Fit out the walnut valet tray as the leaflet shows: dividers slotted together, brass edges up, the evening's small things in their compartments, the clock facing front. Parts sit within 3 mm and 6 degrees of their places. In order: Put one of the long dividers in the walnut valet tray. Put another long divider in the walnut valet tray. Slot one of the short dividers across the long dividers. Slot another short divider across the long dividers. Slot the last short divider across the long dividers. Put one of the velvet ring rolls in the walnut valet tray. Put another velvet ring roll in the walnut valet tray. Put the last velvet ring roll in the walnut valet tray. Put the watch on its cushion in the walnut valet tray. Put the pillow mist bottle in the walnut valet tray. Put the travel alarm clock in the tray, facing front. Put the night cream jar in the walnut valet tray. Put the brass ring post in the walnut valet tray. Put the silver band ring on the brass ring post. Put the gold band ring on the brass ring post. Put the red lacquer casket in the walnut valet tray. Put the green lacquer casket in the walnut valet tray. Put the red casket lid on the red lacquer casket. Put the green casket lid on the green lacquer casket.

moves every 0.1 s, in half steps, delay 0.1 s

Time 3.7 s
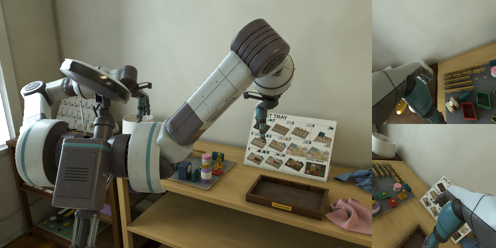C518 R584617587500600499515501599119t521486652i530630654m506630655e551516463 L447614645501600500485500401119t522514652i530370654m506370654e328580621

hold
R500496500e497494503 L500496500
R500490500e487478509 L500488500e505514506
R500480500e481462515 L499478499e508522509
R500470500e482452513 L499474499e510512508
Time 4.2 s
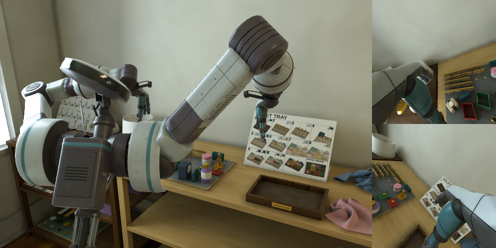C518 R585615587500600499515501599119t521486652i530630654m506630655e550514464 L447612645501600500485500401119t522514652i530370654m506370654e329581622

R500460500e484446512 L500464500e510498505
R500456497e485448508 L501456499e511492503
R500452497e490454501 L501450499e513488502
R500454500e494458497 L501452499e511484501
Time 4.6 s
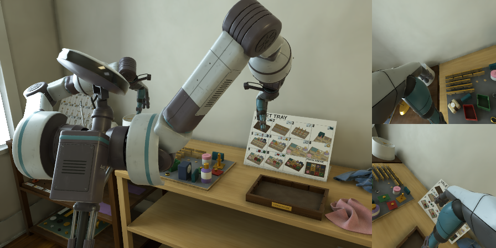C518 R584606587500600499515501599119t521486652i530630654m506630655e546503467 L447603645501600500485500401119t522514652i530370654m506370654e331582623

R500458500e499460499 L500458500e507480499
R500462500e499460499 L500462500501500501500e506478497
R500460500501500499500e499462499 L500460500e506476497
R500460500e500462497 L500462500e506476497
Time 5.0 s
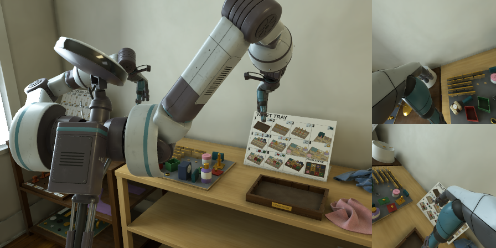C518 R584597587500600499515501599119t521486652i530630654m506630655e545494467 L447593644501600501485501401119t522514652i530370654m506370654e333577623

R500458500e501460499 L500458500e506474497
R500456500e500458500 L500456500e506472497
R500456500e499458499 L501454501501500499500e504470496
R500458500e500458500 L500458500e504472496
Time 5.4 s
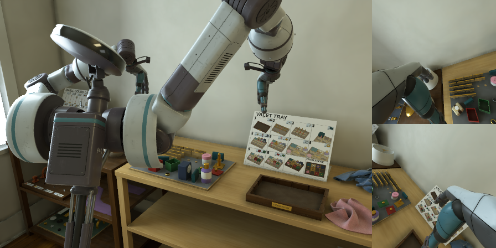C518 R584587587500600500515500599119t521486652i530630654m506630655e545485466 L447584644501600501485501401119t522514652i530370654m506370654e334571622

R500456500501500501500e500458500 L500458500e504470496
R500458500e500456500 L500460500e504468496
R501458499e500456500 L501458499e505468493
R500456500e500454500 L501456499e505466493
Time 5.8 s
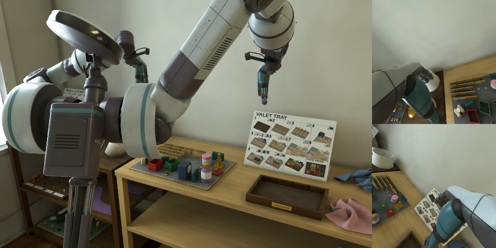C518 R584578587500600501515500599119t521486652i530630654m506630655e545476466 L447574645501600501485501401119t522514652i530370654m506370654e335565621

R500456500e499452501 L499456499e505466493
R499458499e499452501 L499456499e503466492
R499456499e499452501 L500456500e505466490
R500456500e499450501 L500456500e506466489
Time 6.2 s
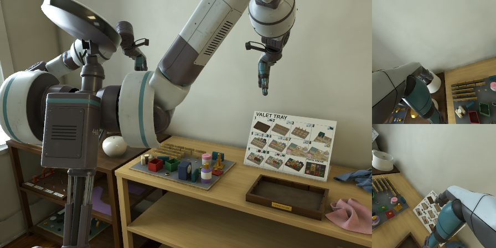C518 R584568587500600500515500599119t521486652i530630654m506630655e545466466 L447564644501600501485501401119t522514652i530370654m506370654e336557619

R500460500e500450503 L500460500e504468486
R500460500e498450504 L500462500e504468486
R501462501e500452506 L500464500e504470483
R501468501e502454509 L500468500e505476482
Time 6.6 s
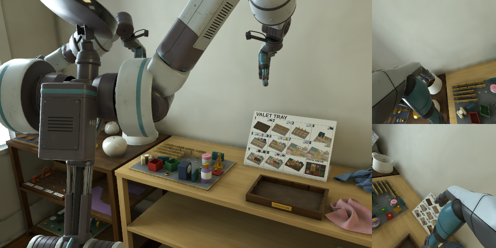C518 R584559587500600500515500599119t521486652i530630654m506630655e545455467 L447555644501600501485501401119t522514652i530370654m506370654e337550617

R500476500e505456509 L500476500e502480479
R500484503e507464510 L500488503e504490480
R500496503499500499500e505480512 L500500503499500501500e508508490
R501506501497500500500e501494510 L501508504e510520499
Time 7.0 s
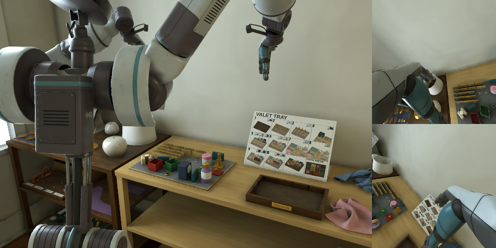C518 R584554587500600500515500599119t521486652i530630654m506630655e546445469 L447551645501600501485501401119t522514652i530370654m506370654e338546613

Re498500504
hold
R499492499
hold
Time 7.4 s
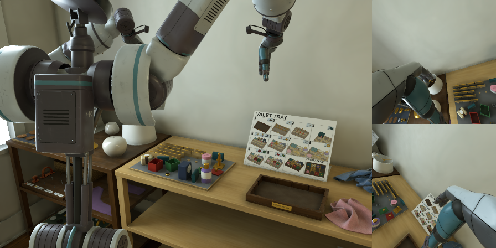C518 R585555588500600499515501599119t521486652i530630654m506630655e546445471 L447552645500600500485500401119t522514652i530370654m506370654e339548612

hold
Ri501500500 L500498500
Ri502500500m501500500
Ri503500500m503500500
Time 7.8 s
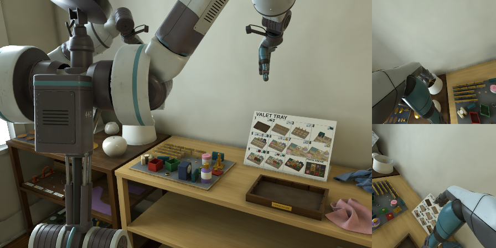C518 R584555587500600499515501599119t521486652i530629654m506630655e546445471 L447552645501600500485500401119t522514652i530370654m506370654e339548612

hold
hold
Rm501500500
Ri501500500
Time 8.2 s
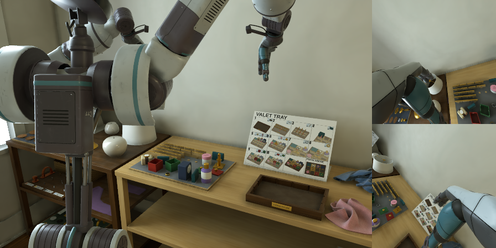C518 R584555587500600499515501599119t521486652i533629654m509630655e546445471 L447552645501600500485500401119t522514652i530370654m506370654e339548612

hold
Rt500502501i501495501m500497500 L489498497e483492496
Rt500506501i500491501m500494500 L458498487e444470483
Rt500509501i500489501m500491500 L429498478e408450467
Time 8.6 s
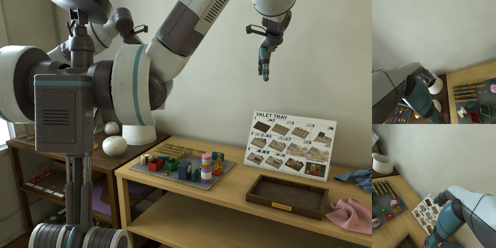C518 R585555588500600499515501599119t521487652i534626654m509629654e546445470 L445552644500600500485501401119t522514652i530370654m506370654e338548612

Rt500511501i500489500m500489500 L415496475499500499500e401460460
Rt500511501i500490500m500489500 L412498474e411488459
Ri500490500m500489500 L413502476e417506459
Ri500489500m500489500 L415500477e417508453
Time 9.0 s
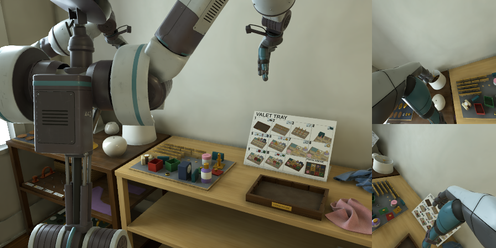C518 R584555587500600499515501599093t522501656i534612655m509616654e546445470 L427552639501600501485501401119t522514652i530370654m506370654e318541604

Rt500501498i500489500m500489500 L413500476e418506448
Rt500504499i500489500m500489500 L409496474
Rt500508500i500490500m500489500 L407498471
Rt500510500i500489500m500489500 L407498471
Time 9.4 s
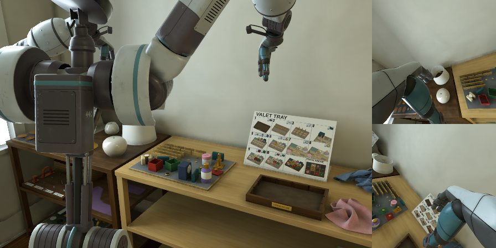C518 R585555588499600499515501599075t522505653i534599655m509602655e546445470 L407552634501600501485501401119t522514652i530370654m506370654e300542593

Rt500511500i500489500m500488500 L408500473
Rt500510500i500489500m500488500 L406500474
Rt500510500i500489500m500489500 L408500473e424494410
Rt500510500m500489500 L408498473
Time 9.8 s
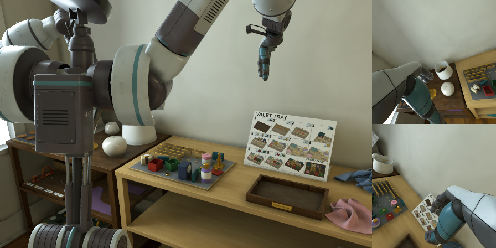C518 R584555588499600499515501599049t522517654i534585655m509588655e546445470 L387552627501600501485501401119t522514652i530370654m506370654e282544576

Rt500511500i500493500m500493500 L409498474
Rt500512500i500495500m500495500 L411500473
Rt500512500m500496500 L412500474
Rt500512500 L413498476
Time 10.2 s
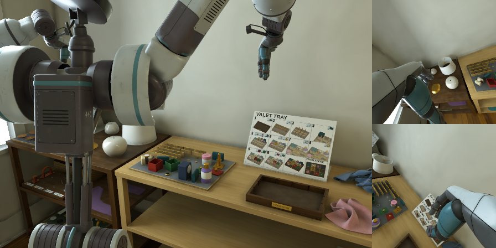C518 R584555587499600499515501599028t522530654i534577655m509579655e546445470 L367552621501600501485501401119t522514652i530370654m506370654e267542554

Rt500505499i500497499m500496499 L416500476
Ri500500499m500499500 L418500475
Rt500502500 L419498476
Rt500506499i500499500m500498500 L434498481
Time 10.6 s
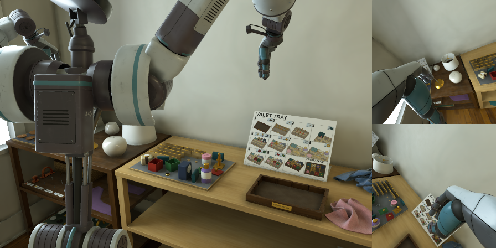C518 R584555587499600499515501599017t522537653i534575654m509575654e546445470 L348552616501600500485500401119t522514652i530370654m506370654e257539530

Rt501512497i499495499m500495498 L467500490
Rt500501500i500501501m500501500
Ri500502500
Rt499495502
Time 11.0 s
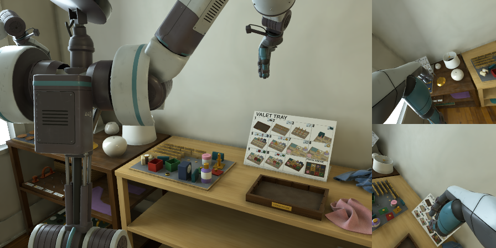C518 R584555587500600499515501599009t522544652i533574654m509574654e546445470 L342552614501600500485501401119t522514652i530370654m506370654e254537518

Ri500501500
hold
R499496496 L497498497
hold
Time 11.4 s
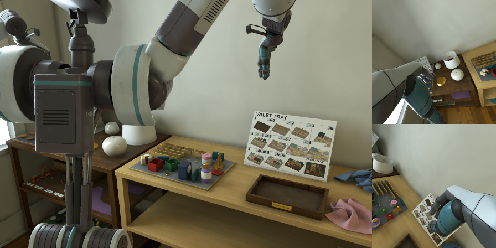C518 R584555587500600499515501599015t521540653i534576654m509576654e546445470 L342552614501600500485500401119t522514652i530370654m506370654e254537519

hold
hold
hold
hold
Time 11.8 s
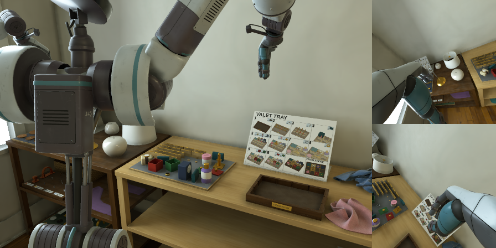C518 R584555587500600499515501599015t521540653i534576654m509576654e546445470 L342552614501600500485500401119t522514652i530370654m506370654e254537518

R501502499
R503504497503498500500
R506506497504498502500
R507508496504498502500
R507510496506496503500
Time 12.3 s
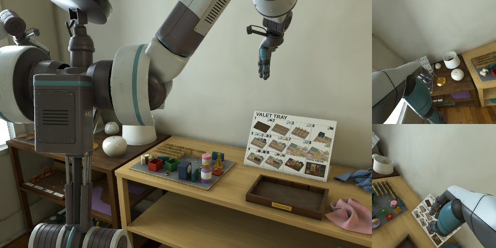C518 R585555587499600501514499599015t521540653i534576654m509576654e548446468 L342552614501600500485500401119t522514652i530370654m506370654e254537518

R507512496507496502500
R509514498507496502500e525524480
R509516498508494503500e528528480
R509518498510494502500
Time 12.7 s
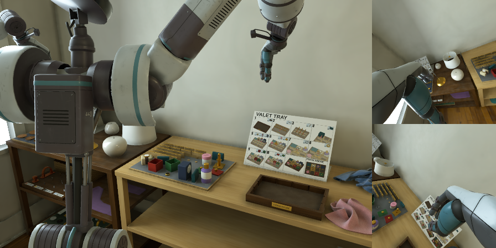C518 R587558586498600505511495599015t521540653i534576654m509576654e553451464 L342552614501600500485500401119t522514652i530370654m506370654e254537518

R507520499510494502500
R506524500511492503500e540546472
R507528502513492505500e541550474
R504530504514492504500e544554474
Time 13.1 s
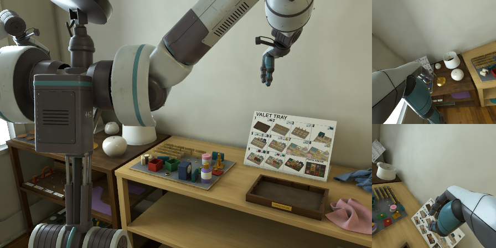C518 R588562587495599513506487599015t521540653i534576654m509576654e561460458 L342552614501600500485500401119t522514652i530370654m506370654e254537518

R501530507514492504500e544558474
R499532511514492504500e544564477
R496536517515494502500e545570481
R493532525518496502500e543574482
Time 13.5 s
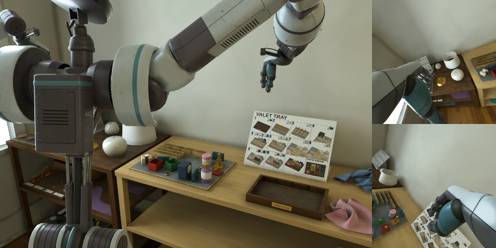C518 R588569588491597523501477597015t521540653i534576654m509576654e570472453 L342552614501600500485500401119t522514652i530370654m506370654e254537518

R490528533520498504500e543576488
R488530540519502507500e544580495
R486522547521506508500
R482522551521508508500
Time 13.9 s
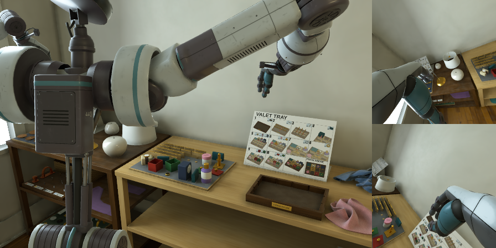C518 R586575596488592536500464593015t521540653i534576654m509576654e580489451 L342552614501600500485500401119t522514652i530370654m506370654e254537518

R479520557521510508500
R477518558518512508500
R472520558517510509500
R465520559517510509500e531598526
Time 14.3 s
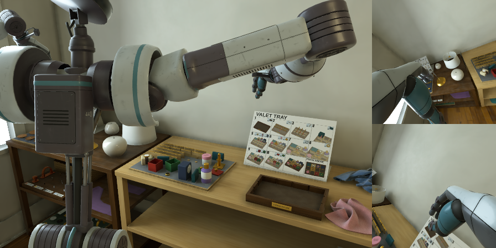C518 R582579609485585550510451587015t521540653i534576654m509576654e588507453 L342552614501600500485500401119t522514652i530370654m506370654e254537518

R462518562514510509500e528596531
R459516562511510509500e524590538
R453516561510510508500e519588545
R445514561507510507500e514586555
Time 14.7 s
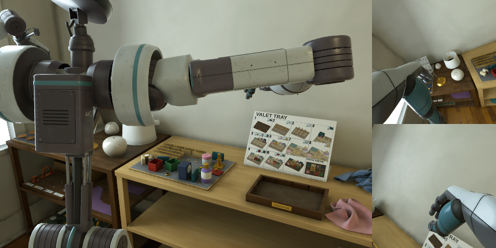C518 R574583622483579559520444580015t521540653i534576654m509576654e594527460 L342552614501600500485500401119t522514652i530370654m506370654e254537518

R442514561504510510500
R438510559502510511500
R438508556501512513500
R438510551498516515500e499564568
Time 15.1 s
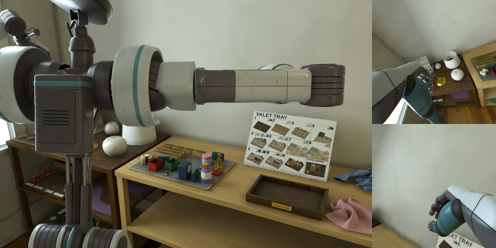C518 R561586636481575563530443577015t521540653i534576654m509576654e597544473 L342552614501600500485500401119t522514652i530370654m506370654e254537519

R437510544494516517500
R434506541491514517500
R432514535488514514500
R436510531487514509500
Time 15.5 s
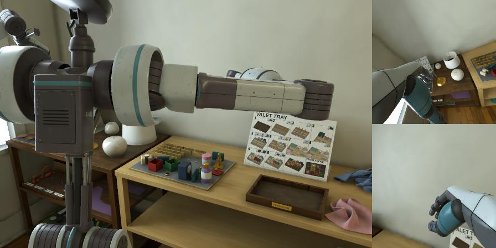C518 R547588646479576562545452575015t521540653i534576654m509576654e596558488 L342552614501600500485500401119t522514652i530370654m506370654e254537519

R445510526484512506500
R458510522480512502500
R471512518475510496500
R481512515474508492500
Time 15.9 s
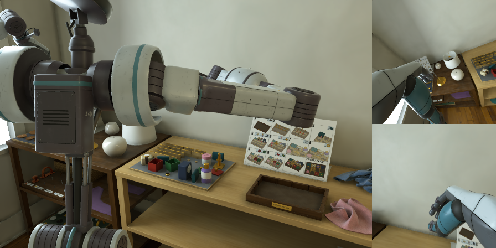C518 R536591651480582554555464575015t521540653i534576654m509576654e592567504 L342552614500600500485500401119t522514652i530370654m506370654e254537519

R484510509474506489500
R484508503474504489500
R483504499472502490500e480510556
R483502496472500490500e478510553
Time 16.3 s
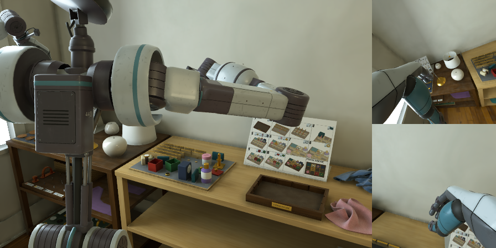C518 R532594653488592538556475579015t521540653i534576654m509576654e588570517 L342552614500600500485500401119t522514652i530370654m506370654e254537519

R482502495474498489500e479506549
R481498493476496492500e481500544
R481500491478496493500e484502539
R483496491481496493500e484498536
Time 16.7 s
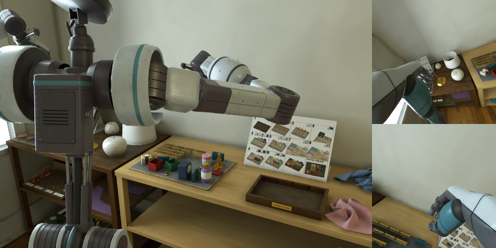C518 R528594651494598519554487583015t521540653i534576654m509576654e584571527 L342552614501600500485500401119t522514652i530370654m506370654e254537518

R485494489483496494500e486498532
R485496489485496495500
R488498492486496496500
R490494495490496495500
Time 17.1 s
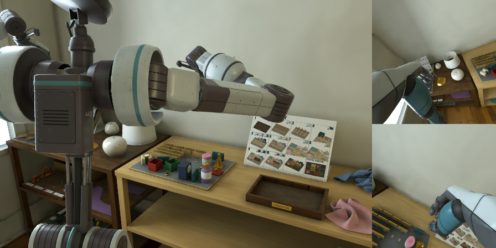C518 R525594648498600506551496586015t521540653i534576654m509576654e581571534 L342552614501600500485500401119t522514652i530370654m506370654e254537519

R493498495493496498500
R497498497496498498500
hold
R500500500
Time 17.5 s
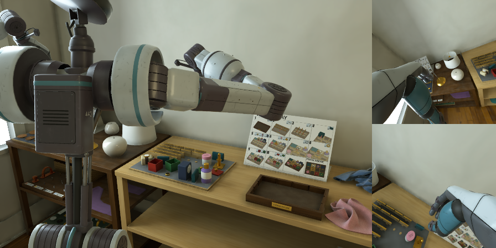C518 R524593647500600500549500587015t521540653i534576654m509576654e580570536 L342552614501600500485500401119t522514652i530370654m506370654e254537518

hold
hold
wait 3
R501500501
hold
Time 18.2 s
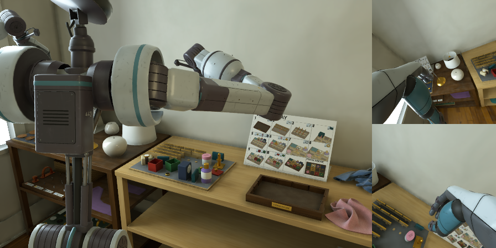C518 R524593647500600500549500587015t521540653i534576654m509576654e580570536 L342552614501600500485500401119t522514652i530370654m506370654e254537518

hold
R486496521
R471492542
R457500563
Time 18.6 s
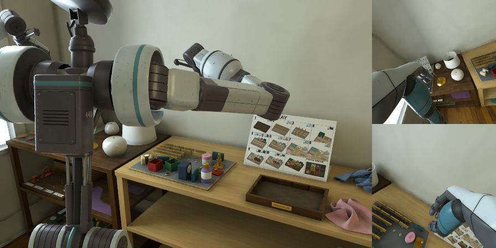C518 R522592650500600500549500587015t521540653i534576654m509576654e579570538 L342552614501600500485500401119t522514652i530370654m506370654e254537519

R449514578500502500500
R446530581500502500500
R448542577 L500500500
R453556570
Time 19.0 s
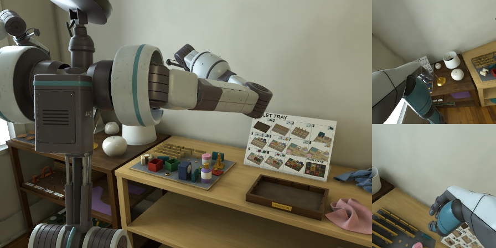C518 R511597666500600499550501587015t521540653i534576654m509576654e568573554 L342552614500600500485500401119t522514652i530370654m506370654e254537519

R457568563e450524543
R462580556e456528532
R469586549e459532523
R474596540e464538517
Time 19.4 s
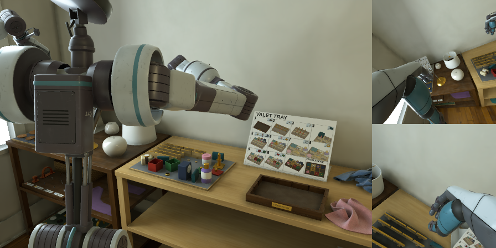C518 R502612680500600499550501587015t521540653i534576654m509576654e556578564 L342552614500600500485500401119t522514652i530370654m506370654e254537518

R479598533503502500500e467540511
R483602526e470542506
R485600522e472540501
R489604515e473542497
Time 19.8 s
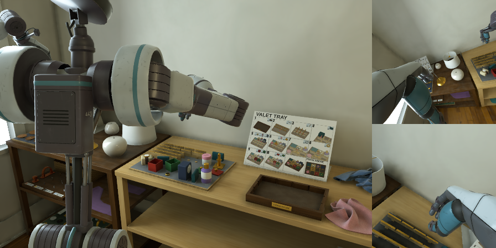C518 R498630686500600499551501586015t521540653i534576654m509576654e548587567 L342552614501600500485500401119t522514652i530370654m506370654e254537518

R491606511e475542496
R494604508e476540495
R495596507e479538495
R500584503501502501500e482532495
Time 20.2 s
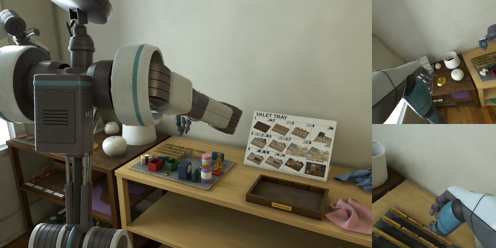C518 R496655689500600499551501586015t521540653i534576654m509576654e542595567 L342552614501600500485500401119t522514652i530370654m506370654e254537518

R500570500
R500552500
R499542499501500499500
R499524499
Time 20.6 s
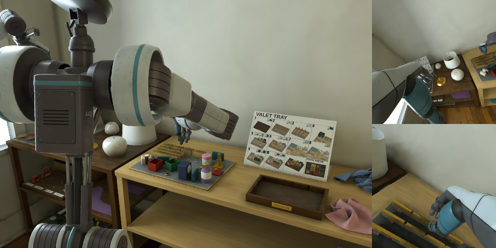C518 R496669690499600499551501586015t521540653i534576654m509576654e538601566 L342552614501600500485500401119t522514652i530370654m506370654e254537518

hold
hold
hold
R506510500
R510520502
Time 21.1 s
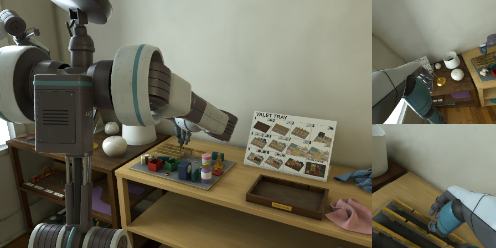C518 R496671690500600500551500586015t521540653i534576654m509576654e537602566 L342552614501600500485500401119t522514652i530370654m506370654e254537518

R507528502
R501528501
R500524500
R500516500
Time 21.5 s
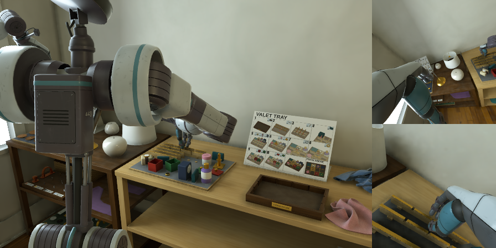C518 R497676690500600500551501586015t521540653i534576654m509576654e536604565 L342552614501600500485500401119t522514652i530370654m506370654e254537518

R500508500
hold
hold
hold
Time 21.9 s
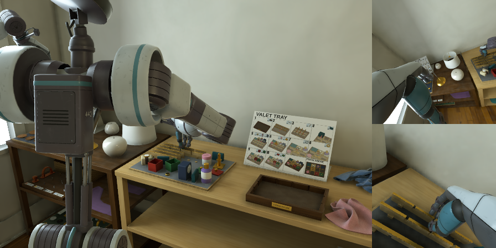C518 R497678690500600500551500586015t521540653i534576654m509576654e535605565 L342552614501600500485500401119t522514652i530370654m506370654e254537518

Rt500504500i500497500m500497500
Rt500506500i500495500m500495500
Rm500495500
Rt500505500i500495500m500495500
Rt500505500i500495500m500495500
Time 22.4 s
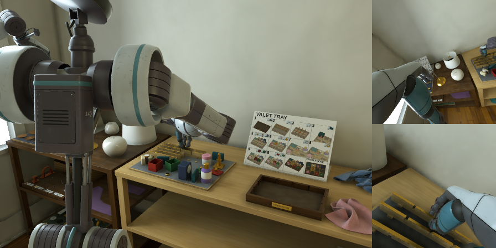C518 R497678690500600500551500586005t522546653i534571655m509571655e536605565 L342552614501600500485500401119t522514652i530370654m506370654e254537518

Rt500501500i500495500m500495500
Rt500505498i500498499m500498499
Rt501513495i499496498m500496497
Rt502522491i498493496m499493495
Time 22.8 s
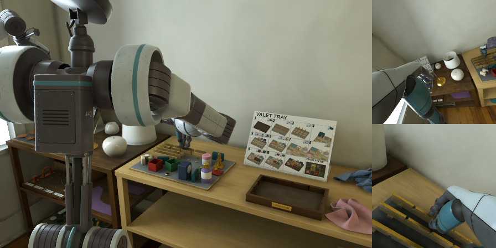C518 R497678690500600500551500586002t521546654i534569655m509569655e536605565 L342552614501600500485500401119t522514652i530370654m506370654e254537518

Rt502522492i498491496m499491495
Ri498490496
Rt503519493
hold
hold
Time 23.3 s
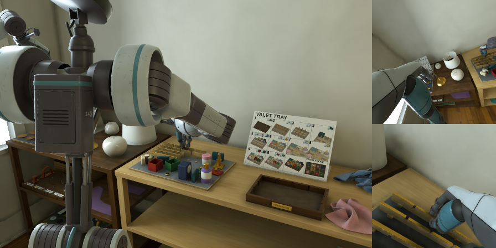C518 R497678690500600500551500586000t521549653i534569654m509569654e536605565 L342552614501600500485500401119t522514652i530370654m506370654e254537518

R500478500e510488502
R501454499e518480502
R509434492e527476497
R517432480e537476488
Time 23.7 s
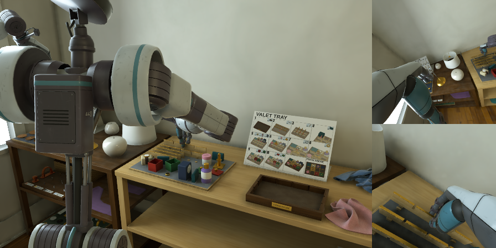C518 R497672690500600500551500586000t521549653i534569654m509569654e538603565 L342552614501600500485500401119t522514652i530370654m506370654e254537518

R536432462e558474472
R554442443e572476454
R568456433e577480441
R573468429e577482436
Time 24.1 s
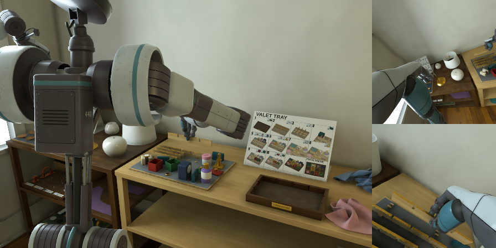C518 R506658680500600501551499586000t522549653i534569654m509569654e550598559 L342552614501600500485500401119t522514652i530370654m506370654e254537518

R573480426497500500500e573482431
R573488423e569480427
R575490424e566476424
R576496423497500500500e562476422
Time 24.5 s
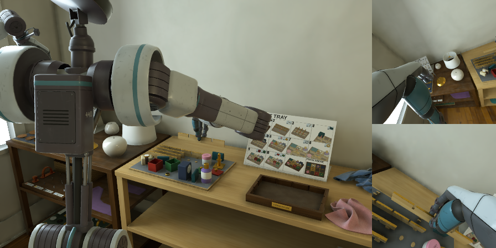C518 R522653664500600500551499586000t522549653i534569654m509569654e566594543 L342552614501600500485501401119t522514652i530370654m506370654e254537518

R576498423e558474421
R575498424e554468419
R575502424499500499500e549464417
R575500424e547460417
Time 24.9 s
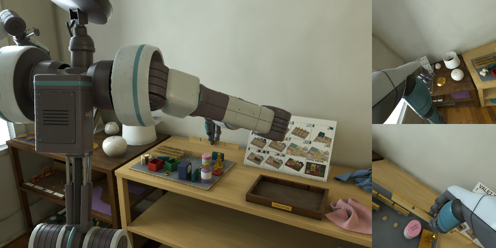C518 R538653647501600500551500586000t522549653i534569654m509569654e579588526 L342552614501600500485500401119t522514652i530370654m506370654e254537518

R575500424e544458417
R575500424e541454417
R575500424e537448418
R575500424
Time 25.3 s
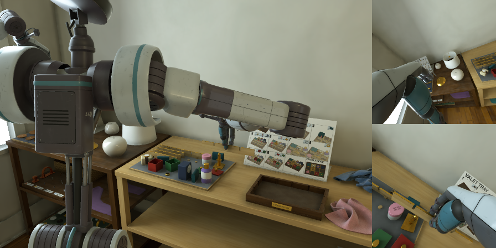C518 R555653631502600500551499586000t522549653i534569654m509569654e588578507 L342552614501600500485500401119t522514652i530370654m506370654e254537518

R573500426
R575500424499500499500
R575500424
R575500424
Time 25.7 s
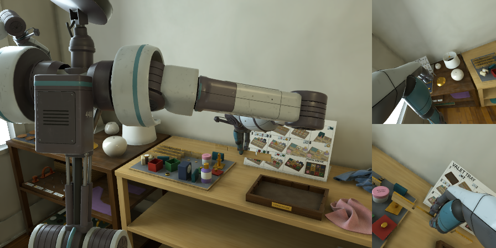C518 R571653614503600499551499586000t522549653i534569654m509569654e594566490 L342552614501600500485500401119t522514652i530370654m506370654e254537518

R572500424
R572500424
R575500424
R575502424499498499500
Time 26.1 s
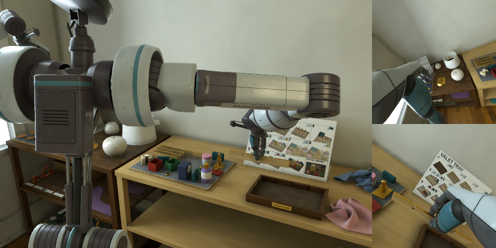C518 R587653597503600499551499586000t522549653i534569654m509569654e596551475 L342552614501600500485500401119t522514652i530370654m506370654e254537518

R575506424
R573510426
R570516428
R566524432
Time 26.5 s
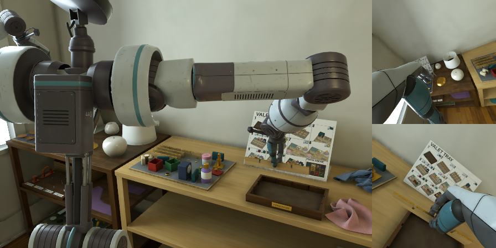C518 R603655581504600499550499587000t521549653i534569654m509569654e596537464 L342552614501600500485500401119t522514652i530370654m506370654e254537518

R554530446e497486484
R540534461e499502493
R524536476499500499500e501512501
R512540484
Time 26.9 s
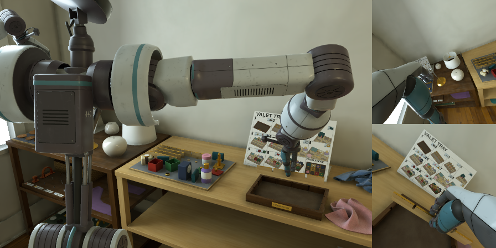C518 R614661570503600499550500587000t521549653i534569654m509569654e595532461 L342552614501600500485500401119t522514652i530370654m506370654e254537518

R507528496
R502526496
hold
R500502500
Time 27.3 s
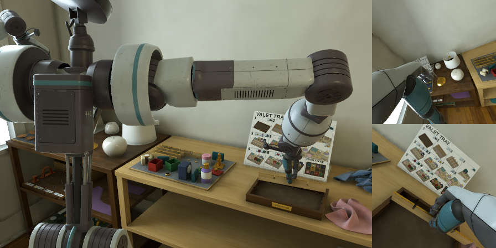C518 R615668568504600498550500587000t521549653i534569654m509569654e595536462 L342552614501600500485500401119t522514652i530370654m506370654e254537518

hold
hold
R500502500506500495500
R500504500512498492500
R499510499
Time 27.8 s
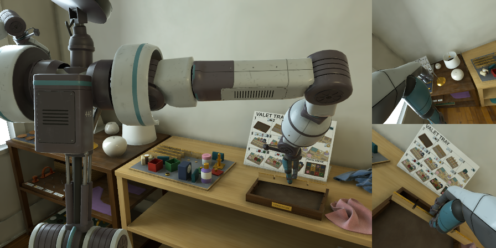C518 R615668568505600500550498587000t521549653i534569654m509569654e595536462 L342552614501600500485500401119t522514652i530370654m506370654e254536518

R499514499
R499512499i497489496
R499506499500498500500
R497504497
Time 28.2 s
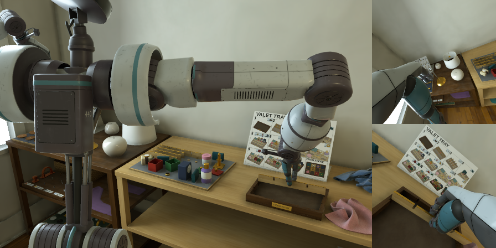C518 R615670568507600503549494587000t521549653i534569654m509569654e595537462 L342552614501600500485500401119t522514652i530370654m506370654e254537518

R499504496500496500500
R499504496
R497504497500498500500
R494506500501502501500
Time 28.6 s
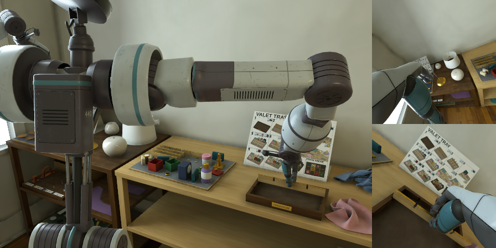C518 R614671568507600504547494588000t521549653i533569654m509569654e595537462 L342552614501600500485500401119t522514652i530370654m506370654e254537518

R494508503503506503500
R498506504503504503500
R500504503
R500504503501498501500
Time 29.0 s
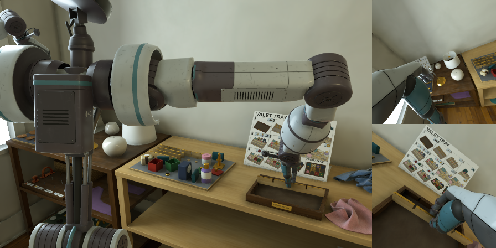C518 R614672568505600505549493587000t521549653i533569654m509569654e595538462 L342552614501600500485500401119t522514652i530370654m506370654e254537518

R501504504501496501500
R503504506500494503500
R503506506
R501508501501500501500
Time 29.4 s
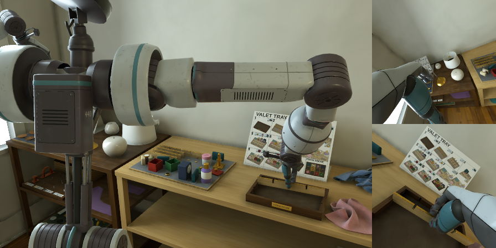C518 R614673568504600505547493588000t521549653i533569654m509569654e595539463 L342552614501600500485500401119t522514652i530370654m506370654e254537518

R500506497
R501502499501502501500
R501500499500502500500
hold
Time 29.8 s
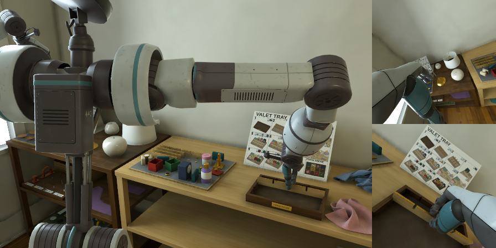C518 R614674568503600506547493588000t521549653i533569654m509569654e595539463 L342552614501600500485500401119t522514652i530370654m506370654e254537518

R500500500
hold
R500506500503500500500
R499512499
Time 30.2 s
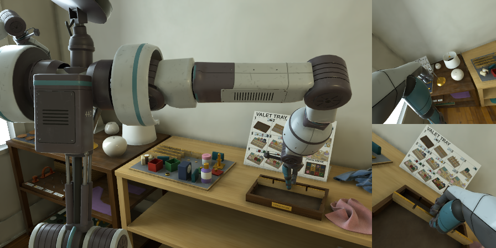C518 R614674568503600506548493588000t521549653i533569654m509569654e595539463 L342552614501600500485500401119t522514652i530370654m506370654e254537518

R499518499
R500520500
R500514500
hold
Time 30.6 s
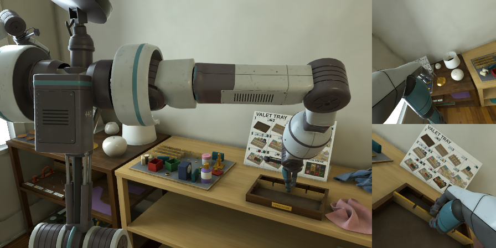C518 R614678568503600507548492588000t521549653i533569654m509569654e596541464 L342552614501600500485500401119t522514652i530370654m506370654e254537518

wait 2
Rt503514495i499492497m499493497
Rt501505499i500497499m500498499
Rt500499500i500501500m500501500
hold
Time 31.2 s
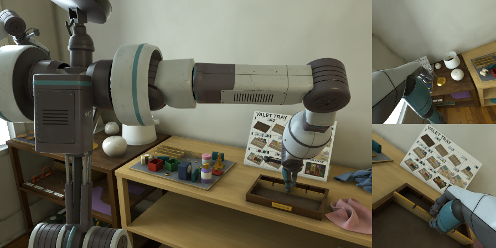C518 R614678568503600507548492588000t521548653i533569654m509569654e596542464 L342552614501600500485500401119t522514652i530370654m506370654e254537518

Rt500499500i499501500m500501500
Ri500501500m500501500
Rt500498500i500503500m500503500
Rt500494500i500505500m500506500
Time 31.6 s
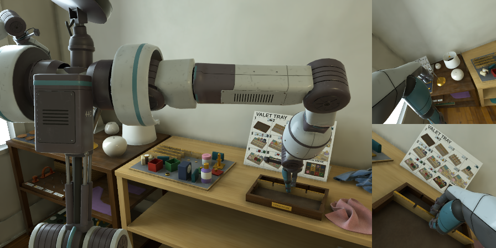C518 R614678568503600507548492588004t521546653i533571655m509571654e596542464 L342552614501600500485500401119t522514652i530370654m506370654e254537518

Rt500493500i500504500m500504500
Rt500496500i501502500
R500496500
R500474500
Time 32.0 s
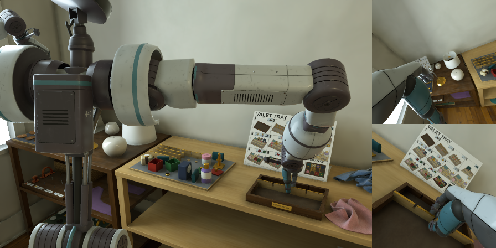C518 R614678568503600507548492588015t521540653i533576655m509576654e596542464 L342552614501600500485500401119t522514652i530370654m506370654e254537518

R499448501
R485430513
R467426530
R448440547499500501500
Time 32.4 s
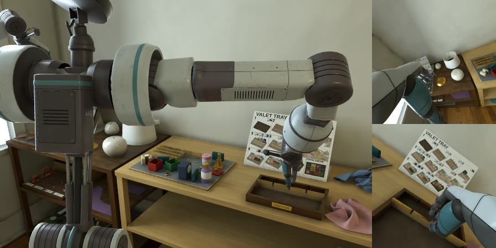C518 R613669569503600507548492587015t521540653i534575655m509576654e595536461 L342552614501600500485500401119t522514652i530370654m506370654e254537518

R433460560
R427478569
R427486571499500501500
R424492571
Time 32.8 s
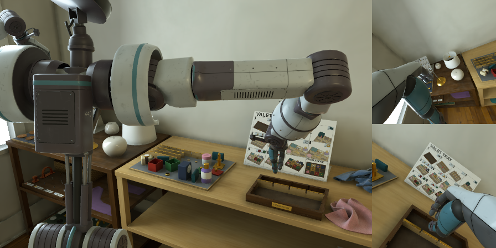C518 R600659582503600507548493587015t521540653i534575655m509576654e595537464 L342552614501600500485500401119t522514652i530370654m506370654e254537518

R424494571499502501500
R424498571
R424498571
R426500570499500499500
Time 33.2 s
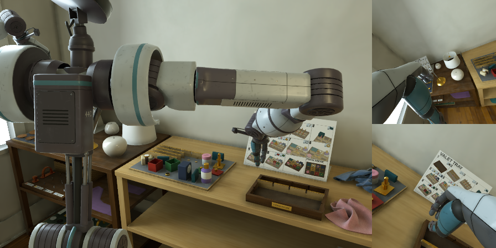C518 R583657597502600505549495587015t521540653i534575655m509576654e596550473 L342552614501600500485500401119t522514652i530370654m506370654e254537518

R426500570
R424500571499500501500e491560568
R424500571e486558574
R424500571e481560574
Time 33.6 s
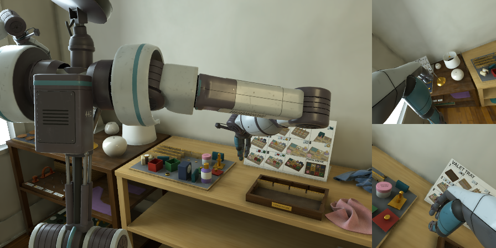C518 R569657611502600504549495587015t521540653i534575655m509576654e595564487 L342552614501600500485500401119t522514652i530370654m506370654e254537518

R424496571500502500500e475558577
R424500568e472556579
R424502568e468554581
R424500568499500499500e462550580
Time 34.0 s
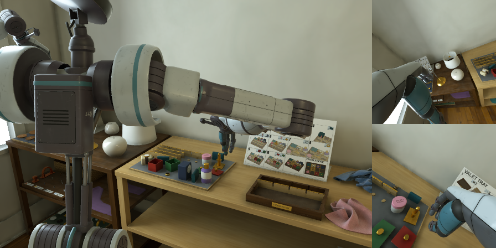C518 R550657628501600503550497587015t521540653i534575655m509576654e590577504 L342552614501600500485500401119t522514652i530370654m506370654e254537518

R424498571e458546581
R424500571499500501500e453542583
R423502570e451540583
R424496571e449532581
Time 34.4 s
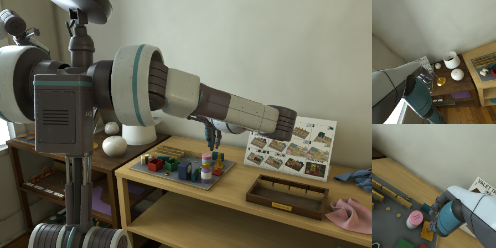C518 R534658643500600502550498587015t521540653i534575655m509576654e581587522 L342552614500600500485500401119t522514652i530370654m506370654e254537518

R424502568500502500500e444530581
R426500570e439526579
R424502568500500500500e437524576
R424508568e433522575
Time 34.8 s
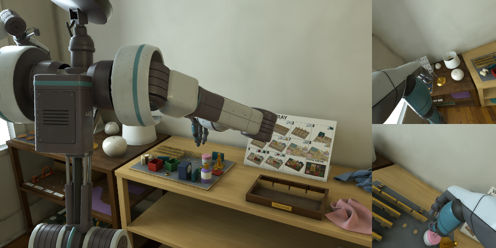C518 R517657659500600501551499586015t521540653i534575655m509576654e568593539 L342552614500600500485500401119t522514652i530370654m506370654e254537518

R424514568500500500500e430520572
R430518566e430518566
R436526558500502500500e432518556
R451534544e441518542
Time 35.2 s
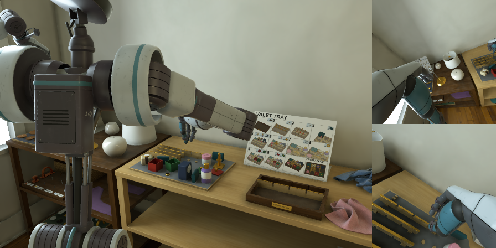C518 R501660674500600500551500586015t521540653i534575655m509576654e553598555 L342552614500600500485500401119t522514652i530370654m506370654e254537518

R466536534e455516528
R482540519e471516513
R494536508
R499522501
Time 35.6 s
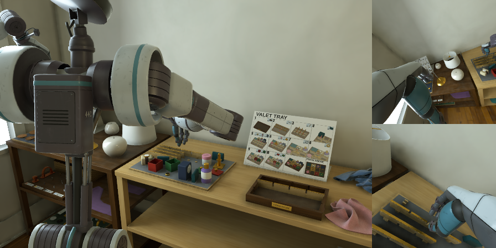C518 R492668682500600500552501586015t521540653i534575655m509576654e542601563 L342552614501600500485500401119t522514652i530370654m506370654e254537518

hold
R500500500500500500500
hold
R500502500
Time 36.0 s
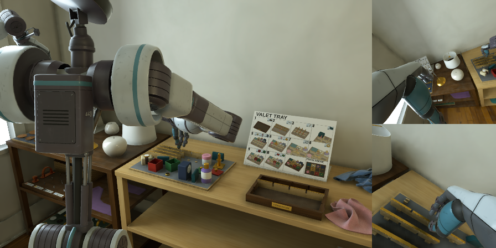C518 R492671682499600500552500586015t521540653i534575655m509576654e541602563 L342552614501600500485500401119t522514652i530370654m506370654e254537518

R501510499
R503518500
R501526501
R500528500
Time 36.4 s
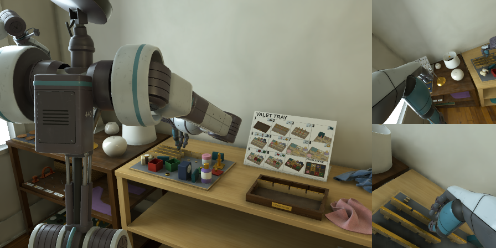C518 R492673682499600500552501586015t521540653i534575655m509576654e541603562 L342552614501600500485500401119t522514652i530370654m506370654e254537518

R500524500
R499516501
hold
hold
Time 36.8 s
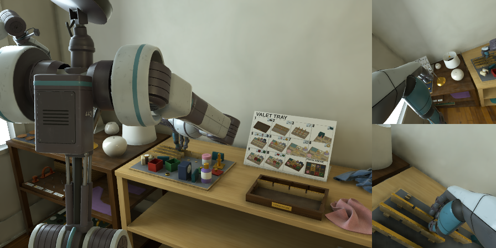C518 R492678682499600500552501586015t521540653i534575655m509576654e539605562 L342552614501600500485500401119t522514652i530370654m506370654e254537518

hold
hold
Rt500502500i500498500m500499500
Rt500505500i500495500m500496500
hold
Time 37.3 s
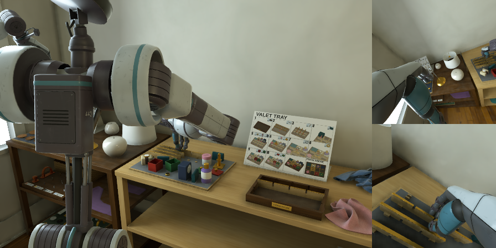C518 R492678682499600500552500586013t521541653i534575655m509575654e539605562 L342552614501600500485500401119t522514652i530370654m506370654e254537518

Rt500505500i500495500m500496500
Rt500504500i500495500m500496500
Rt500504500i500495500m500496500
Rt500499500i500500499m500495500
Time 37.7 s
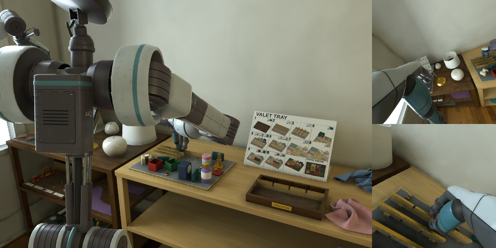C518 R492678682499600500552500586004t521546653i534569655m509570654e539605562 L342552614501600500485500401119t522514652i530370654m506370654e254537518

Rt501504499i499497499m500499500
Rt502513496i498494498m500496498
Rt502521493i498490497m499494496
Rt503522492i498489496m499491495
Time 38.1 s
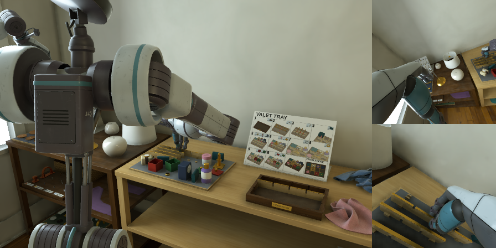C518 R492678682500600500552500586001t521547653i534568655m509569655e539605562 L342552614501600500485500401119t522514652i530370654m506370654e254537518

Ri498488495
hold
hold
R500480500t502521492i497489496
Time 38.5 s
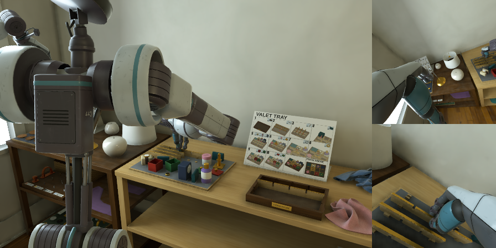C518 R492678682499600500552500586000t521548653i534568655m509568654e539605562 L342552614501600500485500401119t522514652i530370654m506370654e254537518

R501456499e517480504
R508434490e528470499
R518428478e539470489
R537432461
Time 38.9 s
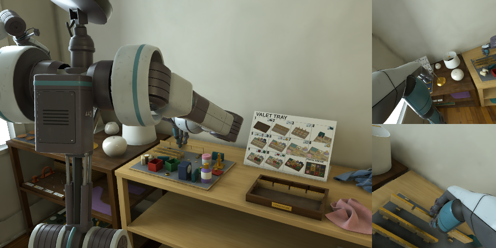C518 R494668681500600500552500586000t521548653i534568655m509568654e543602562 L342552614501600500485500401119t522514652i530370654m506370654e254537518

R552444442
R566456430
R570466426499500499500e575474434
R572480421e574472430
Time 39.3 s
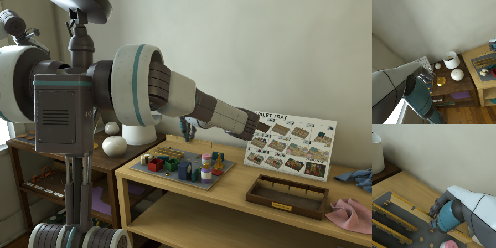C518 R505656668500600501552499586000t521548653i534568655m509568654e557597552 L342552614501600500485500401119t522514652i530370654m506370654e254537518

R572488421
R572494421497500500500
R573494420
R573498420497500500500
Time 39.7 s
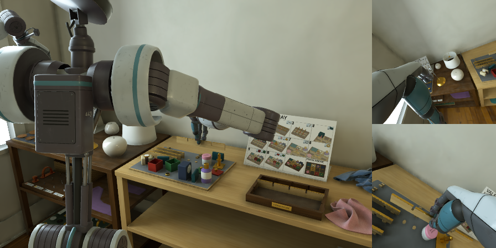C518 R521653651501600500552499586000t521548653i534568655m509568654e572592535 L342552614501600500485500401119t522514652i530370654m506370654e254537518

R573500420e554458416
R572500421e551452416
R573500420
R573504420497498500500
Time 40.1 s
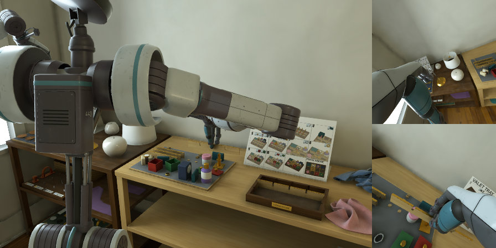C518 R537653633501600500552499586000t521548653i534568655m509568654e584583517 L342552614501600500485501401119t522514652i530370654m506370654e254537518

R573500423
R572500421
R572500421
R572500421
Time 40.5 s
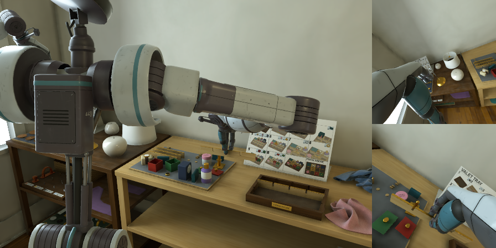C518 R553653616502600499551500586000t521548653i534568655m509568654e592572497 L342552614501600500485500401119t522514652i530370654m506370654e254537518

R572500421499502499500
R572500421
R572500421
R572500421
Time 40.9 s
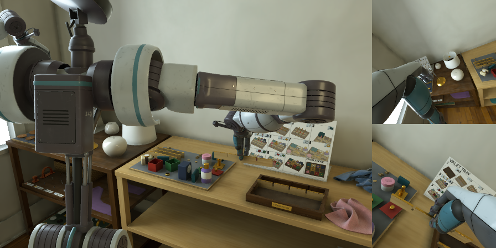C518 R568653598503600499551499586000t521548653i534568655m509568654e596557480 L342552614501600500485500401119t522514652i530370654m506370654e254537518

R572500421
R572500421
R572502421499500499500
R572504421e488440448
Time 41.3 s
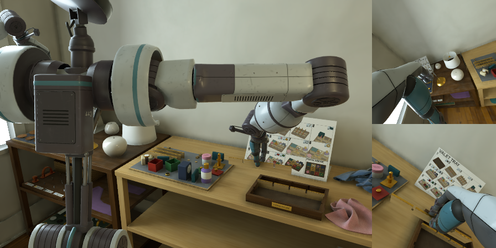C518 R584653581503600499551499586000t521548653i534568655m509568654e596539466 L342552614501600500485500401119t522514652i530370654m506370654e254537518

R572510421e488444454
R570516426e489452467
R566522430e490466474
R550534442
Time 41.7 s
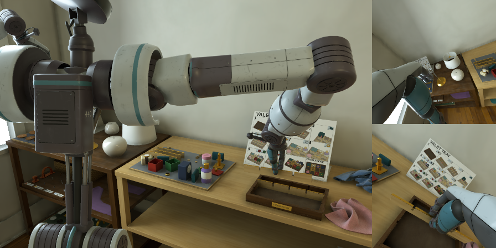C518 R599656564503600499551499586000t521548653i534568655m509568654e593527456 L342552614501600500485501401119t522514652i530370654m506370654e254537518

R537534458499500499500
R527534473
R513536485
R507530493
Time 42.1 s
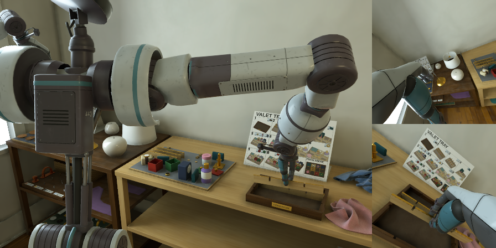C518 R607663556504600498551500586000t521548653i534568655m509568654e593526454 L342552614501600500485500401119t522514652i530370654m506370654e254537518

R501524499
R500514500
hold
hold
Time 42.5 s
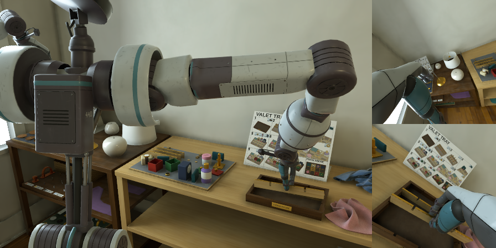C518 R607668555504600498551500586000t521548653i534568655m509568654e593529456 L342552614501600500485500401119t522514652i530370654m506370654e254537518

hold
R499500499504500499500
R499500499509502498500
R500506500507502499500
R499514499
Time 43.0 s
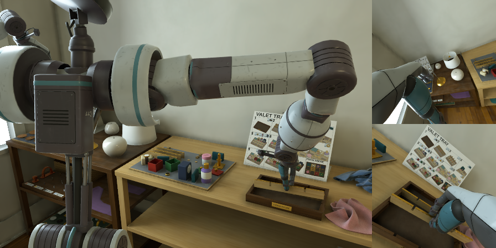C518 R607668555505600501552497585000t521548653i534568655m509568654e593530455 L342552614501600500485500401119t522514652i530370654m506370654e254537518

R499512499
R499506499500498500500
R497504497
R497504497500496500500
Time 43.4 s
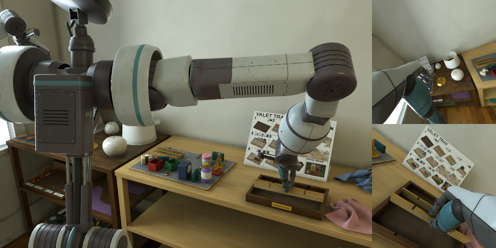C518 R607670555505600502552496586000t521548653i534568655m509568654e593531455 L342552614501600500485500401119t522514652i530370654m506370654e254537518

R497504497
R497504497500498500500
R496506498501502501500
R496508501503506503500
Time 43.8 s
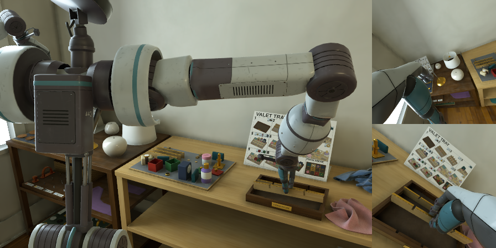C518 R607671554504600502550496587000t521548653i534568655m509568654e593531455 L342552614501600500485500401119t522514652i530370654m506370654e254537518

R496506504501504504500
R498504504
R500504506501496501500
R500504506501494501500
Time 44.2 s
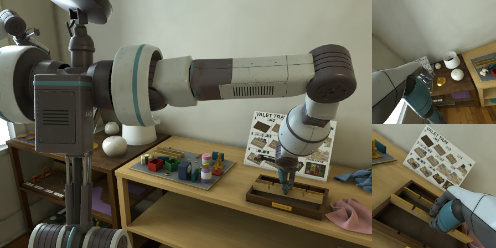C518 R606672555502600503552496585000t521548653i534568655m509568654e594532456 L342552614501600500485500401119t522514652i530370654m506370654e254537518

R501502504501496501500
R501504504501496501500
R501506501501500501500
R501504499
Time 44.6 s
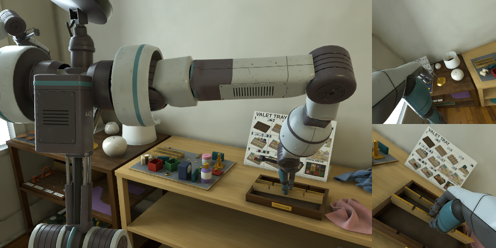C518 R607673555501600504549496587000t521548653i534568655m509568654e594533456 L342552614501600500485500401119t522514652i530370654m506370654e254537518

R500502497501502501500
hold
R500500500
hold
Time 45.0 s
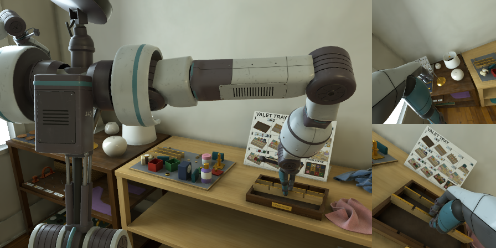C518 R607674555500600505551496586000t521548653i534568655m509568654e594533456 L342552614501600500485500401119t522514652i530370654m506370654e254537518

R500502500
R501508499503500500500
R500514497506500500500
R499518499
R500518500
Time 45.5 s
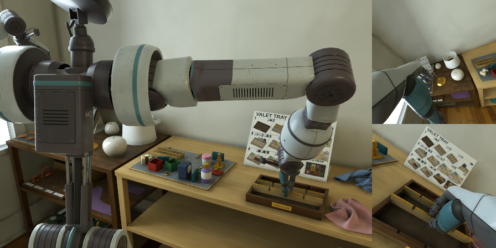C518 R607675555500600507551494586000t521548653i534568655m509568654e594535456 L342552614501600500485500401119t522514652i530370654m506370654e254537518

R500514500
hold
hold
hold
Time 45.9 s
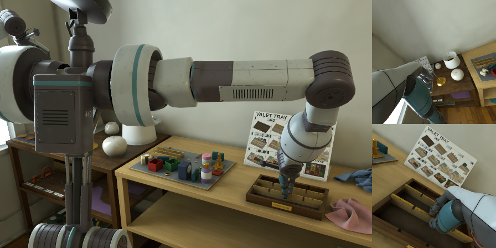C518 R607677555500600507551493586000t521548653i534568655m509569654e594536457 L342552614501600500485500401119t522514652i530370654m506370654e254537518

Rt502515495i498491497m499493497
Rt501505499i499497499m500497499
Rt500499500i500501500m500501500
hold
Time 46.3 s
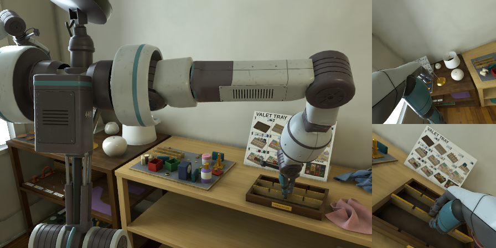C518 R607677555500600507551493586001t521547653i534568655m509569654e594536457 L342552614501600500485500401119t522514652i530370654m506370654e254537518

Ri500501500m500501500
Rt500500499i500501500m500501500
Rt500498500i500503500m500503500
Rt500494500i500508500m500507500
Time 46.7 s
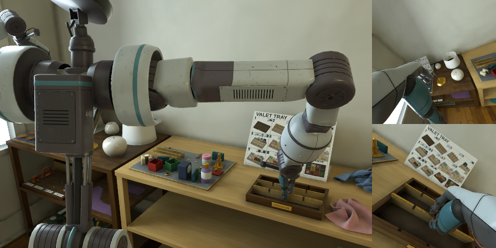C518 R607678555500600507551494586004t521546653i534570655m509571654e594536457 L342552614501600500485500401119t522514652i530370654m506370654e254537518

Rt501493500i500506499m500506500
Rt501496500m500503500
R500496500i500500499
R500474500m500499500
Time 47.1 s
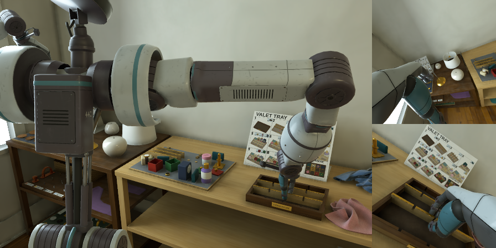C518 R607678555500600507551494586016t521540653i534576654m509577654e594536457 L342552614501600500485500401119t522514652i530370654m506370654e254537518

R497450503i500499500
R476440521
R454444542
R436462561497500500500
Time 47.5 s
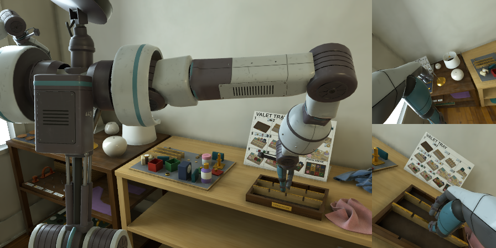C518 R603667558500600508551493586015t521540653i534575654m509576654e593531454 L342552614501600500485500401119t522514652i530370654m506370654e254537518

R427480571
R423494575
R424498577
R423500575
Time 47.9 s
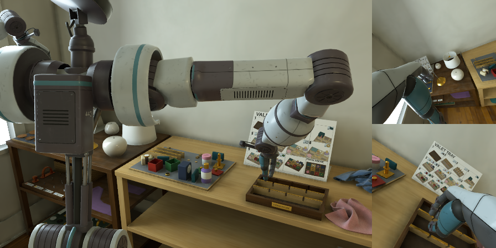C518 R588663573501600506551495586015t521540653i534575654m509576654e595535460 L342552614501600500485500401119t522514652i530370654m506370654e254537518

R421500574499500501500
R423498575
R424500577499500499500
R423500575
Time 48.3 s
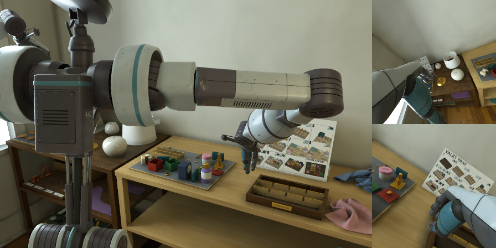C518 R571663590500600505551496586015t521540653i534575654m509576654e596549471 L342552614501600500485500401119t522514652i530370654m506370654e254537518

R423500575e494564570
R423500575499500501500e489560577
R423500575
R421500574
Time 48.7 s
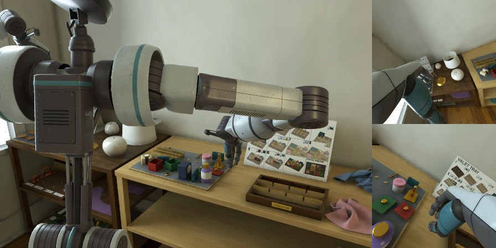C518 R554663606500600504551497586015t521540653i534575654m509576654e595563487 L342552614500600500485500401119t522514652i530370654m506370654e254537518

R421500574
R423498575499500499500
R424500574e466550590
R421500574e463544590
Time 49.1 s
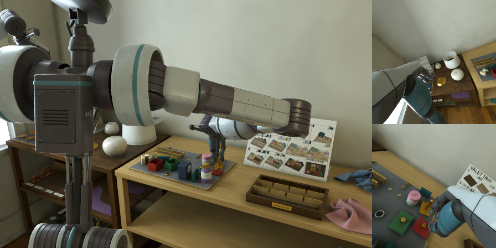C518 R537663623500600503551498586015t521540653i534575654m509576654e589577505 L342552614500600500485500401119t522514652i530370654m506370654e254537518

R421500574500500500500e457544587
R423498575e450542585
R423498575500500500500e446536587
R421500574e442532585
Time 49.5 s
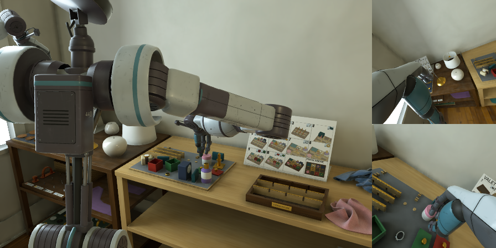C518 R520663639500600502551498586015t521540653i534575654m509576654e580586524 L342552614500600500485500401119t522514652i530370654m506370654e254537519

R421500574499500499500e438530583
R423498575e437526582
R424500574500500500500e434522579
R423500573e430520574
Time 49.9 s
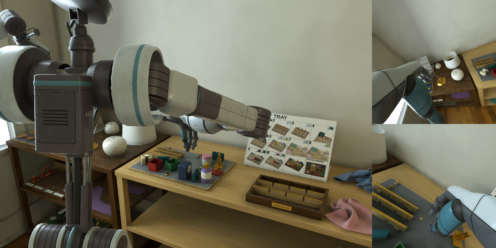C518 R503664656500600501551499586015t521540653i534575654m509576654e566592543 L342552614500600500485500401119t522514652i530370654m506370654e254537518

R423498575500500500500e426514573
R424506571e423512570
R430510566e426512562
R442514555e435510548
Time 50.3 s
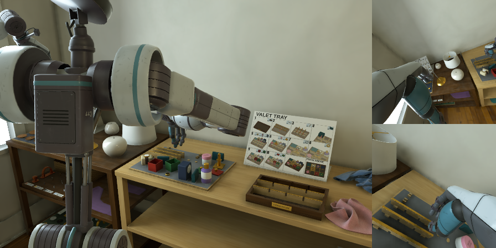C518 R486664672499600500552501586015t521540653i534575654m509576654e550596560 L342552614500600500485500401119t522514652i530370654m506370654e254537518

R455522543
R472528528
R484530515500500500500
R494520505
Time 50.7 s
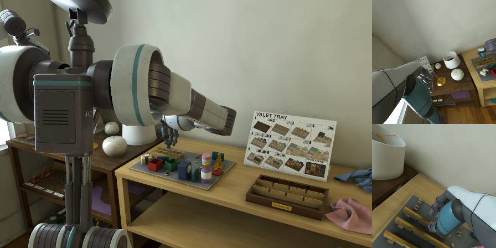C518 R477669680500600499552501586015t521540653i534575654m509576654e537598568 L342552614501600500485500401119t522514652i530370654m506370654e254537518

R499506501
hold
hold
R503510500
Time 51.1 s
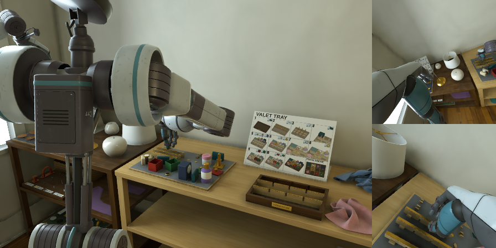C518 R477671681500600499552501586015t521540653i534575654m509576654e536599569 L342552614501600500485500401119t522514652i530370654m506370654e254537518

R503522500
R500530500
R500530500
R500524500
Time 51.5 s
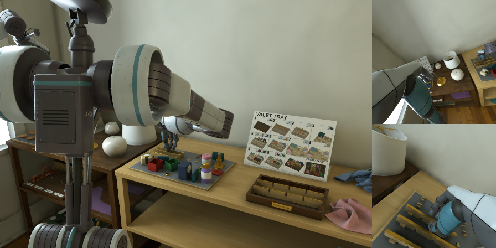C518 R477676681500600499552501586015t521540653i534575654m509576654e535601568 L342552614501600500485500401119t522514652i530370654m506370654e254537518

R500516500
hold
R500502500
hold
hold
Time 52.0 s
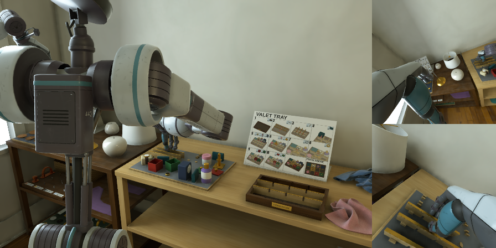C518 R477678681500600500552501586015t521540653i534575654m509576654e534603568 L342552614501600500485500401119t522514652i530370654m506370654e254537518

Rt500503500i500498500m500497500
Rt500504500i500496500m500495500
Rt500504500
Rt500504500i500496500m500495500
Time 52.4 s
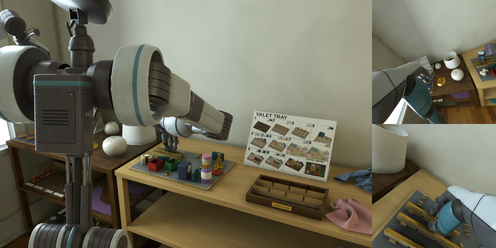C518 R477679681500600500552501586010t522543653i534573654m509572654e534603568 L342552614501600500485500401119t522514652i530370654m506370654e254537518

Rt500504500i500496500m500495500
Ri500496500m500495500
Rt500499500i500496500m500500499
Rt500501499i499500500m500499499
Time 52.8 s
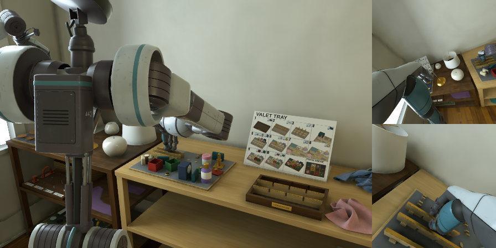C518 R477678681500600500552501586003t522545654i534569655m509568655e534603568 L342552614501600500485500401119t522514652i530370654m506370654e254537518

Rt501510497i499497499m499495498
Rt502519494i498494497m499491497
Rt502524492i498490496m499488495
hold
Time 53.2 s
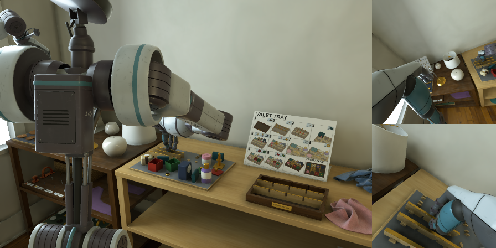C518 R477679681500600500552501586001t522547653i533568654m509568655e534603568 L342552614501600500485500401119t522514652i530370654m506370654e254537518

Ri498490496m499488494
hold
hold
R500480500e508486503
R500456500501498501500e518478505
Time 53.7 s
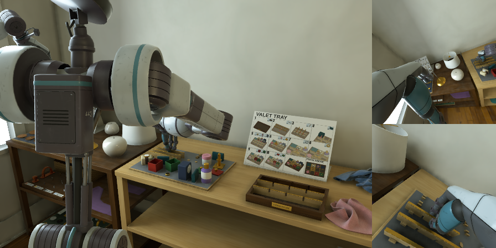C518 R477678681500600499552501586000t522547653i533568654m510568655e534603568 L342552614501600500485500401119t522514652i530370654m506370654e254537518

R506434495501492499500e533470497
R515428484499484499500e547466487
R533424470500478500500e569460472
R552430456499474501500
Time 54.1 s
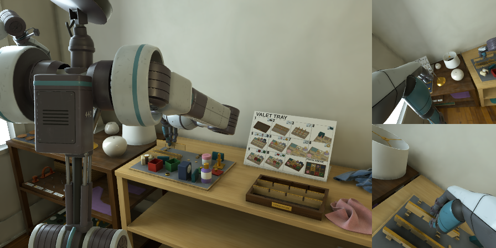C518 R479664679500600501544499590000t522547653i533568654m510568655e540597567 L342552614501600500485500401119t522514652i530370654m506370654e254537518

R564446442497472500500
R570456437499472501500
R573468434499474501500e589462422
R576476432497474500500e583458419
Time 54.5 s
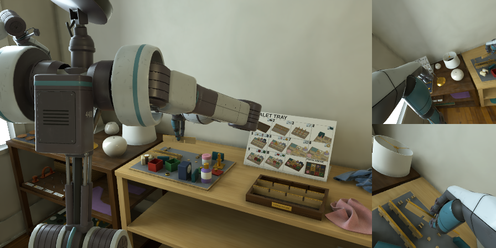C518 R493653666501600501525499597000t522547653i533568654m510568655e560589555 L342552614501600500485500401119t522514652i530370654m506370654e254537518

R577482430497474500500e576458415
R577488430499474501500e572460410
R579492429499472501500e565460408
R579496429499472501500e560458408
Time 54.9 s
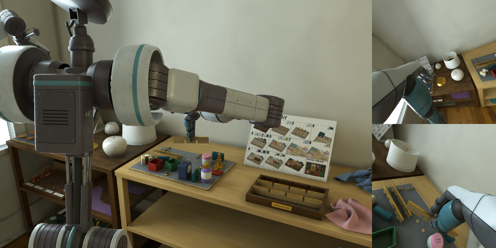C518 R509649651502600501505499600000t522547653i533568654m510568655e576580537 L342552614501600500485500401119t522514652i530370654m506370654e254537518

R579496429499474501500e553454409
R579500429499474501500e547454409
R579500429500474500500e540454410
R579500429497474500500t502521492m498487493
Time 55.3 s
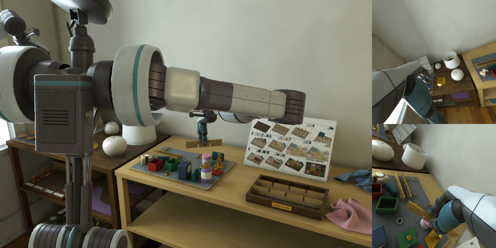C518 R526648635502600501485499599000t522547653i533568654m510568655e588571516 L342552614501600500485500401119t522514652i530370654m506370654e254537518

R579500429499472501500
R579500429499472501500
R579502429500474500500
R579500429500474500500
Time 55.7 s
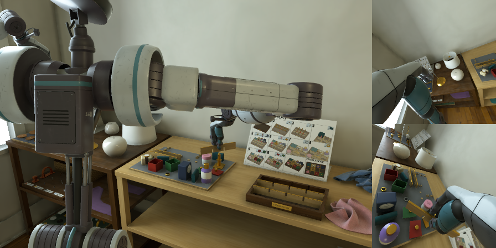C518 R542648620502600501465500594000t522547653i533568654m510567654e594561498 L342552614501600500485500401119t522514652i530370654m506370654e254537518

R579500429499474501500
R579502429499474501500
R580502430499474501500
R580502430500472500500
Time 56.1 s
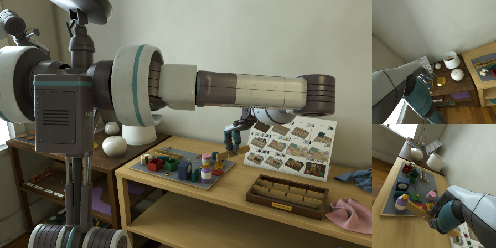C518 R559648604502600502447499585000t522547653i533568654m510567654e596553482 L342552614501600500485500401119t522514652i530370654m506370654e254537518

R580504430499472499500
R577506430499474499500
R577512430499474501500
R577518430499474501500
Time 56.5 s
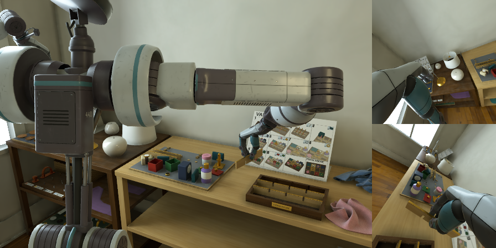C518 R576649589503600503431500572000t522547653i533568654m510567654e596546471 L342552614501600500485500401119t522514652i530370654m506370654e254537518

R574528433500474500500
R568534441499476499500
R553540454499480499500
R537542466499482499500
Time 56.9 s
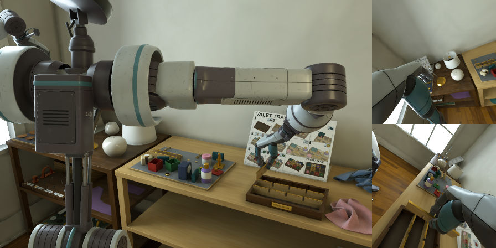C518 R590655575502600504419499558000t522547653i533568654m510567654e596544467 L342552614501600500485500401119t522514652i530370654m506370654e254537518

R522540480499486499500t501521492i499491496
R512536489499490499500
R506530495499494501500
R503524497500496500500
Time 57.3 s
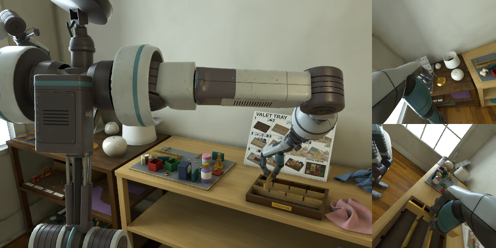C518 R595663571502600504413499550000t522547653i534568654m510568654e596547470 L342552614501600500485500401119t522514652i530370654m506370654e254537518

R500514500499498499500
hold
hold
hold
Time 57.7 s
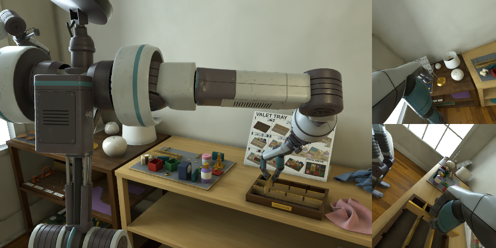C518 R595666571502600504413500549000t522547653i534568654m510568654e596548472 L342552614501600500485500401119t522514652i530370654m506370654e254537518

R501500499504498502500
R503502500507496505500
R501510499
R500518500
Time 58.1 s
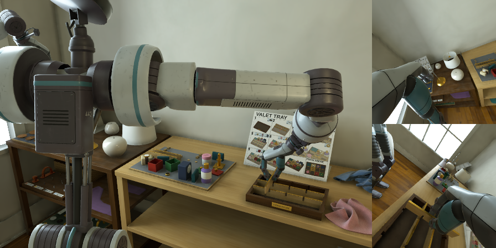C518 R595666571500600507412497547000t522547653i534568654m510568654e596548472 L342552614501600500485500401119t522514652i530370654m506370654e254537518

R501516499
R504508499
R504504499
R503504497i498492497m497486492
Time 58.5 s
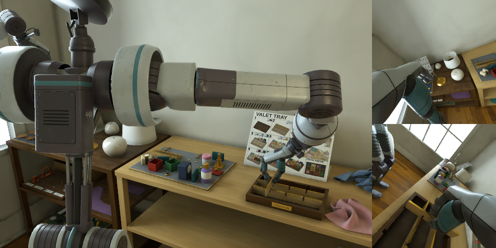C518 R596669571500600507412497547000t522547653i534568654m510568654e596550473 L342552614501600500485500401119t522514652i530370654m506370654e254537518

R501506499
R500508500503500500500
R499506501i498491497m500487493
R497504500
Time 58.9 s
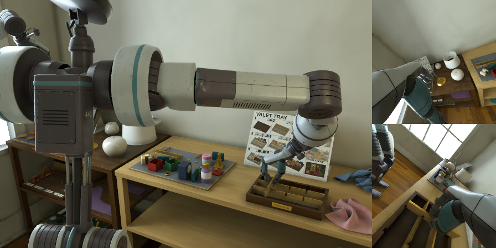C518 R596670571500600508412496547000t521547653i534569654m507567654e596550473 L342552614501600500485500401119t522514652i530370654m506370654e254537518

R496502501
R496502501
R494504500499498501500
R494506497496496501500
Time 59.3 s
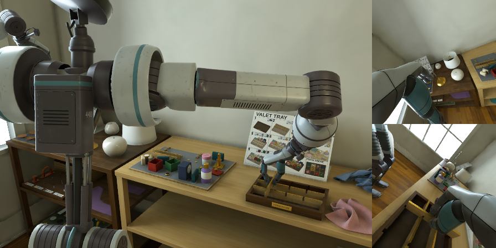C518 R595671571500600508412496547000t521547653i534568654m509567654e596550473 L342552614501600500485500401119t522514652i530370654m506370654e254537518

R496508496
R497508494497500503500
R497506494497504503500
R500504494499506501500
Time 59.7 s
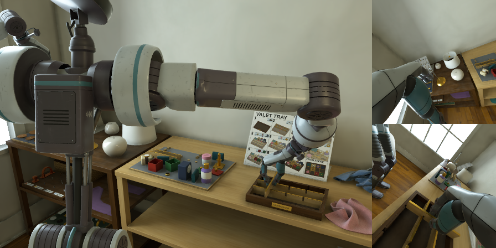C518 R595672571498600505411496546000t521547653i534568654m509567654e596552475 L342552614501600500485500401119t522514652i530370654m506370654e254537518

R503504494499506501500
hold
R500508497499500501500
R500510500497496500500
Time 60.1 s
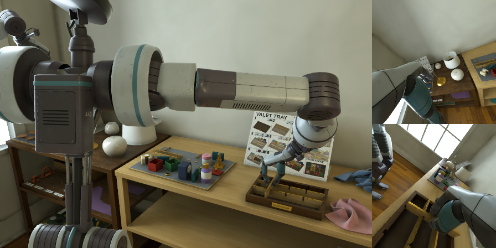C518 R595672570498600505413496549000t521547653i534568654m509567654e596552475 L342552614501600500485500401119t522514652i530370654m506370654e254537518

hold
R500508500
hold
hold
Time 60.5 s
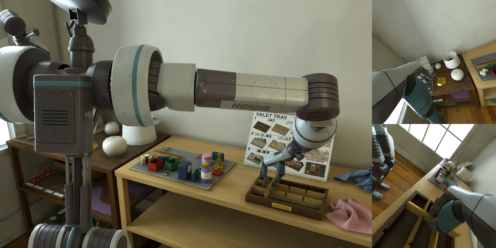C518 R595673571498600504412496548000t521547653i534568654m509567654e596553476 L342552614501600500485500401119t522514652i530370654m506370654e254537518

R497500497500496500500
R493492495499492501500
R494494497494494503500
R497498497493498504500
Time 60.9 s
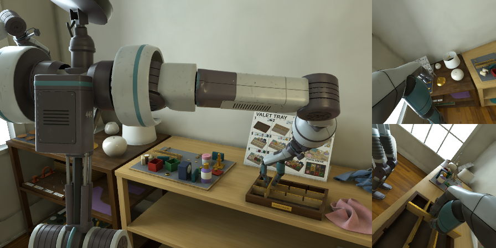C518 R595672570497600503411496544000t521547653i534568654m509567654e596552476 L342552614501600500485500401119t522514652i530370654m506370654e254537518

R497502497494500503500
R497504497494502503500
R499504496497504503500
R502504496497506503500
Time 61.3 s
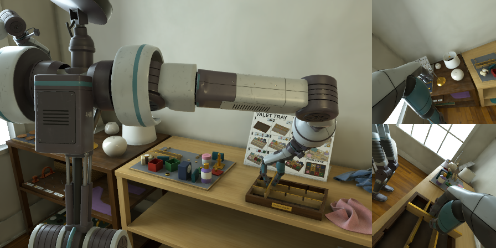C518 R595672570496600499411497545000t521547653i534568654m509567653e596554477 L342552614501600500485500401119t522514652i530370654m506370654e254537518

R503502494
R502502496499504501500
R501506499497502500500
R500510500497496500500e499502514
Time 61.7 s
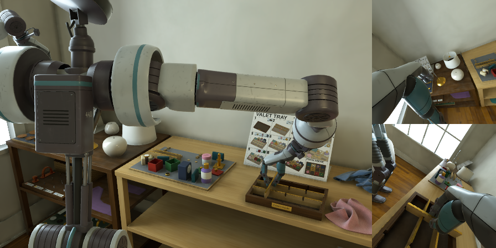C518 R595673570495600499412496548000t521547653i534568654m509567654e596554477 L342552614501600500485500401119t522514652i530370654m506370654e254537518

hold
hold
hold
hold
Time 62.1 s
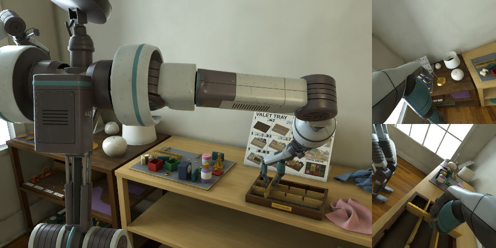C518 R595673570495600498412496546000t521547653i534568654m509567653e596554479 L342552614501600500485500401119t522514652i530370654m506370654e254537518

R499500499499496501500
R497492497498492504500
R496494498496494504500
R496498498493498504500
R497502497493500504500
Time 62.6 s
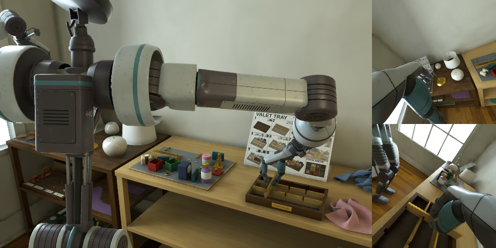C518 R595672570493600496410496543000t521547653i534568654m509567653e596554479 L342552614501600500485500401119t522514652i530370654m506370654e254537518

R500504497494502503500t503521492i498490496m499489495
R502504496497504503500
R502504496499506501500
R503502494497506500500
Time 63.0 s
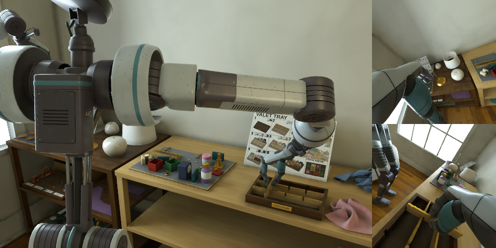C518 R595672570492599493410495544000t521547653i534568654m509567653e596556481 L342552614501600500485500401119t522514652i530370654m506370654e254537518

R503504494496504501500
R502508496497500503500
R500510500499496501500
hold
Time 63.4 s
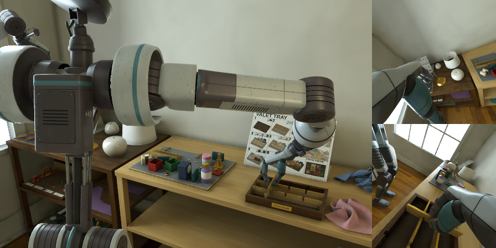C518 R595673570490599492412495547000t521547653i534568654m510567653e596556481 L342552614501600500485500401119t522514652i530370654m506370654e254537518

hold
hold
R500478497
R501454499497500500500
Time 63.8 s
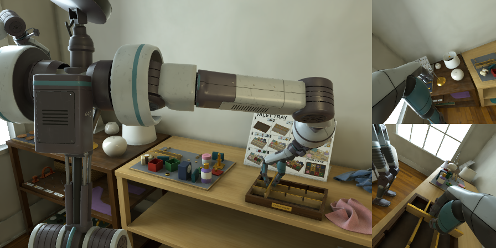C518 R595673570490599492411495546000t521547653i534568654m510567653e596556482 L342552614501600500485500401119t522514652i530370654m506370654e254537518

R500458503496500501500
R495482507493498501500
hold
hold
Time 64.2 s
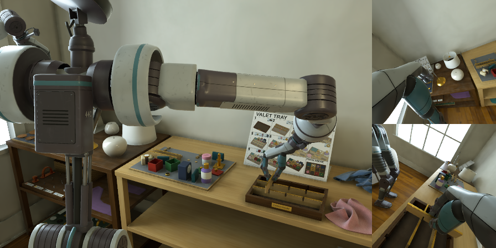C518 R595666570490599489411496545000t521547653i534568654m510567654e596554480 L342552614501600500485500401119t522514652i530370654m506370654e254537518

hold
hold
hold
hold
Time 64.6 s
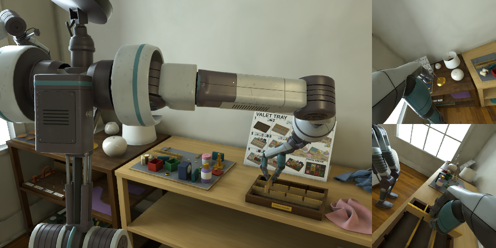C518 R595666571490599488411496545000t521547653i534568654m510567654e596554481 L342552614501600500485500401119t522514652i530370654m506370654e254537518

R499500499504500499500
R500502497510502499500
R500510497
R500518497503500500500
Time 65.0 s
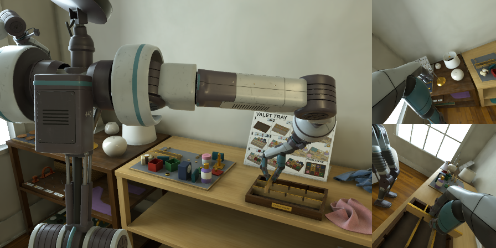C518 R594666571491599492411495545000t521547653i534568654m510567654e596553479 L342552614501600500485500401119t522514652i530370654m506370654e254537518

R501516499
R503510500
R504506499t504521492m498488494
R503504497
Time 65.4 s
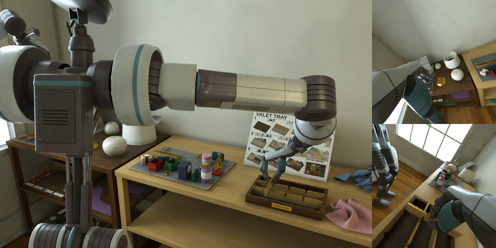C518 R595669571491599493411495545000t521547653i534568654m510567654e596554480 L342552614501600500485500401119t522514652i530370654m506370654e254537518

R503506497
R501508499501500499500
R500506500
R499504501
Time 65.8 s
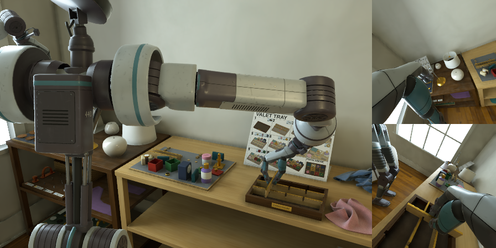C518 R595670570491599494411495545000t521547653i534568654m509567654e596555480 L342552614501600500485500401119t522514652i530370654m506370654e254537518

R496502501
R494502500
R496504498499498501500
R497506497496496501500
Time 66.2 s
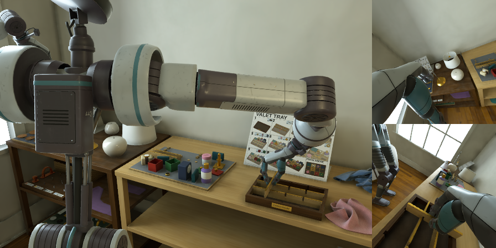C518 R595671570491599494411495545000t521546653i534568654m509567654e596555480 L342552614501600500485500401119t522514652i530370654m506370654e254537518

R497508497496498501500
R497508494497500503500
R499506493497502503500
R500506494499506501500
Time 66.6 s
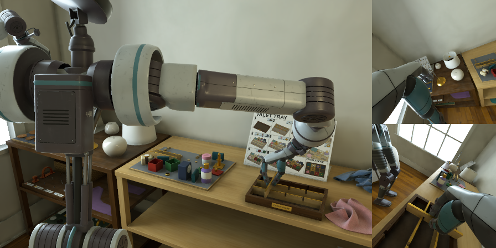C518 R595672570490599492410495544000t521546653i534568654m509566653e596556482 L342552614501600500485500401119t522514652i530370654m506370654e254537518

R500506494499506501500
R502506496497504500500
R500508497497500500500
R500510500497496503500
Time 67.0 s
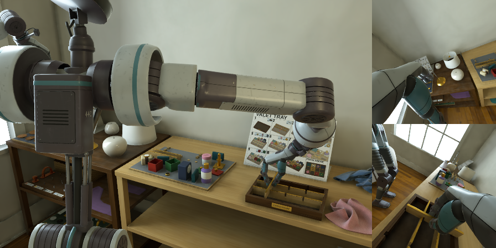C518 R595672570489599491412495547000t521546653i534568654m509567654e596556482 L342552614501600500485500401119t522514652i530370654m506370654e254537518

R500510500
hold
R499508499499500499500
hold
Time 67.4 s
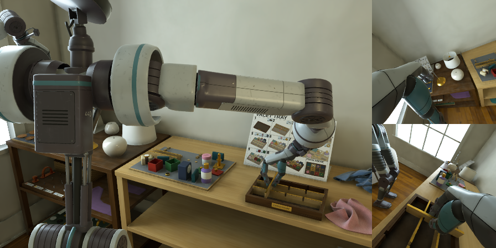C518 R595673570489599490411494546000t521546653i534568654m509566653e596558483 L342552614501600500485500401119t522514652i530370654m506370654e254537518

R501508499
R501506499
R496500498499498501500
R493494498497496500500
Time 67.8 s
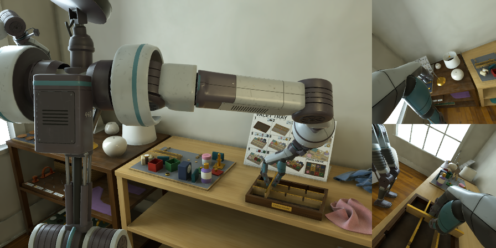C518 R595673570489599490411495546000t521546653i534568654m509566653e596557483 L342552614501600500485500401119t522514652i530370654m506370654e254537518

R496494498494496503500
R499498499493498504500
R499502499493500504500
R499504496494502503500
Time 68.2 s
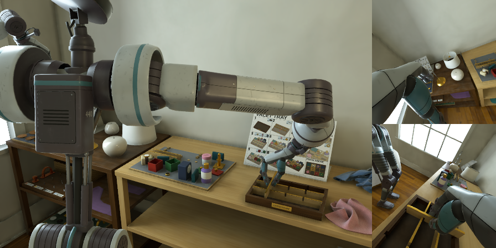C518 R594672570488598487410495544000t521546653i534568654m509566653e596558484 L342552614501600500485500401119t522514652i530370654m506370654e254537518

R499504496496504501500
R502504496499506501500
R503502497499506501500
R503504497497506500500
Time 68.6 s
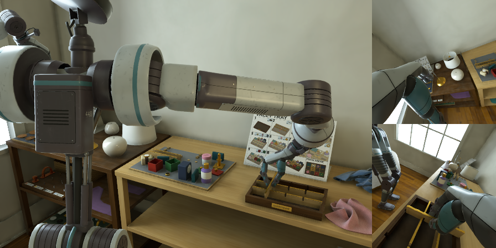C518 R594673570487598485411495546000t521546653i534567654m509566653e596559485 L342552614501600500485500401119t522514652i530370654m506370654e254537518

R501508499496502501500
R501510501497496503500
R501510501
hold
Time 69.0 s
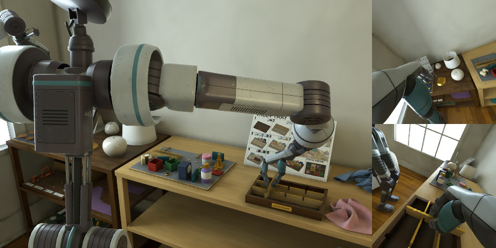C518 R594673570486598484412495547000t521546653i534567654m509566653e595560486 L342552614501600500485500401119t522514652i530370654m506370654e254537518

R500510500
hold
R501508499
R501496499
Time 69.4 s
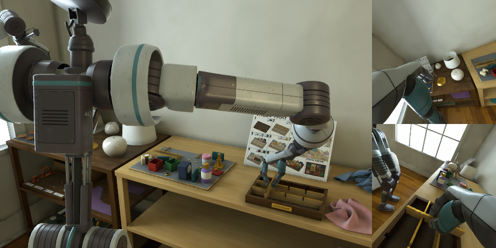C518 R594673570486598484412495546000t522546653i534567654m509566653e595560486 L342552614501600500485500401119t522514652i530370654m506370654e254537518

R500482500
R501470501
R500466500
R496476498497498500500
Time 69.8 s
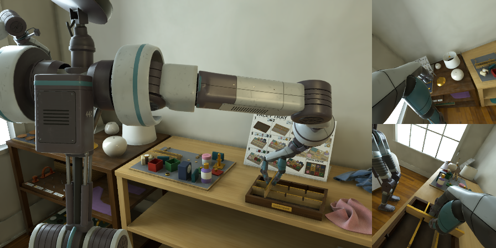C518 R595670570486598483411495546000t522546653i534568654m509567654e596558484 L342552614501600500485500401119t522514652i530370654m506370654e254537518

R492488497496496501500
R494496500497498503500
R499500501
hold
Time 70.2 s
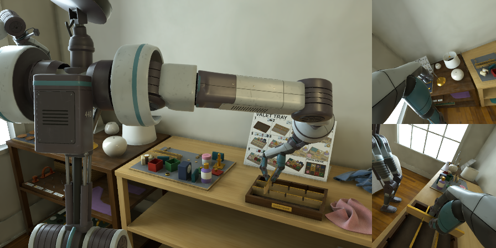C518 R593666570485597481411495545000t522546653i534568654m509566654e596557484 L342552614501600500485500401119t522514652i530370654m506370654e254537518

hold
R500500497503498497500
R499500499506496497500
R499510499
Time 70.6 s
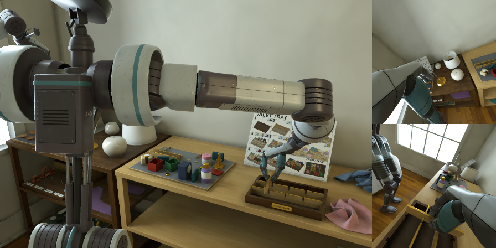C518 R593666570486597482411495544000t522546653i534568654m509566654e596557484 L342552614501600500485500401119t522514652i530370654m506370654e254537518

R500520500
R503518500501500499500
R504508499
R504504496
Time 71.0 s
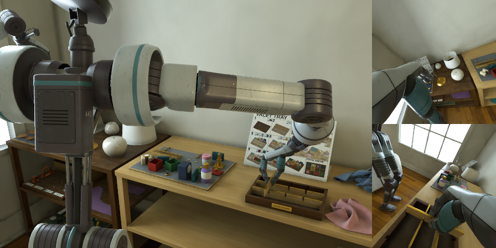C518 R594669570487598484410495543000t522546653i534568654m509566654e596558484 L342552614501600500485500401119t522514652i530370654m506370654e254537518

R504504496
R501506499
R500508500
R499506501
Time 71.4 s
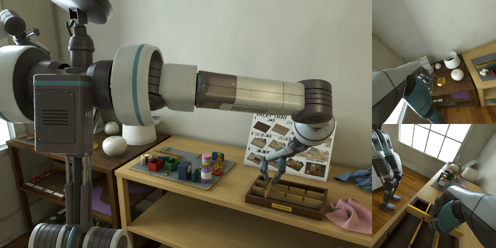C518 R594670569487598484410495543000t522546653i534568654m509566654e596558484 L342552614501600500485500401119t522514652i530370654m506370654e254537518

R497504503
R496502501
R496502501
R497502500
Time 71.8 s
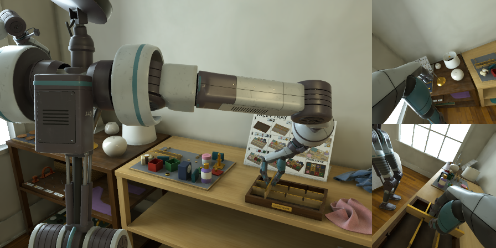C518 R594671569487598484410495543000t522546653i534568654m509566654e596558484 L342552614501600500485500401119t522514652i530370654m506370654e254537518

R501502499
R501502499t503522492m499490495e501494504
hold
hold
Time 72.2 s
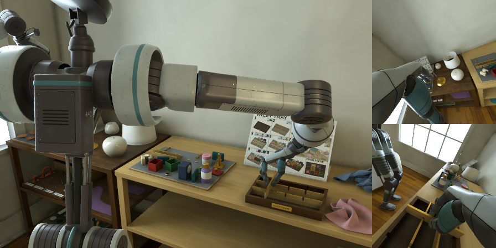C518 R594672569487598484410495543000t522546653i534568654m509566654e596558485 L342552614501600500485500401119t522514652i530370654m506370654e254537518

hold
R499502499501498501500
R499504499500498503500
R499506499497498503500
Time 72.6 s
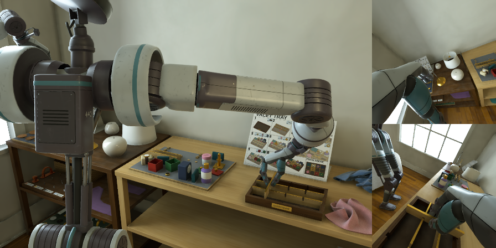C518 R594672569486598485410494543000t522546653i534568654m509566654e596558485 L342552614501600500485500401119t522514652i530370654m506370654e254537518

R501506499497500503500
R501504499499502501500
R501504499499504501500
hold
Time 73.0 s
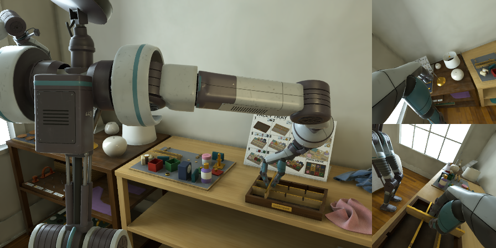C518 R594673569485597483410494543000t522546653i534568654m509567654e596559486 L342552614501600500485500401119t522514652i530370654m506370654e254537518

R501504499499502501500
R501506501497500500500
R500508503497498500500
hold
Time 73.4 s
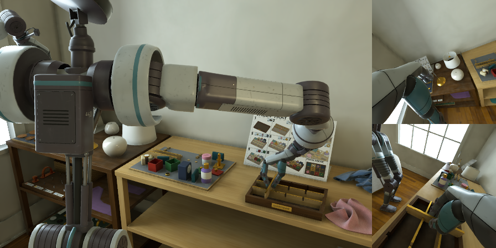C518 R594674569484597482410494544000t522546653i534568654m509567654e595560487 L342552614501600500485500401119t522514652i530370654m506370654e254537518

hold
hold
R500508500
R499516501499498501500
R499522501
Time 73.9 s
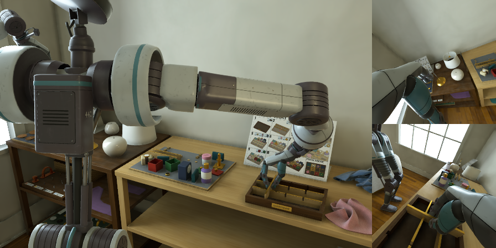C518 R594675569484597481410494544000t522546653i534568654m509566654e595561488 L342552614501600500485500401119t522514652i530370654m506370654e254537518

R501522501
R500512500
R500504500
hold
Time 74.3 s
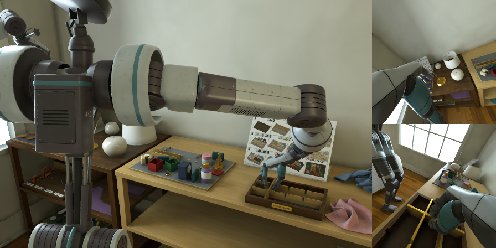C518 R594678569484597481410493543000t522546653i534568654m509566654e595563490 L342552614501600500485500401119t522514652i530370654m506370654e254537518

hold
Rt502516494i499493497m499492496
Rt500506498i500498499m500497499
Rt500499500i500501500m500501500
hold
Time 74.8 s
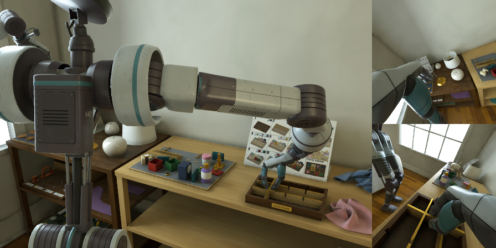C518 R594678569484597481410494543002t522546653i534568654m510567654e595563490 L342552614501600500485500401119t522514652i530370654m506370654e254537518

Rt500499500i499501500m500501500
Ri500501500m500501500
Rt500498500i500503500m500503500
Rt500495500i500505500m500508500
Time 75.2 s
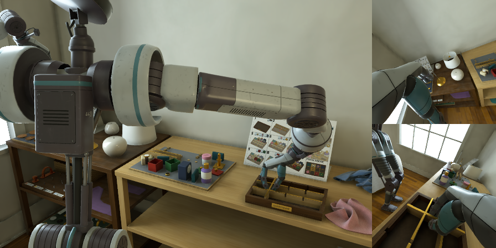C518 R594679569484597481410494543005t522544653i534570654m510569654e595563491 L342552614501600500485500401119t522514652i530370654m506370654e254537518

Rm500507500
Rt500497500i500503500
R500496500t499500500
R500472500
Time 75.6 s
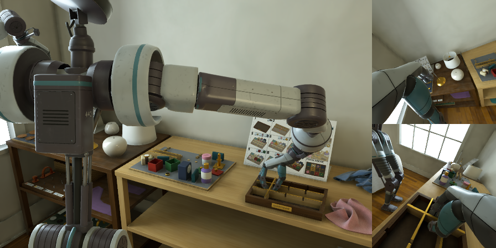C518 R594678569484597481410494543015t522539653i534575654m510576654e595563491 L342552614501600500485500401119t522514652i530370654m506370654e254537518

R496448504500502500500t500501500i500501500
R472444523501514499500
R445456544503524497500
R429474559503530497500
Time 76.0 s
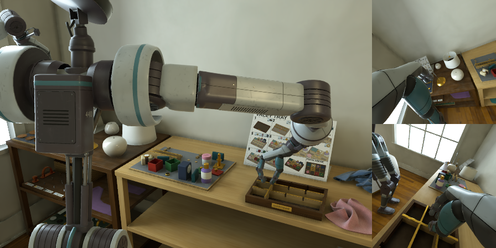C518 R591670572484597482412494547015t521540653i534575654m510576654e596559486 L342552614501600500485500401119t522514652i530370654m506370654e254537518

R419490565503532497500
R417500567504532496500
R419500568504532496500
R419500568504532496500e499500514
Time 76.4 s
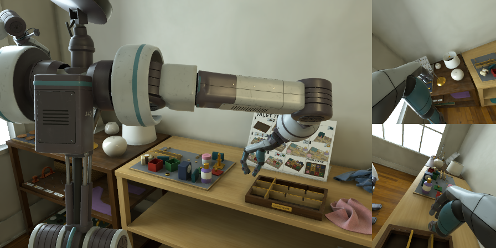C518 R573667587484598488427496568015t522540653i534576654m510576654e596557484 L342552614501600500485500401119t522514652i530370654m506370654e254537518

R416500568504532496500e499500523
R416498568504532496500
R416500568504532496500
R423500564504530496500
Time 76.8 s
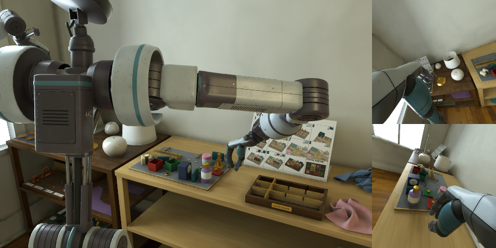C518 R555666602484599493445497583015t522540653i534576654m510576654e596558489 L342552614501600500485500401119t522514652i530370654m506370654e254537518

R429500559503528497500
R434500555503526497500
R434502552502524496500
R437500552503522494500e487532542
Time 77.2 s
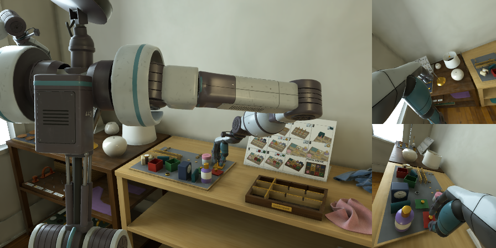C518 R540666615486599497463497593015t522540653i534576654m510576654e594560498 L342552614501600500485500401119t522514652i530370654m506370654e254537518

R431500557503526494500e482552543
R423502564500530494500e475560555
R416502571500532494500e467562568
R417498575503534494500e460560574
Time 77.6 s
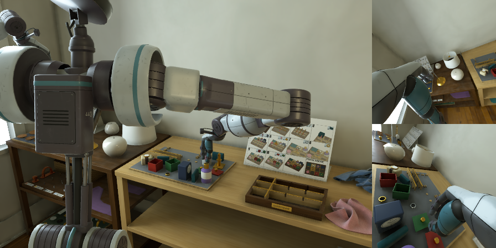C518 R524666628488599499482499598015t522540653i534576654m510576654e590570509 L342552614501600500485500401119t522514652i530370654m506370654e254537518

R416502571502532493500e454562580
R414502569500532492500e446562587
R416500571499532493500e437558592
R416500571500532494500e429554594
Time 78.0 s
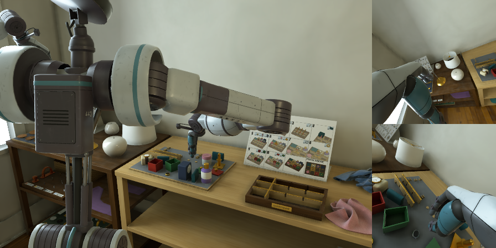C518 R508666642492600501503499600015t522540653i534576654m510576654e581582527 L342552614501600500485500401119t522514652i530370654m506370654e254537518

R414500572500532494500e419548595
R414500572499532493500e410544598
R417500570499532493500e405538594
R420506564499530493500e402532589
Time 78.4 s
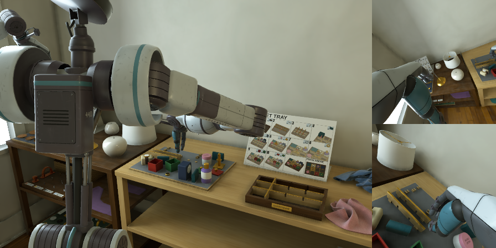C518 R488666659495600501530500595015t522540653i534576654m510576654e564592547 L342552614500600500485500401119t522514652i530370654m506370654e254537518

R429508556499526493500e407524576
R442510547499522496500
R460518533499518496500
R473524521499514496500
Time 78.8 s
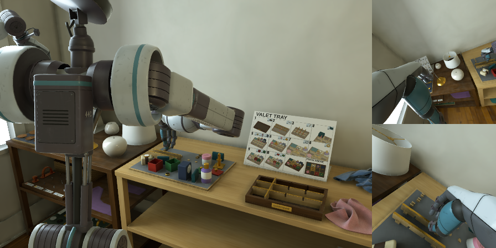C518 R475668671498600500547501588015t522540653i534576654m510576654e545598563 L342552614501600500485500401119t522514652i530370654m506370654e254537518

R484518512
hold
hold
hold
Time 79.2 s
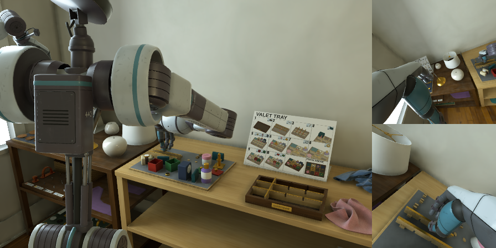C518 R472671673500600500551500586015t522540653i534576654m510576654e538600567 L342552614501600500485500401119t522514652i530370654m506370654e254537518

R501510499
R501520501
R501528501
R501530501
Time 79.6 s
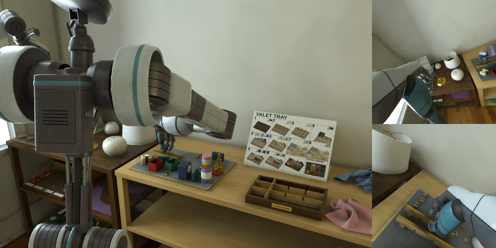C518 R472674673500600500551500586015t522540653i534576654m510576654e538601566 L342552614501600500485500401119t522514652i530370654m506370654e254537518

R499524499
R499516499e497502500
R500508500e500498503
hold
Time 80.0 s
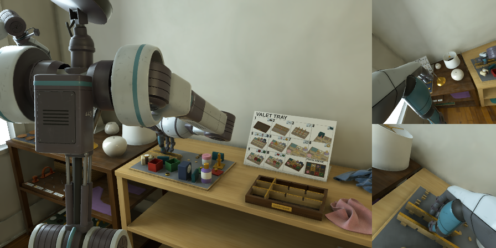C518 R472678673500600500551500586015t522540653i534576654m510576654e536603566 L342552614501600500485500401119t522514652i530370654m506370654e254537518

hold
hold
hold
Rt500502500i500499500m499499500
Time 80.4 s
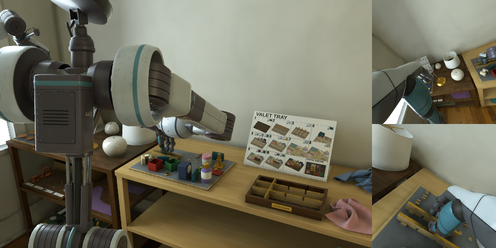C518 R472678673500600500551500586015t522540653i534576654m510576654e536603566 L342552614501600500485500401119t522514652i530370654m506370654e254537518

Rt500504500i500496500m499496500
Rt500504500
Rt500504500i500496500m500496500
Rt500504500i500496500m500496500
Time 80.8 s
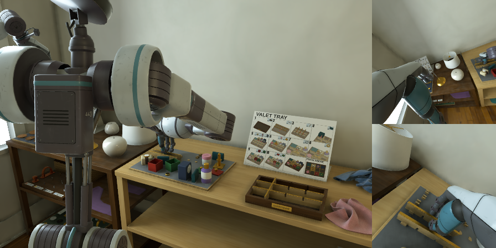C518 R472678673500600500551500586008t522544653i534572654m509572654e536603566 L342552614501600500485500401119t522514652i530370654m506370654e254537518

Rt500504500i500496500m500496500
Rt500504500i500496500m500496500
Rt500504498i499499499m500499499
Rt501513496i498495498m500496498
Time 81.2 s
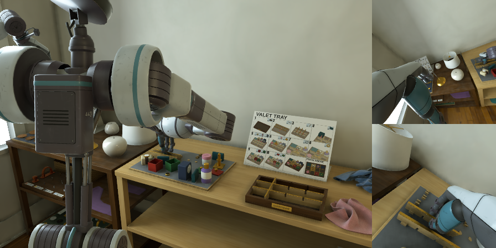C518 R472678673500600500551500586003t522546654i534569655m509569655e536603566 L342552614501600500485500401119t522514652i530370654m506370654e254537518

Rt502521491i498491496m499492495
Rt502522491i498490496m499490495
Rt502521492i498489496
hold
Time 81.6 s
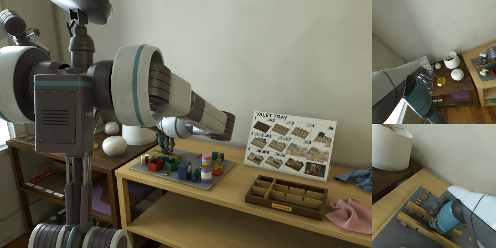C518 R472678673500600500551500586000t522549652i533569654m509569654e536603566 L342552614501600500485500401119t522514652i530370654m506370654e254537518

hold
R500478500
R501454499
R507434493500492500500
R516428485500484500500e547460490
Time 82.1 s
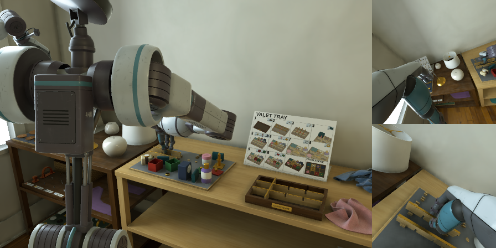C518 R473673673500600500551500586000t522549652i533569654m509569654e538601566 L342552614501600500485500401119t522514652i530370654m506370654e254537518

R537426472500478500500e569452475
R556430457497476500500
R571446444497476500500
R575456440500474500500
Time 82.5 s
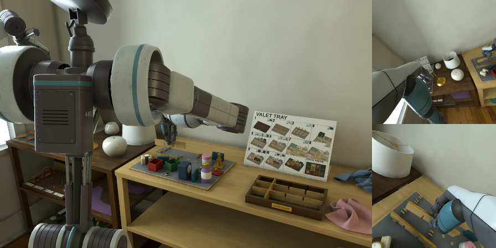C518 R480658667501600500538500593000t522549652i533569654m509569654e551593561 L342552614501600500485500401119t522514652i530370654m506370654e254537518

R580470436499474501500e589458419
R581478435499474501500e585454415
R583482433499474501500e580454409
R584490432497474500500e573456407
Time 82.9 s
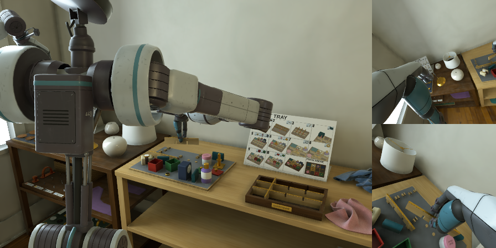C518 R496650654501600501519499598000t522549652i533569654m509569654e571584544 L342552614501600500485501401119t522514652i530370654m506370654e254537518

R585492433497474500500e566454406
R584496432499474501500e557452402
R584496432499476501500e552450402
R586498431500476500500
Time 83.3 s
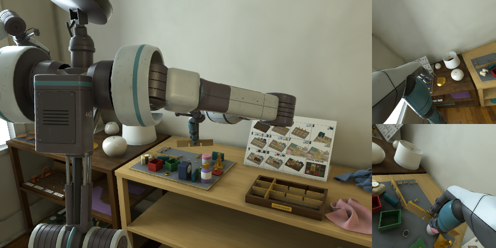C518 R512649641502600500502500600000t522549652i533569654m509569654e585574523 L342552614501600500485500401119t522514652i530370654m506370654e254537518

R583502430499474501500
R585500433499474501500
R585500433499474501500
R584502432500474500500
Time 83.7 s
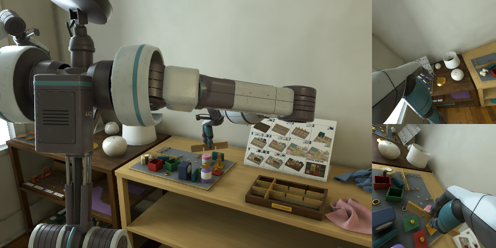C518 R532648624502600501480500598000t522549652i533569654m509569654e593564503 L342552614501600500485500401119t522514652i530370654m506370654e254537518

R584502432500476500500
R586502431499476501500
R586502431499474501500
R585500433500474500500
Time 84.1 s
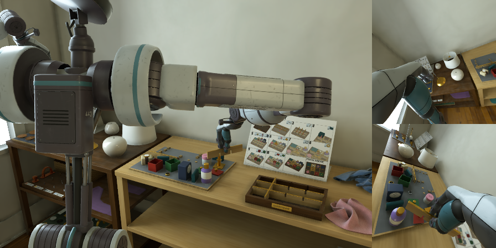C518 R550648609502600502462499593000t522549652i533569654m509569654e596554485 L342552614501600500485500401119t522514652i530370654m506370654e254537518

R585500433500476500500
R584502432499476501500
R585502433497474500500
R587502432499474499500
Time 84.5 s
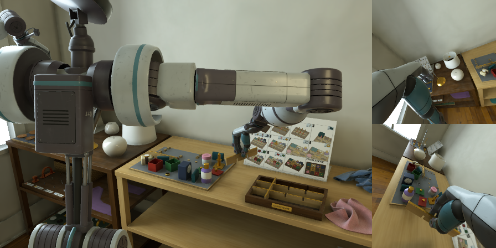C518 R568648594502600503445499584000t522549652i533569654m509569654e596546472 L342552614501600500485500401119t522514652i530370654m506370654e254537518

R586504431500474500500
R584506432499474501500
R584512432499474501500
R583518433499476499500
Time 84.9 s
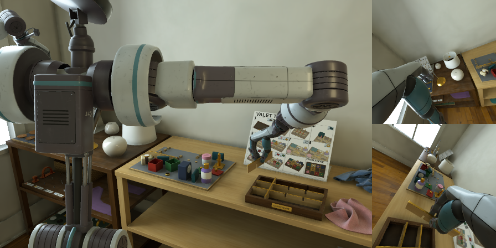C518 R586649579502600503430499571000t522549652i533569654m509569654e596541464 L342552614501600500485500401119t522514652i530370654m506370654e254537518

R580526436499476499500
R572532443499476499500
R557540456499480499500
R541544468497484500500
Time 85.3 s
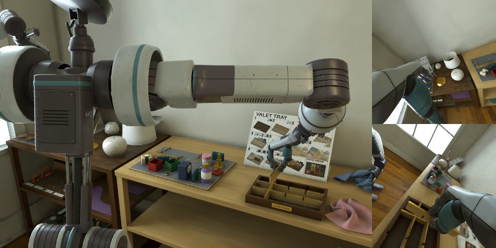C518 R603654566502600504418499557000t522549652i533569654m509569654e595541463 L342552614501600500485500401119t522514652i530370654m506370654e254537518

R527542479497488500500
R515538489499490499500
R506532495
R502524496499496499500
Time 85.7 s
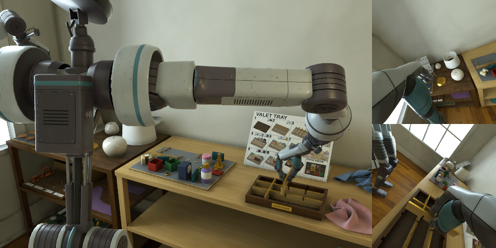C518 R609663561501600504412499548000t522549652i533569654m509569654e596545468 L342552614501600500485500401119t522514652i530370654m506370654e254537518

R500514497
hold
hold
hold
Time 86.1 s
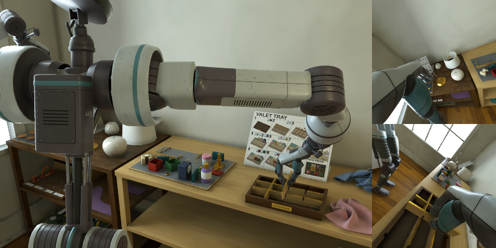C518 R609666560501600503411500546000t522549652i533569654m509569654e596546469 L342552614501600500485500401119t522514652i530370654m506370654e254537518

R503498503504500507500
R506500503506500513500
R504512502504500510500
R501520501
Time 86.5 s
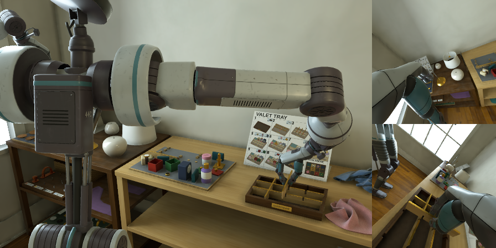C518 R610666560496600506412493546000t522549652i533569654m509569654e596547470 L342552614501600500485500401119t522514652i530370654m506370654e254537518

R501516499t502519493m499489495
R506508497500500500500
R506504497
R503504497
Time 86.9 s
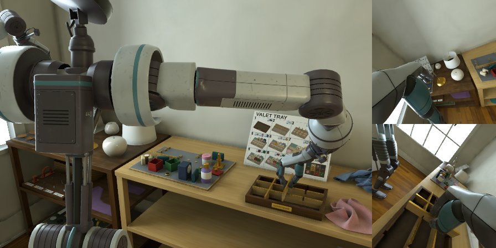C518 R611669560495600506412492546000t522548652i533569654m508569654e596550472 L342552614501600500485500401119t522514652i530370654m506370654e254537518

R501506499
R500508500
R497508500
hold
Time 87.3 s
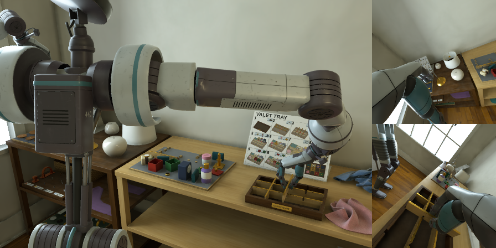C518 R611670560495600506412492546000t521548653i533569654m508569654e596550473 L342552614501600500485500401119t522514652i530370654m506370654e254537518

R497502503
R494502503
R496504501500498500500
R499506499499496501500
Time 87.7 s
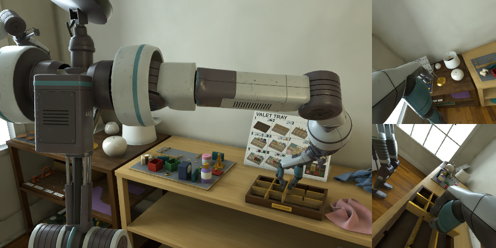C518 R610671560495600506412493546000t521548653i533569654m508569654e596550473 L342552614501600500485500401119t522514652i530370654m506370654e254537518

R499506499497498503500
R501504499497502503500
R503502497499504501500
R503502497499504501500
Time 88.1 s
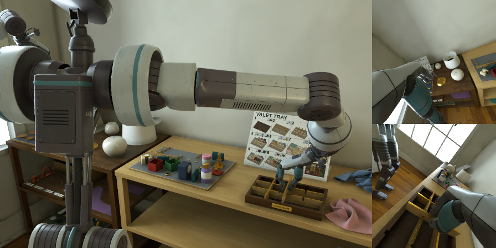C518 R610672560493600505411492546000t521548653i533569654m508569654e596552474 L342552614501600500485500401119t522514652i530370654m506370654e254537518

R504502499497504500500
R503504500497504500500
R501506501499500501500
R500508503499498501500
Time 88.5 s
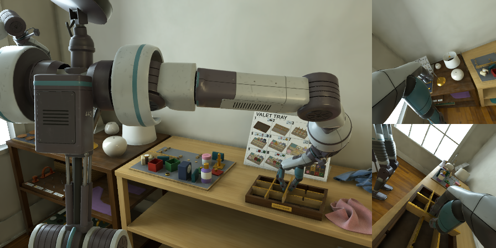C518 R610673560493600503413492548000t521548653i533569654m508569654e596552475 L342552614501600500485500401119t522514652i530370654m506370654e254537518

hold
hold
hold
R499508501500498497500
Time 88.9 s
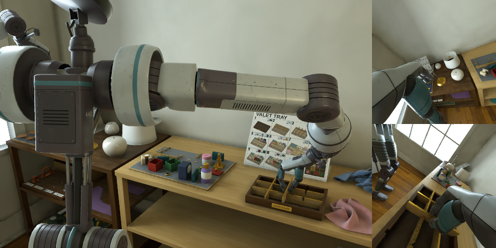C518 R610674560492600503412492547000t521548653i533569654m508569654e596553476 L342552614501600500485500401119t522514652i530370654m506370654e254537518

R499516501
R499520501500500497500
R500520500
R500512500
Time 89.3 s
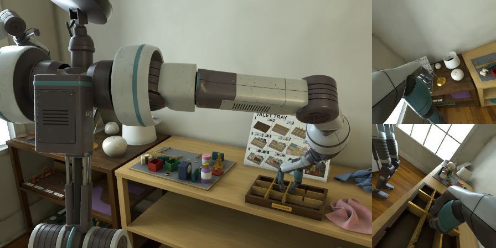C518 R610677560494600503412494547000t521548653i533569654m508569654e596554477 L342552614501600500485500401119t522514652i530370654m506370654e254537518

hold
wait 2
R500504500t501515495i499492497m500492496
Rt500505499i500497499m500497499
Rt500499500i500501500m500501500
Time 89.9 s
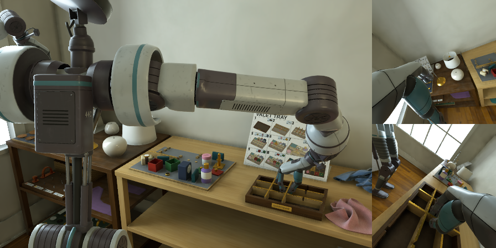C518 R610678560494600503412494547001t521548653i533569654m509569654e596555477 L342552614501600500485500401119t522514652i530370654m506370654e254537518

hold
Ri499501500m500501500
Rt500500499i500501500m500501500
Rt500497500i500503500m500503500
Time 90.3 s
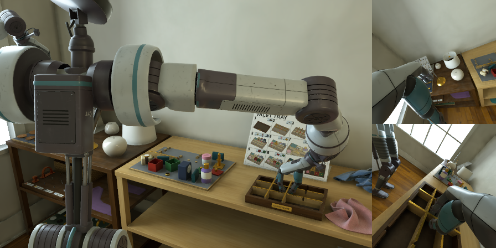C518 R610678560494600503412494547004t521546653i533571654m509571654e596555477 L342552614501600500485500401119t522514652i530370654m506370654e254537518

Rt500496500i500505500m499505500
Ri500504500m500504500
Rt500497500i500502500m500502500
R500496500
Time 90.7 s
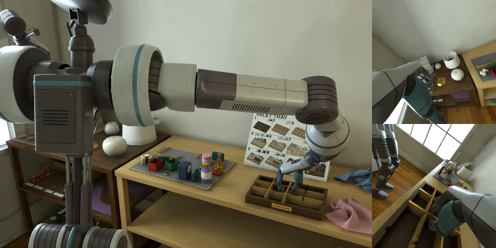C518 R610678560494600503412494547012t521542653i533575654m508575654e596555477 L342552614501600500485500401119t522514652i530370654m506370654e254537518

R500472500
R494448503500502500500m501501500
R472444520500510500500
R444458540500520500500
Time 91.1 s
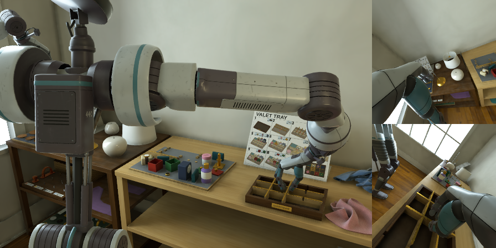C518 R609671561495600503413494548014t521541653i533575654m509575654e596552474 L342552614501600500485500401119t522514652i530370654m506370654e254537518

R425476554500526500500
R419488560499528499500
R416498562500526500500
R416500562501526501500
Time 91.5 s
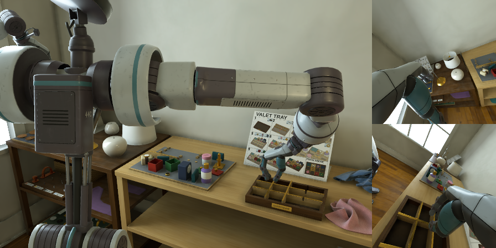C518 R593666573496600502423496564014t521541653i533575654m509576654e596548471 L342552614501600500485500401119t522514652i530370654m506370654e254537518

R415500561500528500500
R415498561501528499500
R415500561501526499500
R415500561500526500500
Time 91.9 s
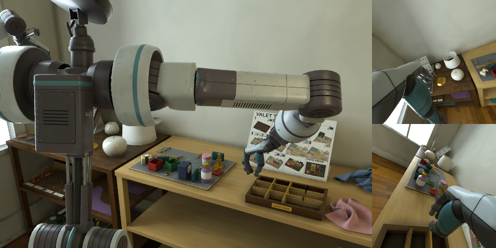C518 R575666586497600503438496579014t521541653i533575654m509576654e596550473 L342552614501600500485500401119t522514652i530370654m506370654e254537518

R422500557500524500500
R429500553501522499500
R432500550501522499500e498518540
R431500549501522499500e498518540
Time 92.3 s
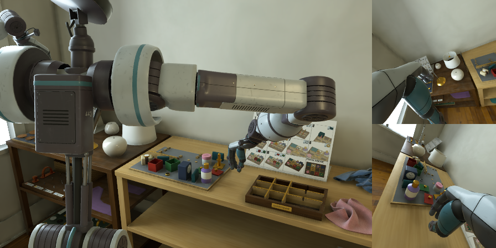C518 R558666598498600502453497588014t521541653i533575654m509576654e596555480 L342552614501600500485500401119t522514652i530370654m506370654e254537518

R431500552501522499500i500501500e495532539
R424502553500524500500e491548546
R419500560500526500500
R418500564501528499500
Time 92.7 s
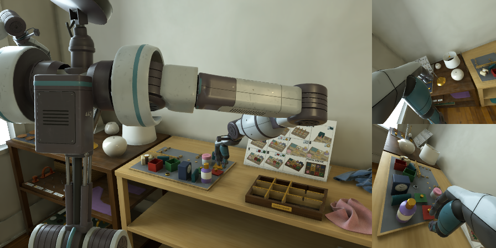C518 R542666610498600502469497595015t521541653i533576654m509576654e595562490 L342552614501600500485500401119t522514652i530370654m506370654e254537518

R416500562501528499500
R415500561499528499500
R415500561499526499500
R416500562500526500500e458562581
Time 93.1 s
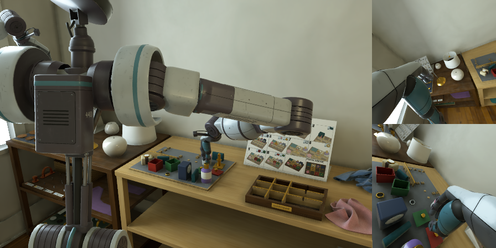C518 R524666624499600502490498599015t521541653i533576654m509576654e590575504 L342552614500600500485500401119t522514652i530370654m506370654e254537519

R415502561499528499500e452562584
R415502561500528497500e443562586
R415504561500526497500
R415500561499526499500
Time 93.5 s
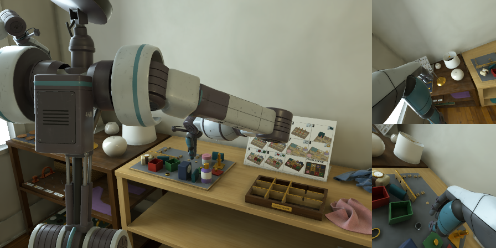C518 R508666636499600502508498600015t521541653i533576654m509576654e580589522 L342552614500600500485500401119t522514652i530370654m506370654e254537518

R415502561499528499500
R415502561499528499500e416546589
R415502561499526499500e413536589
R418504558499524499500e410532582
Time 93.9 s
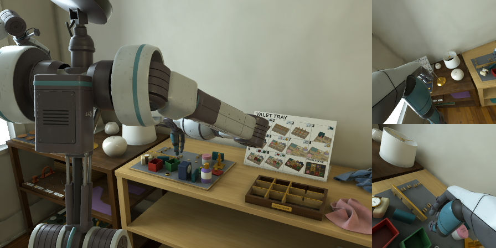C518 R487666651499600501531499595015t521541653i533576654m509576654e564600541 L342552614500600500485500401119t522514652i530370654m506370654e254537519

R422506554499524499500e410530573
R435508545499522499500e419524560
R447514534499516499500e431520546
R463520525499512499500e447516531
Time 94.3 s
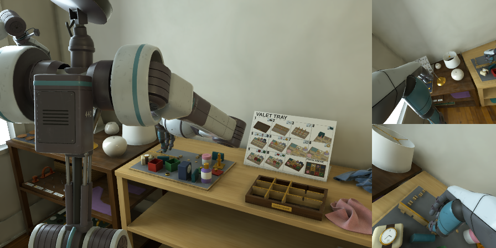C518 R472667662499600500546500589015t521541653i533576654m509576654e545606556 L342552614500600500485500401119t522514652i530370654m506370654e254537518

R477522516500510497500e462514518
R490516507501506499500e480508508
hold
hold
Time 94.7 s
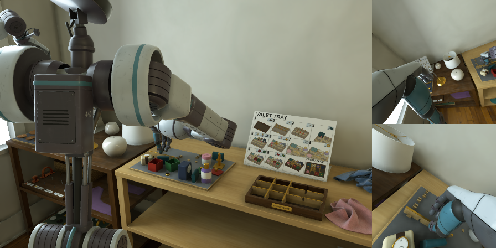C518 R468671665500600500552500586015t521541653i533576654m509576654e537609561 L342552614501600500485500401119t522514652i530370654m506370654e254537518

hold
hold
hold
R500510500
R500520500
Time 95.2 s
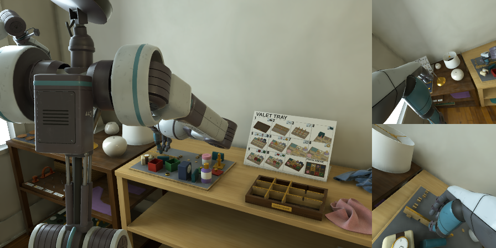C518 R468671665500600500552500586015t521541653i533576654m509576654e537609561 L342552614501600500485500401119t522514652i530370654m506370654e254537518

R500528500
R499528501
R499524501
R500516500
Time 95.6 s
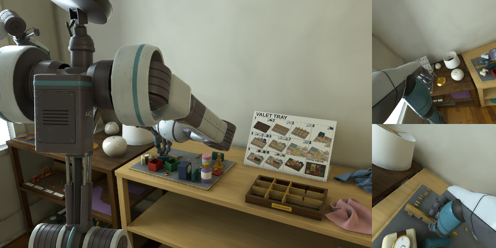C518 R468676665500600500551500586015t521541653i533576654m509576654e535611560 L342552614501600500485500401119t522514652i530370654m506370654e254537518

R501508499
hold
hold
hold
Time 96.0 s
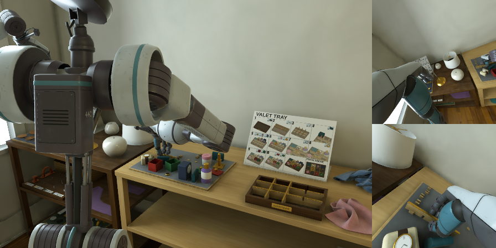C518 R468678665500600500552500586015t521541653i533576654m509576654e535612560 L342552614501600500485500401119t522514652i530370654m506370654e254537518

Rt500502500i500497500m500497500
Rt500503500i500496500m500496500
Rm500496500
Rt500503500i500496500m500496500
Rt500503500i500496500m500496500
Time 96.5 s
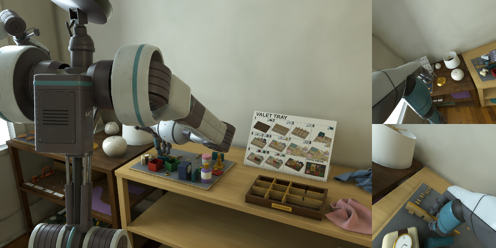C518 R468678665500600500551500586008t521544653i533572654m509572654e535612560 L342552614501600500485500401119t522514652i530370654m506370654e254537518

Ri500496500m500496500
Rt500503500i500495500m500495500
Rt500499500i501500500m499500500
Rt501509497i499497498m499497498
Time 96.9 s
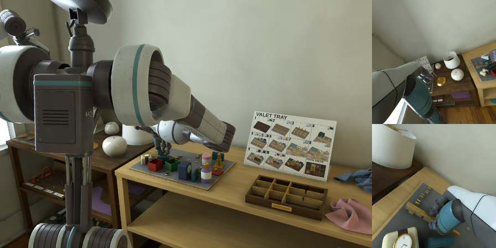C518 R468678665500600500551500586003t521545653i533568655m510568655e535612560 L342552614501600500485500401119t522514652i530370654m506370654e254537518

Rt502518494i498493497m499494496
Rt503523492i498490496m499490495
hold
Ri498489496m499489495
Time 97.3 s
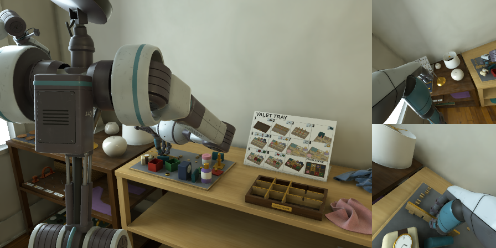C518 R468678665500600500551500586001t521548652i533569654m509569654e535612560 L342552614501600500485500401119t522514652i530370654m506370654e254537518

hold
Rt502520492
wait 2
R500478500
R500454500e514480509
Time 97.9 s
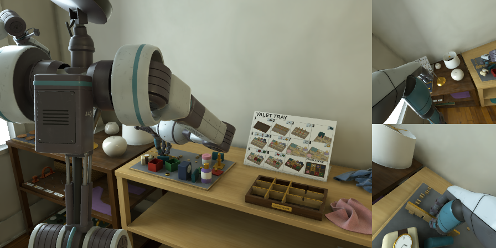C518 R468678665500600500551500586000t521548652i533568654m509568654e535612560 L342552614501600500485500401119t522514652i530370654m506370654e254537518

R509434495500492500500
R519426485497484500500
R540424472497480500500
R559428460500478500500e584454459
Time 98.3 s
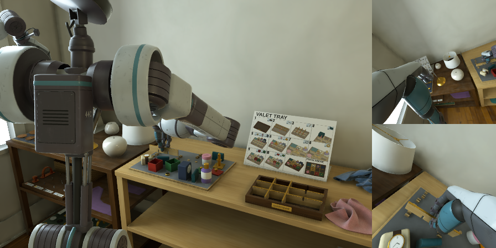C518 R470666664500600500546500589000t521548652i533568654m509568654e541607560 L342552614501600500485500401119t522514652i530370654m506370654e254537518

R575446448499476501500e596452442
R582458442499476501500e595454430
R585470439497476500500e592458420
R588476439497476500500e586454414
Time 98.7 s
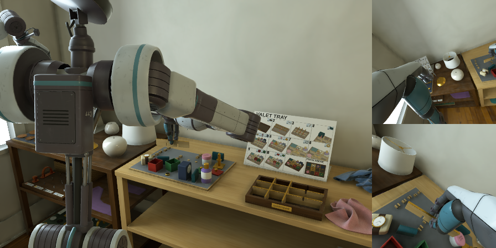C518 R484653653501600501530499595000t521548652i533568654m509568654e560597548 L342552614501600500485500401119t522514652i530370654m506370654e254537518

R588484436499476501500e581450408
R590490435499476501500e577448403
R591494437499476501500e568444403
R591496437499476501500e562442401
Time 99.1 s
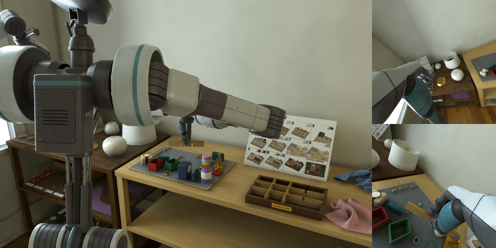C518 R503649640501600501512499599000t521548652i533568654m509568654e578587528 L342552614501600500485500401119t522514652i530370654m506370654e254537518

R591496437499476501500e554438402
R590502435499476501500e547436403
R591502437500476500500
R592500435500476500500
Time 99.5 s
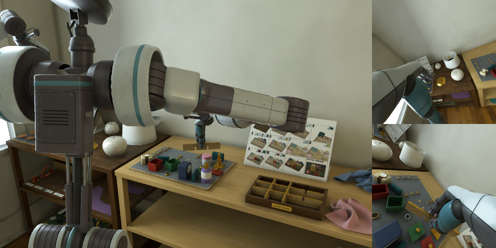C518 R522648626501600501494500600000t521548652i533568654m509568654e590574507 L342552614501600500485500401119t522514652i530370654m506370654e254537518

R592502435499476501500
R591502437499478501500
R591502437499478501500
R591502437499476501500
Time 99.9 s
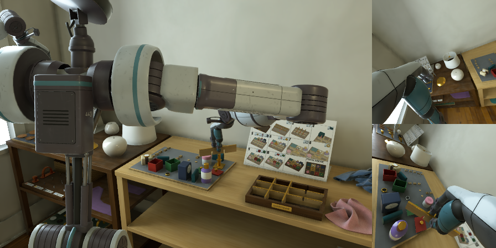C518 R542648612502600501476499597000t521548652i533568654m509568654e595560488 L342552614501600500485500401119t522514652i530370654m506370654e254537518

R591500437500476500500
R591500437500476500500
R592502435497476500500
R591502437499476501500
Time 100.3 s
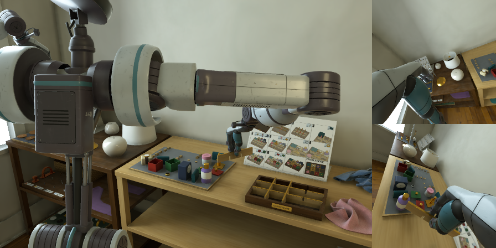C518 R561648598502600502459499591000t521548652i533568654m509568654e597548474 L342552614501600500485500401119t522514652i530370654m506370654e254537518

R591500437500478500500
R591502437500478500500
R591502437500476500500
R591502437497476500500
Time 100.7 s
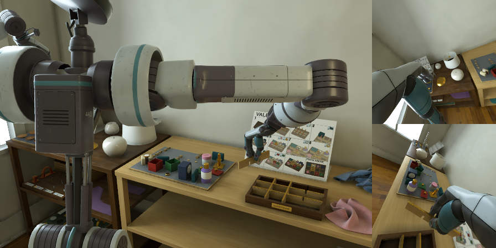C518 R580648584502600503443499583000t521548652i533568654m509568654e596540465 L342552614501600500485500401119t522514652i530370654m506370654e254537518

R589502438497476500500
R589506438500476500500
R591512437500476500500
R589516438499476499500t501519493i498488495
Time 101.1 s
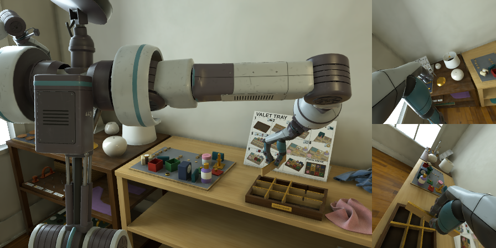C518 R600648571502600503429499571000t521548652i533568654m509568654e595537461 L342552614501600500485500401119t522514652i530370654m506370654e254537518

R584526440497478500500
R576534444497480500500
R562542455499482499500
R545544470497484497500
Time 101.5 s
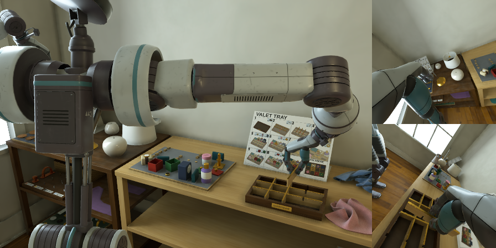C518 R618653557501600504418498558000t521547652i534568654m509568654e595539463 L342552614501600500485500401119t522514652i530370654m506370654e254537518

R528544480497488497500
R513540488499490499500
R507532493499494499500
R503526497499496499500
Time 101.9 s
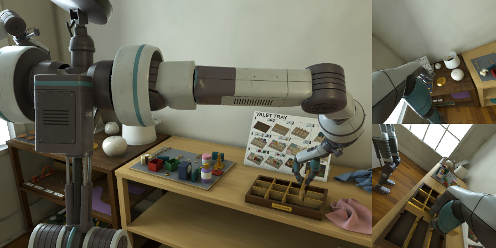C518 R625662553501600504413499549000t521547652i534568654m509568654e596545468 L342552614501600500485500401119t522514652i530370654m506370654e254537518

R500514500
R500504500
hold
hold
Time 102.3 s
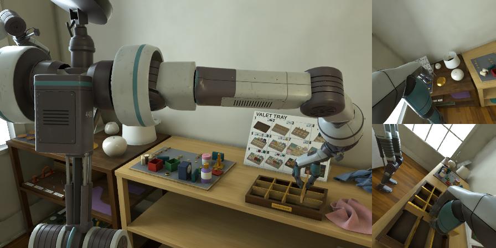C518 R625666552501600504412499547000t521547652i534568654m509568654e596547470 L342552614501600500485500401119t522514652i530370654m506370654e254537518

R501500501503502506500
R503502500505502509500
R503512500505502506500
R501520499
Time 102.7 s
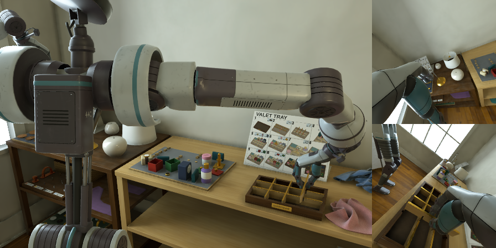C518 R625666552498600506413495548000t521547652i534568654m509568654e596548471 L342552614501600500485500401119t522514652i530370654m506370654e254537518

R501518499
R504508499
R504504499
R503504497
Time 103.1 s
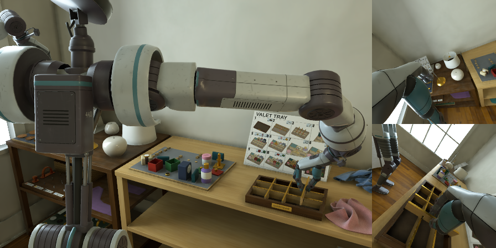C518 R626669552497600507413494549000t521547652i534568654m509568654e596550472 L342552614501600500485500401119t522514652i530370654m506370654e254537518

R501506499
R501506499
R497506500
R496504501
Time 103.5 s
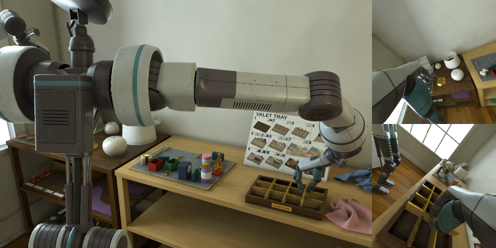C518 R626670552497600507413494549000t521547652i534568654m509568654e596551472 L342552614501600500485500401119t522514652i530370654m506370654e254537518

R496502501
R496502501
R497506500499498501500
R499508499499496501500
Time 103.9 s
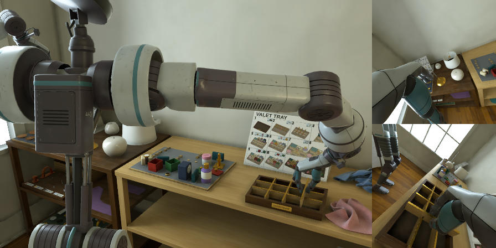C518 R626671552497600507413494548000t521547652i534568654m509568654e596551472 L342552614501600500485500401119t522514652i530370654m506370654e254537518

R499506499497498503500
R501504499496500501500
R504502499497502500500
R504502499499504501500
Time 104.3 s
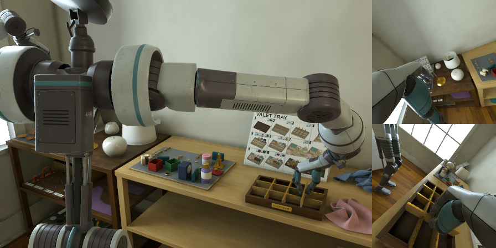C518 R625672552496600504412494547000t521547652i534568654m509568654e596553474 L342552614501600500485500401119t522514652i530370654m506370654e254537518

R503502497499506501500
R501504499
R501506501497500500500
R500508503497496500500
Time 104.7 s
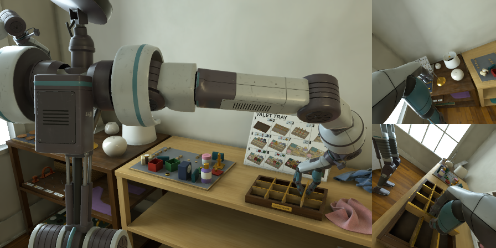C518 R626673552495600504414494550000t521547652i534568654m509568654e596553474 L342552614501600500485500401119t522514652i530370654m506370654e254537518

R500506503
hold
R500500500
hold
hold
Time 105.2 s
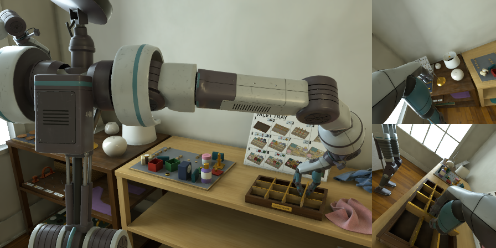C518 R626674552495600503413495549000t521547652i534568654m509568654e596555476 L342552614501600500485500401119t522514652i530370654m506370654e254537518

R500508500501500501500
R500516500503500500500
R500522500
R500520500e499506511
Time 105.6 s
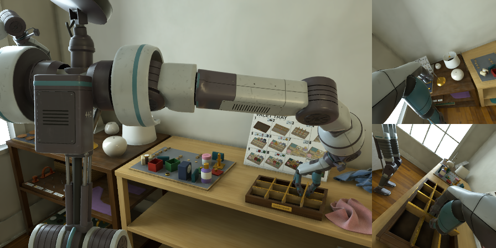C518 R626676552495600504413494549000t521547652i534568654m509568654e596556476 L342552614501600500485500401119t522514652i530370654m506370654e254537518

R500512500
hold
hold
hold
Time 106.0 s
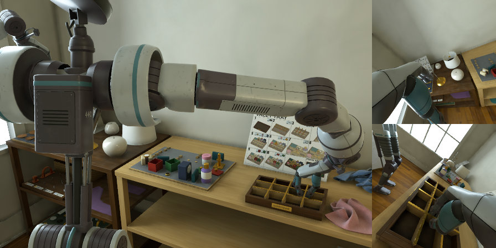C518 R626678552495600504413494549000t521547652i534568654m509568654e596556478 L342552614501600500485500401119t522514652i530370654m506370654e254537518

Rt502515495i498492497m499492496
Rt500505499i499497499m500497499
Rt500499500i500501500m500501500
hold
Ri500501500m500501500
Rt500500499i500501500m500501500
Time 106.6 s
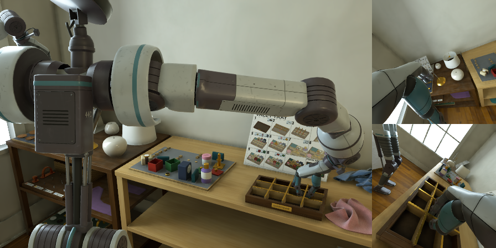C518 R626678552495600504413494549004t521545653i534569654m509570654e596556478 L342552614501600500485500401119t522514652i530370654m506370654e254537518

Rt500497500i500503500m500503500
Rt500494500i500506500m500507500
Rt501494501i500506500m500506500
Rt501497500m500503500
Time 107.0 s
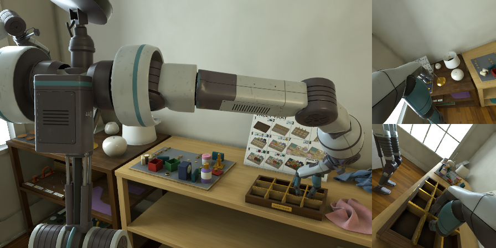C518 R626678552495600504413494549012t521542653i534573654m509575654e596557478 L342552614501600500485500401119t522514652i530370654m506370654e254537518

R499496501t501499500
R500480500
R500464500
R499460499
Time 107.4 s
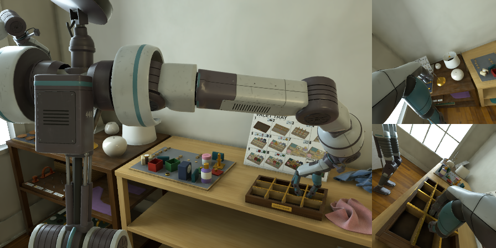C518 R626675552495600504413494549016t522540653i534576654m509576654e596555477 L342552614501600500485500401119t522514652i530370654m506370654e254537518

R499466499
R500482500
hold
R501502501
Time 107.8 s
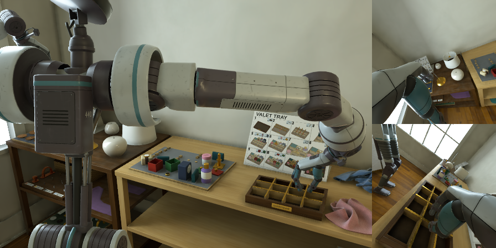C518 R626669552496600504413494549016t522540653i534576654m509576654e596551474 L342552614501600500485500401119t522514652i530370654m506370654e254537518

hold
Rt500500501
Rt500494502i500508502m500496497
Rt499478503i498525504m498483482
Rt500463502i493541502m498476459
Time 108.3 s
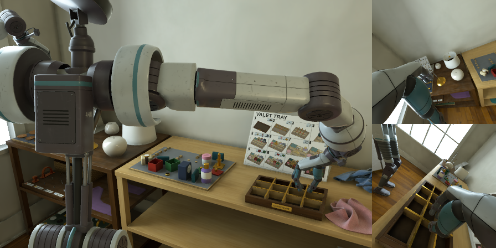C518 R626670552495600504413494549017t521539654i534578655m509575654e596552474 L342552614501600500485500401119t522514652i530370654m506370654e254537518

Rt501458499i493540498m500483448
Rt501469497i490529494
Rt500480496m501500481
Rm501500494
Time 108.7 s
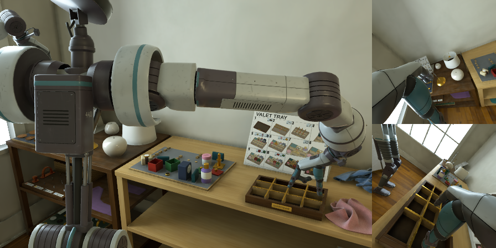C518 R626670552495600504413494549072t522496655i526623655m508552601e596552474 L342552614501600500485500401119t522514652i530370654m506370654e254537518

Rm500502495
hold
hold
hold
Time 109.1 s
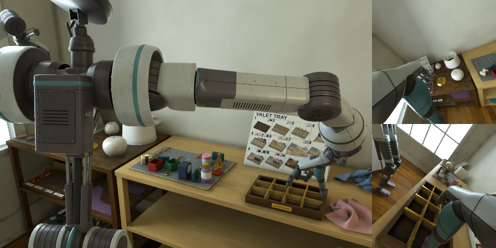C518 R626670552495600504413494549085t521486652i522629653m508555593e596552474 L342552614501600500485500401119t522514652i530370654m506370654e254537518

R491478511t500506501i500491502
R479458527t500510501i500488502
R462458548t500512501i500486501
R447472567t500511500i500488500
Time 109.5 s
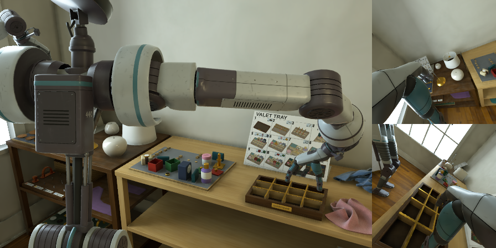C518 R623664556496600504413494549073t522494653i522619655m508555593e596550472 L342552614501600500485500401119t522514652i530370654m506370654e254537518

R441484581499500499500t500511500i500489500
R439490585t500511500i500494500
R436496585t500507500i500495500
R437498582500500500500t500501500i500498500
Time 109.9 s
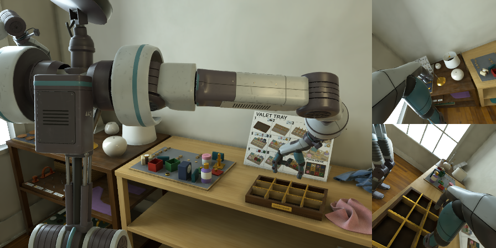C518 R610661574496600503413495549054t522507653i522608654m508555593e596551476 L342552614501600500485500401119t522514652i530370654m506370654e254537518

R437500582t500504500i500494500m500500499
R438498583t500501500i500499500m500499500e497520551
R438500583499498499500t500503500i500498500
R436498585i500502500m500500501
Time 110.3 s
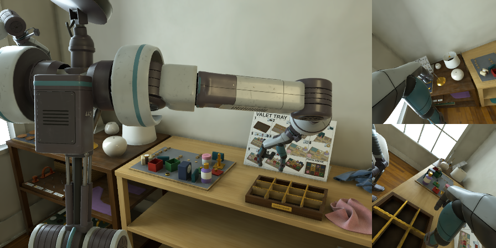C518 R596661592496600502413496549049t522510653i522604654m508554592e596556485 L342552614501600500485500401119t522514652i530370654m506370654e254537518

R435502583i499501500
R437500582501500499500
R437498582
R437498582499500499500
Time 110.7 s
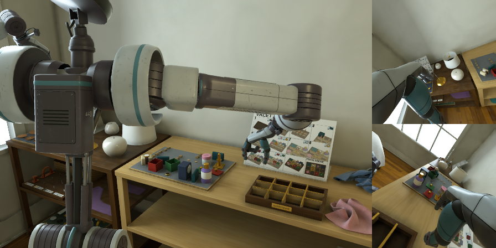C518 R582661610497600502412497548048t522511653i521605654m508554593e594562498 L342552614501600500485500401119t522514652i530370654m506370654e254537518

R436500585e481518571
R436500585
R438498583501500499500
R438498583
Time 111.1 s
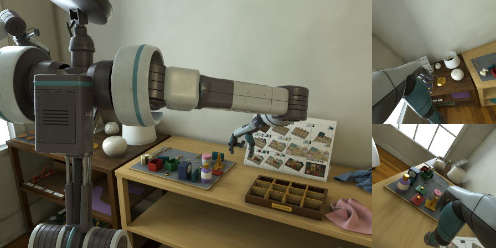C518 R568661628498600500412498548048t522511653i521605654m508555593e590567514 L342552614501600500485500401119t522514652i530370654m506370654e254537518

R437498582500500497500
R437502579e465512578
R439506579e461510576
R442508576e458514573
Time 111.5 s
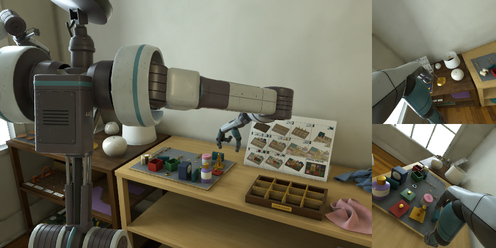C518 R555661646499600500412499548048t522511653i521605654m508555593e583571530 L342552614500600500485500401119t522514652i530370654m506370654e254537518

R452518563500500497500
R464522546
R477526529
R488528516
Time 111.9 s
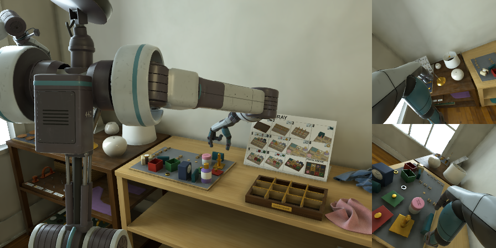C518 R545665659500600499412500548048t522511653i521605654m508555593e574574544 L342552614501600500485500401119t522514652i530370654m506370654e254537518

R495520507
hold
hold
R500500500
R500502500
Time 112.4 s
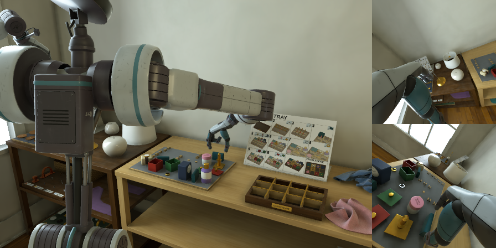C518 R544668661500600500412500548048t522511653i521605654m508555593e571577547 L342552614501600500485500401119t522514652i530370654m506370654e254537518

R500510500
R501518501
R500522503
R499520501
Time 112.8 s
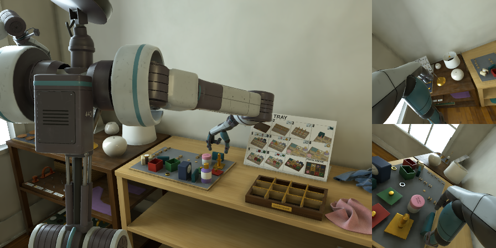C518 R544670661500600500412500548048t522511653i521605654m508555593e570578547 L342552614501600500485500401119t522514652i530370654m506370654e254537518

R500518500
R500514500
hold
R500502500
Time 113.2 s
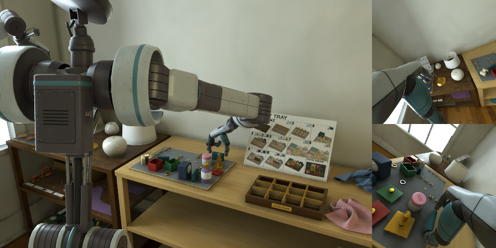C518 R544674661500600500412500548048t522511653i521605654m508555593e569580548 L342552614501600500485500401119t522514652i530370654m506370654e254537518

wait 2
Rt499502500i500498500
Rt499506500i500494500
hold
Rt500505500i500495500
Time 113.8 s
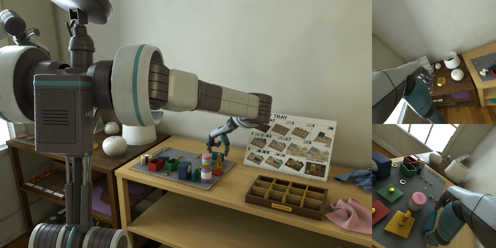C518 R544675661500600500412500548043t521514653i521601654m508555593e569581548 L342552614501600500485500401119t522514652i530370654m506370654e254537518

Rt500504500i500495500
Rt500504500i500495500
Rt501501500i501498500m500500499
Rt501505500i501495500m500500497
Rt501509499i501492499m500499496
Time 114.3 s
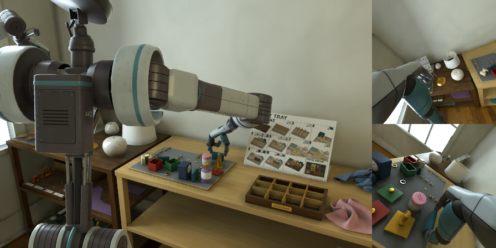C518 R544674661500600500412500548040t521516653i521598655m508555593e569581548 L342552614501600500485500401119t522514652i530370654m506370654e254537518

Ri501491499m501500496
Rt500510499i501490499m501500496
Rm500500496
Rm500500496
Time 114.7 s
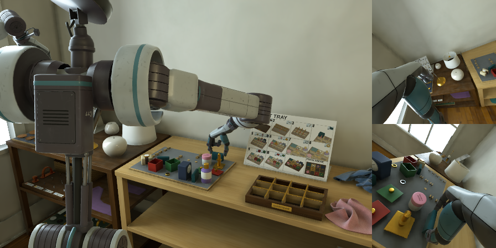C518 R544675661500600500412500548038t521518653i521597654m509554588e569581548 L342552614501600500485500401119t522514652i530370654m506370654e254537518

Rm500500496
hold
R500498500m500500496
R500490500e504488502
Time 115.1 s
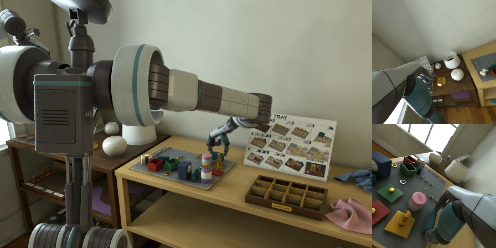C518 R544674661500600500412500548038t521518653i521597654m509554583e569581548 L342552614501600500485500401119t522514652i530370654m506370654e254537518

R501480499
R506464492m500501498
R514454479
R530452462500500503500
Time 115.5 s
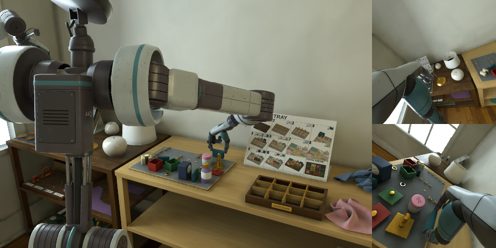C518 R545669660500600500412500548038t521518653i521597654m509555580e571578547 L342552614501600500485500401119t522514652i530370654m506370654e254537518

R544460441
R553472428500500503500e549474429
R559480422e546474426
R559490419500500503500e539480424
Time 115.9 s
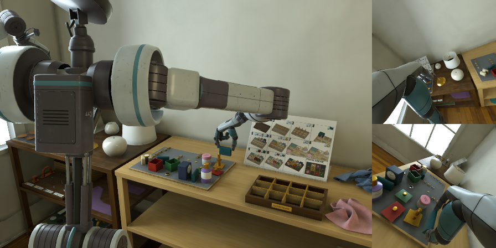C518 R554661646499600501412499548038t521518653i521597654m509555579e581572534 L342552614501600500485500401119t522514652i530370654m506370654e254537518

R559496419501500504500e535484425
R559498419
R559500419500498503500
R561500421
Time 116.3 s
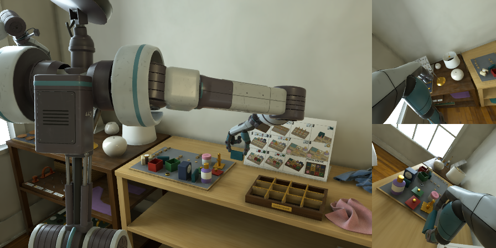C518 R567660629498600502412497548038t521518653i521597654m509555579e589568517 L342552614501600500485500401119t522514652i530370654m506370654e254537518

R561502421500500503500
R561502421
R559500419
R555500423500498503500
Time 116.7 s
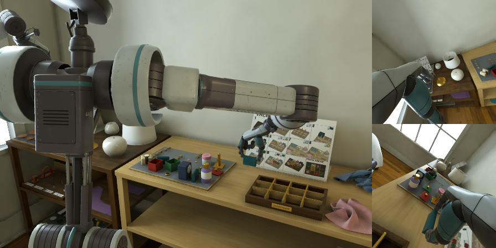C518 R581660611496600503412496548038t521518653i521597654m509555579e593564502 L342552614501600500485500401119t522514652i530370654m506370654e254537518

R552500429
R545502440e506476462
R536502451
R530504462
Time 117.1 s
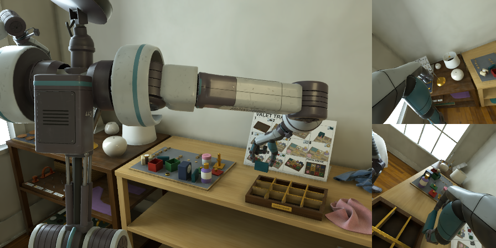C518 R591660597495600503412494547038t521518653i521597654m509555579e595559491 L342552614501600500485501401119t522514652i530370654m506370654e254537518

R523508469500500503500
R515510481
R508514490
R502512496499500499500
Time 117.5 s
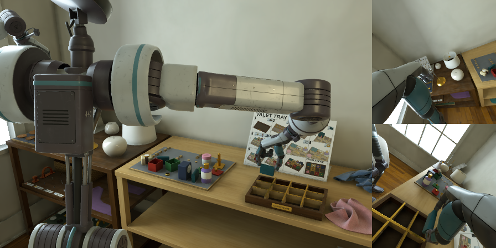C518 R595661591494600503412493547038t521518653i521597654m509555579e596557487 L342552614501600500485500401119t522514652i530370654m506370654e254537518

hold
hold
hold
R500500503
hold
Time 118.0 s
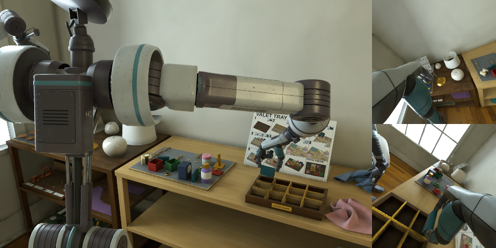C518 R596662590495600503412494547038t521518653i521597654m509555579e596558487 L342552614501600500485500401119t522514652i530370654m506370654e254537518

R501508501501500501500
R503516500
R503514497t502510499m500500499
R503506497
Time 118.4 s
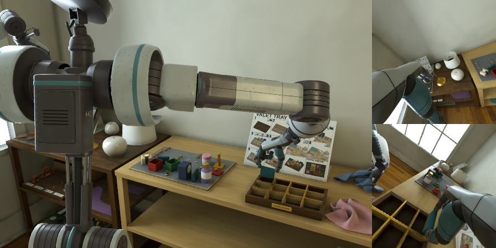C518 R596664591494600503412493547038t521518653i521597654m509555579e595559488 L342552614501600500485500401119t522514652i530370654m506370654e254537518

R500506500497500494500
R496510504496500490500
R494514505495500491500
R497518503
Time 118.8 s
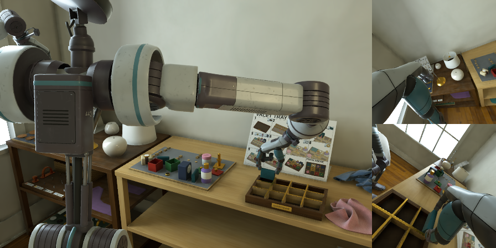C518 R596666590497600502412496547038t522518653i521597654m509555578e595559488 L342552614501600500485500401119t522514652i530370654m506370654e254537518

R500524503
R500526503
R500522503501500499500
R501516501
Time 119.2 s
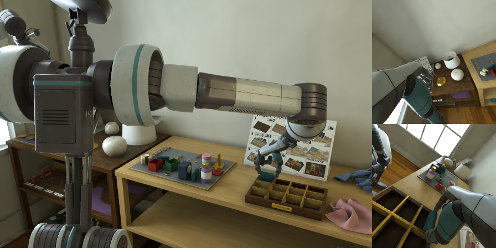C518 R596671591499600500412499547038t522518653i521597654m509555578e595562491 L342552614501600500485500401119t522514652i530370654m506370654e254537518

R500508500
Rt500509499
hold
hold
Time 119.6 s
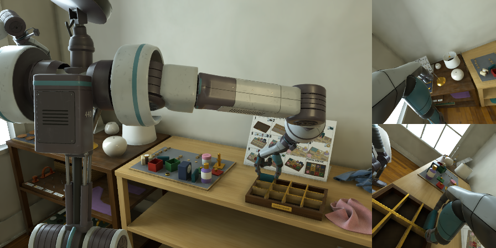C518 R596673591500600501412500547038t522518653i521597654m509555578e595562491 L342552614501600500485500401119t522514652i530370654m506370654e254537518

Rt500505500i501495500
Rt501500500i500500501
Rt500499500i500501500
hold
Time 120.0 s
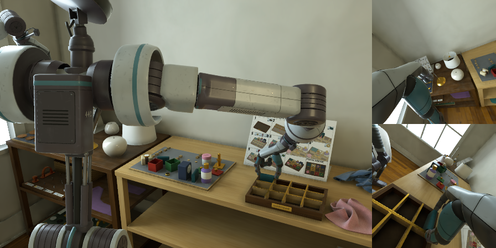C518 R596673591500600501412500547040t522517653i522599655m509555578e595562491 L342552614501600500485500401119t522514652i530370654m506370654e254537518

Rt500499500i500500499
Rt500498500i500501500
Rt500494500i500505500m500500501
Rt500492500i500507500m500499507
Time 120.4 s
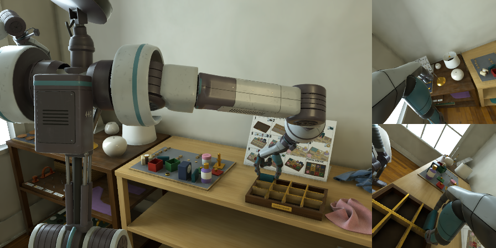C518 R596673591500600501412500547041t522516653i522600654m509555578e595562491 L342552614501600500485500401119t522514652i530370654m506370654e254537518

Rt499492500i500505500m500498509
Rt499497500m500499511
Rt500501500
Rt500502500m500501505
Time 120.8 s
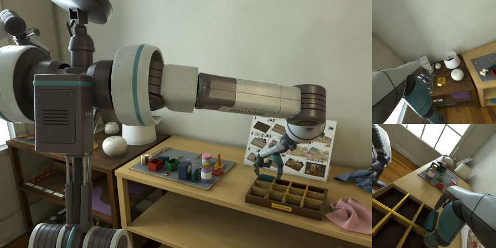C518 R596673591500600501412500547051t521508653i521606654m509554589e595563491 L342552614501600500485500401119t522514652i530370654m506370654e254537518

R500490500
R500472500
R490454501500508500500m500500501
R476440503499524501500
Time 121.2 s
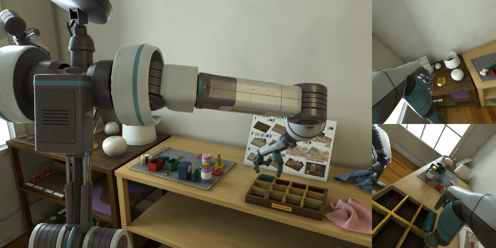C518 R596669592500600501412500548050t522510653i521606654m509554592e595561490 L342552614501600500485500401119t522514652i530370654m506370654e254537518

R454440506500534500500
R436450510500536500500
R422466512500536500500
R417478516501536501500
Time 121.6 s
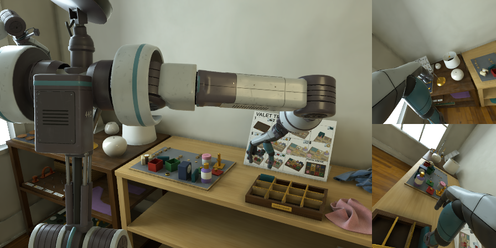C518 R584658593501600500427501568050t522510653i521606654m509554593e596553481 L342552614501600500485500401119t522514652i530370654m506370654e254537518

R417486516501536501500
R420492513501534501500
R423496510501532501500
R427498509500530500500
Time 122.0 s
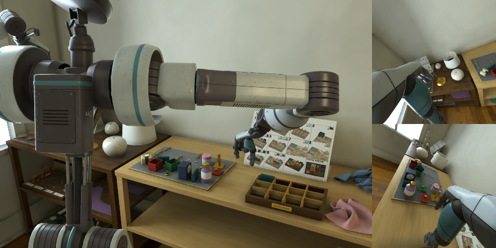C518 R567655596500600500447501585050t522510653i521606654m509554593e597550477 L342552614501600500485500401119t522514652i530370654m506370654e254537518

R432498511500528500500
R433500512501528501500
R433500512501528501500
R432500511501530499500
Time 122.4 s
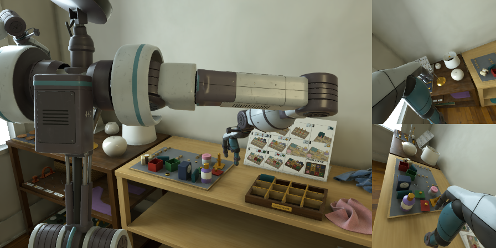C518 R551655599500600499467501594050t522510653i521606654m509554593e596551478 L342552614501600500485500401119t522514652i530370654m506370654e254537518

R424502512501534499500
R416504514500536500500
R416506517500536500500
R417512516501536499500e488550562
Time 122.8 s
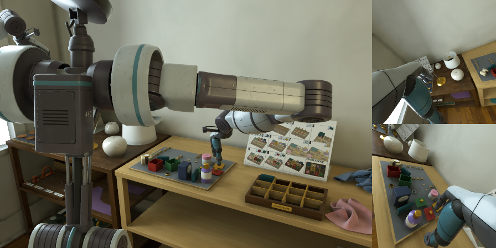C518 R534655601500600499492501600050t522510653i521606654m509554593e596558484 L342552614501600500485500401119t522514652i530370654m506370654e254537518

R417520516501538499500
R421526515501536499500
R434534511500532500500
R450540507499528499500
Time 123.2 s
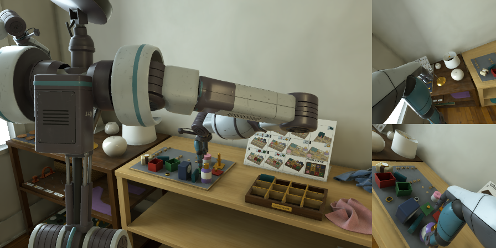C518 R517660605499600500519500598050t522510653i521606654m509554593e592571498 L342552614501600500485500401119t522514652i530370654m506370654e254537518

R470542503499522499500
R484538501500516497500
R494522500500510497500
hold
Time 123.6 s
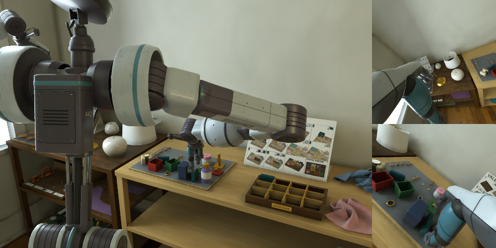C518 R511668606500600500533500594050t522510653i521606654m509554593e587582507 L342552614501600500485500401119t522514652i530370654m506370654e254537518

R501500499500500500500
hold
R500502500
hold
hold
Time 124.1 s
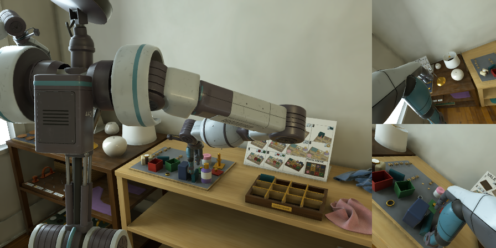C518 R511668606500600500534500594050t522510653i521606654m509554593e587583507 L342552614501600500485500401119t522514652i530370654m506370654e254537518

R500506500500498500500
R500516500500494500500
R500522500
R500522500
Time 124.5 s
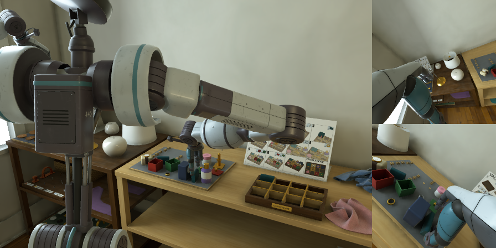C518 R511670606500600500532500595050t522510653i521606654m509554593e587583507 L342552614501600500485500401119t522514652i530370654m506370654e254537518

R500518500
R500516500
R500510500
hold
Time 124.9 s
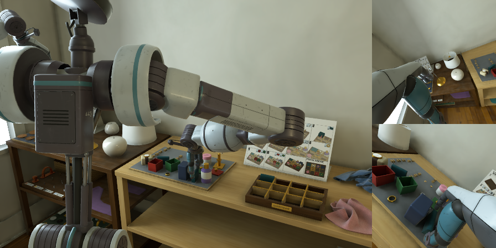C518 R511674606500600500532500595050t522510653i521606654m509554593e586585507 L342552614501600500485500401119t522514652i530370654m506370654e254537518

hold
Rt500503500i500497500
Rt500506500i500495500
Rt500506500i500495500
Rt500505500i500495500
Rt500504500i500495500
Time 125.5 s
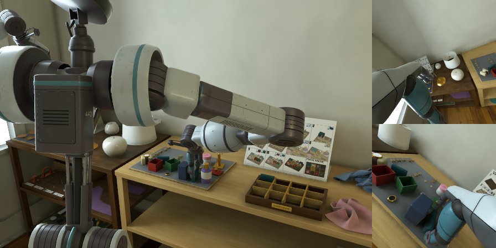C518 R511674606500600500532500595043t522515653i522601654m509554593e586585507 L342552614501600500485500401119t522514652i530370654m506370654e254537518

Rt500504500i500495500
Rt500500501i500499500
Rt500504500i500496500m500500499
Rt500508500i501493500m500499496
Rt500510499i501491499
Rm500500496
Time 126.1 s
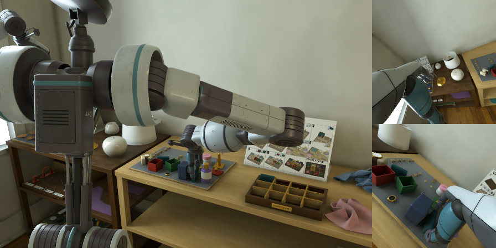C518 R511674606500600500532500595039t521517653i521598655m509554592e586585507 L342552614501600500485500401119t522514652i530370654m506370654e254537518

Rt501510499i501490499m500500496
Rm500500496
Rm500500496
hold
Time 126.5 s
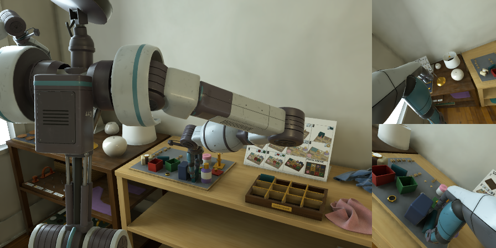C518 R511674606500600500532500595037t522518653i521597654m509554586e586585507 L342552614501600500485500401119t522514652i530370654m506370654e254537518

R499496501t500510499m500500496
R499480501e504486504
R501462501m500500496
R501446501
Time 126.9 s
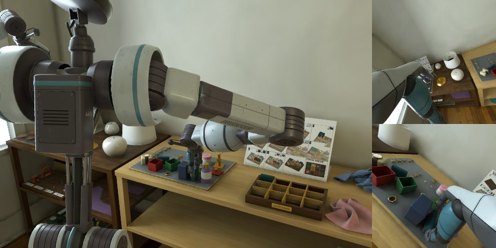C518 R511673606500600500532500595037t522518653i521598654m509554582e586584507 L342552614501600500485500401119t522514652i530370654m506370654e254537518

R499436499m500501498
R500418500
R506414497499496499500
R526426493500482500500
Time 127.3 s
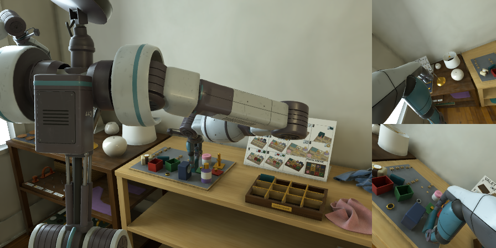C518 R511658606500600500532500595038t521518653i521598655m509555579e589578506 L342552614501600500485500401119t522514652i530370654m506370654e254537518

R550446487500470500500
R569466481500466500500
R578484478501464501500
R582494477501464501500
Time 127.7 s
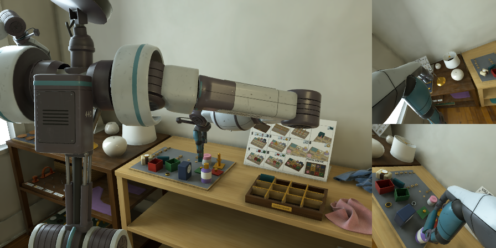C518 R518646604501600501517499599038t521518653i521598655m509555579e594565494 L342552614501600500485500401119t522514652i530370654m506370654e254537518

R580498476500464503500
R582500477500464503500
R580502478503466503500
R576502480503468503500
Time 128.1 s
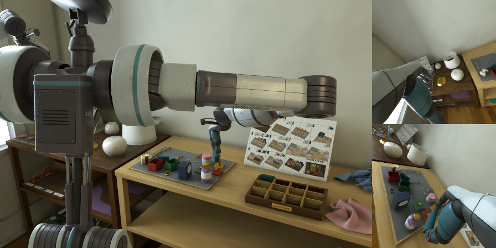C518 R537645598500600501486499599038t521518653i521598654m509555579e596552478 L342552614501600500485500401119t522514652i530370654m506370654e254537518

R573502480501470501500
R569502481501472501500
R566504483501472501500
R566504483500472500500
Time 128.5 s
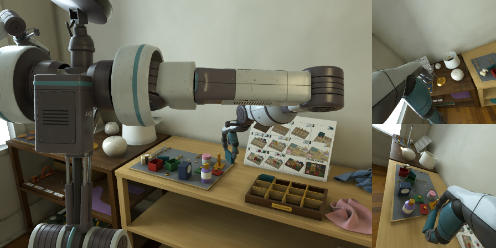C518 R553645594499600503463497593038t521518653i521598654m509555579e596545470 L342552614501600500485500401119t522514652i530370654m506370654e254537518

R567504482499472501500
R567508482500470503500
R572512481501466501500
R575516478501464501500
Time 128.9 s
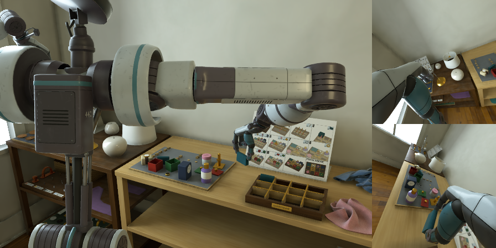C518 R568646590498600503444496583038t521518653i521598654m509555579e596543468 L342552614501600500485500401119t522514652i530370654m506370654e254537518

R576522480500464503500
R572528481499466501500
R559536484500468500500
R546542488500472500500
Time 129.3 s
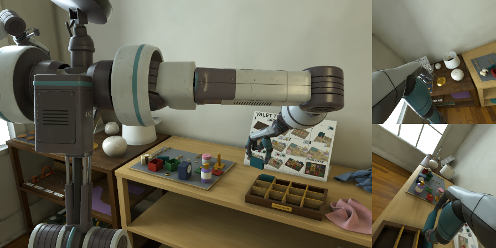C518 R584650585495600504424494565038t521518653i521598655m509555579e596546471 L342552614501600500485500401119t522514652i530370654m506370654e254537518

R530544492499478499500
R516538494497482500500
R506532497499488499500e500516527
R501526499499492499500
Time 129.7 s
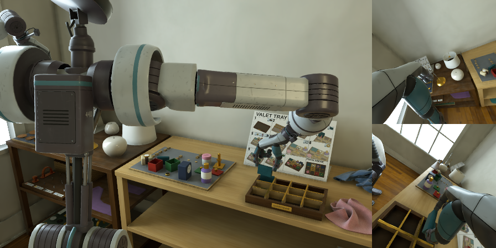C518 R591659583494600503414493551038t521518653i521598654m509555579e596553478 L342552614501600500485500401119t522514652i530370654m506370654e254537518

R501512501
R499506499
hold
hold
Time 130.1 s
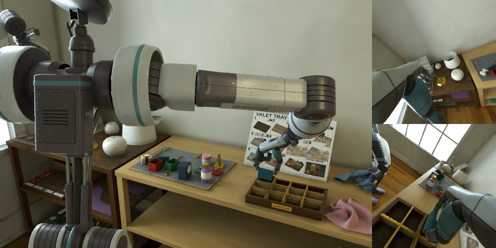C518 R591662583494600503412494548038t521518653i521598655m509555579e596554480 L342552614501600500485500401119t522514652i530370654m506370654e254537518

R501500501
R500502503501498499500
R500508503
R503514500501500501500
R504512499
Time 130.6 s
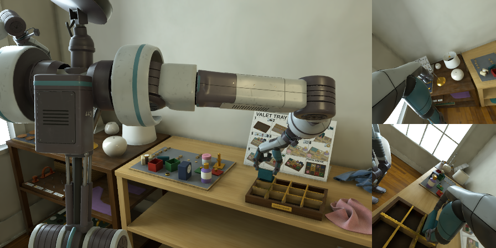C518 R592663583495600503412494547038t521518653i521598654m509555579e596554481 L342552614501600500485500401119t522514652i530370654m506370654e254537518

R504508496
R499508499497500494500
R494512503493500490500
R493514504495500491500
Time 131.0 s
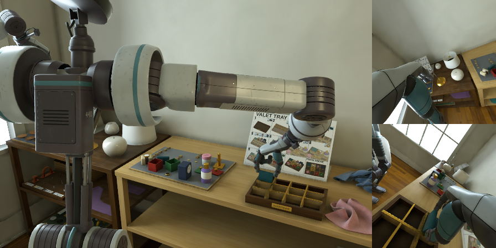C518 R592666583495600503412495547038t521518653i521598654m509555579e596555481 L342552614501600500485500401119t522514652i530370654m506370654e254537518

R496520501497500494500
R499524499
R497528497
R499522499
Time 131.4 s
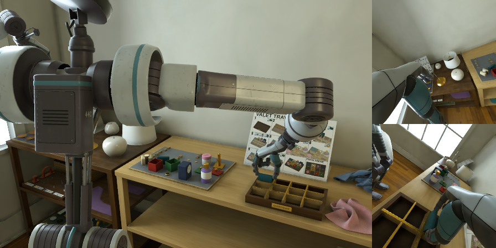C518 R591670583500600500412500547038t521518653i521597654m509555579e596557483 L342552614501600500485500401119t522514652i530370654m506370654e254537518

R500514500
R500506500
hold
hold
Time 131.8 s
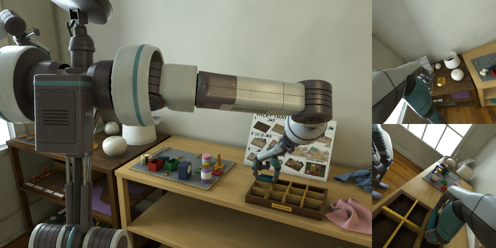C518 R591673583500600500412500547038t521518653i521597654m509555579e596558484 L342552614501600500485500401119t522514652i530370654m506370654e254537518

hold
Rt501505500i501495500
Rt501500500i500499500
Rt500499500i500501500
Rt500499500
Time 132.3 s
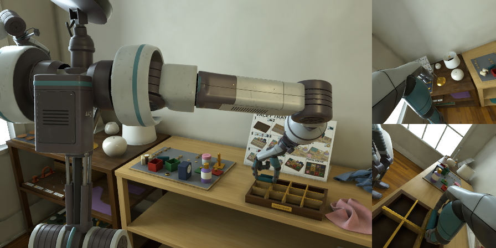C518 R591673583500600500412500547039t521517653i522598655m509555579e596558484 L342552614501600500485500401119t522514652i530370654m506370654e254537518

Rt500499500i500501500
Rt500499500i500501500
Rt500495500i500505500m500500501
Rt500492500i500506500m500499507
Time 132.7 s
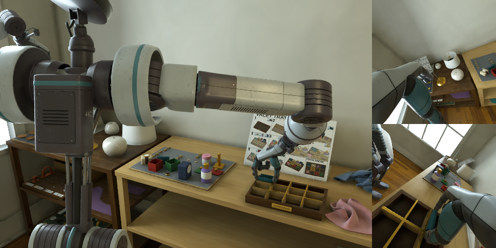C518 R591673583500600500412500547041t521516653i521599655m509555579e596558484 L342552614501600500485500401119t522514652i530370654m506370654e254537518

Rt500492500m500500507
Rt500494500m500500508
Rt501500500m500500507
Rt500502500m500500506
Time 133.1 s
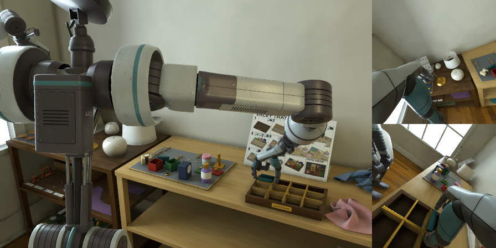C518 R591673583500600500412500547051t521508653i521605655m509554586e596558484 L342552614501600500485500401119t522514652i530370654m506370654e254537518

R500490500m500500504
R500474500
R481466509500498500500t500501500m500500501
R449474527500496500500
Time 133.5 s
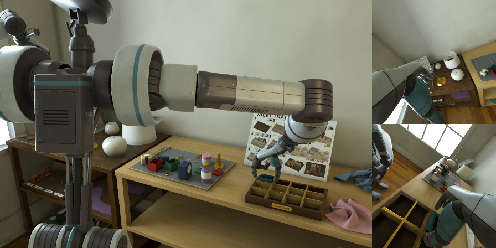C518 R591671583500600500412500547049t521510653i521605655m509554592e596557483 L342552614501600500485500401119t522514652i530370654m506370654e254537518

R421484544500494500500
R410494552500492500500
R407500555500490500500e495518545
R404500555500490500500
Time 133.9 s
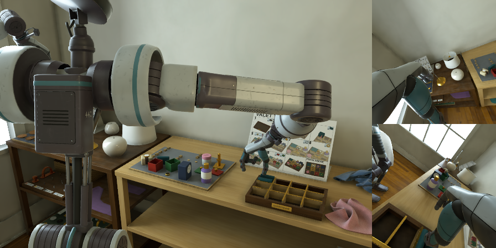C518 R576667591500600500410500543049t521510653i521605655m509554593e596559487 L342552614501600500485500401119t522514652i530370654m506370654e254537518

R405496553500492500500
R405500551499492501500
R405500553501492501500
R404500555501492501500e484522560
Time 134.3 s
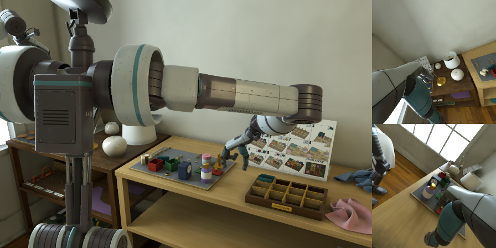C518 R556667603500600499407500537049t521510653i521605655m509554593e594564498 L342552614501600500485500401119t522514652i530370654m506370654e254537518

R404500552500492500500
R405498553500492500500
R405502551500492500500
R405498553501492501500e472522571
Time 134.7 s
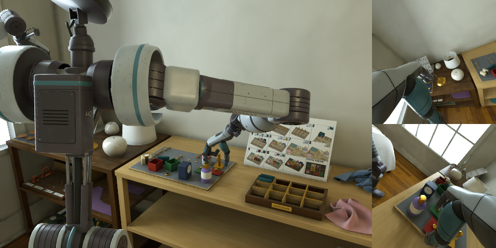C518 R534667615500600499405500531049t521510653i521605655m509554593e590570512 L342552614501600500485500401119t522514652i530370654m506370654e254537518

R405498553501492501500e469518574
R405500553500492500500e465520575
R405500553501490499500e460522574
R404500552501490499500e455520573
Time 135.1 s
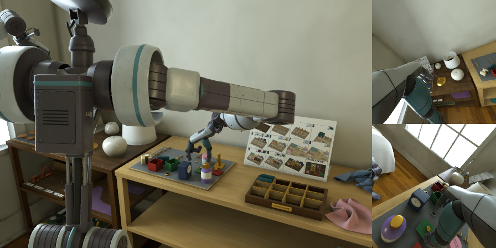C518 R514667627500600499403500525049t521510653i521605655m509554593e583574529 L342552614500600500485500401119t522514652i530370654m506370654e254537519

R405498553500492500500e451518574
R405500551501492501500e448518574
R405500551501492501500e446516571
R410498552501492499500e441514569
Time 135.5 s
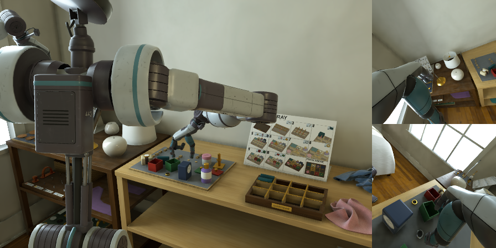C518 R493667638500600499402500518049t521510653i521605655m509554593e572579545 L342552614500600500485500401119t522514652i530370654m506370654e254537518

R418500547501494499500e443512562
R430502536500494500500e451510550
R446502530501494501500e460508539
R459506523
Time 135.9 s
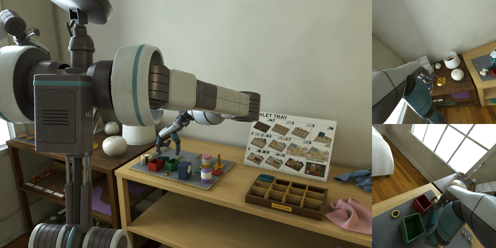C518 R475667648500600499401500513049t521510653i521605655m509554593e559581559 L342552614501600500485500401119t522514652i530370654m506370654e254537518

R475508514
hold
hold
R500500500
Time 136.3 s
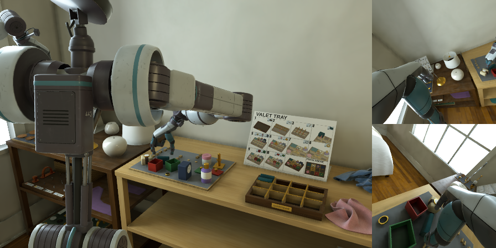C518 R469668652500600500401500511049t521510653i521605655m509554593e554583564 L342552614501600500485500401119t522514652i530370654m506370654e254537518

hold
R500506500
R501514501
R501520501
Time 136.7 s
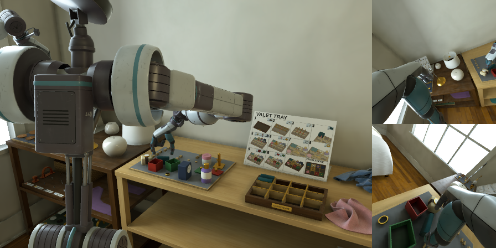C518 R469669652500600500401500511049t521510653i521605655m509554593e554583563 L342552614501600500485500401119t522514652i530370654m506370654e254537518

R500520500
R499520499
R499516499
R500510500
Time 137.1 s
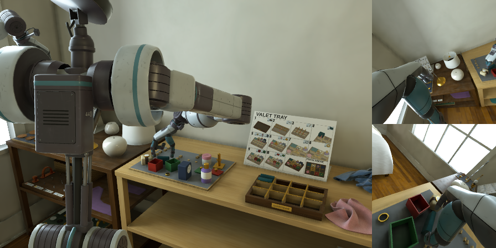C518 R469673652499600500401500511049t521510653i521605655m509554593e553586563 L342552614501600500485500401119t522514652i530370654m506370654e254537518

hold
R500502500
hold
hold
Rt500504500i500497500
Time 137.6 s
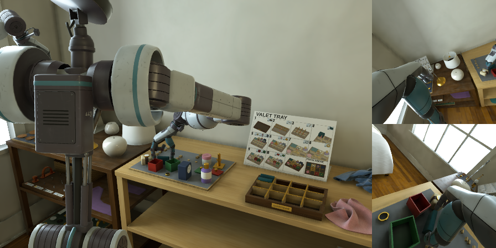C518 R469674652500600500401500511049t521510653i521605655m509554593e553587563 L342552614501600500485500401119t522514652i530370654m506370654e254537518

Rt500505500i500495500
Rt500505500
Rt500505500i500495500
Rt500504500i500495500
Rt500504500i500495500
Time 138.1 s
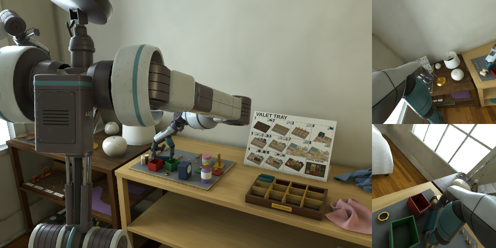C518 R469674652500600500401500511041t521515653i521600655m509554593e553587563 L342552614501600500485500401119t522514652i530370654m506370654e254537518

Rt500501500i500499500
Rt501504500i501496500m500500499
Rt501508499i501493499m500499496
Rt500509499i501491499
Rt500510499i501490499m500500496
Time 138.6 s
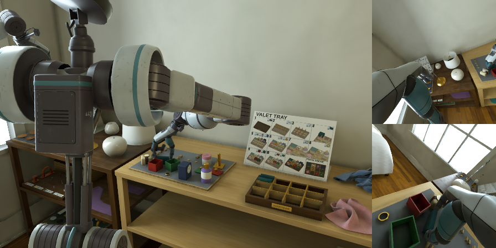C518 R469674652500600500401500511038t522517653i522598655m509554591e553587563 L342552614501600500485500401119t522514652i530370654m506370654e254537518

Rm500500496
Rm500500496
Rm500500496
hold
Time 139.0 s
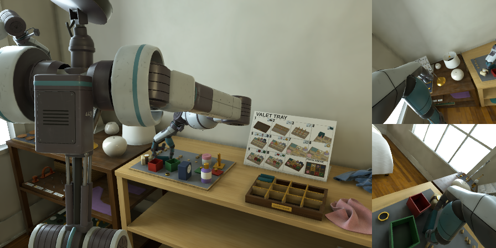C518 R469674652500600500401500511037t521518653i522597654m509554586e553587563 L342552614501600500485500401119t522514652i530370654m506370654e254537518

R500488500m500500496
R500470500
R501448501e513470502
R500434500500498500500m500501498e515462502
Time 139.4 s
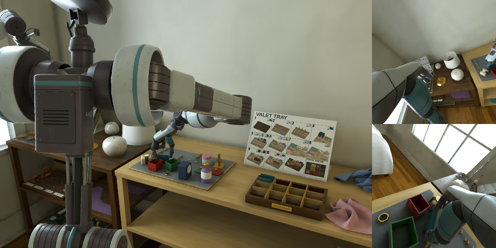C518 R469671652500600500401500511037t521518653i522597654m509554582e554585563 L342552614501600500485500401119t522514652i530370654m506370654e254537518

R519436488500500500500e530466486
R555458469499506501500e553474457
R586478457499508501500m500501499e567480437
R597488452500508503500e567486428
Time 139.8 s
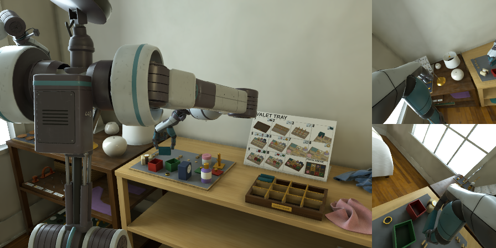C518 R474659649500600500401500513038t521518653i522597654m509555580e561578559 L341552614501600500485500401119t522514652i530370654m506370654e254537518

R597498450500508503500e562490425
R594500452499508501500e556488425
R594502452499508501500e550484425
R593502451499508501500e548484424
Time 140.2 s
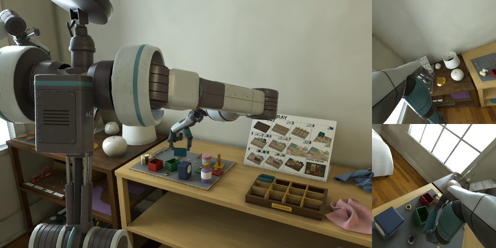C518 R495657638499600501402498519038t521518653i522597654m509555579e575575543 L342552614501600500485501401119t522514652i530370654m506370654e254537518

R596498451499508501500e545482424
R596502448499508501500e539484427
R596500451499508501500e535480425
R594500452499508501500e530480429
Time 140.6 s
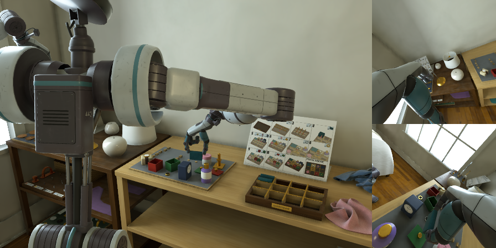C518 R516658627498600501403497525038t521518653i522597654m509555579e585571526 L342552614501600500485500401119t522514652i530370654m506370654e254537518

R593504451499508501500e528480429
R594502452500508500500e525478432
R596498451500508500500e522476435
R595500449499508501500e519476437
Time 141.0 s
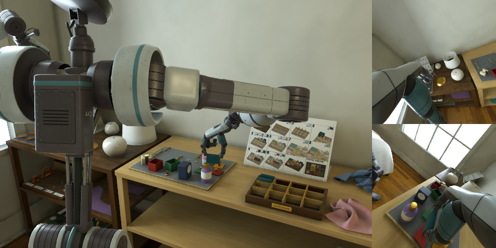C518 R537658616497600501405496531038t521518653i522597654m509555579e591566510 L342552614501600500485500401119t522514652i530370654m506370654e254537518

R595502449499508501500e514478441
R596502451500508503500e513476445
R596500454501510501500
R594502452500510500500
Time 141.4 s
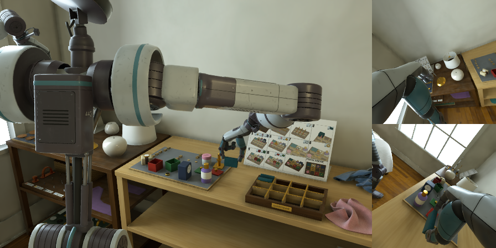C518 R558657605495600502407495537038t521518653i522597654m509555579e594561497 L342552614501600501485501401119t522514652i530370654m506370654e254537518

R594498452500508500500
R592500452499508501500
R581502456499506501500
R570502464500506500500
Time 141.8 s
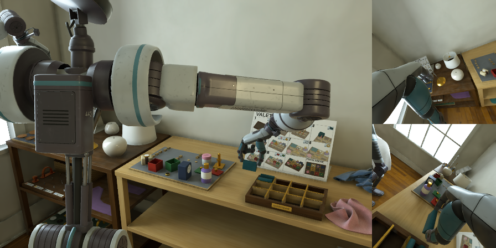C518 R578658595494600502410494543038t521518653i522597654m509555579e596557487 L342552614501600500485500401119t522514652i530370654m506370654e254537518

R555502472
R544504477499504499500
R529508484
R519514491500502500500t502510499
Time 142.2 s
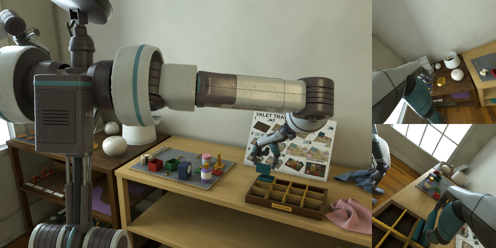C518 R591658588494600503412494547038t521518653i522597654m509555579e596555482 L342552614501600500485500401119t522514652i530370654m506370654e254537518

R509514495
R503508497
R500502500
hold
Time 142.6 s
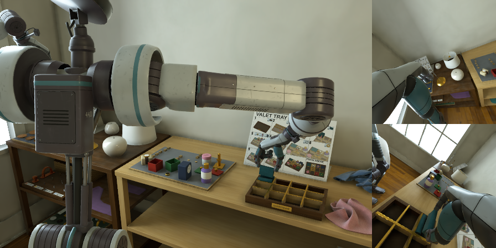C518 R594660586494600503412494547038t522518653i522597654m509555579e596556482 L342552614501600500485500401119t522514652i530370654m506370654e254537518

hold
R501500501503498500500
R503502503504498502500
R501516501
R501528501501500501500
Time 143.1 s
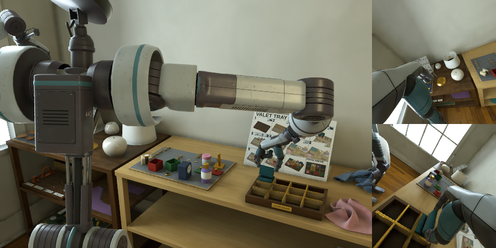C518 R594661587494600504412493547038t522518653i522597654m509555579e596556483 L342552614501600500485500401119t522514652i530370654m506370654e254537518

R503524500
R504510499
R500506497497500494500t499510499
R494510500493500490500
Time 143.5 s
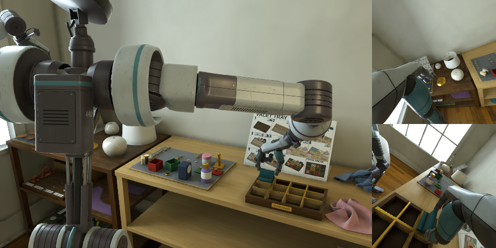C518 R594665587493600505412491547038t522518653i522597654m509555579e596558484 L342552614501600500485500401119t522514652i530370654m506370654e254537518

R494516503495500491500
R496520504497500494500
R497524503
R499524501
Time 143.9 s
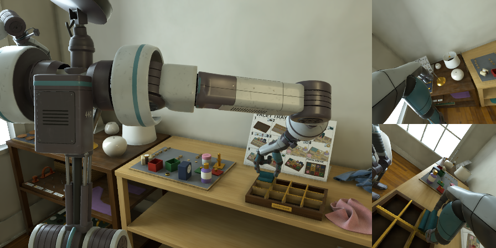C518 R594668587499600501412498547038t521518653i522597654m509555579e596559485 L342552614501600500485500401119t522514652i530370654m506370654e254537518

R500520500e499504511
R501514501
hold
R499504499
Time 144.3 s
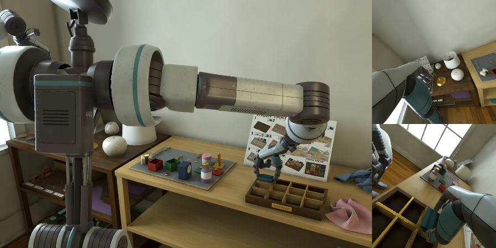C518 R594673587499600501412498547038t522518653i522597654m509555579e595560487 L342552614501600500485500401119t522514652i530370654m506370654e254537518

hold
R500502500
Rt500507500i500493500
Rt500502500i500497500
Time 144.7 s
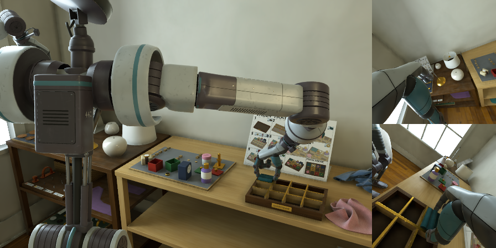C518 R593673587499600501412499547038t521518653i522597654m509555579e595560487 L342552614501600500485500401119t522514652i530370654m506370654e254537518

Rt500499500i501500500
Ri501501500
Rt500499500i500501500
Rt500499500i500501500
Rt500497500i500503500
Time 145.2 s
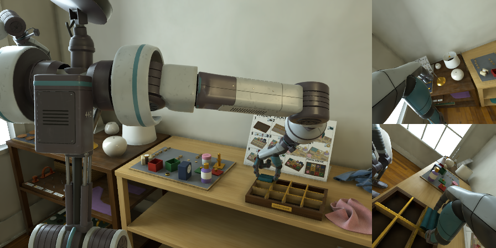C518 R593673587499600501412499547041t522516653i522599655m509555579e595560487 L342552614501600500485500401119t522514652i530370654m506370654e254537518

Rt500493500i500506500m500499504
Rt500492500m500499508
Rt500493500m500498509
Rt500498500m500500508
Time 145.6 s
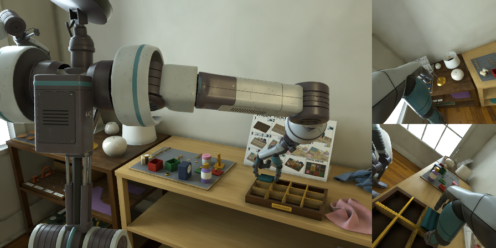C518 R593673587499600501412499547048t522511653i522604655m509554583e595560487 L342552614501600500485500401119t522514652i530370654m506370654e254537518

Rt500501500m500500506
R500496500t500502500
R500482500t500502500m500500503
R500470500
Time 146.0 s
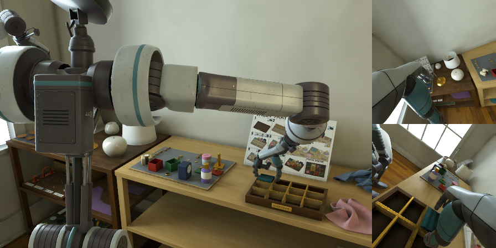C518 R593673587499600501412499547050t521509653i522605655m509554591e595560487 L342552614501600500485500401119t522514652i530370654m506370654e254537518

R501478499
hold
R499500501
hold
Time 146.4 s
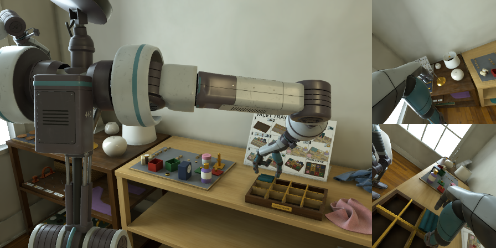C518 R594669587499600501412499547049t521510653i522605655m509554593e596558486 L342552614501600500485500401119t522514652i530370654m506370654e254537518

hold
hold
R488476505500504500500t500504500i500497500
R473452511500508500500t500506500i500495500
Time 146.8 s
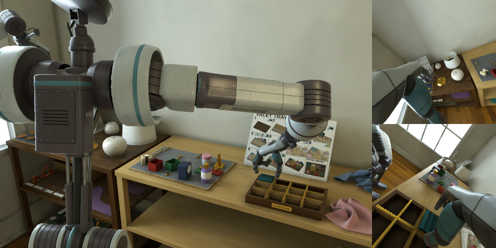C518 R593669587499600501412499547049t521510653i522605655m509554593e596558486 L342552614501600500485500401119t522514652i530370654m506370654e254537518

R448448523500514500500
R423460534500516500500t500501500i500499500
R407474541500516500500t500504500i500496500m500500499
R404484543500516500500t500501500i500499500m500501500
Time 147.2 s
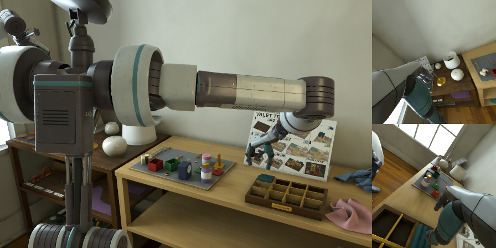C518 R582659592500600501416499555042t521515653i522601655m509554593e596554482 L342552614501600500485500401119t522514652i530370654m506370654e254537518

R403492545501518501500i500498500
R403496545501518501500t500501500e499504525
R403498545500518500500e497510535
R403498545500518500500e495516537
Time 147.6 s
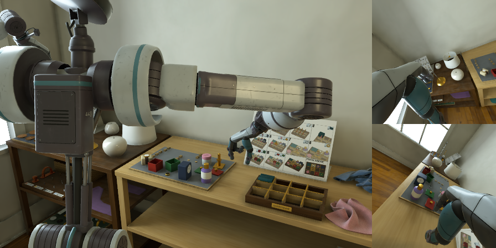C518 R561657602500600501424499565040t522517653i522599655m509555593e596556486 L342552614501600500485500401119t522514652i530370654m506370654e254537518

R400502542501516501500e494520541
R402500543503516500500e492520548
R403500545500518500500e490520552
R402500543500518500500
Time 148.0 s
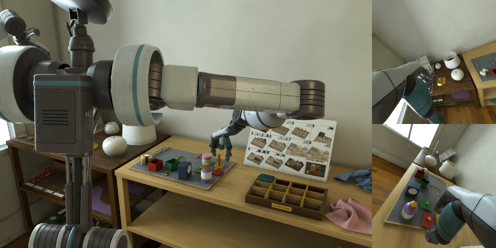C518 R540657612500600501433499575039t521518653i522599655m509555593e595560496 L342552614501600500485500401119t522514652i530370654m506370654e254537518

R400500545503518500500
R402500543503518500500
R403500545500518500500
R403500545500518500500
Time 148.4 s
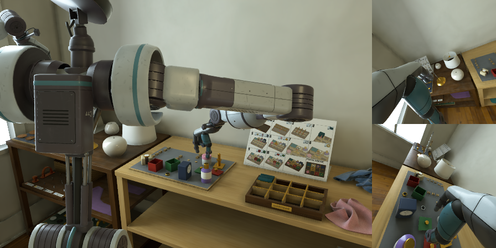C518 R518657621500600501444499583039t521518653i522599655m509555593e591566509 L342552614501600500485500401119t522514652i530370654m506370654e254537518

R402500543500518500500e467538573
R402500543501518499500e461540576
R403500545501516499500e455544576
R403500545500516500500e447546575
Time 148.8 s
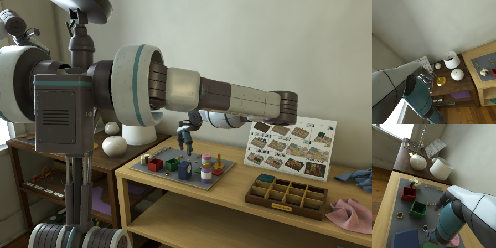C518 R497657631500600500456500590039t521518653i522599655m509555593e584575526 L342552614500600500485500401119t522514652i530370654m506370654e254537518

R402500543500518500500e442546576
R402500543501518499500e437544576
R402506543501518499500e430546574
R403506545501518499500e424542574
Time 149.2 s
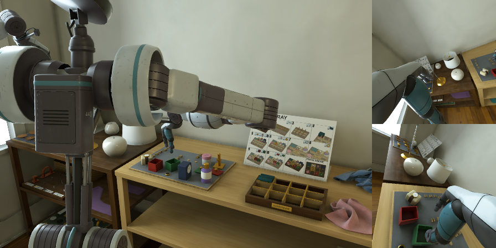C518 R475657641500600500468500595039t521518653i522599655m509555593e571585543 L342552614500600500485500401119t522514652i530370654m506370654e254537519

R405514541500516500500e422540568
R410520538500516500500e421540561
R429526532501514499500e428536546
R448534523501512499500e443532530
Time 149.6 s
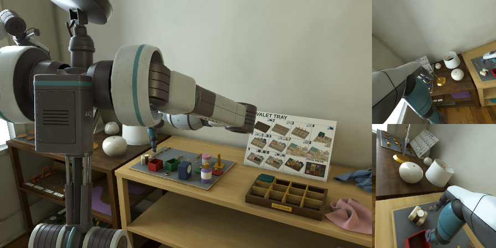C518 R454659651499600499481500598039t521518653i522599655m509555593e554593558 L342552614500600500485500401119t522514652i530370654m506370654e254537518

R470536514501508499500
R484536506501506499500
R493522501t500499500
hold
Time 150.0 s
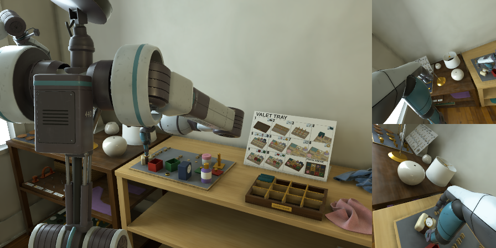C518 R446666654500600500488500599039t521518653i522599655m509555593e544599562 L342552614501600500485500401119t522514652i530370654m506370654e254537518

R500500500500500500500
hold
R500502500
R501508499
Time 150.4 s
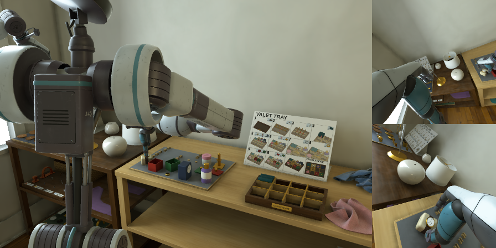C518 R446667654500600500488500599039t521517653i522599655m509555593e544600562 L342552614501600500485500401119t522514652i530370654m506370654e254537518

R503520500
R501532499
R500536500
R500530500501500501500
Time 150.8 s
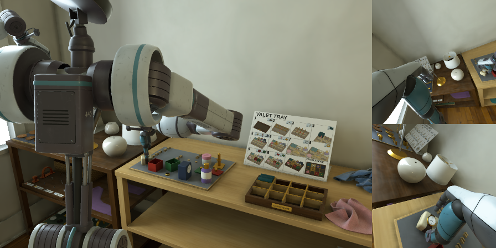C518 R446671654500600500488500599039t521517653i522599655m509555593e543601562 L342552614501600500485500401119t522514652i530370654m506370654e254537518

R500516500
R500508500
hold
hold
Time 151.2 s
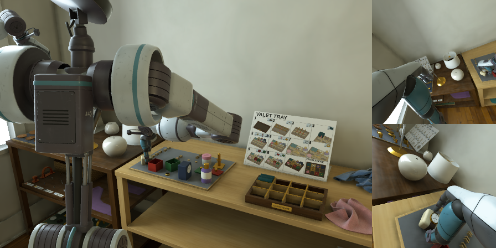C518 R446675654499600500488500599039t521517653i522599655m509555593e543604560 L342552614501600500485500401119t522514652i530370654m506370654e254537518

hold
Rt500503500i500497500
Rt500505500i500495500
Ri500495500
Rt500504500i500495500
Rt500504500i500495500
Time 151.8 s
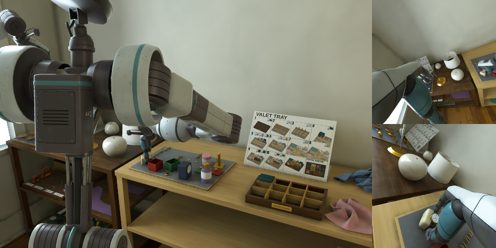C518 R446676654499600500488500599033t521521653i522594655m509555593e543604560 L342552614501600500485500401119t522514652i530370654m506370654e254537518

Ri501495500
Rt500503500i500499500
Ri500496499m500500499
Rt501507499i501491498m500499496
Rt501511499i502487498
Rt501511498m500500496
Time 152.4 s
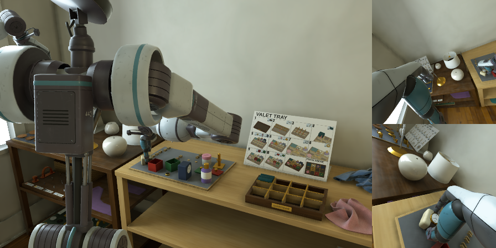C518 R446676654499600500488500599029t521523653i522591654m509555592e543604560 L342552614501600500485500401119t522514652i530370654m506370654e254537518

Rt501512498m500500496
Rm500500496
Rm500500496
Ri501488498m500500496
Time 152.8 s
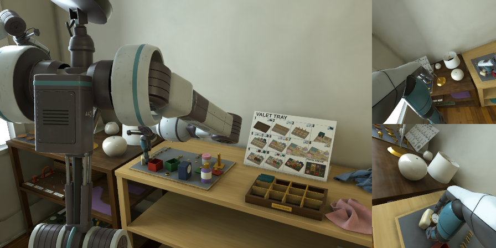C518 R446676654499600500488500599028t521524653i522590655m509554586e543604560 L342552614501600500485500401119t522514652i530370654m506370654e254537518

R500492500
R500482500m500500496e505486506
R500470500
R500462500
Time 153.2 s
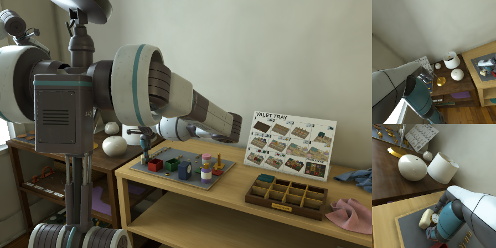C518 R446674654499600500488500599028t522524653i522590655m509554582e543603561 L342552614501600500485500401119t522514652i530370654m506370654e254537518

R507450496499492499500m500501498
R522432491499478499500
R541428482500468500500e563440483
R561438472499464501500e578436467
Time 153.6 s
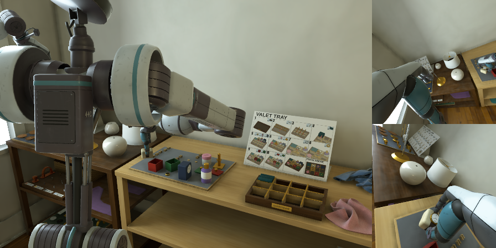C518 R448663653500600500481500598028t522524653i522590655m509555579e548597561 L342552614501600500485500401119t522514652i530370654m506370654e254537518

R578454464499464501500e582438453
R584468462499464501500e581442443
R587476462499464501500e575444440
R588484460497462503500e568448438
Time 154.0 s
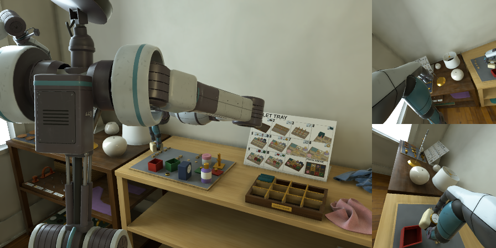C518 R463652646501600501455499589028t522524653i522590655m509555579e565584552 L342552614501600500485500401119t522514652i530370654m506370654e254537518

R590490459497462503500e560450438
R590492459499464501500
R593496459497464500500
R593500459497462500500
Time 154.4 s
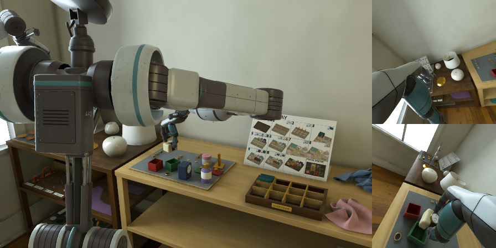C518 R482650637500600501432499573028t522524653i522590655m509555579e578573538 L342552614501600500485500401119t522514652i530370654m506370654e254537518

R590500459499462501500
R590500459499464501500
R590500459497464500500
R590500459497464500500e518486460
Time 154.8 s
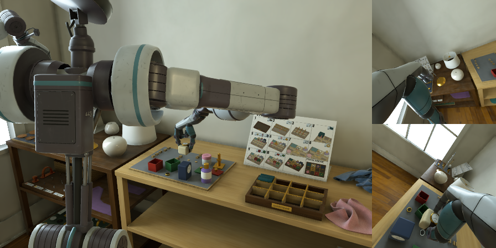C518 R502649628500600501414499552028t522524653i522590655m509555579e585569525 L342552614501600500485500401119t522514652i530370654m506370654e254537518

R590502459497464500500e514486465
R591500461497462500500e513490469
R590502459497462500500e511494474
R590502459497464500500e510492475
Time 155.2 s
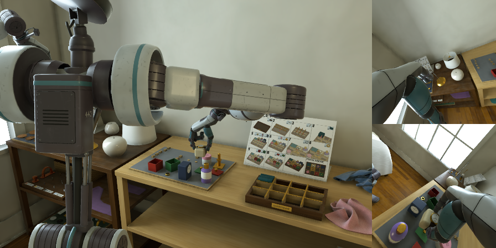C518 R521649619500600501403500526028t522524653i522590655m509555579e589566516 L342552614501600500485500401119t522514652i530370654m506370654e254537518

R590500459497464500500e507490481
R591500458497462500500
R591502458497462497500
R590502459497464497500
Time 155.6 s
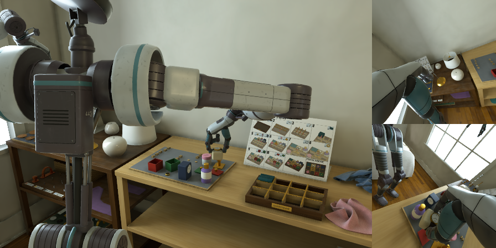C518 R540649610499600501400499498028t522524653i522590655m509555579e591564511 L342552614501600500485501401119t522514652i530370654m506370654e254537518

R590500459499464499500
R590500459497462500500e503490494
R590500459496462498500e503490497
R590500459497464497500e503492497
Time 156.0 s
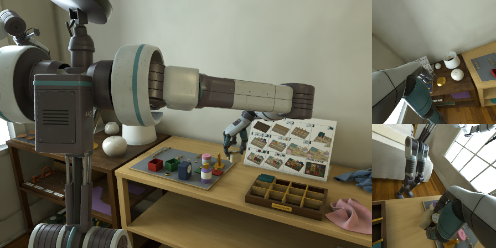C518 R560649601499600501404499471028t522524653i522590655m509555579e592563508 L342552614501600500485500401119t522514652i530370654m506370654e254537518

R588502458497464497500e502494496
R591502458497464497500e502494496
R590504456497462497500e502496496
R590508459499462499500e500498494
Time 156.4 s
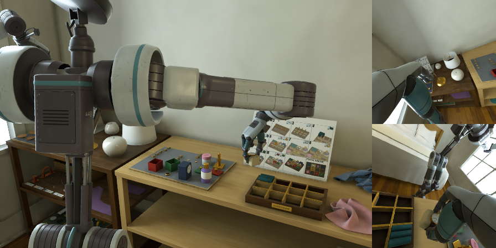C518 R579649592499600500416499446028t522524653i522590655m509555579e593561507 L342552614501600500485501401119t522514652i530370654m506370654e254537518

R588512460499464499500e500498497
R585520460497464497500
R575528464499466496500
R561532472499470496500
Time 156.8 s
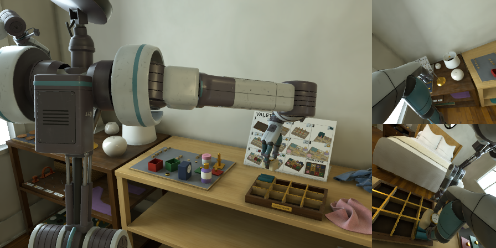C518 R598652583499600500434499425028t522524653i522590655m509555579e593561506 L342552614501600500485500401119t522514652i530370654m506370654e254537518

R543538479499476496500
R526538487499482499500
R515534492499486499500
R507528496500490497500
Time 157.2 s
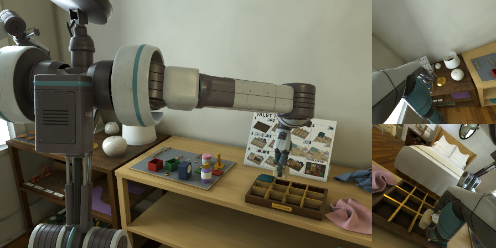C518 R608660578499600500449499414028t522524653i522590655m509555579e592564507 L342552614501600500485500401119t522514652i530370654m506370654e254537518

R501520499
hold
hold
hold
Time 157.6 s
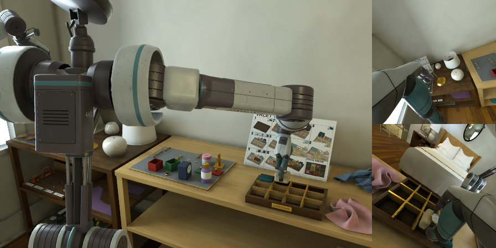C518 R609664578500600500453500412028t522524653i522590655m509555579e592565508 L342552614501600500485500401119t522514652i530370654m506370654e254537518

R500504500
R501508501501500501500
R500512503
R499516501
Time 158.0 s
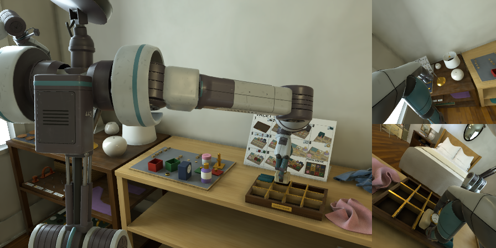C518 R609665578500600500453500412028t522524653i522590655m509555579e592566508 L342552614501600500485500401119t522514652i530370654m506370654e254537518

R500522500
R501528499e495506513
R500528500
R500520500500500500500
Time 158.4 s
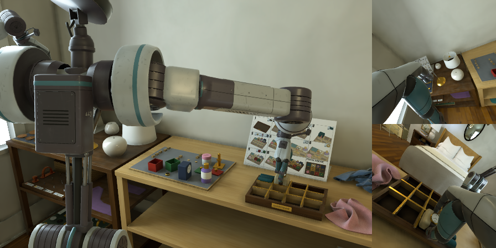C518 R609670578499600500453500412028t522524653i522590655m509555579e591567510 L342552614501600500485500401119t522514652i530370654m506370654e254537518

R499514499
hold
hold
hold
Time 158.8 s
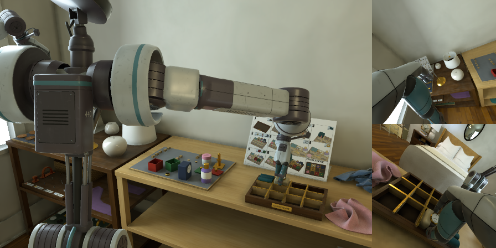C518 R609673578499600500453500412028t522524653i522590655m509555579e590569511 L342552614501600500485500401119t522514652i530370654m506370654e254537518

Rt501509499i501491499
Rt500503500i500497500
Rt500499500i500501500
hold
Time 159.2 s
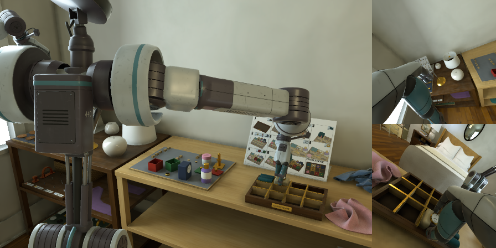C518 R609673578499600500453499412030t521523653i522590655m509555579e590569511 L342552614501600500485500401119t522514652i530370654m506370654e254537518

Ri500501500
R500502500t500500499i500502500
Rt500498500i499504500
Rt500495500i499509500m500499504
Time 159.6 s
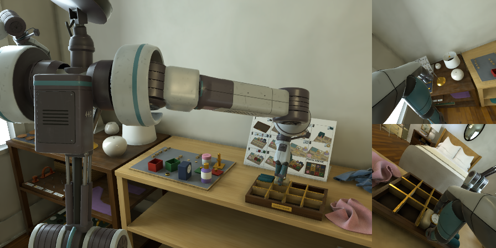C518 R609673578499600500453500412032t521521653i522591654m509555579e590569511 L342552614501600500485500401119t522514652i530370654m506370654e254537518

Rt500494500i499510500m500499508
Rt500497500i500508500m500498509
R500496500t500500501i500501500m500500508
R500480500t500501500i500498500m500500506
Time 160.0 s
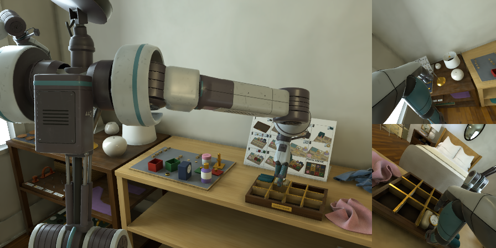C518 R609673578499600500453500412041t521516653i521601654m509554587e590569511 L342552614501600500485500401119t522514652i530370654m506370654e254537518

R500466500
R501472499t500501500m500500503
R500488500
hold
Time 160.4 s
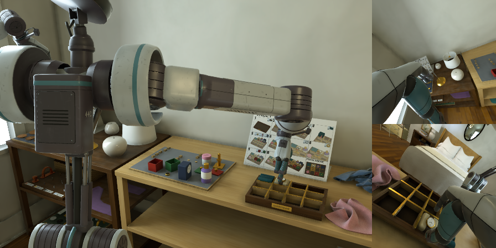C518 R609668578499600500453500412038t521517653i521599654m509554592e591566509 L342552614501600500485500401119t522514652i530370654m506370654e254537518

hold
hold
hold
R490476501500506500500t500501500i500498500
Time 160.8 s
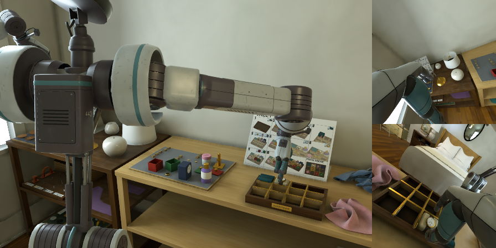C518 R609668578499600500453500412038t521518653i521599654m509554593e591566509 L342552614501600500485500401119t522514652i530370654m506370654e254537518

R476452506500512500500t500505500i500495500
R451446515500516500500t500508500i501492500
R427458520499518501500t500511500i501490500
R412470525499522501500t500502500i500497500e503490500
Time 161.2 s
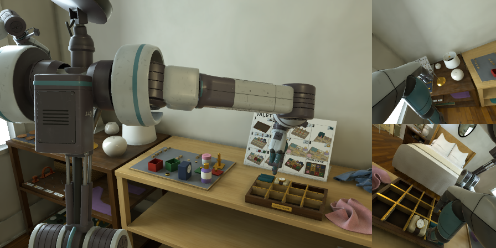C518 R601659580500600501445500417030t521523653i522593654m509554593e592564506 L342552614501600500485500401119t522514652i530370654m506370654e254537518

R405480529499522501500t501505499i501494499m500500497e501492504
R401488531500522503500t500500499i500499500m500501500
R399494529500522503500t500499500i500501500
R401498528501522501500t500503500i500498500m499500500
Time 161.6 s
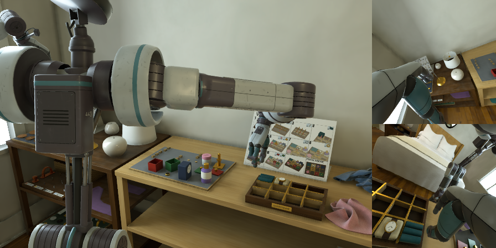C518 R580654587500600500432500427022t522528653i522588654m509554592e592562507 L342552614501600500485500401119t522514652i530370654m506370654e254537518

R401500528500522503500t500500501i500500501m500500501
R401500531500522503500i500501500e493508519
R399502532500522503500t500505499i500496499m500500499e493506522
R401502531501522501500t500502500i500498500m500500501
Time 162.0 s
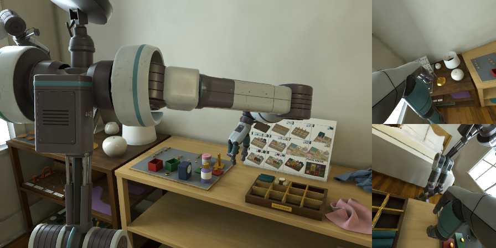C518 R559654593501600500421500439023t521528654i522589655m509554593e591565510 L342552614501600500485500401119t522514652i530370654m506370654e254537518

R399502529501522501500t500504499i500496500m500500499
R402500529500522503500t500506499i501494499m500500497
R408500527500522503500t500499500i500501500m500500501
R421502523501518501500e490508522
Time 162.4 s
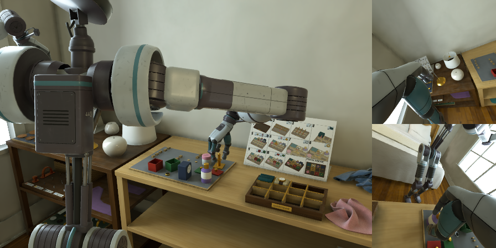C518 R537654599501600499412500453014t522534652i523582654m509554591e589568515 L342552614501600500485500401119t522514652i530370654m506370654e254537518

R437504517501514501500i499504501e492504518
R451508515501510501500
R464512511501508501500
R481508506
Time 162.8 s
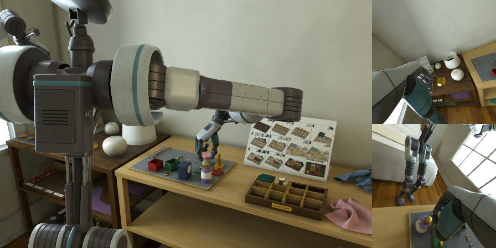C518 R524655603501600499407501462020t521530653i522587655m509554593e587569520 L342552614501600500485500401119t522514652i530370654m506370654e254537518

R493502501501502501500
hold
hold
R505510490
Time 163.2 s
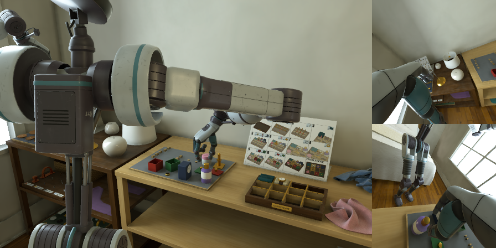C518 R523656604500600500407500464020t521530653i522587655m509554593e587570520 L342552614501600500485500401119t522514652i530370654m506370654e254537518

R508520482
R508530485
R504534496
R500530500
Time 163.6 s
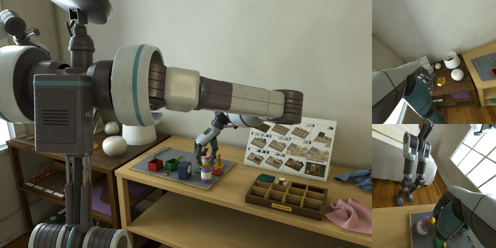C518 R524660601500600500407500464020t521530653i522587655m509554593e587571518 L342552614501600500485500401119t522514652i530370654m506370654e254537518

R500520500
hold
hold
hold
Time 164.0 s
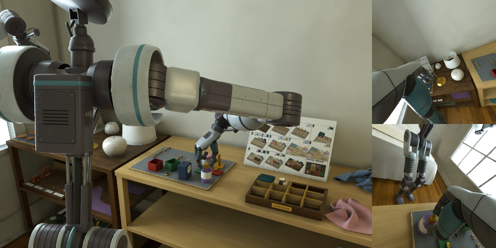C518 R524664601500600500407500464020t521530653i522587655m509554593e587573519 L342552614501600500485500401119t522514652i530370654m506370654e254537518

Rt500504500i501496500
Rt500505500i501495500
Rt500505500
Rt500504500i500495500
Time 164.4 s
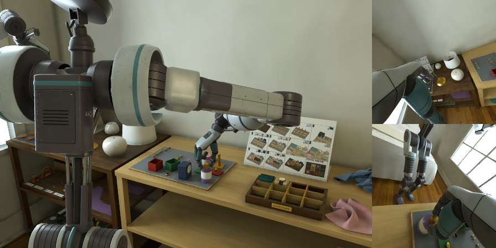C518 R524664601500600500407500464015t522534653i523583655m509554593e587573519 L342552614501600500485500401119t522514652i530370654m506370654e254537518

Rt500503500i500495500
Rt499503500i500495500
Rt500499500i501495500
Rt500499500i500499500
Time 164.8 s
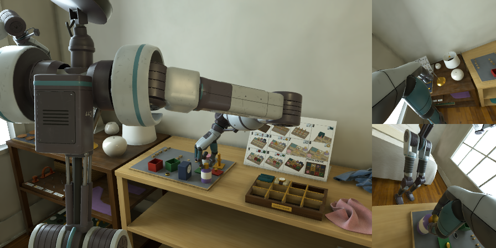C518 R524664601500600500407500464009t521536653i523578655m509554593e587573519 L342552614501600500485500401119t522514652i530370654m506370654e254537518

Rt501504499i501496499m500500499
Rt501510498i501492498m500499496
Rt501513497i502489496
Rm500499496
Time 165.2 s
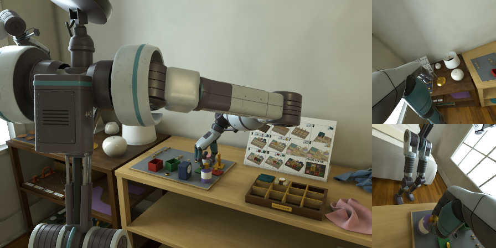C518 R524664601500600500407500464008t522537653i524576655m509554591e587573519 L342552614501600500485500401119t522514652i530370654m506370654e254537518

Ri502488496m500500496
Rm500500496
Ri501489497m500500496
Rm500500496
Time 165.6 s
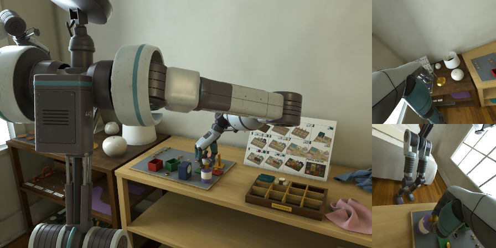C518 R524664601500600500407500464007t522537653i524576654m509553586e587573519 L342552614501600500485500401119t522514652i530370654m506370654e254537518

hold
R500494500m500500496
R500486500
R504470499500504500500
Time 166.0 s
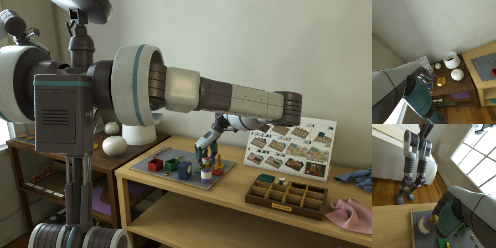C518 R524663601500600500407500464007t521537653i524576654m509554582e587573519 L342552614501600500485500401119t522514652i530370654m506370654e254537518

R513452496500510500500m500501498e514472479
R536444489500514500500e520462463
R560446480499518501500e524462446
R583456473499522501500m500502499e525462432
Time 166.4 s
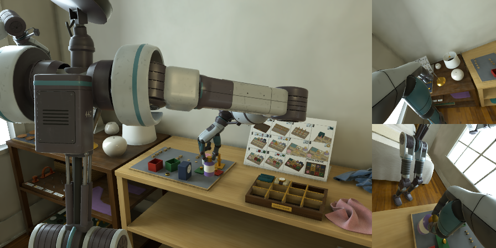C518 R530653599501600500404501471007t521537653i524576654m509554580e589568514 L342552614501600500485500401119t522514652i530370654m506370654e254537518

R595470471501524501500e523464428
R602482470500524500500e519466432
R602490467499522501500
R602490470500522500500
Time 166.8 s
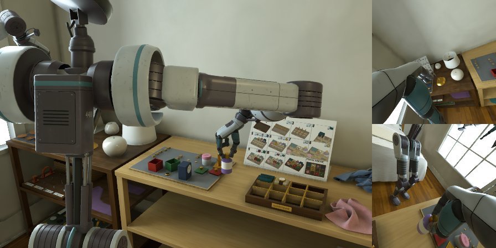C518 R551648593500600500401500489008t521537653i524576654m509556579e594560499 L342552614501600500485500401119t522514652i530370654m506370654e254537518

R601498468500524500500
R602500470500524500500
R602500470500522497500
R601500468500522497500
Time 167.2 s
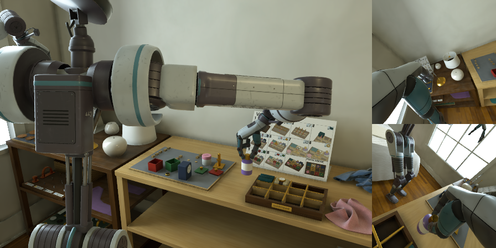C518 R573647586499600500400499507008t521537653i524576654m509556579e596555487 L342552614501600500485500401119t522514652i530370654m506370654e254537518

R601498468500524500500
R602498470500524500500
R602500470499524499500
R601500468499522499500
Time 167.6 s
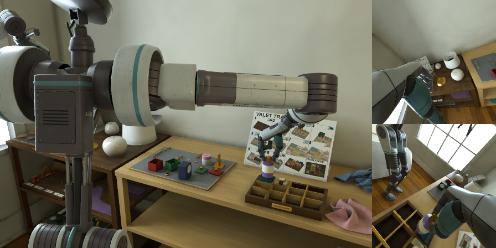C518 R595647579500600500403500524008t521537653i524576654m509556579e597551479 L342552614501600500485500401119t522514652i530370654m506370654e254537518

R598500468500522497500
R589502473500520497500
R575504478501518499500
R557510483500514500500
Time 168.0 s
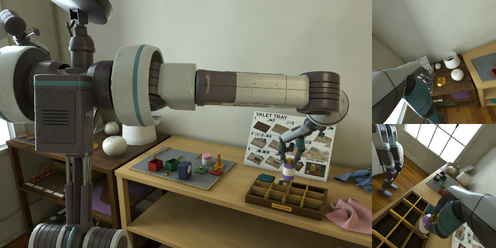C518 R616647573500600500408500540008t521537653i524576654m509556579e597550476 L342552614501600500485500401119t522514652i530370654m506370654e254537518

R545514487499510499500
R527518491500508497500
R513520496500506497500
R504516499
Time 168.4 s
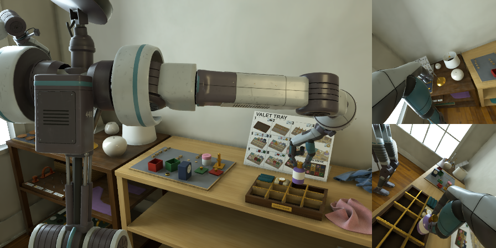C518 R625651570500600500412500547008t521537653i524576654m509556579e597551477 L342552614501600500485500401119t522514652i530370654m506370654e254537518

R500508500
hold
hold
R500502500
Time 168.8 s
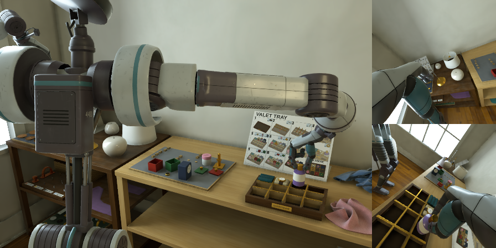C518 R625653570501600500412501547008t521537653i524576654m509556579e596552478 L342552614501600500485500401119t522514652i530370654m506370654e254537518

R500508503
R500512503
R501514501
R500520500
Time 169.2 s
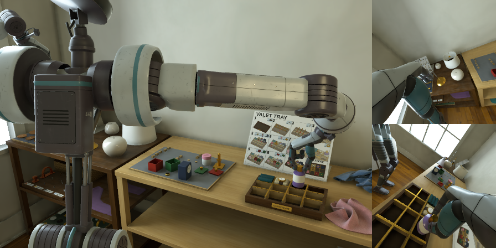C518 R625655571501600500412501547008t521537653i524576654m509556579e596552479 L342552614501600500485500401119t522514652i530370654m506370654e254537518

R499528499e499506511
R499530499e501508516
R500526500e499508511
R500522500
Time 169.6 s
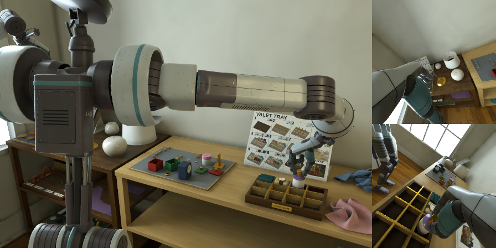C518 R625661570500600500412500547008t521537653i524576654m509556579e596554481 L342552614501600500485500401119t522514652i530370654m506370654e254537518

R500514500
hold
hold
Rt502509498i501492498
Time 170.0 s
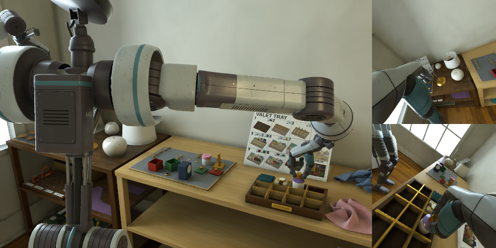C518 R625663570501600500412501547008t521537653i524576654m509556579e596556482 L342552614501600500485500401119t522514652i530370654m506370654e254537518

R500500500t500503499i500497499
R500498500t500499500i500501500
R500494500
R500472500t500499500i500501500
R494448503t500499500
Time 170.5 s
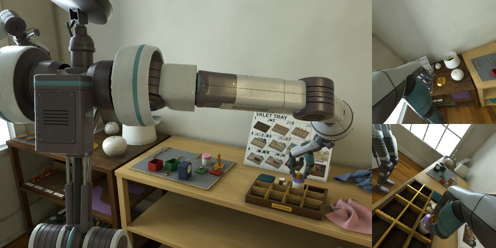C518 R625663570501600500412501547011t521536653i523578655m509556579e596555482 L342552614501600500485500401119t522514652i530370654m506370654e254537518

R464446511t500497500i499503500
R431460522t500493500i499507500m500498503
R412478528t501491500i499511500m500499504
R402490532t501489500i499512500m500498509
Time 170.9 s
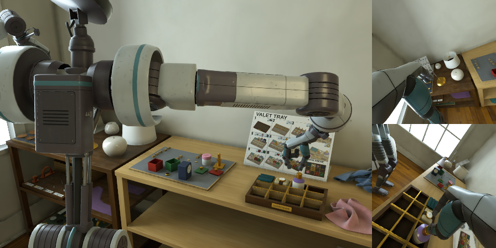C518 R617653573501600500412501547015t521533653i523581655m509556579e597550477 L342552614501600500485500401119t522514652i530370654m506370654e254537518

R399498532t501488500i499512500m500499509
R399500532501498501500t500490500i499510500m499500509
R399500532
R398500533
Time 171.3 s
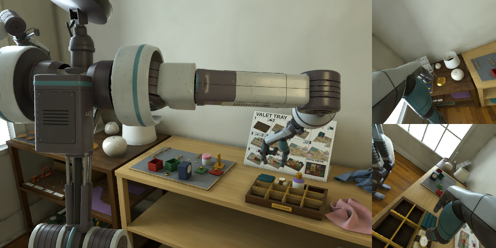C518 R596652580501600499412502547034t522520653i522595655m509554590e597549475 L342552614501600500485500401119t522514652i530370654m506370654e254537518

R398498533m500500501
R401498533
R401500533m500500501
R399500532500498503500e500510533
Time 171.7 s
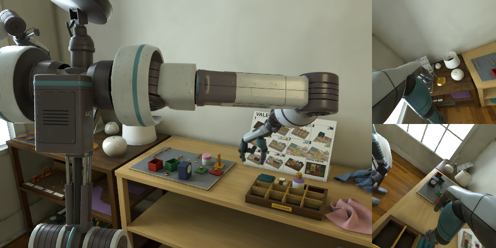C518 R573652587501600500411501546039t521517653i521598655m508554592e597551478 L342552614501600500485500401119t522514652i530370654m506370654e254537518

R399500532e498514534
R394498534e498516537
R396502532
R401498533
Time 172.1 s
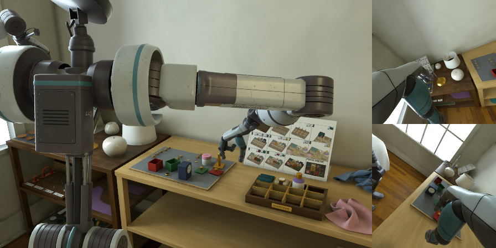C518 R551652594500600499411501546039t521517653i521598655m508554593e596554486 L342552614501600500485500401119t522514652i530370654m506370654e254537518

R399496532
R399500532
R399502532501498501500
R399502532
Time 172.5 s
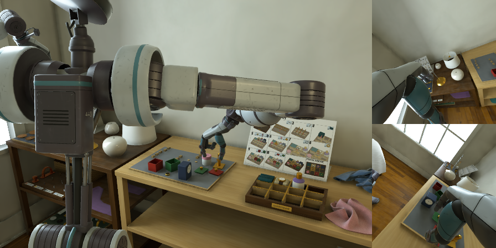C518 R529652601500600499411501546039t521517653i521598655m508554593e595560496 L342552614501600500485500401119t522514652i530370654m506370654e254537519

R402506532e483524564
R408512529
R425516525
R443524517
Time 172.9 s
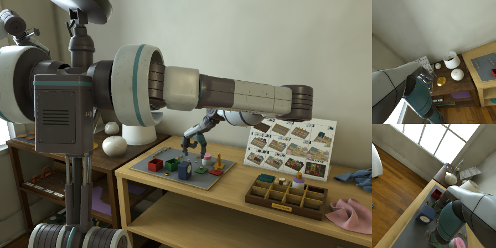C518 R507653609500600499411500545039t521517653i521598655m508554593e591566510 L342552614501600500485500401119t522514652i530370654m506370654e254537518

R464528511
R478530506
R491520502
hold
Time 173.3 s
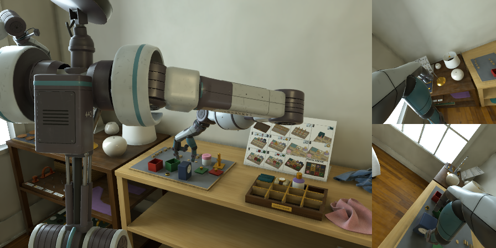C518 R498659611500600499411500545039t521517653i521598655m508554593e588571517 L342552614501600500485500401119t522514652i530370654m506370654e254537518

hold
hold
R500510500500498500500
R501520501
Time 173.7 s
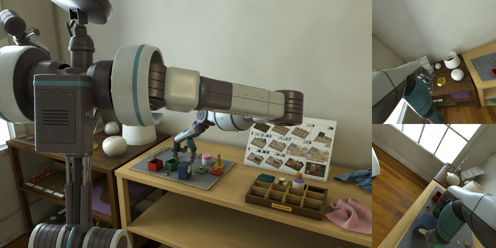C518 R498660611500600500411500545039t521517653i521598655m508554593e587572517 L342552614501600500485500401119t522514652i530370654m506370654e254537518

R501532501
R501538501
R501532499e497506506
R499518499
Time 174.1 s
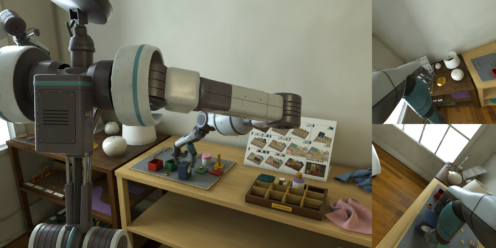C518 R498667612500600499410500544039t521517653i521598655m508554593e586575518 L342552614501600500485500401119t522514652i530370654m506370654e254537518

R499506501
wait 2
Rt500502500i500498500
Rt500505500i500495500
Rt500505500
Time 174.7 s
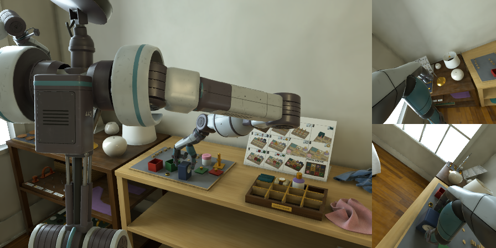C518 R498669612500600500410500544039t521517653i521598655m508554593e586575519 L342552614501600500485500401119t522514652i530370654m506370654e254537518

Rt500504500i500495500
Rt500504500i501495500
Ri501495500
Rt500503500i500495500
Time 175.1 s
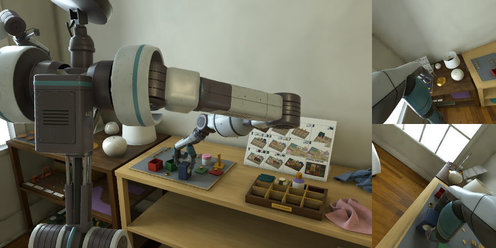C518 R498669612500600500410500544031t521522653i522593655m508554593e586575519 L342552614501600500485500401119t522514652i530370654m506370654e254537518

Rt500499500i500495500
Rt500501500i500498500
Rt501507499i501493499m500500498
Rt501514498i501489497m500499496
Rt501515498i501487497
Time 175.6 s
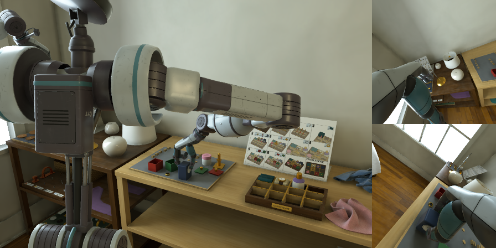C518 R498669612500600500410500544027t521524653i522588655m508554592e586575519 L342552614501600500485500401119t522514652i530370654m506370654e254537518

Rt501515498i502486497m500500496
Rm501500496
Rm501500496
Rm500500496
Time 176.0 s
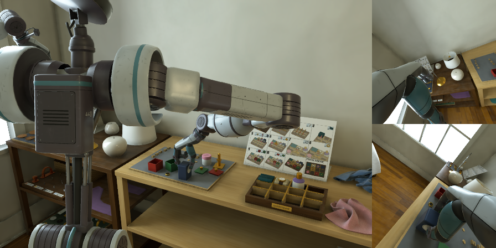C518 R498669612500600500410500544026t521525653i523588654m509554587e586575519 L342552614501600500485500401119t522514652i530370654m506370654e254537518

hold
R500498500m500500496
R500490500
R501478499m500500497
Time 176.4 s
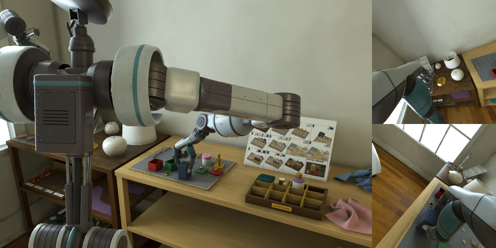C518 R498669612500600500410500544026t521525653i523588654m509554582e586575519 L342552614501600500485500401119t522514652i530370654m506370654e254537518

R506460497500508500500m500501498
R512442495500516500500
R530430489500522500500m500502498
R550428481500524500500
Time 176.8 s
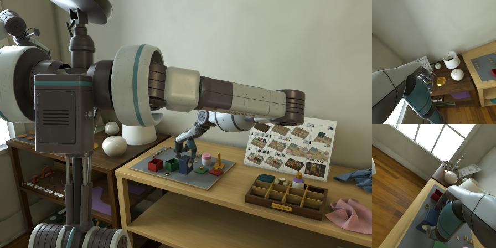C518 R500659611500600500414500551026t521525653i523588654m509555580e588571516 L342552614501600500485500401119t522514652i530370654m506370654e254537518

R569436475500528500500
R582446471500528500500
R589460468500528500500
R592468468500530500500
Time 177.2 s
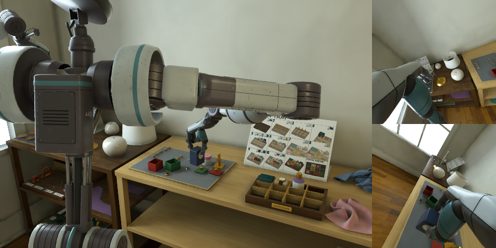C518 R516645605500600500427500568027t521525653i523588654m509556578e594561500 L342552614501600500485500401119t522514652i530370654m506370654e254537518

R595478468499530501500
R597482467499528501500
R598486465500528500500
R599490467501528499500
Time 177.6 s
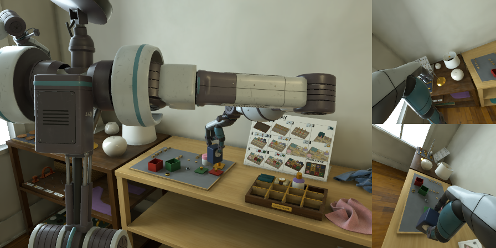C518 R537641598499600500444500583027t521525653i523588654m509556578e597552482 L342552614501600500485500401119t522514652i530370654m506370654e254537518

R598494465499528499500
R598496465499530499500
R598498468500530500500
R597500467500528500500e493474447
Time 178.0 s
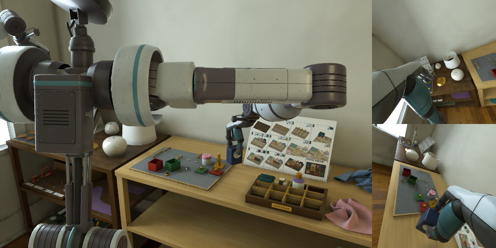C518 R559639590500600500464500593027t521525653i523588654m509556578e596543467 L342552614501600500485500401119t522514652i530370654m506370654e254537518

R598498465500528500500e491478451
R599498467500528500500e491478454
R599498467499530499500
R597504464499530499500
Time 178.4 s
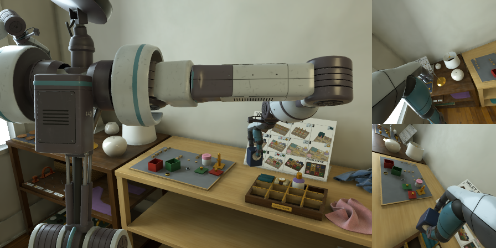C518 R581639583499600500484500599027t521525653i523588654m509556578e594537456 L342552614501600500485500401119t522514652i530370654m506370654e254537518

R599498467501528499500
R598498465500528497500
R598498465499530499500
R598498465500530500500e494494481
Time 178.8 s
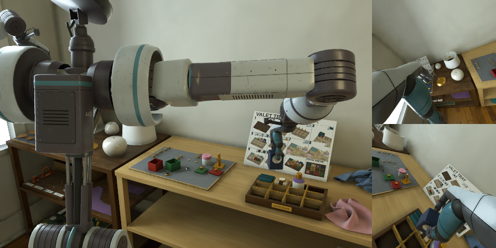C518 R602639575499600500507500600027t521525653i523588654m509556578e592533450 L342552614501600500485500401119t522514652i530370654m506370654e254537518

R598500465500528500500e495498483
R599500467500528497500
R599502467500530497500
R594508466499530499500
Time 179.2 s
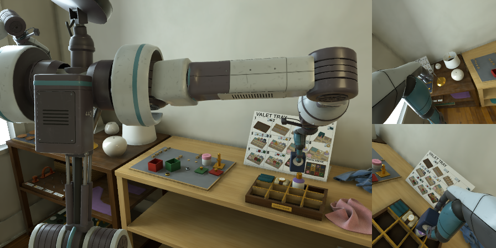C518 R624640568499600500528500596027t521525653i523588654m509556578e591531446 L342552614501600500485501401119t522514652i530370654m506370654e254537518

R585518472499528499500
R571534477500524497500
R542548486500514497500
R513552496
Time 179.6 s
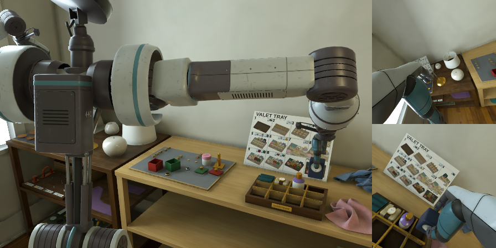C518 R641645562499600500547500589027t521525653i523588654m509556578e592532448 L342552614501600500485500401119t522514652i530370654m506370654e254537518

R499546501
R497538500
R499528499
R500522500
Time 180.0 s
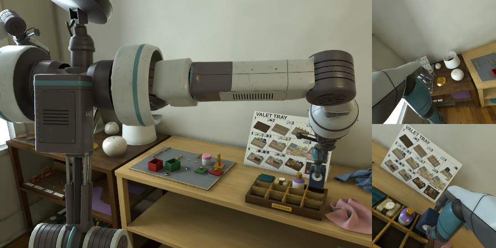C518 R641655562500600500547500588027t521525653i523588654m509556578e593535453 L342552614501600500485500401119t522514652i530370654m506370654e254537518

R500512500
hold
hold
hold
R500502500
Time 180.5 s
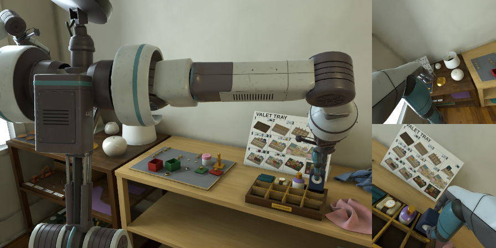C518 R641657562500600500547500588027t521525653i523588654m509556578e594536454 L342552614501600500485500401119t522514652i530370654m506370654e254537518

R500508500499502499500
R499514501
R499516501
R500522500
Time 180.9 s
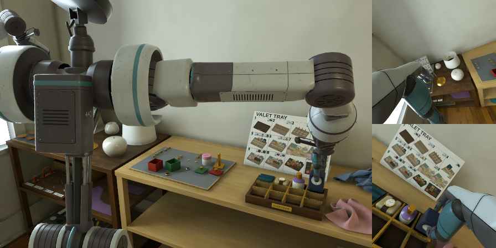C518 R641660562500600499548500588027t521525653i523588654m509556578e594536455 L342552614501600500485500401119t522514652i530370654m506370654e254537518

R500526500
R500528500
R501528499501500499500
R500522500
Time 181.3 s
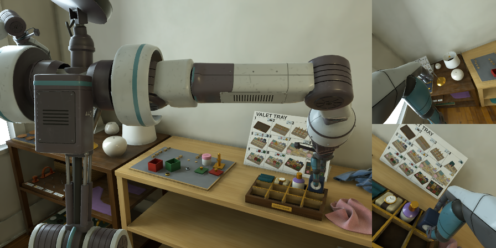C518 R641665562500600499548500588027t521525653i523588654m509556578e595538458 L342552614501600500485500401119t522514652i530370654m506370654e254537518

R499514499
R500506500
hold
hold
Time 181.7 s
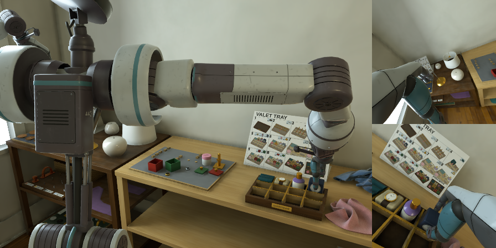C518 R641668562501600500548500588027t521525653i523588654m509556578e595540459 L342552614501600500485500401119t522514652i530370654m506370654e254537518

hold
Rt501511498i501490498
Rt500504500i500496500
Rt500499500i500501500
hold
Rt500499500
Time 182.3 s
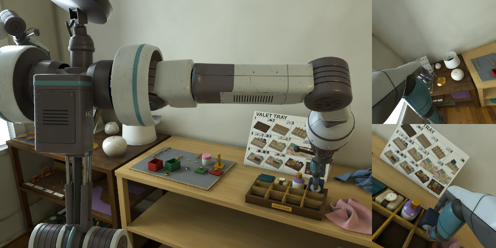C518 R641668562501600500548500588028t521524653i522590655m509556578e595540460 L342552614501600500485500401119t522514652i530370654m506370654e254537518

Rt500499500i500500499
Rt500497500i500502500
Rt500494500i499507500m500499504
Rt500495500i499508500m500498509
Rt500498500i499505500m500498509
R500496500i500501500m500499509
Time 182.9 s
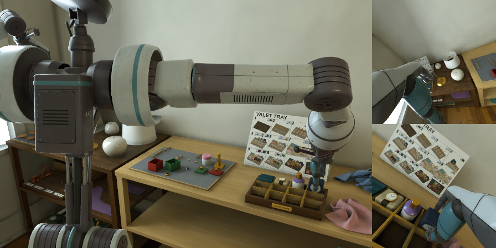C518 R641668562501600500548500588036t521519653i522596654m509555582e595540460 L342552614501600500485500401119t522514652i530370654m506370654e254537518

R500480500m500500506
R500464500i500499500e495492477
R499464499m500501502e494488476
R497472500
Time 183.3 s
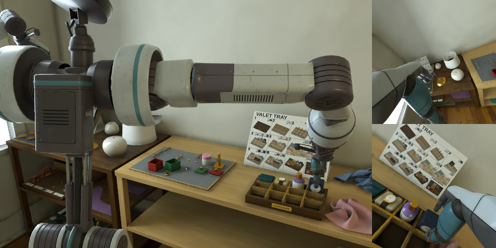C518 R642664562501600500548500588036t521519653i522597654m509554592e594539457 L342552614501600500485500401119t522514652i530370654m506370654e254537518

R500486500m500500501
R500496503
hold
hold
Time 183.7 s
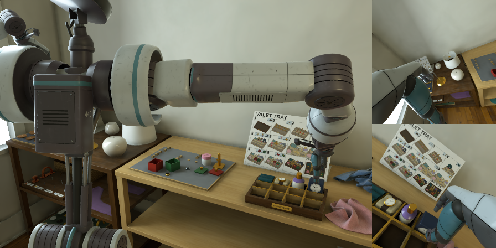C518 R641660562501600500548500588036t521519653i521597654m509554593e594537455 L342552614501600500485500401119t522514652i530370654m506370654e254537518

hold
Rt500497501i501505501m499500505
Rt500487502i504512502m498504525
R500500500t500477501i506522501m498531551
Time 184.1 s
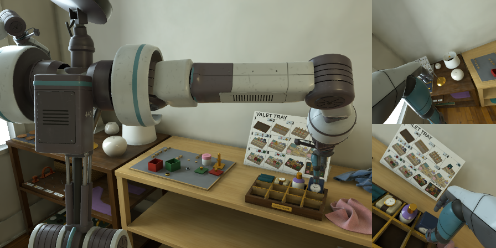C518 R641660562501600500548500588039t521517654i522599655m508554596e594537455 L342552614501600500485500401119t522514652i530370654m506370654e254537518

Rt501473498i507524499m499558553
Rt501480497i504519498m502570536
Ri507512498m502549512
Rm502525501
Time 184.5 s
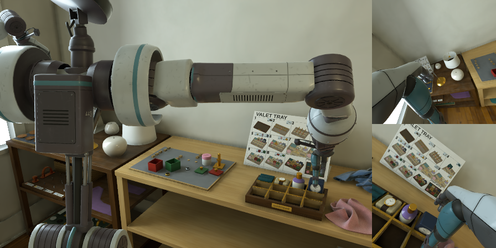C518 R641661562501600500548500588112t522489653i529626654m508616655e594537455 L342552614501600500485500401119t522514652i530370654m506370654e254537518

hold
R497498503t500501500i501498500m500498499
R482486513500496500500t500505501i500496501m500493500
R463474528500490500500t499508501i500493500m500490500
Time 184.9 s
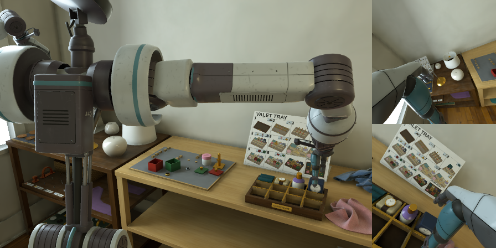C518 R641660562501600500547500588119t522488652i534626655m509628654e594537455 L342552614501600500485500401119t522514652i530370654m506370654e254537518

R441478545500486500500t499510501i500494499m500489500
R423488559499484501500t500511500i500494498m500489500
R416496565499482501500t500511500i500494499m500489500
R415498567500482500500t500511500i500492500m500489500
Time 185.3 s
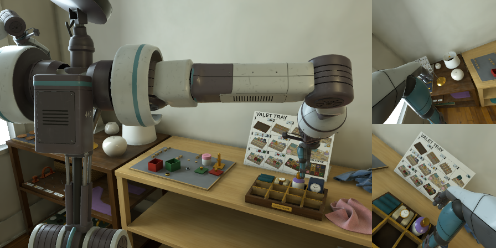C518 R627656573501600499537500593095t522500653i533617655m509614654e594538456 L342552614501600500485500401119t522514652i530370654m506370654e254537518

R413500565501482501500t500511500i500490500m500489500
R413500565501482501500t500511500i500489500m500495500
R413500565500482500500t500503500i500490500m500495500
R415500567500482500500t500503500i500495500m500496500
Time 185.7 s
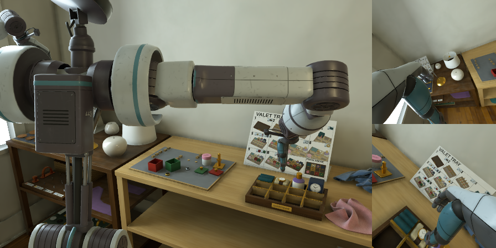C518 R608656587501600500524500597071t521513653i533605654m509604654e596542463 L342552614501600500485500401119t522514652i530370654m506370654e254537518

R415500567501482501500t500499500i501500500m500499500
R415500567501482501500t500505500i500499500m500498500
R415500567500482500500t499500500
R413500565500480500500t500499500i500499500m501500500
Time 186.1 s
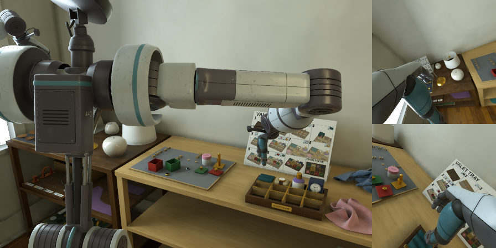C518 R589656602501600500511500599066t521515653i534602655m509601654e596548473 L342552614501600500485500401119t522514652i530370654m506370654e254537518

R413500565500480500500t500505500i500497500m500497500e498526564
R413500565500482500500t500501500i500499500m500499500
R413496568501482501500t500503500i500498500m500498500
R413500565500482503500t500499500i500501500m500501500
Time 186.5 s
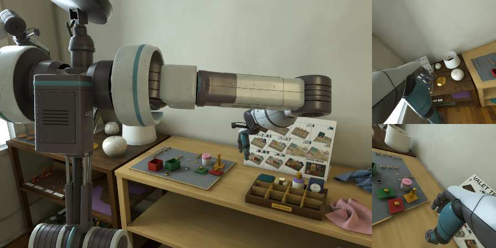C518 R570656616501600500496500600062t521517653i534599655m509599654e596554487 L342552614501600500485500401119t522514652i530370654m506370654e254537518

R415500567500482500500
R413500565500482500500
R415502567500482500500e481524577
R415504567500482500500e478522580
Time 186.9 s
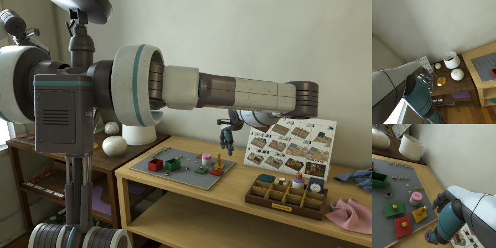C518 R551656631500600500482500598063t521516653i534600655m509600654e593561503 L342552614500600500485500401119t522514652i530370654m506370654e254537518

R416510562500482500500e474526578
R422520557501484501500e472528574
R437524549503486500500
R452532536500488500500
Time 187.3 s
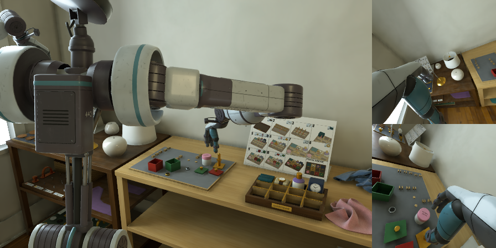C518 R533659644500600499470500595063t521516653i534600655m509600654e588567520 L342552614501600500485500401119t522514652i530370654m506370654e254537518

R470532524501492501500
R484532512503494500500
R496522501
R500508500500498500500
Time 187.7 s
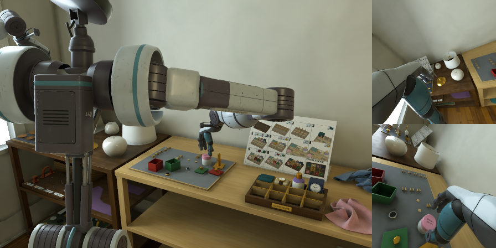C518 R527666649500600500464500593063t521516653i534600655m509600654e583572528 L342552614501600500485500401119t522514652i530370654m506370654e254537518

hold
hold
R500510500
R500520500
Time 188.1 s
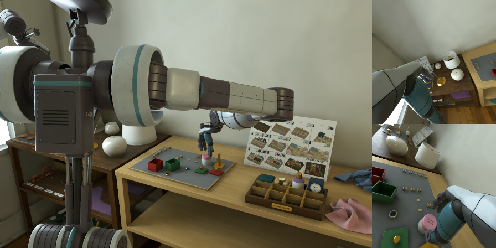C518 R528667649500600500463500593063t521516653i534600655m509600654e583572529 L342552614501600500485500401119t522514652i530370654m506370654e254537518

R500524500
R500522500
R500518500
R500516500
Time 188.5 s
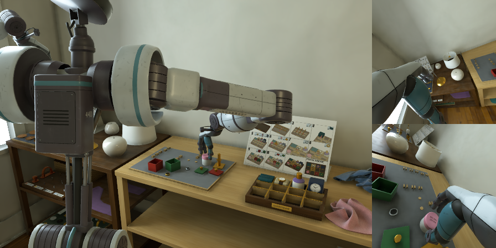C518 R528672649500600500463500593063t521516653i534600655m509600654e582574529 L342552614501600500485500401119t522514652i530370654m506370654e254537518

hold
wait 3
Rt500502500i500498500m500498500
Rt500505500i500495500m500495500
hold
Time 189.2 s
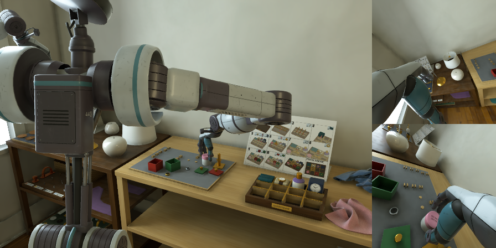C518 R528673649500600500464500593063t521516653i534600655m509599654e582575530 L342552614501600500485500401119t522514652i530370654m506370654e254537518

Rt500505500i500495500m500495500
Rt500504500i500495500m500495500
Rt500504500i500495500m500495500
Rt500504500i500495500m500495500
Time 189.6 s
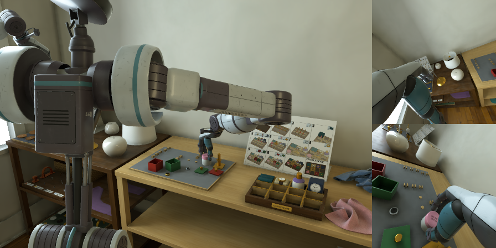C518 R528673649500600500464500593051t521522653i534594655m509593654e582575530 L342552614501600500485500401119t522514652i530370654m506370654e254537518

Rt500504500i500495500m500495500
Rt500499500i500495500m500495500
Rt500502500i500499500m500499500
Rt500509498i500498499m500498499
Rt501516497i499496499m500496498
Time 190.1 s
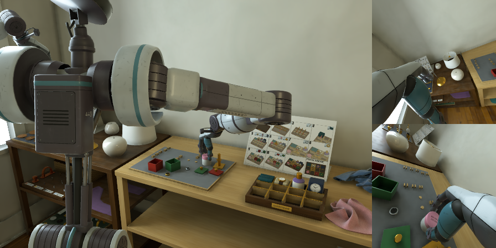C518 R528673649500600500464500593045t521523654i534588655m509588655e582575530 L342552614501600500485500401119t522514652i530370654m506370654e254537518

Rt501516497i499494499m500494498
R500500500i499493499m500492498
Ri499492499
hold
Rt501514498
R500498500
R500480500
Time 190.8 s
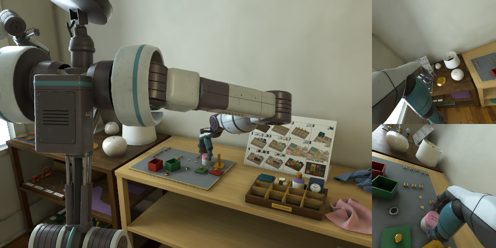C518 R528673649500600500464500593042t521525653i534588655m509588654e582575530 L342552614501600500485500401119t522514652i530370654m506370654e254537518

R500458500
R500438500e512468492
R503426494
R514418479500498500500
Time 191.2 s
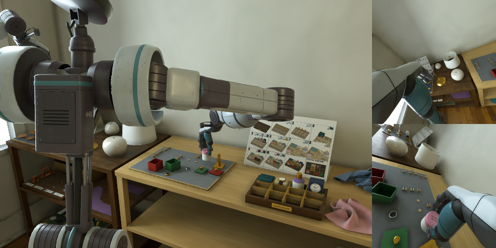C518 R528663649500600500464500593042t521525653i534588655m509588654e583571528 L342552614501600500485500401119t522514652i530370654m506370654e254537518

R525426456499496501500
R537442434499496501500
R547464417500494500500
R551480410500494500500
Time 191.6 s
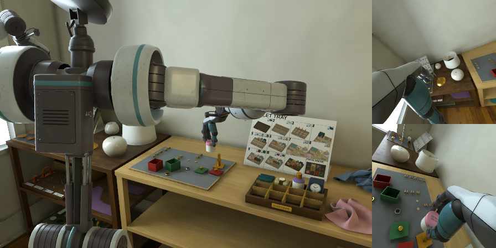C518 R534649638500600500461500592042t521525653i534588655m509588654e589563518 L342552614501600500485500401119t522514652i530370654m506370654e254537518

R553488409499496501500
R553494409499496501500
R552498412499494501500
R554500411499494501500
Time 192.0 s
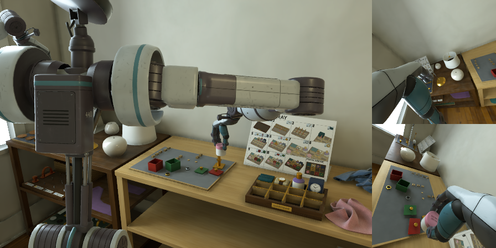C518 R545646618500600501458499591042t521525653i534588655m509588654e595557497 L342552614501600500485500401119t522514652i530370654m506370654e254537518

R553500409499496501500
R553500409499496501500
R553502409497494500500
R553502409497494500500
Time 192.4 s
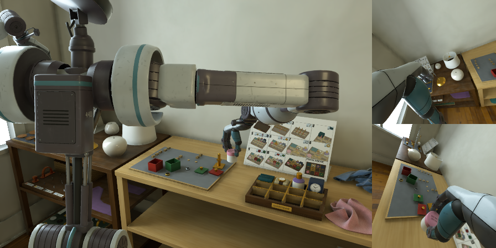C518 R557646599500600501454499589042t521525653i534588655m509588654e597549478 L342552614501600500485500401119t522514652i530370654m506370654e254537518

R553504409499496501500
R554506411499496501500e491468427
R551510410499496501500
R548516416500496500500
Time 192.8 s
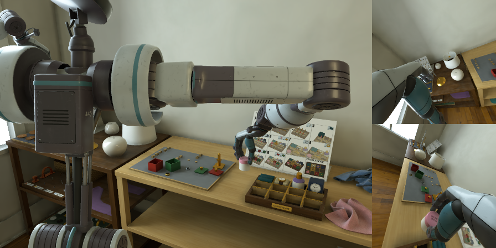C518 R568647579500600500451500587042t521525653i534588655m509588654e595541461 L342552614501600500485500401119t522514652i530370654m506370654e254537518

R546526420497494500500
R537530437
R528534453500498500500
R518536470500498500500
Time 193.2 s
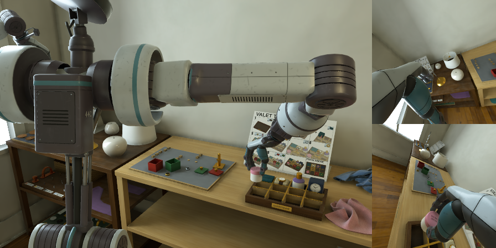C518 R577653563500600500448500586042t521525653i534588655m509588654e593536450 L342552614501600500485500401119t522514652i530370654m506370654e254537518

R512534484
R505530493497498500500
R502524496
hold
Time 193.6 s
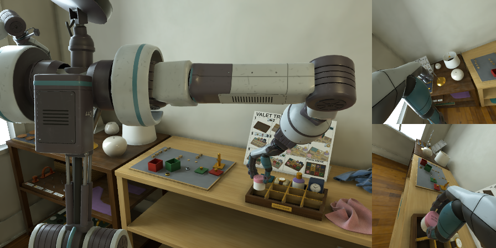C518 R579660560500600500447500585042t521525653i534588655m509588654e593537450 L342552614501600500485500401119t522514652i530370654m506370654e254537518

R500504500
hold
hold
R499502501
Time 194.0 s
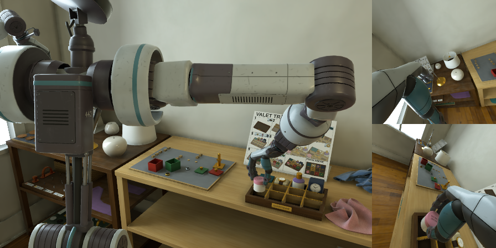C518 R579661559500600499447500585042t521525653i534588655m509588654e593538451 L342552614501600500485500401119t522514652i530370654m506370654e254537518

R499506501
R499512501
R500516500
R500522500
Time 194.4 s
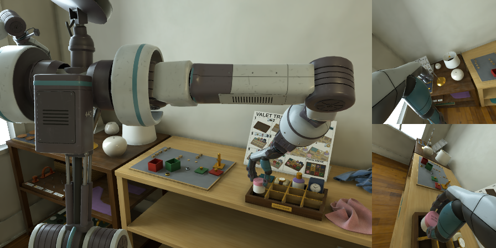C518 R579664560500600499447501585042t521525653i534588655m509588654e593538452 L342552614501600500485500401119t522514652i530370654m506370654e254537518

R500526500
R500530500
R500528500
R500520500
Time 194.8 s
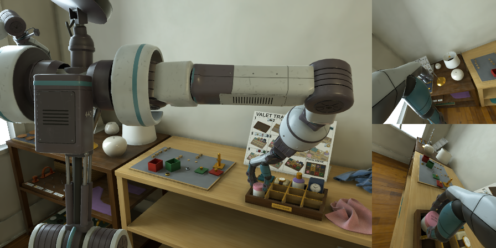C518 R579670560500600499447501585042t521525653i534588655m509588654e594540455 L342552614501600500485500401119t522514652i530370654m506370654e254537518

R500514500
R500506500
hold
hold
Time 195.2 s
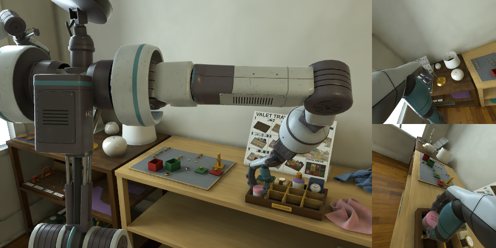C518 R579672560500600499447500585042t521525653i534588655m509588654e594542457 L342552614501600500485500401119t522514652i530370654m506370654e254537518

R500502500
Rt501511498i500495499m500495499
Rt500504500i500498500m500498500
Rt500499500i500501500m500501500
hold
Rt500499500i500501500m500501500
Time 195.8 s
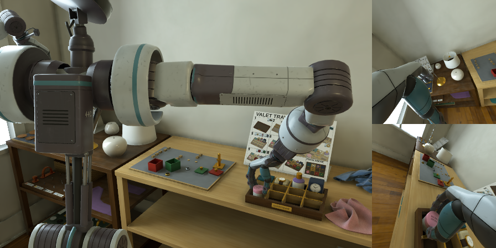C518 R579672560500600499447500585044t521524654i534588655m509588654e594542457 L342552614501600500485500401119t522514652i530370654m506370654e254537518

Ri500501500m500501500
Rt500497500i500503500m500504500
Rt500493500i499508500m500508500
Rt500490500i500509500m500512500
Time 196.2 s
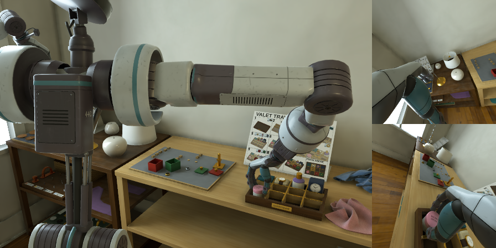C518 R579672560500600499447501585047t521523653i534590655m509590654e594542457 L342552614501600500485500401119t522514652i530370654m506370654e254537518

R500502500501500501500t500490500m500511500
Rt500492499m500508500
hold
R500498500t501500500m500498501
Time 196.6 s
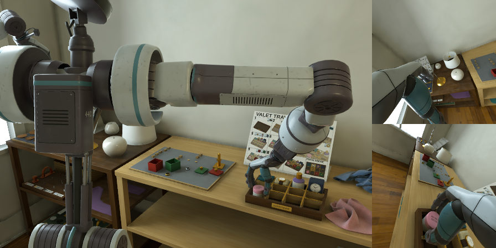C518 R579672560500600500447500585066t521514653i534599655m509602654e594542457 L342552614501600500485500401119t522514652i530370654m506370654e254537518

R500482500t500504501
R500468500t500505501m500496501
R500474500t500504500i500499500m500498500
R499488499
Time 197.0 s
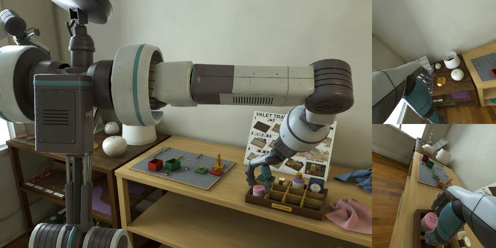C518 R579668560500600500447500585064t521515653i534599655m509600655e594540455 L342552614501600500485500401119t522514652i530370654m506370654e254537518

hold
R501500501
hold
hold
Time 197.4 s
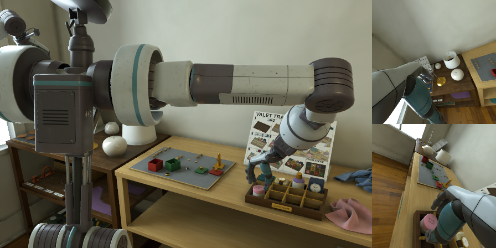C518 R579667560499600500447500585061t522517653i534598655m509599655e594540454 L342552614501600500485500401119t522514652i530370654m506370654e254537518

R492478515500504500500t500501500i500498500m500498500
R486458535500508500500t500504500i500494500m500494500
R476460560500512500500t500508500i500491500m500491500
R465474583500514500500t500511500i500489499m500489499
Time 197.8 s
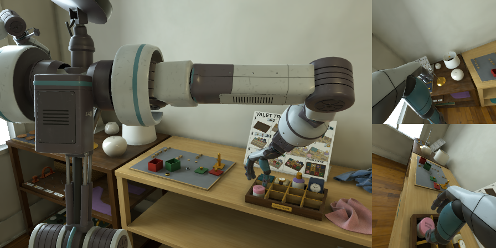C518 R577662563499600500450500587058t522518653i534596655m509597655e594539454 L342552614501600500485500401119t522514652i530370654m506370654e254537518

R460486599500514500500t500511500m500489500
R460494601500516500500t500510500i500494500m500495500
R460498601500516500500t500502500i500496500m500495500
R460498601501516499500t500503500i500496500
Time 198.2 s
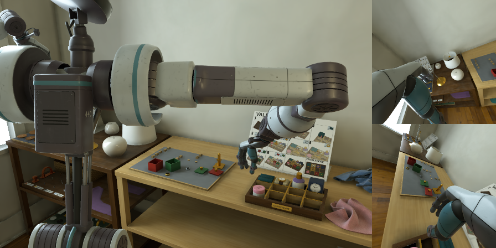C518 R569659583499600499460500592034t522530653i534586654m509585655e596544466 L342552614501600500485500401119t522514652i530370654m506370654e254537518

R458498600501516499500t499500500i500499500m500498500
R458498600501516499500t500506499i499498500m500497499e499534582
R460500601501516499500t500502500i500499500m500499500
R461498603501516499500t500503500i500498500m500498500
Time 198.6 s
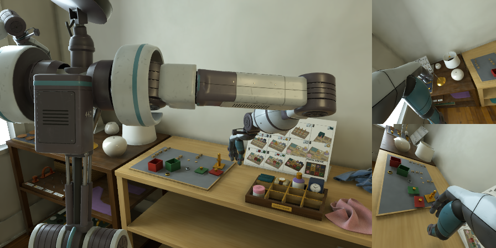C518 R560659605499600499471500596029t521533653i534583655m509582654e596553484 L342552614500600500485500401119t522514652i530370654m506370654e254537518

R460500599500514497500t500506499i500496499m500497499
R461500594500514497500t500499500i500501500m500501500
R468500581501512499500t500498500i500501500
R473502565501510499500
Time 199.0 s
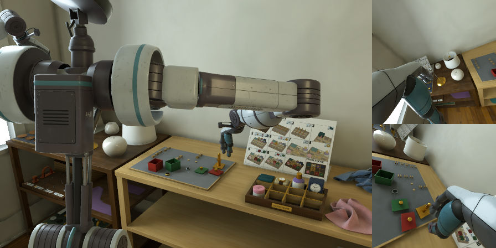C518 R551659627499600499482501598021t522538652i533579654m509580654e594561503 L342552614500600500485500401119t522514652i530370654m506370654e254537518

R479506549501508499500
R487508536501506499500e488510535
R493506519501504499500
hold
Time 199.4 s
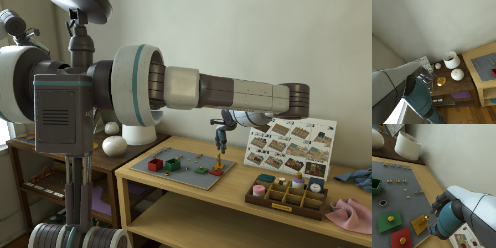C518 R547660639499600499488501599027t521534653i534581654m509582654e590565514 L342552614501600500485500401119t522514652i530370654m506370654e254537518

hold
hold
R489510497501500499500
R479522498
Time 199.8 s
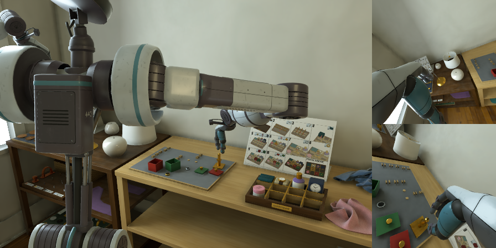C518 R546660639500600500489500599027t521534653i534581654m509582654e590565514 L342552614501600500485500401119t522514652i530370654m506370654e254537518

R483536499
R493542501
R499536499
R501518499
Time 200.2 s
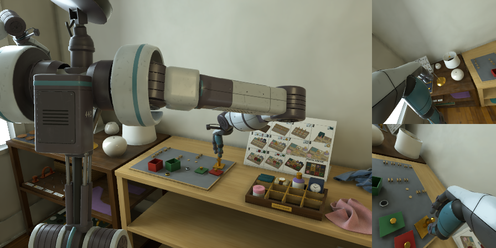C518 R543667639500600500489500599027t521534653i534581654m509582654e589569516 L342552614501600500485500401119t522514652i530370654m506370654e254537518

R501506499
hold
hold
hold
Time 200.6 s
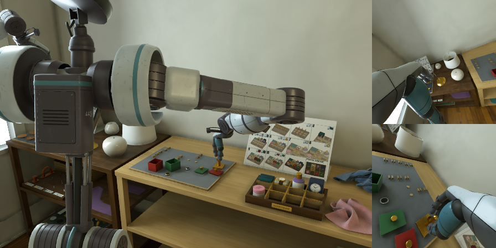C518 R543669639500600500489500599027t521534653i534581654m509582654e588570516 L342552614501600500485500401119t522514652i530370654m506370654e254537518

Rt500501500i500499500m500499500
Rt500504500i500496500m500496500
hold
Rt500504500i500496500m500496500
Rt500503500i500496500m500496500
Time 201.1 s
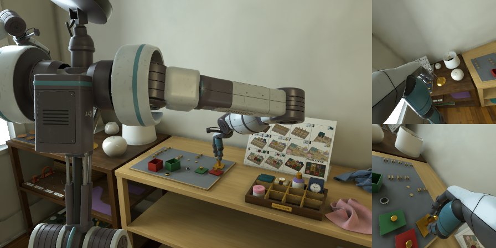C518 R543669639500600500489500599021t522537653i534578654m509579654e588570516 L342552614501600500485500401119t522514652i530370654m506370654e254537518

Rt500503500i500496500m500496500
Rt500503500i500496500m500496500
Rt500503500i500496500m500495500
Rt500503500i500496500
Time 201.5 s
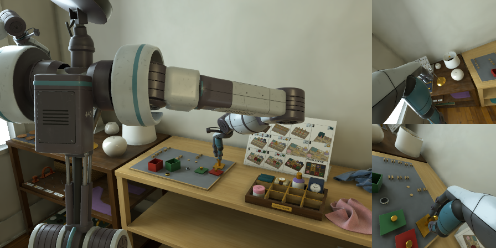C518 R543669639500600500489500599013t522541653i534574654m509574654e588570516 L342552614501600500485500401119t522514652i530370654m506370654e254537518

Rt500503500i500496500m500495500
Rt500503500i500495500m501500500
Rt499504500i500501500m500501500
R500500500t500502499i500499499m500498499
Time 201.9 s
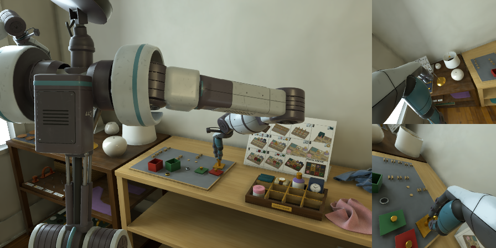C518 R543669639500600500489500599007t522543653i534570655m509571655e588570516 L342552614501600500485500401119t522514652i530370654m506370654e254537518

Rt500505498i499497498m499495498
Rt501506498i499495499m500494498
Ri499496499
hold
Rt501507498
hold
R500498500
R500490500
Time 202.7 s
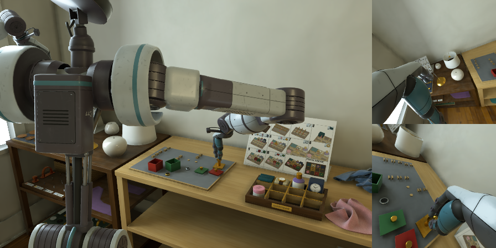C518 R543669639500600500489500599005t522544653i534569654m509570654e588570516 L342552614501600500485500401119t522514652i530370654m506370654e254537518

R501478499500498500500
R505460493501488499500
R511446485501478499500t500508498i499496499
R524440467501472499500t500510497m499495498
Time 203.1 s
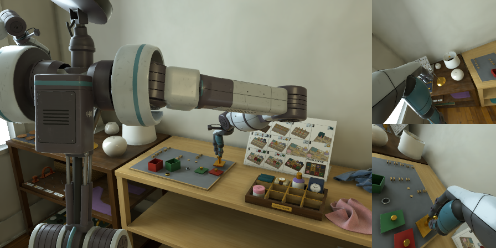C518 R544664638501600501483500599005t522544653i534569654m509570654e589568515 L342552614501600500485500401119t522514652i530370654m506370654e254537518

R538448449500468500500
R547462439499464499500i499495498
R551472435500464500500t501510497i499494498m500493497
R553478433500464500500
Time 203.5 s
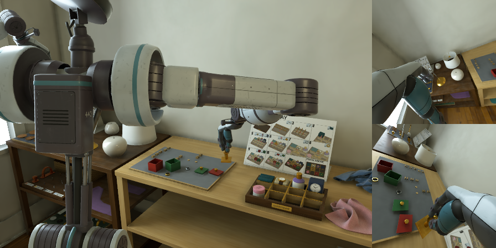C518 R553654627503600502459499591004t522545653i534569654m509570655e593559504 L342552614501600500485500401119t522514652i530370654m506370654e254537518

R554486432500464500500
R554490432500464500500
R554494432500464500500
R553496430500464500500
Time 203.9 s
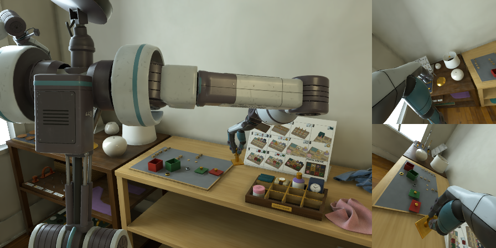C518 R564651612503600504436499577004t522545653i534568654m510570655e596555491 L342552614501600500485500401119t522514652i530370654m506370654e254537518

R553498430500466500500
R554498432500466500500
R554498432500464500500
R554498429500464500500
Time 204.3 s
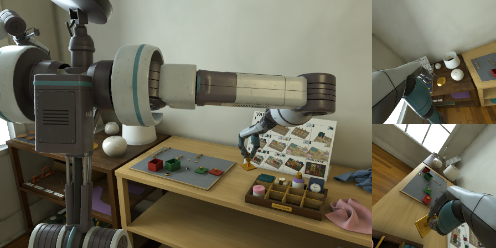C518 R576651598502600506418498558004t522545653i534568654m510569655e597552482 L342552614501600500485500401119t522514652i530370654m506370654e254537518

R556498431500464500500
R556498431500464500500
R553500430500464500500
R554500432501466499500
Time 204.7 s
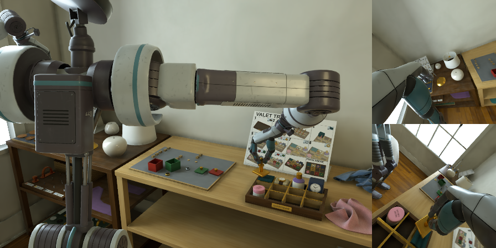C518 R588651582501600508406498534004t522545653i534568654m510569655e597549476 L342552614501600500485500401119t522514652i530370654m506370654e254537518

R553500433501466499500
R547504439499468499500
R542508448499474499500
R532512460497478500500
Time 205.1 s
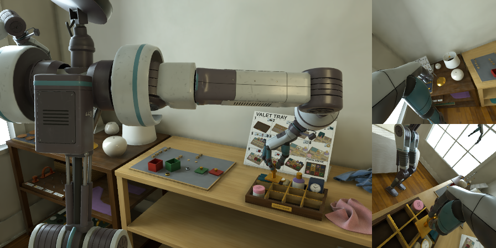C518 R598652569499599510401498510004t522545653i534568654m510569655e596547472 L342552614501600500485500401119t522514652i530370654m506370654e254537518

R521514470497482500500
R514518482500488500500
R506518492500494500500
R500512497
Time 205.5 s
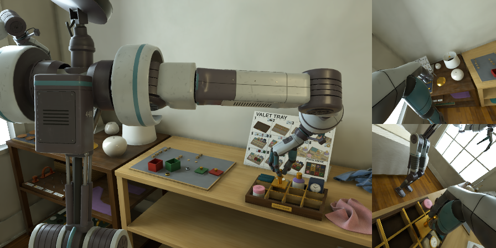C518 R603656563497599510400498499004t522545653i534568654m510569655e596548473 L342552614501600500485500401119t522514652i530370654m506370654e254537518

hold
hold
R500496500
R500496500500498500500
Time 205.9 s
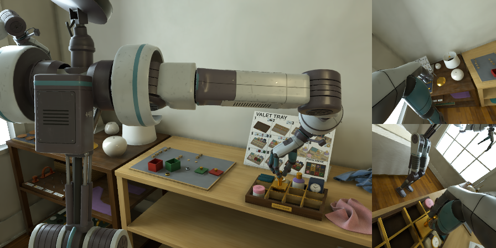C518 R603657563498599510400498498004t522545653i534568654m510569655e596549474 L342552614501600500485500401119t522514652i530370654m506370654e254537518

R500496503500494503500
R498496504500490506500
R500504503
R500512500500498500500
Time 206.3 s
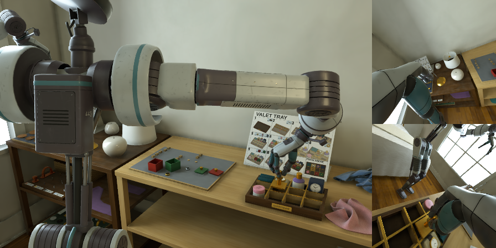C518 R602657564495599510400495493004t522545653i534568654m510569655e596550476 L342552614501600500485500401119t522514652i530370654m506370654e254537518

R500510494
R500504494499500499500
R500504500493500498500
R497508508486500496500
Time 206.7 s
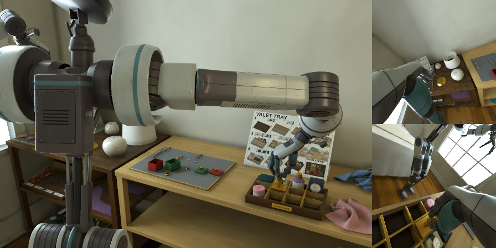C518 R603659563495600508400496493004t522545653i534568654m510569655e596551477 L342552614501600500485500401119t522514652i530370654m506370654e254537518

R498514513486500496500
R498520510490500498500
R498526504
R499528501
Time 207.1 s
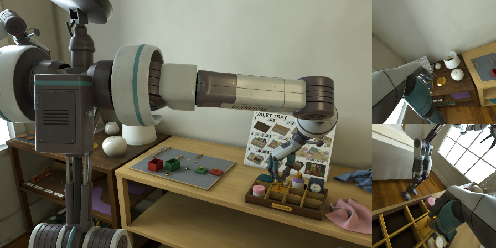C518 R602664565497600500400497493004t522545653i534568654m510569655e596555482 L342552614501600500485500401119t522514652i530370654m506370654e254537518

R499522501
R499514501
R500506500
R500500500
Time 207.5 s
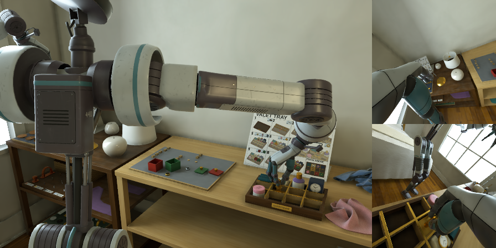C518 R602668565497600500400497493004t522545653i534568654m510569655e596558485 L342552614501600500485500401119t522514652i530370654m506370654e254537518

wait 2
R500500500t500508498i499497499m499496498
Rt500503499i500499499m500498499
Rt500499500i500501500m500501500
hold
Rt500499500i500501500m500501500
Rt500499500i500501500m500501500
Rt500497500i500503500m500503500
Rt500493500i500509500m500509500
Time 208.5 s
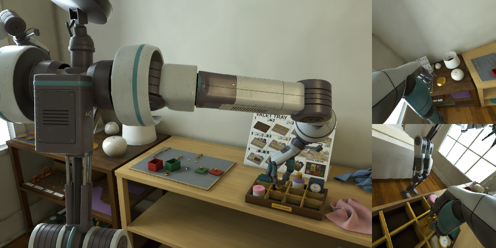C518 R602669565497600500400497493008t522543653i534571655m509571655e596558485 L342552614501600500485500401119t522514652i530370654m506370654e254537518

Rt499492500i499511500m500512499
Rt499494500i499508500m500508500
Rt499498500m500503500
Rm500499500
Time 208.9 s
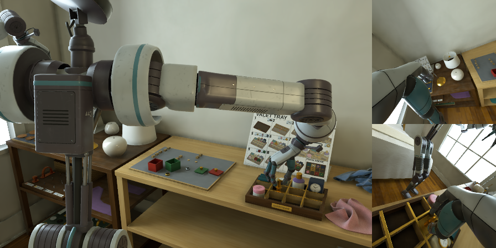C518 R602669565497600500400497493026t521535653i533581654m509582654e596558485 L342552614501600500485500401119t522514652i530370654m506370654e254537518

R500496500
R500480500
R500460500
R500438500
R499430499
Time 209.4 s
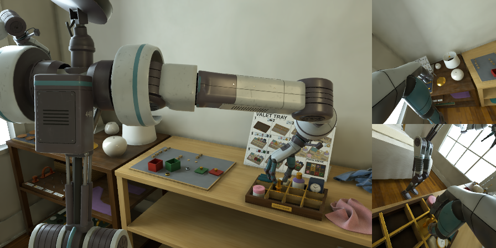C518 R602664565497600500400497493025t521535653i533581654m509581654e596556483 L342552614501600500485500401119t522514652i530370654m506370654e254537518

R500454500
R500486500
hold
hold
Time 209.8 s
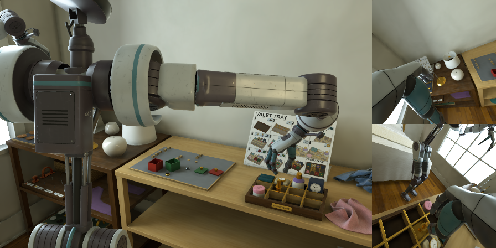C518 R602654565497600500400497493025t521535653i533581654m509581654e596552479 L342552614501600500485500401119t522514652i530370654m506370654e254537518

hold
hold
Rt500499501i500502501m500499500
Rt500489502i499514503m499491495
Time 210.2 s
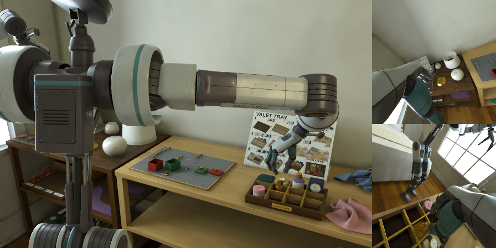C518 R602654565497600500400497493025t521535653i533581654m509581654e596552480 L342552614501600500485500401119t522514652i530370654m506370654e254537518

Rt500471503i495527503m498475471
Rt501462500i491540499m498473450
Rt501463497i494535496m500484453
Rt501476496i493521495m501499469
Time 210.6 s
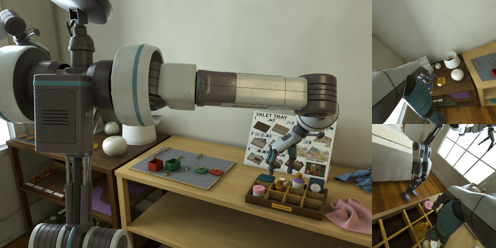C518 R602654565497600500400497493052t521510656i529608658m507557626e596552480 L342552614501600500485500401119t522514652i530370654m506370654e254537518

Rt500487497m501501486
hold
Rm500500497
R488498508500504500500t499505501i499496501m500500499
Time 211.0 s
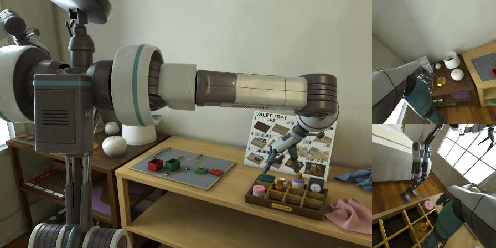C518 R602654565497600500400497493083t522487652i522627654m508554594e596552480 L342552614501600500485500401119t522514652i530370654m506370654e254537518

R469492523500512500500t499509502i499493501
R447490537500518500500t500511501i500491500
R430492550500524500500t500511500i500492499
R419498557500526500500t500511500i500494499
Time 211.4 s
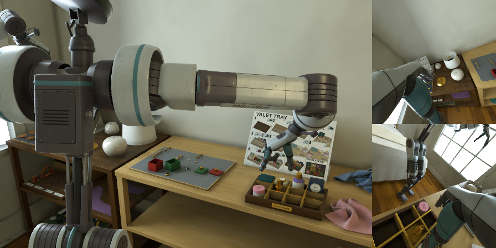C518 R596653570497600500400497501071t521494654i521618656m508554593e596552479 L342552614501600500485500401119t522514652i530370654m506370654e254537518

R415500561500528500500t500510500i500494499
R413500562501530499500t500510500i500492500
R415500561503528500500t500510497i500490496
R414500559501528501500t501510490i501489490e499504520
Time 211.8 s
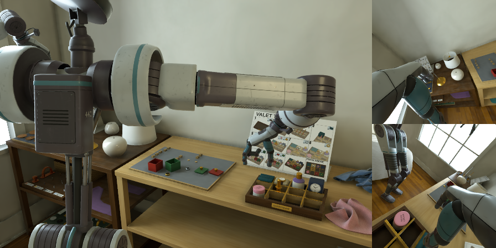C518 R578653583499600499403499523054t521507653i522609655m508554593e596553482 L342552614501600500485500401119t522514652i530370654m506370654e254537518

R414500559501530501500t502510485i502490485
R412498564503530500500t502509483i502491484
R413502562503528500500t501506488i502491490
R415502564503528500500t501507494i501496495
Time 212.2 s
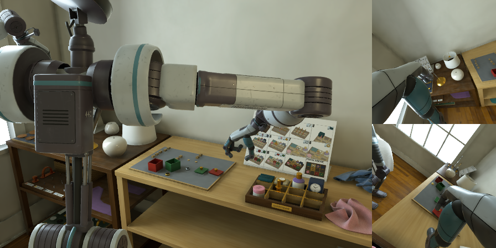C518 R559653596499600500410499543033t523521639i524594640m508554593e596555487 L342552614501600500485500401119t522514652i530370654m506370654e254537518

R415504561501530499500i500497499
R412508561501530499500i500497500e493514546
R413510562503528500500t500501500
R413514562503528500500t500501500
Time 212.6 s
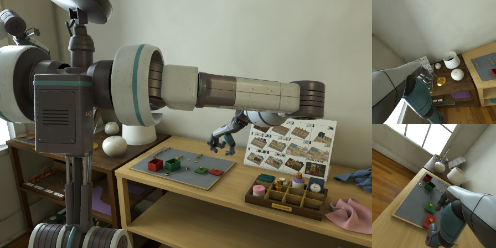C518 R541654610499600500422500562024t524527633i525589635m508554593e595560497 L342552614501600500485500401119t522514652i530370654m506370654e254537518

R415520561501530499500t500499500
R416528560501530499500t500502499i500497499m500500498
R419536557503528500500t500501500i500499500m500500499
R427546553503528500500i500499500
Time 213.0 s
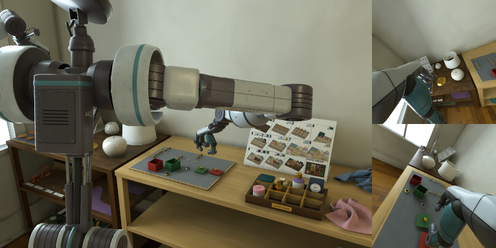C518 R522658623499600499437500578022t524528633i525586635m508554593e591566511 L342552614500600500485500401119t522514652i530370654m506370654e254537518

R435556548501528499500t500501500i500501500m500500501
R447560537501524499500t500501500i500501500e466550549
R463560525501520499500e473546533
R481554515503518497500e478542517
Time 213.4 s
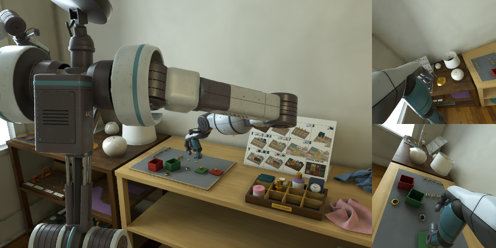C518 R508670633499600499454500589020t524530633i525586635m508554593e584576524 L342552614501600500485500401119t522514652i530370654m506370654e254537518

R491548505501514499500
R497530503501508499500
R499518499501504499500
hold
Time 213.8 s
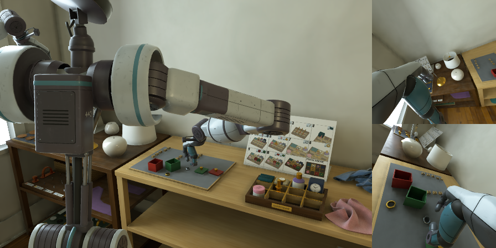C518 R505679635500600499463501593020t524530633i525586635m508554593e580584526 L342552614501600500485500401119t522514652i530370654m506370654e254537518

hold
hold
R490510495
R482520492
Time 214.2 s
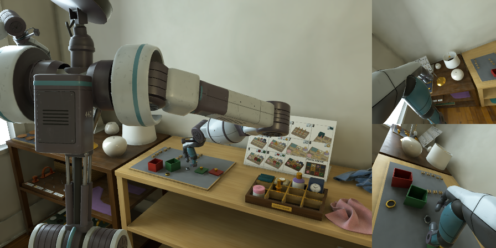C518 R505680635500600500464500593020t524530633i525586635m508554593e580584526 L342552614501600500485500401119t522514652i530370654m506370654e254537518

R486528494
R496528498
R500524500
R500516500
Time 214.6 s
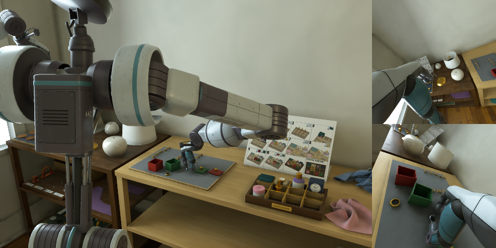C518 R503685634500600500464500593020t524530633i525586635m508554593e578588526 L342552614501600500485500401119t522514652i530370654m506370654e254537518

R500508500
hold
hold
Rt500503500i500497501
Rt500505500i501496501
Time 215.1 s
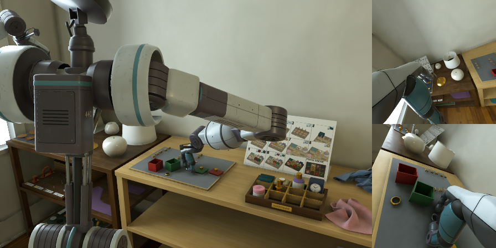C518 R503687634500600500464500593020t524530633i525586635m508554593e578589527 L342552614501600500485500401119t522514652i530370654m506370654e254537518

hold
Ri501495500
Ri500495500
Rt500501500
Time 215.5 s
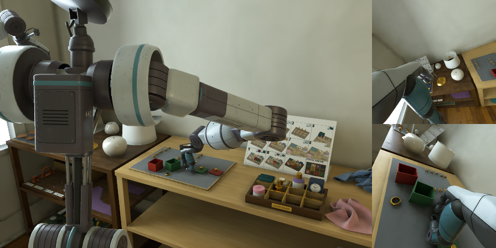C518 R503687634500600500464500593013t525535633i526582635m508554593e578589527 L342552614501600500485500401119t522514652i530370654m506370654e254537518

Rt500502500i500496501
Rt500503500i501496501
Rt500503500i501496501
Rt500500499i500500499
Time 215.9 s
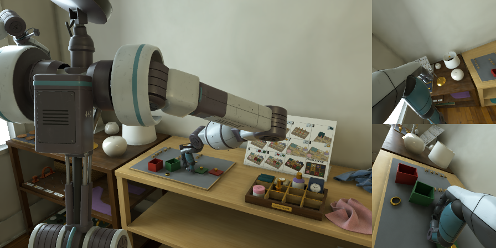C518 R503687634500600500464500593008t524537633i527576635m508554593e578589527 L342552614501600500485500401119t522514652i530370654m506370654e254537518

R501504499t500501499i500499499m500500497
Rt500502498i500498498m500499496
Rt500503499
Ri500497500m500500496
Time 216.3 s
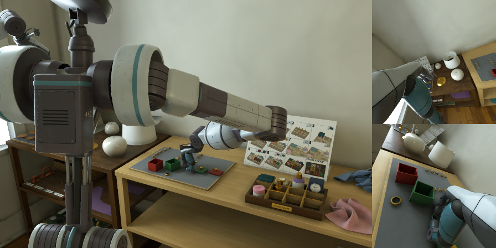C518 R503687634500600500464500593008t524537632i527576634m508554590e578589527 L342552614501600500485500401119t522514652i530370654m506370654e254537518

Rm500500496
Rm500500496
Rt500503499i500497499m500500496
R501498499m500500496
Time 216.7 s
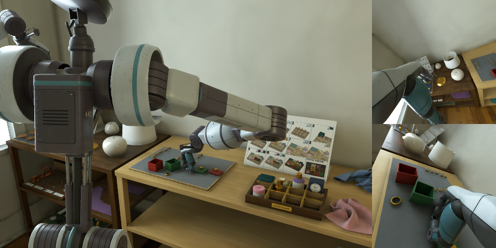C518 R503687634500600500464500593007t524537633i527576635m508554585e578589527 L342552614501600500485500401119t522514652i530370654m506370654e254537518

R501488499
R503474500m500501498
R504460499500498500500
R513448491
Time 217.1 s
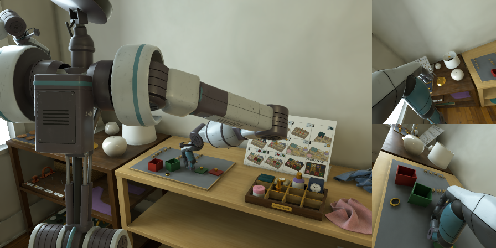C518 R503683634500600500464500593007t524537633i527575635m508554582e579587526 L342552614501600500485500401119t522514652i530370654m506370654e254537518

R528440480500496500500e528454474
R546440467e536444459
R563444456499496501500
R576456447499496501500
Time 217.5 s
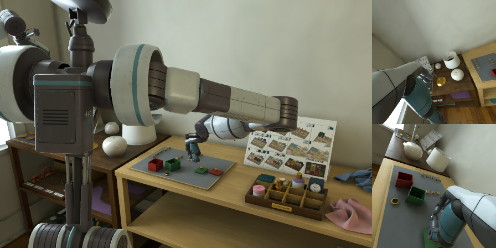C518 R511670629500600501461500592007t524537633i527575635m508555581e584578520 L342552614501600500485500401119t522514652i530370654m506370654e254537518

R583466443499496501500
R585478442499496501500
R588484442499496501500
R586488441499494501500
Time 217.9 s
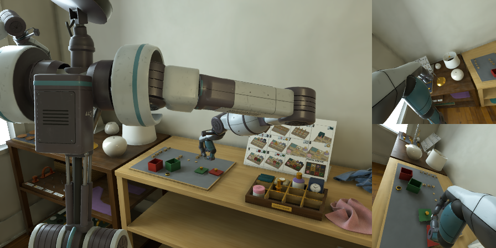C518 R529664616500600501458499591007t524537633i527575635m508555581e592567504 L342552614501600500485500401119t522514652i530370654m506370654e254537518

R586492441
R588496439499496501500
R588498439499496501500
R586500441499496499500
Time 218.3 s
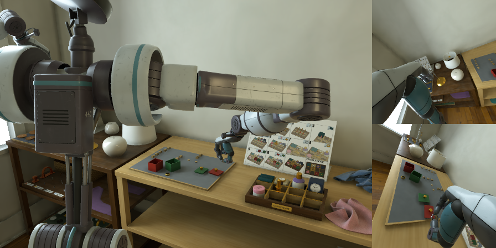C518 R548662603500600501455499589007t524537633i527575635m508555581e596557487 L342552614501600500485500401119t522514652i530370654m506370654e254537518

R588502442499496499500
R588502442499496501500
R586500441499496501500
R586500441500496500500t501503499i500497499m500501499
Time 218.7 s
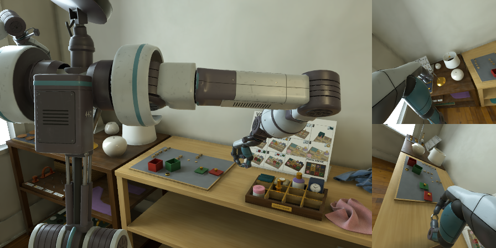C518 R567662590500600500453500588007t524537633i527575635m508555581e596550475 L342552614501600500485500401119t522514652i530370654m506370654e254537518

R588502439500496500500
R586500441499494501500
R583500443
R575502448499496499500e497488473
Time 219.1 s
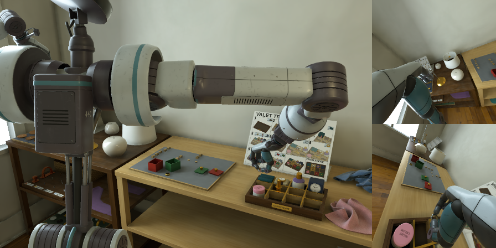C518 R586662577499600500450499586008t525537633i527575635m508556580e596543466 L342552614501600500485500401119t522514652i530370654m506370654e254537518

R562502458e497494476
R551502467500498500500
R541500474500498500500
R527512479
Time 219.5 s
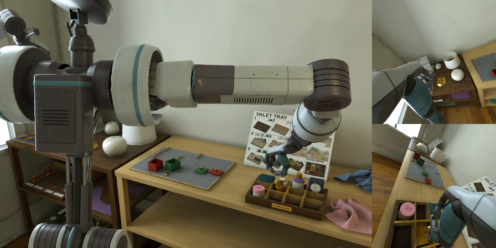C518 R599662568500600501448499585008t525537633i527575635m508556580e595541460 L342551614501600501485501401119t522514652i530370654m506370654e254537518

R518514490
R509514495
R503508497
hold
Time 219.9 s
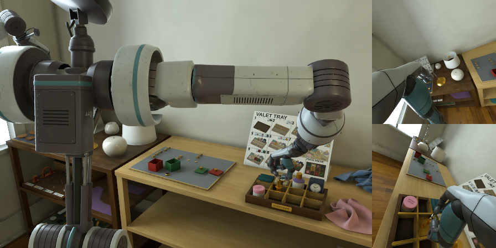C518 R603664566500600500448500585008t525537633i527575635m508556580e595541461 L342552614501600500485500401119t522514652i530370654m506370654e254537518

hold
hold
R496500501499500496500
R494500503498500491500
R497504503
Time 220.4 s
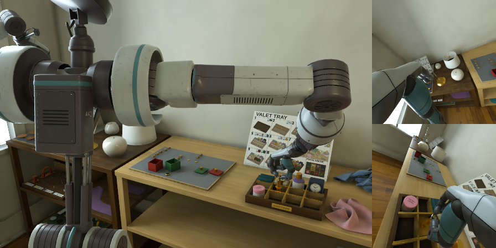C518 R602665566501600500448501585008t525537633i527575635m508556580e595541461 L342552614501600500485500401119t522514652i530370654m506370654e254537518

R499508501
R500510500
R500512500
R501516501
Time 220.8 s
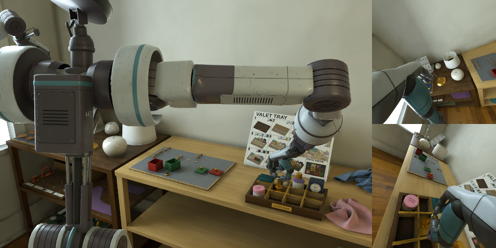C518 R602666566504600499448503585008t525537633i527575635m508556580e595541461 L342552614501600500485500401119t522514652i530370654m506370654e254537518

R500522500
R500528500
R500530500
R500526500
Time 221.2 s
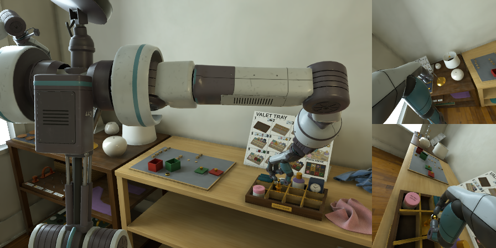C518 R602671566503600499448503585008t525537633i527575635m508556580e596543464 L342552614501600500485500401119t522514652i530370654m506370654e254537518

R500518500
R500510500
hold
hold
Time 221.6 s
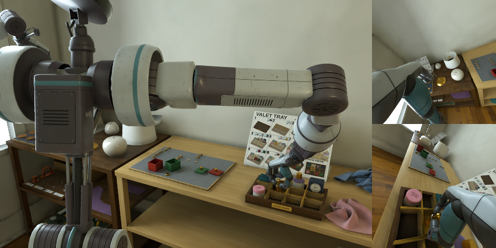C518 R602675566503600499448503585008t525537633i527575635m508556580e596545466 L342552614501600500485500401119t522514652i530370654m506370654e254537518

hold
Rt500502500i500498500
Rt500501500i500499500
Rt500499500i500501500
hold
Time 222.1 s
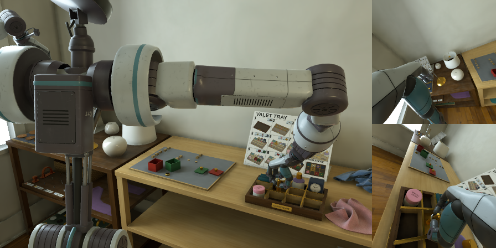C518 R602675566504600499448503585008t525537633i527575635m508556580e596545466 L342552614501600500485500401119t522514652i530370654m506370654e254537518

Rt500498500i500502500
Rt500498500i500502500
Rt500495500i499507500m500499505
Rt500493501i499509500m500499509
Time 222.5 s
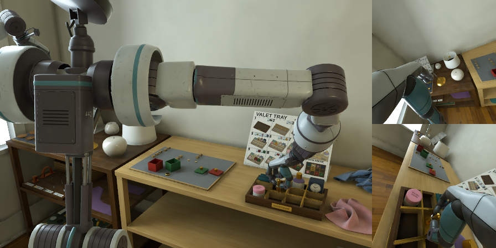C518 R602675566504600499448503585010t524535633i527577635m508556580e596545466 L342552614501600500485500401119t522514652i530370654m506370654e254537518

Rt500495500m500499509
Rt500498500m500500507
Rm500500504
hold
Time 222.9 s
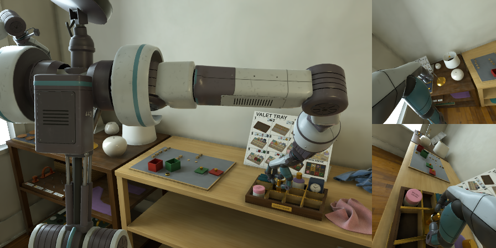C518 R602675566504600499448503585020t524530633i526586635m508554590e596545466 L342552614501600500485500401119t522514652i530370654m506370654e254537518

R500484500m500500502
R500454500m500500502
R484438506500496500500m500500501
R450444519500488500500
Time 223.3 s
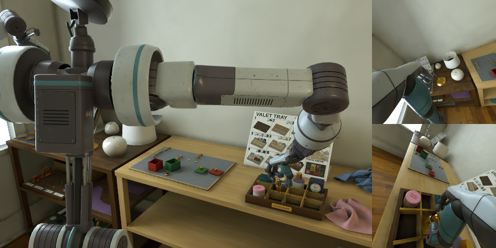C518 R602670566504600499448503585020t524530633i525586635m508554593e596543463 L342552614501600500485500401119t522514652i530370654m506370654e254537518

R423462532500484500500
R412482540499482501500
R406496542500482503500
R404498543500482503500
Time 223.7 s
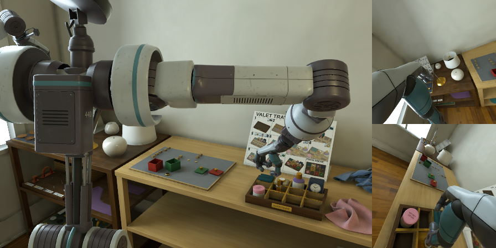C518 R587662572504600499439503579020t524530633i525586635m508554593e596542463 L342552614501600500485500401119t522514652i530370654m506370654e254537518

R405498541499482501500
R405498541501482501500
R405500541501482501500
R403500542500482503500
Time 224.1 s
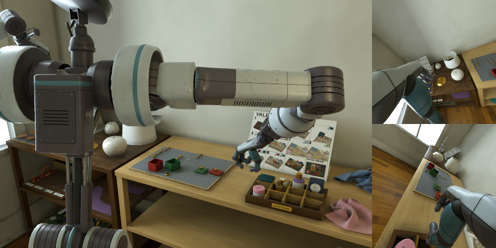C518 R566661581503600500428502570020t524530633i525586635m508554593e596547471 L342552614501600500485500401119t522514652i530370654m506370654e254537518

R403500542499482501500
R406500542500484500500e499526558
R405500541501484501500
R405498541501482501500
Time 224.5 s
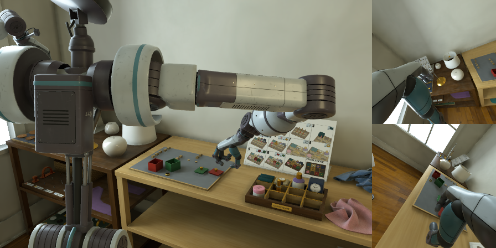C518 R545662590503600500420502560020t524530633i525586635m508554593e596554483 L342552614501600500485500401119t522514652i530370654m506370654e254537518

R403500539499482501500
R405500541499482501500
R405500541501482501500
R405502541501482501500e479528578
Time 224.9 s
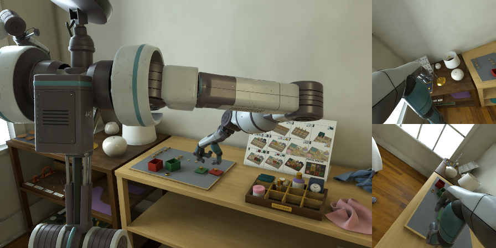C518 R524661599502600500412502548020t524530633i525586635m508554593e594562498 L342552614501600500485500401119t522514652i530370654m506370654e254537518

R405504541501484501500
R403506542500484500500
R405514538499482501500
R407516541500482503500e460534584
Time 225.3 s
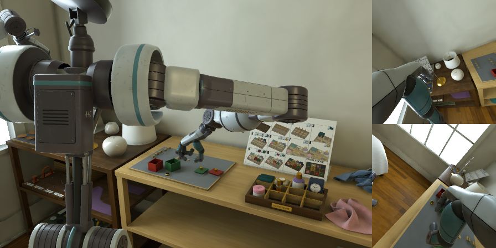C518 R503663608501600500407501536020t524530633i525586635m508554593e588569516 L342552614500600500485500401119t522514652i530370654m506370654e254537518

R412526540501482501500e456532583
R417536537500484500500e452536578
R432542529500486500500
R452546519501488501500
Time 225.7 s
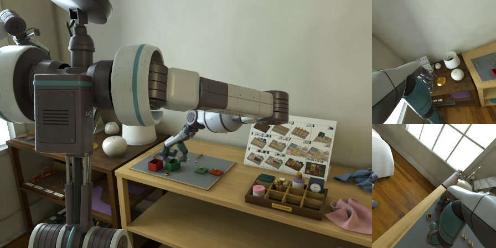C518 R484668617500600499403500524020t524530633i525586635m508554593e579577534 L342552614500600500485500401119t522514652i530370654m506370654e254537518

R473544511501490501500
R486540505501492501500
R493530501
R499514501
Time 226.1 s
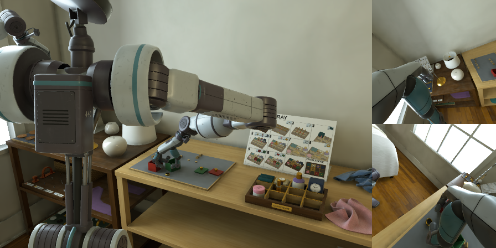C518 R476678620500600499401500516020t524530633i525586635m508554593e572584541 L342552614501600500485500401119t522514652i530370654m506370654e254537518

hold
hold
hold
R501510499
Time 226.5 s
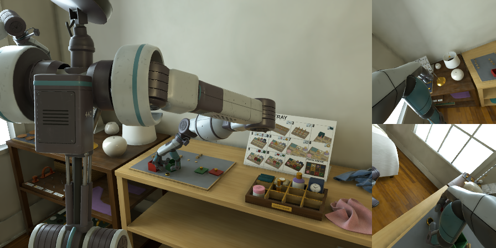C518 R476680620499600500401499515020t524530633i525586635m508554593e571585541 L342552614501600500485500401119t522514652i530370654m506370654e254537518

R501520499
R500526500500498500500
R500526503e493506507
R501524501
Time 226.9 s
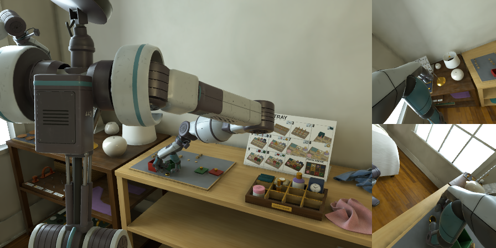C518 R476684620499600500401499515020t524530633i525586635m508554593e570587541 L342552614501600500485500401119t522514652i530370654m506370654e254537518

R500516500
R499508499
hold
hold
Rt500503500i500497500
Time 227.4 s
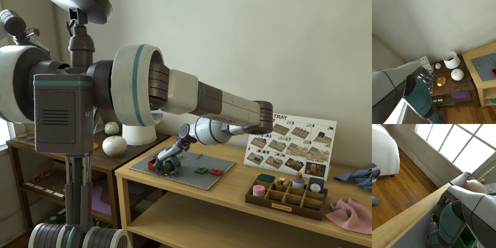C518 R476687620499600500401499515019t524530633i526585635m508554593e569588542 L342552614501600500485500401119t522514652i530370654m506370654e254537518

Rt499505500i500496500
hold
Rt500503500i501496501
Rt500502500i500496501
Ri500496501
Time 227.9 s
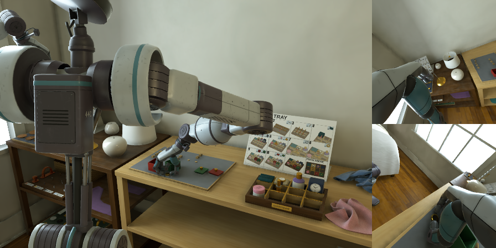C518 R476687620499600500401499515013t524535633i526581635m508554593e569588542 L342552614501600500485500401119t522514652i530370654m506370654e254537518

Rt500502500i500496500
Rt500503500i500495500
Rt500503500
Rt500499500i500499500m500500499
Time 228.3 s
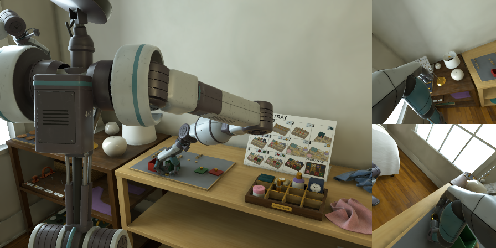C518 R476687620499600500401499515009t524536633i526577635m508554593e569588542 L342552614501600500485500401119t522514652i530370654m506370654e254537518

Rt500501499i500499499m500500497
R503504500i500498499m500499496
Rt501504499i501497499m500500496
Rm500500496
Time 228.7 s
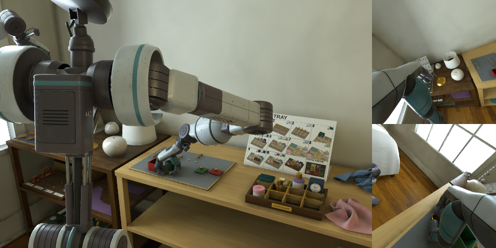C518 R476687620499600500401499515008t524537633i527576634m508554590e569588542 L342552614501600500485500401119t522514652i530370654m506370654e254537518

Rm500500496
R500502500m500500496
Rm500500496
R500496500m500500496
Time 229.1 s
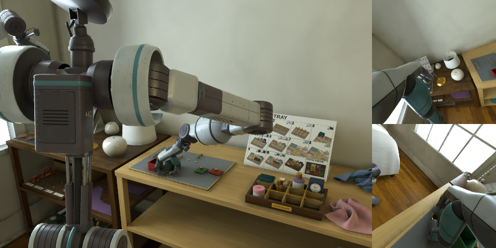C518 R476687620499600500401499515007t524537633i527576635m508554585e570588542 L342552614501600500485500401119t522514652i530370654m506370654e254537518

R500488500
R503474500501502499500t500503499i500497499m500501497
R506460497501504499500
R516446494500506500500
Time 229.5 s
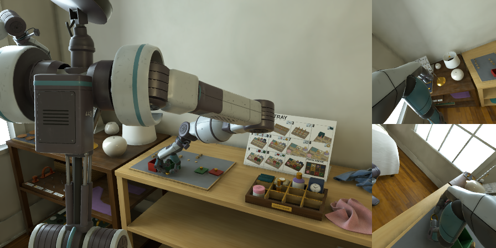C518 R477683620500600500401500516007t524538633i527576635m508555581e571587542 L342552614501600500485500401119t522514652i530370654m506370654e254537518

R532438485499508501500
R556438476499510501500e545454451
R577444468500512500500e551450435
R588456463500514500500e549456423
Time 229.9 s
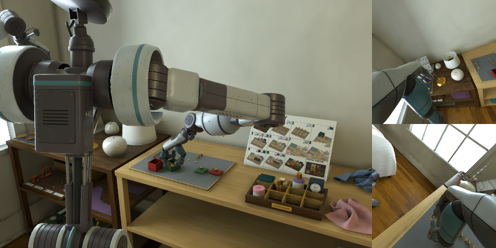C518 R486670616500600501403500522007t524538633i527576635m508555580e578579534 L342552614501600500485500401119t522514652i530370654m506370654e254537518

R594470458499512501500e545462419
R597478458499512501500e541464417
R597486458499512501500e535466417
R598490460497512500500e529466419
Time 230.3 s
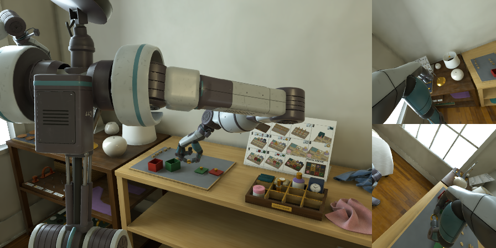C518 R506663607500600501405499532007t524538633i527576635m508555580e588570516 L342552614501600500485500401119t522514652i530370654m506370654e254537518

R600492458497512500500e525466421
R600496455500512500500e521466425
R600498458500512500500
R600500458499512499500
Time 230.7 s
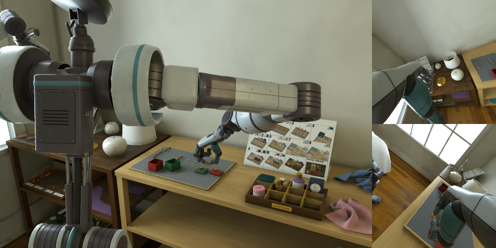C518 R528662597499600501409499541007t524538633i527576635m508555580e594562499 L342552614501600500485500401119t522514652i530370654m506370654e254537518

R600502458499514499500
R600502458500514500500
R598500457500512500500
R600500455500512500500
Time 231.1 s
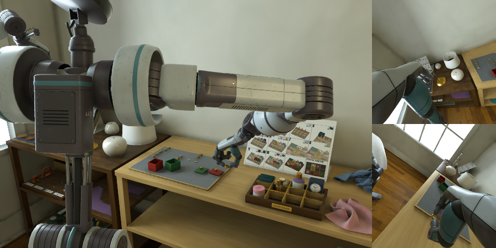C518 R550662588500600501413499550007t524538633i527576635m508555580e596555484 L342552614501600500485500401119t522514652i530370654m506370654e254537518

R600500458500512500500
R600502458497512500500
R600502458497512500500
R597502458500514500500
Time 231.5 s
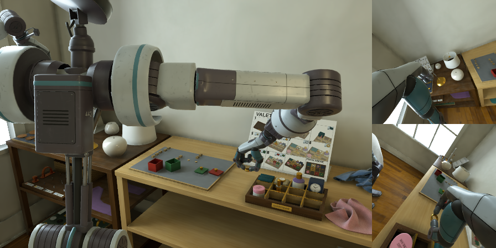C518 R572662579499600500418499557007t524538633i527576635m508555580e596549474 L342552614501600500485500401119t522514652i530370654m506370654e254537518

R597500458500514500500
R587500462499510499500
R574500468499508499500
R558504475500508500500
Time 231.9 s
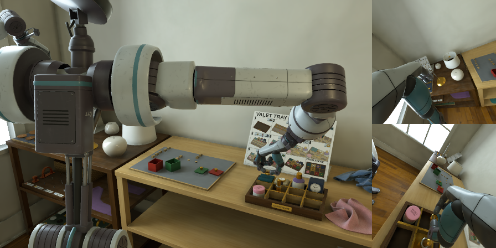C518 R592662570499600500423499564007t524538633i527575635m508555580e596544467 L342552614501600500485500401119t522514652i530370654m506370654e254537518

R546506480500506500500
R533508486499504499500
R520514492
R510514496500502500500
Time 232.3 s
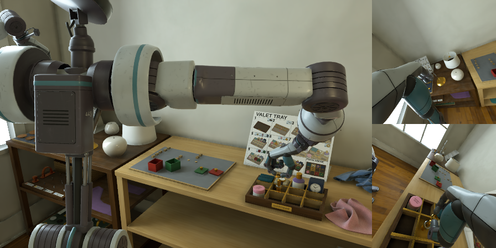C518 R601663566499600500426500567007t524538633i527575635m508555580e596543466 L342552614501600500485500401119t522514652i530370654m506370654e254537518

hold
R500500500500500497500
hold
hold
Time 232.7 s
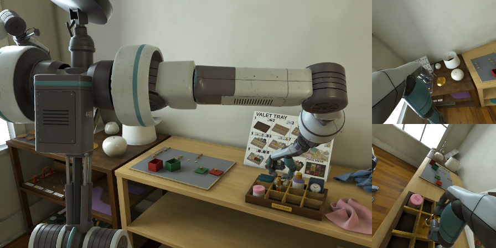C518 R602665566500600500426500568007t524538633i527576635m508555580e596544466 L342552614501600500485500401119t522514652i530370654m506370654e254537518

R501504501
R500510503
R499514501499500501500
R500514500
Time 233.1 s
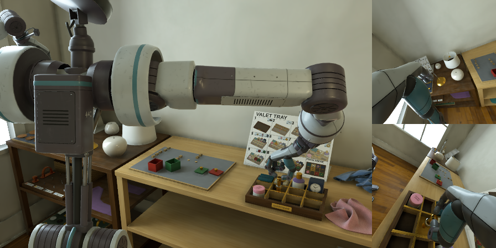C518 R602666566500600500426500568007t524538633i527576635m508555580e596544467 L342552614501600500485500401119t522514652i530370654m506370654e254537518

R500516500
R500518500
R500520500
R500518500
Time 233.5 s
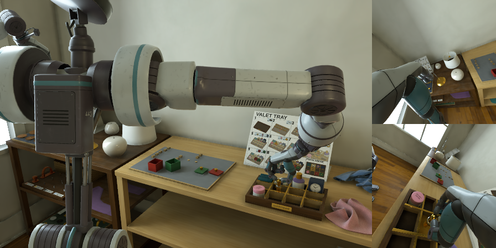C518 R602669566499600499426500568007t524538633i527575635m508555580e596546469 L342552614501600500485500401119t522514652i530370654m506370654e254537518

R500516500
R500514500
R500510500
hold
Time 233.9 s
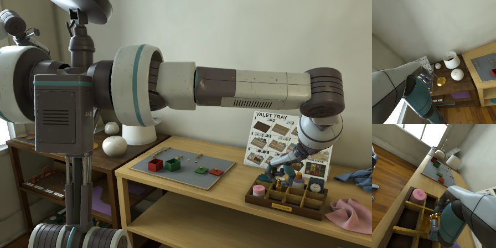C518 R602673566499600499426500568007t524538633i527576635m508555580e596548470 L342552614501600500485500401119t522514652i530370654m506370654e254537518

hold
hold
hold
Rt500502500i500498500
Rt501500500i500499500
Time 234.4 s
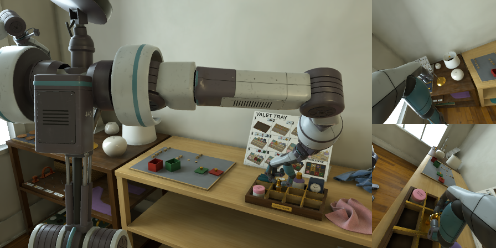C518 R602673566500600499426500568007t524538633i527576635m508555580e596548470 L342552614501600500485500401119t522514652i530370654m506370654e254537518

R500500500t500499500i500501500
hold
Rt500498500i500502500
Rt500498500i500502500
Rt500495500i499506500m500499505
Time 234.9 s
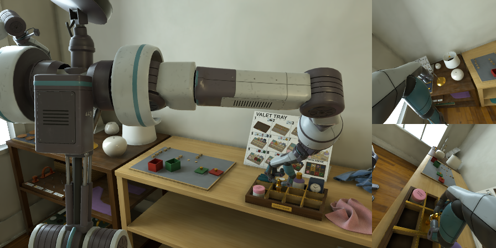C518 R602673566500600499426500568009t524537633i527577635m508555580e596548470 L342552614501600500485500401119t522514652i530370654m506370654e254537518

Rt500493501i499508500m500500507
Rt500496500m500500507
Rt500498500m500500507
Rm500499506
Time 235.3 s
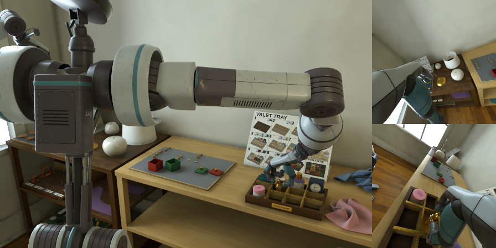C518 R602673566500600499426500568019t524531633i526585635m508555587e596548470 L342552614501600500485500401119t522514652i530370654m506370654e254537518

hold
R500490500m500500502
R500472500
R499462499
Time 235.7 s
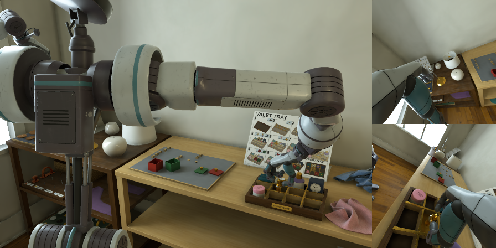C518 R602671566500600499426500568018t524531633i525585635m508554593e596548470 L342552614501600500485500401119t522514652i530370654m506370654e254537518

R499466499
R500480500
R501492501
hold
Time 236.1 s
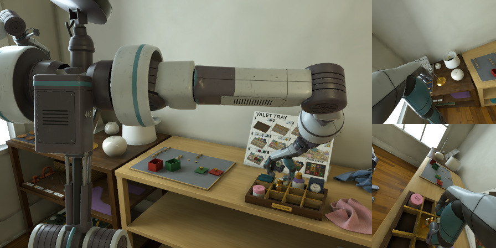C518 R602665566500600500426500568019t524531633i525585635m508554593e596544467 L342552614501600500485500401119t522514652i530370654m506370654e254537518

hold
hold
Rt500499501i500502502m500500501
Rt500493509i500511512m499501514
Rt501479518i501527519m498515539
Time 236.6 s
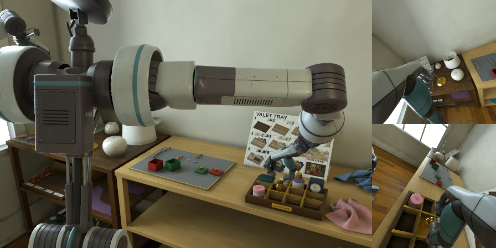C518 R602665566500600499426500568019t524531633i525586636m508554593e596544467 L342552614501600500485500401119t522514652i530370654m506370654e254537518

Rt500468519i505537516m499551557
Rt498466511i505532506m501566547
Rt498476502i507517499m502555522
Rt498489498m502533503
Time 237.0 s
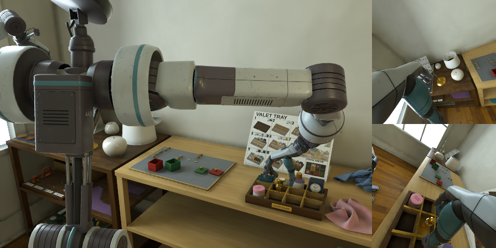C518 R602665566500600499426500568090t524500654i529625655m507596651e596544467 L342552614501600500485500401119t522514652i530370654m506370654e254537518

Rt498494498m501515499
Rt499497499
hold
Rm500501500
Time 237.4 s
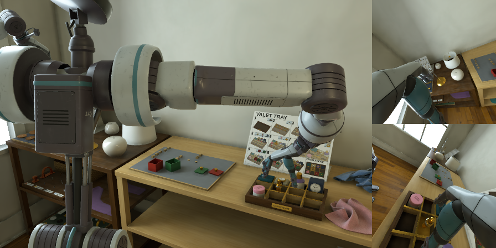C518 R602665566500600499426500568119t522487652i533625655m509629654e596544467 L342552614501600500485500401119t522514652i530370654m506370654e254537518

hold
R500494500t500507501i501500499m500497500
R500478500t500511501i501497499m500494500
R490464504t500513501i501494499m500490500
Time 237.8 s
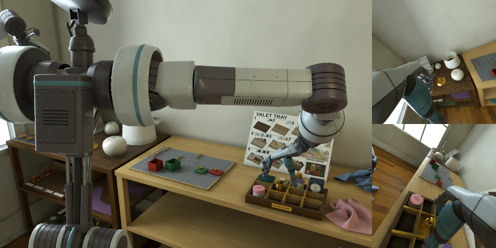C518 R602664566500600499426500568116t522490653i533623656m509628654e596544467 L342552614501600500485500401119t522514652i530370654m506370654e254537518

R458466519t500511500i500493499m500489500
R427476536500498500500t500511500i500492499m500489500
R411490545500496500500t500511500i500491500m500489500
R406498548500496500500t500511500i500490500m500489500
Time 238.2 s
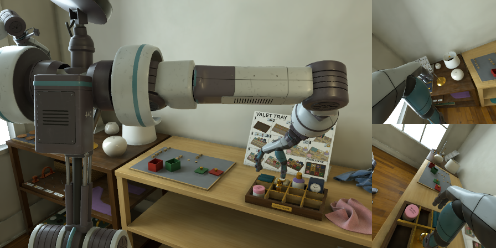C518 R591658571500600500426500567090t522504653i533614655m509615654e596542465 L342552614501600500485500401119t522514652i530370654m506370654e254537518

R403500548500496500500t500507500i500490500m500489500
R403498548t500505500i500490500m500490500
R403498548501496501500t500504500i500495500m500495500
R403500548501496501500t499500500i500499500m501500500
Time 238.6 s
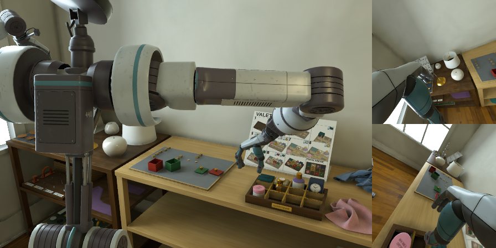C518 R570658582500600499424501565068t522513653i534602655m509602654e596546471 L342552614501600500485500401119t522514652i530370654m506370654e254537518

R401500549501496501500t500504500i500499500m500499500e501526545
R403500548500496500500t500501500i500498500m500498500e499526552
R397498553i500499500m500499500e497528559
R397500550500496500500e496530561
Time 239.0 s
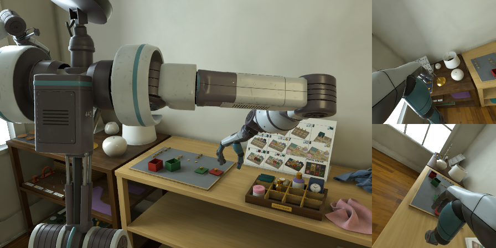C518 R549658592500600499422501563064t522516653i534600655m509601654e596553480 L342552614501600500485500401119t522514652i530370654m506370654e254537518

R404500549i500499500m500499500
R403500548501496501500
R404500546i500499500
R403498548503496500500
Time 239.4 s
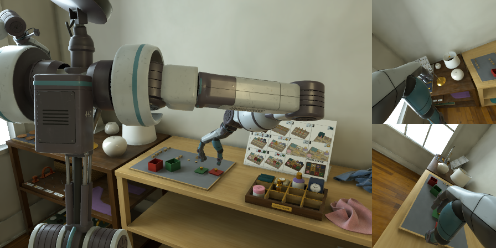C518 R527658603500600499421500561064t522516653i533600655m509600654e595560495 L342552614501600500485500401119t522514652i530370654m506370654e254537518

R403498548e481528577
R403498548500496500500e476526581
R403500548500496500500e471530581
R403500548e466530579
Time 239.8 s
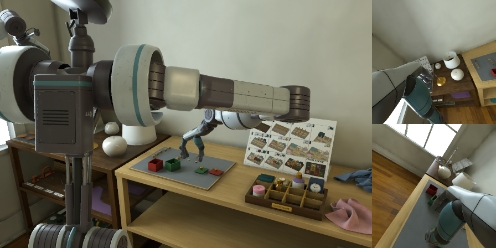C518 R506658614500600499419500559063t522516653i533600655m509600654e590567511 L342552614500600500485500401119t522514652i530370654m506370654e254537518

R404502546501496501500e465530580
R403500548503496500500e459528580
R403500548501496499500e454528580
R404502549e449528578
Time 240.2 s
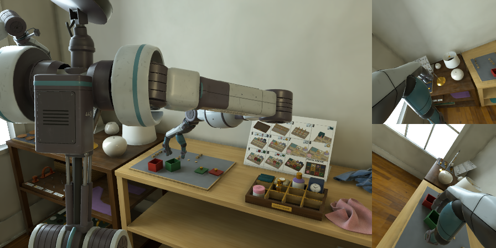C518 R484658624500600500418500557063t522516653i534600655m509600654e582574529 L342552614500600500485500401119t522514652i530370654m506370654e254537519

R407514544500496500500e447530575
R416518541e447528567
R432522535503498500500e455526552
R449530522e463526536
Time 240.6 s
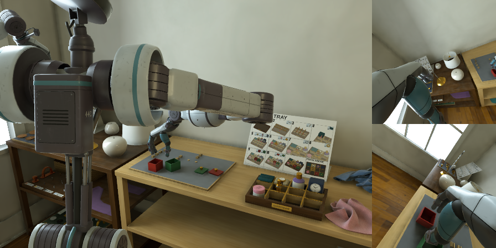C518 R465661634500600499416501555063t522516653i534600655m509600654e570579546 L342552614501600500485500401119t522514652i530370654m506370654e254537518

R471536513501498501500
R485530508
R496520501
hold
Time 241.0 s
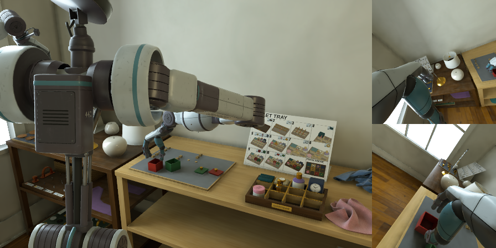C518 R459668637500600499416500554063t522516653i534600655m509600654e564584552 L342552614501600500485500401119t522514652i530370654m506370654e254537518

hold
hold
R500510500
R501518501
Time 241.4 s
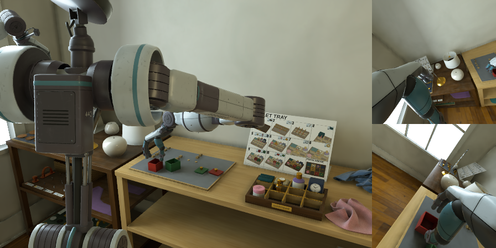C518 R459668637500600500416500554063t522516653i534600655m509600654e564585552 L342552614501600500485500401119t522514652i530370654m506370654e254537518

R501522501
R500520500
R499518499
R500514500
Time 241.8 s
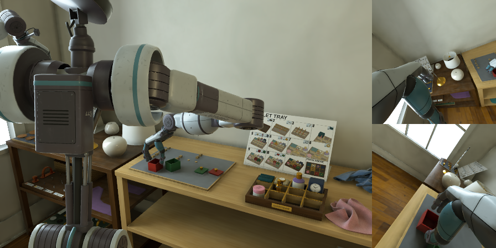C518 R459673637500600500416500554063t522516653i534600655m509600654e563587552 L342552614501600500485500401119t522514652i530370654m506370654e254537518

R501508501
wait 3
Rt500503500i500497500m500497500
Rt500505500i500495500m500495500
Ri500495500m500495500
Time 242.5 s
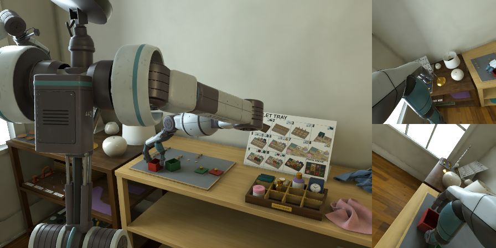C518 R459674637500600500416500554063t522516653i533599655m509599654e563588552 L342552614501600500485500401119t522514652i530370654m506370654e254537518

Rt500504500i500495500m500495500
Rt500504500i500495500m500495500
Ri500495500m500495500
Rt500504500i500495500m500495500
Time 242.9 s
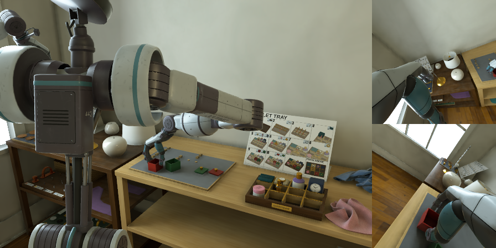C518 R459674637500600500416500554051t522521653i533593655m509593654e563588552 L342552614501600500485500401119t522514652i530370654m506370654e254537518

Rt500502500i500499500m500499500
Rt500506499i500498499m500498499
Rt500511499i500497499m500497499
Ri499496499
Rt501511499i499494500m500494499
Ri499494499
hold
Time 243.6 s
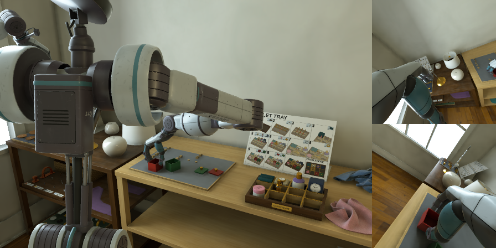C518 R459674637500600500416500554047t522523653i533591655m509591655e563588552 L342552614501600500485500401119t522514652i530370654m506370654e254537518

Ri500494499
R500490500
R500470500
R500448500e513472502
R499432499e515464502
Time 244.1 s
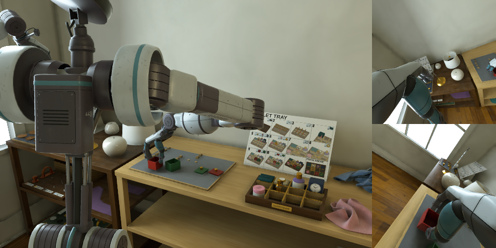C518 R459670637500600500416500554047t522523653i534590655m509590655e563587552 L342552614501600500485500401119t522514652i530370654m506370654e254537518

R518432487500506500500
R550446468500516500500
R577468451499524499500
R590486445499526499500
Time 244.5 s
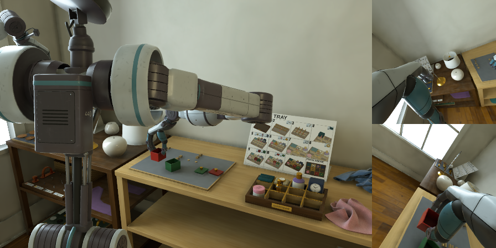C518 R466657633500600500420500561047t522523653i534590655m509590655e570580547 L342552614501600500485500401119t522514652i530370654m506370654e254537518

R593496442500526497500e557476411
R591500442499526499500e553472409
R590500445499524499500e548472408
R592504444499524499500e543472407
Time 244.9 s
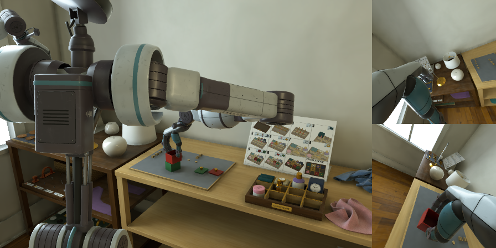C518 R487656620501600500434501575047t522523653i534590655m509590655e583574527 L342552614501600500485501401119t522514652i530370654m506370654e254537518

R593502442499526499500e538468408
R593500442499526499500
R592500444499526499500
R592498444500526497500
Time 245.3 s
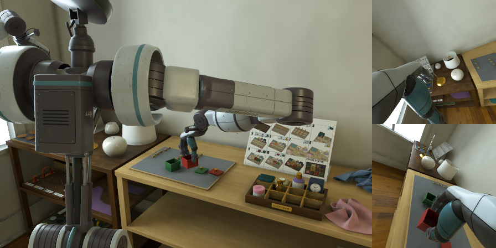C518 R507656607502600499450502587047t522523653i534590655m509590655e591568507 L342552614501600500485500401119t522514652i530370654m506370654e254537518

R592500444499524496500
R592502444497524497500
R593502445499526499500
R592500444499526499500
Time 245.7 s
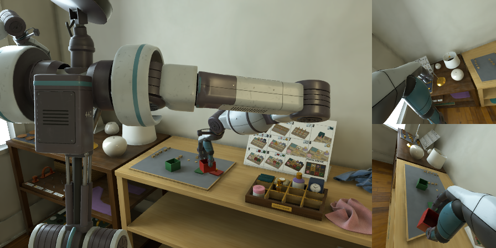C518 R528656595504600498468503595047t522523653i534590655m509590655e596558487 L342552614501600500485500401119t522514652i530370654m506370654e254537518

R593500442499526499500
R592500444499526499500
R592500444497526497500
R592500444497526497500
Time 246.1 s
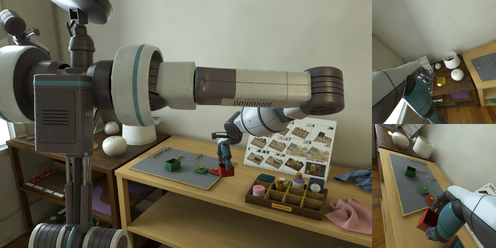C518 R548656582504600497487504599047t522523653i534590655m509590655e596547470 L342552614501600500485500401119t522514652i530370654m506370654e254537518

R592500444499526499500e490458441
R593502442497526500500
R593500442499524499500
R593500442497526497500
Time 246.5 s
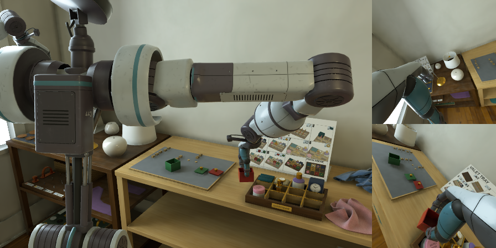C518 R568656569503600495507505600047t522523653i534590655m509590655e594537457 L342552614501600500485500401119t522514652i530370654m506370654e254537518

R592500444499526499500
R592500444497526500500
R592500444497526500500
R589500446499524499500e487480468
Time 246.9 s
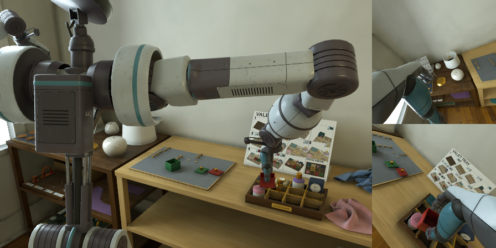C518 R589656557503600493526506596047t522523653i534590655m509590655e591528448 L342552614501600500485500401119t522514652i530370654m506370654e254537518

R580504452499522499500e490488474
R570506458499520499500e492492480
R555510466497516497500
R541514477499512499500
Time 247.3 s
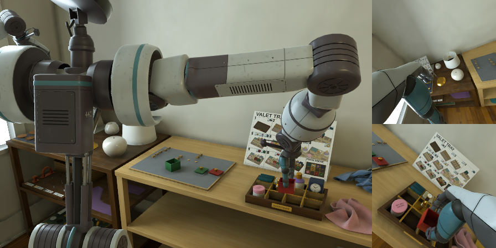C518 R606657546502600491542507591047t522523653i534590655m509590655e589525442 L342552614501600500485500401119t522514652i530370654m506370654e254537518

R525520486499508499500
R513522494499504499500
R504516499
R501508499500502500500
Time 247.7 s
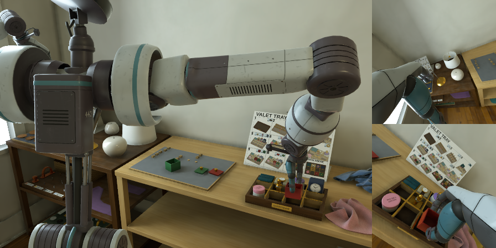C518 R611661544502600490546508588047t522523653i534590655m509590655e589526443 L342552614501600500485500401119t522514652i530370654m506370654e254537518

hold
hold
hold
R499498501499500499500
R499500501
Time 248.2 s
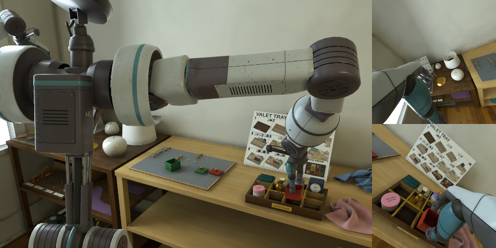C518 R611662543502600490547508588047t522523653i534590655m509590655e590527443 L342552614501600500485500401119t522514652i530370654m506370654e254537518

R499508501
R500516500
R498512504501500499500
R498506507
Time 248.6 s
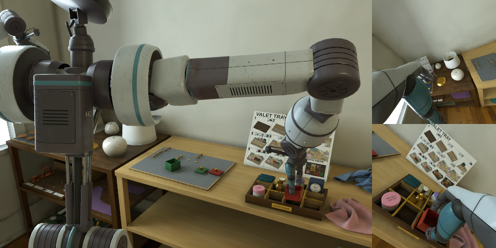C518 R610663544502599490547508588047t522523653i534590655m509590655e590528444 L342552614501600500485500401119t522514652i530370654m506370654e254537518

R500506500508500500500
R502510493514500504500
R502516490513500502500
R500522492510500502500
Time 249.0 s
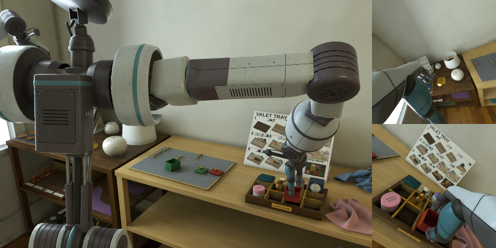C518 R610665544502600496547503588047t522523653i534590655m509590655e590530442 L342552614501600500485500401119t522514652i530370654m506370654e254537518

R500528494
R500530497t502511498
R500524500
R501512499
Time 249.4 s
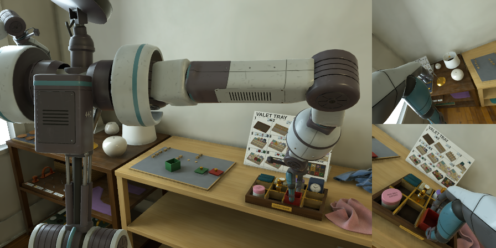C518 R610671543501600500547500588047t522523653i534590655m509590655e590534441 L342552614501600500485500401119t522514652i530370654m506370654e254537518

R500506497
hold
hold
hold
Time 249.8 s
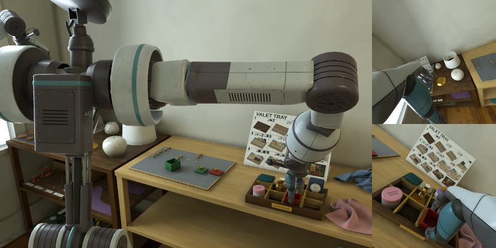C518 R610672543501600500547499588047t523522653i534590655m509590654e590535442 L342552614501600500485500401119t522514652i530370654m506370654e254537518

Rt500509499i499496499m500497499
Rt500503500i500499500m500499500
Rt500499500i500501500m500501500
hold
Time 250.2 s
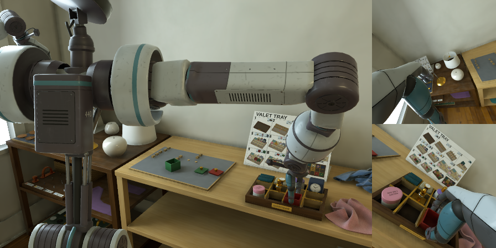C518 R610672543501600500547499588048t523522653i534590655m509590654e590535442 L342552614501600500485500401119t522514652i530370654m506370654e254537518

Ri500501500m500501501
Rt500499500i500501500m500502501
Rt500498500i500503500m500504501
Rt500494500i500508500m500510501
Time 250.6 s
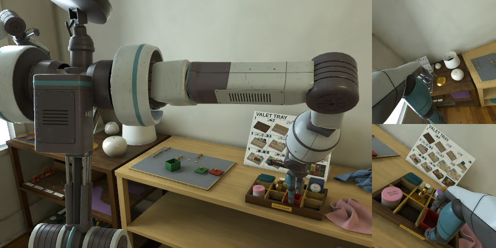C518 R610672543501600500547499588051t523520653i534592655m509590654e590535442 L342552614501600500485500401119t522514652i530370654m506370654e254537518

Rt499494500m500512501
Rt499497500m500513501
R501502501t499501500m500506500
Rm500499500
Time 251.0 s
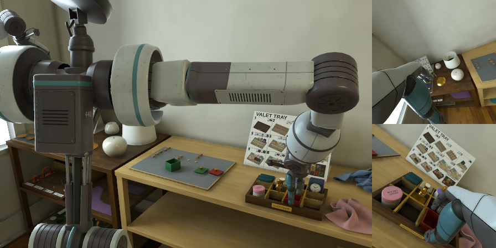C518 R610673543501600500547500588066t522514653i534599655m509602655e590535442 L342552614501600500485500401119t522514652i530370654m506370654e254537518

R500496500
R499482499m500497500
R496466501
R482450510500494500500
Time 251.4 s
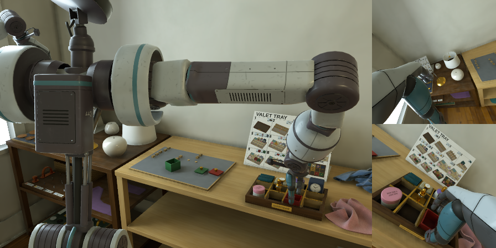C518 R611671543501600500547500588063t522516653i534599655m509601654e590534441 L342552614501600500485500401119t522514652i530370654m506370654e254537518

R463442525500484500500
R441452542499480501500
R425470554499480501500
R418484561500480500500
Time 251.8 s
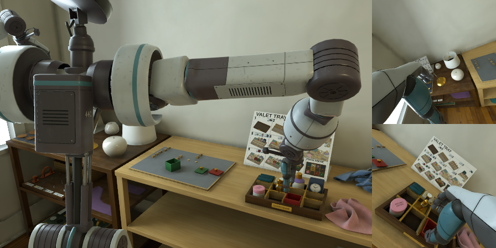C518 R603660548501600500539500592063t522516653i534599655m509600654e589527441 L342552614501600500485500401119t522514652i530370654m506370654e254537518

R418490561500478500500
R416496560500478503500
R416500560500480503500
R415500561500478500500
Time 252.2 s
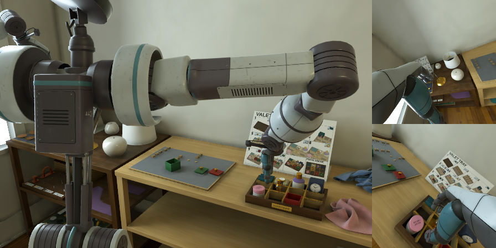C518 R585657561501600500523500597063t522516653i534599655m509600654e592530449 L342552614501600500485500401119t522514652i530370654m506370654e254537518

R418500561500478500500
R418500561501480501500
R415500561501480501500
R416500560500478500500
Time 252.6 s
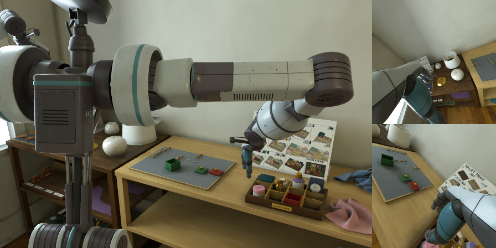C518 R566657575500600500508500600063t522516653i534599655m509600654e595538460 L342552614501600500485500401119t522514652i530370654m506370654e254537518

R416500560500478500500
R415498561500478500500
R416498562500480500500
R418500561501480501500e499544571
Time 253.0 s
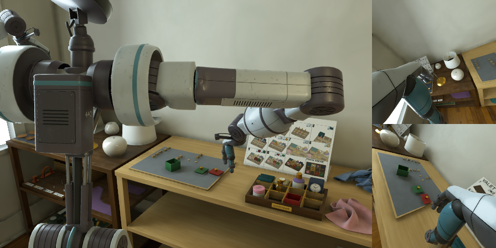C518 R548657588501600500491500600063t522516653i534599655m509600654e596548472 L342552614501600500485500401119t522514652i530370654m506370654e254537518

R416500560501478501500e495542578
R413498565500478500500e493546579
R413500562500478500500e487546582
R416500560501480501500
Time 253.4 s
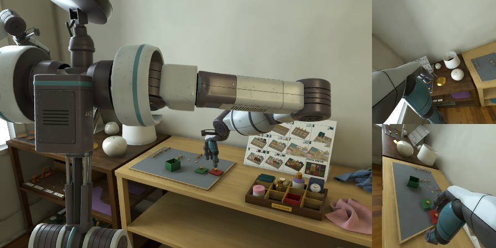C518 R529657602501600500475500597063t522516653i534599655m509600654e595559489 L342552614500600500485500401119t522514652i530370654m506370654e254537518

R416498560501480501500
R416502560500478500500
R416500562500478500500
R416502562500480500500e469528588
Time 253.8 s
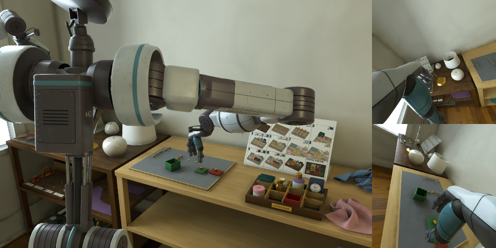C518 R511658615500600500460500592063t522516653i534599655m509600654e591568507 L342552614500600500485500401119t522514652i530370654m506370654e254537518

R416506560501480501500e464526589
R421510556501480501500e462526583
R427518550500482500500e458526576
R441522542501484499500e462522562
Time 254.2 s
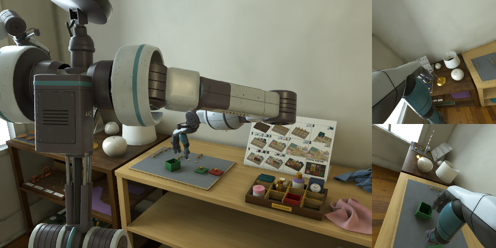C518 R493659628500600499446500584063t522516653i534599655m509600654e583574527 L342552614500600500485500401119t522514652i530370654m506370654e254537519

R456530532501486501500
R474538519501490501500
R487530512503492500500
R497518503
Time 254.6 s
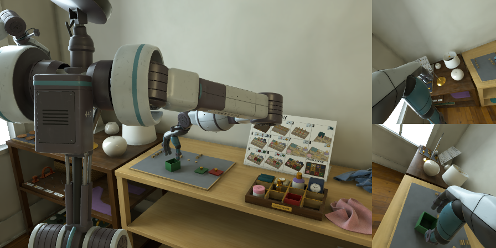C518 R482665636500600500437500578063t522516653i534599655m509600654e576579538 L342552614501600500485500401119t522514652i530370654m506370654e254537518

R499506499
hold
hold
R500510500
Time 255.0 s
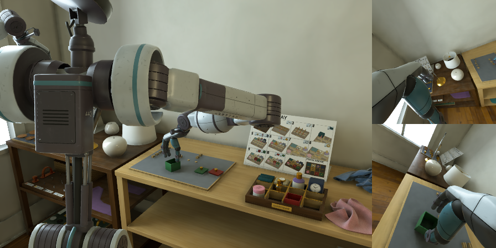C518 R482668636500600500436500577063t522516653i534599655m509600654e575580538 L342552614501600500485500401119t522514652i530370654m506370654e254537518

R501520501
R503524500
R503520500
R500516500
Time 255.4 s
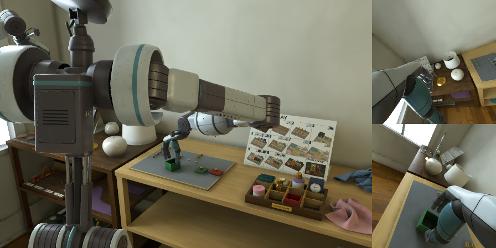C518 R482671636500600500436500577063t522516653i534599655m509600654e575582539 L342552614501600500485500401119t522514652i530370654m506370654e254537518

R499514499
hold
hold
hold
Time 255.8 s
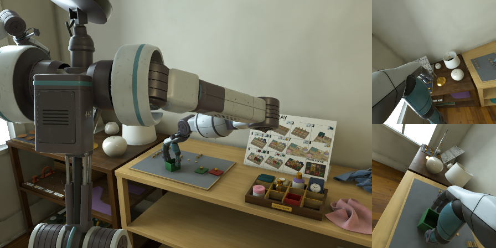C518 R482674636500600500436500577063t522516653i534599655m509600654e574583539 L342552614501600500485500401119t522514652i530370654m506370654e254537518

Rt499503500i500496500m500497500
Rt499505500i500495500m500495500
Ri500495500m500495500
Rt500504500i500495500m500495500
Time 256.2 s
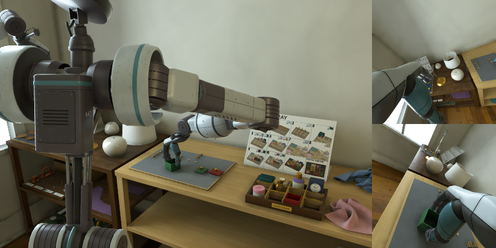C518 R482674636500600500436500577056t521519653i534596655m509597654e574583538 L342552614501600500485500401119t522514652i530370654m506370654e254537518

Rt500504500i500495500m500495500
Ri500495500m500495500
Rt500499500i500499500m500495500
Rt500502500i500499500m500499500
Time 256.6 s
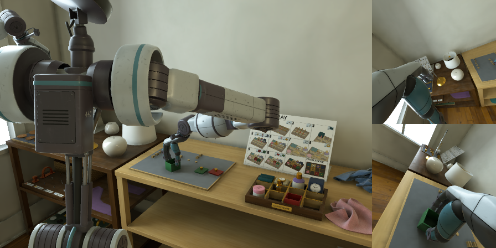C518 R482674636500600500436500577050t521521654i534591655m509591655e574583538 L342552614501600500485500401119t522514652i530370654m506370654e254537518

Rt501507499i499497499m500499499
Rt501512498i499495499m500498499
Rm499496499
Rt501511498i500494499m499495499
Ri500493499
hold
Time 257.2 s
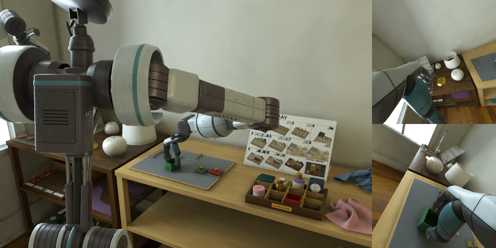C518 R482674636500600500436500577048t521523653i534591655m509591654e574583538 L342552614501600500485500401119t522514652i530370654m506370654e254537518

Rm500495499
R500496500
R500486500
R503470500500502500500
R507452496500508500500
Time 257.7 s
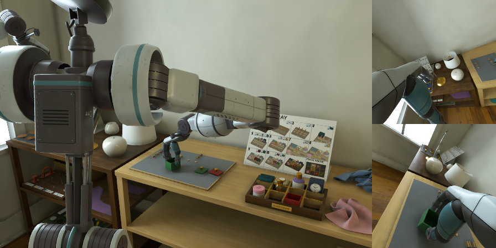C518 R482672636500600500436500577047t521523653i534591655m509591654e574583538 L342552614501600500485500401119t522514652i530370654m506370654e254537518

R521438484499512499500e525468477
R541434471499514499500e537460461
R560440459499518499500e543460440
R572454448499518499500e545460427
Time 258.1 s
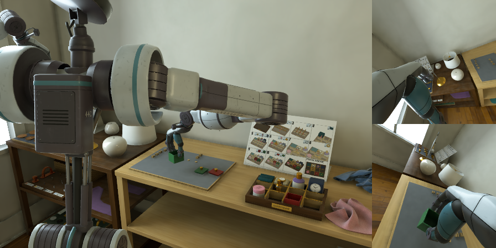C518 R489659631501600500444501583047t521523653i534591655m509591654e580576533 L342552614501600500485500401119t522514652i530370654m506370654e254537518

R579460447500518500500
R582476442497518500500
R583482443499518499500
R584490440499518499500
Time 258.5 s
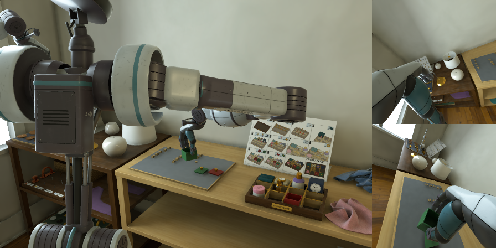C518 R506651619501600500456501590047t521523653i534591655m509591654e589568515 L342552614501600500485500401119t522514652i530370654m506370654e254537518

R585494439499520499500
R585494442499520499500
R584498440497518497500
R584500440497518497500
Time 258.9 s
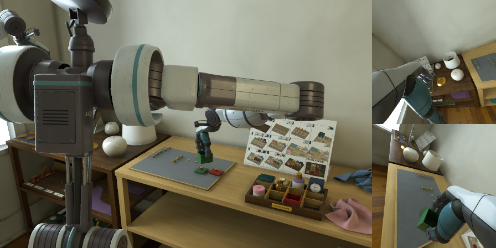C518 R525650606502600499470502595047t521523653i534591655m509591654e595560495 L342552614501600500485500401119t522514652i530370654m506370654e254537518

R586500441499518499500
R585498442499518499500
R586500441499518499500
R586500441499518499500
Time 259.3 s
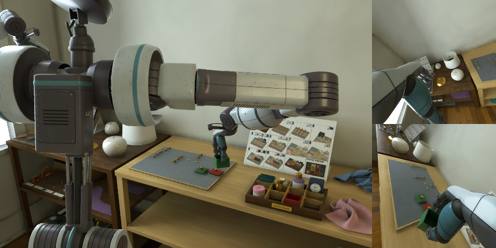C518 R544650593503600498483503599047t521523653i534591655m509591654e597551477 L342552614501600500485500401119t522514652i530370654m506370654e254537518

R585500442497520500500
R585500442496520498500t500511499
R586502441497518497500e490460436
R585500442499518499500e487466438
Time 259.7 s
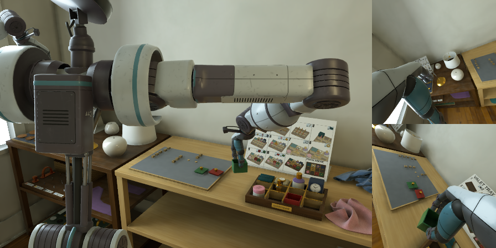C518 R563650580504600496498504600047t521523653i534591655m509591654e595540463 L342552614501600500485500401119t522514652i530370654m506370654e254537518

R584500440499518499500
R585500439499518499500
R586500441499520499500
R584502440497520500500
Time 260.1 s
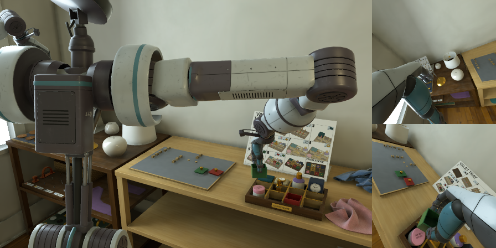C518 R581650566504600495512505599047t521523653i534591655m509591654e592532450 L342552614501600500485500401119t522514652i530370654m506370654e254537518

R584500440499518499500
R586500441497518497500e485476462
R586502441497518497500
R585502442499518499500
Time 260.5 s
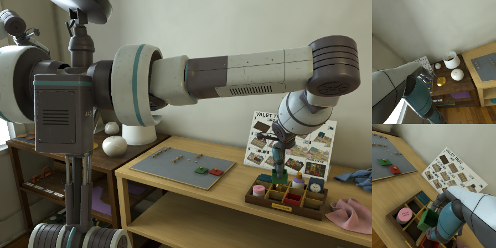C518 R600650553504600493526506596047t521523653i534591655m509591654e589525442 L342552614501600500485500401119t522514652i530370654m506370654e254537518

R582508442497518500500
R581512446499518499500
R570518452499516499500
R556524460499514499500e500510497
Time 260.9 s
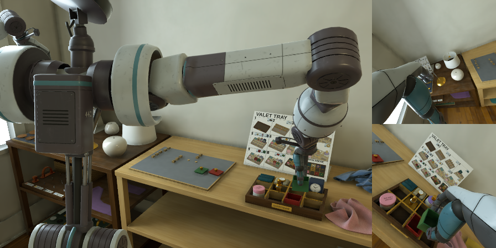C518 R618652541503600492539507592047t521523653i534591655m509591654e587521438 L342552614501600500485500401119t522514652i530370654m506370654e254537518

R541528471499512499500e502518496
R528530483499508499500e504520502
R515530492499506499500
R506526497
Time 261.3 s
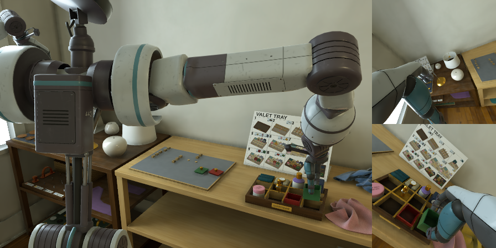C518 R626659535502600490546507589047t521523653i534591655m509591654e587523438 L342552614501600500485500401119t522514652i530370654m506370654e254537518

R500518500
R500506500
hold
hold
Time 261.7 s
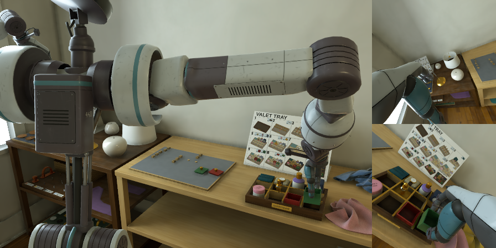C518 R626662535503599490546507588047t521523653i534591655m509591654e588526439 L342552614501600500485500401119t522514652i530370654m506370654e254537518

hold
R499500501500502500500
R499502501501504499500
R499508501
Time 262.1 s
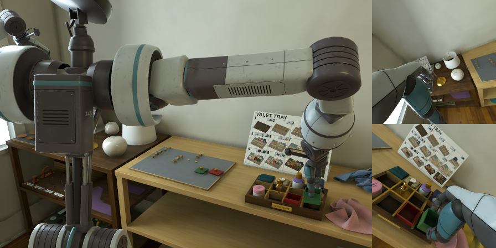C518 R626662535503599490547507588047t521523653i534591655m509591654e588526439 L342552614501600500485500401119t522514652i530370654m506370654e254537518

R500514500
R498512504
R498506507503500500500
R500508500507500502500
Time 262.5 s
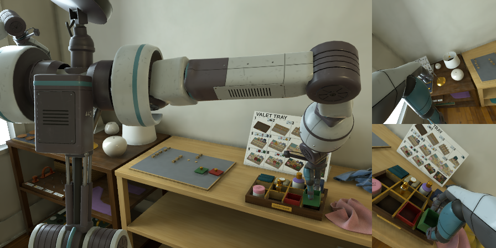C518 R626664536503600491548506588047t521523653i534591655m509591654e588529439 L342552614501600500485500401119t522514652i530370654m506370654e254537518

R502512493513500502500
R502516490513500502500
R500520492510500502500
R502526496
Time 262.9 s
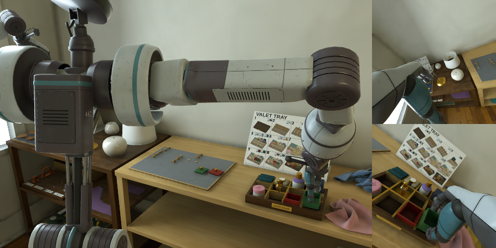C518 R626667535502600499548500588047t521523653i534591655m509591654e588532436 L342552614501600500485500401119t522514652i530370654m506370654e254537518

R501530499
R500524500
R500512500
hold
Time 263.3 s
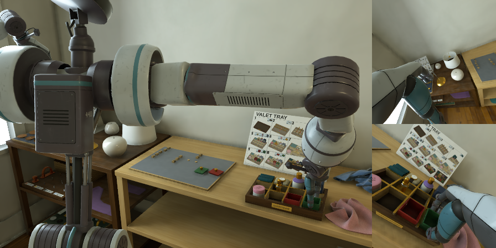C518 R626672535501600500548499588047t521523653i534590655m509591654e588537436 L342552614501600500485500401119t522514652i530370654m506370654e254537518

R500504497
hold
R500504500
Rt501508499i499496499m500497499
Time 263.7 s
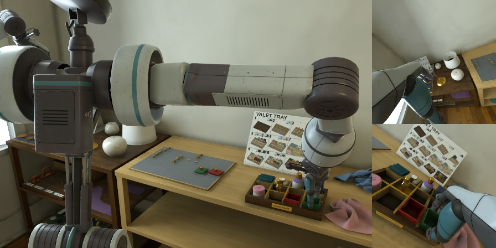C518 R626672534502600501548499588047t521523653i534590655m509591654e588537436 L342552614501600500485500401119t522514652i530370654m506370654e254537518

Rt500503500i500499500m500499500
Rt500499500i500501500m500501500
hold
Ri500501500m500501500
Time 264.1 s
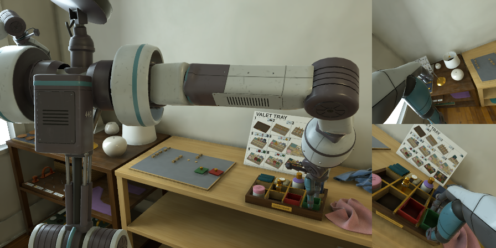C518 R626672534502600501548499588050t521521654i534591655m509591654e588537436 L342552614501600500485500401119t522514652i530370654m506370654e254537518

Rt500499500i500501500m500502501
Rt500497500i500503500m500504501
Rt500494500i500508500m500509501
Rt501495500i500507500m500510501
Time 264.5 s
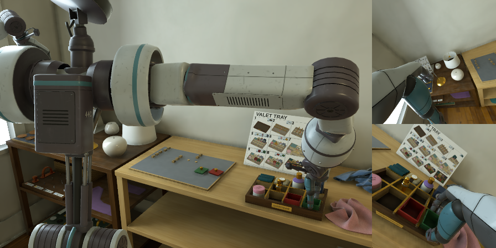C518 R626672534502600500548499588053t521519653i534593655m509592653e588537436 L342552614501600500485500401119t522514652i530370654m506370654e254537518

Rt501498500m500511501
Rm500503500
Rt500501500m500499500
R500496500m500497500
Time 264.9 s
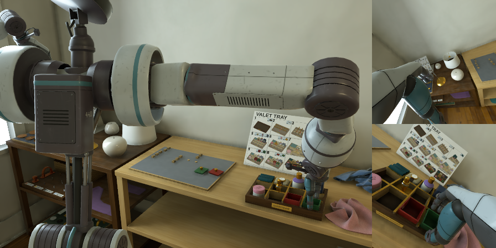C518 R626673534501600500548499588064t521516653i534599655m509602654e588537436 L342552614501600500485500401119t522514652i530370654m506370654e254537518

R500482500
R499472499
R499480499
R500492500
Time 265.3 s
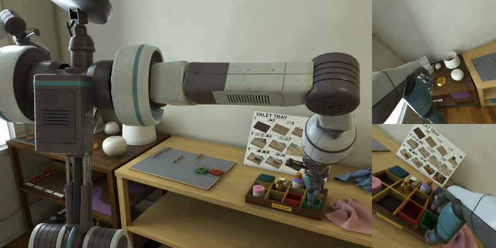C518 R626669534501600500548499588063t521516653i534599655m509599654e587534435 L342552614501600500485500401119t522514652i530370654m506370654e254537518

hold
hold
hold
hold
R490478509500496500500t500503500i500496500m500497500
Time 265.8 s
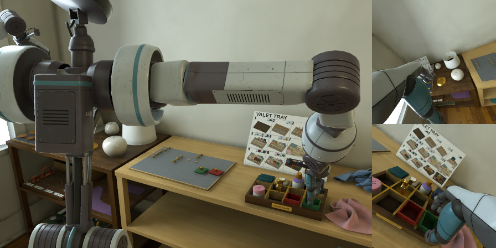C518 R626668534501600500548499588063t521516653i534599655m509599654e587534435 L342552614501600500485500401119t522514652i530370654m506370654e254537518

R478456523500492500500t500507500i500493500m500493500
R457456542500490500500t500510500i500490500m500490500
R442466558501488501500t500511500i500489500m500489500
R431478570500486503500t500511500i500489500m500489500
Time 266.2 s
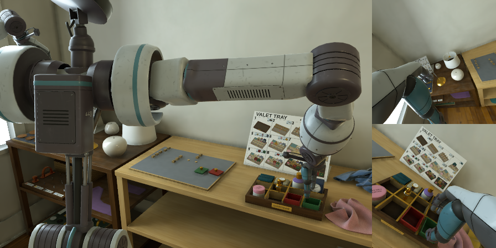C518 R621661539502600500544499590051t521522654i534593655m509593654e587529436 L342552614501600500485500401119t522514652i530370654m506370654e254537518

R428488573499486501500t500509500i500495500m500495500
R425496576500486500500t500503500i500496500m500495500
R427496577500486500500i500499500m500499500e515532538
R425498576500486500500t500503499i500497500m500497500e515532538
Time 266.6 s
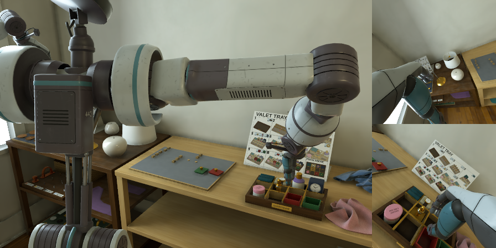C518 R606658555501600500534499594031t521533654i534584655m509584654e590531443 L342552614501600500485500401119t522514652i530370654m506370654e254537518

R424500574501486501500t500501500i500499500m500499500
R426502573501486501500t500503500i500499500
R427500574500486500500t500501500
R428498576500486500500
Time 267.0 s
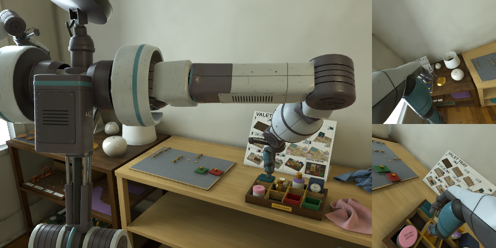C518 R589658571501600501524499597027t521534653i534581655m509582654e593538453 L342552614501600500485500401119t522514652i530370654m506370654e254537518

R425500576500486500500
R425500576500486500500t500499500
R425500576500486500500
R427500574501486501500
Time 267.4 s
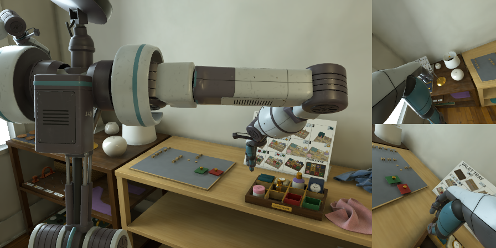C518 R573658588501600500513500599026t522535653i534581655m509582654e596545467 L342552614501600500485500401119t522514652i530370654m506370654e254537518

R427504574501486501500
R427508574500486500500
R427514574500486500500e494534586
R431522570500486500500
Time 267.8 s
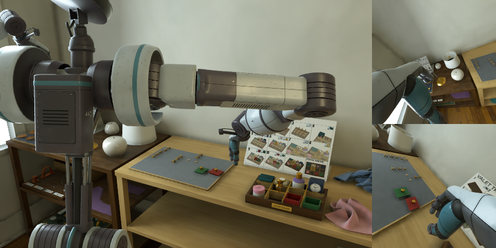C518 R557659604500600500503500600027t521534653i534581655m509582654e596553484 L342552614501600500485500401119t522514652i530370654m506370654e254537518

R437530565500488500500
R451540547500490500500
R466542534503490500500
R481540517503492500500
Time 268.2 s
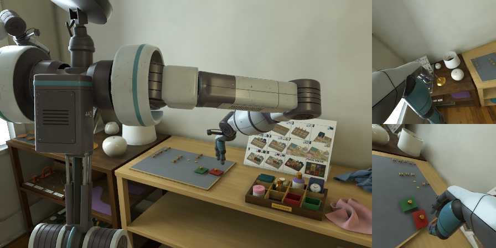C518 R543666618500600499493501600027t521534653i534581655m509582654e594561501 L342552614501600500485500401119t522514652i530370654m506370654e254537518

R490536507
R497522503500498500500
hold
hold
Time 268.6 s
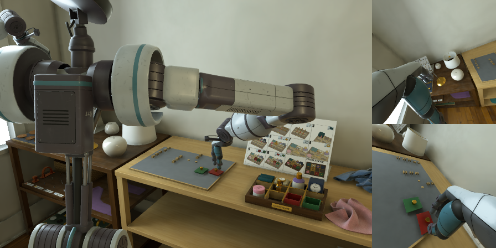C518 R540673621500600500489500599027t521534653i534581655m509582654e592565506 L342552614501600500485500401119t522514652i530370654m506370654e254537518

R501500499
R499502499
R490510498
R482518498501500499500
R485520498
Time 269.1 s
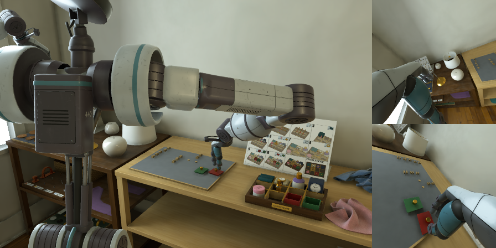C518 R540674621500600500489500599027t521534653i534581655m509582654e592566506 L342552614501600500485500401119t522514652i530370654m506370654e254537518

R493518501
R499516501
R500514500
hold
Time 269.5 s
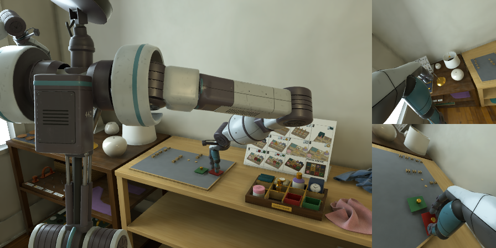C518 R537678621501600500489500599027t521534653i534581655m509582654e591568507 L342552614501600500485500401119t522514652i530370654m506370654e254537518

R500502500
hold
hold
Rt500502500i500498500m500498500
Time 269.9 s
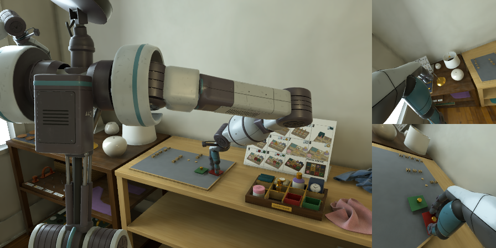C518 R537679621501600500489500599027t521534653i534581655m509582654e591569508 L342552614501600500485500401119t522514652i530370654m506370654e254537518

Rt500505500i500495500m500495500
Ri500495500
Rt500505500i500495500m500495500
Rt500505500i500494500m500495500
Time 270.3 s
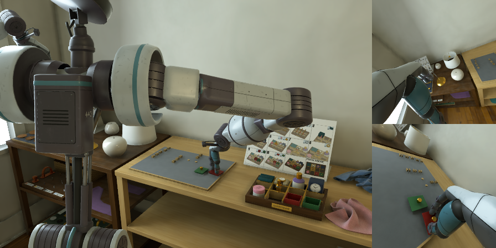C518 R537679620501600500489500599020t521537653i534577655m509578654e591569508 L342552614501600500485500401119t522514652i530370654m506370654e254537518

Rt500505500i500495500m500495500
Rt500505500i500494500m500495500
Rt500505500i500494500m500495500
Rt500505500i500494500m500500499
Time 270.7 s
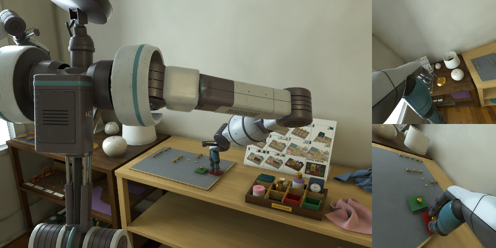C518 R537679621501600500489500599010t521542654i534571655m509572655e591569508 L342552614501600500485500401119t522514652i530370654m506370654e254537518

Rt500502499i500499499m500499499
Rt500505498i499499499m500497499
Rt501508497i499497498m500495498
Rt501506498i499498499m500496499
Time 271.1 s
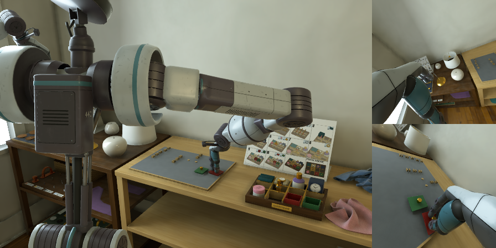C518 R537679620501600500489500599006t521543653i534569655m509572655e591569508 L342552614501600500485500401119t522514652i530370654m506370654e254537518

hold
hold
R500490500
R501478499
R506460497500498500500e508472490
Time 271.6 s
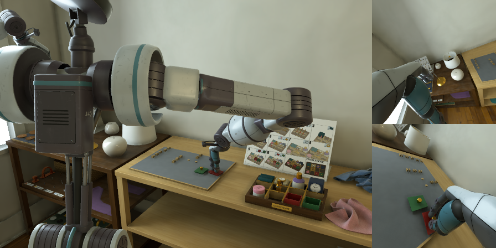C518 R537678620501600500489500599005t522544653i534569654m509571655e591569507 L342552614501600500485500401119t522514652i530370654m506370654e254537518

R510448491497498500500
R524438473497498500500
R542440454496496501500
R554446440496496501500
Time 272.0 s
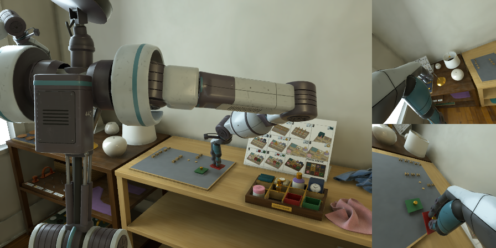C518 R540668618501600500488501599005t522544653i534569654m509571655e593562502 L342552614501600500485500401119t522514652i530370654m506370654e254537518

R563458432496496501500t500506498i499497499m500496498
R567472428496496501500t500507498
R569478427496496501500i499496499
R570486426496496501500
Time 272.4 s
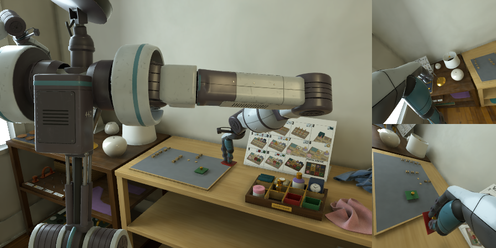C518 R553658604501600497484503599005t522544653i533569654m509571654e596552485 L342552614501600500485500401119t522514652i530370654m506370654e254537518

R570490426496496501500
R570494426494496500500
R570498426
R572500424496496501500t499506498i500498499
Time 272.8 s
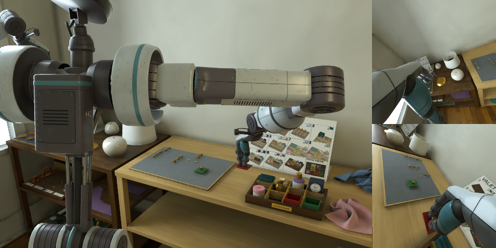C518 R569655587501600495481505598005t522544653i533568655m509571654e596545468 L342552614501600500485500401119t522514652i530370654m506370654e254537518

R570500426496496501500t499505499m499497499e489478434
R570500426496496501500
R570500426494496500500t500507498
R570500426m500496498
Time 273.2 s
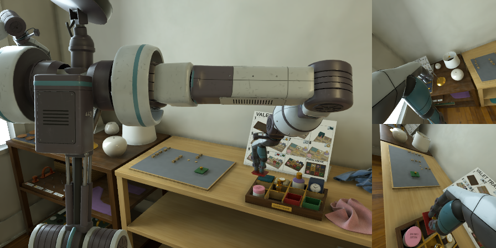C518 R584655570501600492479508597005t521544653i534568654m509571654e594540454 L342552614501600500485500401119t522514652i530370654m506370654e254537518

R570504426497496500500t500508498i499497499
R567506428496496501500
R564508434494496500500
R554514443e491504473
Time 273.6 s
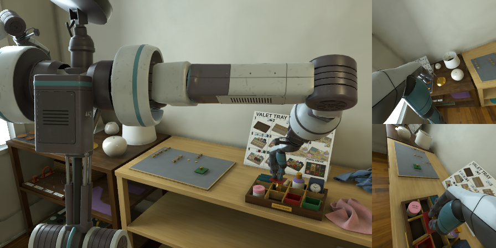C518 R599656554501600490476510597005t522544653i534568654m509571654e591536444 L342552614501600500485500401119t522514652i530370654m506370654e254537518

R542518457497498500500
R530522467
R520526477497498500500
R510524491
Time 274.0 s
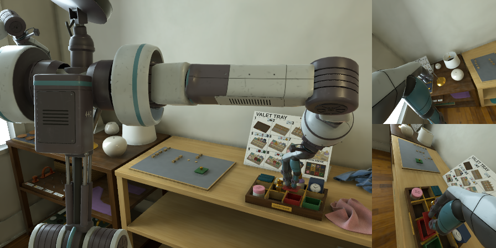C518 R609660543501599488474512596005t522544653i534568654m509571654e589537440 L342552614501600500485500401119t522514652i530370654m506370654e254537518

R503522497499500499500
R501514499
hold
R500500500
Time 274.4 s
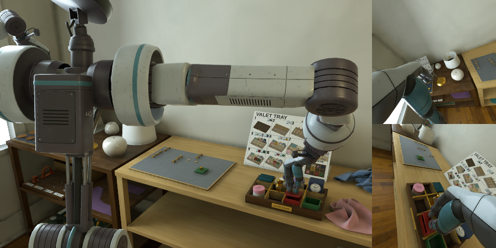C518 R610664542502599487474513596005t522545653i534568654m509571654e590538442 L342552614501600500485500401119t522514652i530370654m506370654e254537518

hold
R500500500500498500500
R500500500501492501500
R500500500503486503500
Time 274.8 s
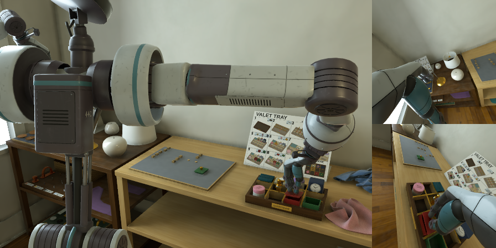C518 R610664542502599487474513596005t522545653i534568654m509571654e590538442 L342552614501600500485500401119t522514652i530370654m506370654e254537518

R499506499501490501500
R500514500
R500514500
R500506503
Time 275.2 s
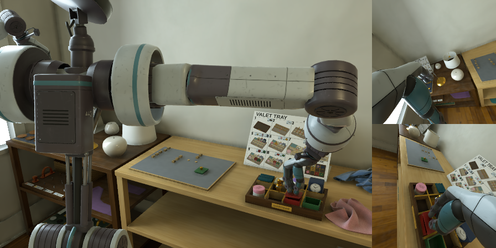C518 R610666542502599488467511594005t522545653i534568654m509571654e590539443 L342552614501600500485500401119t522514652i530370654m506370654e254537518

R498502504501500501500
R498502504504500502500
R500502500510500502500
R500504494514498504500
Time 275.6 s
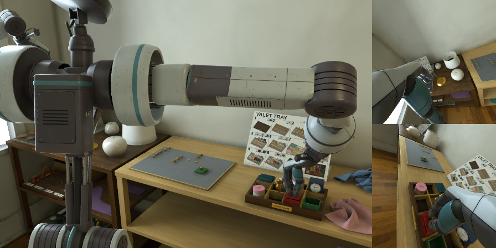C518 R610667543501599490467510594005t522544653i534568654m509571654e591540443 L342552614501600500485500401119t522514652i530370654m506370654e254537518

R503508492515498502500
R503510492513496502500
R502506496507496502500
hold
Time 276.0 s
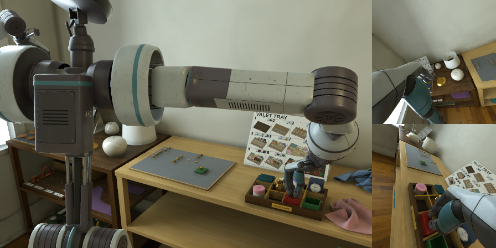C518 R610668542499600500465500594005t522545653i534568654m509571654e589543440 L342552614501600500485500401119t522514652i530370654m506370654e254537518

hold
Rt499505499i500498500m500497499
Rt500502500i500499500m500499500
Rt500499500i500501500m500501500
hold
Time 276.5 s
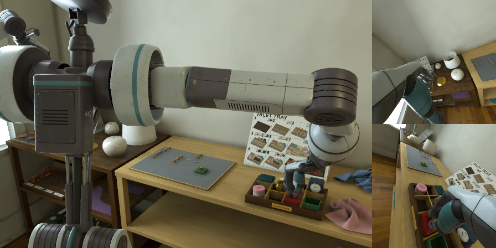C518 R610668542499600501465499593006t522544654i534569655m509571655e589543439 L342552614501600500485500401119t522514652i530370654m506370654e254537518

Rt500499500i500501500m500501500
Rt500499500i500501500m500501500
Rt500496500i500504500m500503500
Rt500492500i500510500m500508500
Rt500488500i500512500m500510500
Rt499488500i500509500m500507500
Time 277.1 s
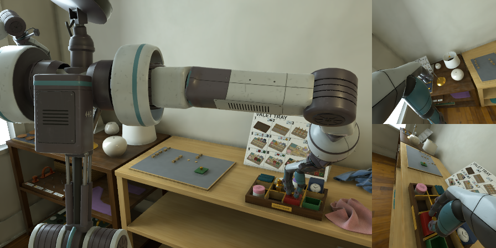C518 R610668542499600501464499593016t522540653i534576654m509577654e589543439 L342552614501600500485500401119t522514652i530370654m506370654e254537518

Rt499490500i500504500
Rt499493500
R501498499
R501480499t500498500
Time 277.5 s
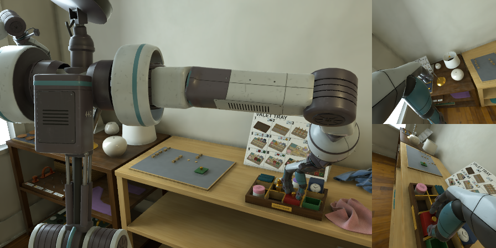C518 R610668542499600500465499593033t521529653i534582655m509582655e589543439 L342552614501600500485500401119t522514652i530370654m506370654e254537518

R496462504t500503500
R475458523500502500500t500506500
R453464543500504500500
R438478559500506500500
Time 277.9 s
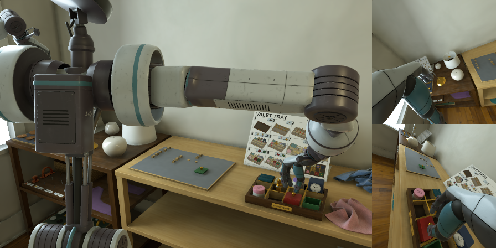C518 R607661545499600501466499594030t521532653i534582655m509582655e588541437 L342552614501600500485500401119t522514652i530370654m506370654e254537518

R430492569500506500500
R427498571500504500500
R427500569500506500500
R427500569500506500500
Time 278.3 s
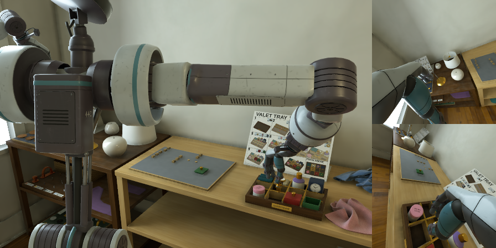C518 R592659560499600500470499595028t521534653i534582655m509582655e591538445 L342552614501600500485500401119t522514652i530370654m506370654e254537518

R426498570500506500500
R426498570500506500500
R427500569500506500500
R429500570500506500500
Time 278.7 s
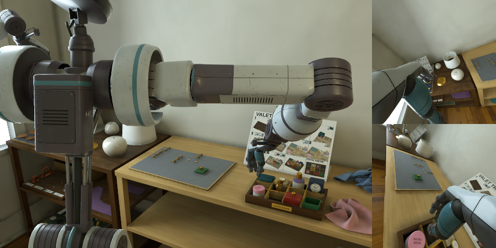C518 R576659575499600500474500597028t521534653i534582655m509582655e594540457 L342552614501600500485500401119t522514652i530370654m506370654e254537518

R429498570501506499500
R427498571501506499500
R427500569
R427500569500504500500
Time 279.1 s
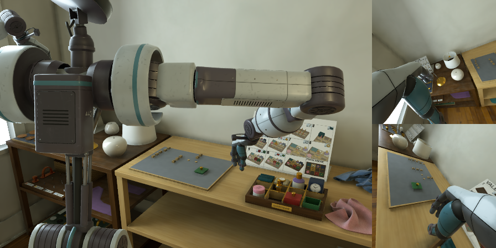C518 R560659590500600500478500598028t521534653i534582655m509582655e596546470 L342552614501600500485500401119t522514652i530370654m506370654e254537518

R429500570500506500500
R427502571501506499500e498530578
R427504571501506499500e493530585
R429506570501506499500e489534583
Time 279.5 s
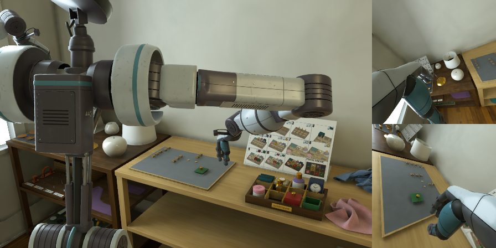C518 R544659606500600500482500598028t521534653i534582655m509582655e596554486 L342552614500600500485500401119t522514652i530370654m506370654e254537518

R429514567500506500500e485540581
R433522563500506500500e481542580
R439528558501504499500e476540575
R454534544501504499500e479536560
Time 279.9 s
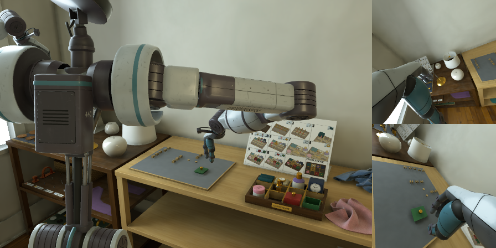C518 R529663620500600499486501599028t521534653i534582655m509582655e593563505 L342552614500600500485500401119t522514652i530370654m506370654e254537518

R467540530e482532543
R481542515501502499500e486528526
R490530509503502500500
R497518503
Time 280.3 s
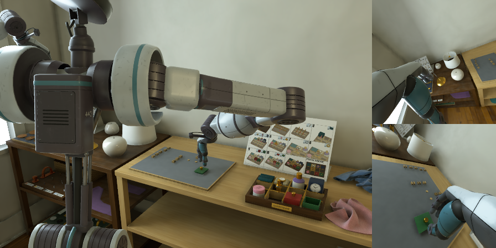C518 R522671627500600500488500599028t521534653i534582655m509582655e589570516 L342552614501600500485500401119t522514652i530370654m506370654e254537518

R500510497
hold
hold
R487510498
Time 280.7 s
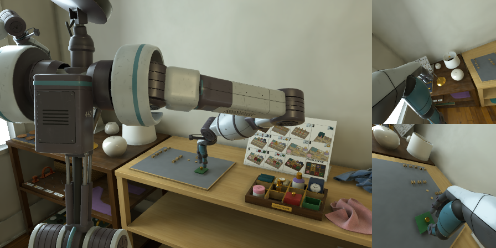C518 R522673627500600500489500599028t521534653i534582655m509582655e588571516 L342552614501600500485500401119t522514652i530370654m506370654e254537518

R478518496499500499500
R483520496
R494518500
R500516500
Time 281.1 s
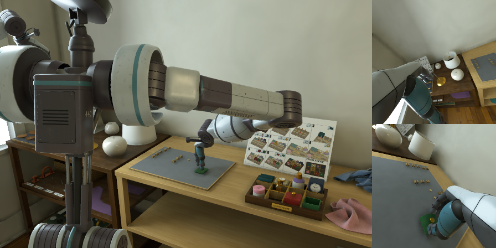C518 R519676626501600499489501599028t521534653i534582655m509582655e587573518 L342552614501600500485500401119t522514652i530370654m506370654e254537518

R501512499
R501508499
R500504500
hold
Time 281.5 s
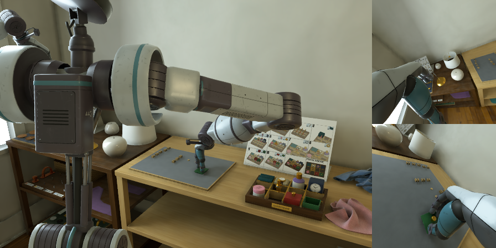C518 R519679626501600500489501599028t521534653i534582655m509582655e586575518 L342552614501600500485500401119t522514652i530370654m506370654e254537518

hold
Ri500498500m500498500
Rt500503500i500495500m500495500
hold
Rt500504500i500495500m500495500
Rt500503500i500495500m500495500
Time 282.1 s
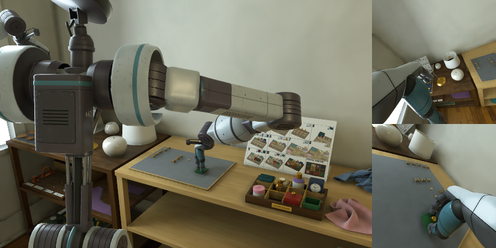C518 R519679626501600500489500599022t521536653i534578655m509578655e586575518 L342552614501600500485500401119t522514652i530370654m506370654e254537518

Rt500503500i500495500m500495500
Rt500503500i500495500m500495500
Rt500504500i500495500m500495500
Rt500504500i500495500m500495500
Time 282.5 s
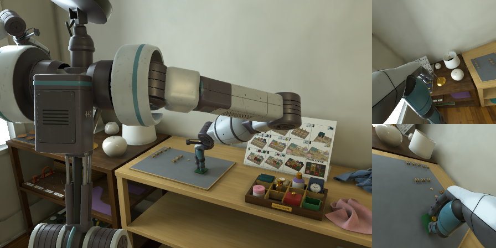C518 R519679626501600500489501599013t521539653i534572655m509573655e586575518 L342552614501600500485500401119t522514652i530370654m506370654e254537518

Rt500504500i500494500m500495500
Rt500499500i499496500m500499500
Rt500503499i499498499m500498499
Rt501507498i499498498m500497498
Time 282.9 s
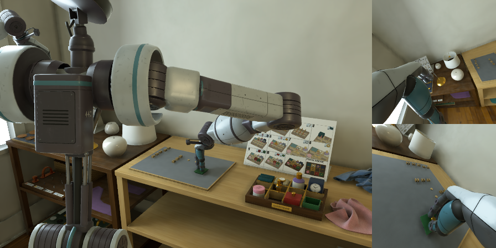C518 R519679626501600500489500599006t521541653i534567655m509569655e586575518 L342552614501600500485500401119t522514652i530370654m506370654e254537518

hold
Rt501505499i499499499m500498499
hold
hold
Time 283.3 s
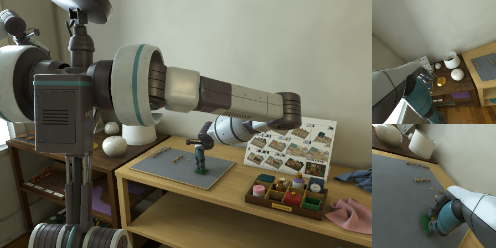C518 R519679626501600500489501599006t522542653i534568654m509568655e586575518 L342552614501600500485500401119t522514652i530370654m506370654e254537518

R500490500t500505499
R500478500500498500500i500497499
R506458497500492500500
R512444492500484503500
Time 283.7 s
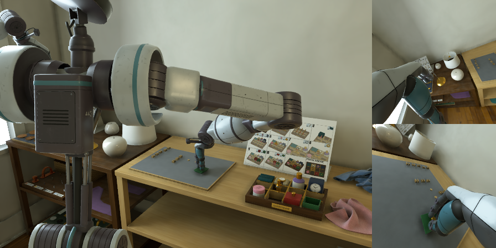C518 R519677626501600500488500599006t522542653i533569654m509568655e587574518 L342552614501600500485500401119t522514652i530370654m506370654e254537518

R527434476500476503500t500506498m500497498
R544432460500472503500i499497499e530432446
R562440449498470504500
R571454441497468503500
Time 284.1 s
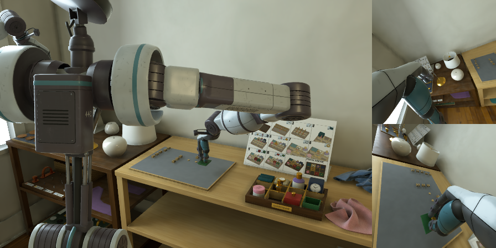C518 R525663621500600500472500596005t522543653i534568654m509569654e592563509 L342552614501600500485500401119t522514652i530370654m506370654e254537518

R574466438497468503500
R574476438497470506500
R574484438496470504500
R575486437497470503500
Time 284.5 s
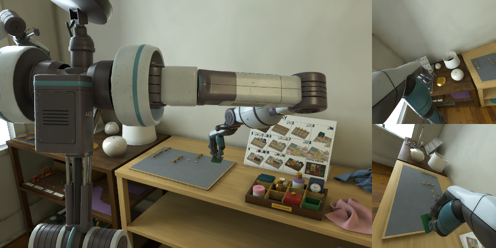C518 R540655608498600499451500587005t522543653i534568654m509569654e596553493 L342552614501600500485500401119t522514652i530370654m506370654e254537518

R578490434497468503500
R581494432497468503500
R580496433496468504500
R581500432496468504500
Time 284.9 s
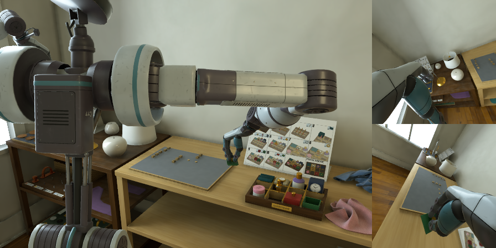C518 R557653594497600498432500573005t522543653i534568654m509569654e597549479 L342552614501600500485500401119t522514652i530370654m506370654e254537518

R583500433496468501500
R581500432496468501500
R581500432496466501500
R581502432496466501500
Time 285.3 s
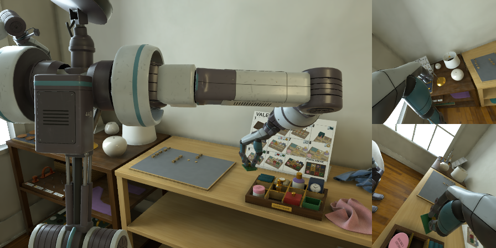C518 R574653579497600496416500555005t522543653i534568654m509569654e596547472 L342552614501600500485500401119t522514652i530370654m506370654e254537518

R581502432494468503500
R581502432494468500500
R581500432494468500500t499506498
R581500432494468500500
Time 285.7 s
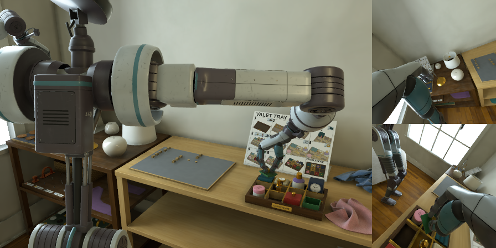C518 R592653564497600493405499532005t522543653i534568654m509569654e596546470 L342552614501600500485500401119t522514652i530370654m506370654e254537518

R581502432494468500500
R580506430494466500500
R577510433494468497500
R575514437494470497500
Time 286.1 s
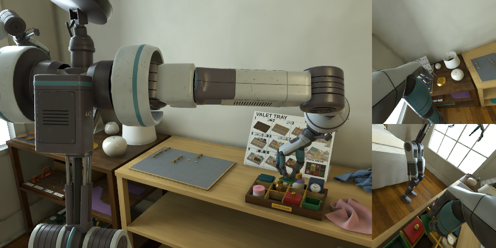C518 R609653549498600491400499508005t521543652i534568654m509569654e596546470 L342552614501600500485500401119t522514652i530370654m506370654e254537518

R565520444496472498500
R552526456496476498500
R535532471496482498500
R522532480496486498500
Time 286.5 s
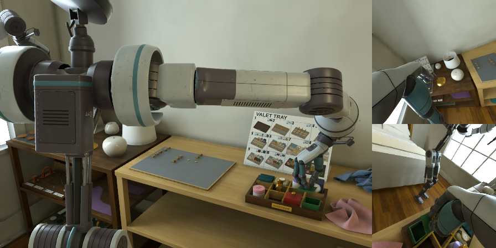C518 R623657537501599489401500488005t521543652i534568654m509569654e596548472 L342552614501600500485500401119t522514652i530370654m506370654e254537518

R512530489497490497500
R504526496497494497500e501504518
R501518499499496499500
hold
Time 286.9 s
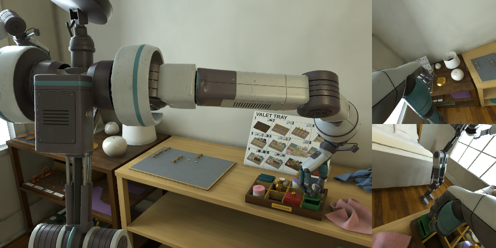C518 R626664534502599488402500480005t521543652i534568654m509569654e596550477 L342552614501600500485500401119t522514652i530370654m506370654e254537518

hold
hold
R499498501500498500500
R499500501499494501500
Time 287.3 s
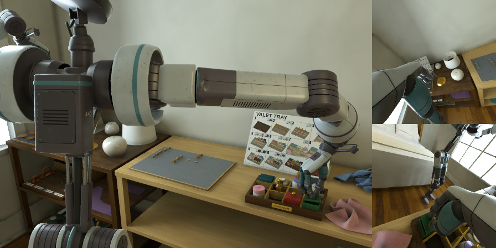C518 R626664534503599488402500479005t521543652i534568654m509569654e597550478 L342552614501600500485500401119t522514652i530370654m506370654e254537518

R499506501
R501514501
R501512501
R499506501
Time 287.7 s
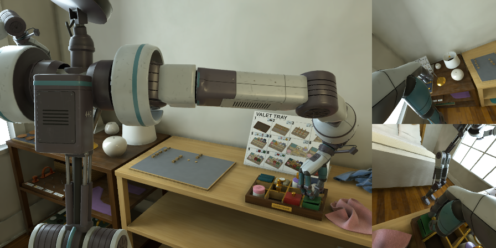C518 R626666534502599487403499477005t521543652i534568654m509569654e596551479 L342552614501600500485500401119t522514652i530370654m506370654e254537518

R497502503501500499500
R498502504503500500500
R500502500510500502500
R500504494515500502500
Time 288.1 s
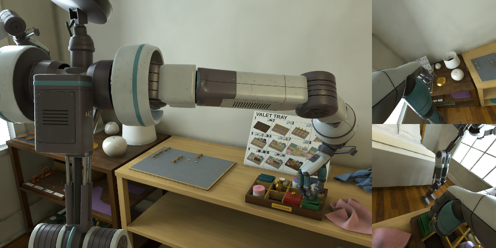C518 R626667535502599489403500477005t521543652i534568654m509569654e596552480 L342552614501600500485500401119t522514652i530370654m506370654e254537518

R502508490515498502500
R502508493514496504500
R502506496
hold
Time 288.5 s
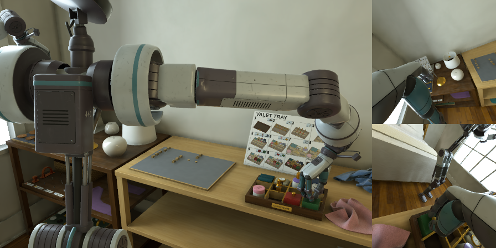C518 R626668534500600500403500475005t521543652i534568654m509569654e596550476 L342552614501600500485500401119t522514652i530370654m506370654e254537518

R500502500
hold
hold
R500500500501500501500
R500498500503498503500
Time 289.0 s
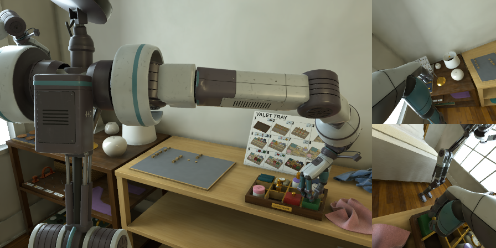C518 R626668534500600500403500475005t521543652i534568654m509568654e596550475 L342552614501600500485500401119t522514652i530370654m506370654e254537518

hold
hold
Rt499505499i500498499m499498499
R500498500t500502500i500499500m500499500
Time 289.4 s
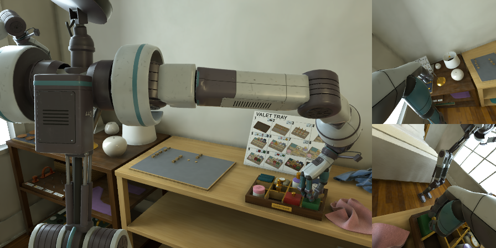C518 R626668534499600501403499474005t521543652i534568654m509569654e596550475 L342552614501600500485500401119t522514652i530370654m506370654e254537518

R500496500t500499500i500501500m500501500
R500494500
R500482500t500499500i500501500m500501500
R500466500t500499500i500501500m500501500
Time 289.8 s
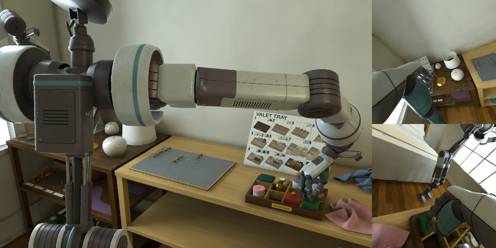C518 R626667534499600501403499474008t521541653i534570654m509570654e596550475 L342552614501600500485500401119t522514652i530370654m506370654e254537518

R499444499t500497500i500503500m500503500
R499428499t500492500i500511500m500510500
R499416496t500489500i500513500m500513500
R498414491t500488500i500514500m500514500
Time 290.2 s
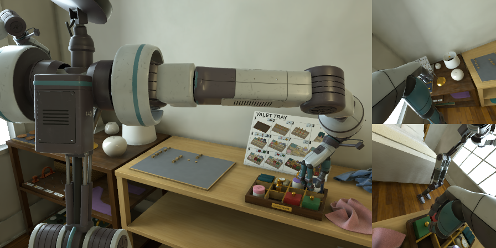C518 R626654534499600501403500474019t521537653i534576654m509576654e596546469 L342552614501600500485500401119t522514652i530370654m506370654e254537518

R499416487t500488500i500512500m500512500
R498422483t500489500i500511500m500510500
R497436479t500493500m500507500e492490459
R496452474t500498500
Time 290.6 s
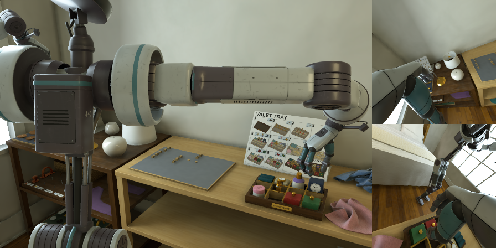C518 R626636531500600501403500474048t521523653i534591654m509591654e595540459 L342552614501600500485500401119t522514652i530370654m506370654e254537518

R496470471t500501500
R497482470
R497498476
R497508484
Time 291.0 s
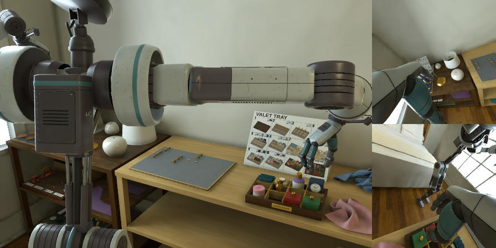C518 R625630524499600501403500474051t521522653i534593654m509593654e593539451 L342552614501600500485500401119t522514652i530370654m506370654e254537518

R499508493
hold
R500502500
hold
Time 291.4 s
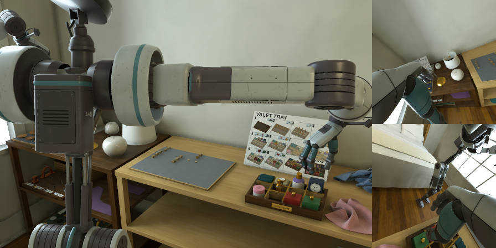C518 R625631523499600501403499474051t521522653i534593654m509593654e593538450 L342552614501600500485500401119t522514652i530370654m506370654e254537518

hold
hold
hold
hold
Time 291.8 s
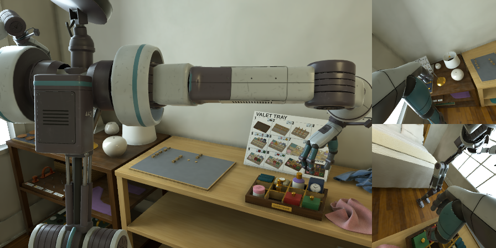C518 R624631523499600501403499474051t521522653i534593654m509593654e593538450 L342552614501600500485500401119t522514652i530370654m506370654e254537518

hold
hold
hold
hold
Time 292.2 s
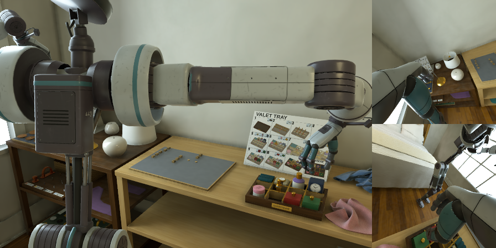C518 R624631523499600501403499474051t521522653i534593654m509593654e593538450 L342552614501600500485500401119t522514652i530370654m506370654e254537518

done
